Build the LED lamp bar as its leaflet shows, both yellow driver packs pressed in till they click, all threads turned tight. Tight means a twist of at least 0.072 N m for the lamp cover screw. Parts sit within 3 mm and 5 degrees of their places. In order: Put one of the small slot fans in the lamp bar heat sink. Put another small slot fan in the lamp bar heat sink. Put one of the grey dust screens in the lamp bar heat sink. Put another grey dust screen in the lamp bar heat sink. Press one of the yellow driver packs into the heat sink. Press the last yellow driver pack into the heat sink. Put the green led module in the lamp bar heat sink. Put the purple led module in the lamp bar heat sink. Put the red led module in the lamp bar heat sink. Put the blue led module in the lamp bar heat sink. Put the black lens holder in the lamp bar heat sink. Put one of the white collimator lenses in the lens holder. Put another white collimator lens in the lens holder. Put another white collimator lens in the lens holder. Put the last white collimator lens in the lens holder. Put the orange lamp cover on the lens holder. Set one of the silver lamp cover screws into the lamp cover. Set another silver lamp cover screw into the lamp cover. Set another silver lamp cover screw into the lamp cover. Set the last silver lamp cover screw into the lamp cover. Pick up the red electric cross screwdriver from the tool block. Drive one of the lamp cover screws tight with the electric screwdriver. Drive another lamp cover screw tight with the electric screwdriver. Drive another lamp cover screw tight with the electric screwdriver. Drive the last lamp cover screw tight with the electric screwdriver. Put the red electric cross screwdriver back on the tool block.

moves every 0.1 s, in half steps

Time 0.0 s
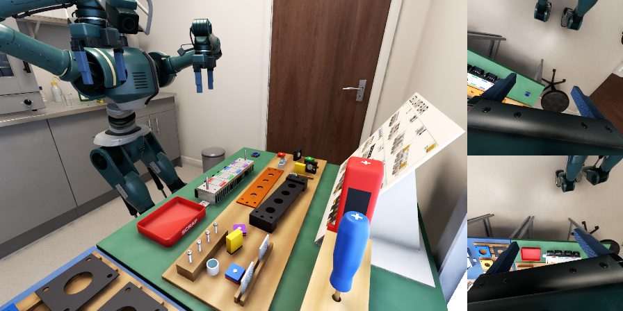C523 R418512407500600501527499596110e346475396 L476527480500600500525500597110e479486553

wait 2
R503502503502502499500
R505504506505506496500
R509506511509510495500
R513506516513514494500
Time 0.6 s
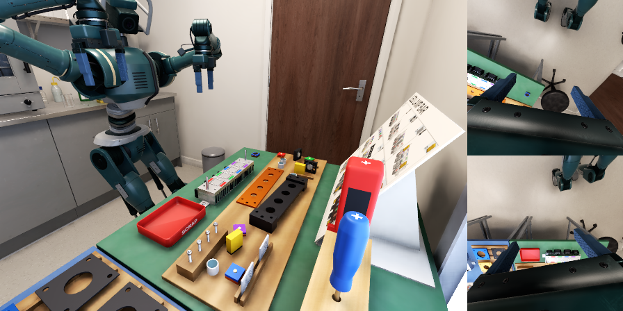C523 R419513408502600503529497596110e345476395 L476527480500600500525500597110e479486553

R516508523518518493500
R520508528521522491500
R522508531525526490500e495512497
R526506536528530490500
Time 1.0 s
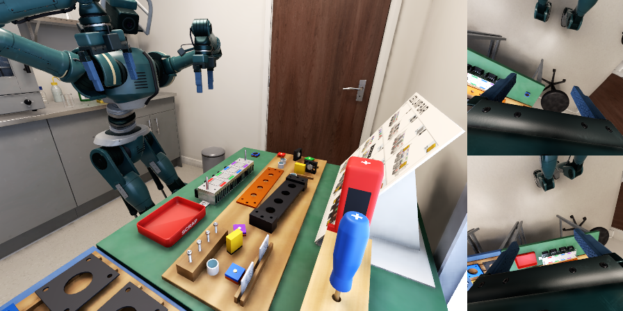C523 R423515414510598518544479587110e345478394 L476527480500600500525500597110e479486553

R530504540534534491500
R534500545541538493500
R536494548546542496500
R540488550550546498500e502526490
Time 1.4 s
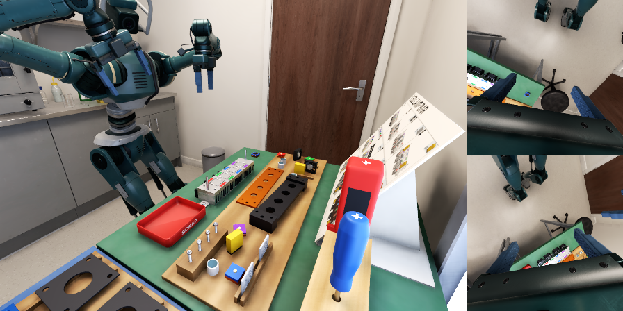C523 R430515423522589540564456562110e345482393 L476527480500600500525500597110e479486553

R543480550555548502500e501530489
R544474549562550507500e504530489
R546468548567550513500e506530488
R548460544571550518500e508530488
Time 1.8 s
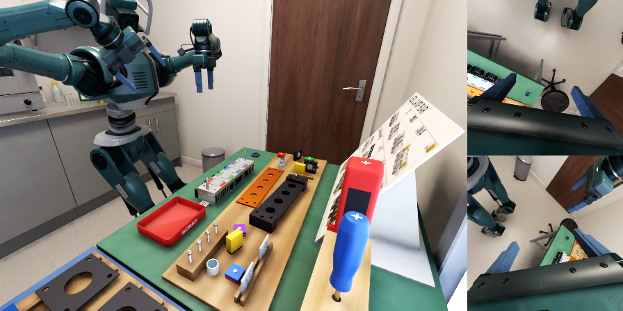C523 R439509434537567564581443512110e345488390 L476527480500600500525500597110e479486553

R551454538578550524500e508532488
R552450530583550530500e510530490
R553448521587546535500e511532488
R554446513592544541500e514532489
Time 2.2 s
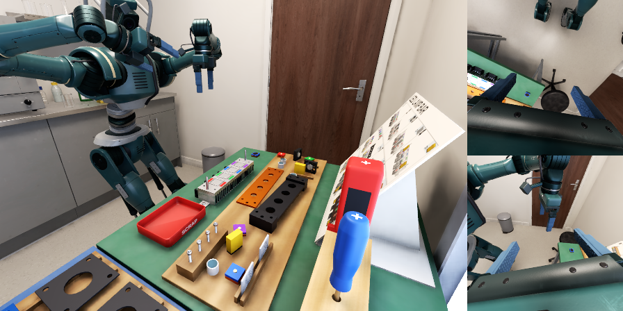C523 R450499440553533578585474453110e348495388 L476527480500600500525500597110e478486553

R555450502596540549500e517530489
R558454492599536553500e520530489
R560462485602532557500e522526490
R561474477605528560500e525524490
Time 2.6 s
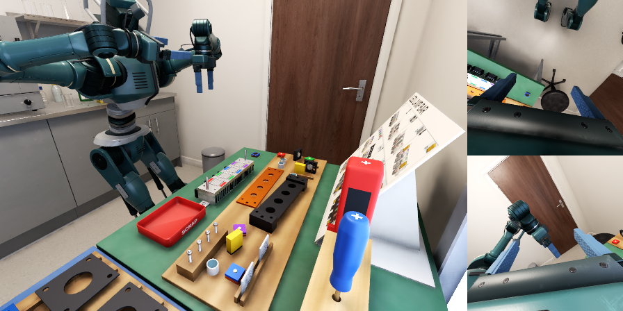C523 R463489439568500573565547440110e352501385 L476527480500600500525500597110e478486553

R561486471607524563500e526526487
R562500468608522564500
R562516468610518566500
R560534470608518567500
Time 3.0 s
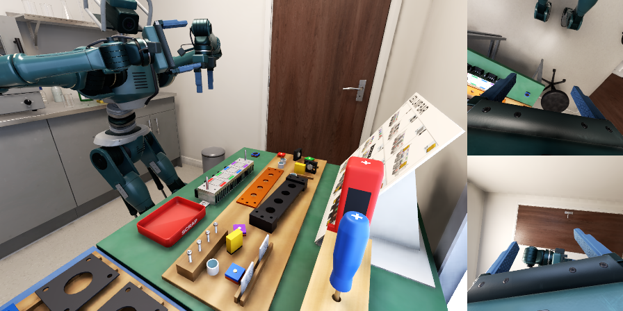C523 R474488434581486556527595484110e358506383 L476527480500600500525500597110e479486553

R558548474606518568500
R557558475606520568500e538514493 Le498500501
R553564473601526568500
R544564472592534567500
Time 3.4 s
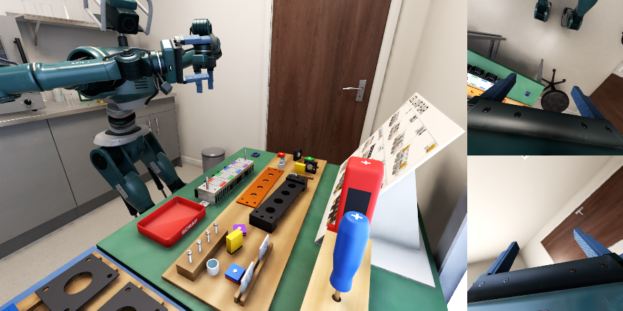C523 R486499428593494535484581556110e366510382 L476527480500600500525500597110e478486553

R532574482578534565500
R514574492565532561500
R500580500555532561500e536498497
R486582511547530562500e537492498
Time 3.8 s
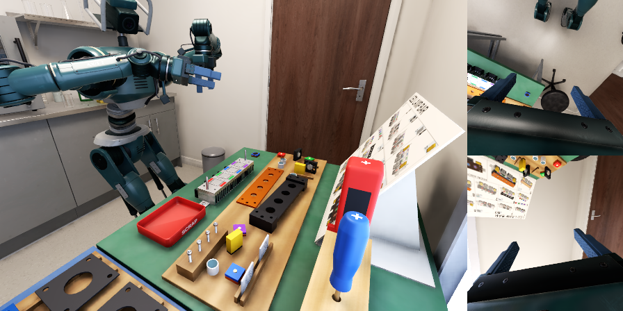C523 R491517425594531514478521595110e374511381 L476527480500600500525500597110e479486553

R474580519542528561500e537492498
R460578524537526562500e536494500
R449570526529524561500e537492501
R442560526521520558500e534490501
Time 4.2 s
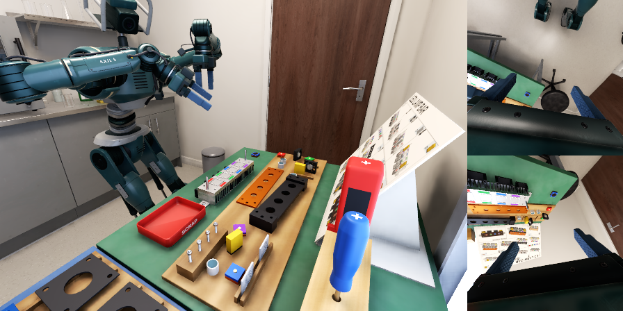C523 R483533430574566510497488599110e381509381 L477527480500600500525500597110e478486553

R436550526514518556500e531492501
R432540524509516552500e528490503 Le500500500
R429530521506512549500e528490506
R433522516502510544500e525492506
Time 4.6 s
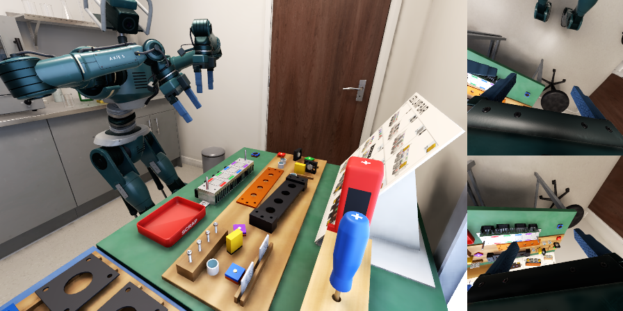C523 R468542435545589509514483597110e387507382 L477527480500600500525500597110e478486553

R435514511500508541500e522490505
R438510509497506538500e518488503
R444504507495504535500
R450502505494504531500
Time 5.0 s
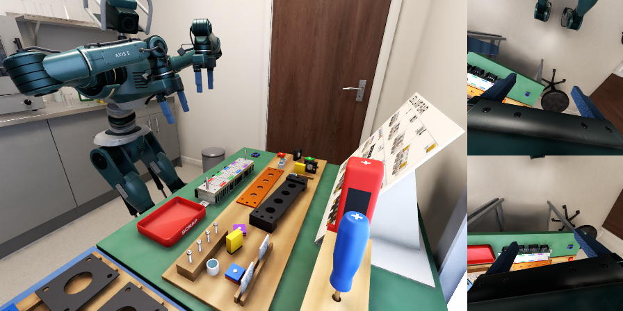C523 R455544437519598505523490597110e391505383 L476527480500600500525500597110e478486553

R456500502494504525500
R463498502495502519500
R472496500495500517500
R479496499497500513500
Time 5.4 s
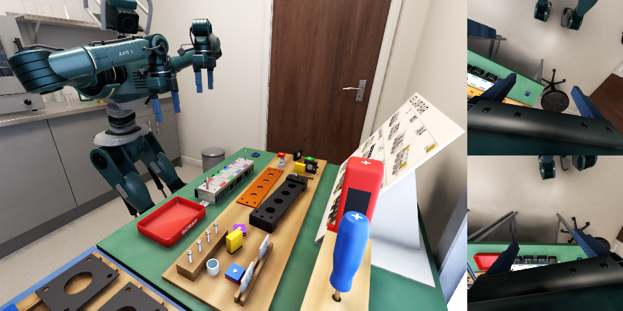C523 R447543437504600501526498597110e394504383 L476527480500600500525500597110e479486553

R486498498498500507500
R494500499498500504500
R497500500
R500500500
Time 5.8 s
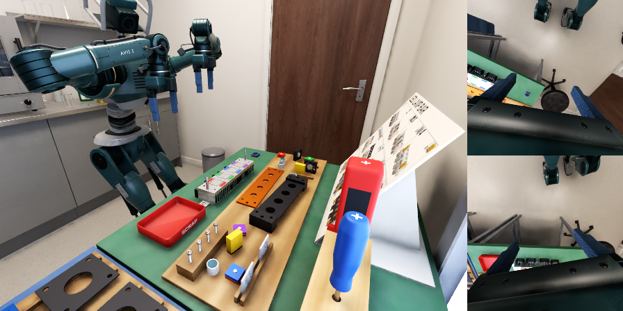C523 R445543437500600500526500597110e394504384 L476527480500600500525500597110e479486553

hold
hold
B502499499
B507496497
B515492493
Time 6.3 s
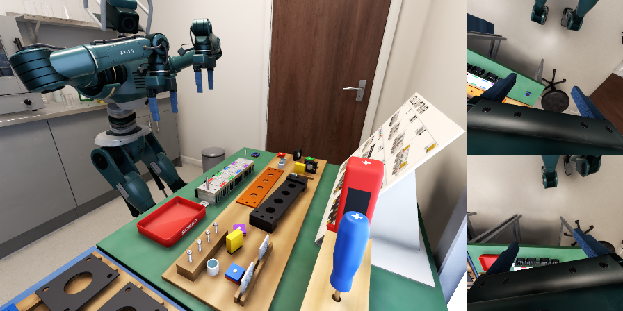C523 R445543436500600500527500596110e395504383 L477527479500600500526500597110e480486552

B525487489
B534482485
B541478482
B546475479
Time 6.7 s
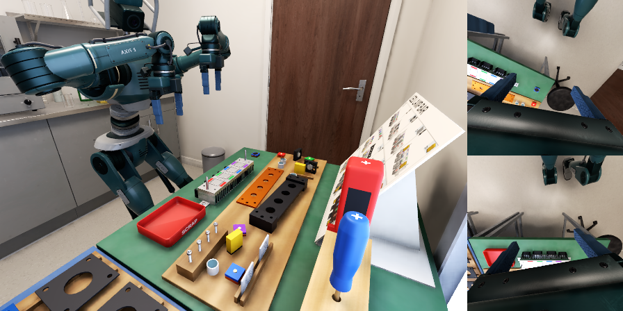C523 R453543423500600500530500595110e400504372 L486527464500600500530500595110e492486537

B552472477
B557469475
B560467474
B561466472
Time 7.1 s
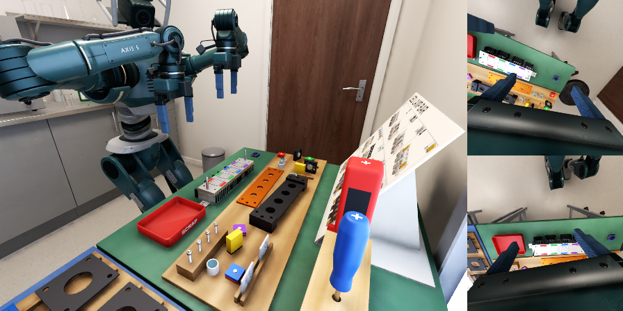C523 R463543403500600500536500593110e408504352 L499527442500600500536500593110e512486510

B562466472
B560467473
B557469474
B554470475
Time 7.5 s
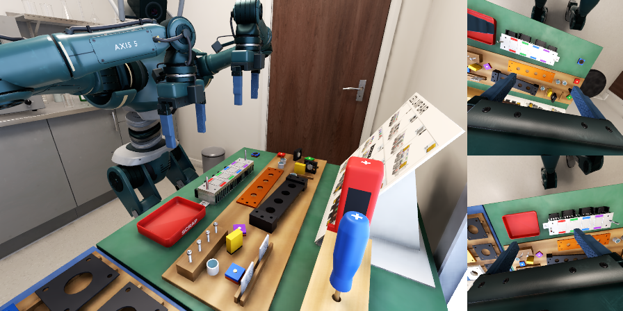C523 R475543375500600500544500590110e416504329 L514527411500600500543500590110e532486479

B551472477
B544476481
B537480484
B529485487
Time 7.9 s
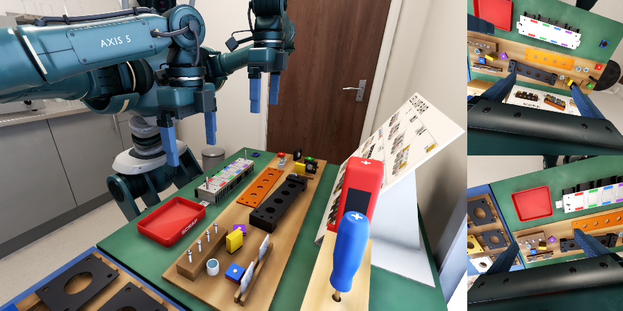C523 R483543350500600500550500587110e420504312 L524527383500600500549500587110e545486454

B521489490
B513493494
hold
hold
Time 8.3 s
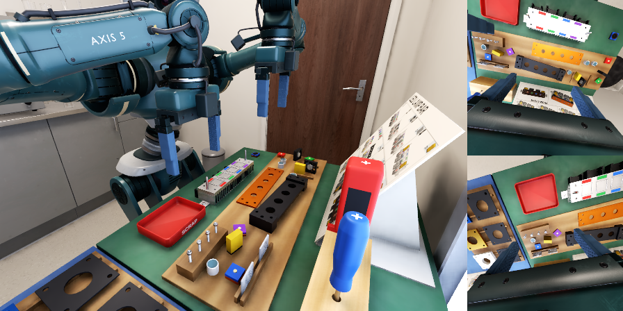C523 R485543343500600500552500586110e421504306 L527527376500600500551500586110e549486446

hold
hold
hold
L510510515500502500496
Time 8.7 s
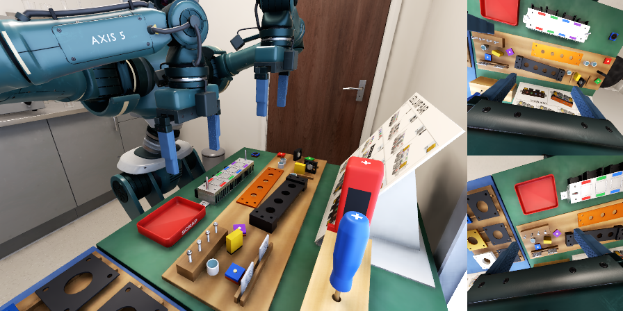C523 R484543344500600500552500586110e421504306 L526527376500600500551500586110e548486446

L520520535500504500490
L532532556500508500500
L540540568500510500493
L545544575500510500500
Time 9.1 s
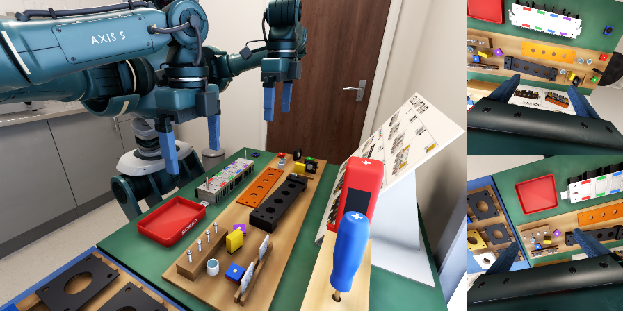C523 R484543344500600500552500586110e421504306 L533533387500600500555500583093e555490457

L546544576500510500493
L544546577501510502500
L546546579501510502493
L547546578500510500500
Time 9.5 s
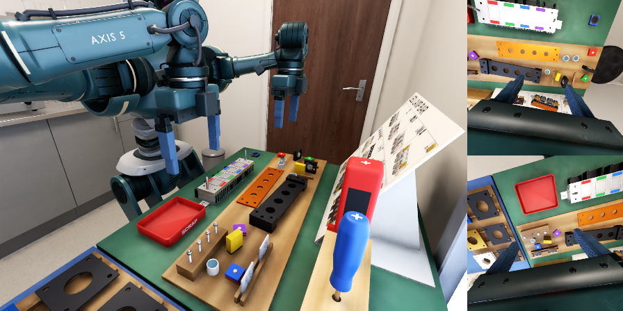C523 R484543344500600500552500586110e421504306 L541542401500600500561500580082e560497475

L548546579502510499494e504524592
L547546578502510499500e498522587
L546544576500510500493e492524586
L546546576500510500500e487522582
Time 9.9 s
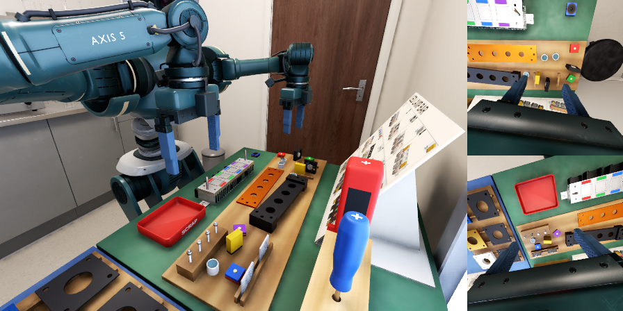C523 R484543344500600500552500586110e421504306 L552553420500600500567500574066e560503495

L544546577500510500493
L546546576500510500500
L541542570502510499500
L528542547502506499500
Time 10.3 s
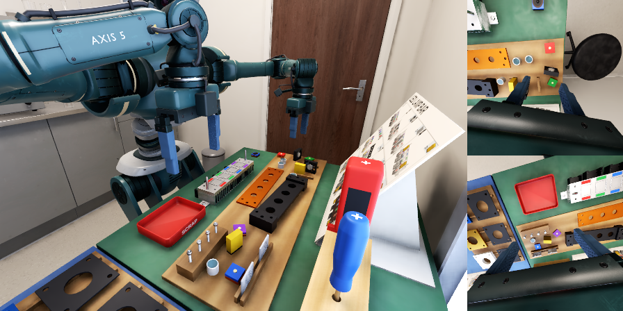C523 R484543344500600500552500586110e421504306 L560561434500600499572501569059e555508511

L513540523500504500500
L505524506
L503506500500502500497
L500500500
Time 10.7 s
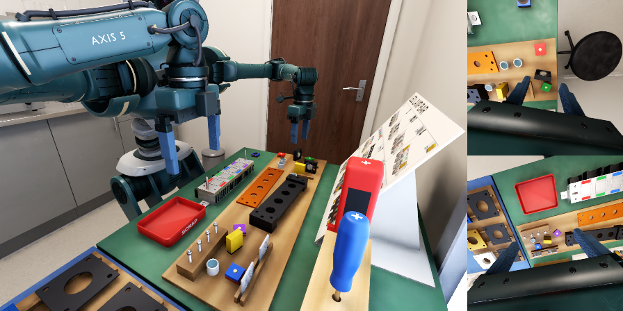C523 R484543344500600500552500586110e421504306 L563568439500600500574500567056e554510513

hold
hold
hold
L496514498502494499496
L492528496502490499500
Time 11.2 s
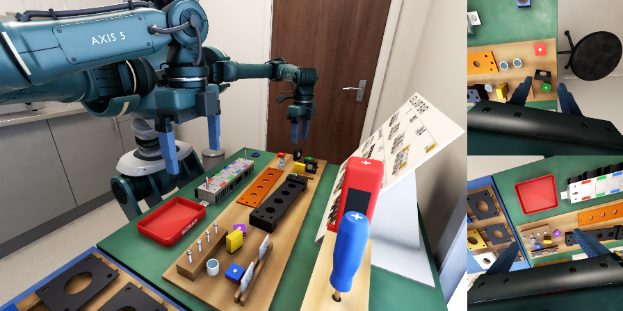C523 R484543344500600500552500586110e421504306 L563568439500600500574500567052e554510513

L492538496500492500500
L496538498
L499538498500498500500
L500532500500498500500
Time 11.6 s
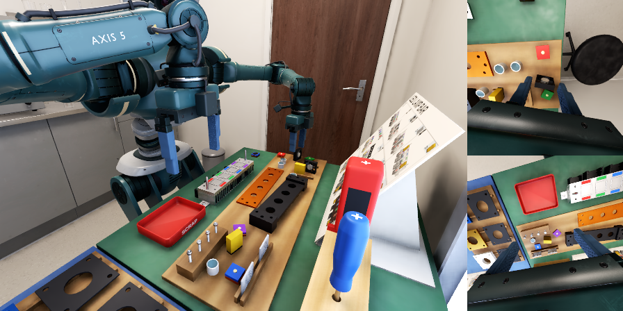C523 R484543344500600500552500586110e421504306 L562577439500600500571500571052e554513512

L500520500
hold
hold
hold
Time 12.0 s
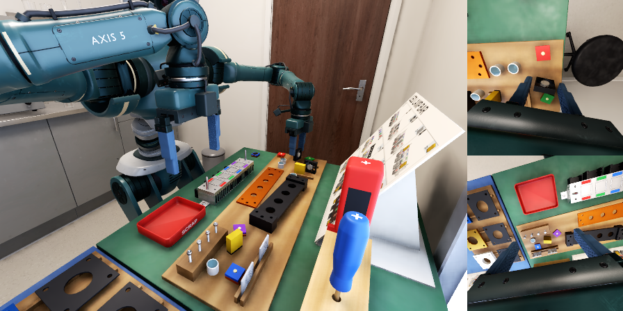C523 R484543344500600500552500586110e421504306 L562579439500600500570500571052e554514512

L500500500500500500481
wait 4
L500500500500500500492
hold
hold
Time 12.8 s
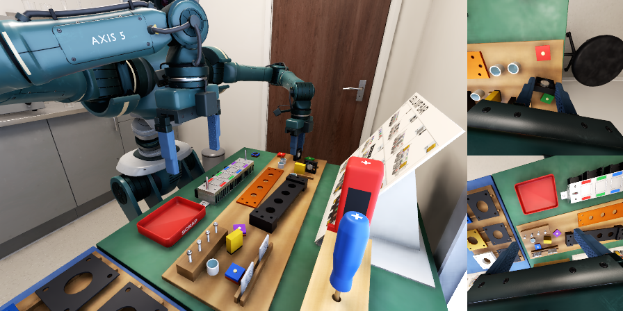C523 R484543344500600500552500586110e421504306 L562579439500600500570500571039e554514512

L497476500
L489454496
L458448483500496500500
L427456469500494500500e512482470
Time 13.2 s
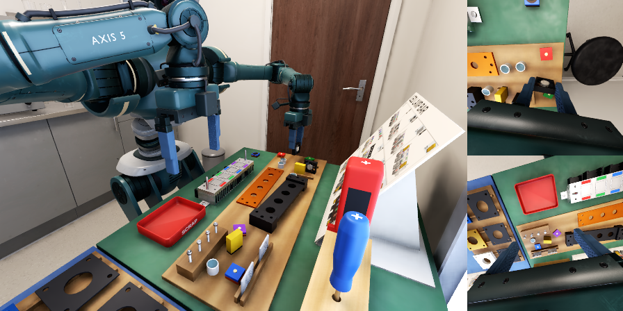C523 R484543344500600500552500586110e421504306 L558572437500600500569500572039e555512512

Re497494500 L407464462500492500500e518482455
L401470459501492502500
L399472461501492502500
L399470458498492501500
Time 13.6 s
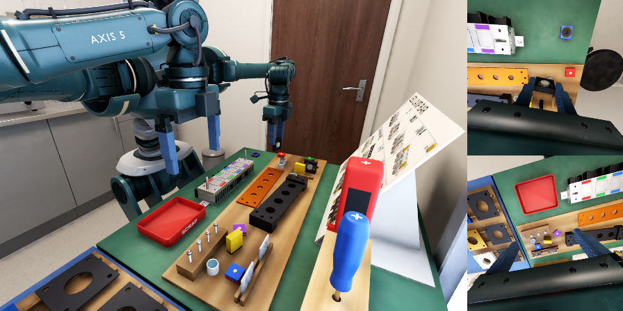C523 R484543344500600500552500586110e421503306 L540566430500600501566499575039e559509500

L399472458498492501500
L401474459501492502500
L401472459501490502500
L401472459500490500500e496472393
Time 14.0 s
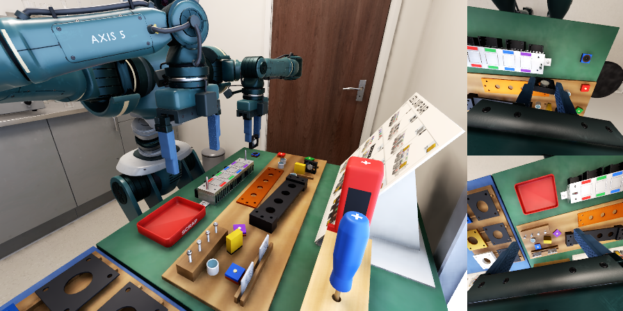C523 R484543344500600500552500586110e421503306 L516559419500600501560499580039e561506479

L402472461498492501500
L409478463498492501500
L436494472500494503500
L469504487
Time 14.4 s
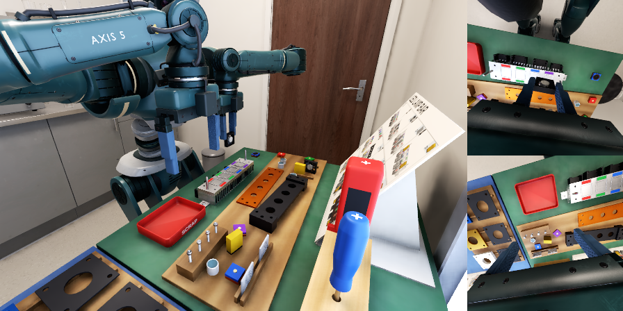C523 R484543344500600500552500586110e421504306 L498555412500600500556500583039e557501458

hold
L500502500
hold
hold
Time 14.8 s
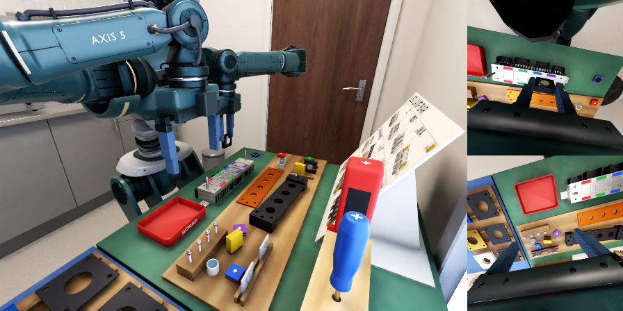C523 R484543344500600500552500586110e421504306 L497555411499600500556500583039e557501457

B499500500
L506500498 B497500500
L511500494 B495500500
L515500490 B491500500
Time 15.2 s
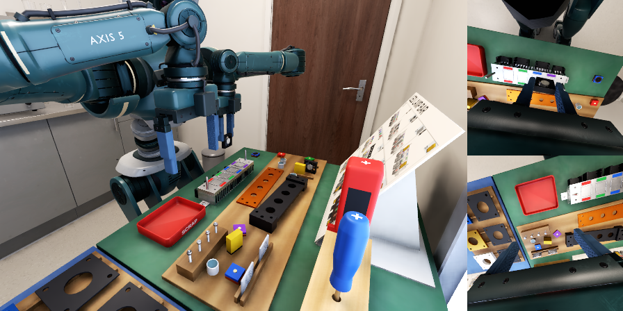C523 R483543344500600500552500586110e420504307 L497555411499600500556500583039e556502458

L518500488 B489500500
L520500489 B488500500
L520500489499498498500 B488500500
L515500490 B490500500
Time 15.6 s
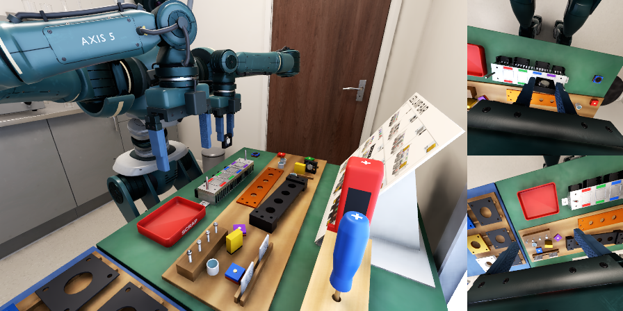C523 R480543347500600500552500586110e416504310 L497555412499600500556500583039e552502463

L509498492 B493500500
hold
hold
hold
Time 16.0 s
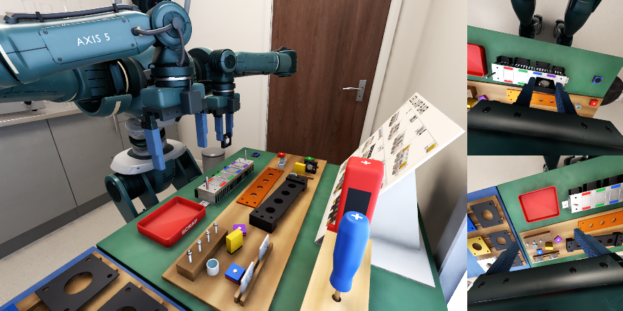C523 R478543348500600500552500586110e414504310 L497555412500600500555500584039e551502464

L497516500
L495534497500498500500
L493544495500496500500
L493544495500496500500
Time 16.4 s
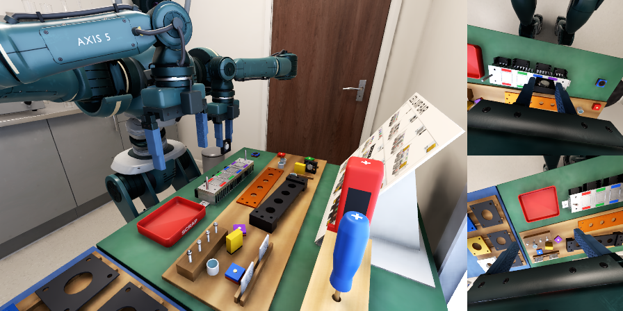C523 R478543348500600500552500586110e414504310 L496560411500600500554500584039e551505462

L492542496500496500500
L493538498
L496524498
hold
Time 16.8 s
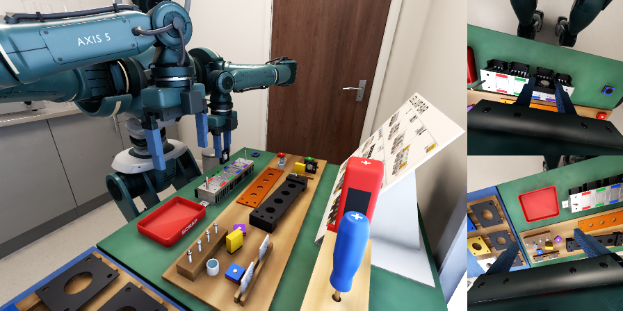C523 R478543348500600500552500586110e414504310 L495568410500600500552500585039e550510461

hold
hold
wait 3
L502500499500498500500
L505502496
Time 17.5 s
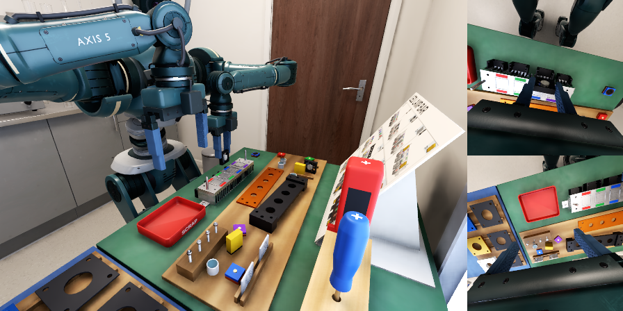C523 R478543348500600500552500586110e414504310 L495569410500600500552500585039e550510461

L505506496
L502508499
L500508500
L500508500
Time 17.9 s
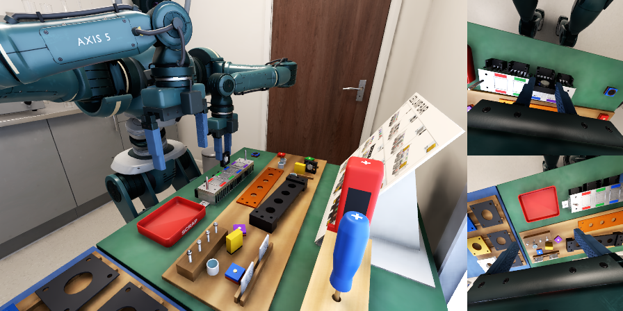C523 R478543348500600500552500586110e414504310 L495570410500600500552500586039e550511461

L500508500
L500508500
L500508500
L502508499
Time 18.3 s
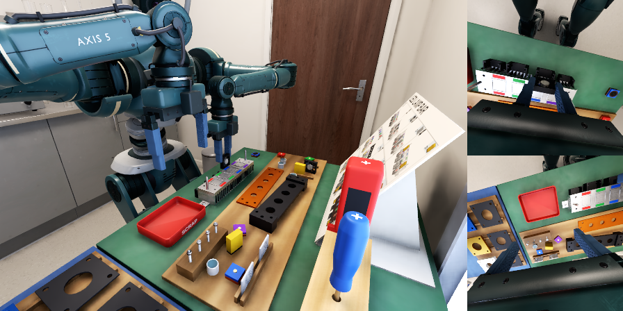C523 R478543348500600500552500586110e414504310 L495572410500600500552500586039e550512461

L502508499
L502508499
L500508500
L500510500
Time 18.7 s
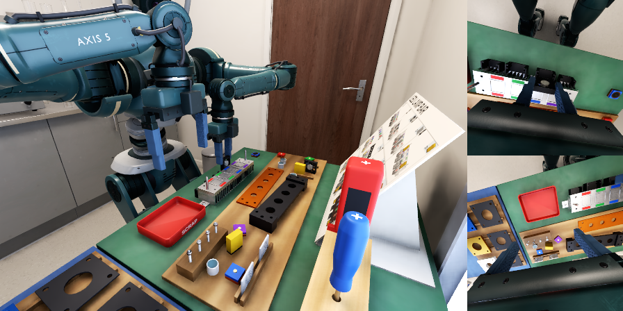C523 R478543348500600500552500586110e414504310 L496574410500600500552500586039e550513461

L500510500
L502510499
L500510500
L500510500
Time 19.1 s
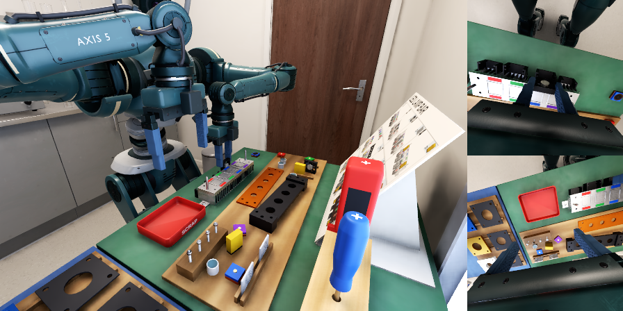C523 R478543348500600500552500586110e414504310 L496576410500600500552500586039e550514461

L500510500
L502512499
L502512499
L502510499
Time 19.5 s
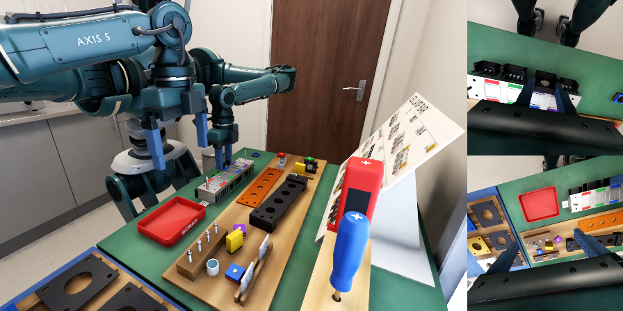C523 R478543348500600500552500586110e414504310 L496579410500600500552500586039e550515461

L502510499
L502510499
L502508499
hold
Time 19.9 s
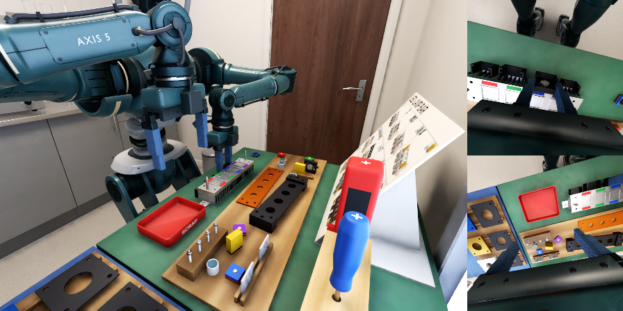C523 R478543348500600500552500586110e414504310 L496580410500600500552500586039e550516460

hold
hold
L502502499500500500510
L502502499500500500507
hold
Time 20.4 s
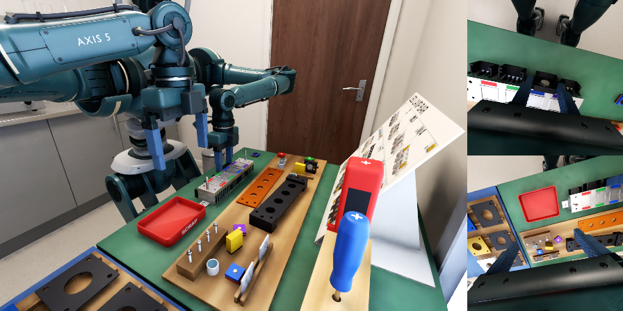C523 R478543348500600500552500586110e414504310 L496581409500600500552500586046e550517460

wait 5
L498500501
hold
hold
hold
L498478501
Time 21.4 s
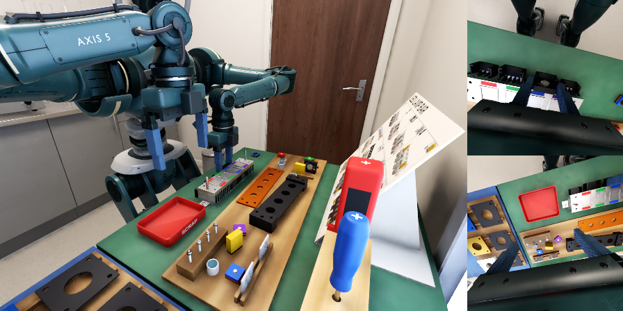C523 R478543348500600500552500586110e414504310 L496581410500600500552500586046e550517460

L501456502500498500500
L514438502500494500500
L531432501500488500503
L558450499500470500500
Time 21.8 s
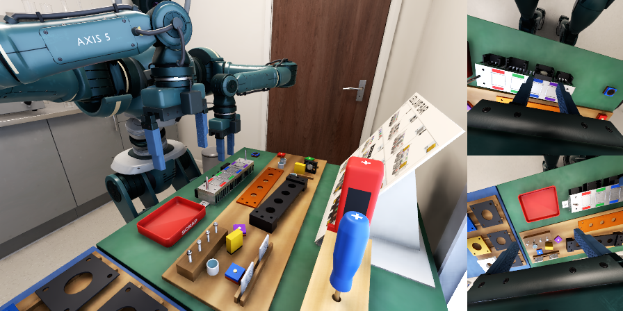C523 R478543348500600500552500586110e414504310 L499569410500600500548500588049e551510463

L584474499500450500500
L598492501500440500500
L601498501500442500500
L602500500500442500500
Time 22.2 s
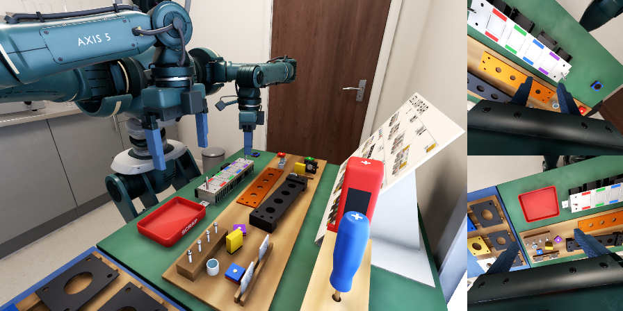C523 R478543348500600500552500586110e414504310 L518565410500600500510500599049e554508476

L602500500500442500503
L602500500500442500500e502494534
L601500501500444500500
L602500500502444499500
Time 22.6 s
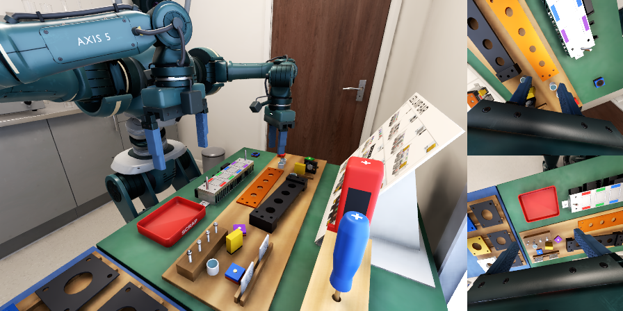C523 R478543348500600500552500586110e414504310 L540565410499600500468500595052e554508484

L602500500502442499503
L598500501499444498500
L592502500499448498500
L564514500499458498500
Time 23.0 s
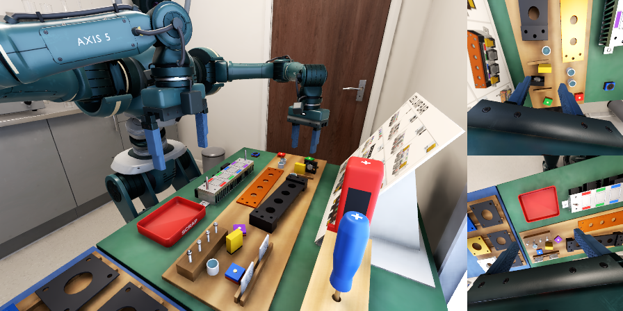C523 R478543348500600500552500586110e414504310 L561566411499600500432500574055e554508485

L530524499502470499500
L510520500502484499500
hold
hold
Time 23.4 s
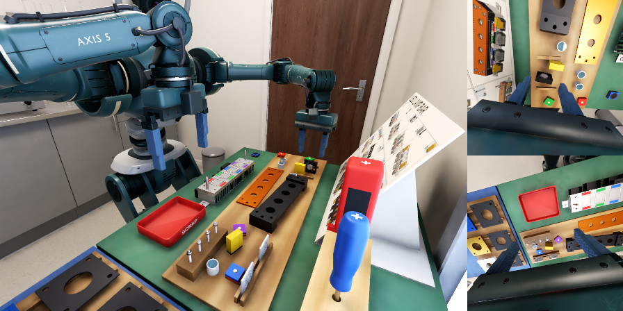C523 R478543348500600500552500586110e414504310 L565569410500600500423500563055e554510484

L500500500
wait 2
L502520499500500500496
L503540500
L501550502498502501500
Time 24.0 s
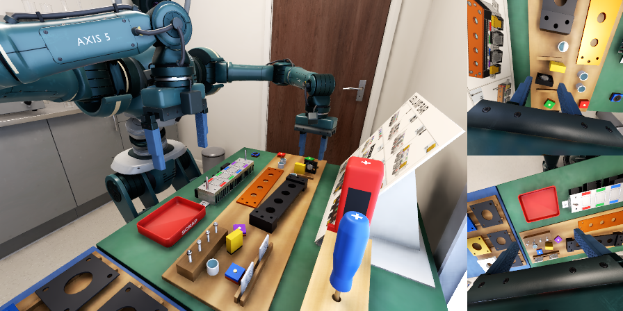C523 R478543348500600500552500586110e414504310 L565573410500600501423500563051e554512484

L500544500
L500528500
hold
hold
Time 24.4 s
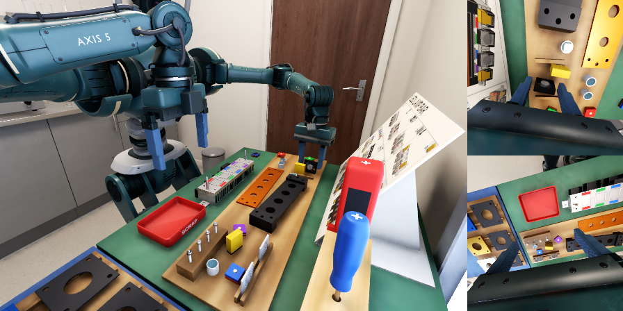C523 R478543348500600500552500586110e414504310 L565579410500600500423500564051e554515484

hold
L500500500500500500482
hold
hold
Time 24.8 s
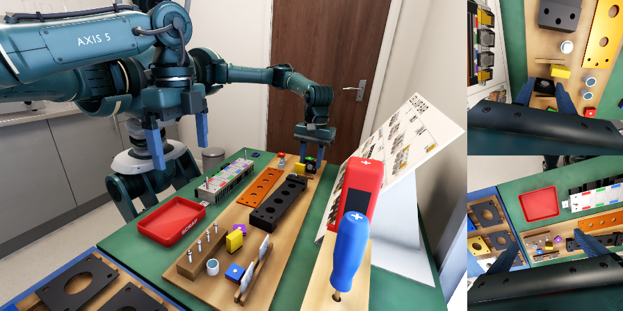C523 R478543348500600500552500586110e414504310 L565579410500600500423500564040e554515484

hold
hold
L500500500500500500492
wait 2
R515510490500500500494 L500476500
R535520480500498500484 L496450501
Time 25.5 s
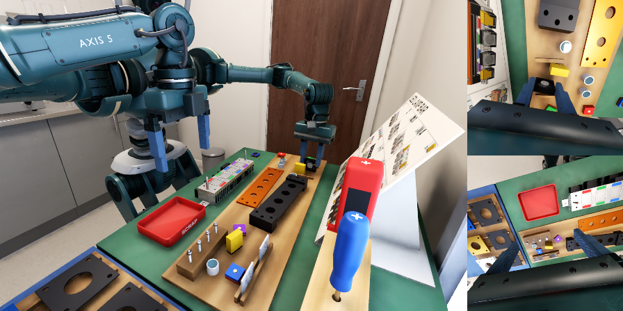C523 R480544347500600500551500586105e415504310 L565576410500600500423500564039e554514484

R553530467 L479432496500508500500
R565536460500498500482 L455430492502520499500
R575542455 L427452486502536499500e500470490
R576544454499498498486 L404482482500548500500
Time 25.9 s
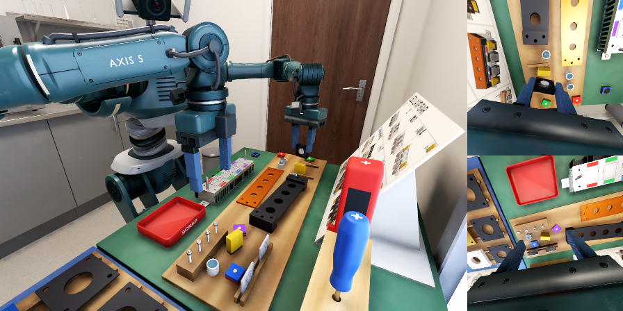C523 R494552338499600501550500586078e423507310 L554564408500600500437500577039e554508484

R578544453499496498500 L392500481501552502500
R578542453499496498487e556510509 L392502481500550500500
R576542454e558508512 L391502483500550500500
R569540458499498498493 L391502483500552500500
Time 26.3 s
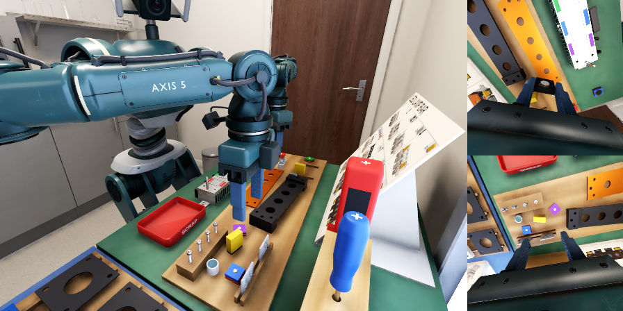C523 R508560330499600500549500587061e435510312 L533565405501600500465501594039e554507477

R547542472 L392504481501552502500
R524540486 L392502481501550502500
R508524494 L392502481501550502500
L391502483498552501500
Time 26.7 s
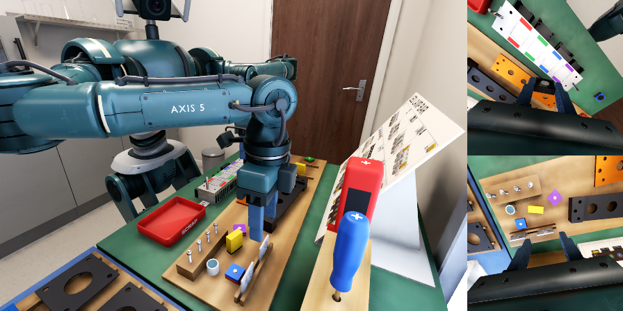C523 R515568326500600500548500588055e440513314 L508565400500600500508500600039e551508463

L392502481498550501500
L398502482500548500500
L415510487500544500500
L440522489500538500500
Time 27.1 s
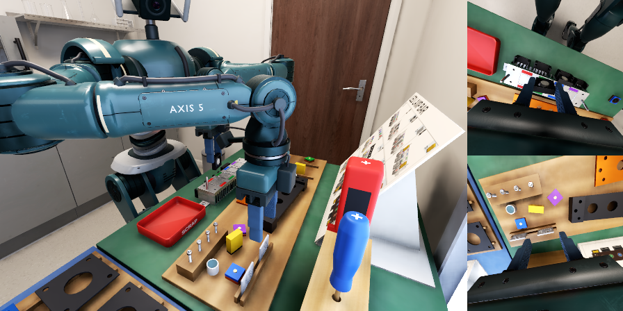C523 R514568326500600500548500588055e440513314 L488567397501600500541500591039e544508447

R501500502 L468534495498528501500
L489540499498518501500
L500526500500510500500
L502510499
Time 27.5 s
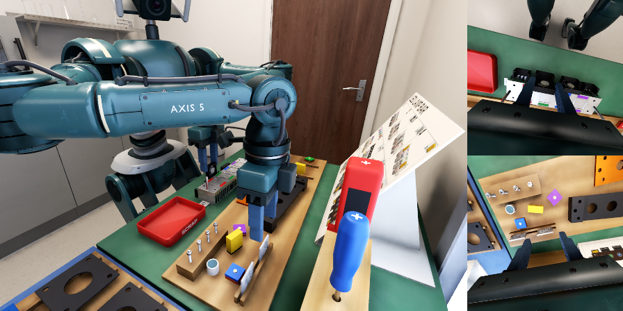C523 R515568326500600500548500588055e440513314 L485573396500600500552500586039e542512444

L502500499500500500500
hold
hold
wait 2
R500502500 L502500499
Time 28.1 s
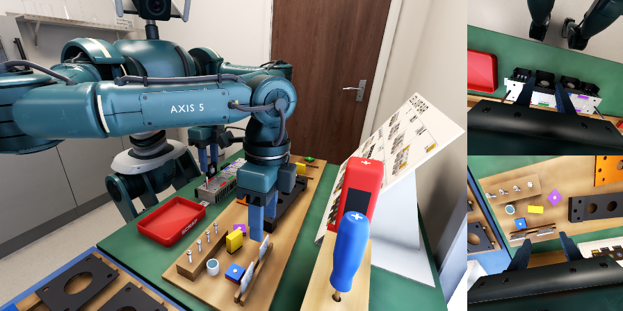C523 R515568326500600500548500588055e440513314 L485573396500600500552500586039e542512444

R498506501 L503500497
R498510501500500500497 L505502496
R497512500500502500500 L506502495500498500500
R497512500 L506504498
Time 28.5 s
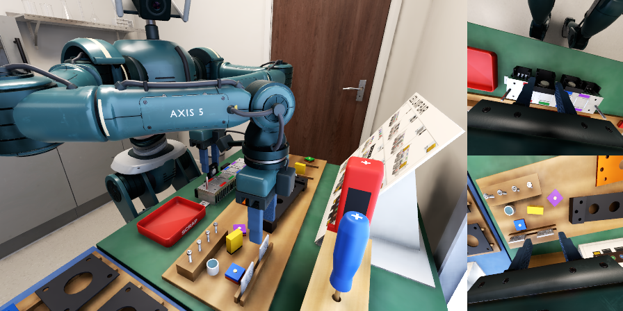C523 R514570326500600500549500587052e440514314 L486573395500600500551500586039e542512445

R496512501 L503508500
R498510501 L500510500
R498510501500502500500 L500510500
R500512500 L500510500
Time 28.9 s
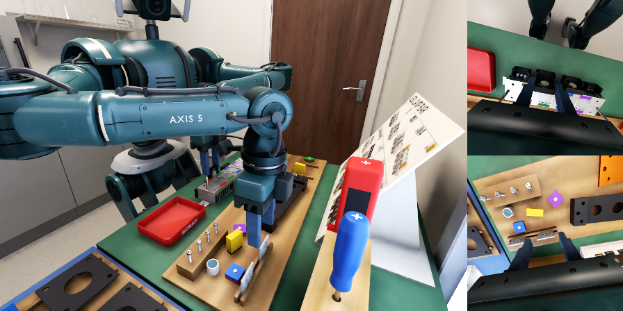C523 R514572326500600500549500587052e440515314 L487575395500600500551500586039e542513445

R500512500 L500510500
R500510500 L500510500
R500510500 L500512500
R500512500 L500512500
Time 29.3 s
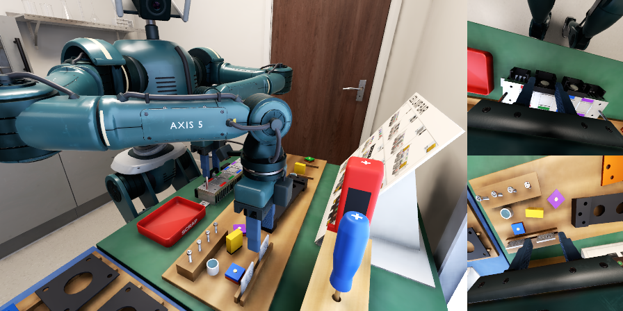C523 R514575326500600500549500587052e440516314 L487578395500600500551500586039e542515445

R500512500 L500510500
R500512500 L500510500
R500510500 L500510500
R500510500 L500508500
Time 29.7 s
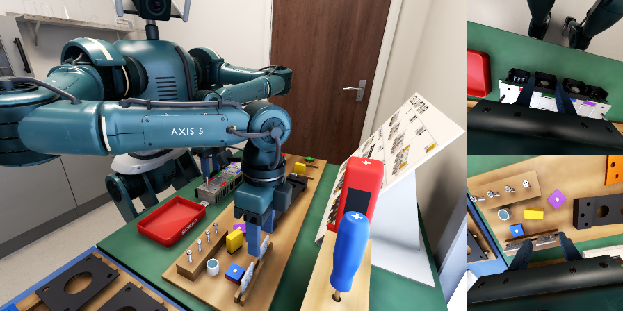C523 R514577326500600500549500587052e440517314 L487580395500600500551500586039e542516445

R500510500
R500512500
R500512500
R500508500
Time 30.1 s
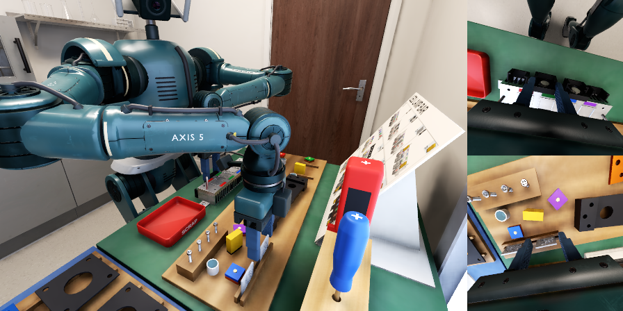C523 R514579326500600500549500587052e440518314 L487580395500600500551500586039e542516445

hold
hold
R500500500500500500481 L500500500500500500510
L500500500500500500507
hold
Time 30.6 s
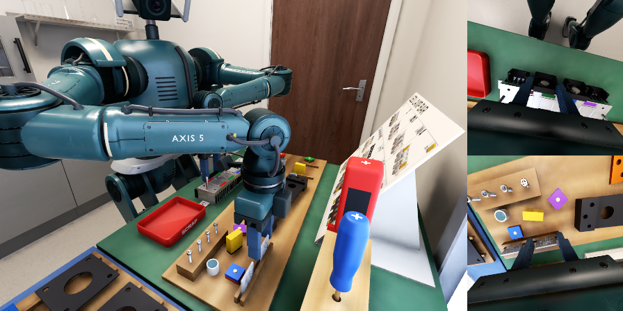C523 R514580326500600500549500587041e440518314 L487580395500600500551500586046e542516445

hold
hold
hold
R500478500500500500494 L500480500
R498452504 L504458502
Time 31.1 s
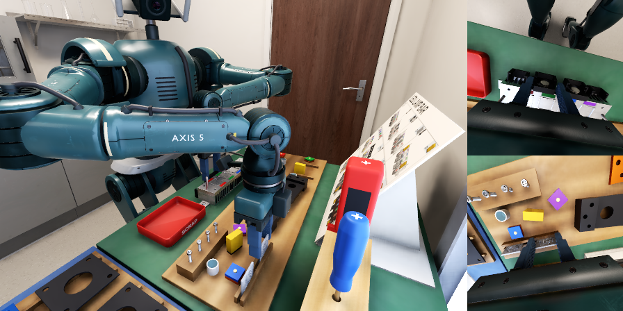C523 R514578326500600500549500587039e440517314 L487579395500600500551500586046e542515445

R491432520e493466495 L520442512
R481430543 L541442526
R472452571 L564456538
R463480591 L580474546
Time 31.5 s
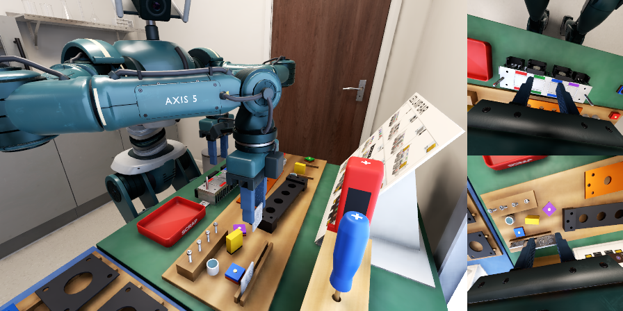C523 R510565335501600500549500587039e438512313 L495568400500600499551500586046e547509454

R458498601 L586484549
R458502604501502502500 L586486549
R458502604 L584486550
R458502604e525502508 L584484550e514486597
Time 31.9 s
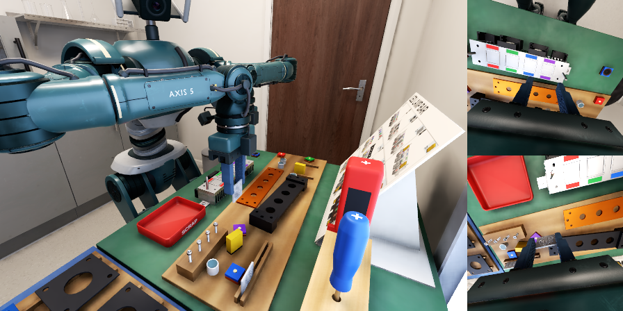C523 R501565356500600499550501586039e439513313 L513564411500600499551501586046e553507474

R458502601e532496511 L586484549e506486590
R458502601 L586484549e501488587
R458502604 L584486550
R458502604501502502500 L579486547
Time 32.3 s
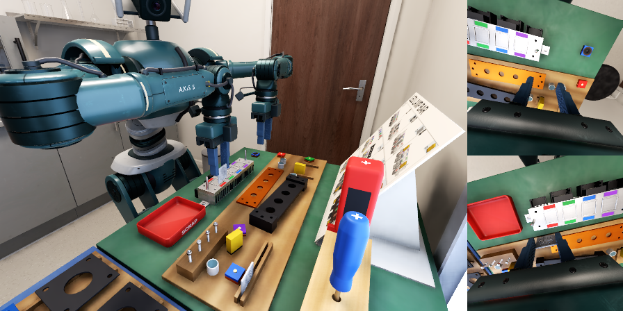C523 R493565375500600499550501586039e448512317 L529561420500600500551501586046e554505493

R458502598 L564488538
R462504587 L547490526
R474516560 L526496513
R486526534 L509500505
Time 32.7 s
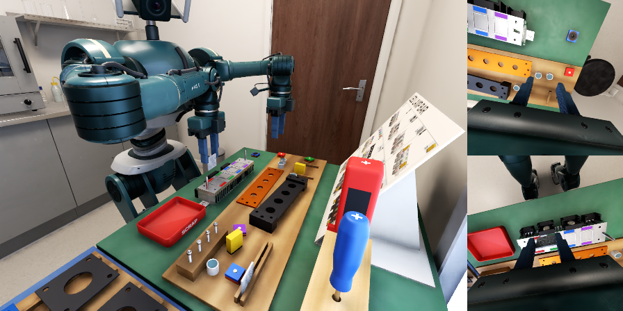C523 R485566395500600499551501586039e461514324 L541559428500600500551500586046e552505502

R496520511
R500508503
hold
R500500500
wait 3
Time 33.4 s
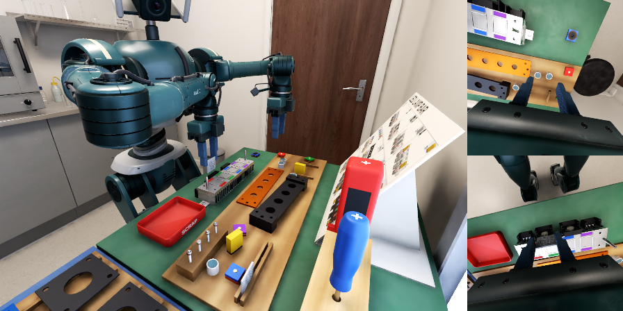C523 R484569397500600500551500586039e462516325 L541559428500600500551500586046e552505502

hold
R496502498
R493502498500502500500
R493502498
R496504498
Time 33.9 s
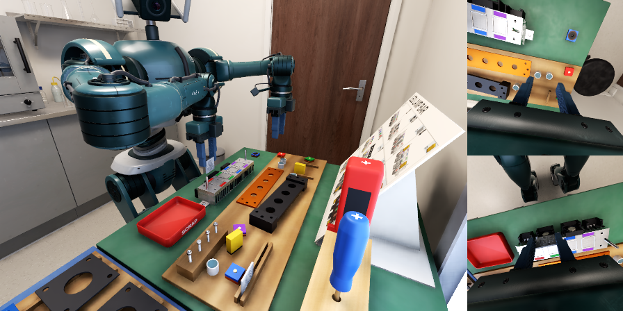C523 R483569397500600500552500586039e462516325 L541559428500600500551500586046e552505502

R499508498
R500510500
R500512500
R500512500
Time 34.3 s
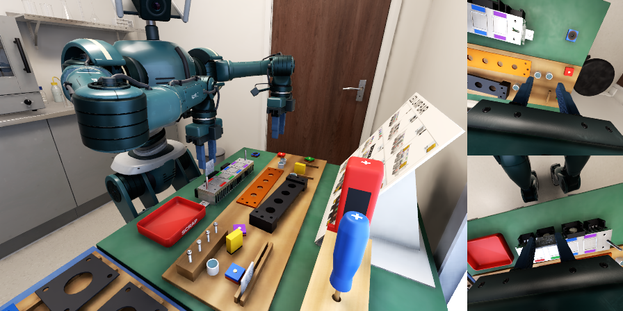C523 R483571397500600500552500586039e461518325 L541559428500600500551500586046e552505502

R500510500
R500510500
R500512500
R500512500
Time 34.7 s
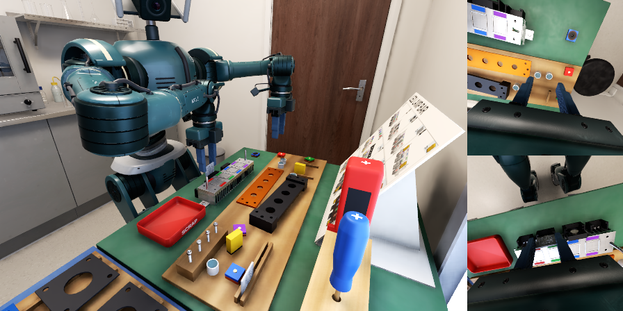C523 R483574397500600500552500586039e461519325 L541559428500600500551500586046e552505502

R500510500
R500510500
R500512500
R500512500
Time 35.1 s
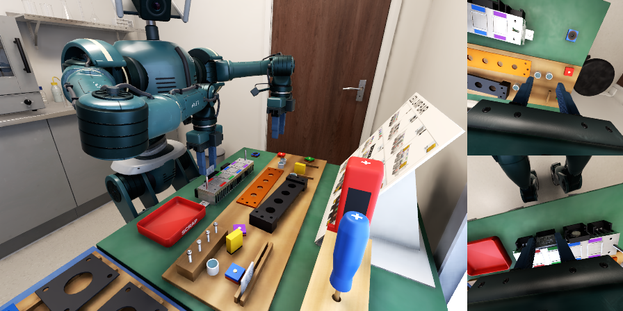C523 R483576397500600500552500586039e461520325 L541559428500600500551500586046e552505502

R500510500
R500510500
R500510500
R499510498
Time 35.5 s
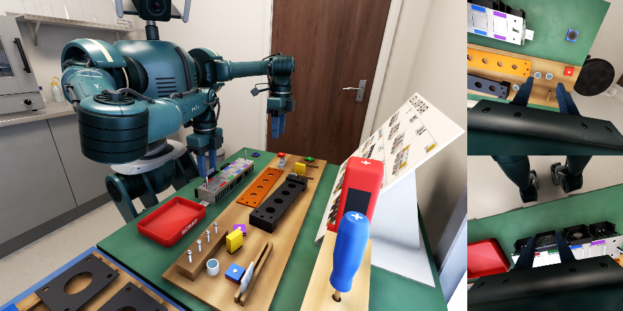C523 R483578397500600500552500586039e461522325 L541559428500600500551500586046e552505502

R499512498
R500512500
R500512500
R500508500
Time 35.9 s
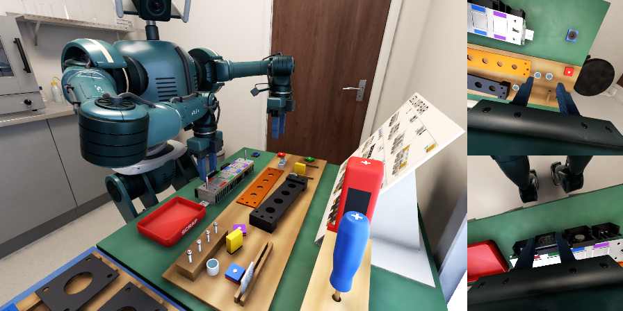C523 R483580397500600500552500586039e460523325 L541559428500600500551500586046e552505502

R500500500
hold
hold
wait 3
R500500500500500500510
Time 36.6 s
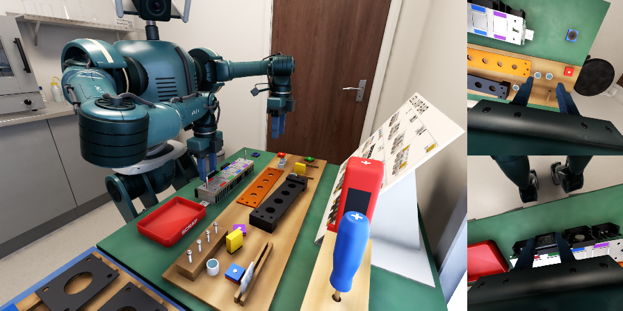C523 R483580397500600500552500586040e460523325 L541559428500600500551500586046e552505502

R498500501500500500507
hold
hold
hold
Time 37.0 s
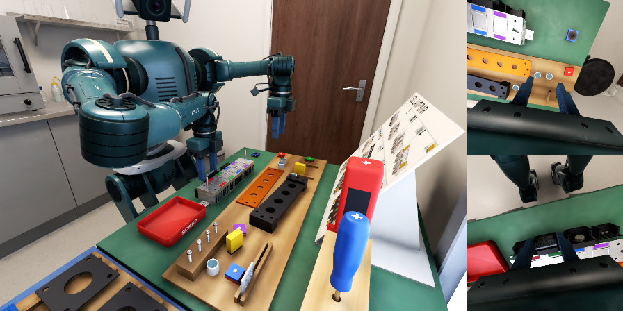C523 R482580397500600500552500586046e460523325 L541559428500600500551500586046e552505502

hold
R500476500
R501452494
R505432478
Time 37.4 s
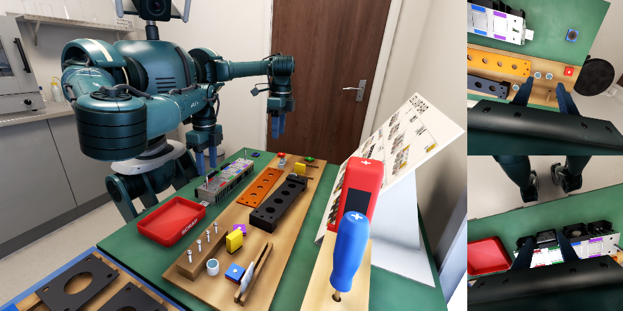C523 R482574396500600500552500586046e461520324 L541559428500600500551500586046e552505502

R512430457
R521452427
R526480405500498500503
R527496393
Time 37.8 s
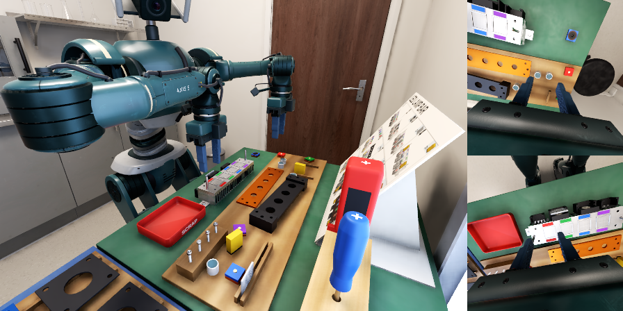C523 R487565380500600500551500586049e449514317 L541559428500600500551500586046e552505502

R527500393
R528500395
R528500395499498498503
R527500393
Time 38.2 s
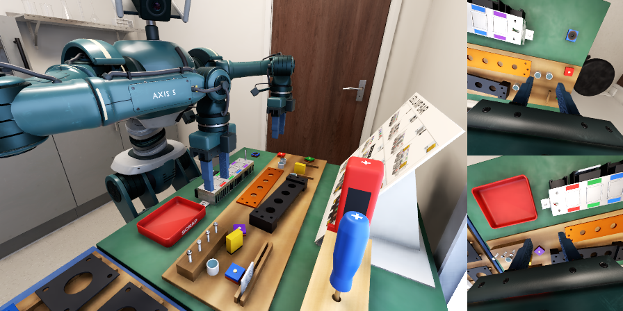C523 R493565357500600500550500586052e434513312 L541559428500600500551500586046e552505502

R526500395498498501500
R527500393e472490494
R530500394
R530500397499498498500
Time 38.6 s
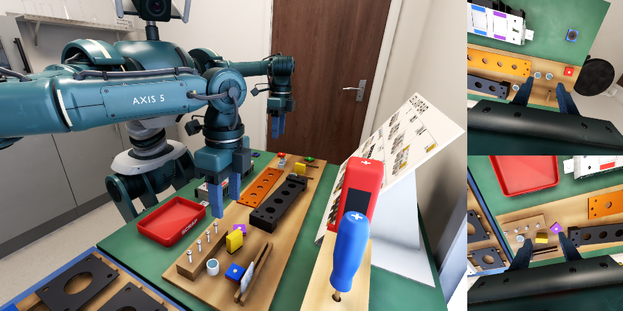C523 R498565337499600501550500587052e428512311 L541559428500600500551500586046e552505502

R527500396499498498503
R525500397
R525502403497498500500
R519514431
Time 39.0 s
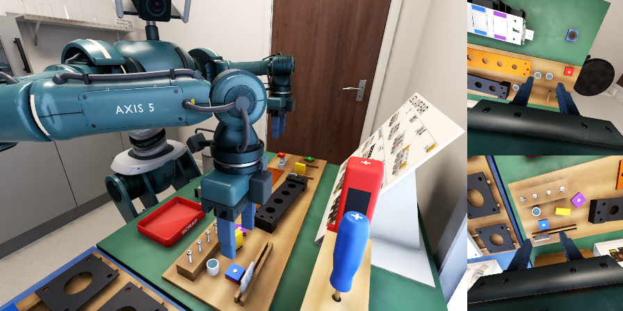C523 R504566314500600500548500588055e429512311 L541559428500600500551500586046e552505502

R511526463
R504522486
hold
hold
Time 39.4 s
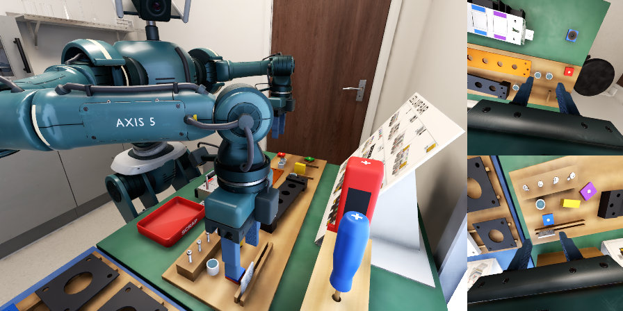C523 R505569311500600500548500588055e430514311 L541559428500600500551500586046e552505502

hold
hold
R501520502500502500496
R501540502
R500552503500502500500
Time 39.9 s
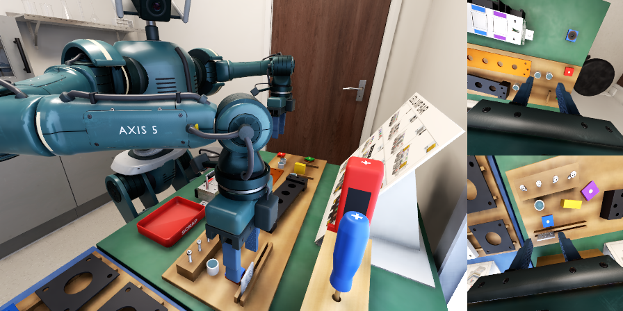C523 R505573311500600500549500587051e430515311 L541559428500600500551500586046e552505502

R500546500e498510501
R500528500
hold
hold
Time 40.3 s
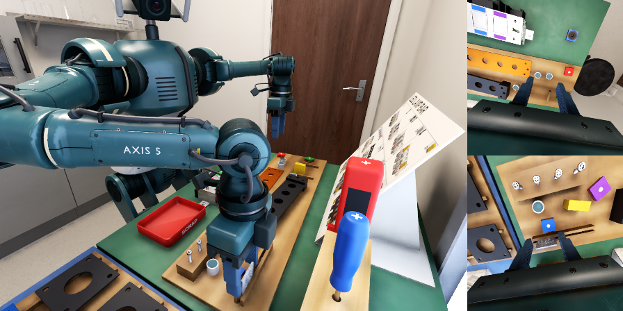C523 R505580311500600500549500587051e430517312 L541559428500600500551500586046e552505502

hold
R500498500500500500483
hold
R500500500
hold
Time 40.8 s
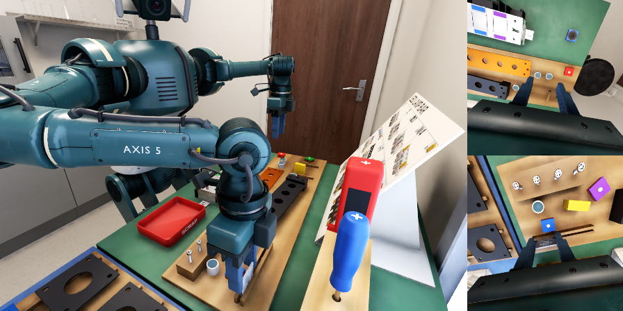C523 R505580311500600500549500587039e430517312 L541559428500600500551500586046e552505502

hold
hold
R500500500500500500494
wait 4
R500478500 L510504484500474500500
R500454503 L519510469500448500500
R498434520 L524512463500434500500
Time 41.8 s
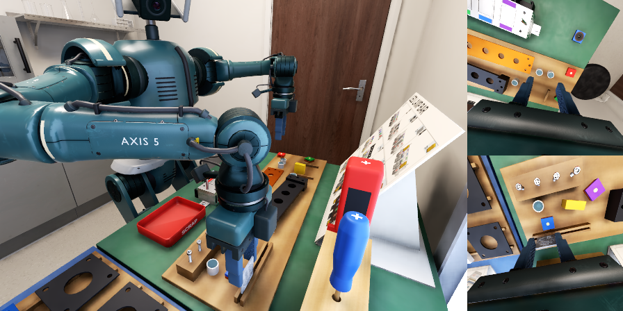C523 R505575312500600500549500587039e430515311 L543560425500600500534500594046e553505499

R494430543 L525512462500432500500
R489450573 L527512460500432500500
R487482592501502502500 L527512460500432500500
R486498604e508496501 L525512462500430500500
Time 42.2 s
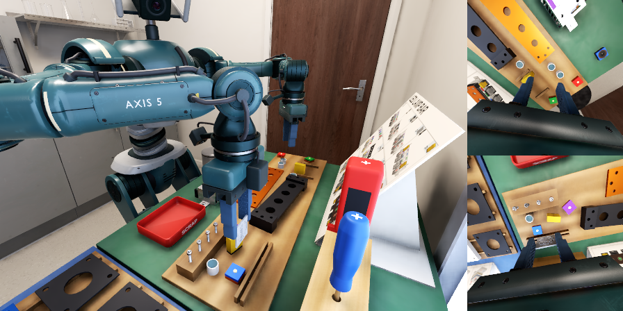C523 R503565323500600499550501587039e429513311 L548562418500600500491500600046e554507491

R487502608503500500500e511496501 L524512460500430500500
R486502607 L524512460499432498500
R486502607 L524514463499432498503
R486502607501502502500 L518524475500438500500
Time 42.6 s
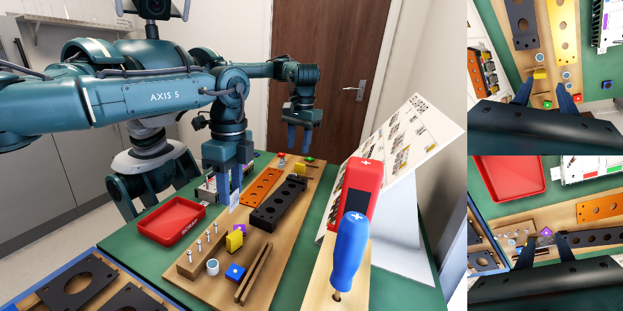C523 R500565348500600500550500587039e434512312 L554565408500600500438500579047e554508483

R486502607 L510528487500448500500
R486502607 L503520495499468498500
R484502605e559498519
R484502605 L500500500e501496504
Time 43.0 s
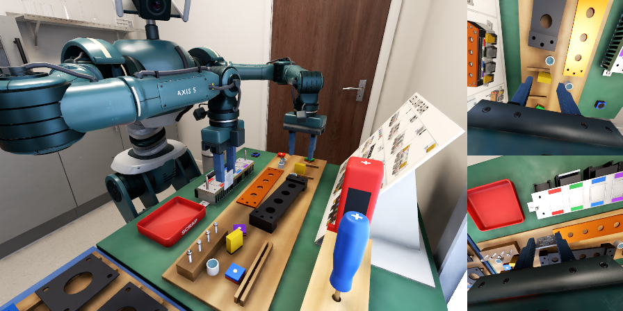C523 R497565370500600499551501586039e445513316 L555570406500600500420500560049e554510481

R486500607503502500500 Le501492502
R484502608
R484502605
R486502604
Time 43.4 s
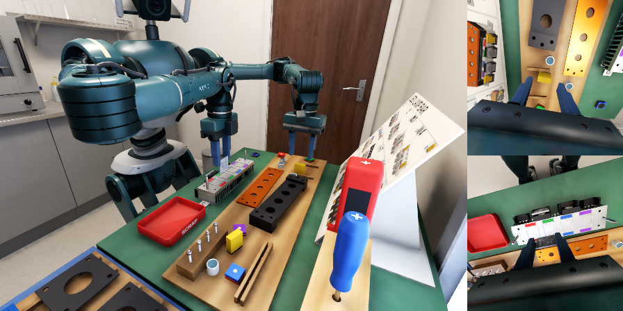C523 R493566393500600500552500586039e462514324 L556569407501600500420500561049e554509481

R486502601
R488512581500502500500
R491522559
R495534532
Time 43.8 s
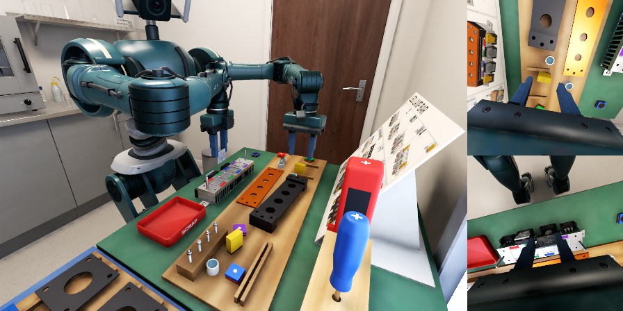C523 R491568410500600499552501585039e475516337 L556569407501600500420500561049e554509481

R498538510
R500526500
hold
hold
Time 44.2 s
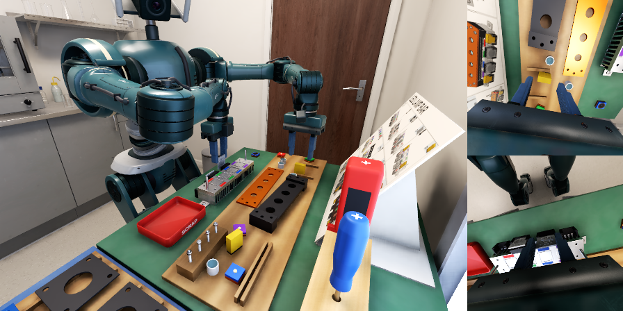C523 R491573412500600500552500585039e476519338 L555569407501600500421500561049e554509481

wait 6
L502500499
hold
hold
hold
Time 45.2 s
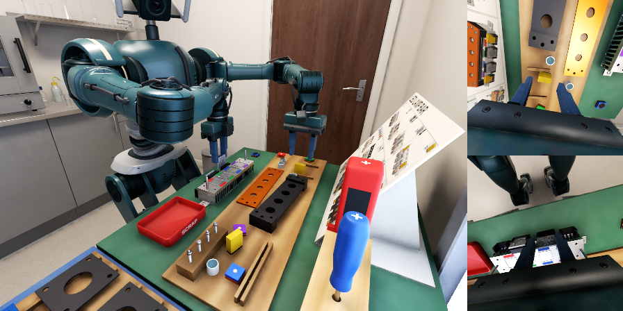C523 R491573412500600500552500585039e476519338 L556569406501600500420500561049e554509481

L500504500500500500497
R504502499499500498500 L500508500
R504506499497502500500 L502510499500498500500
R502508499 L502510499
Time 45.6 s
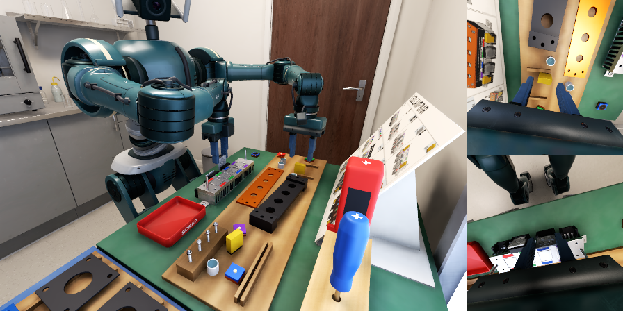C523 R491574411500600499553501585039e476519338 L556571406500600500420500560046e554510481

R500510500 L502512499
R500510500 L500512500498498501500
R500510500 L499510498498498501497
R500512500 L500510500
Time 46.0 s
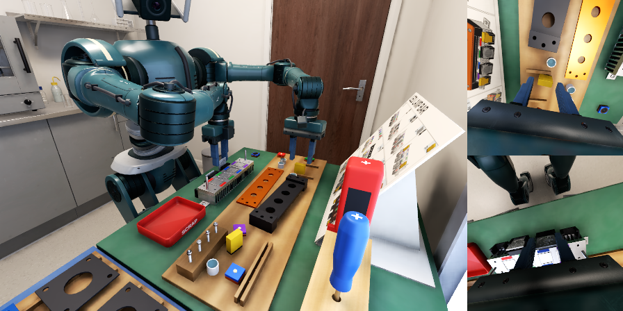C523 R491576411500600499553501585039e476520338 L556573406500600499419500559043e554511481

R500512500 L500512500
R500510500 L500512500
R500510500 L500510500
R500510500 L500510500
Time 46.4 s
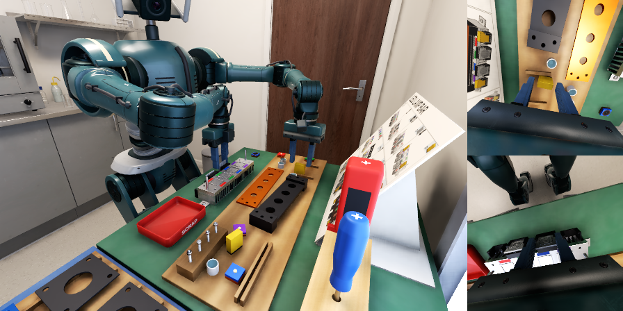C523 R491578411500600499553501585039e476522338 L556576406500600500419500559043e554512481

R500512500 L500512500
R500512500 L500512500
R500508500 L500512500
L500512500
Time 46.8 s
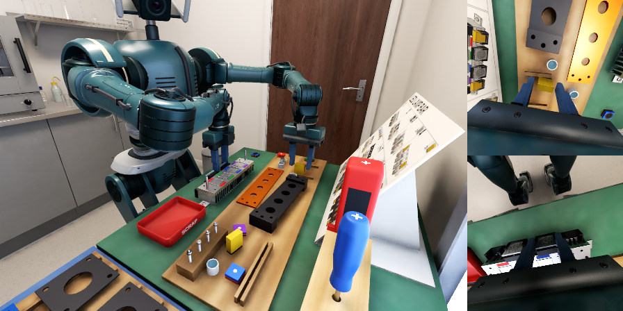C523 R491580411500600499553501585039e475523338 L556578406500600499419500559043e554513481

L500508500
hold
hold
R500500500500500500510 L499500498500500500480
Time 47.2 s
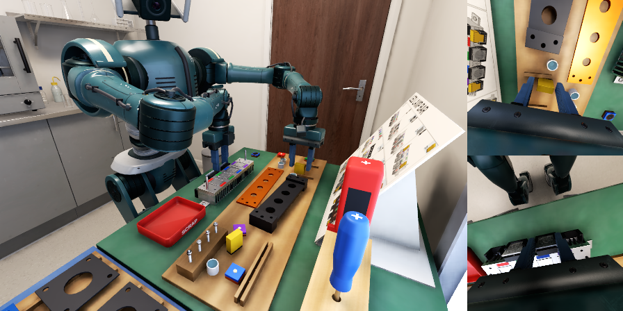C523 R491580411500600499553501585040e475523338 L556579406500600500419500559043e554514481

R500500500500500500507
L500500500
hold
hold
hold
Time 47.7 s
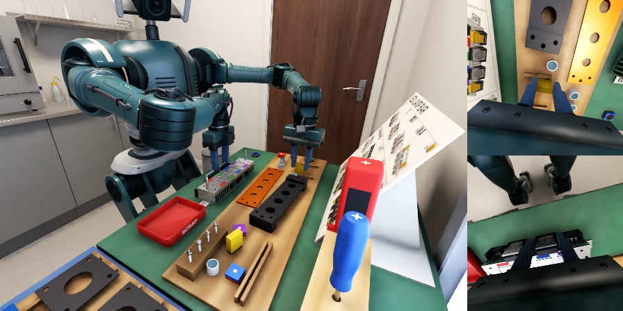C523 R491580411500600499553501585046e475523338 L556579406500600500419500559031e554514480

R499478498 L500476500
R500458490 L494452502500502500490
R505458458500502500500 L473440509500516500500
R508470424500506500500 L447442517502534499500
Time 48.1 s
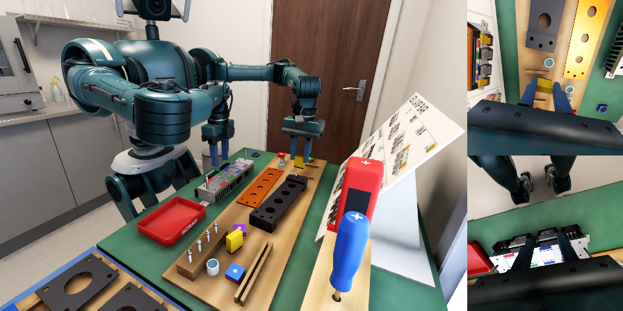C523 R492574408500600499553501585046e473519335 L554571407500600499422500563031e554510482

R512480403500510500500 L421456523502550499500
R513486395500510500500e420480436 L403470529503562500500
R513490392500508500500e415478440 L395478533501566502500
R514490393500508500500 L395480533501566502500
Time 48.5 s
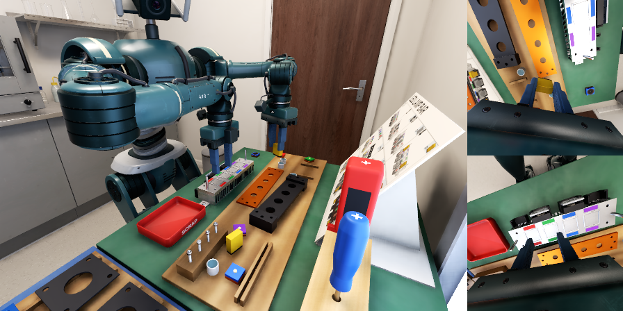C523 R494571389500600499558501581046e457515321 L537564412501600500450500586031e554507485

R513490398500510500500 L397482532501566502500e499486493
R513488395500510500500 L394480531501568502500
R513490395499508498500 L399480530501564502500
R513492395499508498500 L406486530501562502500
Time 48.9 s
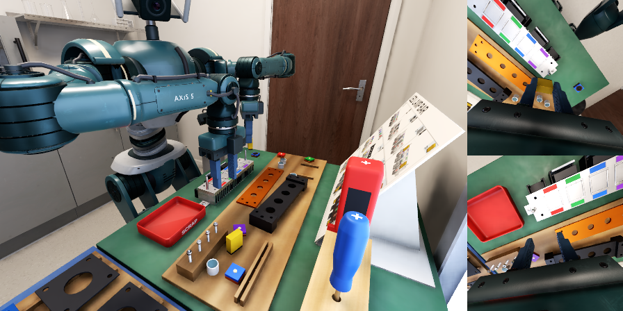C523 R497569367500600500564500577046e441513314 L515560418500600500496500600031e554504481

R513492395500510500500 L428508522500558500500
R511490396498510501500 L452530513500554500500
R513490398498508501500 L477544506501544502500
R512492406500508500500 L493552503501534502500
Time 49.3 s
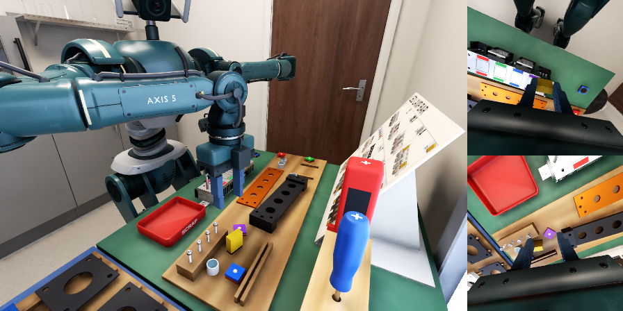C523 R500567342500600500569500572046e431512311 L501564422500600500540500592031e554507476

R509508434500508500500 L500552500500524500500
R504524463 L502546499500514500500
R502520486 L500528500500506500500
hold
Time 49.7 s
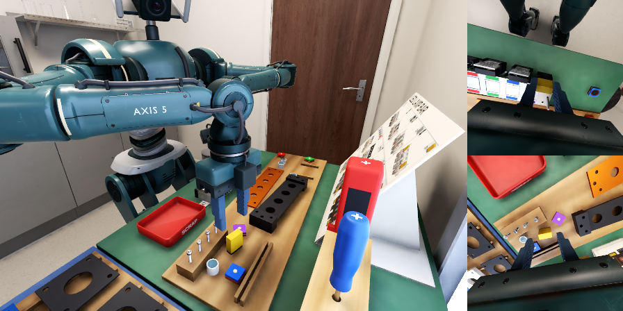C523 R501569332500600501571500570046e428513311 L501573422500600501551499586031e553513476

R500500500 L500500500
hold
hold
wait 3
L503502497
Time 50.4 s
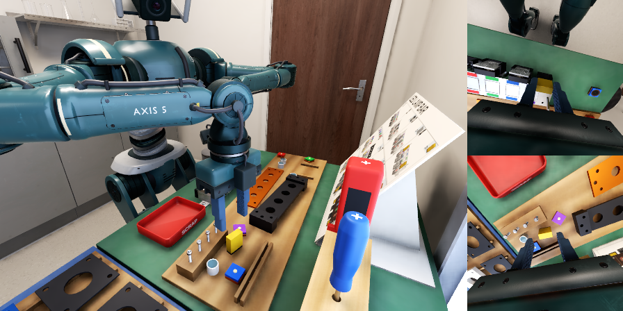C523 R501569332500600500571500570046e428513311 L501573422500600501551499586031e553513475

L505502496
L505502496
L505504496500502500500
L503508497
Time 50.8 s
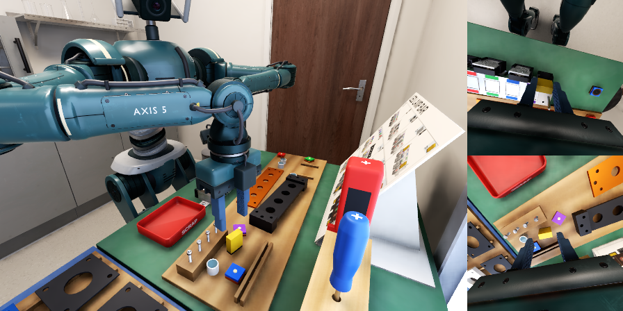C523 R501569332500600500571500570046e428513311 L502574422500600501551499586031e553513476

L502510499
L502510499
L502510499
L502510499e500500500
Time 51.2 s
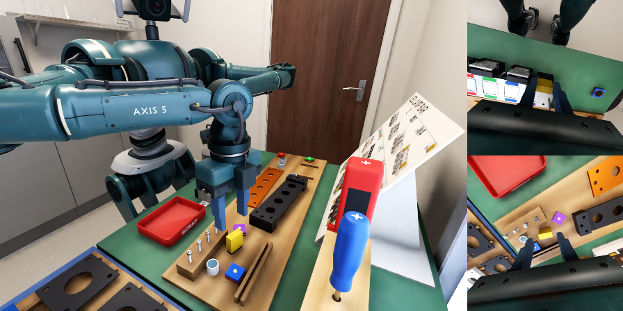C523 R501569332500600500571500570046e428513311 L502576422500600501552499586031e553514475

L502508499e501498502
Le501500502
hold
L502502499
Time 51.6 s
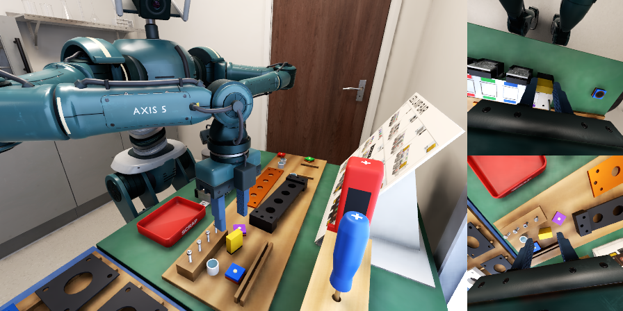C523 R501569332500600500571500570046e428513311 L502577422500600501552499586031e553514475

hold
L502504499
L502508499
L502512499
L502514499
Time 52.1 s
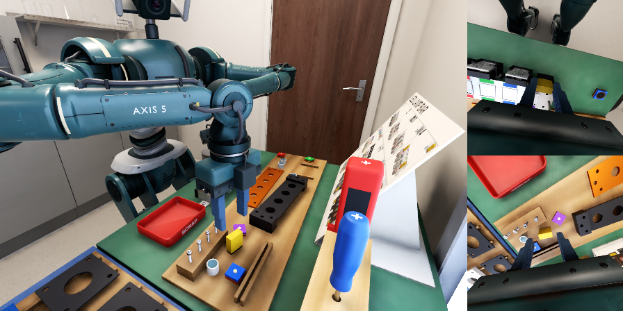C523 R501569332500600500571500570046e428513311 L502578422500600501552499586031e553515475

L502512499
L502510499
L502512499
L502516499
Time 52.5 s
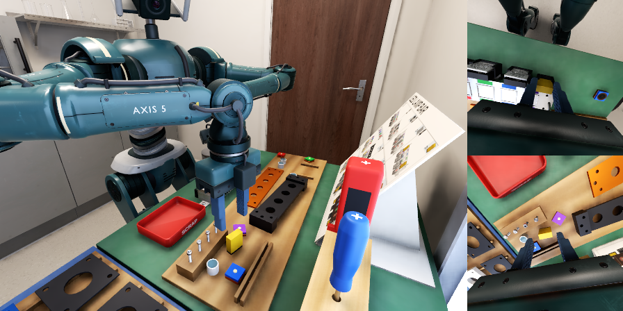C523 R501569332500600500571500570046e428513311 L502579422500600501552499586031e553515475

L502518499
L502520499
L502514499
hold
hold
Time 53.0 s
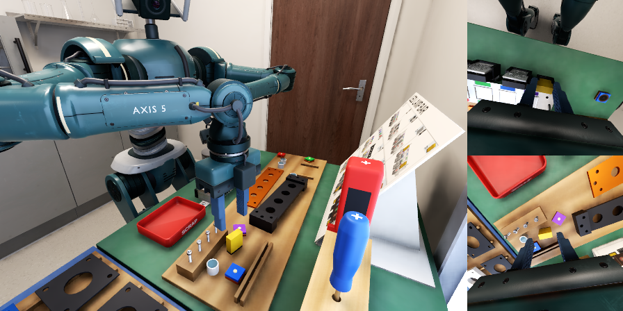C523 R501569332500600500571500570046e428513311 L502580422500600501552499586031e553516475

L502504499
L502498499
L502496499
hold
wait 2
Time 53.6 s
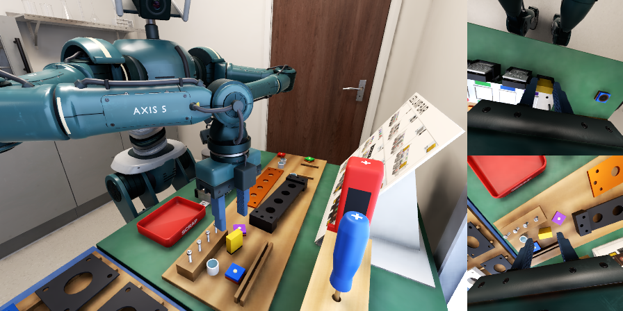C523 R501569332500600500571500570046e428513311 L502580422500600501552499586031e553516476

hold
L500500500500500500500
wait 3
R500520500500502500494 L500500500500500500510
R500540500 L500500500500500500507
R500546500500502500500
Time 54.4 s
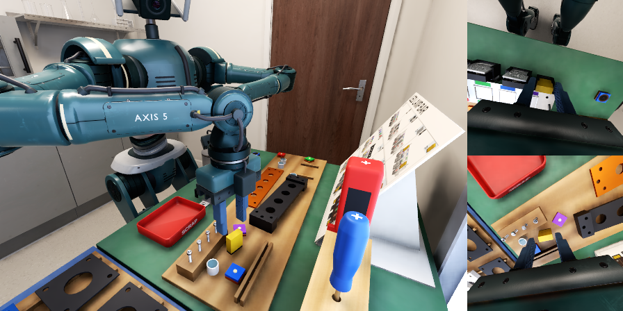C523 R501573332500600500572500569040e428514311 L502580422500600501552499586038e553516476

R500542500
R500526500
hold
hold
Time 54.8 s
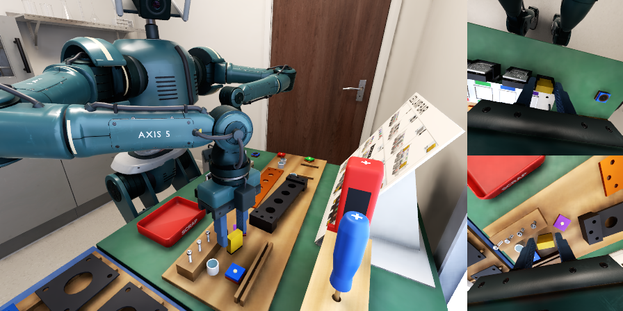C523 R501579332500600500572500569040e429517311 L502580422500600501552499586038e553516476

hold
R500500500499500498482
hold
R499500498500500500500
hold
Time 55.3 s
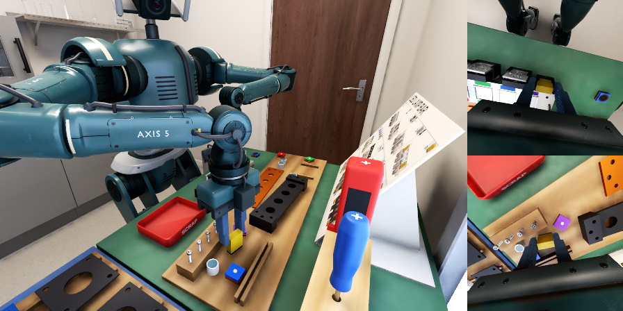C523 R501579332501600500572500569031e428517311 L502580422500600501552499586038e553516476

hold
hold
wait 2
R501480502 L502476499
R500456503 L506448501499500498500
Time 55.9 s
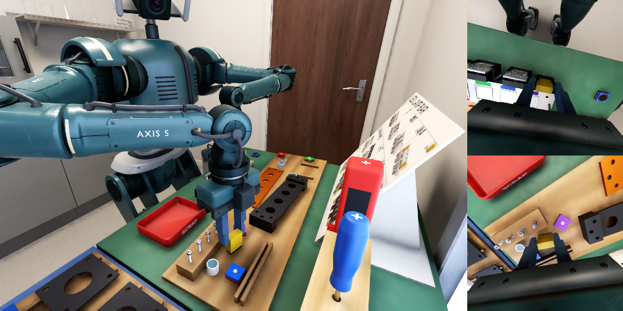C523 R501578332500600500572500569031e428516311 L502578422500600501552500586038e553515476

R494434515 L524432504499502498500
R485426530500498500500 L546432506500506500500
R475442556500494500500 L574456512500512500500
R465466577501490502500e499480498 L595486516500518500500
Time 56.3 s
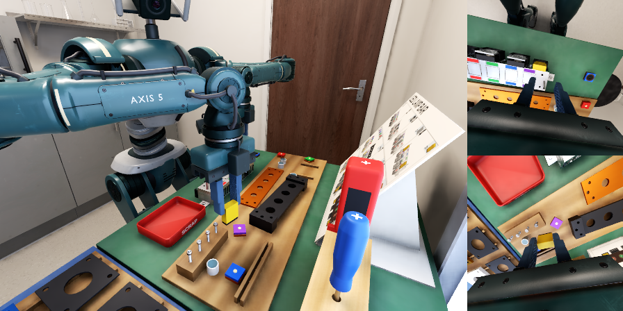C523 R499565336501600500572500570031e427512311 L509566423500600500554500584038e554508484

R459482589501488502500 L606502517500520500500
R459486592501488502500 L608504516500518500503
R457488594501490502500 L608504516502518499500
R457488594501490502500 L609506517500518497500e492496548
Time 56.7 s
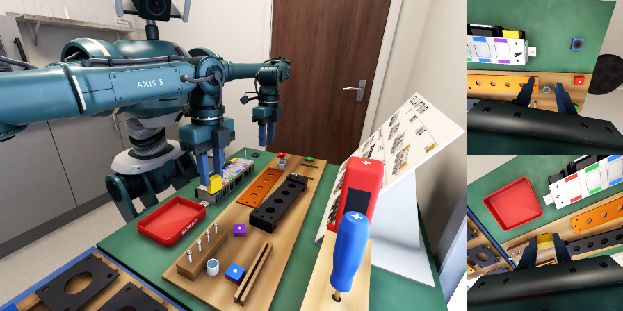C523 R489561358500600500565500576031e430510311 L534566427500600500566500575041e553509499

R459488592500490500500 L606506517499518498500
R459488592500488500500 L608506516499520498500
R461494585501488502500 L606506517500520500500
R466502576503490500500 L605506516500518500500
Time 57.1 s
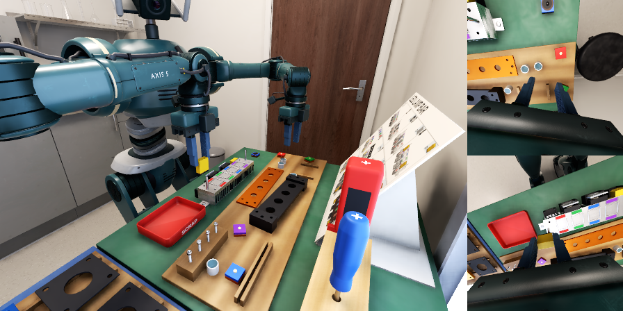C523 R481558374501600499559501580031e440509313 L554567430500600500575500566041e552509505

R477518554503492500500 L594512514499516498500
R488536530501492502500 L573520511500516497500
R494546512501494502500 L542534505500512497500
R498550501500494500500 L516542500499508498500
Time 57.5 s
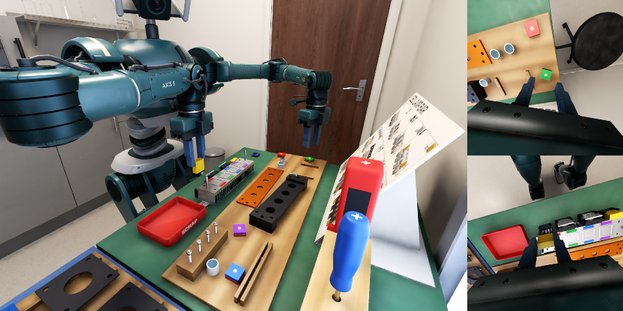C523 R477565384500600500554500584031e446513316 L573572433500600500583500556041e552511505

R499548498 L500530500
R500542500
R502524499
hold
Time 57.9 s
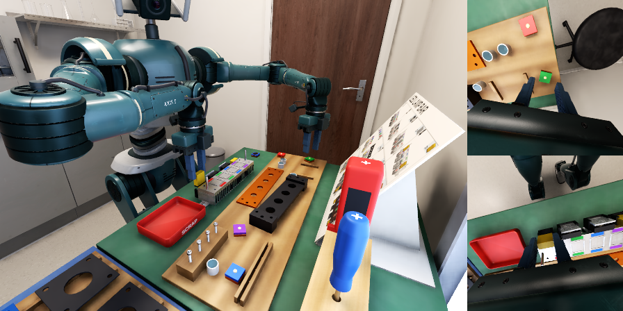C523 R476573384500600500553500585031e445518316 L573576433500600499584500555041e552512505

R500500500
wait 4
R502500499 L500502500
R504500499 L500508500
R506502498 L500510500
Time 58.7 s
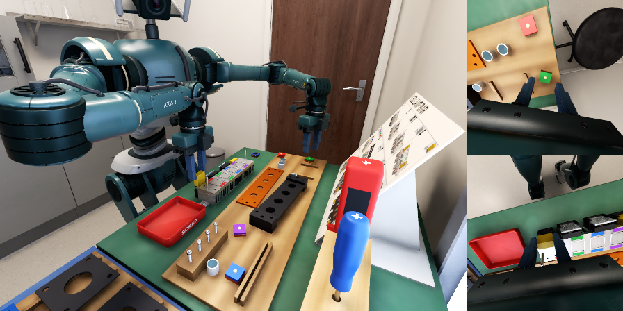C523 R477573384500600500553500585031e445518316 L573576433500600499584500555041e552512505

R506502498 L500512500501502502500
R503504497 L500510500502502499497
R502506499 L500510500
R500508500 L500510500500500500500
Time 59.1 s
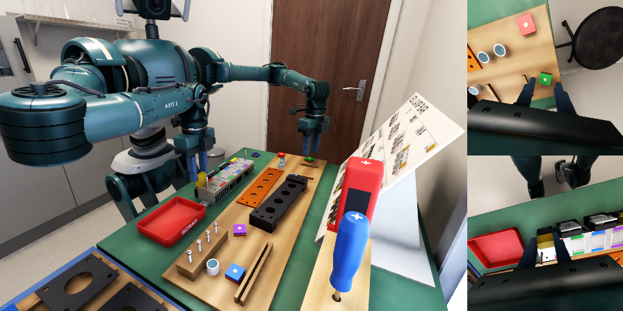C523 R478574384500600500553500585031e445518316 L573578433501600500584499554038e552513505

R500510500 L500512500
R500510500 L500512500
R500510500 L500510500
R500508500 L502510499
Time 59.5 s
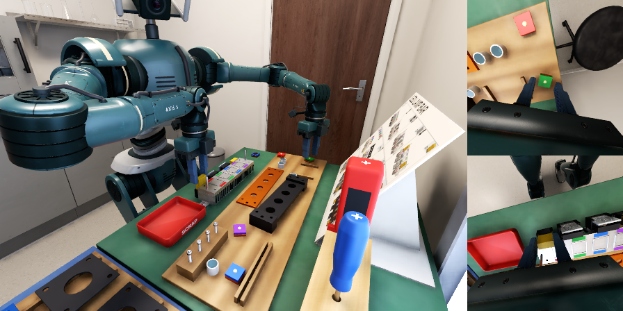C523 R478576384500600500553500585031e445519316 L573581433500600500584500554038e552514504

L502510499
L500510500
L500510500
L500510500
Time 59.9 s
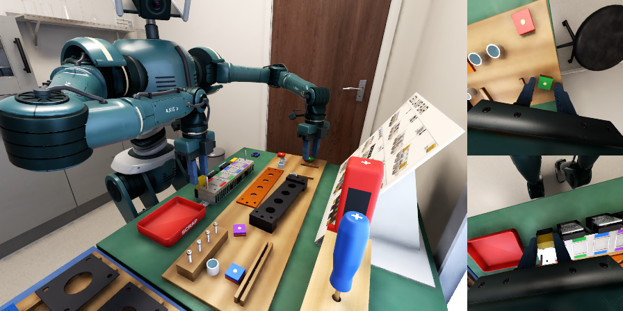C523 R478577384500600500553500585031e445520316 L573583433500600500584500554038e552515504

L500510500
L500508500
hold
L500502500
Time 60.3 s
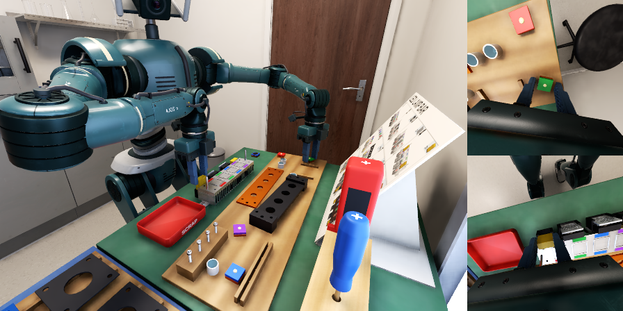C523 R478577384500600500553500585031e445520316 L573585433500600500584500554038e552516504

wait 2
R500502500
R500506500
R500510500
R500512500
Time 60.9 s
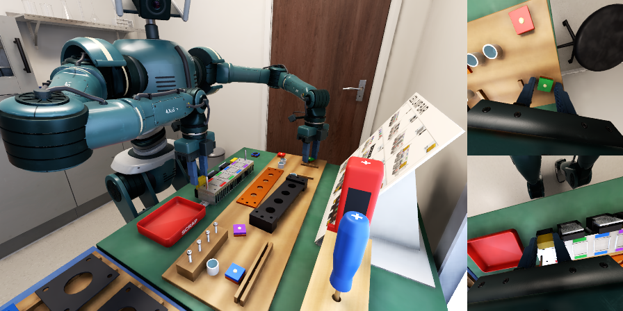C523 R478577384500600500553500585031e445520316 L573585433500600500584500554038e552516504

R500512500
R500512500
R500512500
R500514500
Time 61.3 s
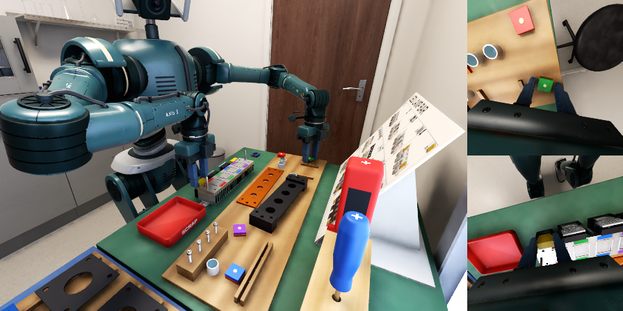C523 R478579384500600500553500585031e444521316 L573585433500600500584500554038e552516504

R500516500
R498518501
R498514501
Re502496499
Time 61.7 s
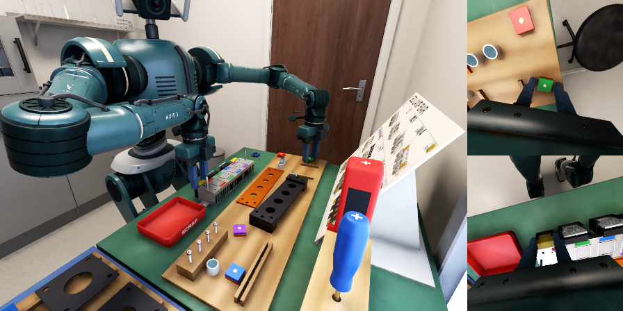C523 R478580384501600500553500585031e444522316 L573585433500600500584500554038e552516504

Le502492496
hold
hold
L500500500
R498506501
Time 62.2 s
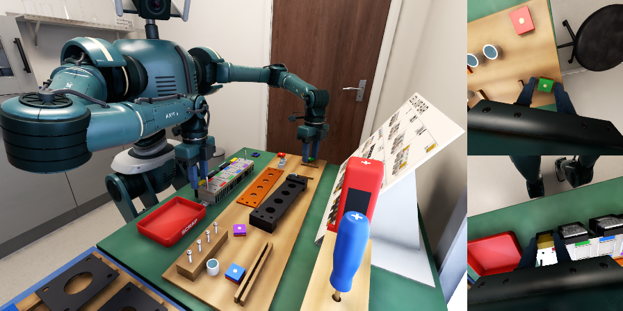C523 R478580384501600499553500585031e445520316 L573585433500600500584500554038e552515504

R498500501
R498496501
hold
hold
R498496501
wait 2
R500500500
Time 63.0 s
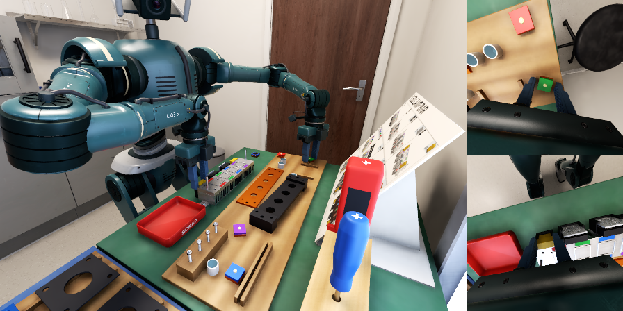C523 R478580384500600500553500585031e445520316 L573585433500600500584500554038e552515504

hold
hold
hold
R500500500500500500510 L500500500500500500482
R500500500500500500507
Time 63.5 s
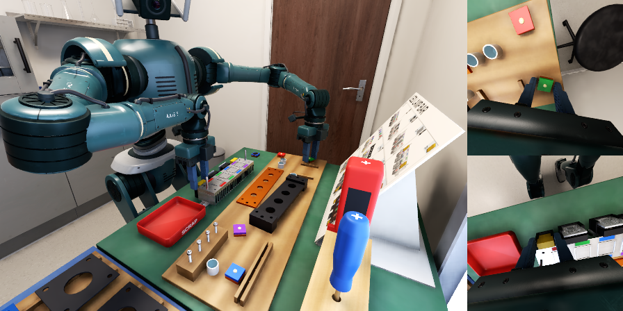C523 R478580384500600500553500585040e445520316 L573585433500600500584500554030e552515504

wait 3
L500500500500500500494
hold
hold
R498474501 L499480498
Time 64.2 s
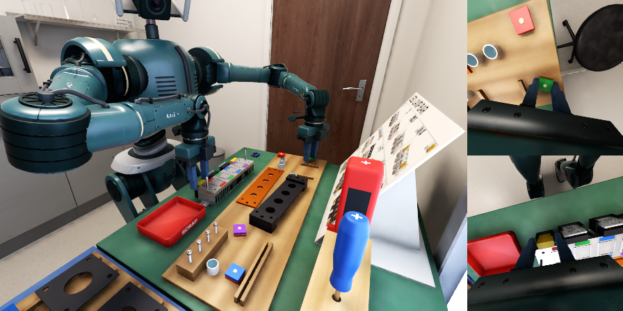C523 R478580384500600500553500585038e445520316 L573584433500600500584500554025e552515504

R500448497500498500500 L491460495
R512430480500492500500 L465456482500494500500
R527432460500486500500 L437468466500488500500
R544458434500476500500 L418480456501486502500
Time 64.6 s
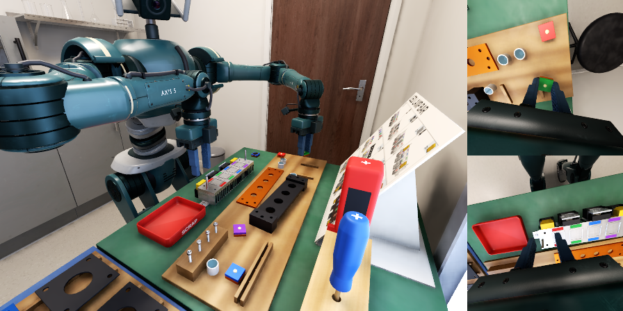C523 R481567380500600500548500588038e442513314 L566577429501600500582500558025e552512502

R554488418500468500503 L412488455501486502500
R560504408500466500500 L410492452500486500500
R560508408499466498500 L410492452500486500500
R563510406497466500500e490496498 L410492452500484503500
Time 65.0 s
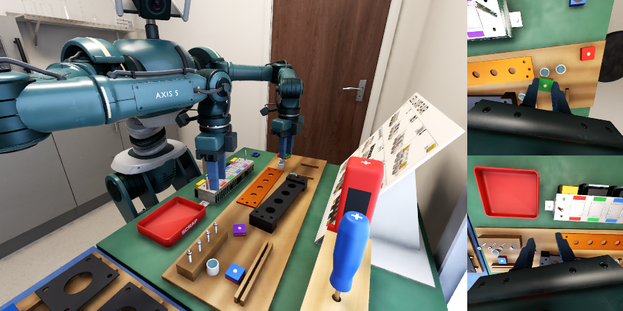C523 R494567359500600501522499597041e435512312 L544574418501600500574499567025e554512493

R561510410497466500500e499492498 L410492452500484503500
R553514422499468498500 L411492453500486500500e501494435
R541522436499472498500 L411492453500486500500
R524534463499478498500 L410490452500484500500
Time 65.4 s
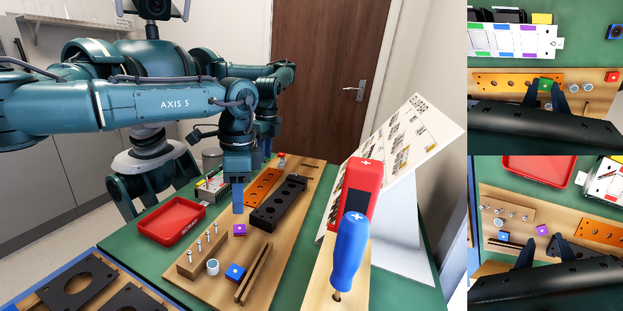C523 R504569344500600501503499600041e436512312 L528573409501600500567499574025e554511478

R510544487497486500500 L410492452498484501500
R502532499497492500500 L410490452498486501500
L412492455501486502500
L416492457501486502500
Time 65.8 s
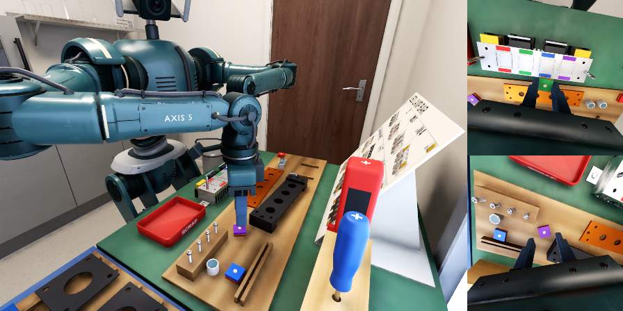C523 R505576343500600500496500600041e436514313 L506571398500600501557499582025e550512461

L423496459498486501500
L449508472497490500500
L474522487500494500500
L492518496500496500500
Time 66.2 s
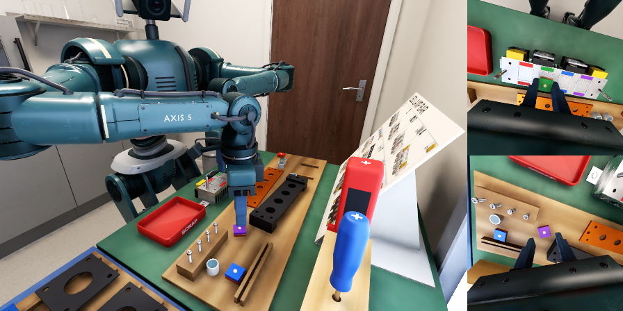C523 R505575343500600500496500600041e436514313 L497573392500600501552499586025e545513450

L499508498
hold
hold
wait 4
L498502501
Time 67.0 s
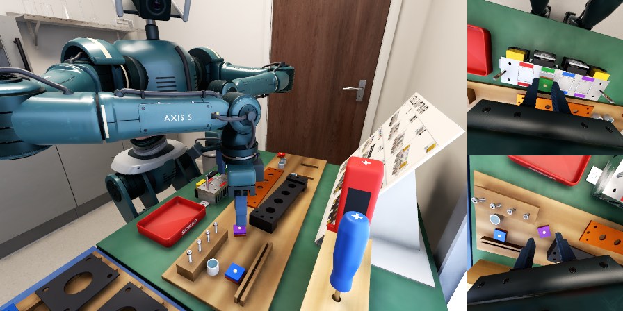C523 R505575343500600500496500600041e436514313 L497574392500600500551500586025e545514449

L498506501
L498508501
L500508500
L500508500
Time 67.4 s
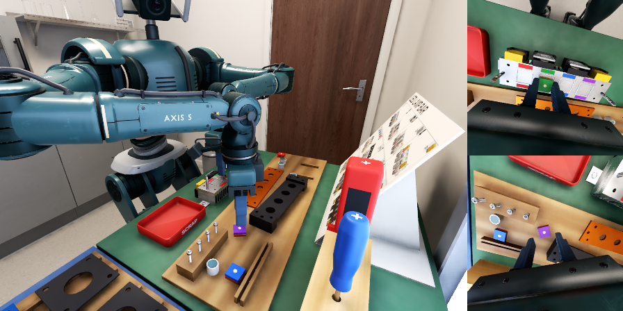C523 R505575343500600500496500600041e436514313 L497575393500600500551500586025e545515449

L500508500
L500510500
hold
hold
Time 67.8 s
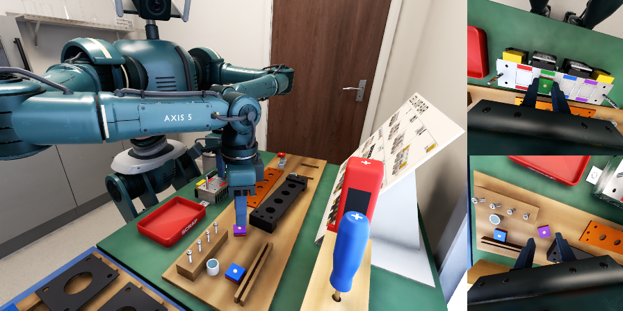C523 R505575343500600500496500600041e436514313 L497577393500600500551500586025e545515449

hold
R499520498500500500496 L500502500500500500510
R496538498 L500502500500500500507
R496544498
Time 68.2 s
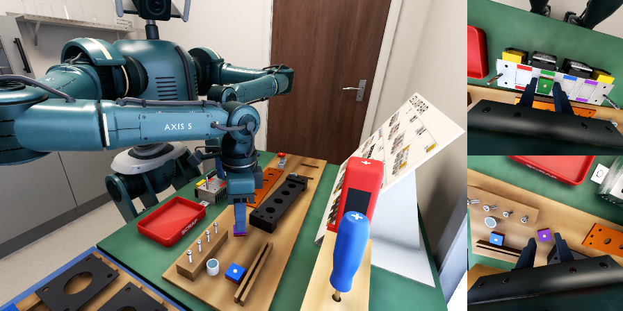C523 R505579343500600500496500600037e436516313 L497577393500600500551500586032e545516449

R497540497
R500524500
R500510500
hold
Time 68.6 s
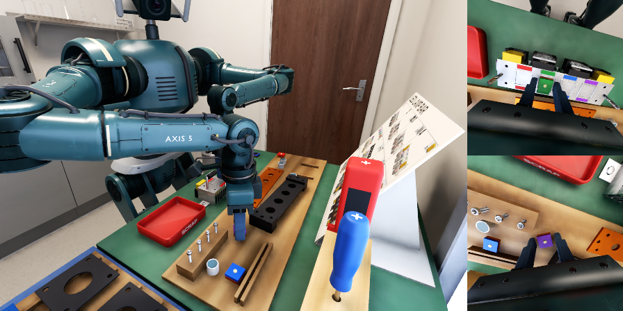C523 R504585343500600500496500600037e436518313 L497577393500600500551500586032e545516449

hold
R500498500500500500483
hold
hold
hold
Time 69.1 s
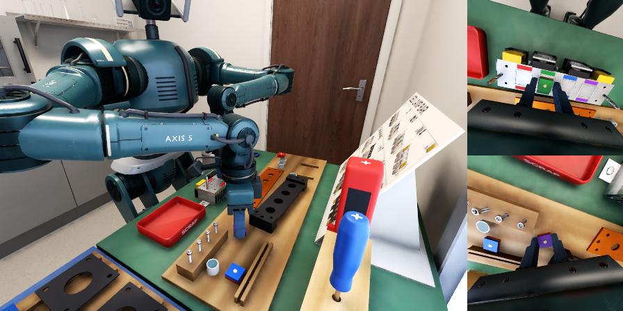C523 R504585343500600500496500600026e436518313 L497577393500600500551500586032e545516449

hold
hold
R500480500502500499494 L503476503
R500456503 L510456510
R500434516500502500500 L536460535
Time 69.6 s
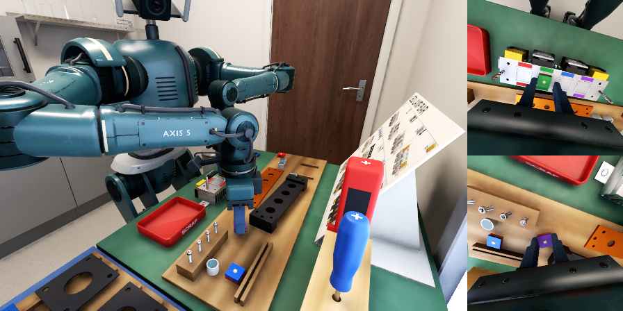C523 R504580343501600500496500600025e435517313 L498572393501600500551500586032e546513450

R502430537501506502500 L562482561500498500503
R504450566501514502500 L576496575500496500500
R505476589500522500500e547490514 L577502577500496500500
R502494598500524500500e556494519 L577504577
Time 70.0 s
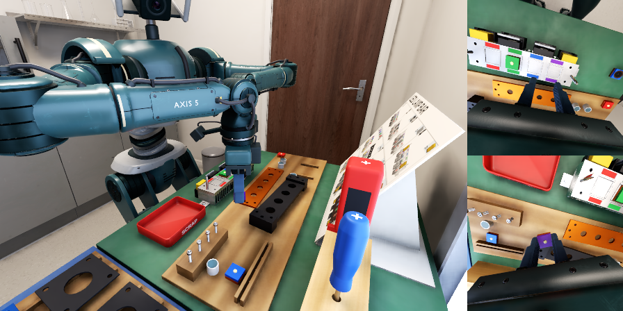C523 R505570352500600500503500600025e441513314 L510570406500600500550500587035e553511471

R505500601501524502500 L580504580501498502503
R505502601501524502500 L578504578501496502500
R503500603503526500500 L578504578
R503500600502524499500 L578504578502496499500
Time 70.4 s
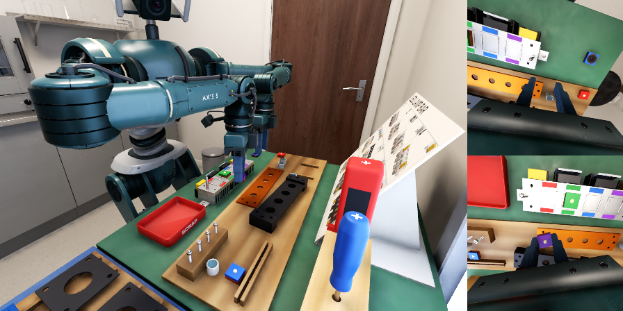C523 R505570374500600500521500598025e455514320 L527571423499600499548501588038e554511496

R505500601500524500500 L578504578502496499503
R505500601500524500500 L577504577e474488593
R503500603503524500500 L573506572500496500500e471490582
R502500596503522500500 L553516550
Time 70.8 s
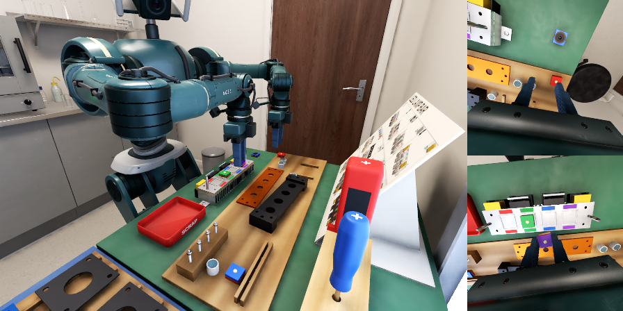C523 R506570398500600500540500591025e471515332 L545572441499600500545501589041e548510516

R502504586500520500500 L528528529
R502516557500518500500 L512520511
R501526527502512499500
R501518507
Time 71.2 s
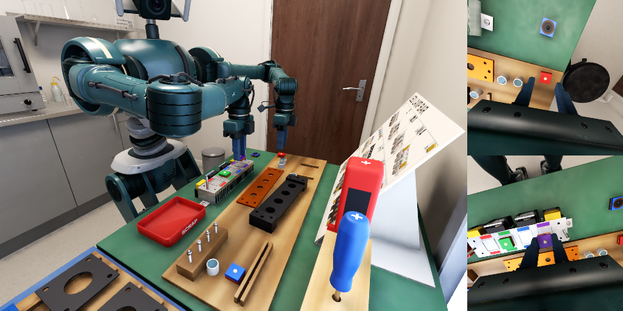C523 R507573411500600500552500586025e479518341 L549576445499600500545501589041e547511519

hold
R500500500500500500500 L500500500
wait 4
R500502500
R500502500500500503500
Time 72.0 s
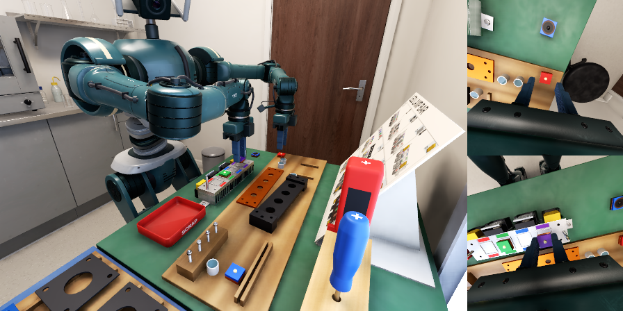C523 R507574411501600500552500585025e478519341 L549576445500600500545500589041e547511519

R500504500
R500506500498500501500
R499510498
R500510500
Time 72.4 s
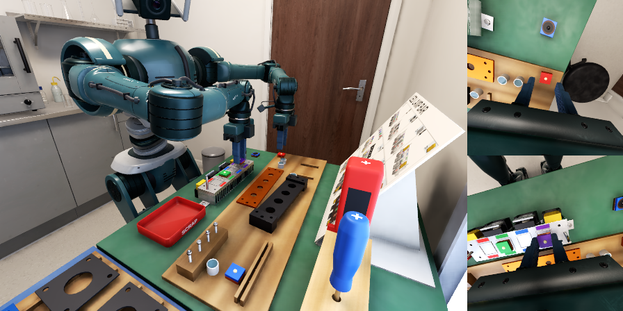C523 R507575411499600499552501585025e479519342 L549576445500600500545500589041e547511519

R500508500
R500508500
R500508500
hold
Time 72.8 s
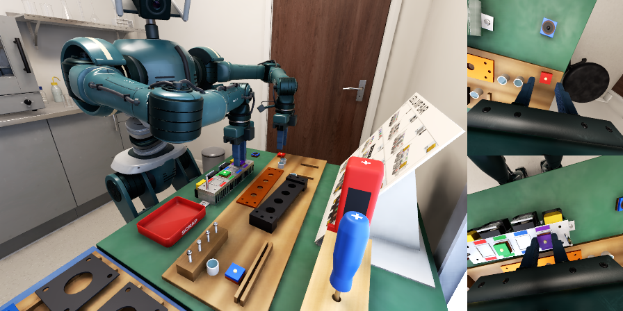C523 R507577411499600499552501585025e479520342 L549576445500600500545500589041e547511519

hold
R500502500500500500510 L503518500500498500496
R500502500500500500507 L504536502
L503544500
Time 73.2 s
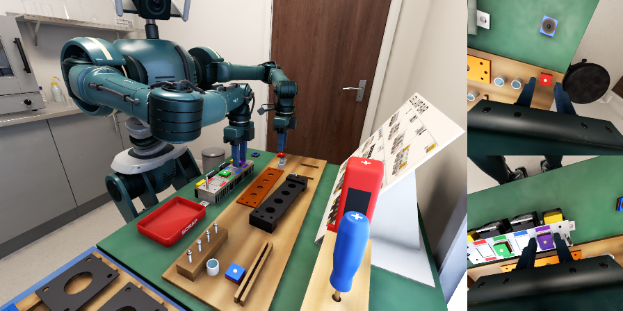C523 R507577411499600499552501585035e479520342 L549578445499600500544500590037e547513519

L502538499
L500524500
hold
hold
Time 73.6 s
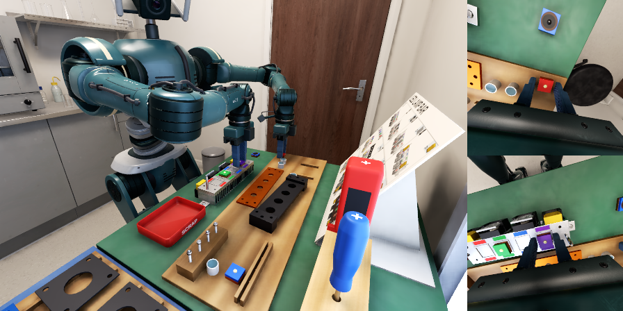C523 R507577411499600499552501585032e479520342 L549585445500600500544500590037e547515518

hold
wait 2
L500500500500500500483
hold
hold
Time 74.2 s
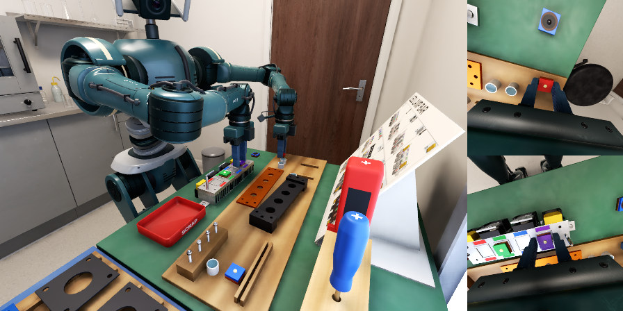C523 R507577411499600499552501585032e479520342 L549585445500600500544500590026e547515518

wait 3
L500500500500500500494
hold
hold
R497476497e502482499 L499478498
R498456488e497472490 L494456492
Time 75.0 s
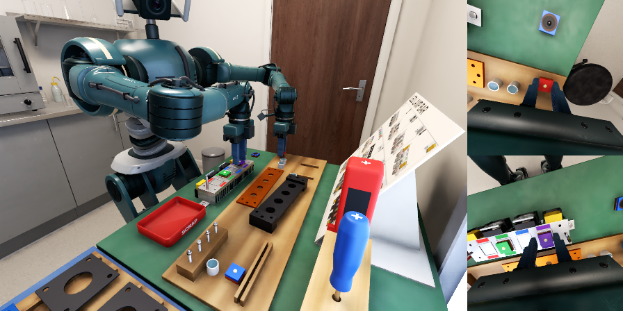C523 R507575411499600499552501585032e479519342 L549583445500600500544500590025e547514519

R496462454e475476466 L471454470500502500500
R496480418500500500503e450486440 L446466443
R496494396e432490429 L431478427502502499500
R495500391e425496432 L429484424502504499500
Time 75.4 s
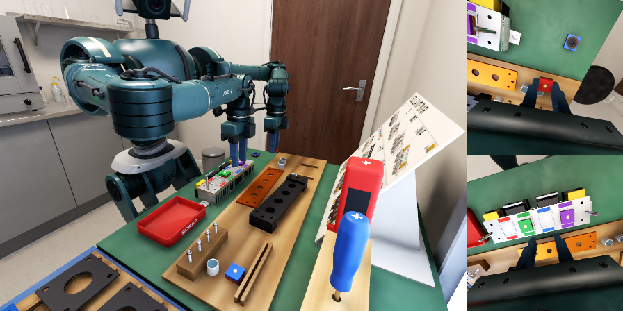C523 R506570393499600499552501585035e469515331 L538575433500600500546499589025e551512508

R493502390e423494439 L426486424
R493504390500502500500 L424486422498502501500
R495504391 L426488424498502501500
R496502390499500498503 L427486422498504501500
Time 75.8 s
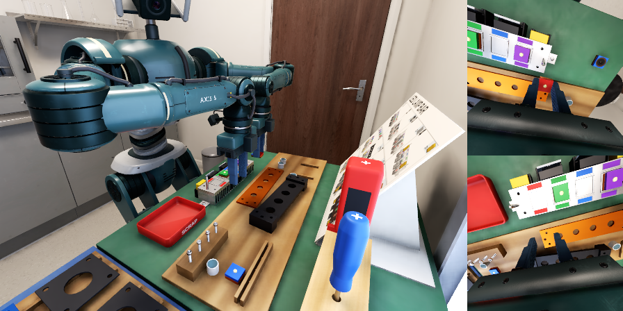C523 R505571373499600500553500585035e453515319 L524573418500600500547500588025e554513486

R493502390 L427486422
R493504390500500500503 L426486424500502500500e482488389
R495504389 L426486424500504500500e476488394
R495502391 L427486422
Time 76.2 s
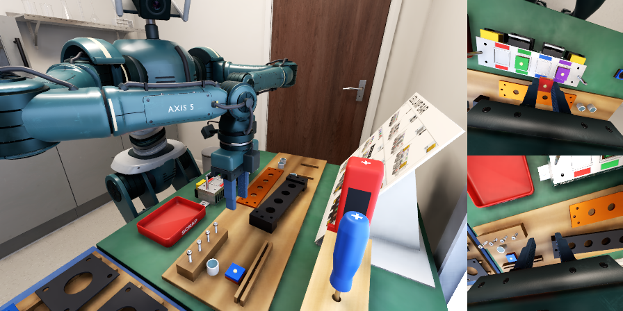C523 R503571347500600501553500585039e438514313 L507569400500600501550499587025e551511463

R495502391 L429486424498502501500
R495502391e460492491 L430488426500502500500
R494502394e467490494 L441498440500504500500
R495504401499500498503 L456512455
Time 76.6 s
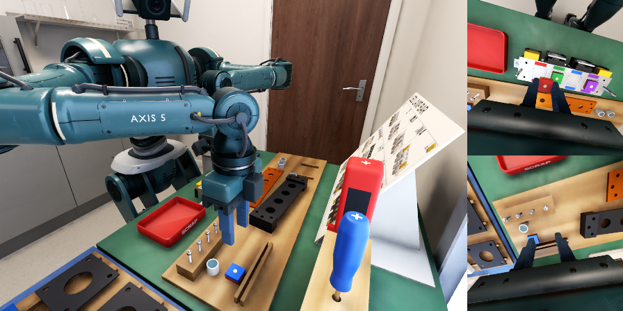C523 R502572324500600501553499585039e429513311 L493568385501600501551499586025e541511443

R495516430 L478530476
R499526460 L494538492
R500522484 L501526502
hold
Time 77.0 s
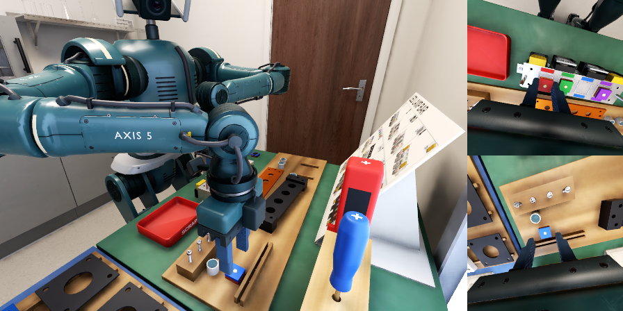C523 R502576316500600501552499585042e427514311 L491574383500600500551499586025e539514440

hold
hold
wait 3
L500502500
hold
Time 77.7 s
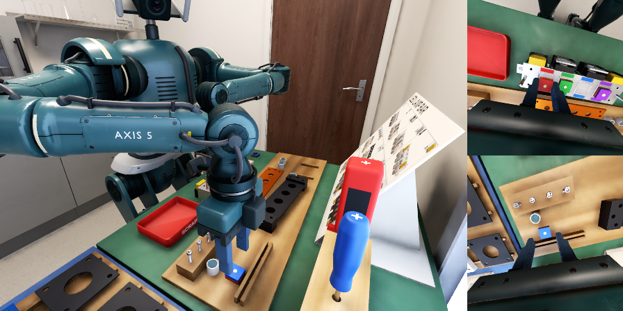C523 R502576316500600500552499585042e427514311 L491574383500600500551499586025e539514440

L499506498
L499508498
L500508500
L500508500
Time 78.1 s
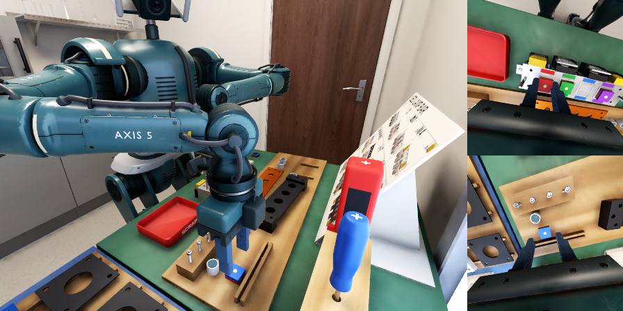C523 R502576316500600500552499585042e427514311 L491575383500600500551499586025e539515440

L500508500
L500508500
L500506500
L500504500
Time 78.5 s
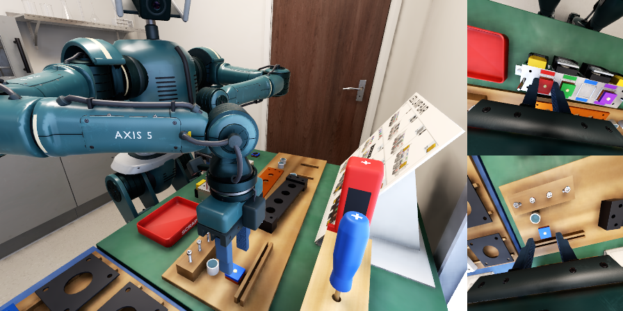C523 R502576316500600500553499585042e427514311 L491577383500600500551499586025e539516440

hold
hold
R500518500498502501494 L500502500500500500510
R500536500 L500502500500500500507
R500544500
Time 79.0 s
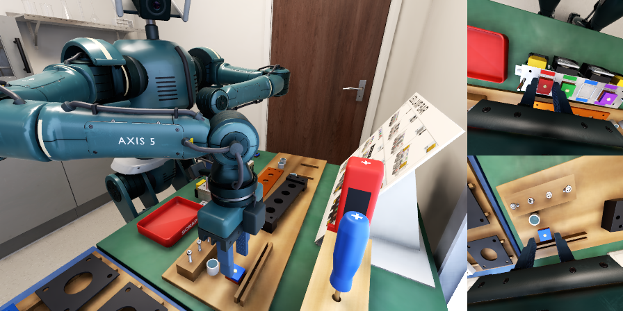C523 R502580316500600500553500585036e427516311 L491577383500600500551500586032e539516440

R500540500
R500524500
R500508500
hold
hold
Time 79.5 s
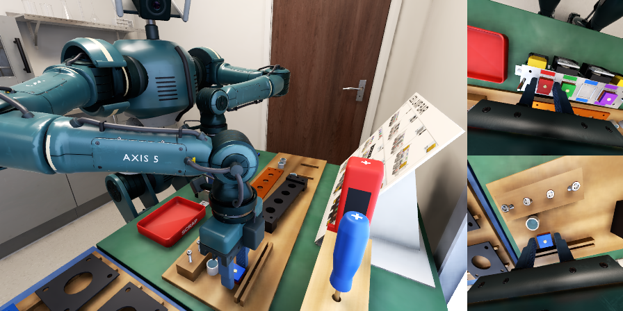C523 R502585316500600500553500585036e428518311 L491577383500600500551500586032e539516440

R500500500500500500484
hold
hold
hold
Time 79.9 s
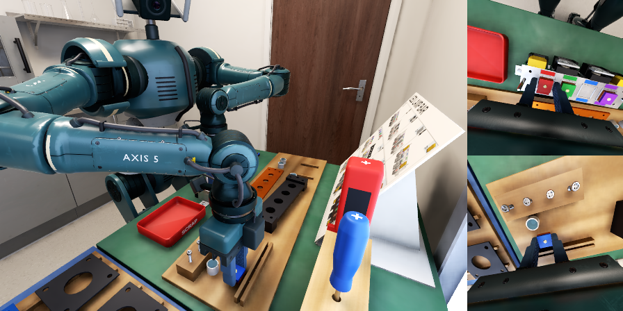C523 R502585316500600500553500585025e428518311 L491577383500600500551500586032e539516440

hold
R500500500500500500494
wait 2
R500478500 L501480502
R499456506 L505460506
R500444528 L527456524
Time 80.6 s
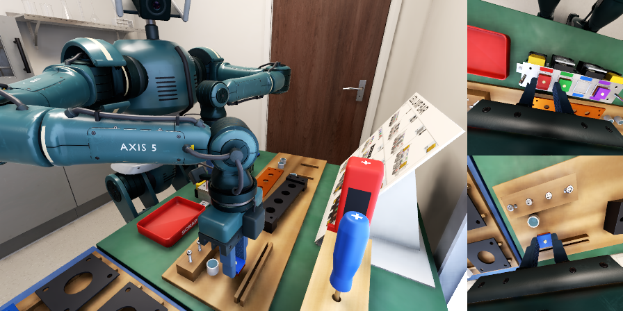C523 R502579317500600500553500585025e427516311 L492572384500600500552500586032e540514441

R500448557 L552464545
R500466582e510482500 L568474559
R499484598 L574480563
R500494602 L573484565
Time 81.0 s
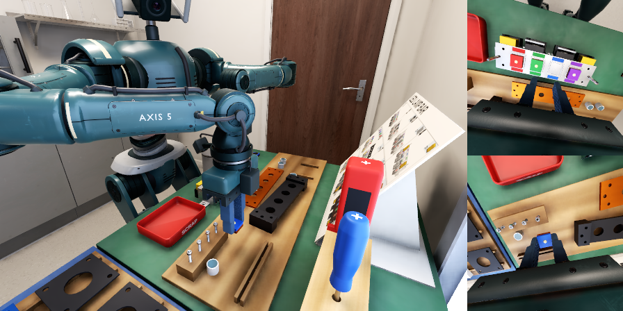C523 R502573335500600499553501585025e430513311 L507567397500600500551500586032e548510456

R500496605503500500500 L573484565
R500496605 L575484565
R499496604 L577484567
R499496604 L574486566
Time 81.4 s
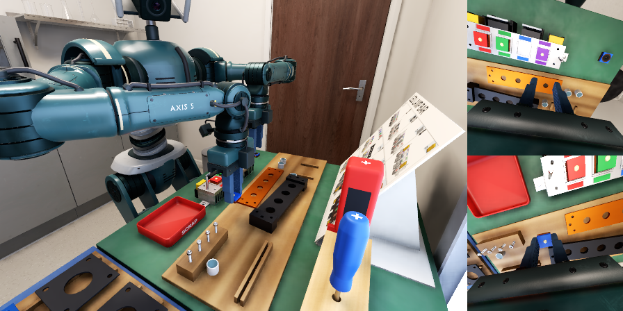C523 R501572357500600500553500585025e439515313 L522563411500600500551500586032e554509476

R500496605502498499500 L573486565
R498496607e565500527 L574484563
R499496604e569498532 L569484560
R499496604 L556488550
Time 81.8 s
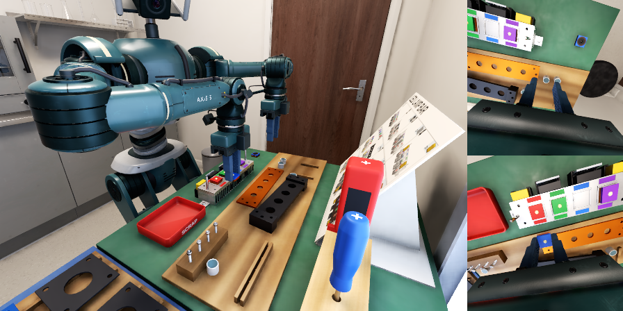C523 R501571377501600500553500585025e453515319 L536560423500600500551500586032e554507495

R500496602501500502500 L542494536500500500500
R501494600 L523494520
R499500588
R498512561
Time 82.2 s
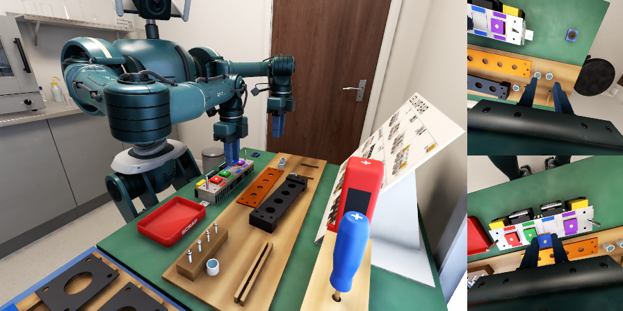C523 R501571400500600500553500585025e468516330 L541559428500600500551500586032e552507502

R500524528
R500520510
R500508503
hold
hold
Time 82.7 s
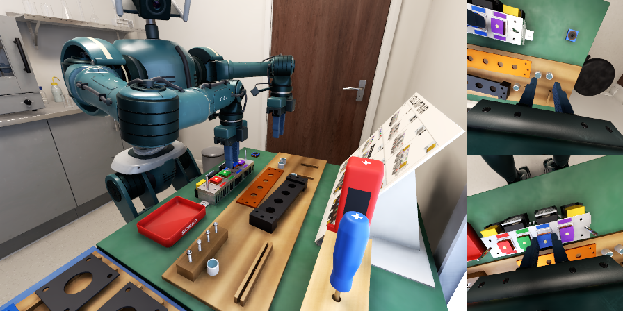C523 R501574402500600500553500585025e471519333 L541559428500600500551500586032e553507502

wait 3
R500500500
R500502500500498500500
R501506502
R501508502
R498508501
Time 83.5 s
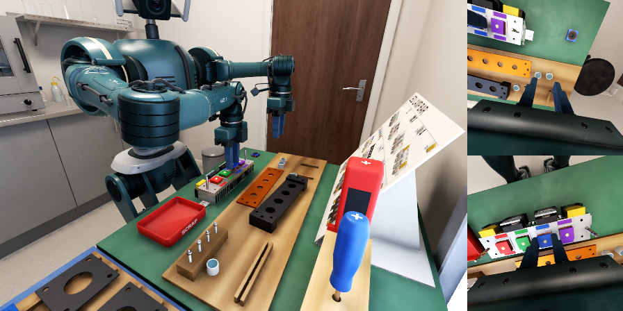C523 R501575402500600500552500585025e471519333 L541559428500600500551500586032e553507502

R498508501
R500508500
R500508500
R499508498
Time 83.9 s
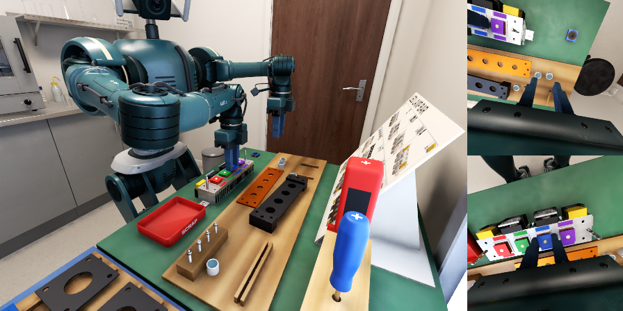C523 R501577402500600500552500585025e471520333 L541559428500600500551500586032e553507502

hold
hold
R500502500500500500510
R500502500500500500507
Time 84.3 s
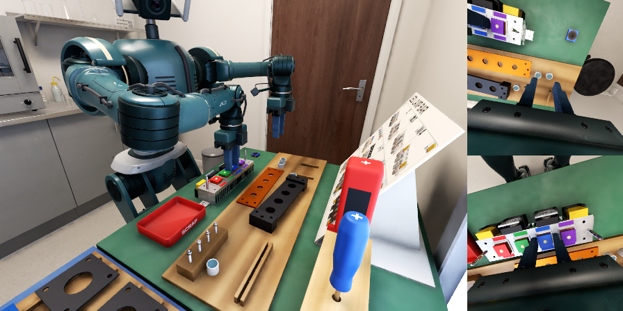C523 R501577402500600500552500585034e471521333 L541559428500600500551500586032e553507502

R500500500
hold
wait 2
R502480499
R505460496500498500504
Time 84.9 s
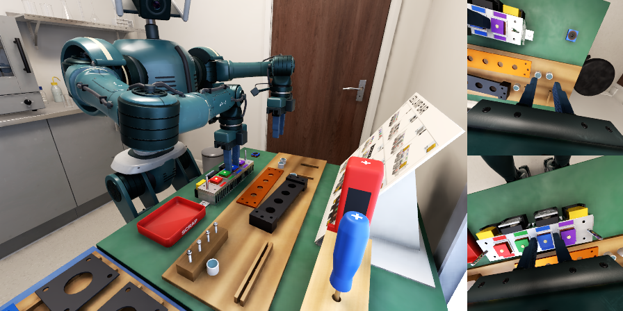C523 R501576402500600500552500585032e471520333 L541559428500600500551500586032e553507502

R516458482500480500500
R531470468500460500507e491472489
R540482455500446500500e486478486
R548488448499440498506e487484487
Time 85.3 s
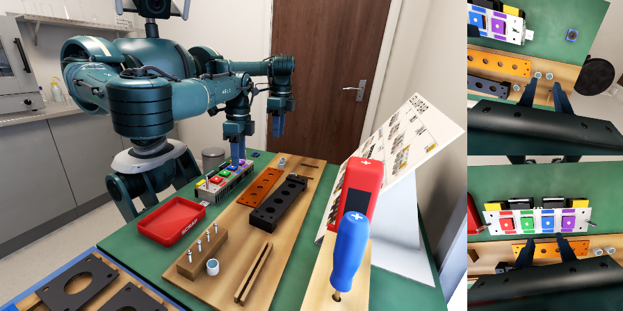C523 R507569396500600500529500596042e469514330 L541559428500600500551500586032e553506502

R548492448499438498500e487492487 L500502500
R550492447499436498505e490492490
R549492446499436498500e495488494
R550492444497436500506 Le500498500
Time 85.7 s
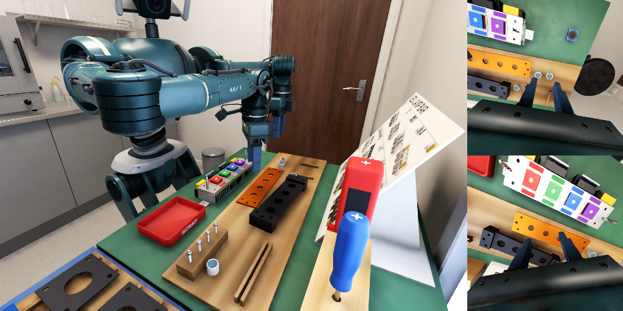C523 R517567385500600501483500599053e467512328 L541559428500600500551500586032e553507502

R550492444498436501500
R550490447499436498506
R547496447499436498500
R545496451499440498503
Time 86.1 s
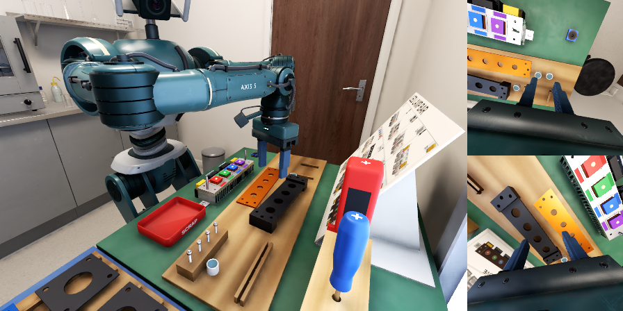C523 R528566373500600500441500581066e467511328 L541559428500600500551500586032e553506502

R534508465499448498500
R518522481499458498500
R507520492497476500500
R502508499
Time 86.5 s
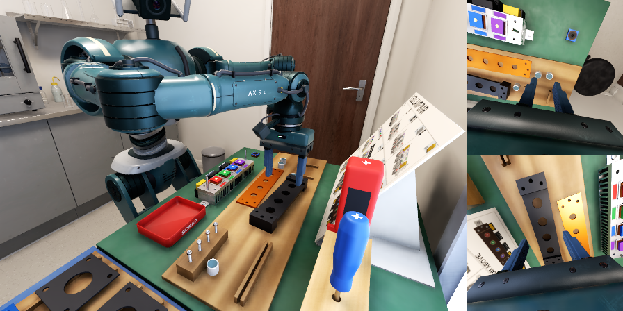C523 R532568368500600500420500560069e468512329 L541559428500600500551500586032e553506502

hold
R500500500500500500500
hold
hold
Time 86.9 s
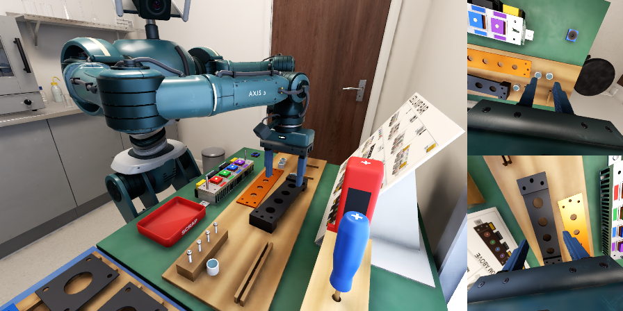C523 R532569368500600500419500559069e468512329 L541559428500600500551500586032e553506502

hold
R500518500
R502538499
R502550499
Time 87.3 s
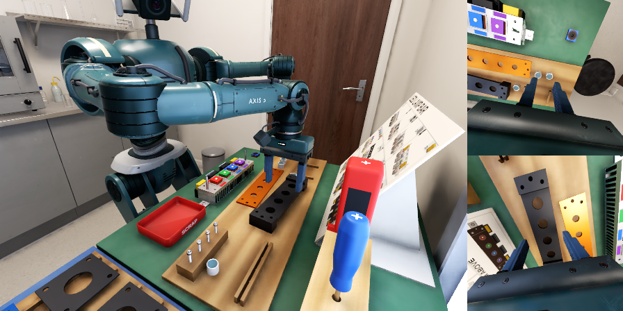C523 R533574368500600500419500559069e468514329 L541559428500600500551500586032e553506502

R500548500
R500548500
R500542500
R499526498
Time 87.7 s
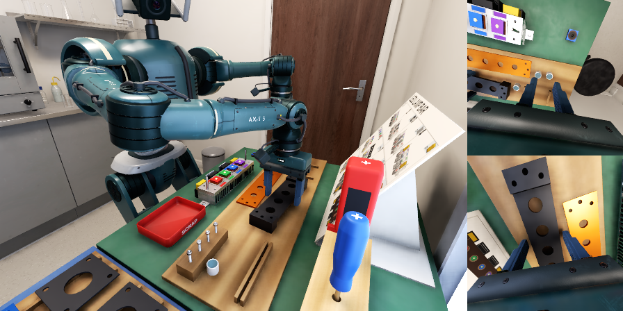C523 R533583368500600500419500559069e468519330 L541559428500600500551500586032e553506502

hold
hold
R500500500
R500500500500500500478
hold
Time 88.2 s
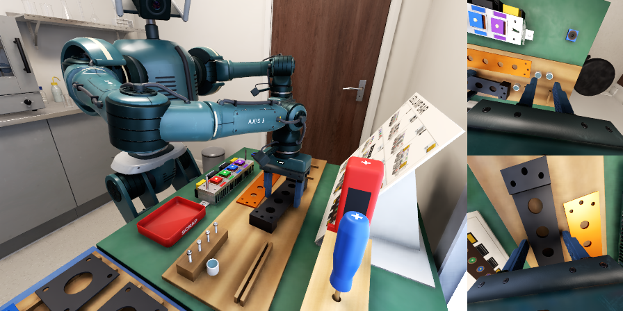C523 R532583368500600500419500559063e468520330 L541559428500600500551500586032e553506502

hold
hold
hold
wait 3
R495484504
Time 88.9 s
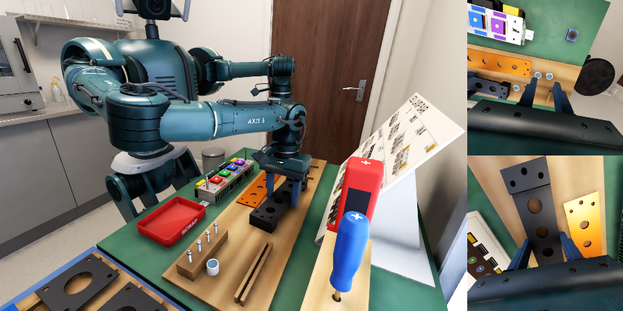C523 R532583368500600500419500559056e468520330 L541559428500600500551500586032e553506502

R489466512
R471454528502496499500e490474488
R452452546e490470488
R440454553500494500500e487478487
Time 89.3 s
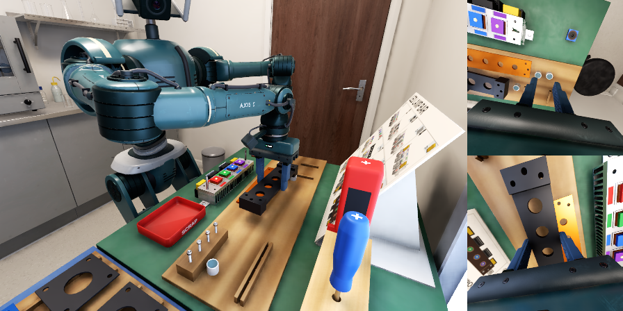C523 R525574375501600500418501558056e466515328 L541559428500600500551500586032e553506502

R439454555e491482492
R438454557501494502500e496482495
R438454557501494502500e504476502
R440456553
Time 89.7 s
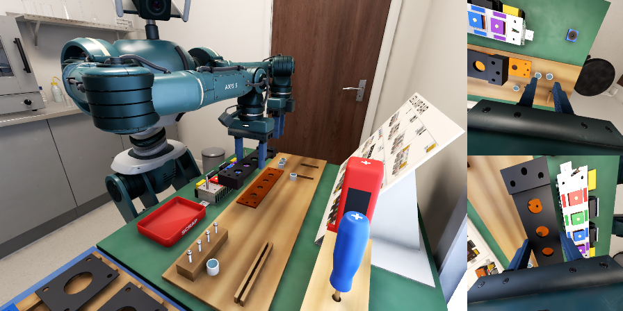C523 R512565386501600500416501554056e465511327 L541559428500600500551500586032e553507502

R448462547501496502500
R465488533501496502500
R483512517
R495516507500498500500
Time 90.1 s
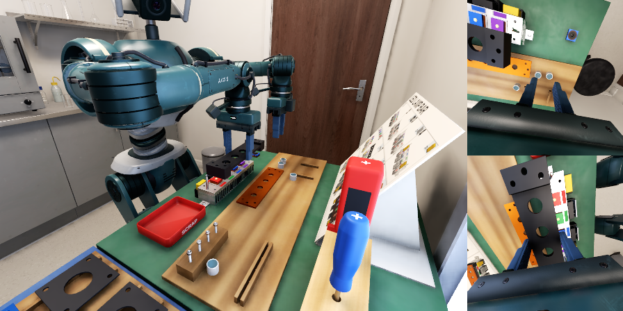C523 R506563392500600500415500553056e466510327 L541559428500600500551500586032e553507502

hold
hold
hold
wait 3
R483500511
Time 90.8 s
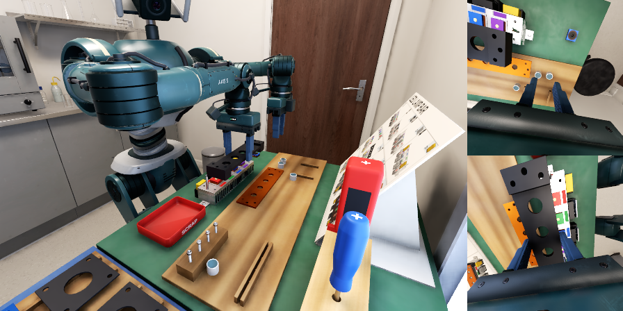C523 R505564392500600500415500552056e466510328 L541559428500600500551500586032e553507502

R468502521
R462504523
R469506519
R482506512
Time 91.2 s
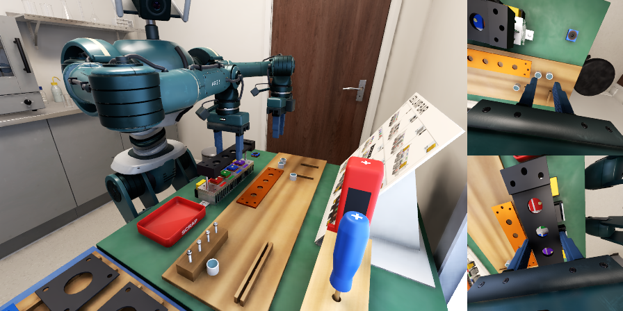C523 R499565396501600500415501552056e467511328 L541559428500600500551500586032e553507502

hold
R498498501503502500500
R500498500
R500498500500500500500
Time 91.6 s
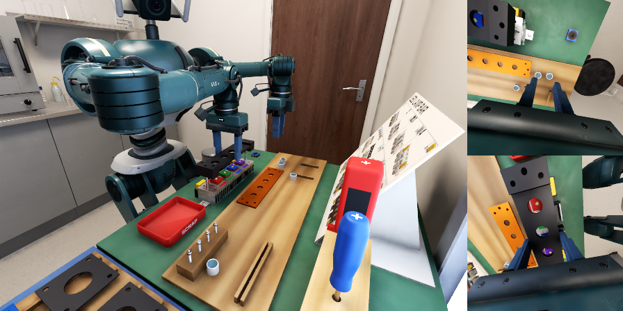C523 R498565397500600501415500553056e466512328 L541559428500600500551500586032e553507502

R500500500
R500504500
R500508500
R500508500
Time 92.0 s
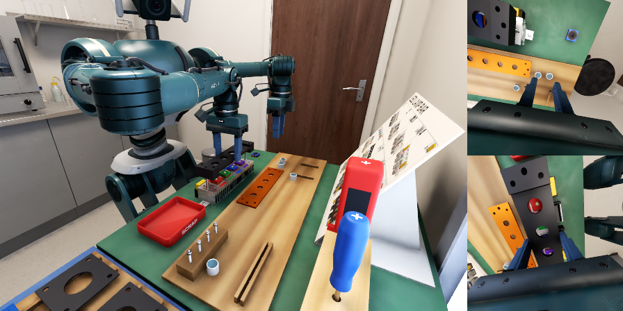C523 R498566397500600501415500552056e466512328 L541559428500600500551500586032e553507502

R500508500
R500510500
R500510500
R500510500
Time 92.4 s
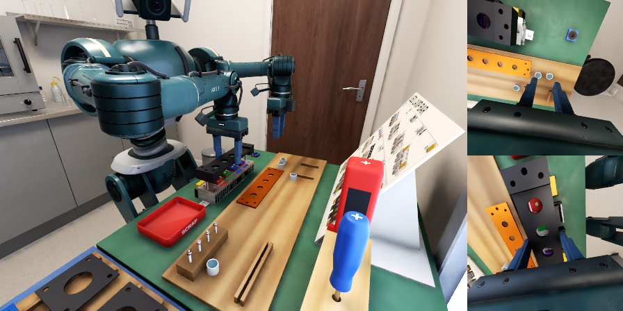C523 R498568397500600501415500552056e466513328 L541559428500600500551500586032e553507502

R500510500
R500510500
R500508500
R500508500
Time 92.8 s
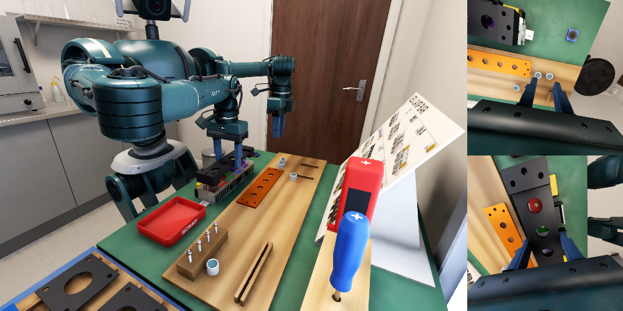C523 R498571397500600501415500552056e466515328 L541559428500600500551500586032e553507502

R500510500
R500510500
R500508500
R500508500
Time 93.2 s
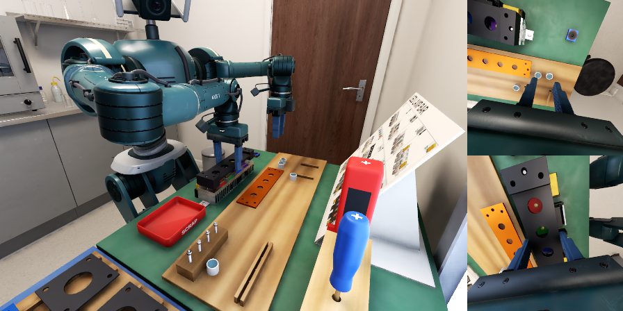C523 R498573397500600501415500552056e466516328 L541559428500600500551500586032e553507502

R500510500
R500510500
R500510500
R500510500
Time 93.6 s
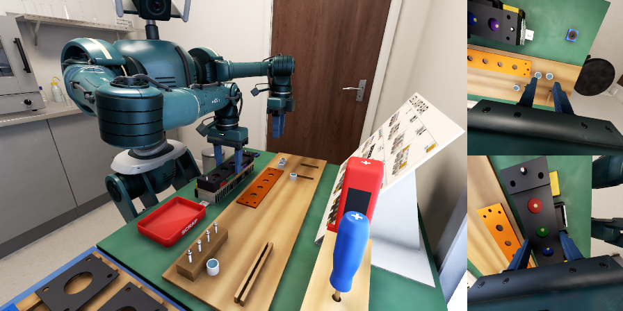C523 R498575397500600501415500552056e466517328 L541559428500600500551500586032e553507502

R500508500
R500506500
R500498500
hold
R500500500500500500500
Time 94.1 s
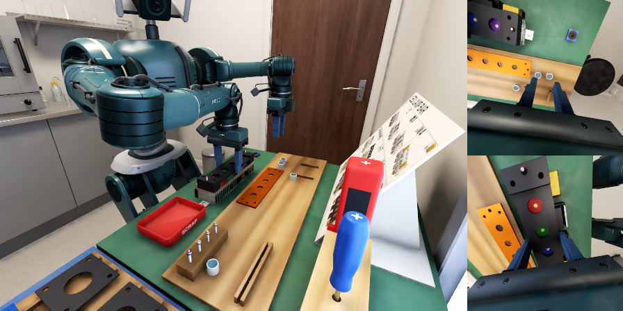C523 R498575397500600501415500552056e466518328 L541559428500600500551500586032e553507502

R500500500
hold
hold
R500500500502500499510
R500500500502500499506
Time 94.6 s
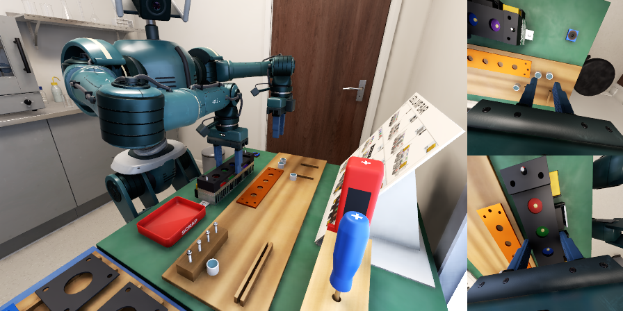C523 R498575397501600500415500552057e466518328 L541559428500600500551500586032e553507502

hold
hold
hold
hold
R499478498 L502512493500474500500
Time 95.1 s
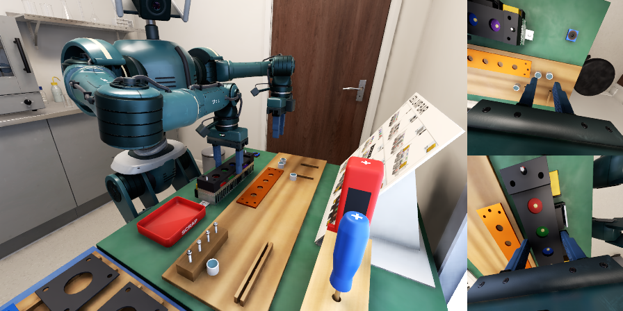C523 R498575397501600501415500552062e466518328 L541559428500600500550500587032e553507502

R498456488500504500496 L504522486500448500503
R498460453500524500500 L505528483500438500500
R495478417500546500496 L505528483500436500500
R491490397501556502500 L505528483500436500500
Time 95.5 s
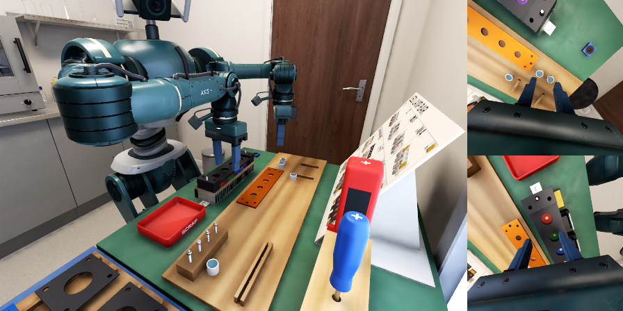C523 R497568385501600501429500570054e458514322 L542565424500600500506500600035e553509499

R490496392501558502496 L506528485500436500500
R491498389498560501500 L506528485500436500500
R491498389498560501495 L504530486498436501503
R492498391500558500500e420490477 L504530492500442500500e502506496
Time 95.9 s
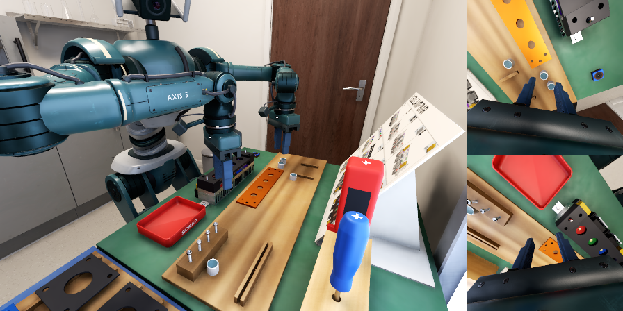C523 R495568361501600500465500594045e439513314 L544572421500600500460500592038e553513496

R492500391500558500496e424490482 L500528497500452500500e500508497
R492500391500558500500e434494489 L499516498499472498500
R491500389500560500496e440494492
R492498391500558500500
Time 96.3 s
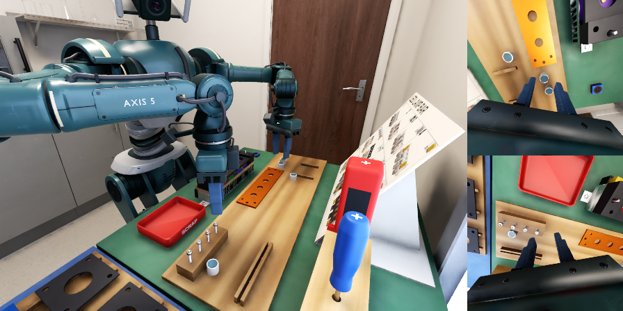C523 R494568341501600501503499600037e424512311 L544575421500600500445500583038e554514495

R492498391500558500496
R492506404498556501500
R494518423498550501500
R498532456500538500500
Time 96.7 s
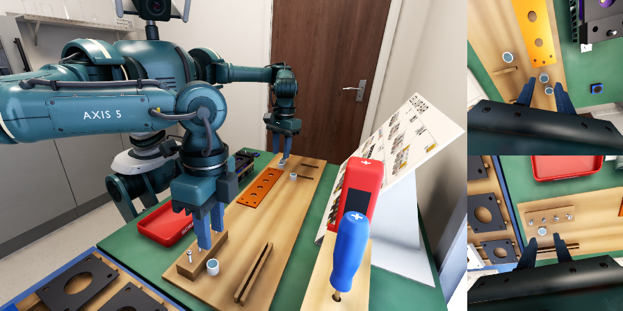C523 R492570320500600500545500589033e418512310 L543575421500600500445500584038e554514495

R499540483500526500500
R499530498
hold
hold
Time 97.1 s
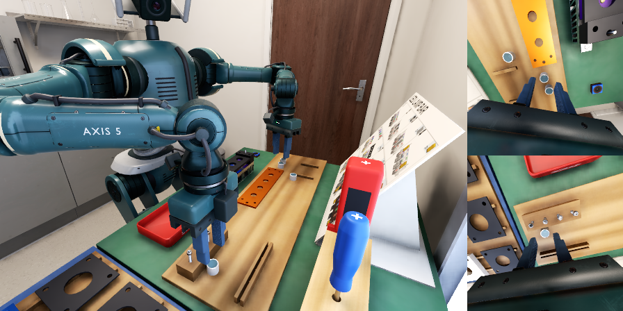C523 R492575319500600500552500585033e417514310 L544575421500600500445500584038e554514495

R500500500500500500500
hold
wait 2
L503516500501500502494
L504534499
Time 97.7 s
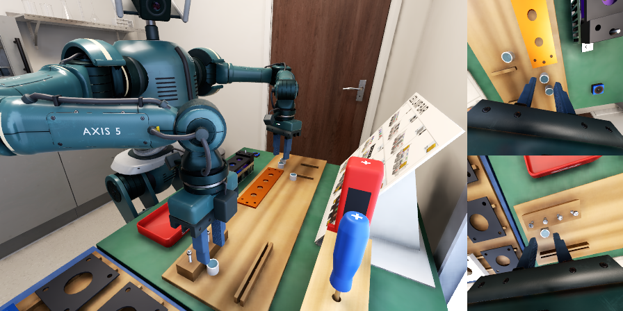C523 R492575319500600500553500585033e417514310 L544577421500600500445500584032e553514495

L503540500
L502536499
L500522500
hold
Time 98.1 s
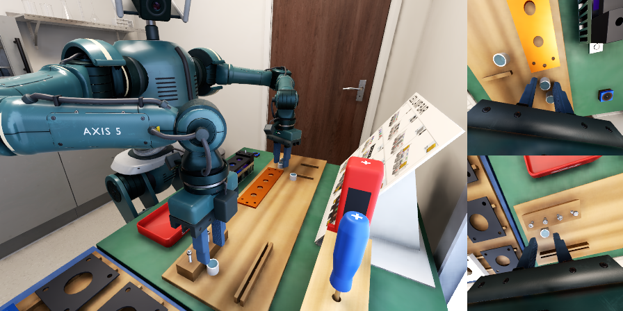C523 R492575319500600500553500585033e417514310 L544583421500600501445499584032e553518494

hold
hold
L500500500499500498484
hold
L500500500
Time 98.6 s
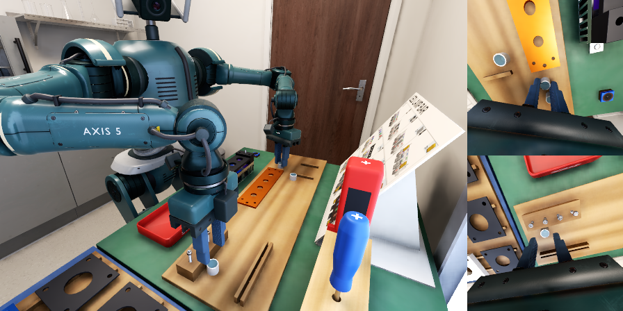C523 R492575319500600500553500585033e417514310 L544583421500600500445500584020e553518495

hold
hold
L500500500501500502495
hold
L500500500500500500500
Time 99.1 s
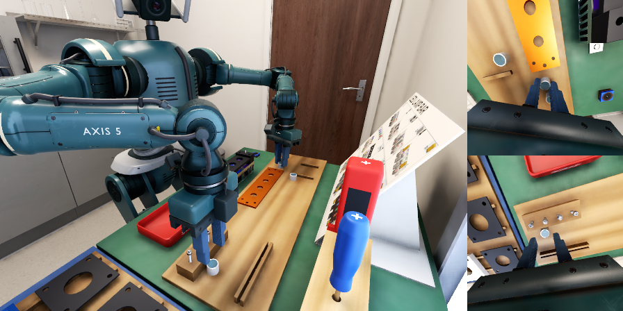C523 R492575319500600500553500585033e417514310 L544583421500600500445499584020e553518495

hold
hold
L500476500
L494450499
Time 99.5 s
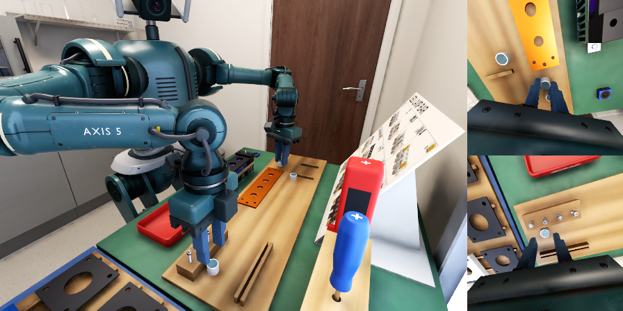C523 R492575319500600500553500585033e417514310 L544580421500600500445500584020e553517495

L471436493
L442436485
L416448478
L402460474e505476445
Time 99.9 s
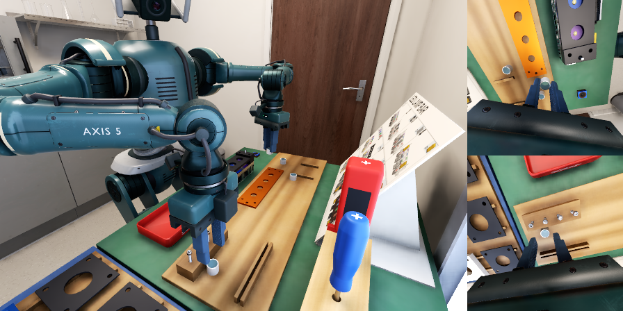C523 R492575319500600500553500585033e417514310 L533568418500600500445500583020e554512490

L396468473500498500500
L400472475
L416484478
L435500483
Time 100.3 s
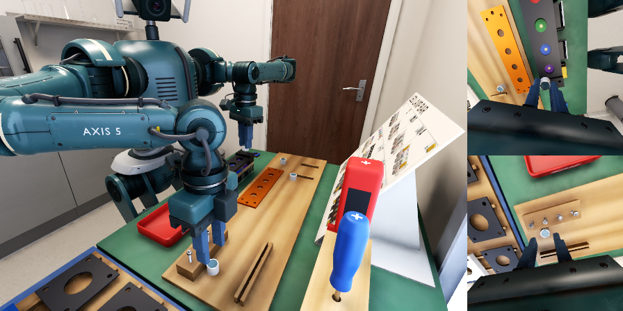C523 R492575319500600500553500585033e417514310 L511563412501600500444500583020e554508475

L464522490
L487536497
L500528500
hold
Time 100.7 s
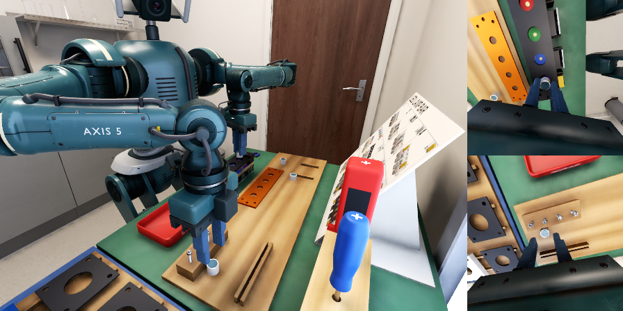C523 R492575319500600500552500585033e417514310 L508568412500600500444500583020e553511471

hold
hold
L500500500
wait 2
R500502500500500500497
R500506500 L499502498
R500510500 L499506498
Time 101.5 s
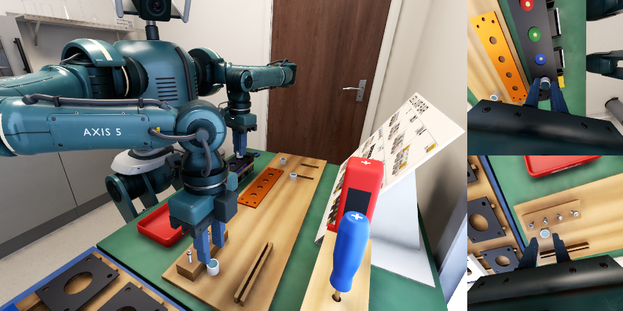C523 R492575319500600500553500585030e417514310 L508568411500600500444500583020e553512471

R500512500 L500508500
R500512500500500500497 L500510500
R500512500 L500510500
R500512500 L500510500
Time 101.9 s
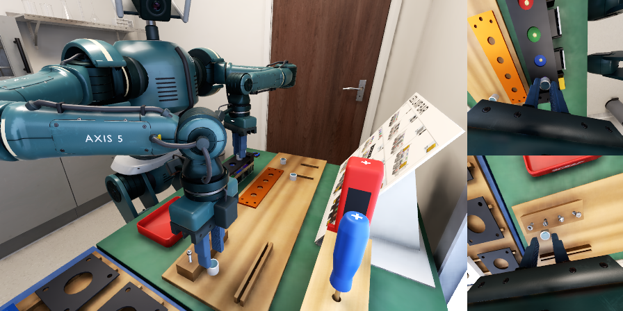C523 R492578319500600500553500585027e417515310 L508570411500600500444500583020e553513471

R500510500 L500508500
R500510500 L500508500
R500512500 L500510500
R500512500 L500508500
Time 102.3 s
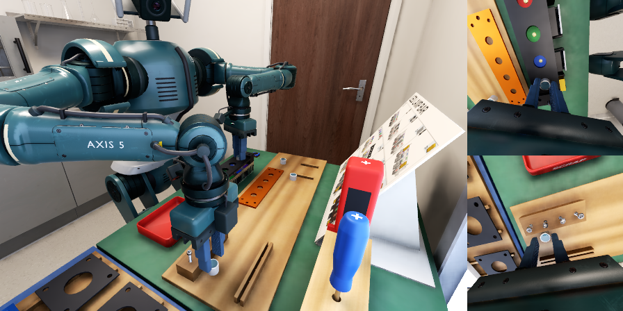C523 R492580319500600500553500585027e418516310 L508572411500600500444500583020e553514471

R500510500
R500498500 L500500500
hold
hold
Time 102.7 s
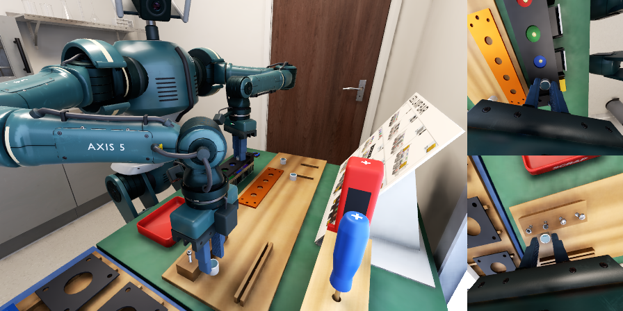C523 R492581319500600500553500585027e418516310 L508572411500600500444500583020e553514471

hold
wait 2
R502508499499500498500 L500500500500500500510
R503516500 L500500500500500500507
R500514500
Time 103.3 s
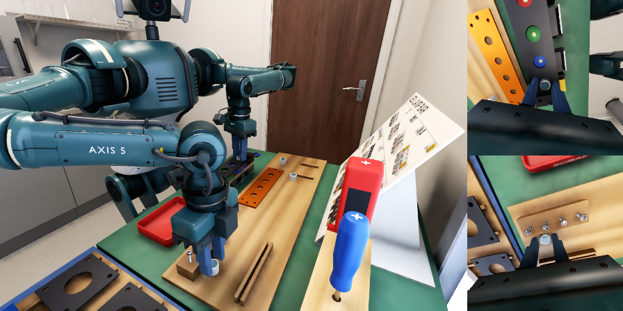C523 R492583319501600500553500585027e418517311 L508572411500600500444500583027e553514471

hold
hold
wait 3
R500500500500500500489
hold
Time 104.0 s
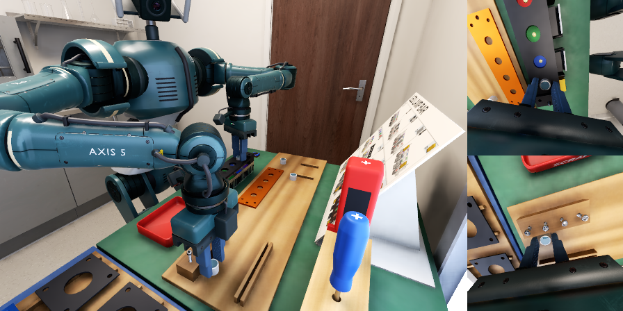C523 R492583319501600500553500585022e418517311 L508572411500600500444500583027e553514471

hold
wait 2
R501500502500500500495
hold
hold
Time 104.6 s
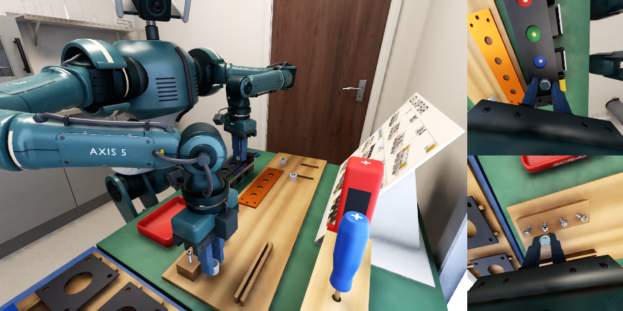C523 R492583319501600500553500585020e418517311 L508572411500600500444500583027e553514471

hold
R500478500 L500478500
R498450501 L505456503500500500503
R498424507 L530454515
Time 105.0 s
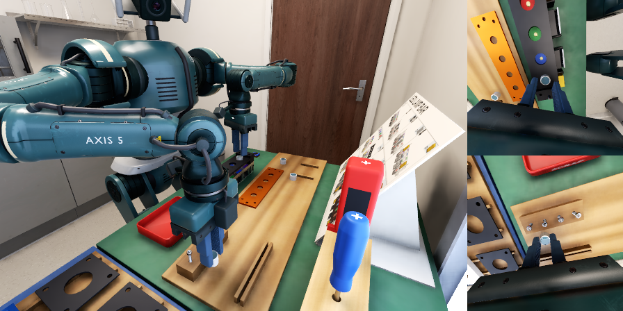C523 R492576319501600500552500585020e417516310 L509567412500600500444501583030e553512472

R498412520500496500500 L560466526
R499428552500478503500 L581490537
R500454582500460503500 L591512540500500500504
R498478599500450500500e526486500 L595524542
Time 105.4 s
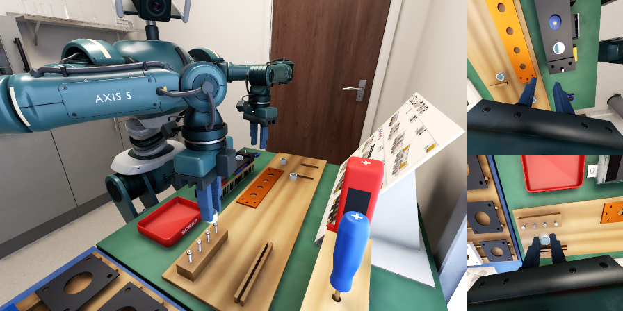C523 R492563332500600499535501594020e419512310 L526566420500600500444500583034e554510487

R497490608500448500500e535490502 L595524542
R495496609500448500500 L594522543
R497498611501448502500 L587524538500500500503
R495498609501450502500 L561530525
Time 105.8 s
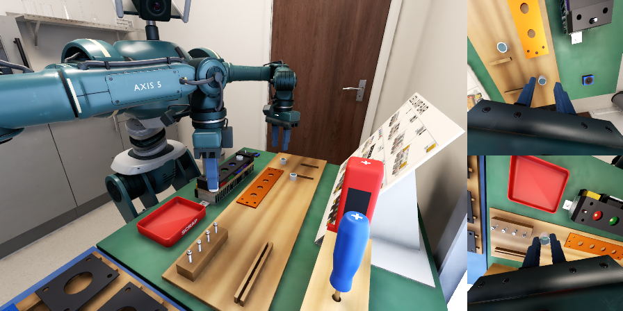C523 R491562355500600499497501600020e428511311 L545571428500600500444500583037e552512502

R497498611501450502500 L534534514
R495496609500450500500 L512522506
R497498605500452500500
R497506585500456500500e568498524
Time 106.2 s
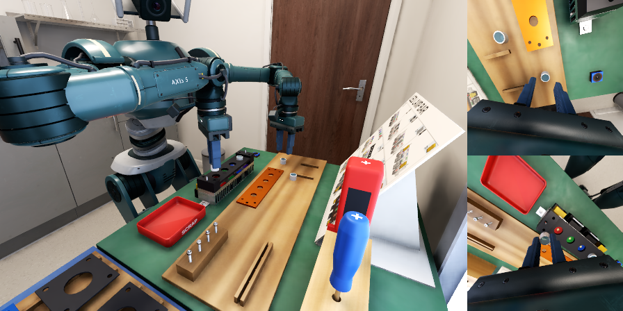C523 R490561377500600499462501592020e445511315 L548575429500600500444500583037e552514504

R497518564501462502500
R499532534503472500500
R500540510502482499500
R500528500500490500500
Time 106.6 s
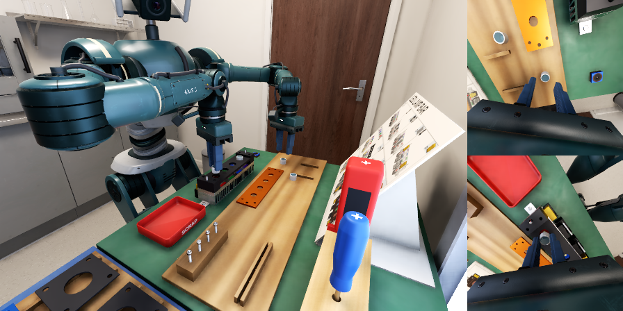C523 R490568383500600500445500584020e452514318 L548575429500600500444500583037e552514504

L500500500
hold
hold
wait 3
L500504500
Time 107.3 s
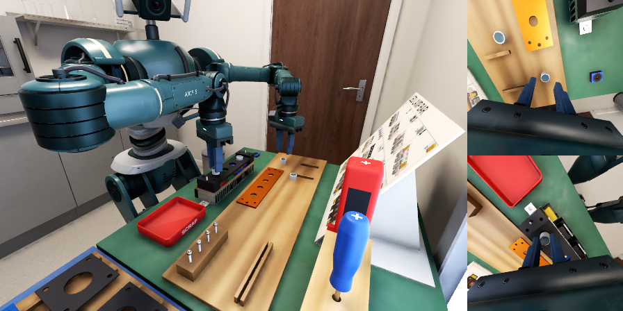C523 R490568383500600500445500583020e452515319 L548575429500600500444500583037e552514504

R502504499 L500508500
R500506497 L500510500500500500497
R499508498 L500510500
R500508500 L500510500500500500496
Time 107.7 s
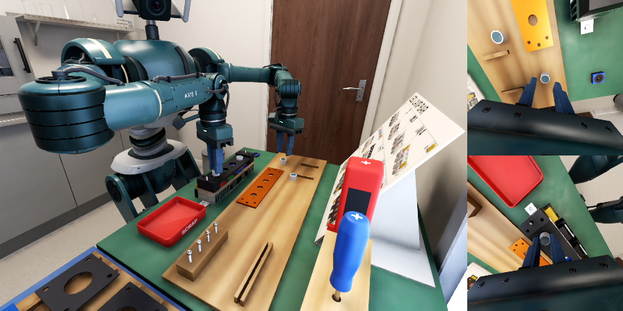C523 R490569383500600500445500583020e451515318 L548576429500600500444500583034e552515504

R500510500 L500512500
R500510500 L500512500
R500510500 L500512500
R500508500 L500510500
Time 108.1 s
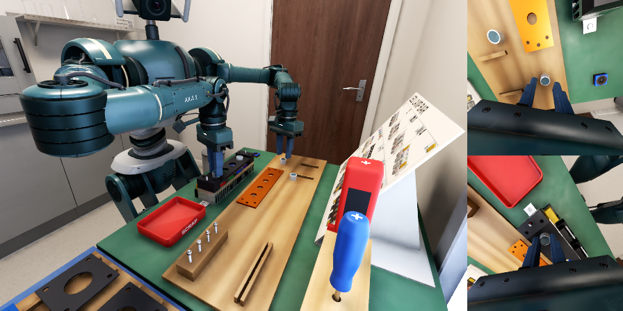C523 R490571383500600500445500583020e451516318 L548579429500600500444500583032e552516504

R500508500 L500510500
R500508500 L500510500
L500512500
R500500500 L500498500
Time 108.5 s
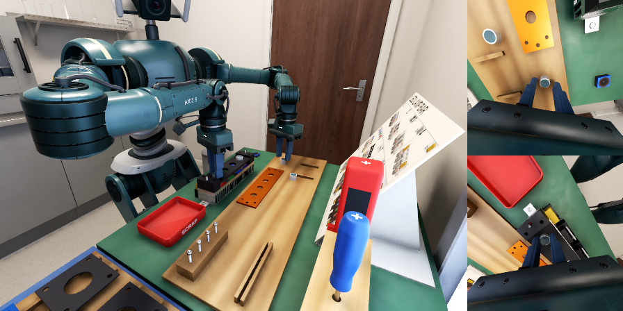C523 R490572383500600500445500583020e451517318 L548581430500600500444500583032e552517504

hold
hold
hold
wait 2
R500500500500500500510 L502510499
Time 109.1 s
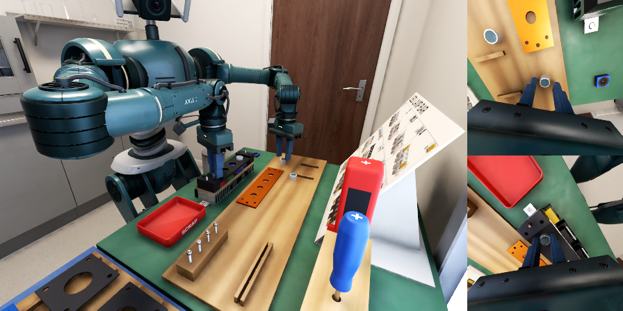C523 R490572383500600500445500583020e451517318 L548580430500600500444500583032e552517504

R500500500500500500507 L502518499
L502514499
hold
hold
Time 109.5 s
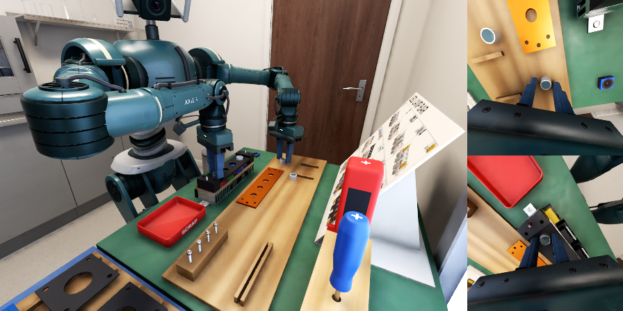C523 R490572383500600500445500583027e451517318 L548583429500600500444500583032e552518503

hold
hold
hold
L500500500502500499483
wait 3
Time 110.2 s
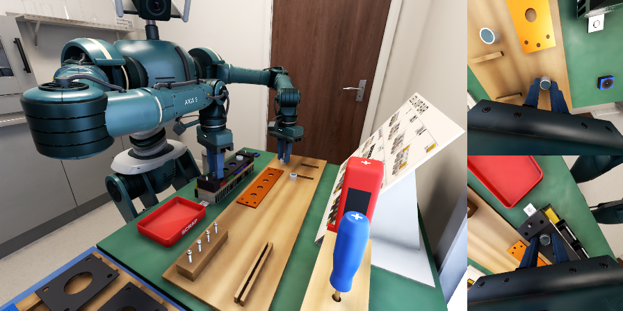C523 R490572383500600500445500583027e451517318 L548583429500600501444500583020e552518503

hold
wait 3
R499478498 L500480500
R500458490500502500500 L496458498
R501456460500516500500 L478442489
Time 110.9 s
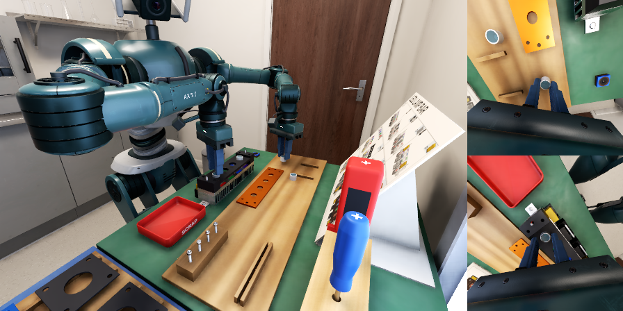C523 R490568382500600500445500584027e451515318 L548578429500600500444500583020e552516503

R501466428500532500500 L458440477
R502474406500542500500 L436452462500500500500
R501482399500544500500 L421468453
R501486399500544500500 L416478450
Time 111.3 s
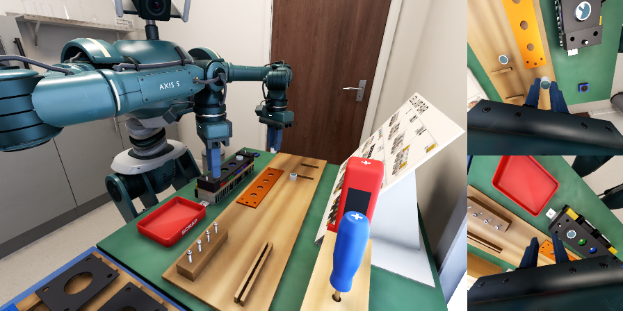C523 R490562364500600500470500595027e436512312 L535568422501600500444500583020e554513494

R502486403500542500500 L416480450
R502488419500536500500 L415480448e499484413
R501492440500526500500e466492496 L416480450e494484410
R499496467500514500500e483488498 L414480451
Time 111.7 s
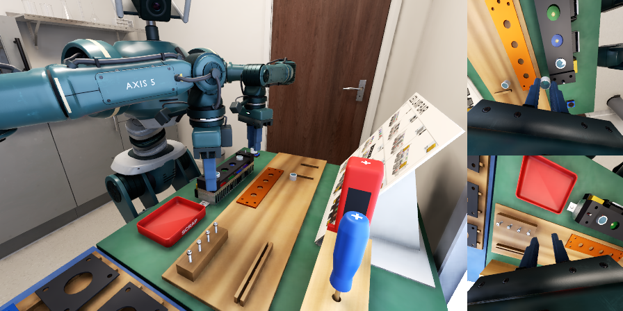C523 R490560347500600500496499600027e425511311 L518564411501600500444500583020e554510476

R500498490e494492499 L418482453
L437496463
L456512474
L476528486
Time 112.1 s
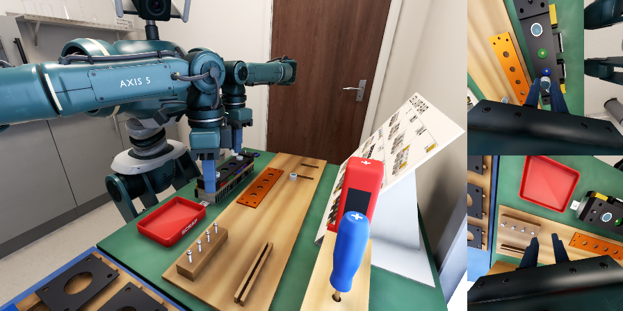C523 R490559346500600500498500600027e424510310 L504563402501600500444500583020e550510461

L493534495
L500524500
L501510502
hold
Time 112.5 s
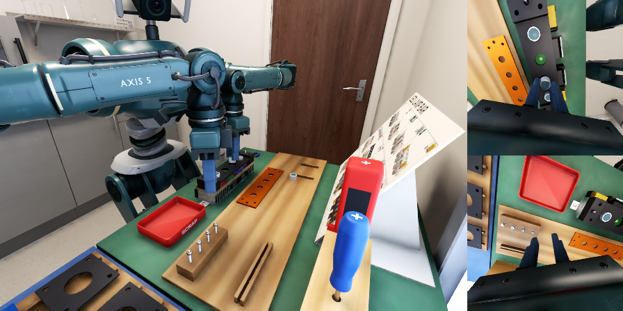C523 R490559346500600500498500600027e424510310 L503568402500600500444500583020e550512460

L500500500
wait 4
L500502500
L500506500
L500510500
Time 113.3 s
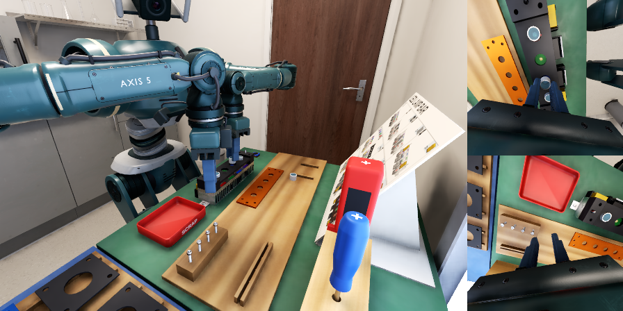C523 R490559346500600500498500600027e424510310 L503569402501600500444500583020e550513460

L500510500
L500508500
L500508500
L500510500
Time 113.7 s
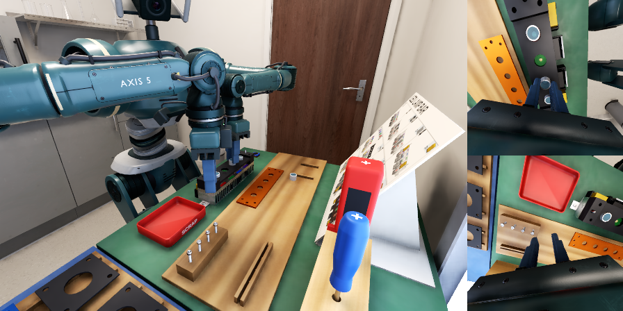C523 R490559346500600500498500600027e424510310 L503571402501600500444500583020e550514460

L500510500
L500510500
L500508500
hold
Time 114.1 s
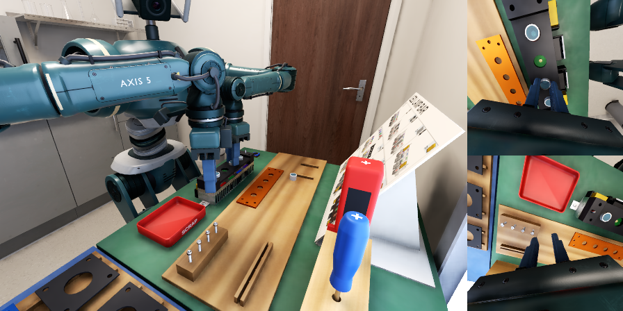C523 R490559346500600500498500600027e424510310 L503572402501600500444500583020e550515460

hold
L500502500500500500510
L500502500500500500507
hold
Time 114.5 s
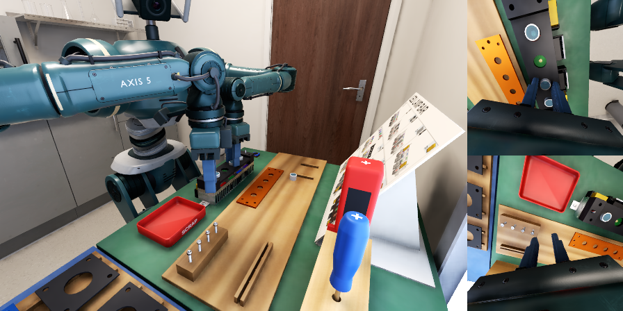C523 R490559346500600500498500600027e424510310 L503573402501600500444500583027e550515460

hold
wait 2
L503478500
L512458498500500500503
L546466496
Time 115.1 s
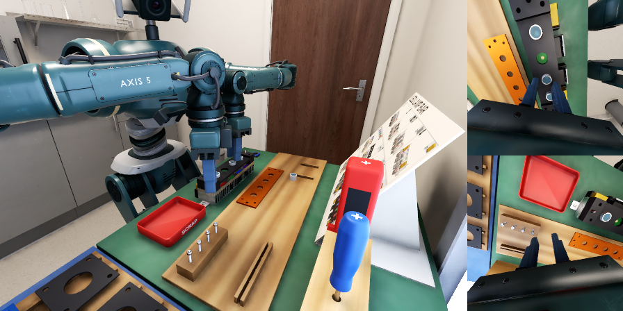C523 R490559346500600500498500600027e424510310 L505567402500600500444501583030e550513460

L582488496500500500504
L601504495
L605510493500500500503
L605512493
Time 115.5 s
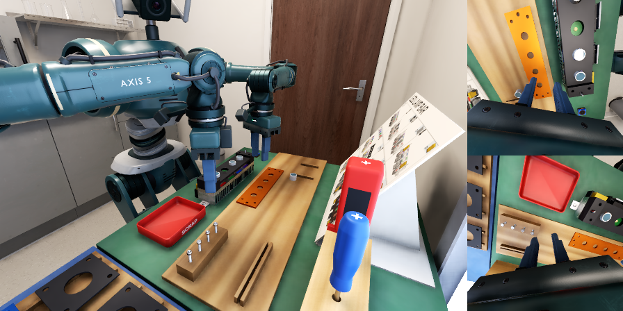C523 R490559346500600500498500600027e424510310 L526568401500600500444500583034e552512470

L606512494
L603514494
L596516495500500500503
L566524496
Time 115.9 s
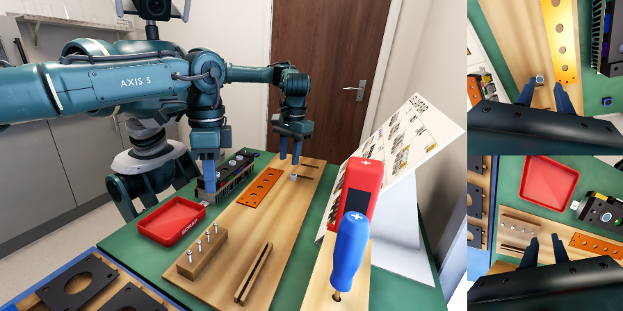C523 R490559346500600500498500600027e424510310 L547571400500600500444500583037e553513474

L534530498
L513522500
hold
hold
hold
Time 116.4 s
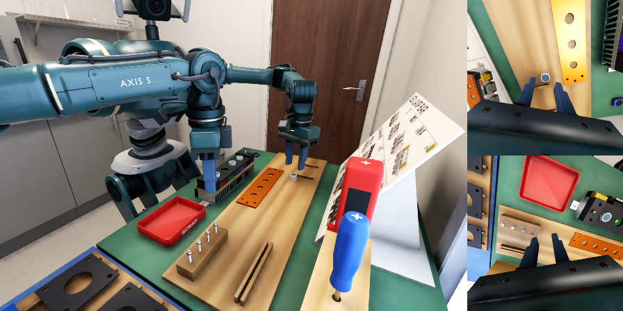C523 R490559346500600500498500600027e424510310 L550575400500600500444500583037e553515474

hold
L500516500500500500495
L500532500
L499540498
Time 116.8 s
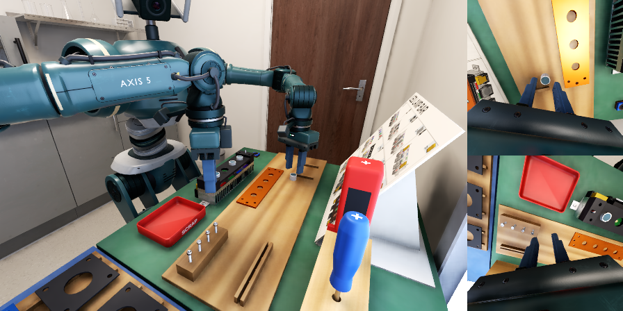C523 R490559346500600500498500600027e424510311 L550578400500600500444500583032e553517474

L499534498
L500522500
hold
hold
hold
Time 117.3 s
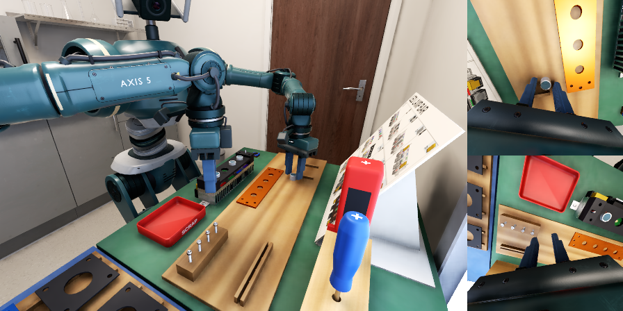C523 R490559346500600500498500600027e424510310 L550583400500600500444500583032e553519474

L500500500500500500484
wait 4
L500500500500500500495
hold
hold
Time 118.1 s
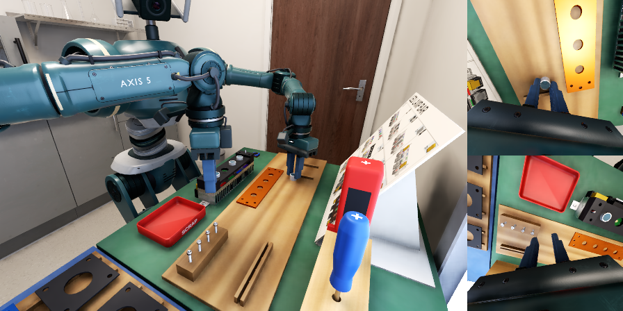C523 R490559346500600500498500600027e424510310 L550583400500600500444500583020e553519474

L497478500
L490458498
L462452494
L430462492500500500500
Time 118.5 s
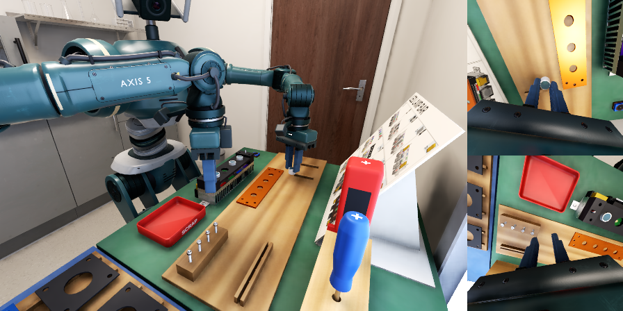C523 R490559346500600500498500600027e424510310 L546576399500600500444500583020e553516473

L409470489
L403476488
L400480488
L400480488
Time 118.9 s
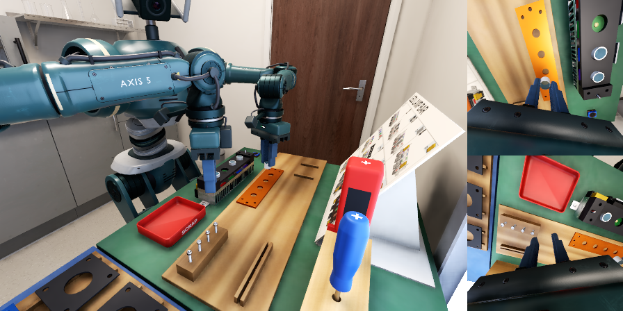C523 R490559346500600500498500600027e424510310 L526570396500600500444500583020e552514467

L399480486e485486446
L402480487
L403480488
L414484489
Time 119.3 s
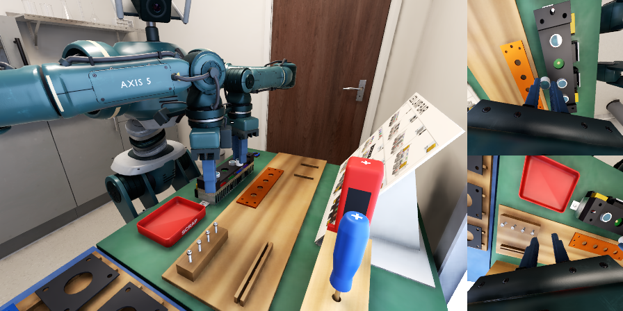C523 R490559346500600500498500600027e424510310 L505566394501600500444500583020e548512455

L441502494
L469518497
L489518499
L497508500
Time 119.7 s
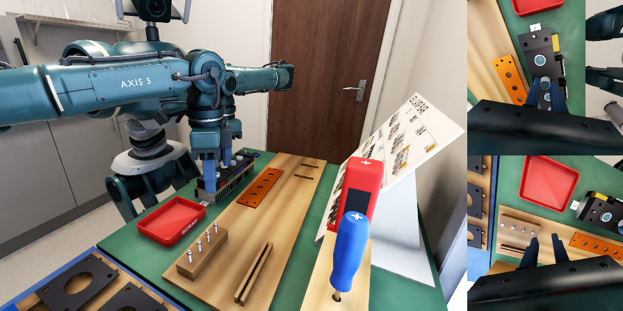C523 R490559346500600500498500600027e424510311 L497568392500600500444500583020e545513449

hold
hold
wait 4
L501502502
L501506502
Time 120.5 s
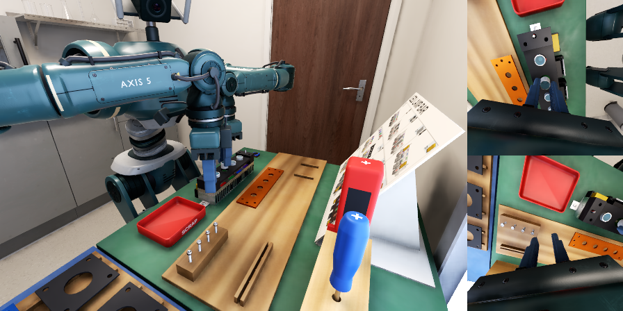C523 R490559346500600500498500600027e424510311 L497568393500600500444500583020e545513450

L500510500
L500510500
L500508500
L500508500
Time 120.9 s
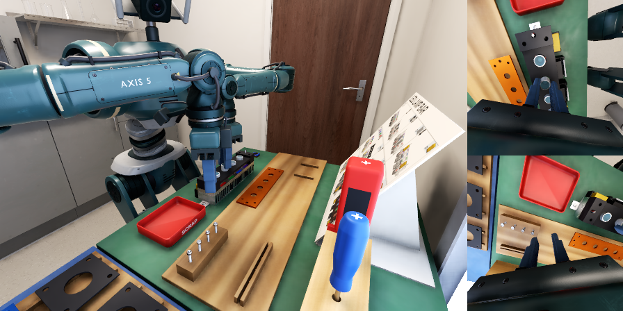C523 R490559346500600500498500600027e424510311 L497570393500600500444500583020e545514450

L500510500
L500510500
L500508500
L500506500
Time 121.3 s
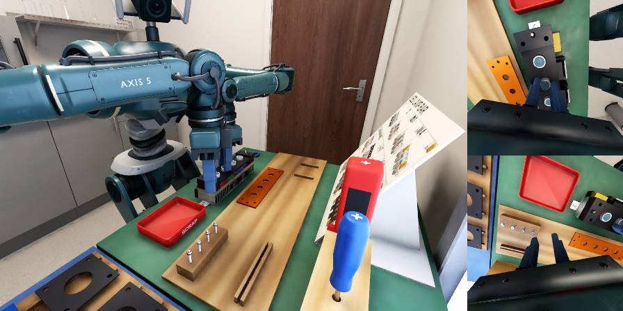C523 R490559346500600500498500600027e424510311 L497572393500600500444500583020e545515450

L500504500
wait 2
L500502500500500500510
L500502500500500500507
hold
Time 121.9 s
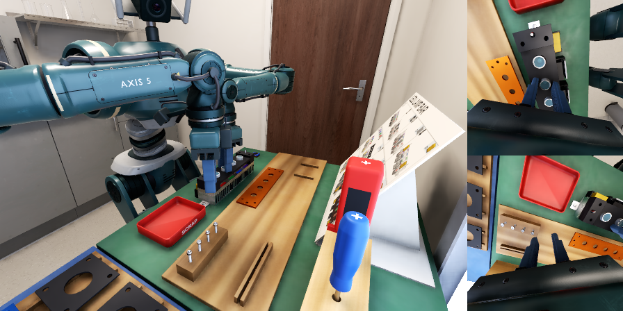C523 R490559346500600500498500600027e424510311 L497573393500600500444500583027e545515450

hold
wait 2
R506508485500522500500 L502478499
R511516468500542500496 L509460498500498500512
R511522460500554500500 L532468498500488500500
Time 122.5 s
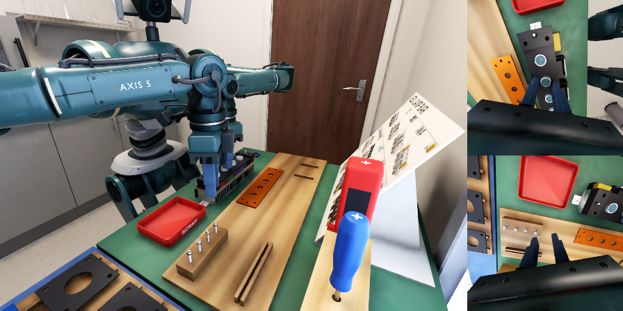C523 R491561343500600500512500599023e424511310 L498568393500600500444500583032e545513450

R511526460500558500500 L557488498500476500520
R507532471500552500500 L574506497500466500500
R503532485500542500500 L583514495500464500517
R501522494500524500500 L586518495500464500500
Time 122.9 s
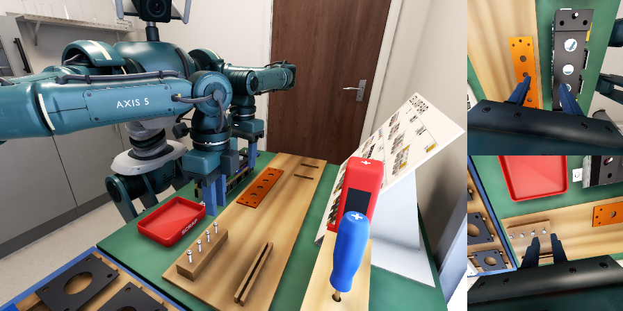C523 R493567337500600500548500588023e423513310 L512568392500600500427500568061e549513457

L582520496500464500512
L557528498500470500500
L532532498500478500500
L512522498499488498500
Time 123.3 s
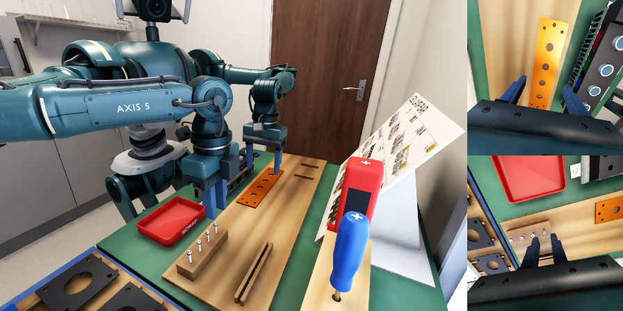C523 R493568337500600500551500586023e423514310 L525574391500600500414500551073e550516462

hold
L500502500
hold
hold
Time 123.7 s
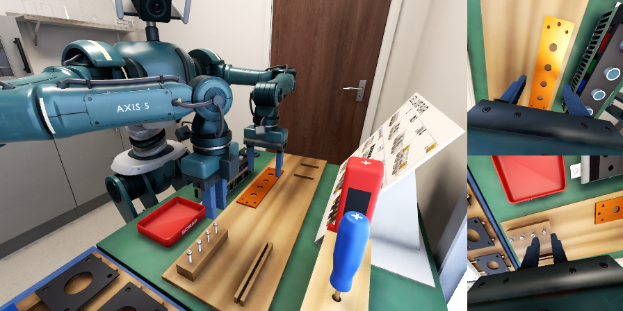C523 R493568337500600500551500586023e423514310 L525575391501600499413501549073e550516462

hold
L497512500501500502495
L497526500
L499536498503500500500
L502536499
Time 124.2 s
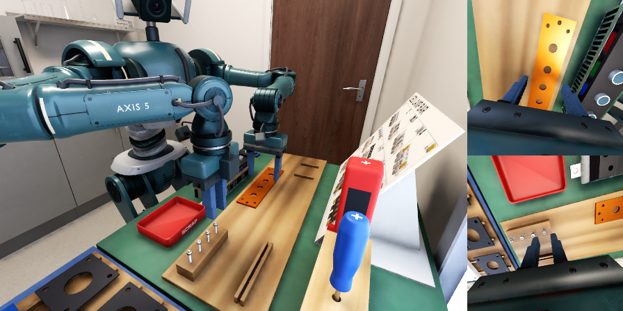C523 R493568337500600500551500586023e423514310 L525580391500600501413500549068e550519461

L500534500
L498530501
L500518500
hold
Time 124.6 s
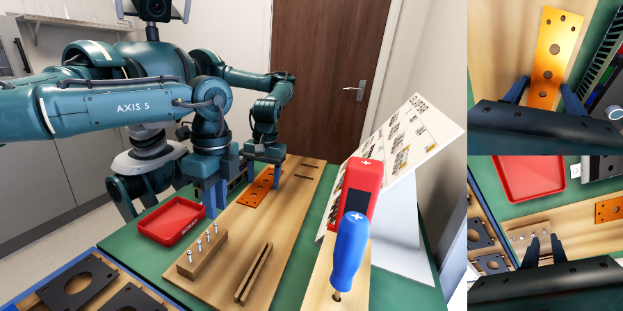C523 R493568337500600500551500586023e423514310 L525586391500600501413500549068e549522461

hold
L500500500
L500500500500500500479
hold
hold
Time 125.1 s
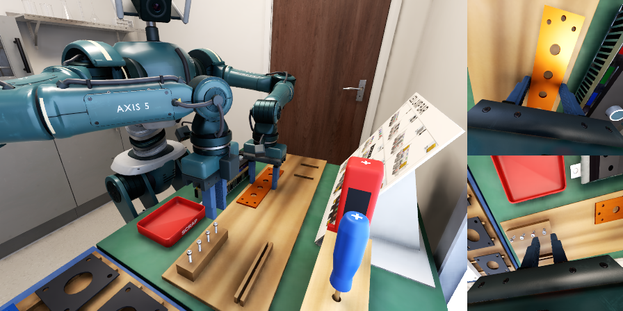C523 R493568337500600500551500586023e423514310 L525586391500600501413500549059e549522461

hold
hold
hold
L498478501
L493452501
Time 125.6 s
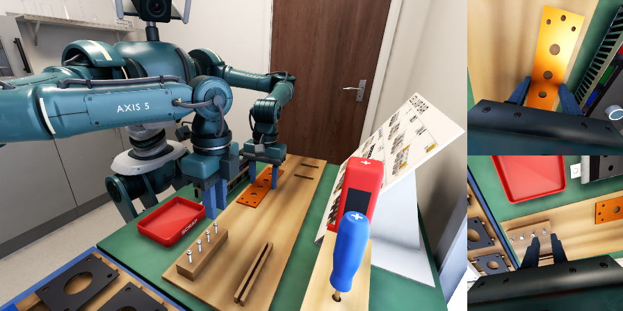C523 R493568337500600500551500586023e423514310 L525584391500600501413499549056e549521461

L472430497500502500500
L448424496
L435422493500504500500
L434432494
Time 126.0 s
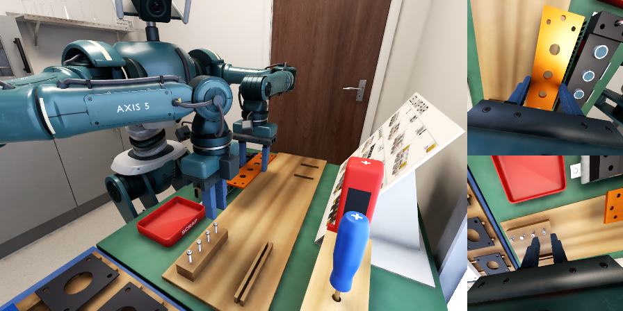C523 R493568337500600500551500586023e423514310 L516569390500600501414500551056e549514457

L451466496498502501500
L472500497
L489510499
hold
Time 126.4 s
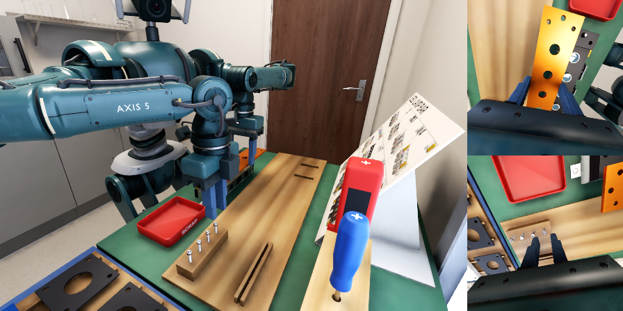C523 R493568337500600500551500586023e423514310 L508566390500600500414500551056e547512454

hold
hold
hold
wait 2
L488500510
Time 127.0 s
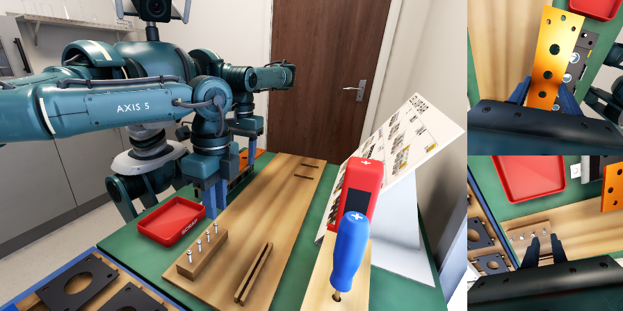C523 R493568337500600500551500586023e423514310 L508566390499600500414500551056e547512454

L476500522
L469500528500500497500
L469502528
L473506524
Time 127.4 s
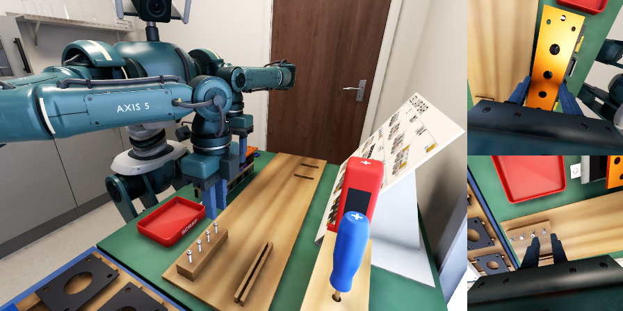C523 R493568337500600500551500586023e423514310 L502566395501600500414501551056e547512454

L479510519
L488508510
hold
hold
L500498500
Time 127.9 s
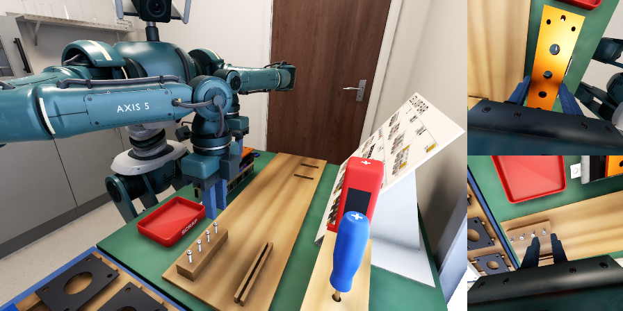C523 R493568337500600500551500586023e423514310 L500567397501600500414500551056e547513454

hold
L500502500
L500508500
L500510500
L500510500
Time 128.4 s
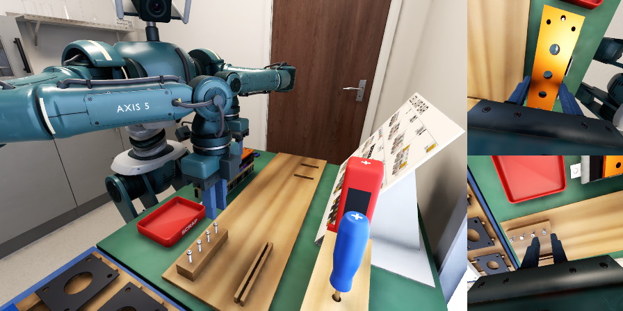C523 R493568337500600500551500586023e423514310 L500569397501600500414500551056e547514454

L500510500
L500510500
L500506500
hold
hold
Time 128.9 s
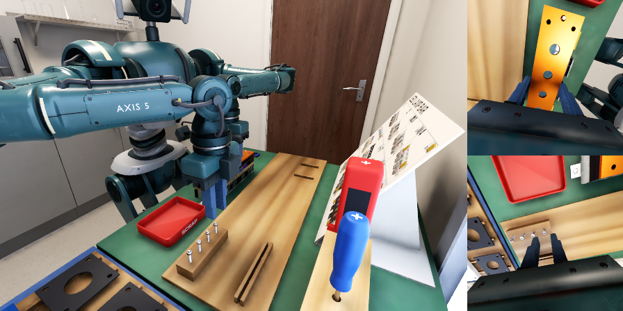C523 R493568337500600500551500586023e423514310 L500571397501600500414500551056e547515454

R497516500500502500494 L500502500500500500510
R496532501 L500502500500500500507
R496538501
R497534500
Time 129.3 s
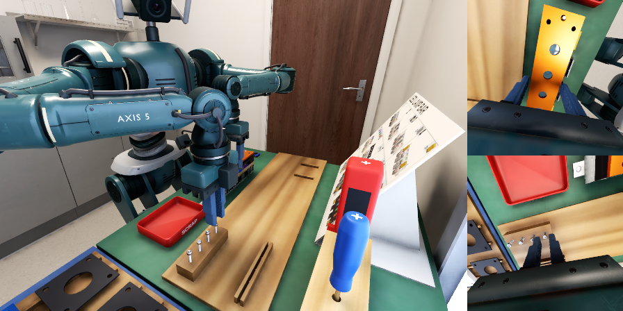C523 R492573337500600500552500586017e422516311 L500571397500600500414500551063e547515454

R498522501
hold
R500500500
hold
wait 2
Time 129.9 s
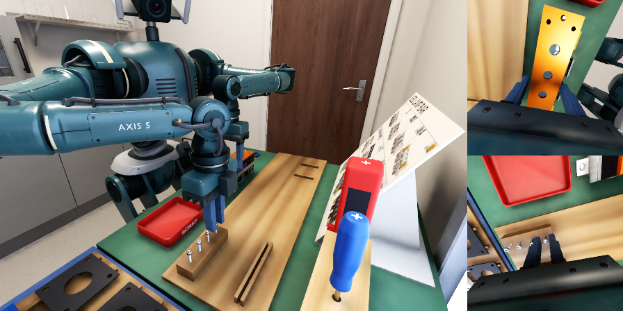C523 R492576337500600500552500586017e422517311 L500571397501600500414500551063e547515454

R500500500500500500489
hold
hold
hold
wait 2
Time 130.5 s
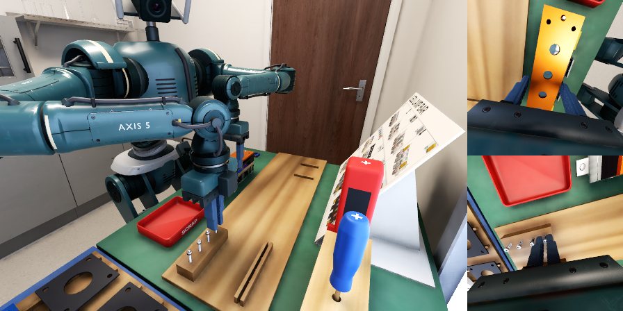C523 R492576337500600500552500586008e422517311 L500571397501600500414500551063e547515454

R500480500e499486498 L501480502
R500456503 L508460504
R505432516 L534458516
R509426534 L562470532
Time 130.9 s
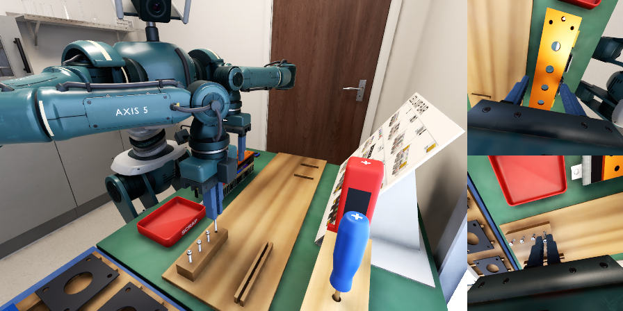C523 R492568338500600500552500585008e423513310 L503565398501600500414500551063e549512457

R517444563 L581482543
R522470588 L588490545
R524486596e574490512 L588494545
R525490601e582486522 L589494547
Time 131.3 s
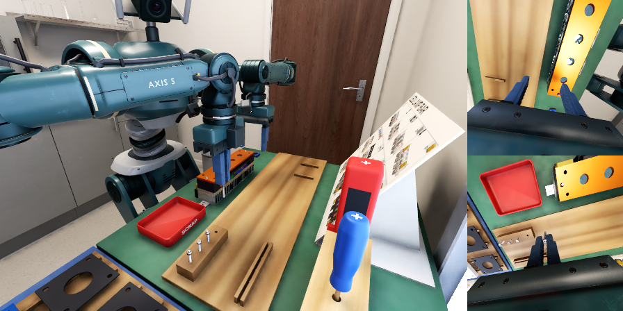C523 R497560354500600500552500586008e435510312 L521562408500600500414500551063e553511475

R526490600 L589494547
R525490601 L590494545
R525492598 L589494544500500500500
R525492598 L588494545
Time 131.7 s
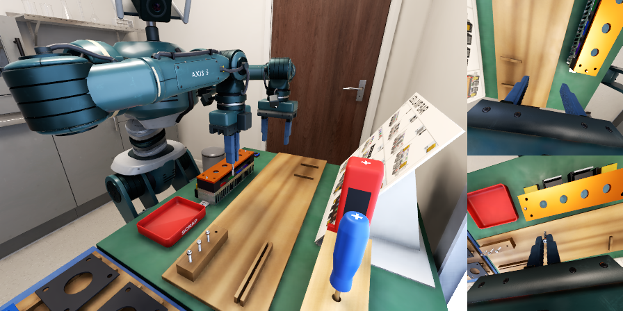C523 R502558375500600499552501585008e453509319 L539561418500600500414500552063e554510491

R525490601 L588494545
R525490601 L581494543
R526490600 L567496536
R525490598e568486566 L548496525
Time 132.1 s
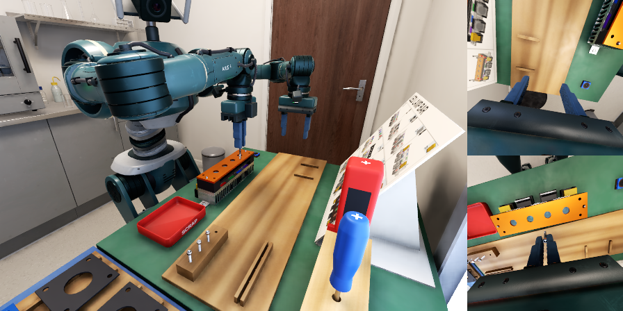C523 R507556397500600499552501585008e471507332 L556559427500600500414500552063e553510501

R524492594 L527498514e497492513
R521496583
R515510557502500499500
R507524531 L499502498
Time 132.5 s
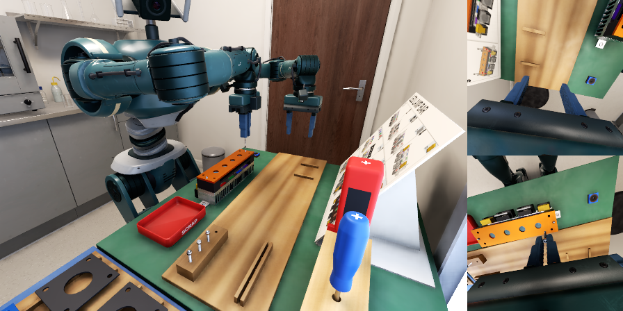C523 R511555413500600499552501585008e482505345 L560559429500600500414500552063e552509503

R502518509
hold
hold
hold
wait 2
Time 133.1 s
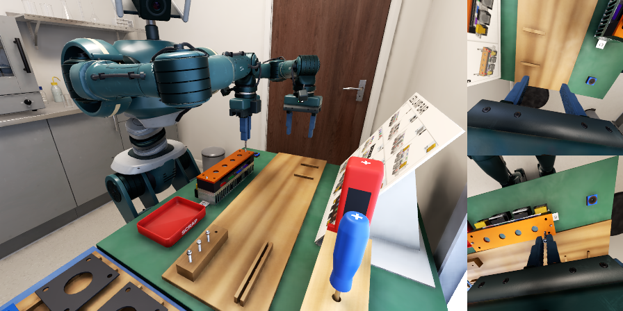C523 R512558415500600500552500585008e482507346 L560559429500600500414500551063e552509503

hold
R503500500
R506502501
R507502502
R510502502
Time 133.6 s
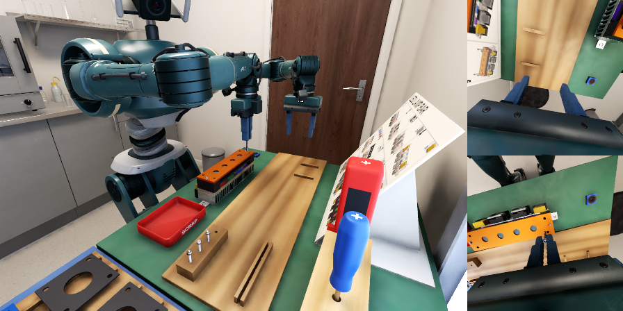C523 R513558415500600500552500585008e483507346 L560559429500600500414500551063e552509503

R510502502
R510502502
R507502502
R503506500
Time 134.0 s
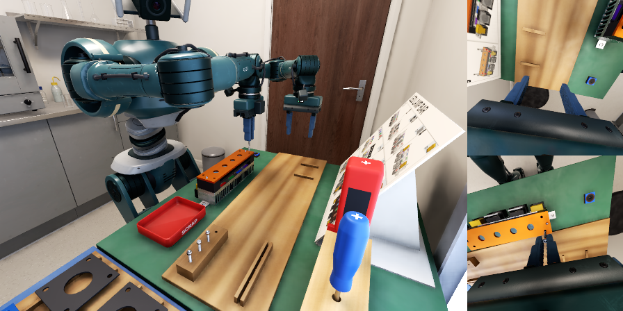C523 R515558416500600500552500585008e483507347 L560559429500600500414500551063e552509503

R500508500
R500510500
R500510500
R500510500
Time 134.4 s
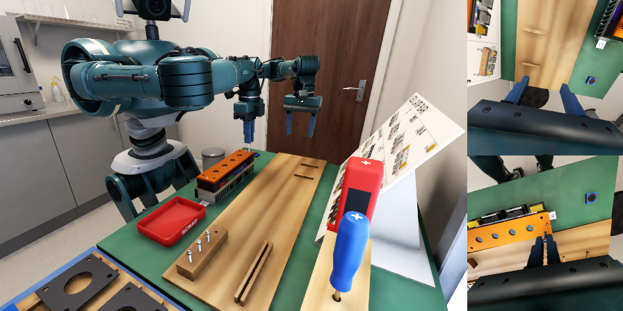C523 R515561416500600500552500585008e483508347 L560559429500600500414500551063e552509503

R500508500
R500508500
R500510500
R500510500
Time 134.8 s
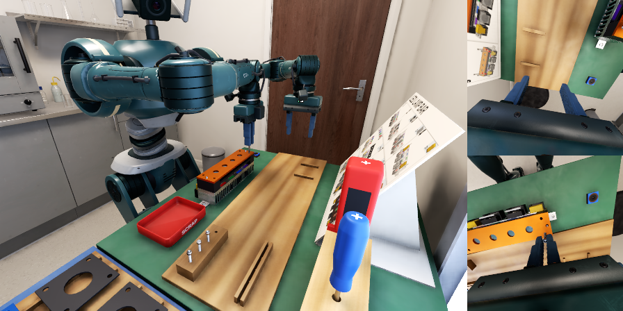C523 R515562416500600500552500585008e483509347 L560559429500600500414500551063e552509503

R500510500
R500510500
R502512499
R502512499
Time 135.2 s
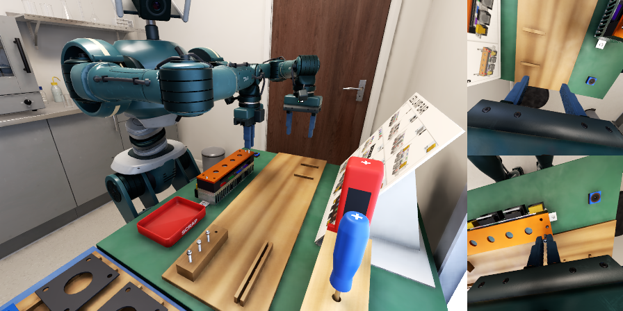C523 R515565416500600500552500585008e483510347 L560559429500600500414500551063e552509503

R500510500
R500510500
R500510500
R500510500
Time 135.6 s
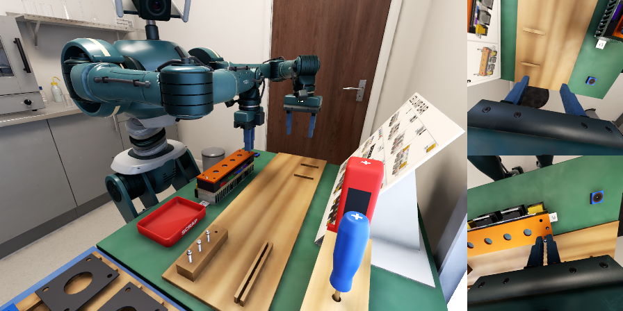C523 R515567416500600500552500585008e483512347 L560559429500600500414500551063e552509503

R500510500
R500510500
R500508500
hold
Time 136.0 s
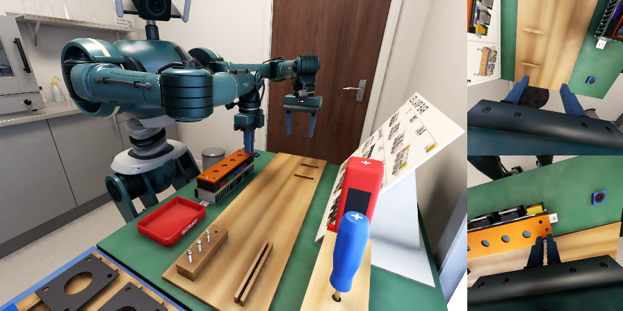C523 R515569416500600500552500585008e483513347 L560559429500600500414500551063e552509503

hold
hold
R499500498500500500508
hold
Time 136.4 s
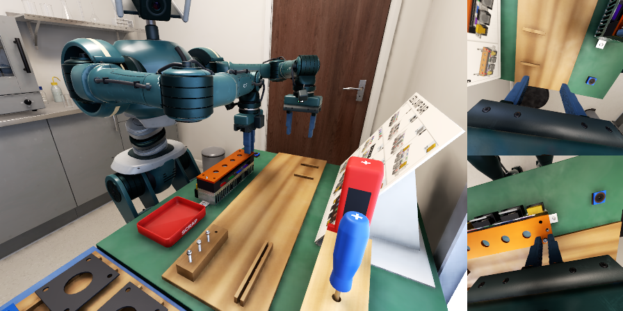C523 R515569416500600500552500585012e483513347 L560559429500600500414500551063e552509503

hold
hold
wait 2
R500478497
R498460491
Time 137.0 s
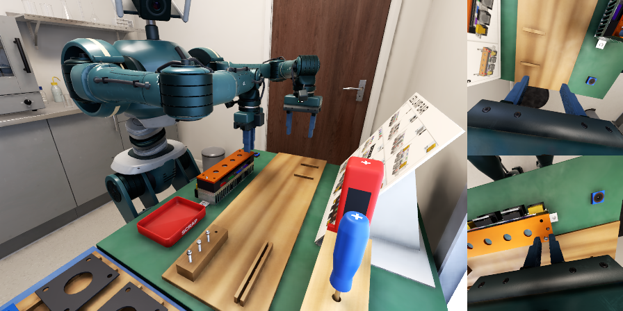C523 R515566415500600500552500585016e483512347 L560559429500600500414500551063e552509503

R489462460
R478478431
R473492409
R471500403500500500503
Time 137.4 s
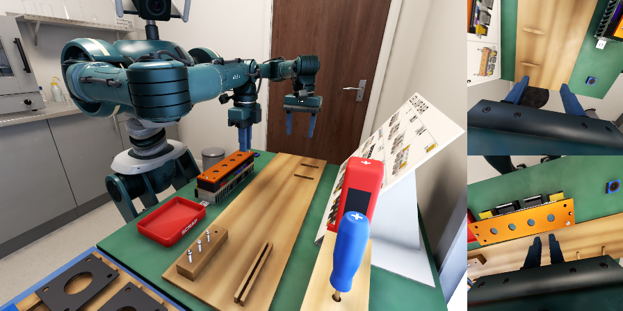C523 R510562400501600500552500585016e475510336 L560559429500600500414500551063e552509503

R469504401
R469504401e422498435
R469504401e418496440
R471504400e415498448
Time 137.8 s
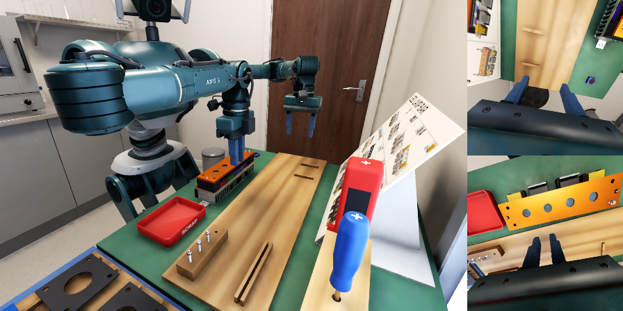C523 R504563379501600500552499585019e458510322 L559559429500600500414500551063e552510503

R471502403
R470504399
R469504401
R469504401498500501503
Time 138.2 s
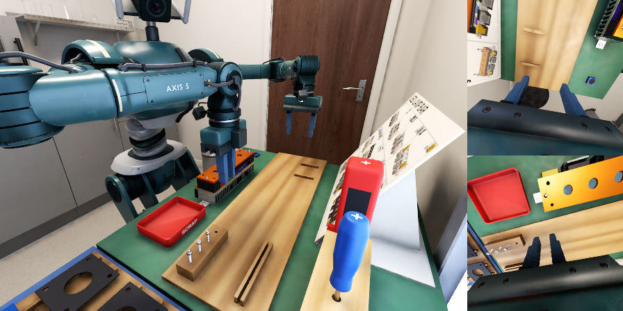C523 R497563358500600501552499586019e439511313 L560559429500600500414500551063e552510503

R469502401
R469504401
R471504403
R474506410
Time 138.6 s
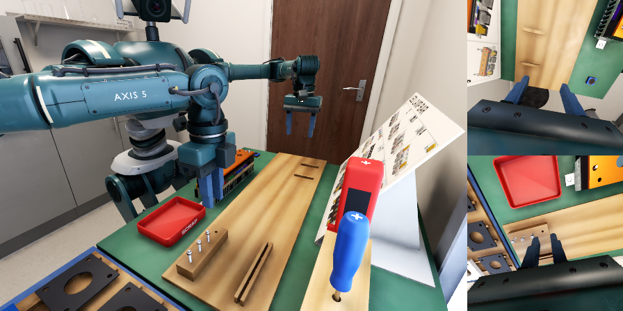C523 R491564337500600501552499586022e422512310 L559559429500600500414500551063e552510503

R481516438
R489526468e479498499
R497520490e492498499
R500506497
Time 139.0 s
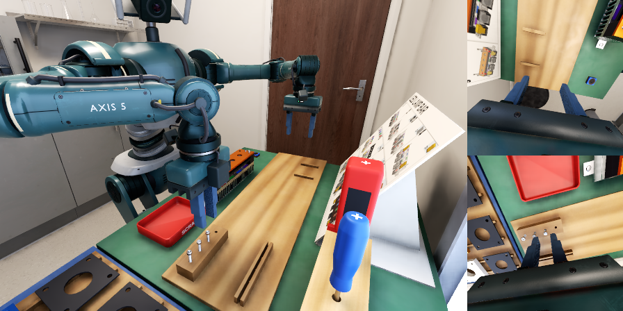C523 R489568331500600501552500585022e416512310 L560559429500600500414500551063e552510503

hold
hold
hold
R501516502499500498495
R501532502
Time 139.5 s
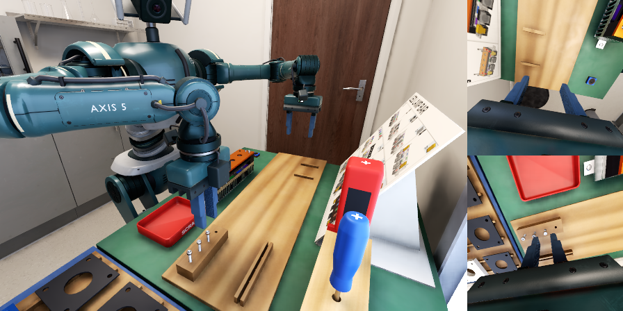C523 R489569331500600500552500586022e416512310 L560559429500600500414500551063e552510503

R500540500500502500500
R500536500
R500522500
hold
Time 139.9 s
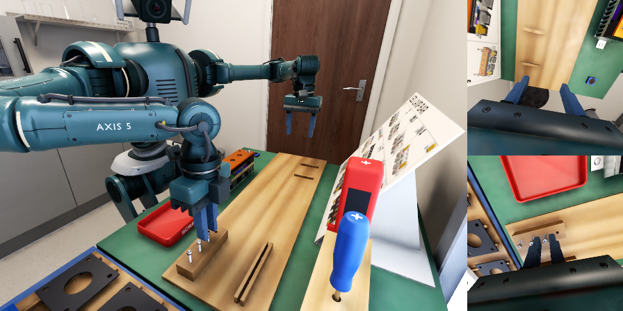C523 R489576331500600500553500585017e417515310 L560559429500600500414500551063e552510503

hold
hold
R500500500500500500489
hold
hold
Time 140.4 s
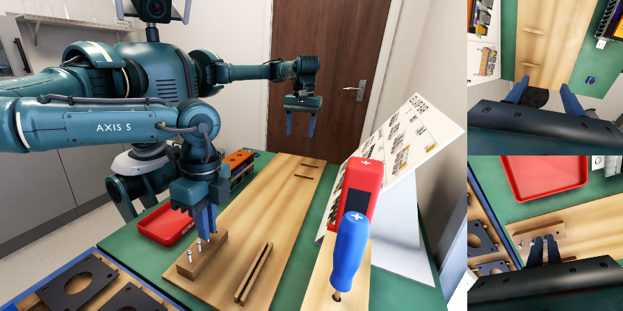C523 R489576331500600500553500585010e417515310 L560559429500600500414500551063e552510503

hold
hold
R500500500500500500497
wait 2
R500476500
R501450504
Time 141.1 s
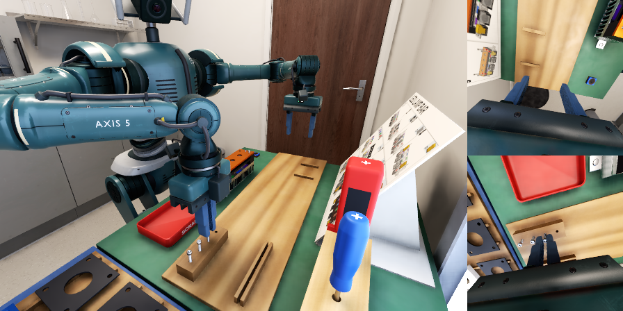C523 R489573331500600500553500585008e417514310 L560559429500600500414500551063e552510503

R505430522
R509426547
R515446576
R519474597e563482505
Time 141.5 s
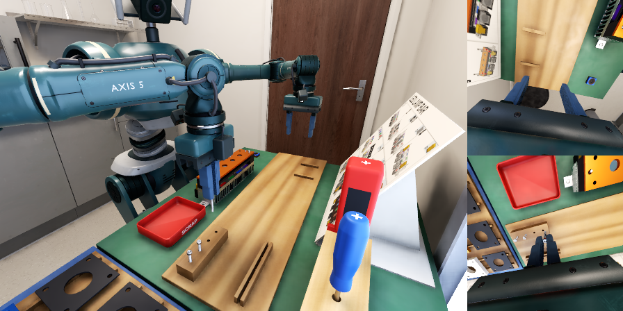C523 R491560343500600499553500585008e422510310 L559559429500600500414500551063e552510503

R521488606
R521490609
R521492609
R522492608
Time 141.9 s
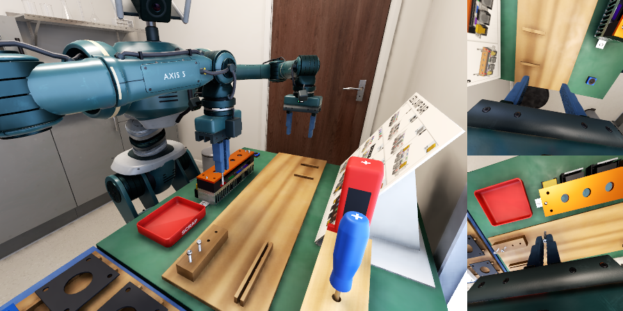C523 R496558366500600499553501585008e439508313 L559559429500600500414500551063e552510503

R522492611503498500500
R521492609
R521490609e594482556
R521490609e591482563 Le497498503
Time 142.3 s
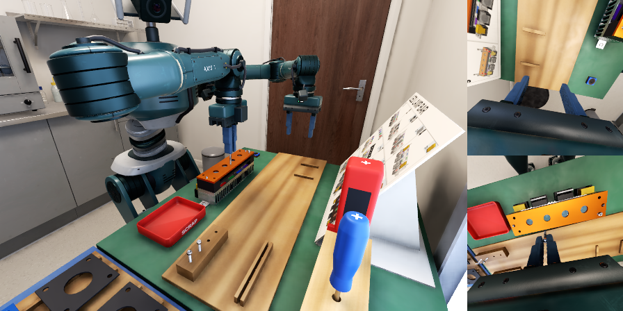C523 R501556389500600499552501585008e460506323 L559559429500600500414500551063e552510503

R521492606
R521492606
R520492605
R518494596
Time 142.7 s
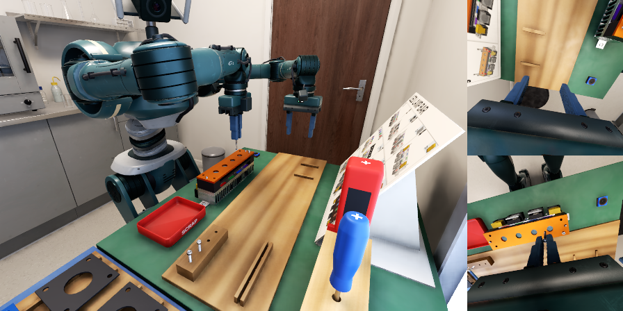C523 R505555411500600499552501585008e477504339 L560559429500600500414500551063e552510503

R511508565
R506522533
R503520510
hold
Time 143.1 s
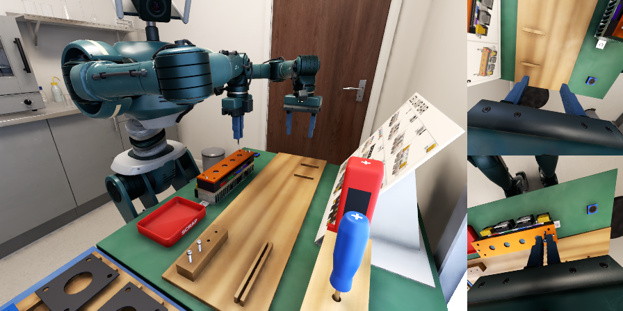C523 R506558418500600500552500585008e483505347 L560559428500600500414500551063e552510503

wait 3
R500500500
hold
hold
R501500502
R502502506
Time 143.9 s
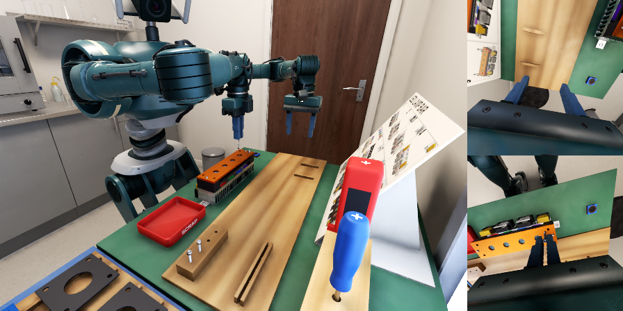C523 R506558418500600500552500585008e483505347 L560559429500600500414500551063e552510503

R505502509
R505502509
R503504507
R503508503
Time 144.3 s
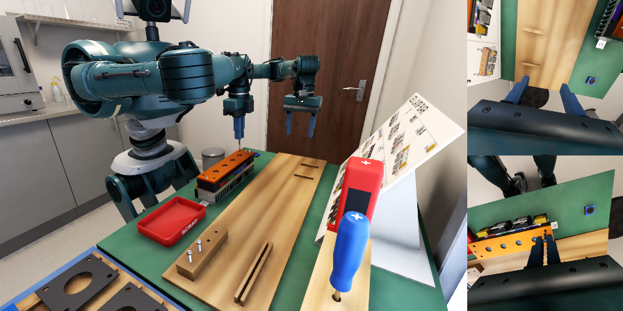C523 R507559420500600500552500585008e484506348 L560559429500600500414500551063e552510503

R500508500
R499508498
R500508500
R500510500
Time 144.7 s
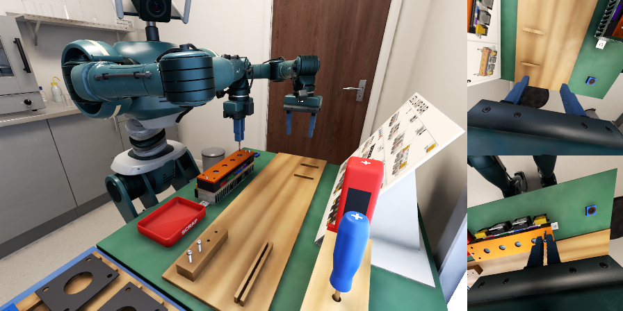C523 R507560420500600500552500585008e484507348 L560559429500600500414500551063e552510503

R500510500
R500510500
R500510500
R500510500
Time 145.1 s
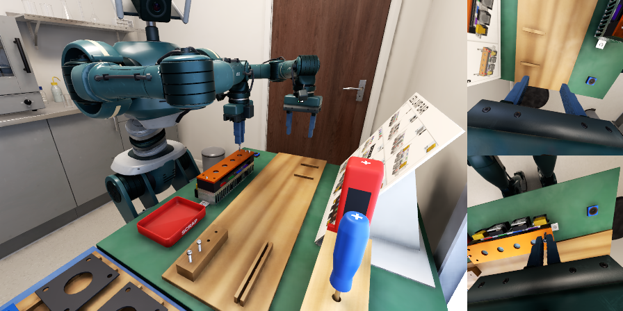C523 R507563420500600500552500585008e484508348 L560559429500600500414500551063e552510503

R500510500
R500510500
R500510500
R500510500
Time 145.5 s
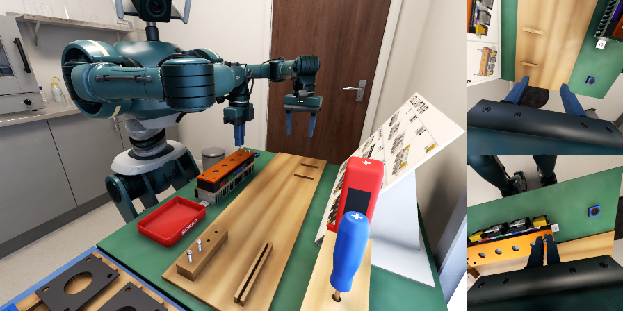C523 R507565420501600500552500585008e484509348 L560559429500600500414500551063e552510503

R500510500
R500512500
R500512500
R500510500
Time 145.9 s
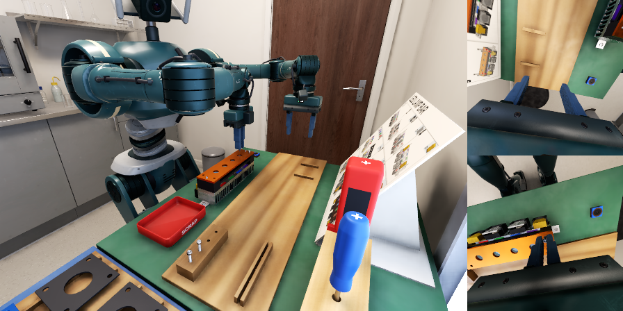C523 R507567420500600500552500585008e484510348 L560559429500600500414500551063e552510503

R500510500
R500510500
R500508500
hold
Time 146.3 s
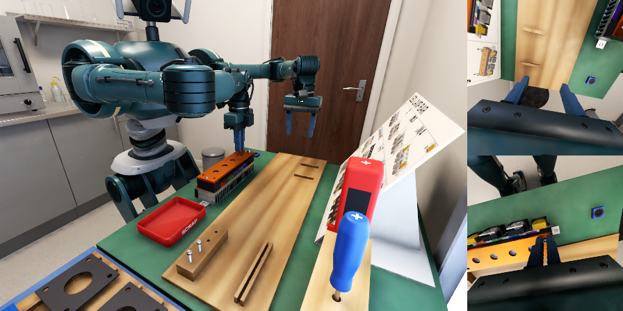C523 R507569420501600500552500585008e484511349 L560559429500600500414500551063e552510503

hold
R500500497
hold
R500500497500500500508
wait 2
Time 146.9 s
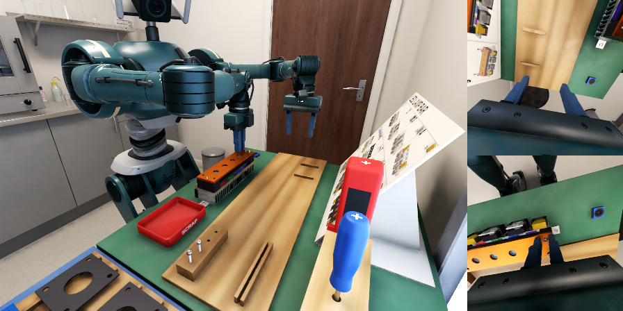C523 R507569420501600500552500585016e484512348 L560559429500600500414500551063e552510503

hold
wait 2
R497476497e499478498 Le502500499
R497456487
R491460453
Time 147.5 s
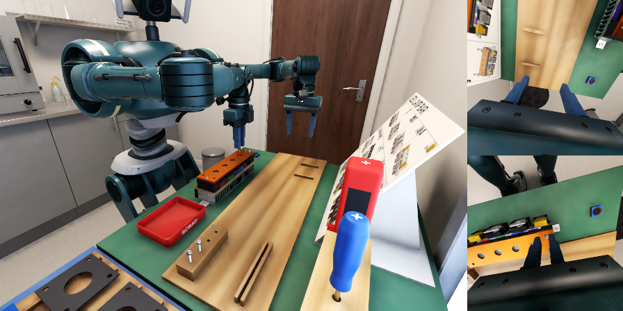C523 R507564419501600500552500585016e483508347 L560559429500600500414500551063e552510503

R482480417
R476494396
R475502392498500501503
R475504392
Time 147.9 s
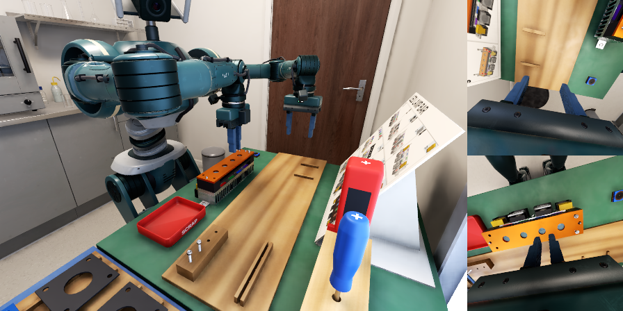C523 R503562402501600500552499585016e470508331 L559559428500600500414500551063e552510503

R476504391
R475504392
R476504391
R476502391e398496453
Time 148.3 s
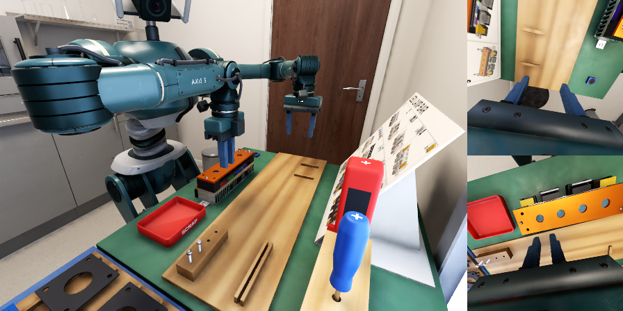C523 R497563376500600500552500585019e449509317 L560559429500600500414500551063e552510503

R476502394
R475502392
R475504389498500501503
R475504389
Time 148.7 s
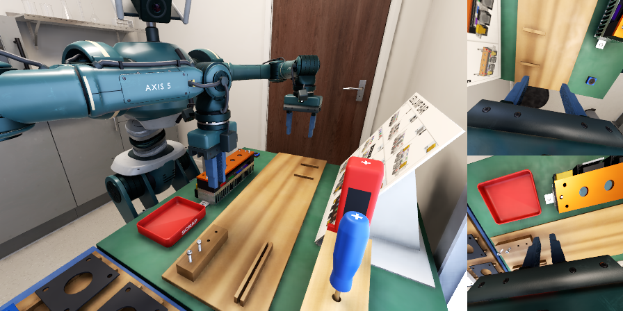C523 R492563353500600500552500586021e429509311 L560559429500600500414500551063e552510503

R476502391
R476502394
R477506401e443498500
R482518427e464500500
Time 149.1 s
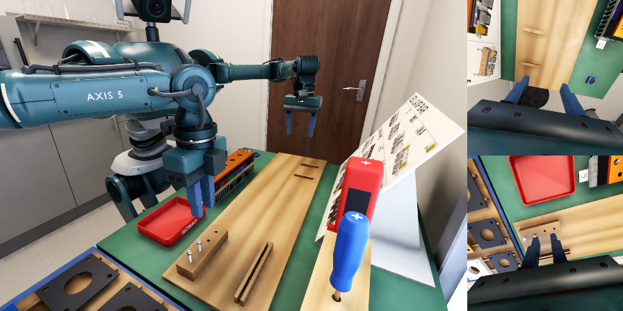C523 R487564330500600501552500586022e414510310 L560559429500600500414500551063e552510503

R490526459e480504501
R497520484
hold
hold
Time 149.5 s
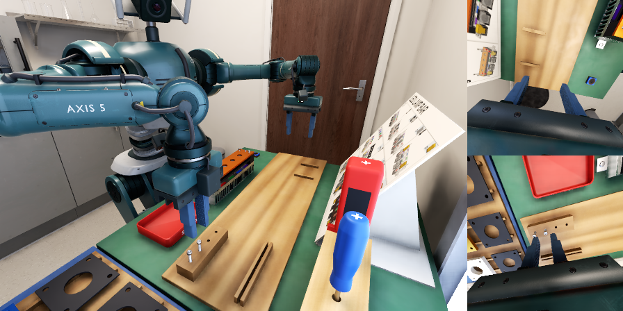C523 R486568325499600500552500586022e412511310 L560559429500600500414500551063e552510503

hold
R500500500
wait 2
R501516502499502498495
R501532502
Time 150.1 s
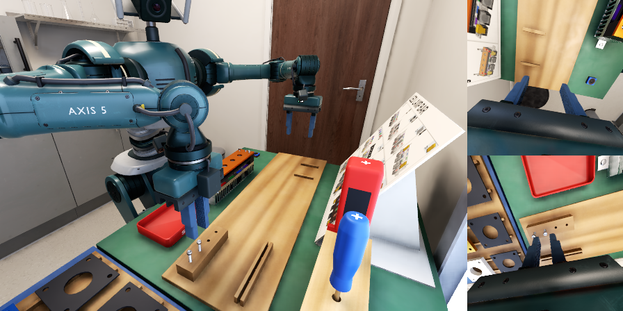C523 R486570325500600499552500585017e412511310 L560559429500600500414500551063e552510503

R498540501500500500500
R500536500
R500522500
R500508500
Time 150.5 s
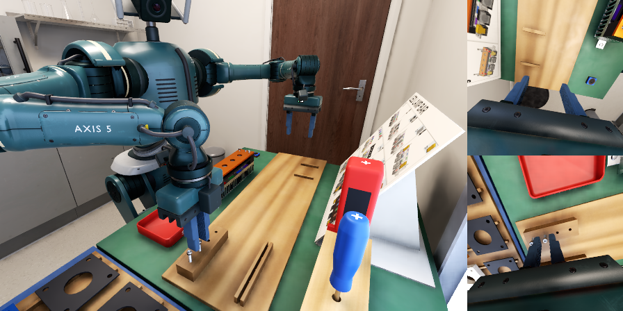C523 R486576325500600500552500585017e412513310 L560559429500600500414500551063e552510503

hold
hold
R500500500500500500489
hold
hold
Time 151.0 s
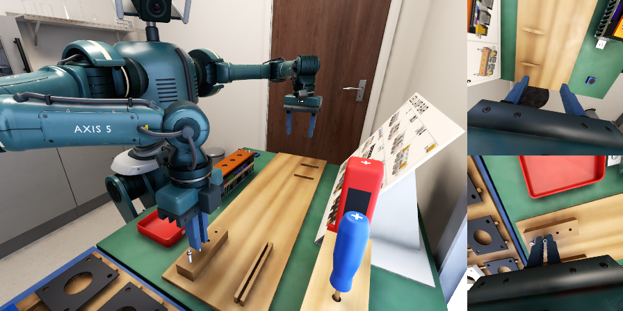C523 R486576325500600500552500585008e412513310 L560559429500600500414500551063e552510503

hold
hold
R500500500500500500497
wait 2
R500478500
R500452503
R501430520
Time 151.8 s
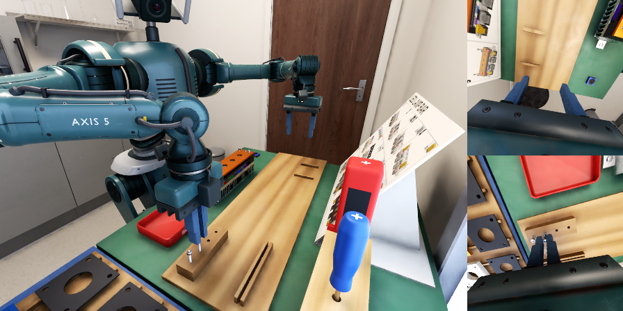C523 R486571325500600500552500585008e412512310 L560559429500600500414500551063e552510503

R503424542
R505442570e526476500
R506466593 Le500496500
R506482606
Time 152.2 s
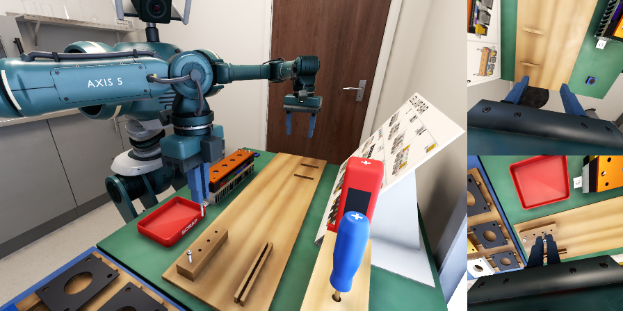C523 R486559339500600499552501585008e417507310 L559559429500600500414500551063e552510503

R507486607
R507488607503500500500
R507486607
R506486603
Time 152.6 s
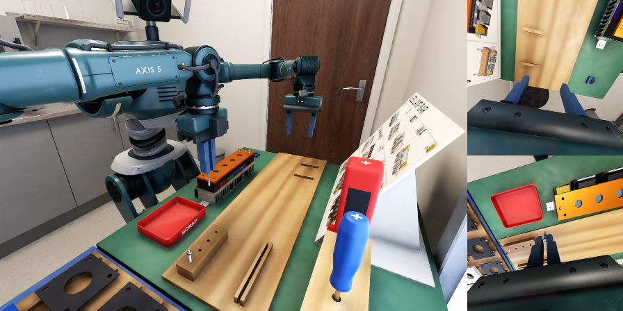C523 R488556362500600499552500585008e432505312 L560559429500600500414500551063e552509503

R506490593
R506506565
R502522532
R499520511
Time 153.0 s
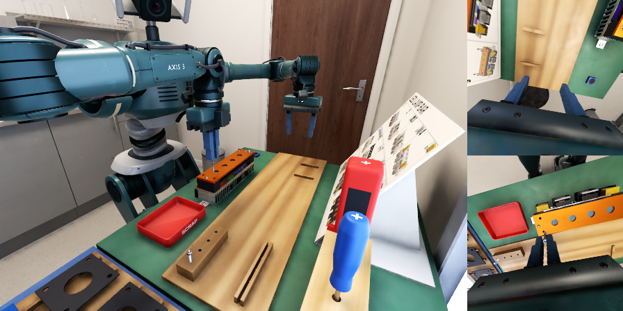C523 R489556375500600499552501585008e444505315 L560559429500600500414500551063e552509503

hold
hold
hold
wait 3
R502500499
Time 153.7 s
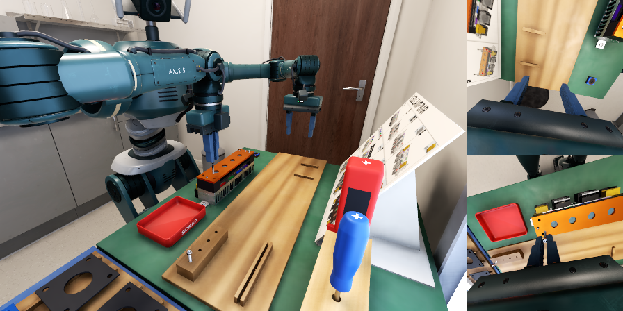C523 R489558376500600500552500585008e444505315 L560559429500600500414500551063e552509503

R502500496
R501502492
R502502490
R502502490
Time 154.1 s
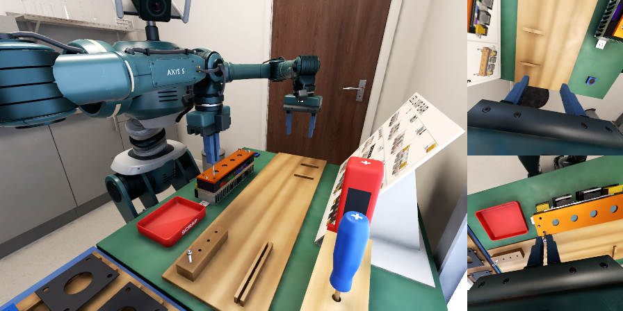C523 R489558375500600500552500585008e443506315 L560559429500600500414500551063e552509503

R501502492
R501504494
R500506497
R500508500
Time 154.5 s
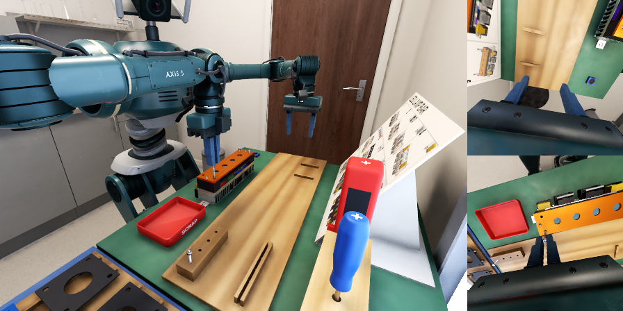C523 R489559373500600500552500585008e442506314 L560559429500600500414500551063e552509503

R500508500
R500508500
R500510500
R500510500
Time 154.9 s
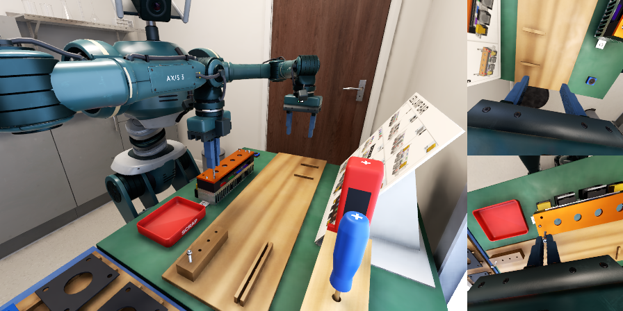C523 R489561374500600500552500585008e442507314 L560559429500600500414500551063e552509503

R500508500
R500508500
R500510500
R500512500
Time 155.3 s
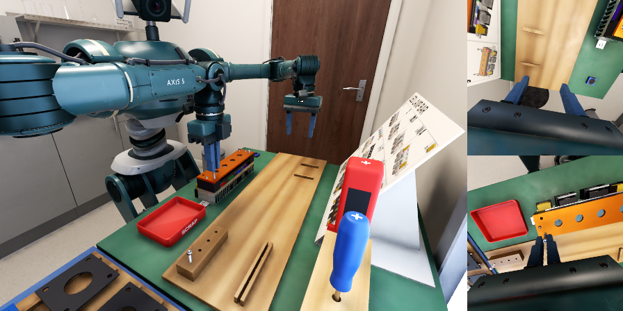C523 R489563374500600500552500585008e442508314 L560559429500600500414500551063e552509503

R500510500
R500510500
R500510500
R500512500
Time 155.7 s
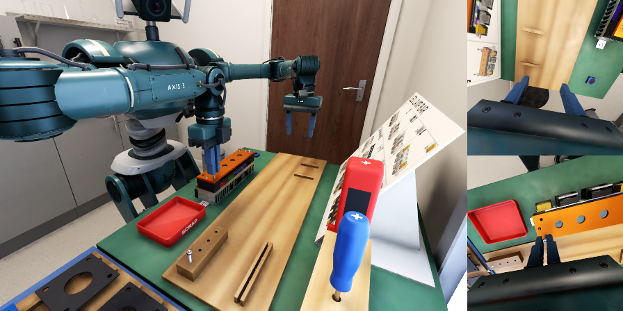C523 R489565374500600500552500585008e442509314 L560559429500600500414500551063e552509503

R500512500
R500510500
R500510500
R500510500
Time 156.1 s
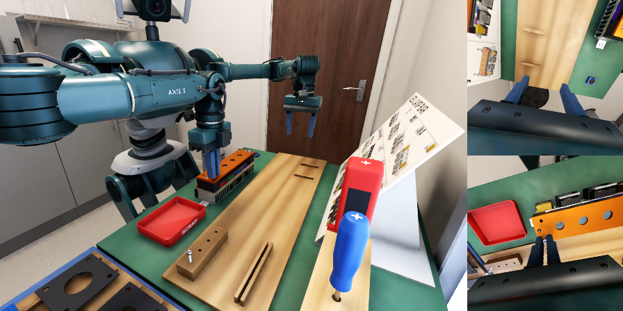C523 R489568374500600500552500585008e442511314 L560559429500600500414500551063e552509503

R502510499
R502508499
R500500500
hold
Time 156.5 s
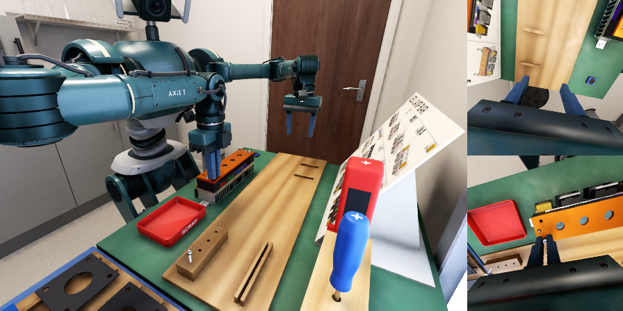C523 R489568373500600500552500585008e442511314 L560559429500600500414500551063e552509503

hold
hold
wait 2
R500500500500500500508
hold
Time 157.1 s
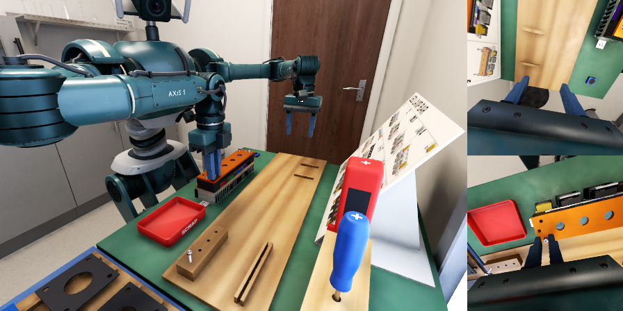C523 R489568373500600500552500585016e442511314 L560559429500600500414500551063e552509503

hold
hold
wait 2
R500480497
R500460490
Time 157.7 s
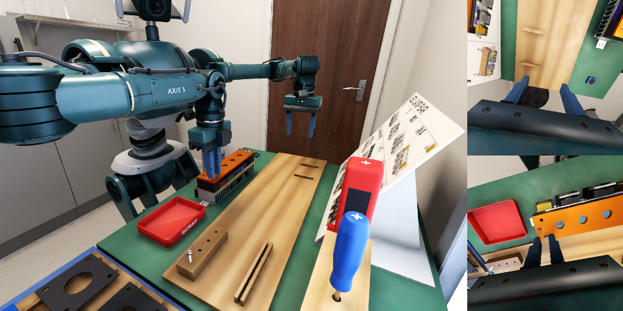C523 R489566373500600500552500585016e442510314 L560559429500600500414500551063e552509503

R494462461
R491480428500500500503
R487494408
R487502400
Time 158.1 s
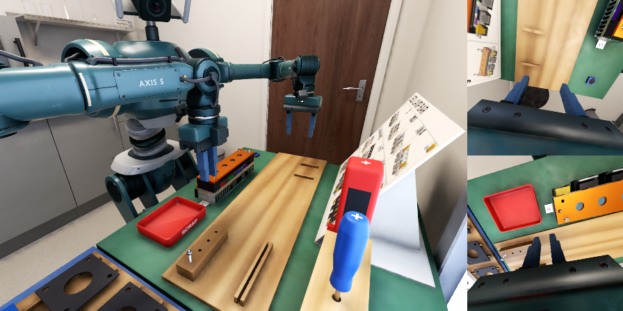C523 R487562358500600500552499585019e430509311 L559559428500600500414500551063e552509503

R485506399498500501500
R487508398
R487508398
R487506398498500501503e449498500
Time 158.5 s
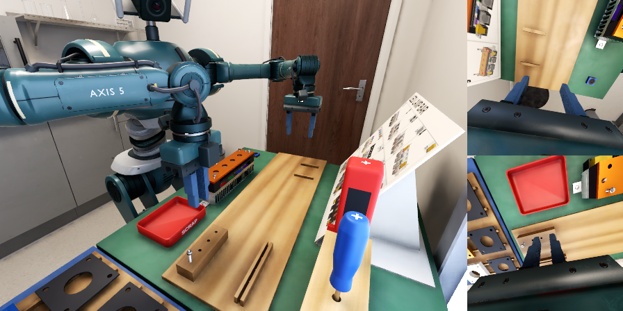C523 R484563336500600500552500585019e415510310 L560559429500600500414500551063e552509503

R488506402e460496501
R488508409e466500502
R491518438e478504502
R496526467
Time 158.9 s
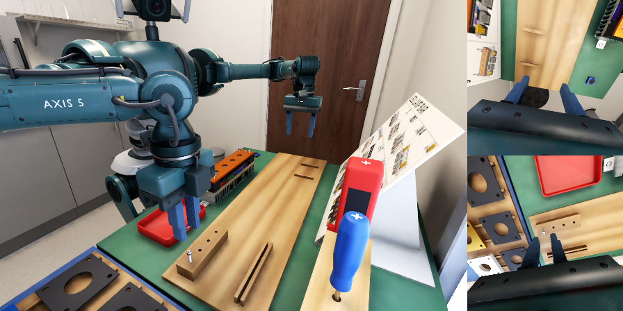C523 R482566320499600500552500585022e408510311 L559559429500600500414500551063e552510503

R500520490
hold
R500502500
hold
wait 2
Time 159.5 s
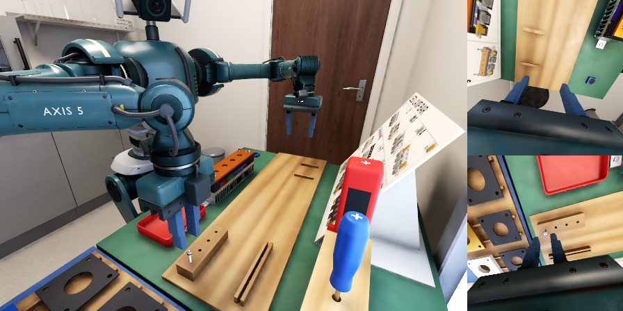C523 R482568319499600500552500585022e408511311 L560559429500600500414500551063e552509503

R500516500500500500495
R500532500
R500538500
R500534500
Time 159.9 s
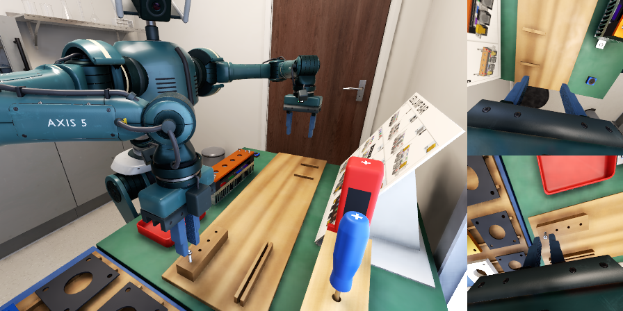C523 R482573319499600500552500585017e408512311 L560559429500600500414500551063e552509503

R498522501
hold
hold
hold
R500500500499500498489
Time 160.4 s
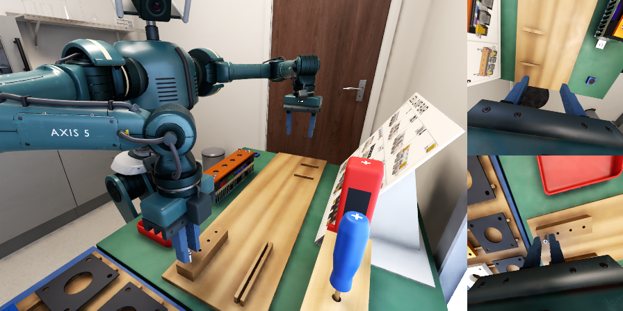C523 R482576320499600500552500585017e408513311 L560559429500600500414500551063e552509503

hold
R500500500
hold
hold
R500500500500500500497
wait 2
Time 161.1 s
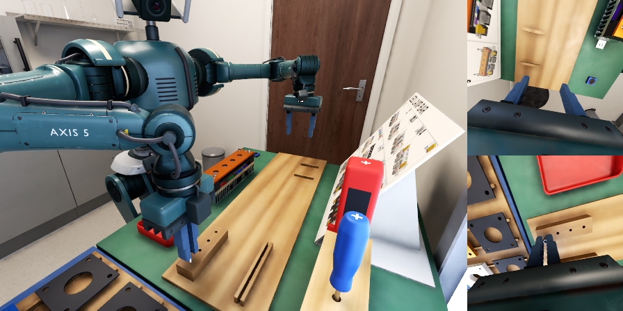C523 R482576320500600499552501585008e408513311 L560559429500600500414500551063e552509503

R500478500
R500452503
R501432517
R500426538
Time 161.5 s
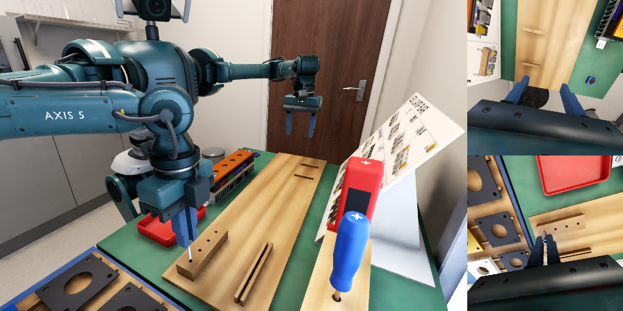C523 R482568321500600499552500585008e407511311 L559559429500600500414500551063e552509503

R501444568503500500500
R503468593e526484497 Le502500499
R502484604
R502488604
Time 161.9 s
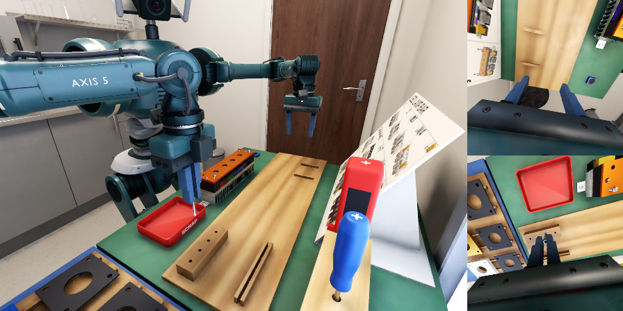C523 R482559338500600500552500585008e412508310 L560559429500600500414500551063e552509503

R501488607
R501488607
R501490607e573486505
R502490604
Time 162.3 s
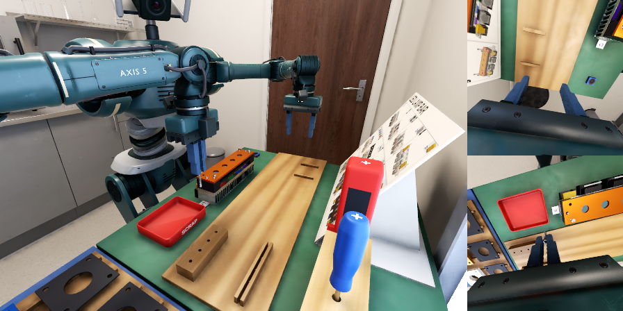C523 R483557358500600499552500585008e426506311 L560559429500600500414500551063e552510503

R501488600
R500490590
R500508564
R501522533
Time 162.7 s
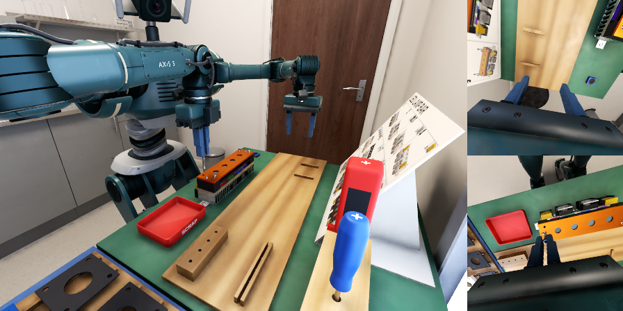C523 R483555379500600499552501585008e443504315 L560559429500600500414500551063e552510503

R499520511
hold
hold
hold
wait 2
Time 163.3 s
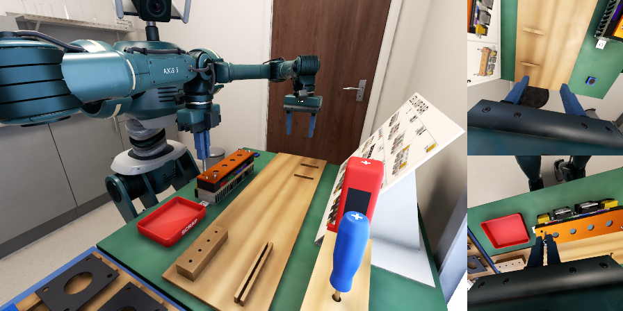C523 R483558380500600500552500585008e444505315 L560559429500600500414500551063e552510503

hold
R500500497
R498502494
R495502491
R494502492
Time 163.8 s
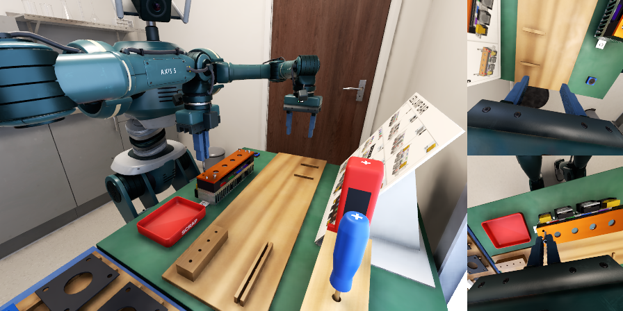C523 R482558379500600500552500585008e443506315 L560559429500600500414500551063e552510503

R495504494
R497508497
R499510498
R500508500
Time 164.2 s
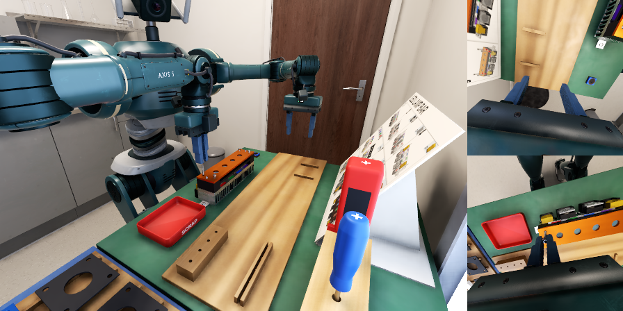C523 R481560378500600500552500585008e442506314 L560559429500600500414500551063e552510503

R500508500
R500508500
R500510500
R500510500
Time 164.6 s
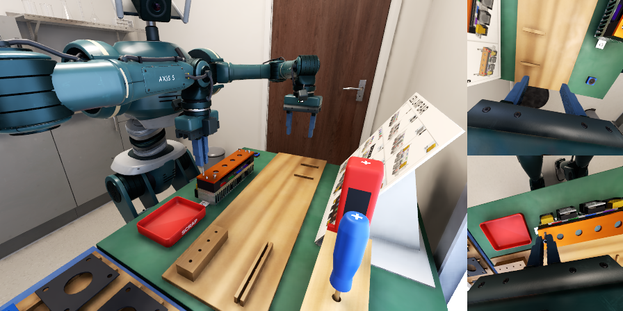C523 R481562378500600500552500585008e442507314 L560559429500600500414500551063e552510503

R500510500
R500510500
R500510500
R500510500
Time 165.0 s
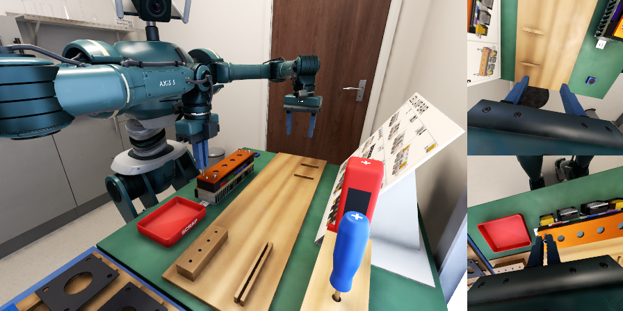C523 R481564378500600500552500585008e442509314 L560559429500600500414500551063e552510503

R502510499
R500510500
R500510500
R500512500
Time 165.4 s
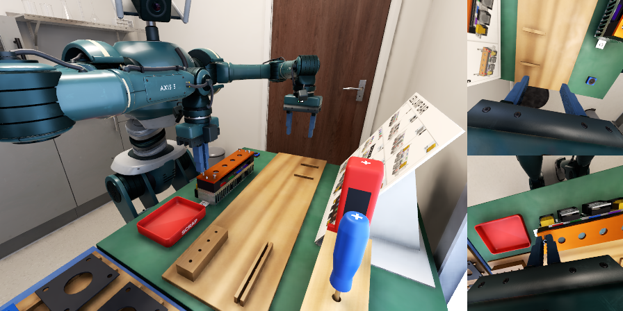C523 R481566378500600500552500585008e442510314 L560559429500600500414500551063e552510503

R500512500
R500510500
R500510500
R500510500
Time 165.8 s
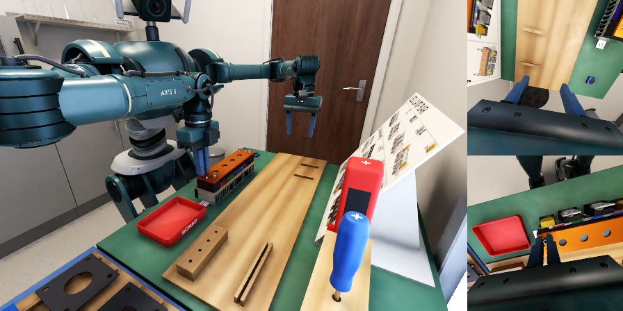C523 R481568378500600500552500585008e442511314 L560559429500600500414500551063e552510503

R500508500
R500500500
hold
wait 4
R500500500500500500508
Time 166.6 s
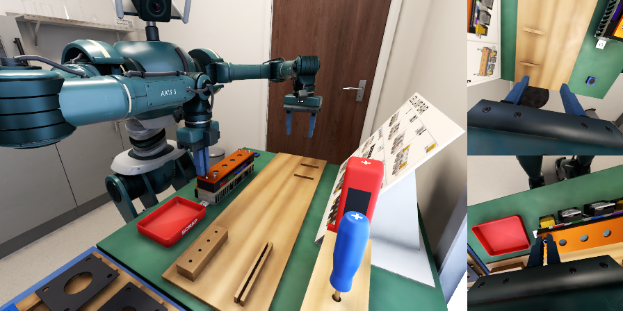C523 R481568378500600500552500585008e442511314 L560559429500600500414500551063e552510503

hold
hold
hold
hold
hold
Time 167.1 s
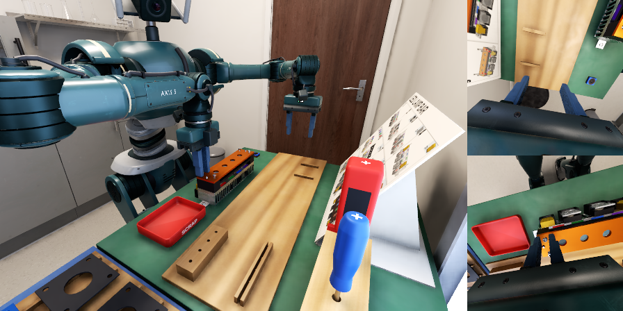C523 R481568378500600500552500585016e442511314 L560559429500600500414500551063e552510503

R506480495500496500500
R513460487500488500509
R529448466500468500500
R544446449500448500512
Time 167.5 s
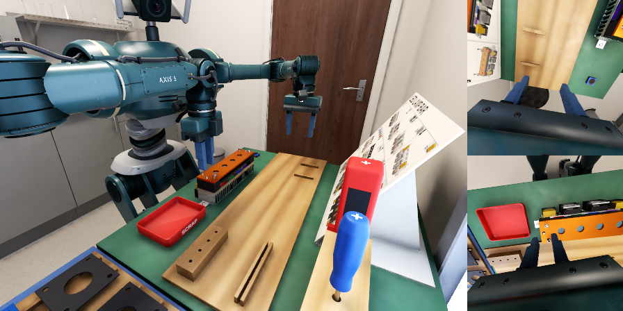C523 R486560373500600500538500593029e440508314 L559559429500600500414500551063e552510503

R555444440500440500500
R557442436499436498507
R557442436497436500500
R555442438497436500507
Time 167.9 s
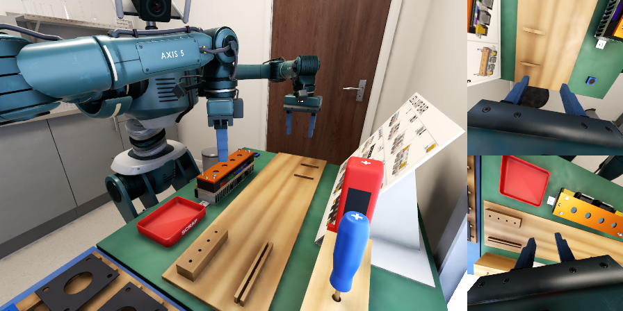C523 R498548360500600500492500600043e439504314 L559559429500600500414500551063e552510503

R557440436499434498500
R555442438499436498507e518474509
R557442436497434500500
R558442438497434500507
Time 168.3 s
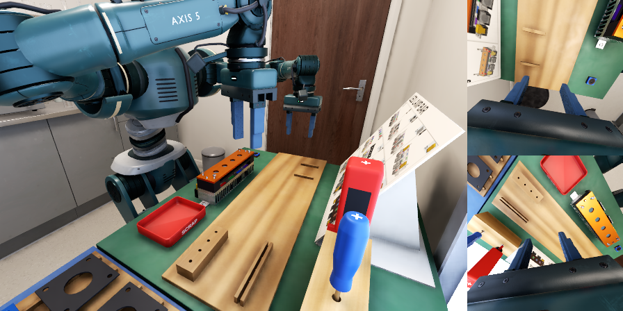C523 R510535347500600501447499585057e443499315 L559559429500600500414500551063e552510503

R556444439497436500500e531460519
R553446442497440500503e530454522
R544454452499452498500e523462520
R531468465499464498500e518470516
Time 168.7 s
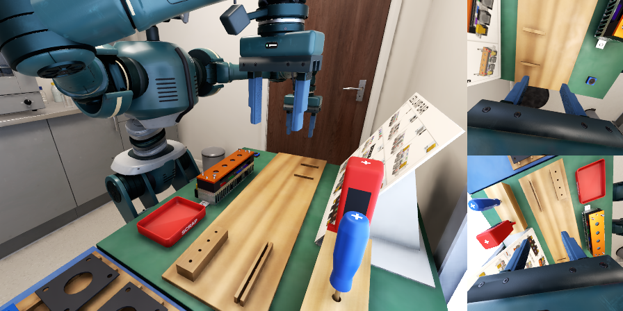C523 R520525336500600501419499558063e449492320 L560559429500600500414500551063e552510503

R516484479499480498500e508480509
R505496493497492500500
R502500499
hold
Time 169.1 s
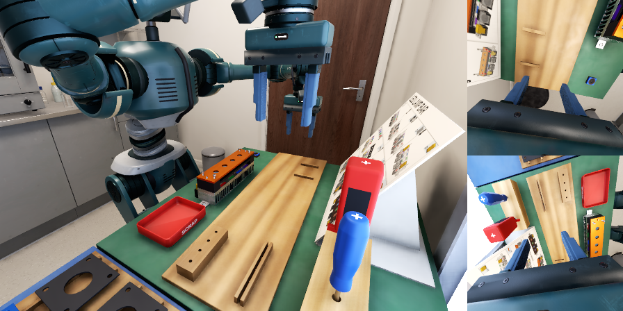C523 R522523334500600500415500553063e450489321 L559559429500600500414500551063e552510503

hold
B501500500
B508499500
B518498499
B523498499
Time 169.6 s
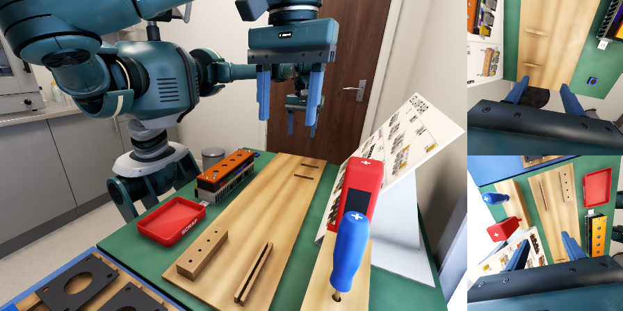C523 R524523332500600500415500553063e453489319 L562559427500600500414500552063e555510500

B517499499
hold
hold
hold
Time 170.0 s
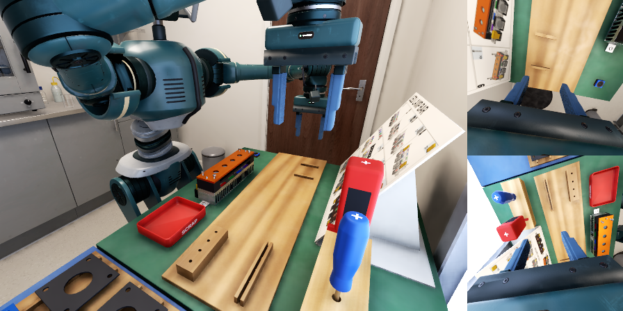C523 R528523329499600500415500553063e457489316 L566559423500600500414500552063e559510498

hold
hold
hold
R502500499
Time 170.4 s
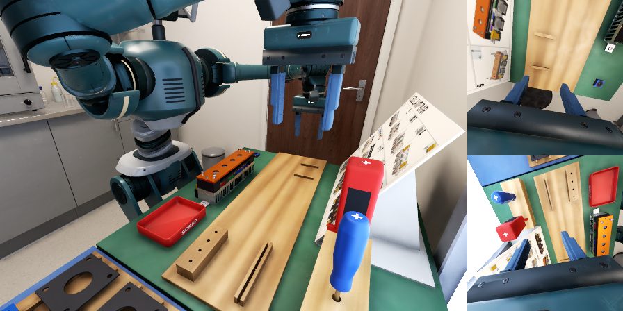C523 R527523329500600500415500553063e456489316 L566559424500600500414500552063e559510498

R514498489
R528498475
R544496459
R558494448
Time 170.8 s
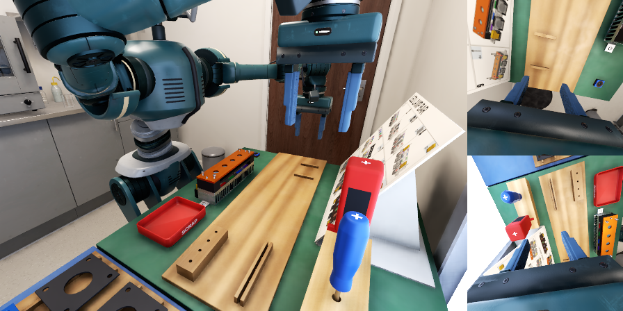C523 R532523326500600500415500553063e461489319 L566559424500600500414500552063e559510498

R564492446
R560496450
R541510465
R521524481
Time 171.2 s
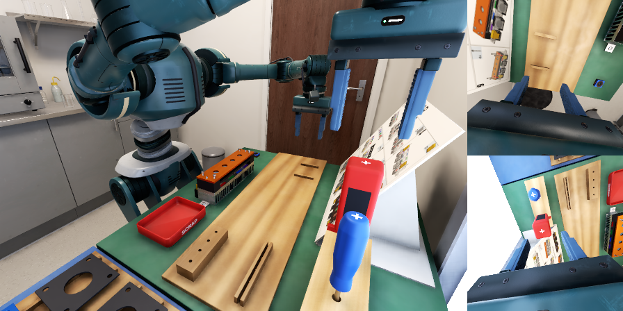C523 R544522315499600501415499553063e474488329 L566559424500600500414500552063e559510498

R507520492
R502506496499500498500
hold
hold
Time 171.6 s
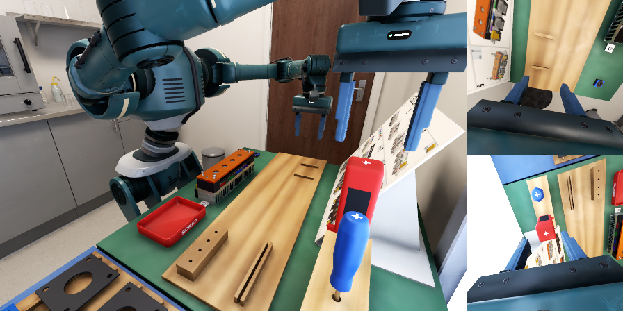C523 R546525313500600500415500553063e475490329 L566559424500600500414500552063e559510498

R500500500
hold
hold
R498516501500500500495
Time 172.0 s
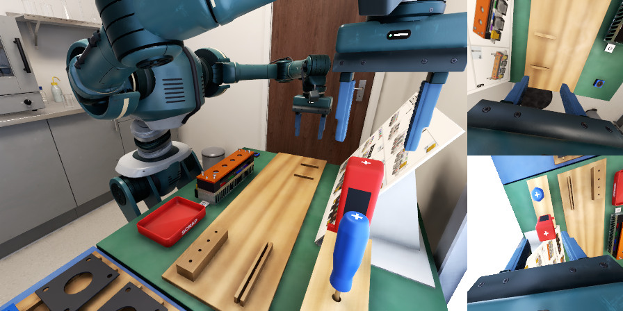C523 R546525314500600500415500553063e475490329 L566559424500600500414500552063e559510498

R497532503498500501500
R497544500e486512486
R498546501e489514486
R500544500
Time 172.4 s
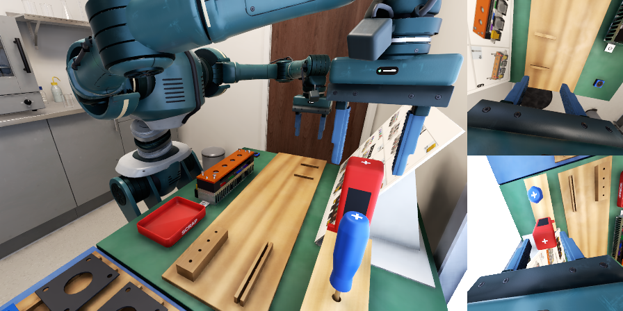C523 R545533314499600499415500553058e472493326 L566559424500600500414500552063e559510498

R500544500
R500546500
R500544500
R499542498
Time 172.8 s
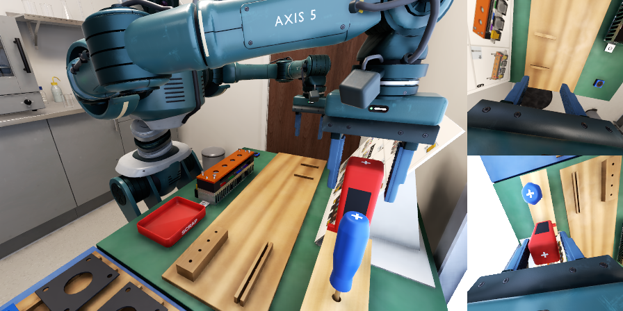C523 R545544314499600499415500553058e471498324 L566559424500600500414500552063e559510498

R500536497
R500524500
hold
hold
hold
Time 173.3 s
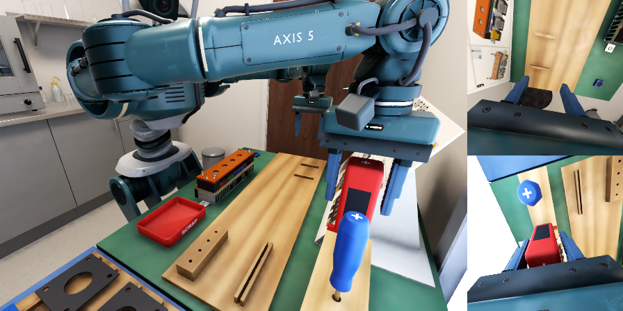C523 R545548314499600499415500553058e471500323 L566559424500600500414500552063e559510498

R500500500500500500460
R500500500500500500460
R500500500500500500460
R500500500500500500460
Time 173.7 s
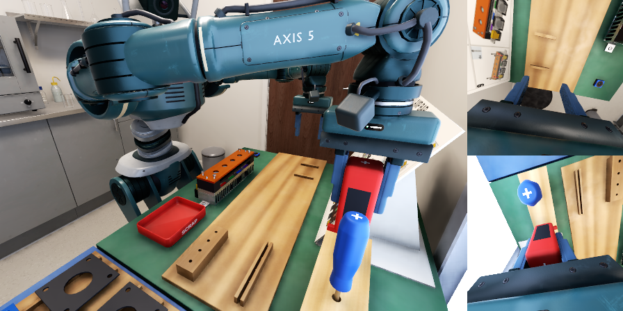C523 R545548314499600499415500553042e471500323 L566559424500600500414500552063e559510498

R500500500500500500490
R500500500500500500490
R500500500500500500490
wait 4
R500478500
R500454500
R500424500
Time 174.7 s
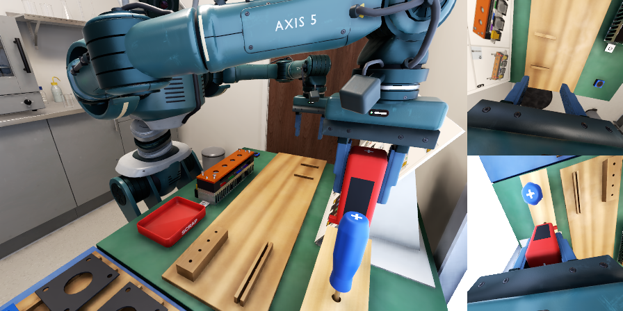C523 R545542313499600500415499553042e471499323 L566559424500600500414500552063e559510498

R498406504
R489402512499506498500e499450511
R479416525499514498500e483454501
R460442545500532500500e461470480
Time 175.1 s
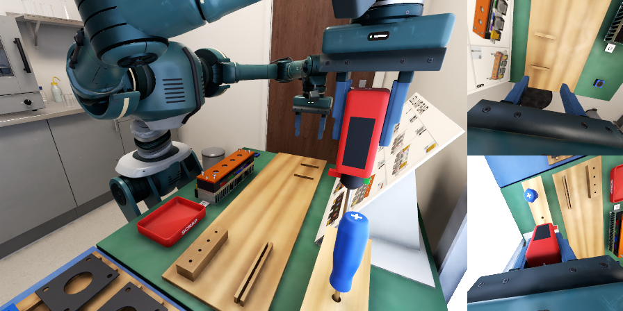C523 R542523317500600499420501560042e470489325 L566559424500600500414500552063e559510498

R442468562501548502500e444488465
R432484572503556500500e439494462
R429492575503556500500e444494468
R431496576503556500500e449494475
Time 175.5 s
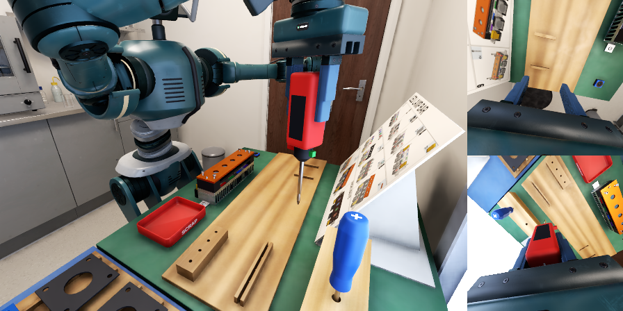C523 R528521332500600499449501586042e458487318 L566559424500600500414500552063e559510498

R432496578503556500500e457494481
R430496579503556500500e460492486
R429494578503556500500e464488490
R429494578503556500500e469484494
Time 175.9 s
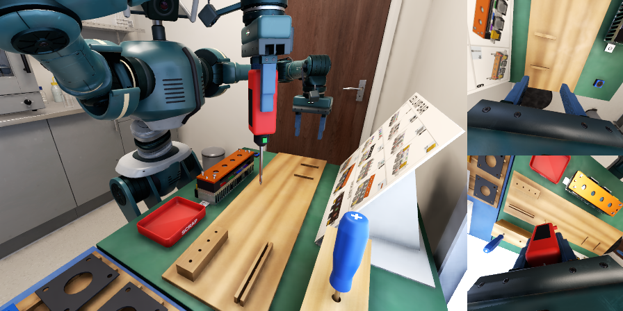C523 R515520346500600499483501598042e450485315 L566559424500600500414500552063e559510498

R432494578503556500500e472480497
R430496579503556500500e477478500
R431496576503556500500e480476503
R435496573501552502500e485472507
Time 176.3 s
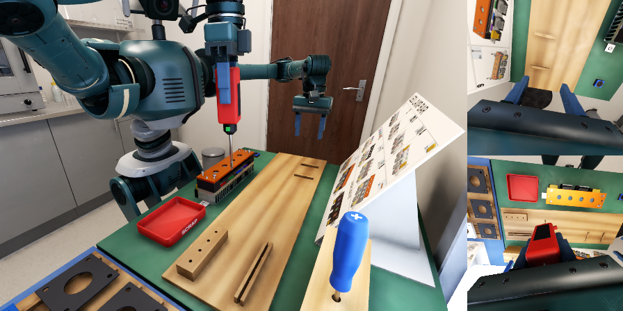C523 R498519364500600499528501596042e444480315 L566559424500600500414500552063e559510498

R441498568501548502500e489472509
R461512547503538500500e492484506
R480524523503528500500
R493518508503516500500
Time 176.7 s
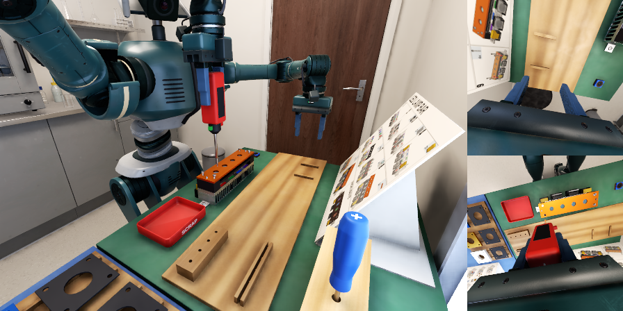C523 R491522372500600499551500586042e442477316 L566559424500600500414500552063e559510498

hold
hold
hold
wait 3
R496506501
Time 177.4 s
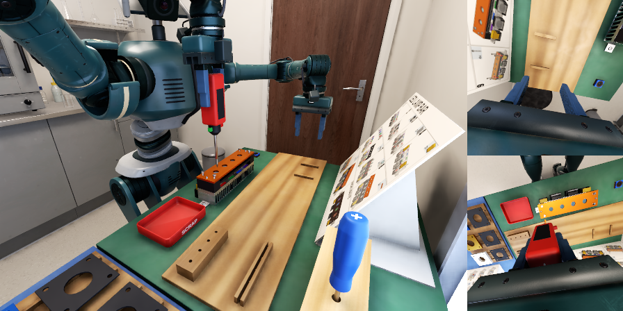C523 R491523372500600500552500585042e442477316 L566559424500600500414500552063e559510498

R493514503
R488518504501500502500
R489516506
R494510502
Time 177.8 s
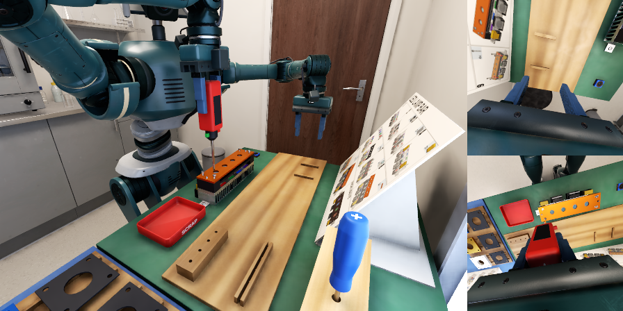C523 R489526373500600501552500585042e442479315 L566559424500600500414500552063e559510498

hold
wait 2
R500500500
R501506502
R500512503
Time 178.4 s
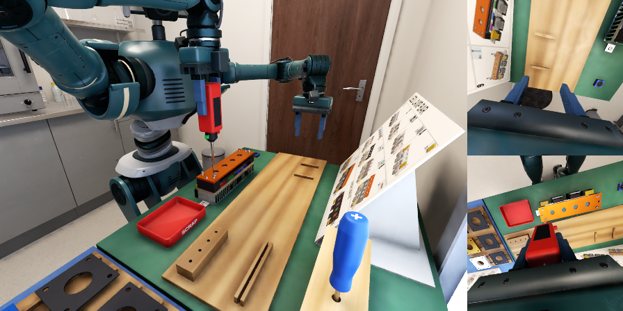C523 R489527373500600501552500585042e442479315 L566559424500600500414500552063e559510498

R498512501
R500512500
R500512500
R500514500
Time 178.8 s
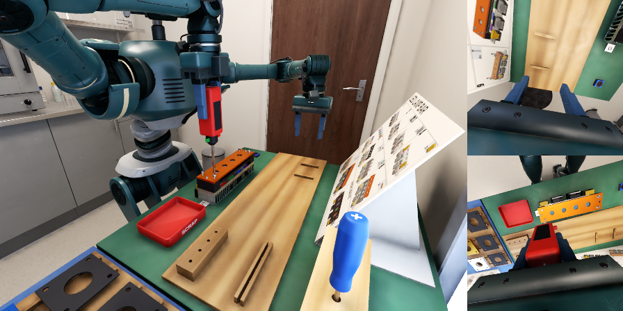C523 R489529374500600501552499585042e442480314 L566559424500600500414500552063e559510498

hold
R500510500
hold
hold
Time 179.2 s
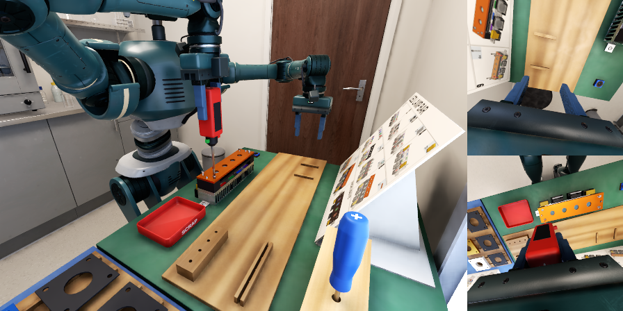C523 R489530374500600500552500585042e442480314 L566559424500600500414500552063e559510498

R500512500
hold
hold
hold
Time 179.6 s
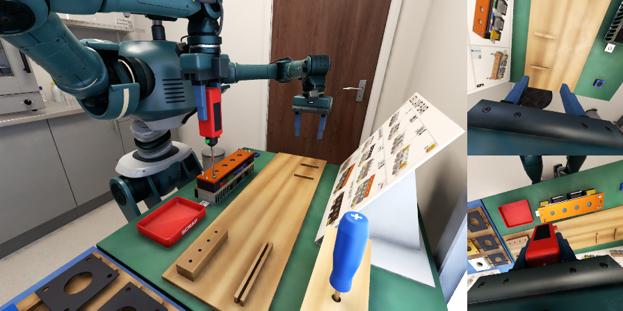C523 R489530374500600500552500585042e443480314 L566559424500600500414500552063e559510498

hold
hold
hold
R500512500
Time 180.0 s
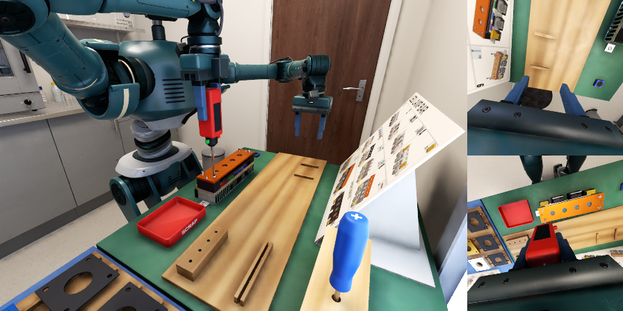C523 R489530374500600500552500585042e443480314 L566559424500600500414500552063e559510498

hold
hold
hold
hold
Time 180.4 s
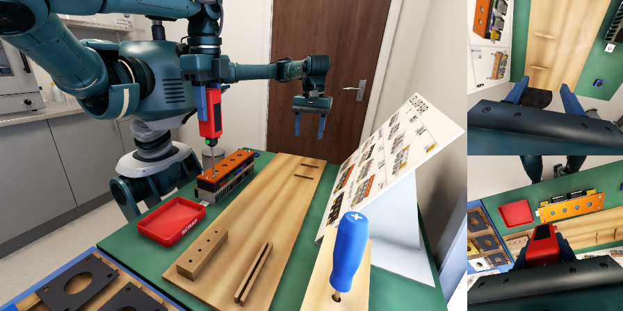C523 R489530374500600500552500585042e443480314 L566559424500600500414500552063e559510498

R500512500
hold
hold
hold
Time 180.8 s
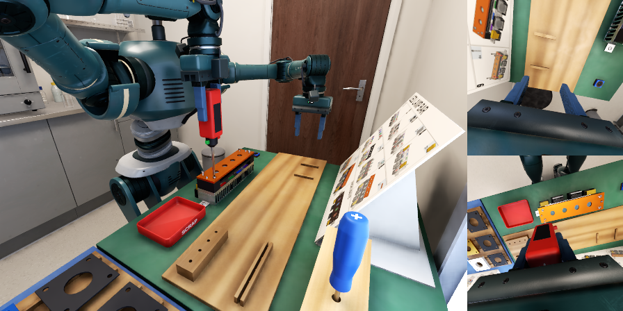C523 R489530374500600500552500585042e443480314 L566559424500600500414500552063e559510498

hold
R500512500
hold
hold
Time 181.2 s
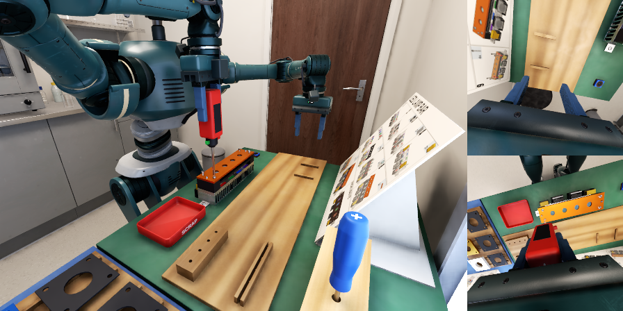C523 R489531374500600500552500585042e443481314 L566559424500600500414500552063e559510498

R500512500
hold
hold
hold
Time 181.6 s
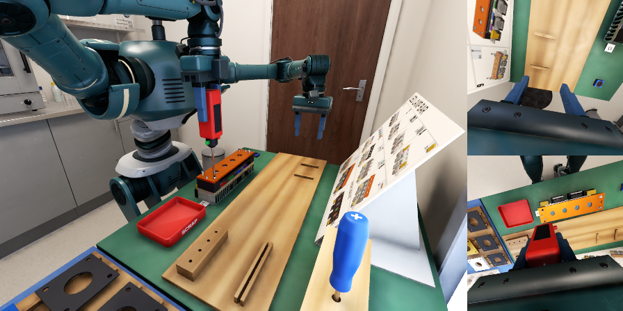C523 R489531374500600500552500586042e443481314 L566559424500600500414500552063e559510498

hold
R500512497
hold
hold
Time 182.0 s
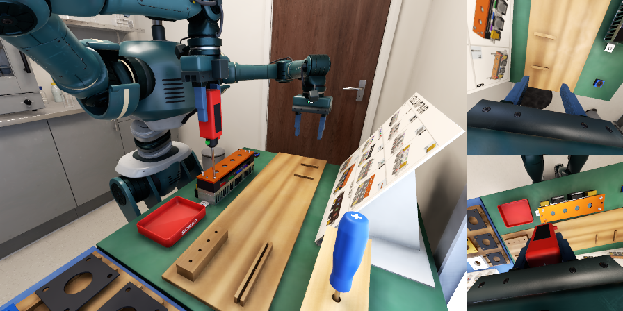C523 R489531374500600500550500587042e443481314 L566559424500600500414500552063e559510498

R500508500501498502500
R498504501501490502500
R498502501
R498500501
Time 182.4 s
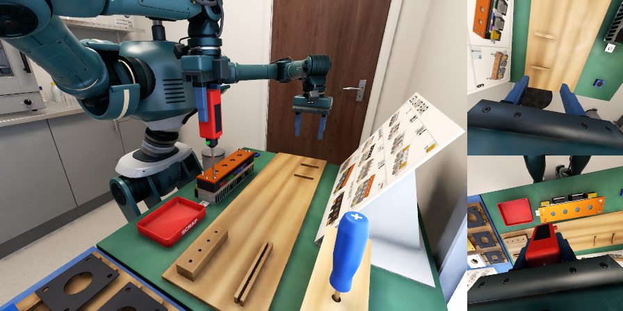C523 R489531374500600500547500588042e443481314 L566559424500600500414500552063e559510498

R498496501
R498494501
hold
hold
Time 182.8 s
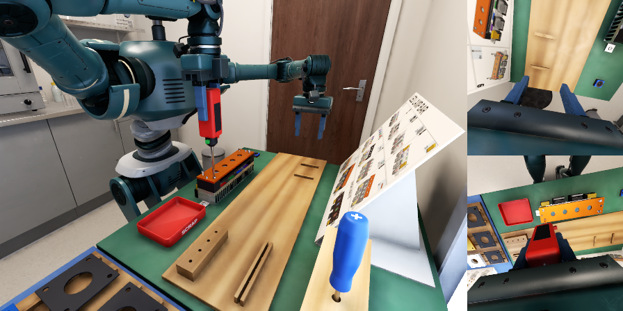C523 R489530374499600500546500589042e443481314 L566559424500600500414500552063e559510498

hold
hold
R495486504
R488476507
R477478513
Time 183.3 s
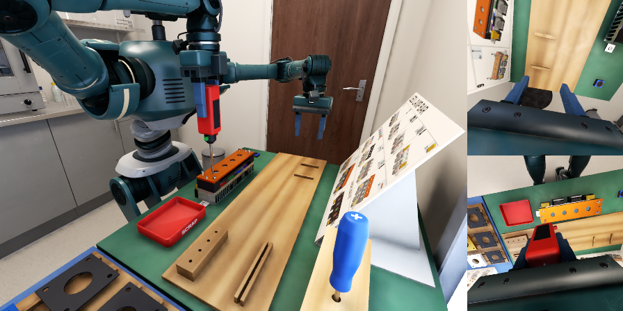C523 R488528375499600501546500589042e443480315 L566559424500600500414500552063e559510498

R470488517
R470496517
R476502514
R486502508
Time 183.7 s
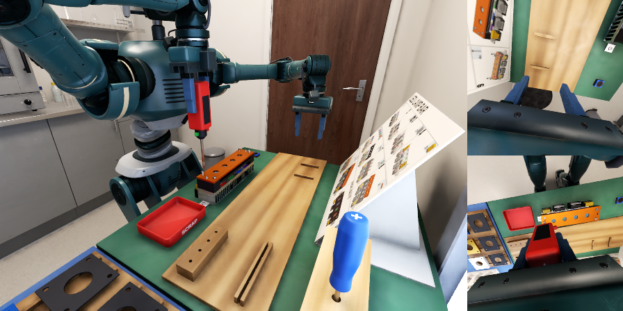C523 R482527377499600500546500589042e441478315 L566559424500600500414500552063e559510498

hold
hold
R500500500
R501504502
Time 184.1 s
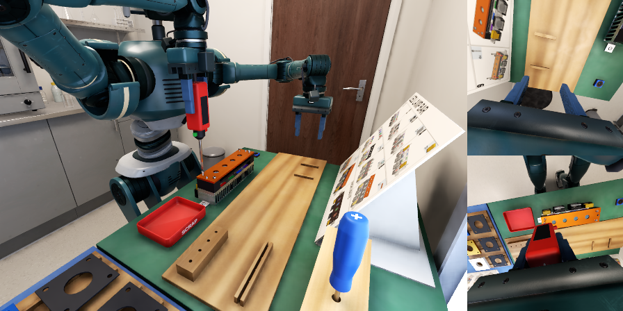C523 R481527378499600500546500589042e441478315 L566559424500600500414500552063e559510498

R503510500
R503514500
R500514500
R498512501
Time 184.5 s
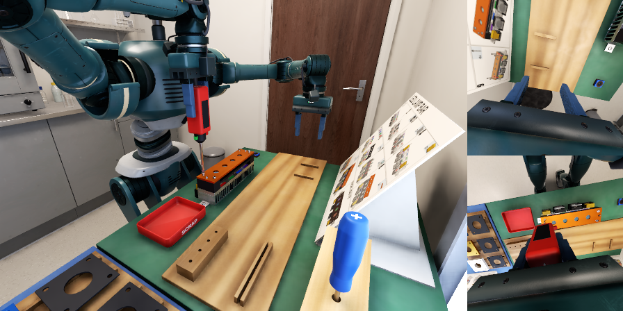C523 R481529378499600500546500589042e442479315 L566559424500600500414500552063e559510498

R500512500
hold
hold
hold
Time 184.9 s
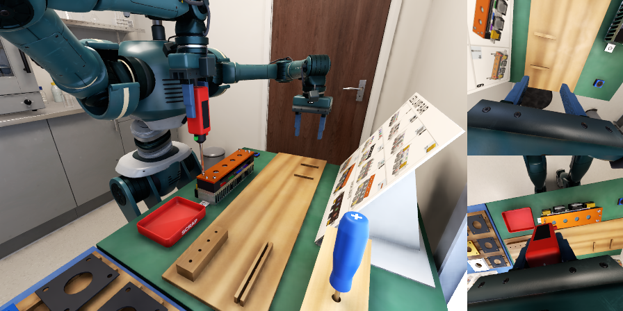C523 R481530378499600500546501589042e442479315 L566559424500600500414500552063e559510498

hold
hold
R500512500
hold
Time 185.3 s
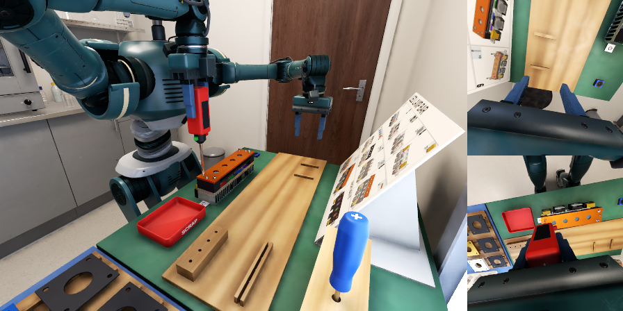C523 R481530378499600500546501589042e442479315 L566559424500600500414500552063e559510498

R500510500502498499500
hold
R500510500
hold
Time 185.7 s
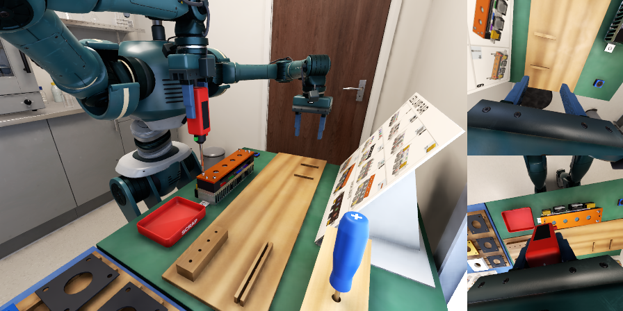C523 R481530378499600500546500589042e442479314 L566559424500600500414500552063e559510498

R500512500
hold
hold
hold
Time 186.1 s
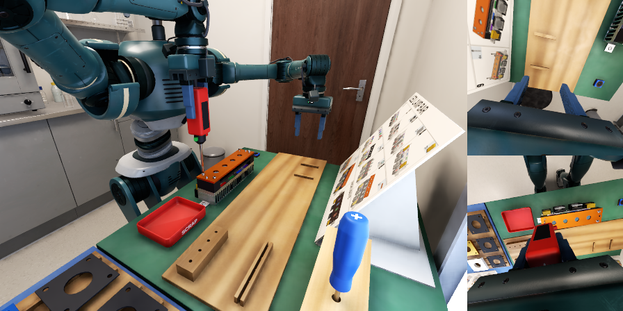C523 R481530378500600500546500589042e442479314 L566559424500600500414500552063e559510498

hold
hold
hold
hold
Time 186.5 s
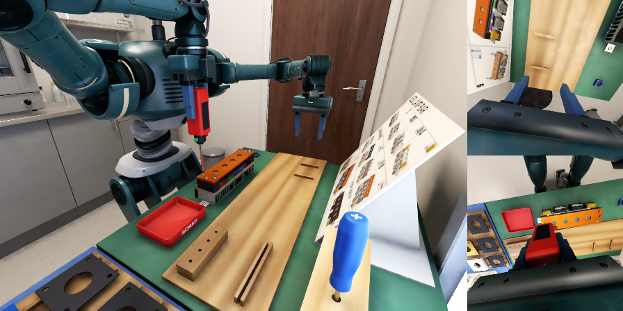C523 R481530378499600500546500589042e442480314 L566559424500600500414500552063e559510498

R500510500
hold
R500510500
hold
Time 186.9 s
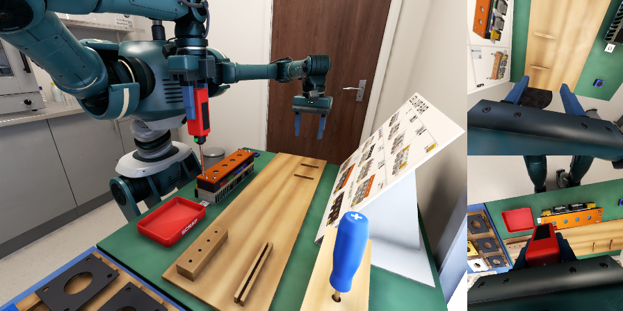C523 R481530378500600500546500589042e442480314 L566559424500600500414500552063e559510498

R500512500
hold
hold
hold
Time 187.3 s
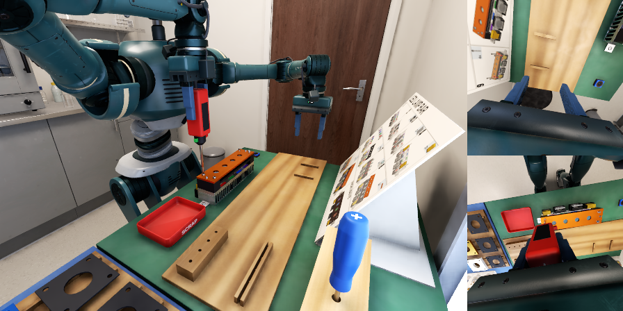C523 R481531378500600500545500589042e442480314 L566559424500600500414500552063e559510498

hold
hold
R502510499
hold
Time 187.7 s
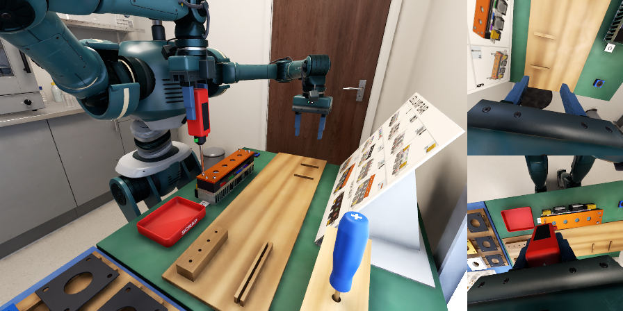C523 R481531378500600499543501590042e442480314 L566559424500600500414500552063e559510498

R502512499503506500500
hold
hold
R500506500503498500500
R500502500503490500500
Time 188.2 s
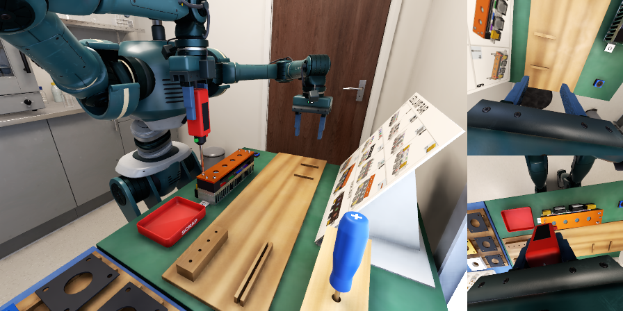C523 R481531378499600500543500590042e442480314 L566559424500600500414500552063e559510498

R498500501503490500500
R500498503
R500494503
R500492503
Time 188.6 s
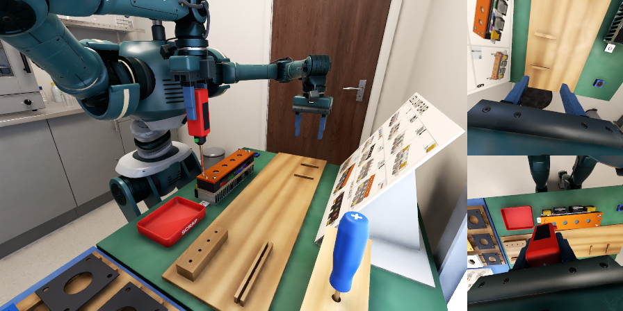C523 R481531378499600500539500592042e442480314 L566559424500600500414500552063e559510498

hold
R500496500500500500500
hold
hold
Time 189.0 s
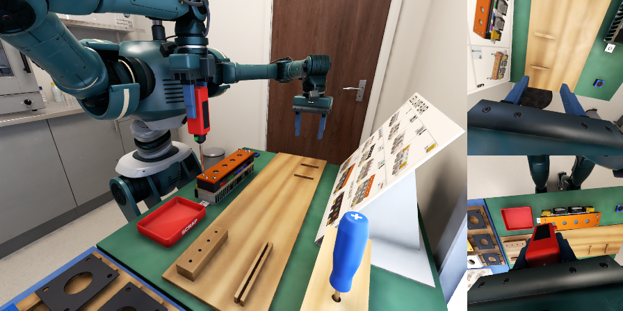C523 R481530378499600501539500592042e442480314 L566559424500600500414500552063e559510498

R509482508
R519468521500502500500
R542468543500506500500
R561478564500508500500
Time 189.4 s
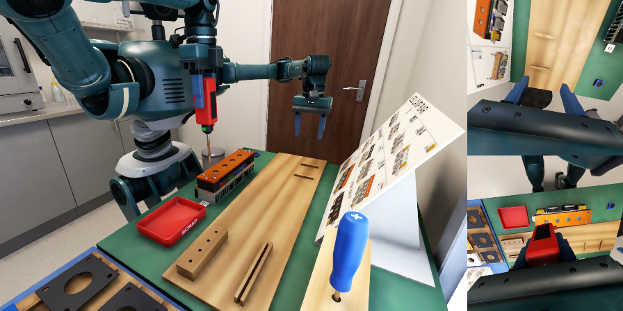C523 R487525385499600500542500591042e448476318 L566559424500600500414500552063e559510498

R573484575500508500500
R576484578500508497500e581466568
R574484576500508497500e572470573
R573484575502508499500e566478575
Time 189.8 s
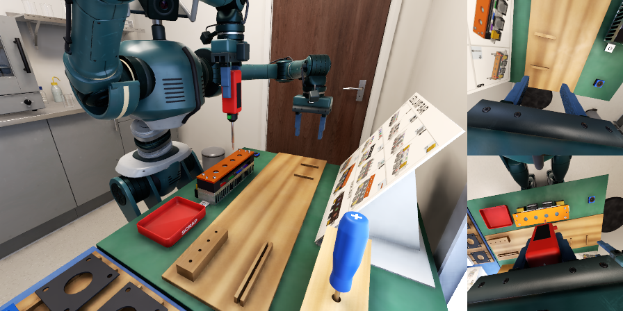C523 R502522399499600500546500589042e466469333 L566559424500600500414500552063e559510498

R572484573502508499500
R568486569502508499500
R547502549500506500500
R527518527500506500500
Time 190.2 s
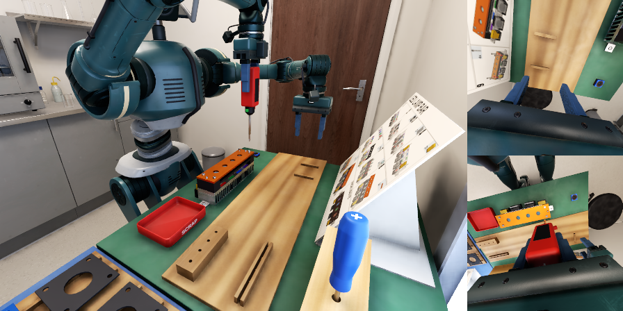C523 R515521414499600500551500586042e478468347 L566559424500600500414500552063e559510498

R512516508
R503506500
hold
hold
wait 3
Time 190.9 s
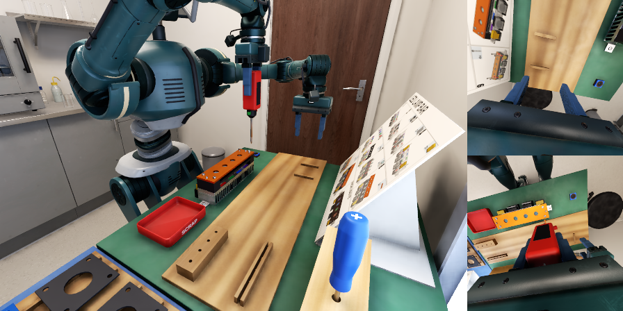C523 R516523414499600501552500585042e479469348 L566559424500600500414500552063e559510498

R497506503
R494514505
R492518506
R493518503
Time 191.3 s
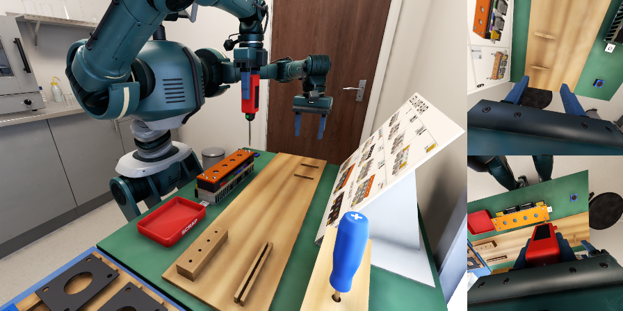C523 R515526415499600501552500585042e479469348 L566559424500600500414500552063e559510498

R494510502
hold
R500498500
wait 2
R501504502
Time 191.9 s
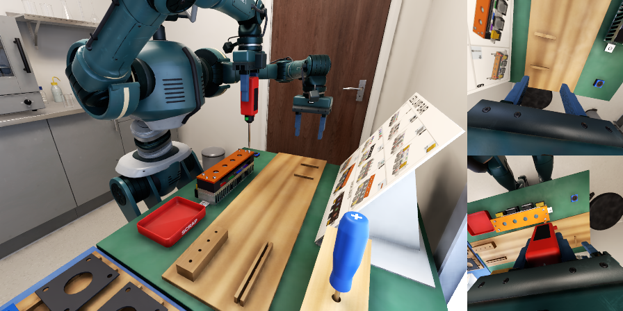C523 R515527415499600501552500585042e480470348 L566559424500600500414500552063e559510498

R501510502
R501512502
R500512500
R500512500
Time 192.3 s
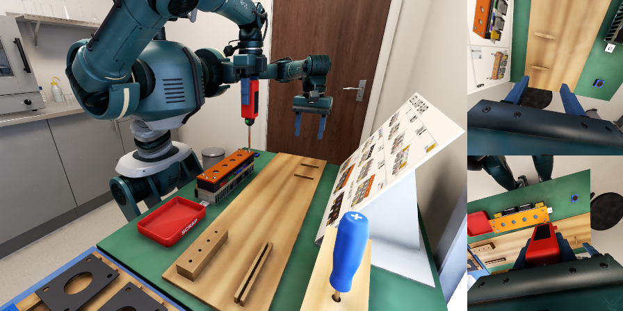C523 R515529415499600501552500585042e480471348 L566559424500600500414500552063e559510498

R500512500
R500516500
hold
R502514499
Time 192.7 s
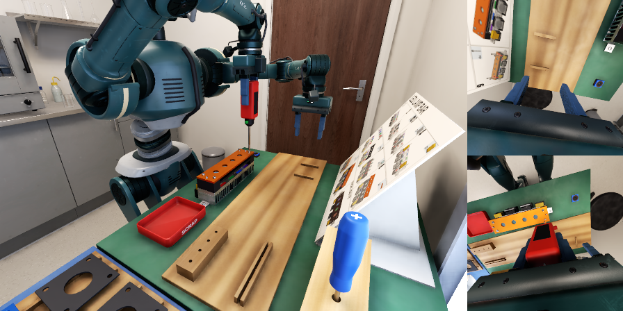C523 R515530415500600500552500585042e481471348 L566559424500600500414500552063e559510498

hold
hold
hold
R500512500
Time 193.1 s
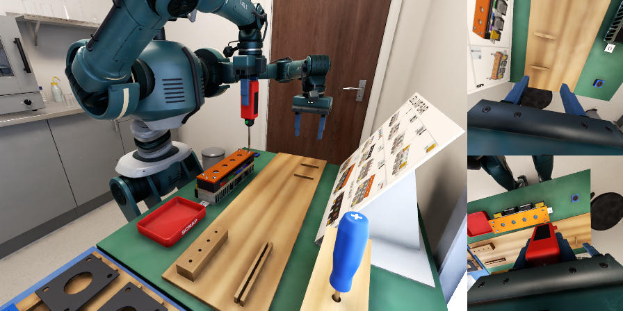C523 R515530415500600501552500585042e481471348 L566559424500600500414500552063e559510498

hold
hold
R502512499
hold
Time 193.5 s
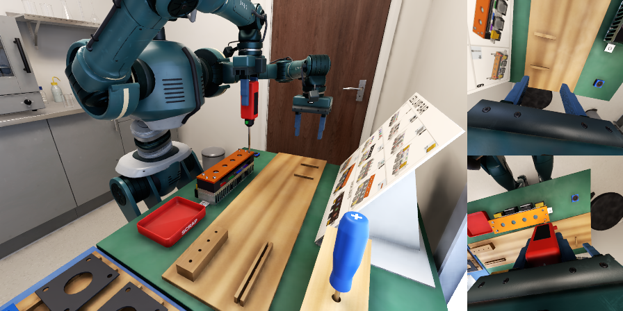C523 R515530415500600501552500585042e481471348 L566559424500600500414500552063e559510498

R502514499
hold
hold
hold
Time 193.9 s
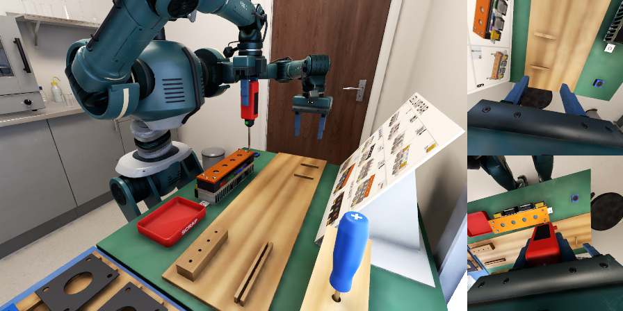C523 R515530415499600501552500585042e481472348 L566559424500600500414500552063e559510498

hold
hold
hold
R500514500
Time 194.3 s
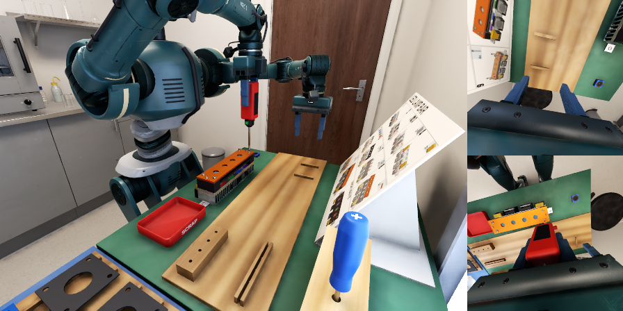C523 R515530415499600501552500585042e481472348 L566559424500600500414500552063e559510498

hold
hold
hold
hold
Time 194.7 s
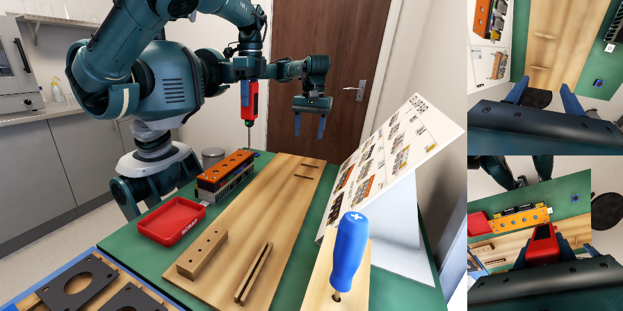C523 R515530415500600501552500585042e481472348 L566559424500600500414500552063e559510498

hold
R502514499
hold
hold
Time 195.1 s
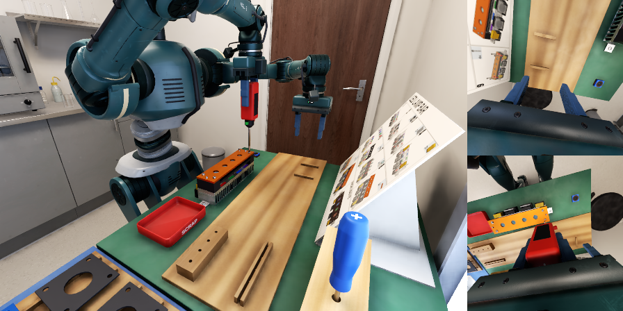C523 R515531415499600501552500585042e481472348 L566559424500600500414500552063e559510498

R500512500
hold
hold
hold
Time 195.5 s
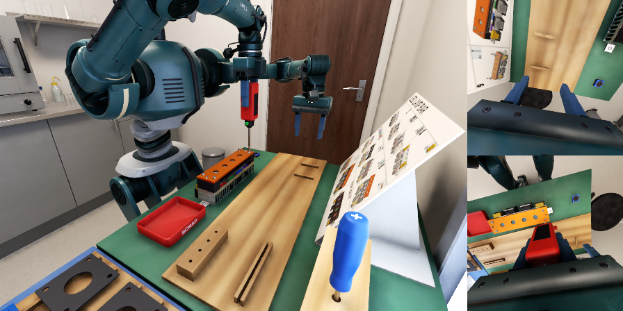C523 R515531415500600500552500586042e481472348 L566559424500600500414500552063e559510498

hold
hold
R502514499
hold
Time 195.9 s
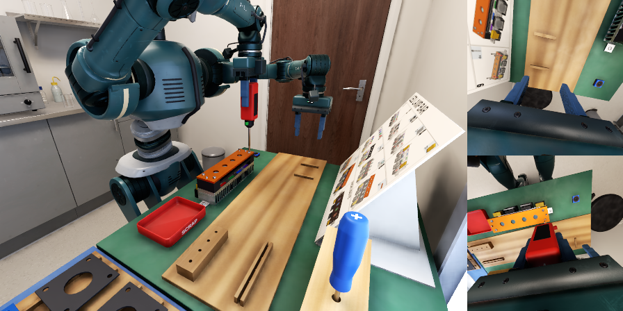C523 R515531415500600500550500586042e481472348 L566559424500600500414500552063e559510498

hold
hold
hold
R500508500500498500500
R500504500500490500500
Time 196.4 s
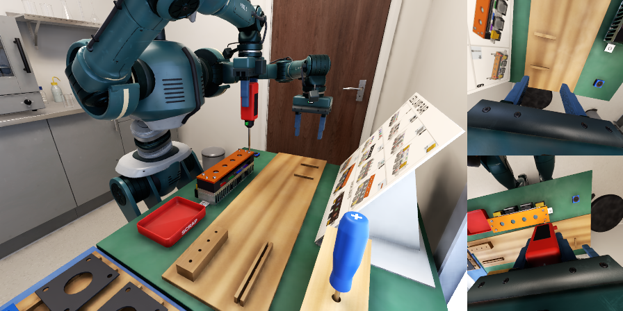C523 R515531415500600500549500587042e481472348 L566559424500600500414500552063e559510498

R500502500
R500500500
R500498500
R498496501
R498494501
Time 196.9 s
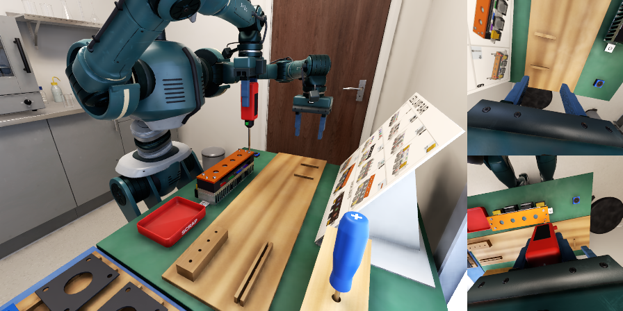C523 R515531415500600500547500588042e481472348 L566559424500600500414500552063e559510498

hold
hold
hold
R495488504
R488478507
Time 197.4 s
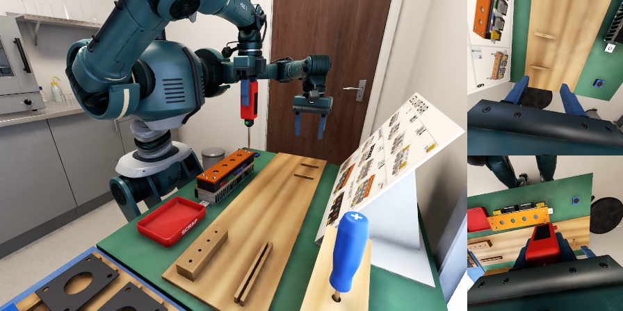C523 R514530416500600500547500588042e481472348 L566559424500600500414500552063e559510498

R477478513
R470488517
R470496517
R476502514
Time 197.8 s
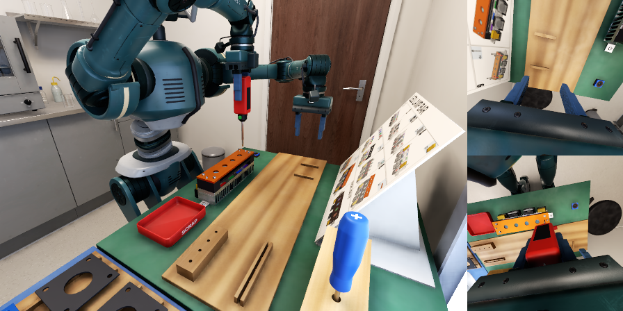C523 R509527419500600500547500588042e480469349 L566559424500600500414500552063e559510498

R486504508
hold
hold
hold
R500500500
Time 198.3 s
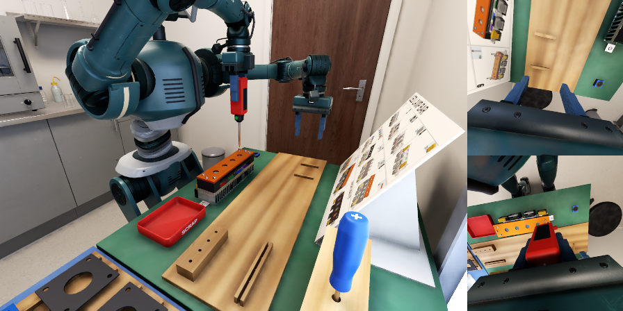C523 R507528420500600500547500588042e480469349 L566559424500600500414500552063e559510498

R501506502
R501512502
R500514500
R500512500
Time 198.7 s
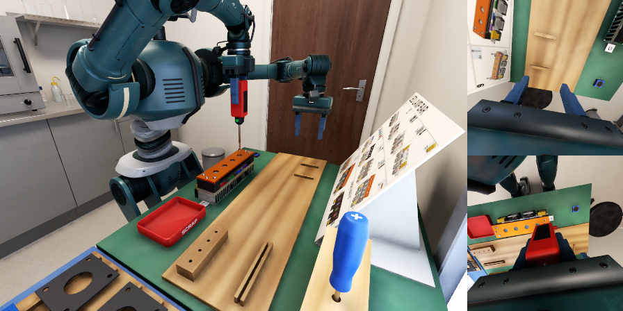C523 R507530420500600500547500588042e481470349 L566559424500600500414500552063e559510498

R500514500
hold
hold
hold
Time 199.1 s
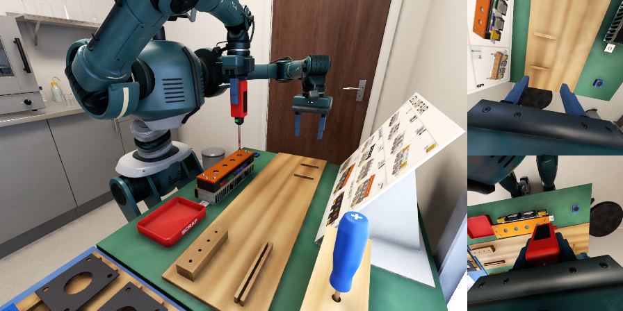C523 R507530420500600500547500588042e481470350 L566559424500600500414500552063e559510498

hold
R502512499
hold
hold
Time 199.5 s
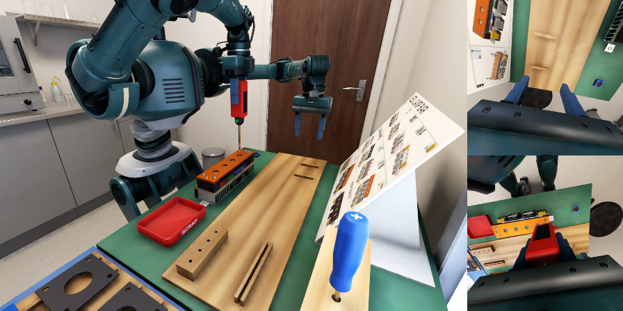C523 R507530420500600500547500588042e481470349 L566559424500600500414500552063e559510498

hold
R500512500
hold
hold
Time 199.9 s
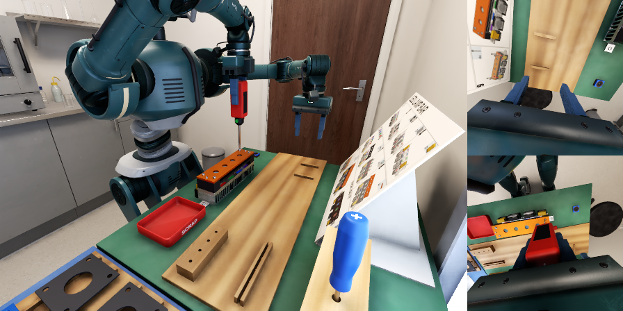C523 R507530420500600500547500588042e481470349 L566559424500600500414500552063e559510498

hold
R500512500
hold
hold
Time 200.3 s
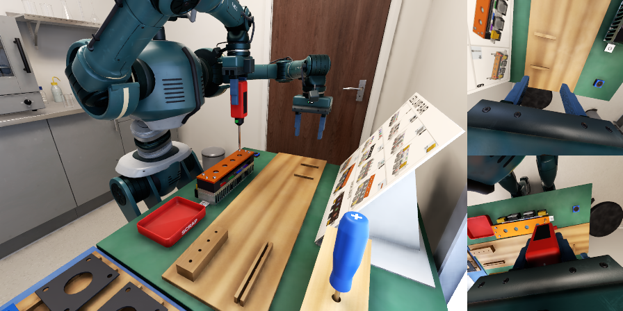C523 R507530420500600500547500588042e481470349 L566559424500600500414500552063e559510498

R500514500
hold
R502512499
hold
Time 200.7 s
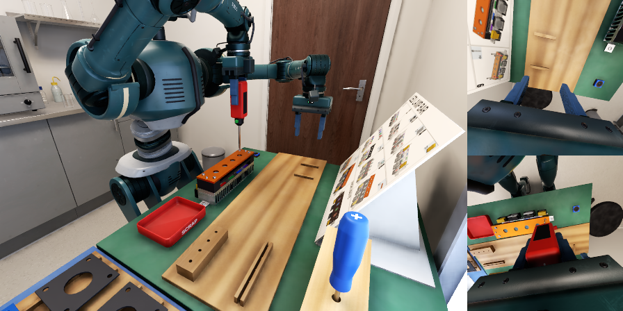C523 R507530420500600500547500588042e481470350 L566559424500600500414500552063e559510498

hold
R500512500
hold
hold
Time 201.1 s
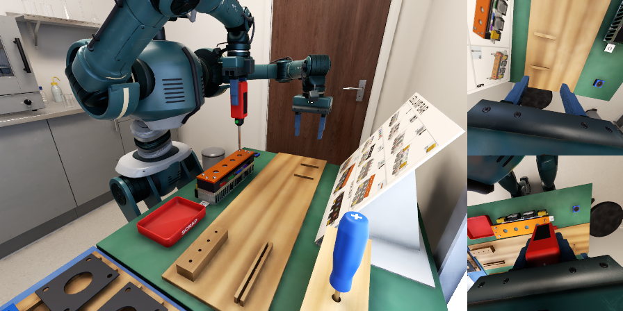C523 R507530420500600500547500588042e481470349 L566559424500600500414500552063e559510498

R500512500
hold
R500512500
hold
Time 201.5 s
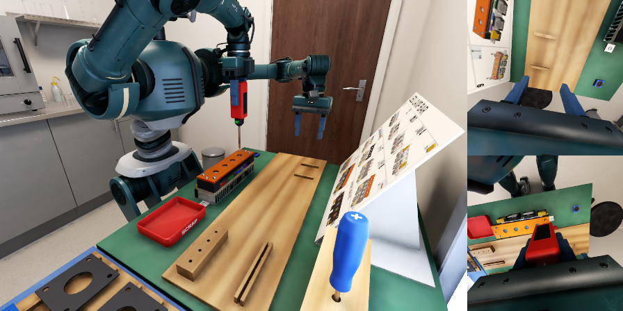C523 R507531420500600500547500588042e481470349 L566559424500600500414500552063e559510498

R502514499
hold
R500512500
R500510500502500499500
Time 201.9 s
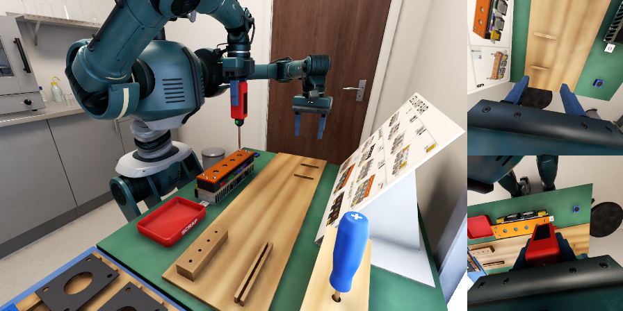C523 R507531420500600500546500589042e481471349 L566559424500600500414500552063e559510498

hold
hold
hold
hold
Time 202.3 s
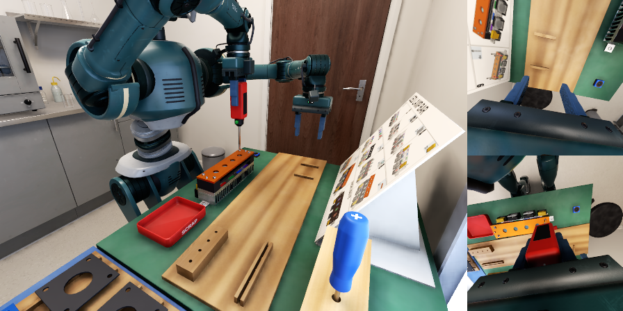C523 R507531420500600500545500589042e481471349 L566559424500600500414500552063e559510498

R503512500
hold
hold
hold
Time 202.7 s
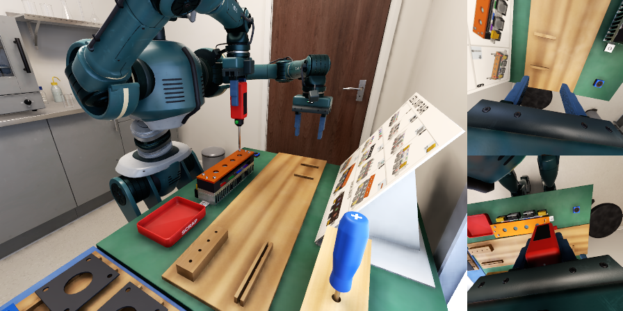C523 R507531420500600500545500590042e481471349 L566559424500600500414500552063e559510498

hold
R500508500503496500500
R500504500502490499500
R498502501
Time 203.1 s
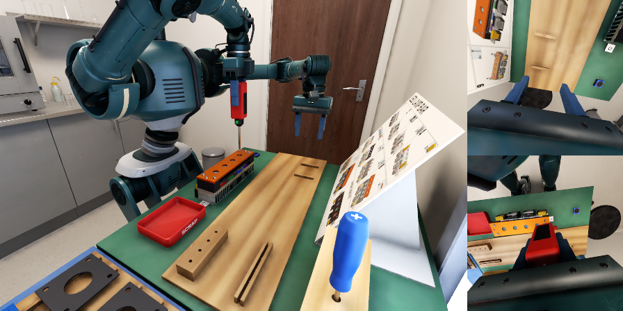C523 R507531420500600500541500591042e481471349 L566559424500600500414500552063e559510498

R500500503500496500500
R501496502
R500494500
R500494500503500500500
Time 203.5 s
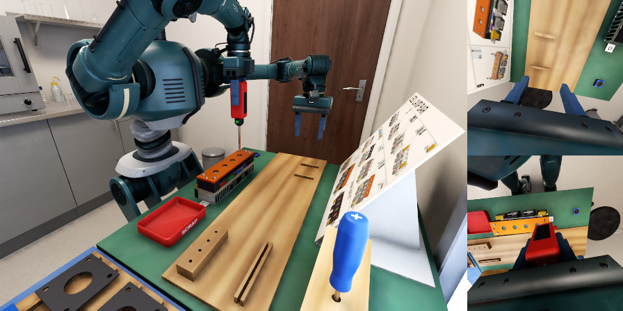C523 R507530420500600500540500592042e481471349 L566559424500600500414500552063e559510498

hold
hold
R502476499
R502456490500498500500
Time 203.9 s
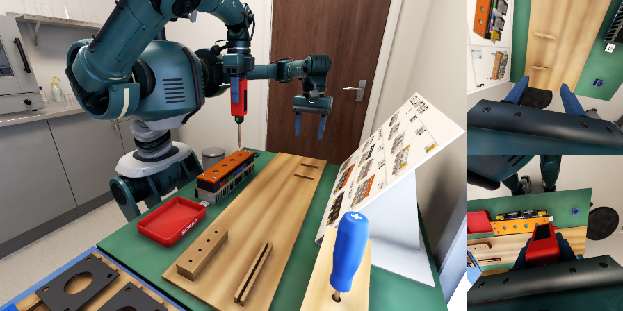C523 R507529420500600501540499592042e481471349 L566559424500600500414500552063e559510498

R514458460500486500500
R525474429499472498500
R534488408499466498500
R535496403500464500500
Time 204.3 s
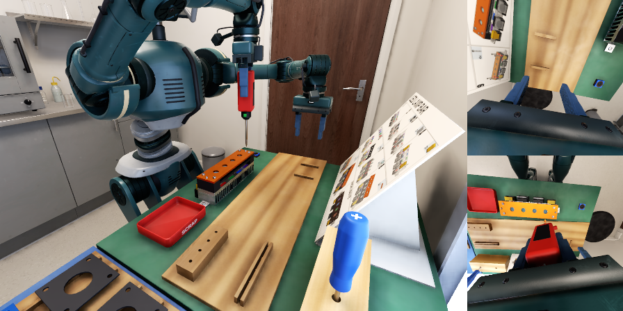C523 R513522405500600501521499598042e477474340 L566559424500600500414500552063e559510498

R537498399500462500500e470530444
R536498402499462498500e470526453
R536498402497464500500e473526460
R536500402497464500500e477528465
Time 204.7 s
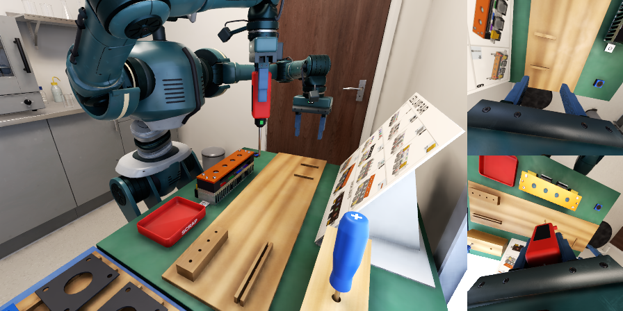C523 R520522383499600501494499600042e471480330 L566559424500600500414500552063e559510498

R535500400499462498500e476524468
R536498402499462498500
R535498403499464498500
R536498402499462498500
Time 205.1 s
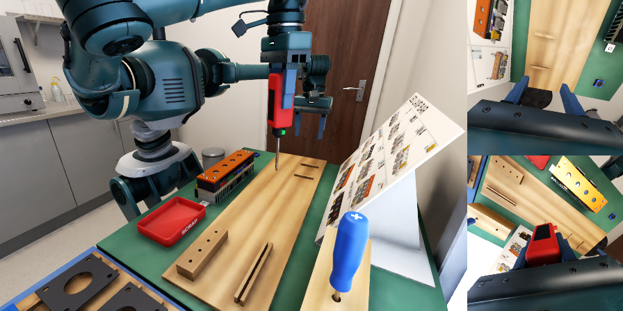C523 R527523365500600501470499595042e466486324 L566559424500600500414500552063e559510498

R536498402497462500500
R536496402497464500500
R536498402499462498500
R538498403499462498500e507500505
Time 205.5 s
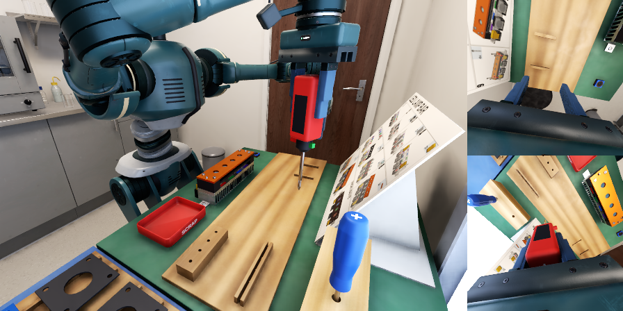C523 R535523344499600501445499584042e466489322 L566559424500600500414500552063e559510498

R536498402499462498500
R536496404497464500500
R536496404497464500500
R535500413499464498500
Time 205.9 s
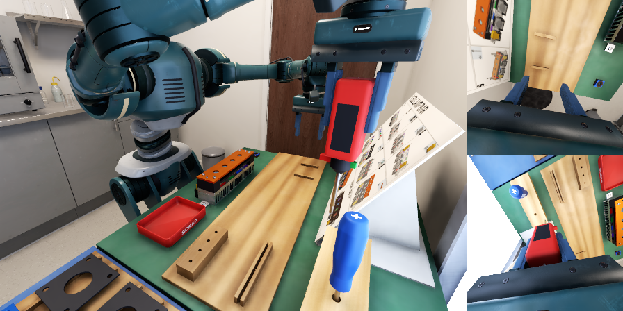C523 R543523320499600501423498564042e471489326 L566559424500600500414500552063e559510498

R525512442499472498500
R513522469496480498500
R507516489496488498500
hold
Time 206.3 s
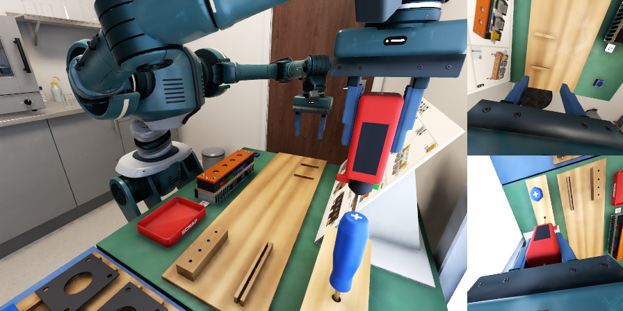C523 R545526314499600500415500553042e474491328 L566559424500600500414500552063e559510498

hold
hold
hold
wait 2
R500500500
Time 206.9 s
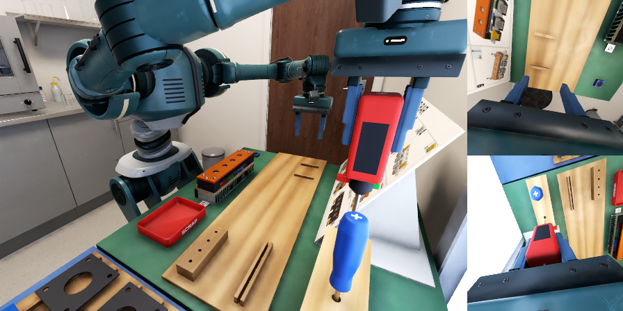C523 R546526314499600500415500553042e474491328 L566559424500600500414500552063e559510498

R500504500
R499508498
R499508498
R499508498
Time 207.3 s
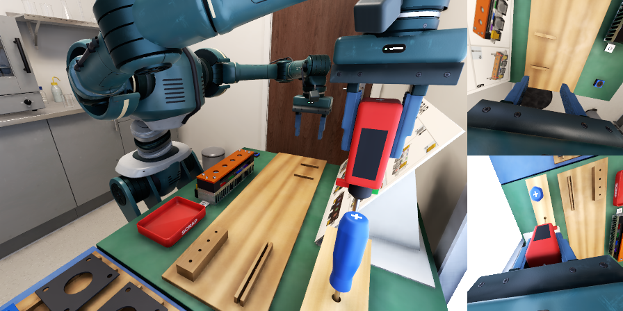C523 R545528314499600500415500553042e474492328 L566559424500600500414500552063e559510498

R499508498
R499508498
R500506500
R498506501
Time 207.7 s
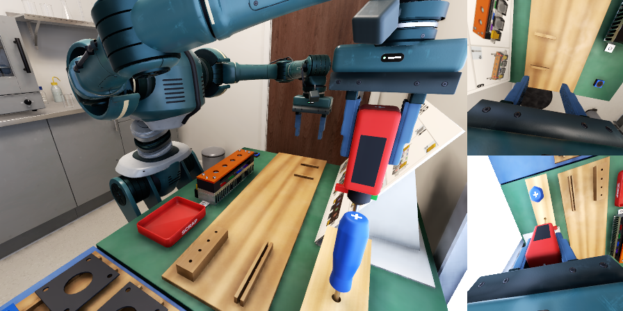C523 R545530314499600500415500553042e474493327 L566559424500600500414500552063e559510498

R498508501
R499510498
R500508500
R500508500
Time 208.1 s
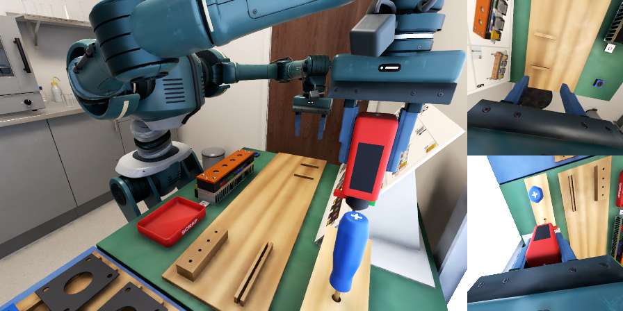C523 R545533314499600500415500553042e473494326 L566559424500600500414500552063e559510498

R500508500
R500506500
hold
hold
hold
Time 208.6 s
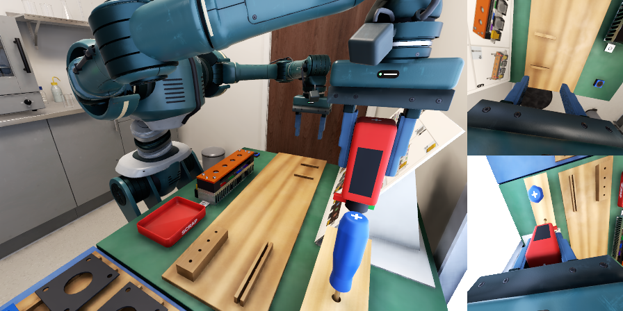C523 R545534314499600500415500553042e473495326 L566559424500600500414500552063e559510498

R498518501e498506494
R498540501e491514489
R500558500e493526488
R503582497e494534489
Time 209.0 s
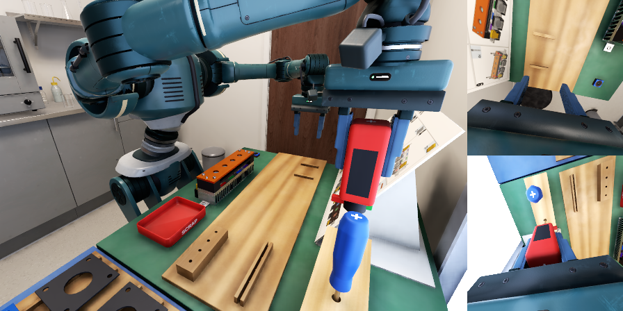C523 R545536314501600498415502553041e472495325 L565559424501600500414501552063e559510498

R505594496e496542488
R503556495e497528493
R497502503e497504497
Re499498498
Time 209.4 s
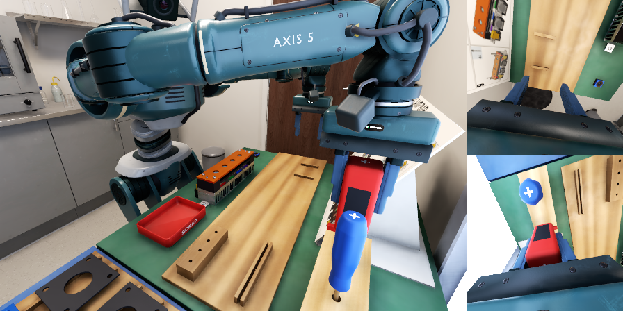C523 R545548314500600499415500553042e471501323 L566559424500600500414500552063e559510498

hold
R502498499
hold
R500500500500500500518 L500498500
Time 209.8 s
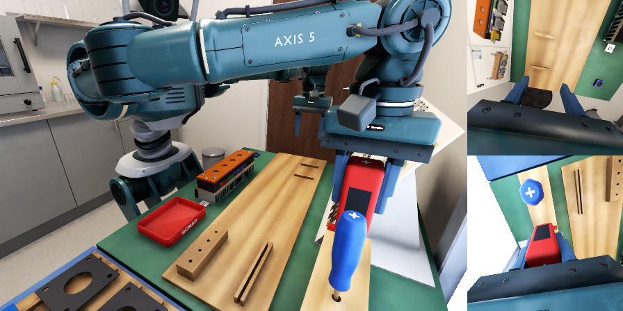C523 R545548314499600500415500553042e471501323 L566559424500600500414500552063e559510498

L500490500
R500496500 L500482500
R498476501 L498478501
R498450501 L498478501500500500497
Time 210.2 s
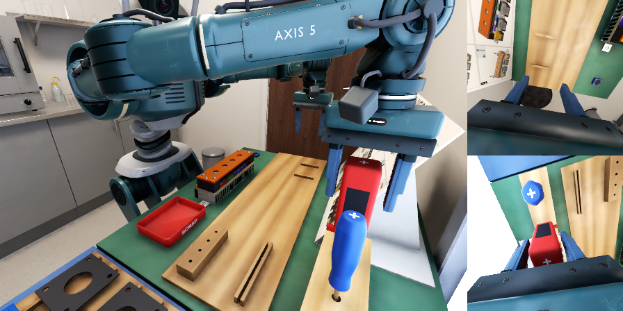C523 R545545314499600500415499553060e471500323 L566555424500600500414500552062e559509498

R500422503 L500476500
R498404504 L500476500
R482406512 L500476500
R462418523e469458487 L500478500
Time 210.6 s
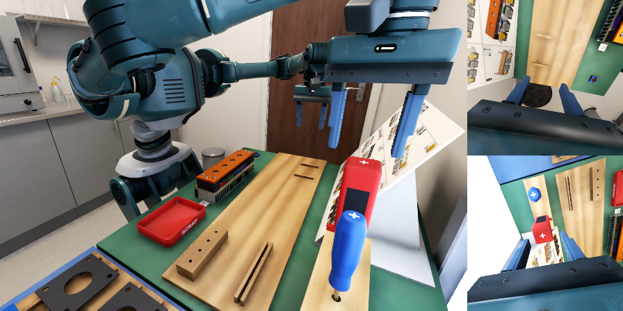C523 R543526316499600500415500553060e472492326 L566550424500600500414500552060e559507497

R436450536e439474462 L500486500
R418478548e419486450
R410496554e413492452
R410498554e419492463
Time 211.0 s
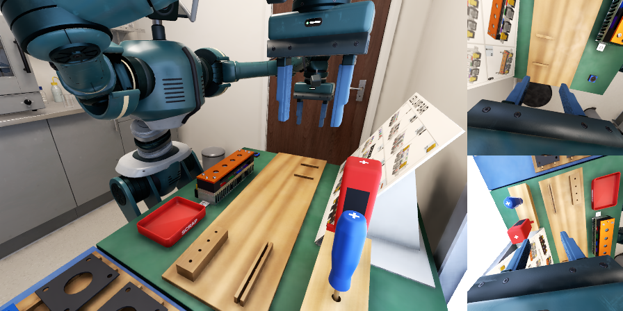C523 R526521325500600499415500553060e457488317 L566549424500600500414500552060e559506497

R422500550e435498473
R440500538
R468500521
R488500507
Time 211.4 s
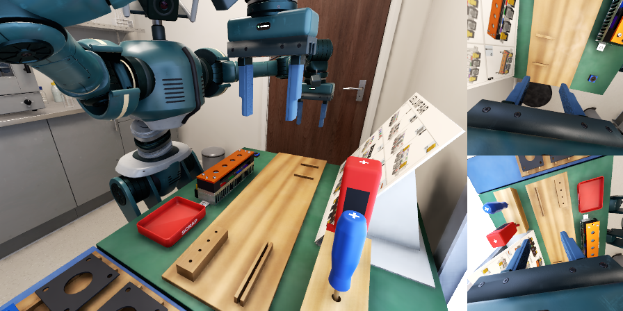C523 R515520332500600499415500553060e446487313 L566549424500600500414500552060e559506497

hold
hold
hold
hold
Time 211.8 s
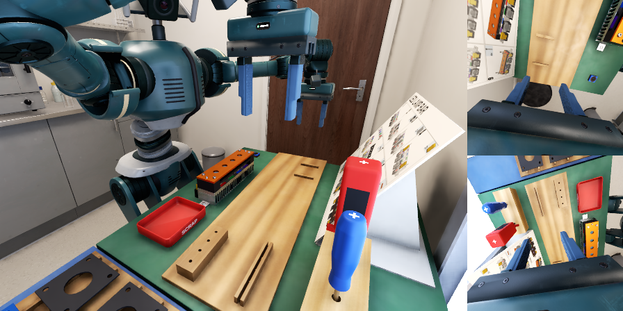C523 R515520332499600500415500553060e446487313 L566549424500600500414500552060e559506497

hold
hold
hold
hold
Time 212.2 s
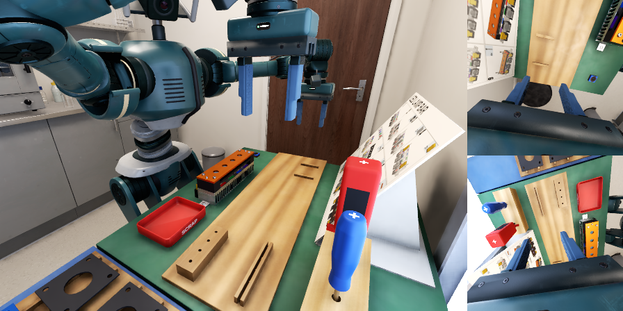C523 R515520332499600500415499553060e446487313 L566549424500600500414500552060e559506497

done
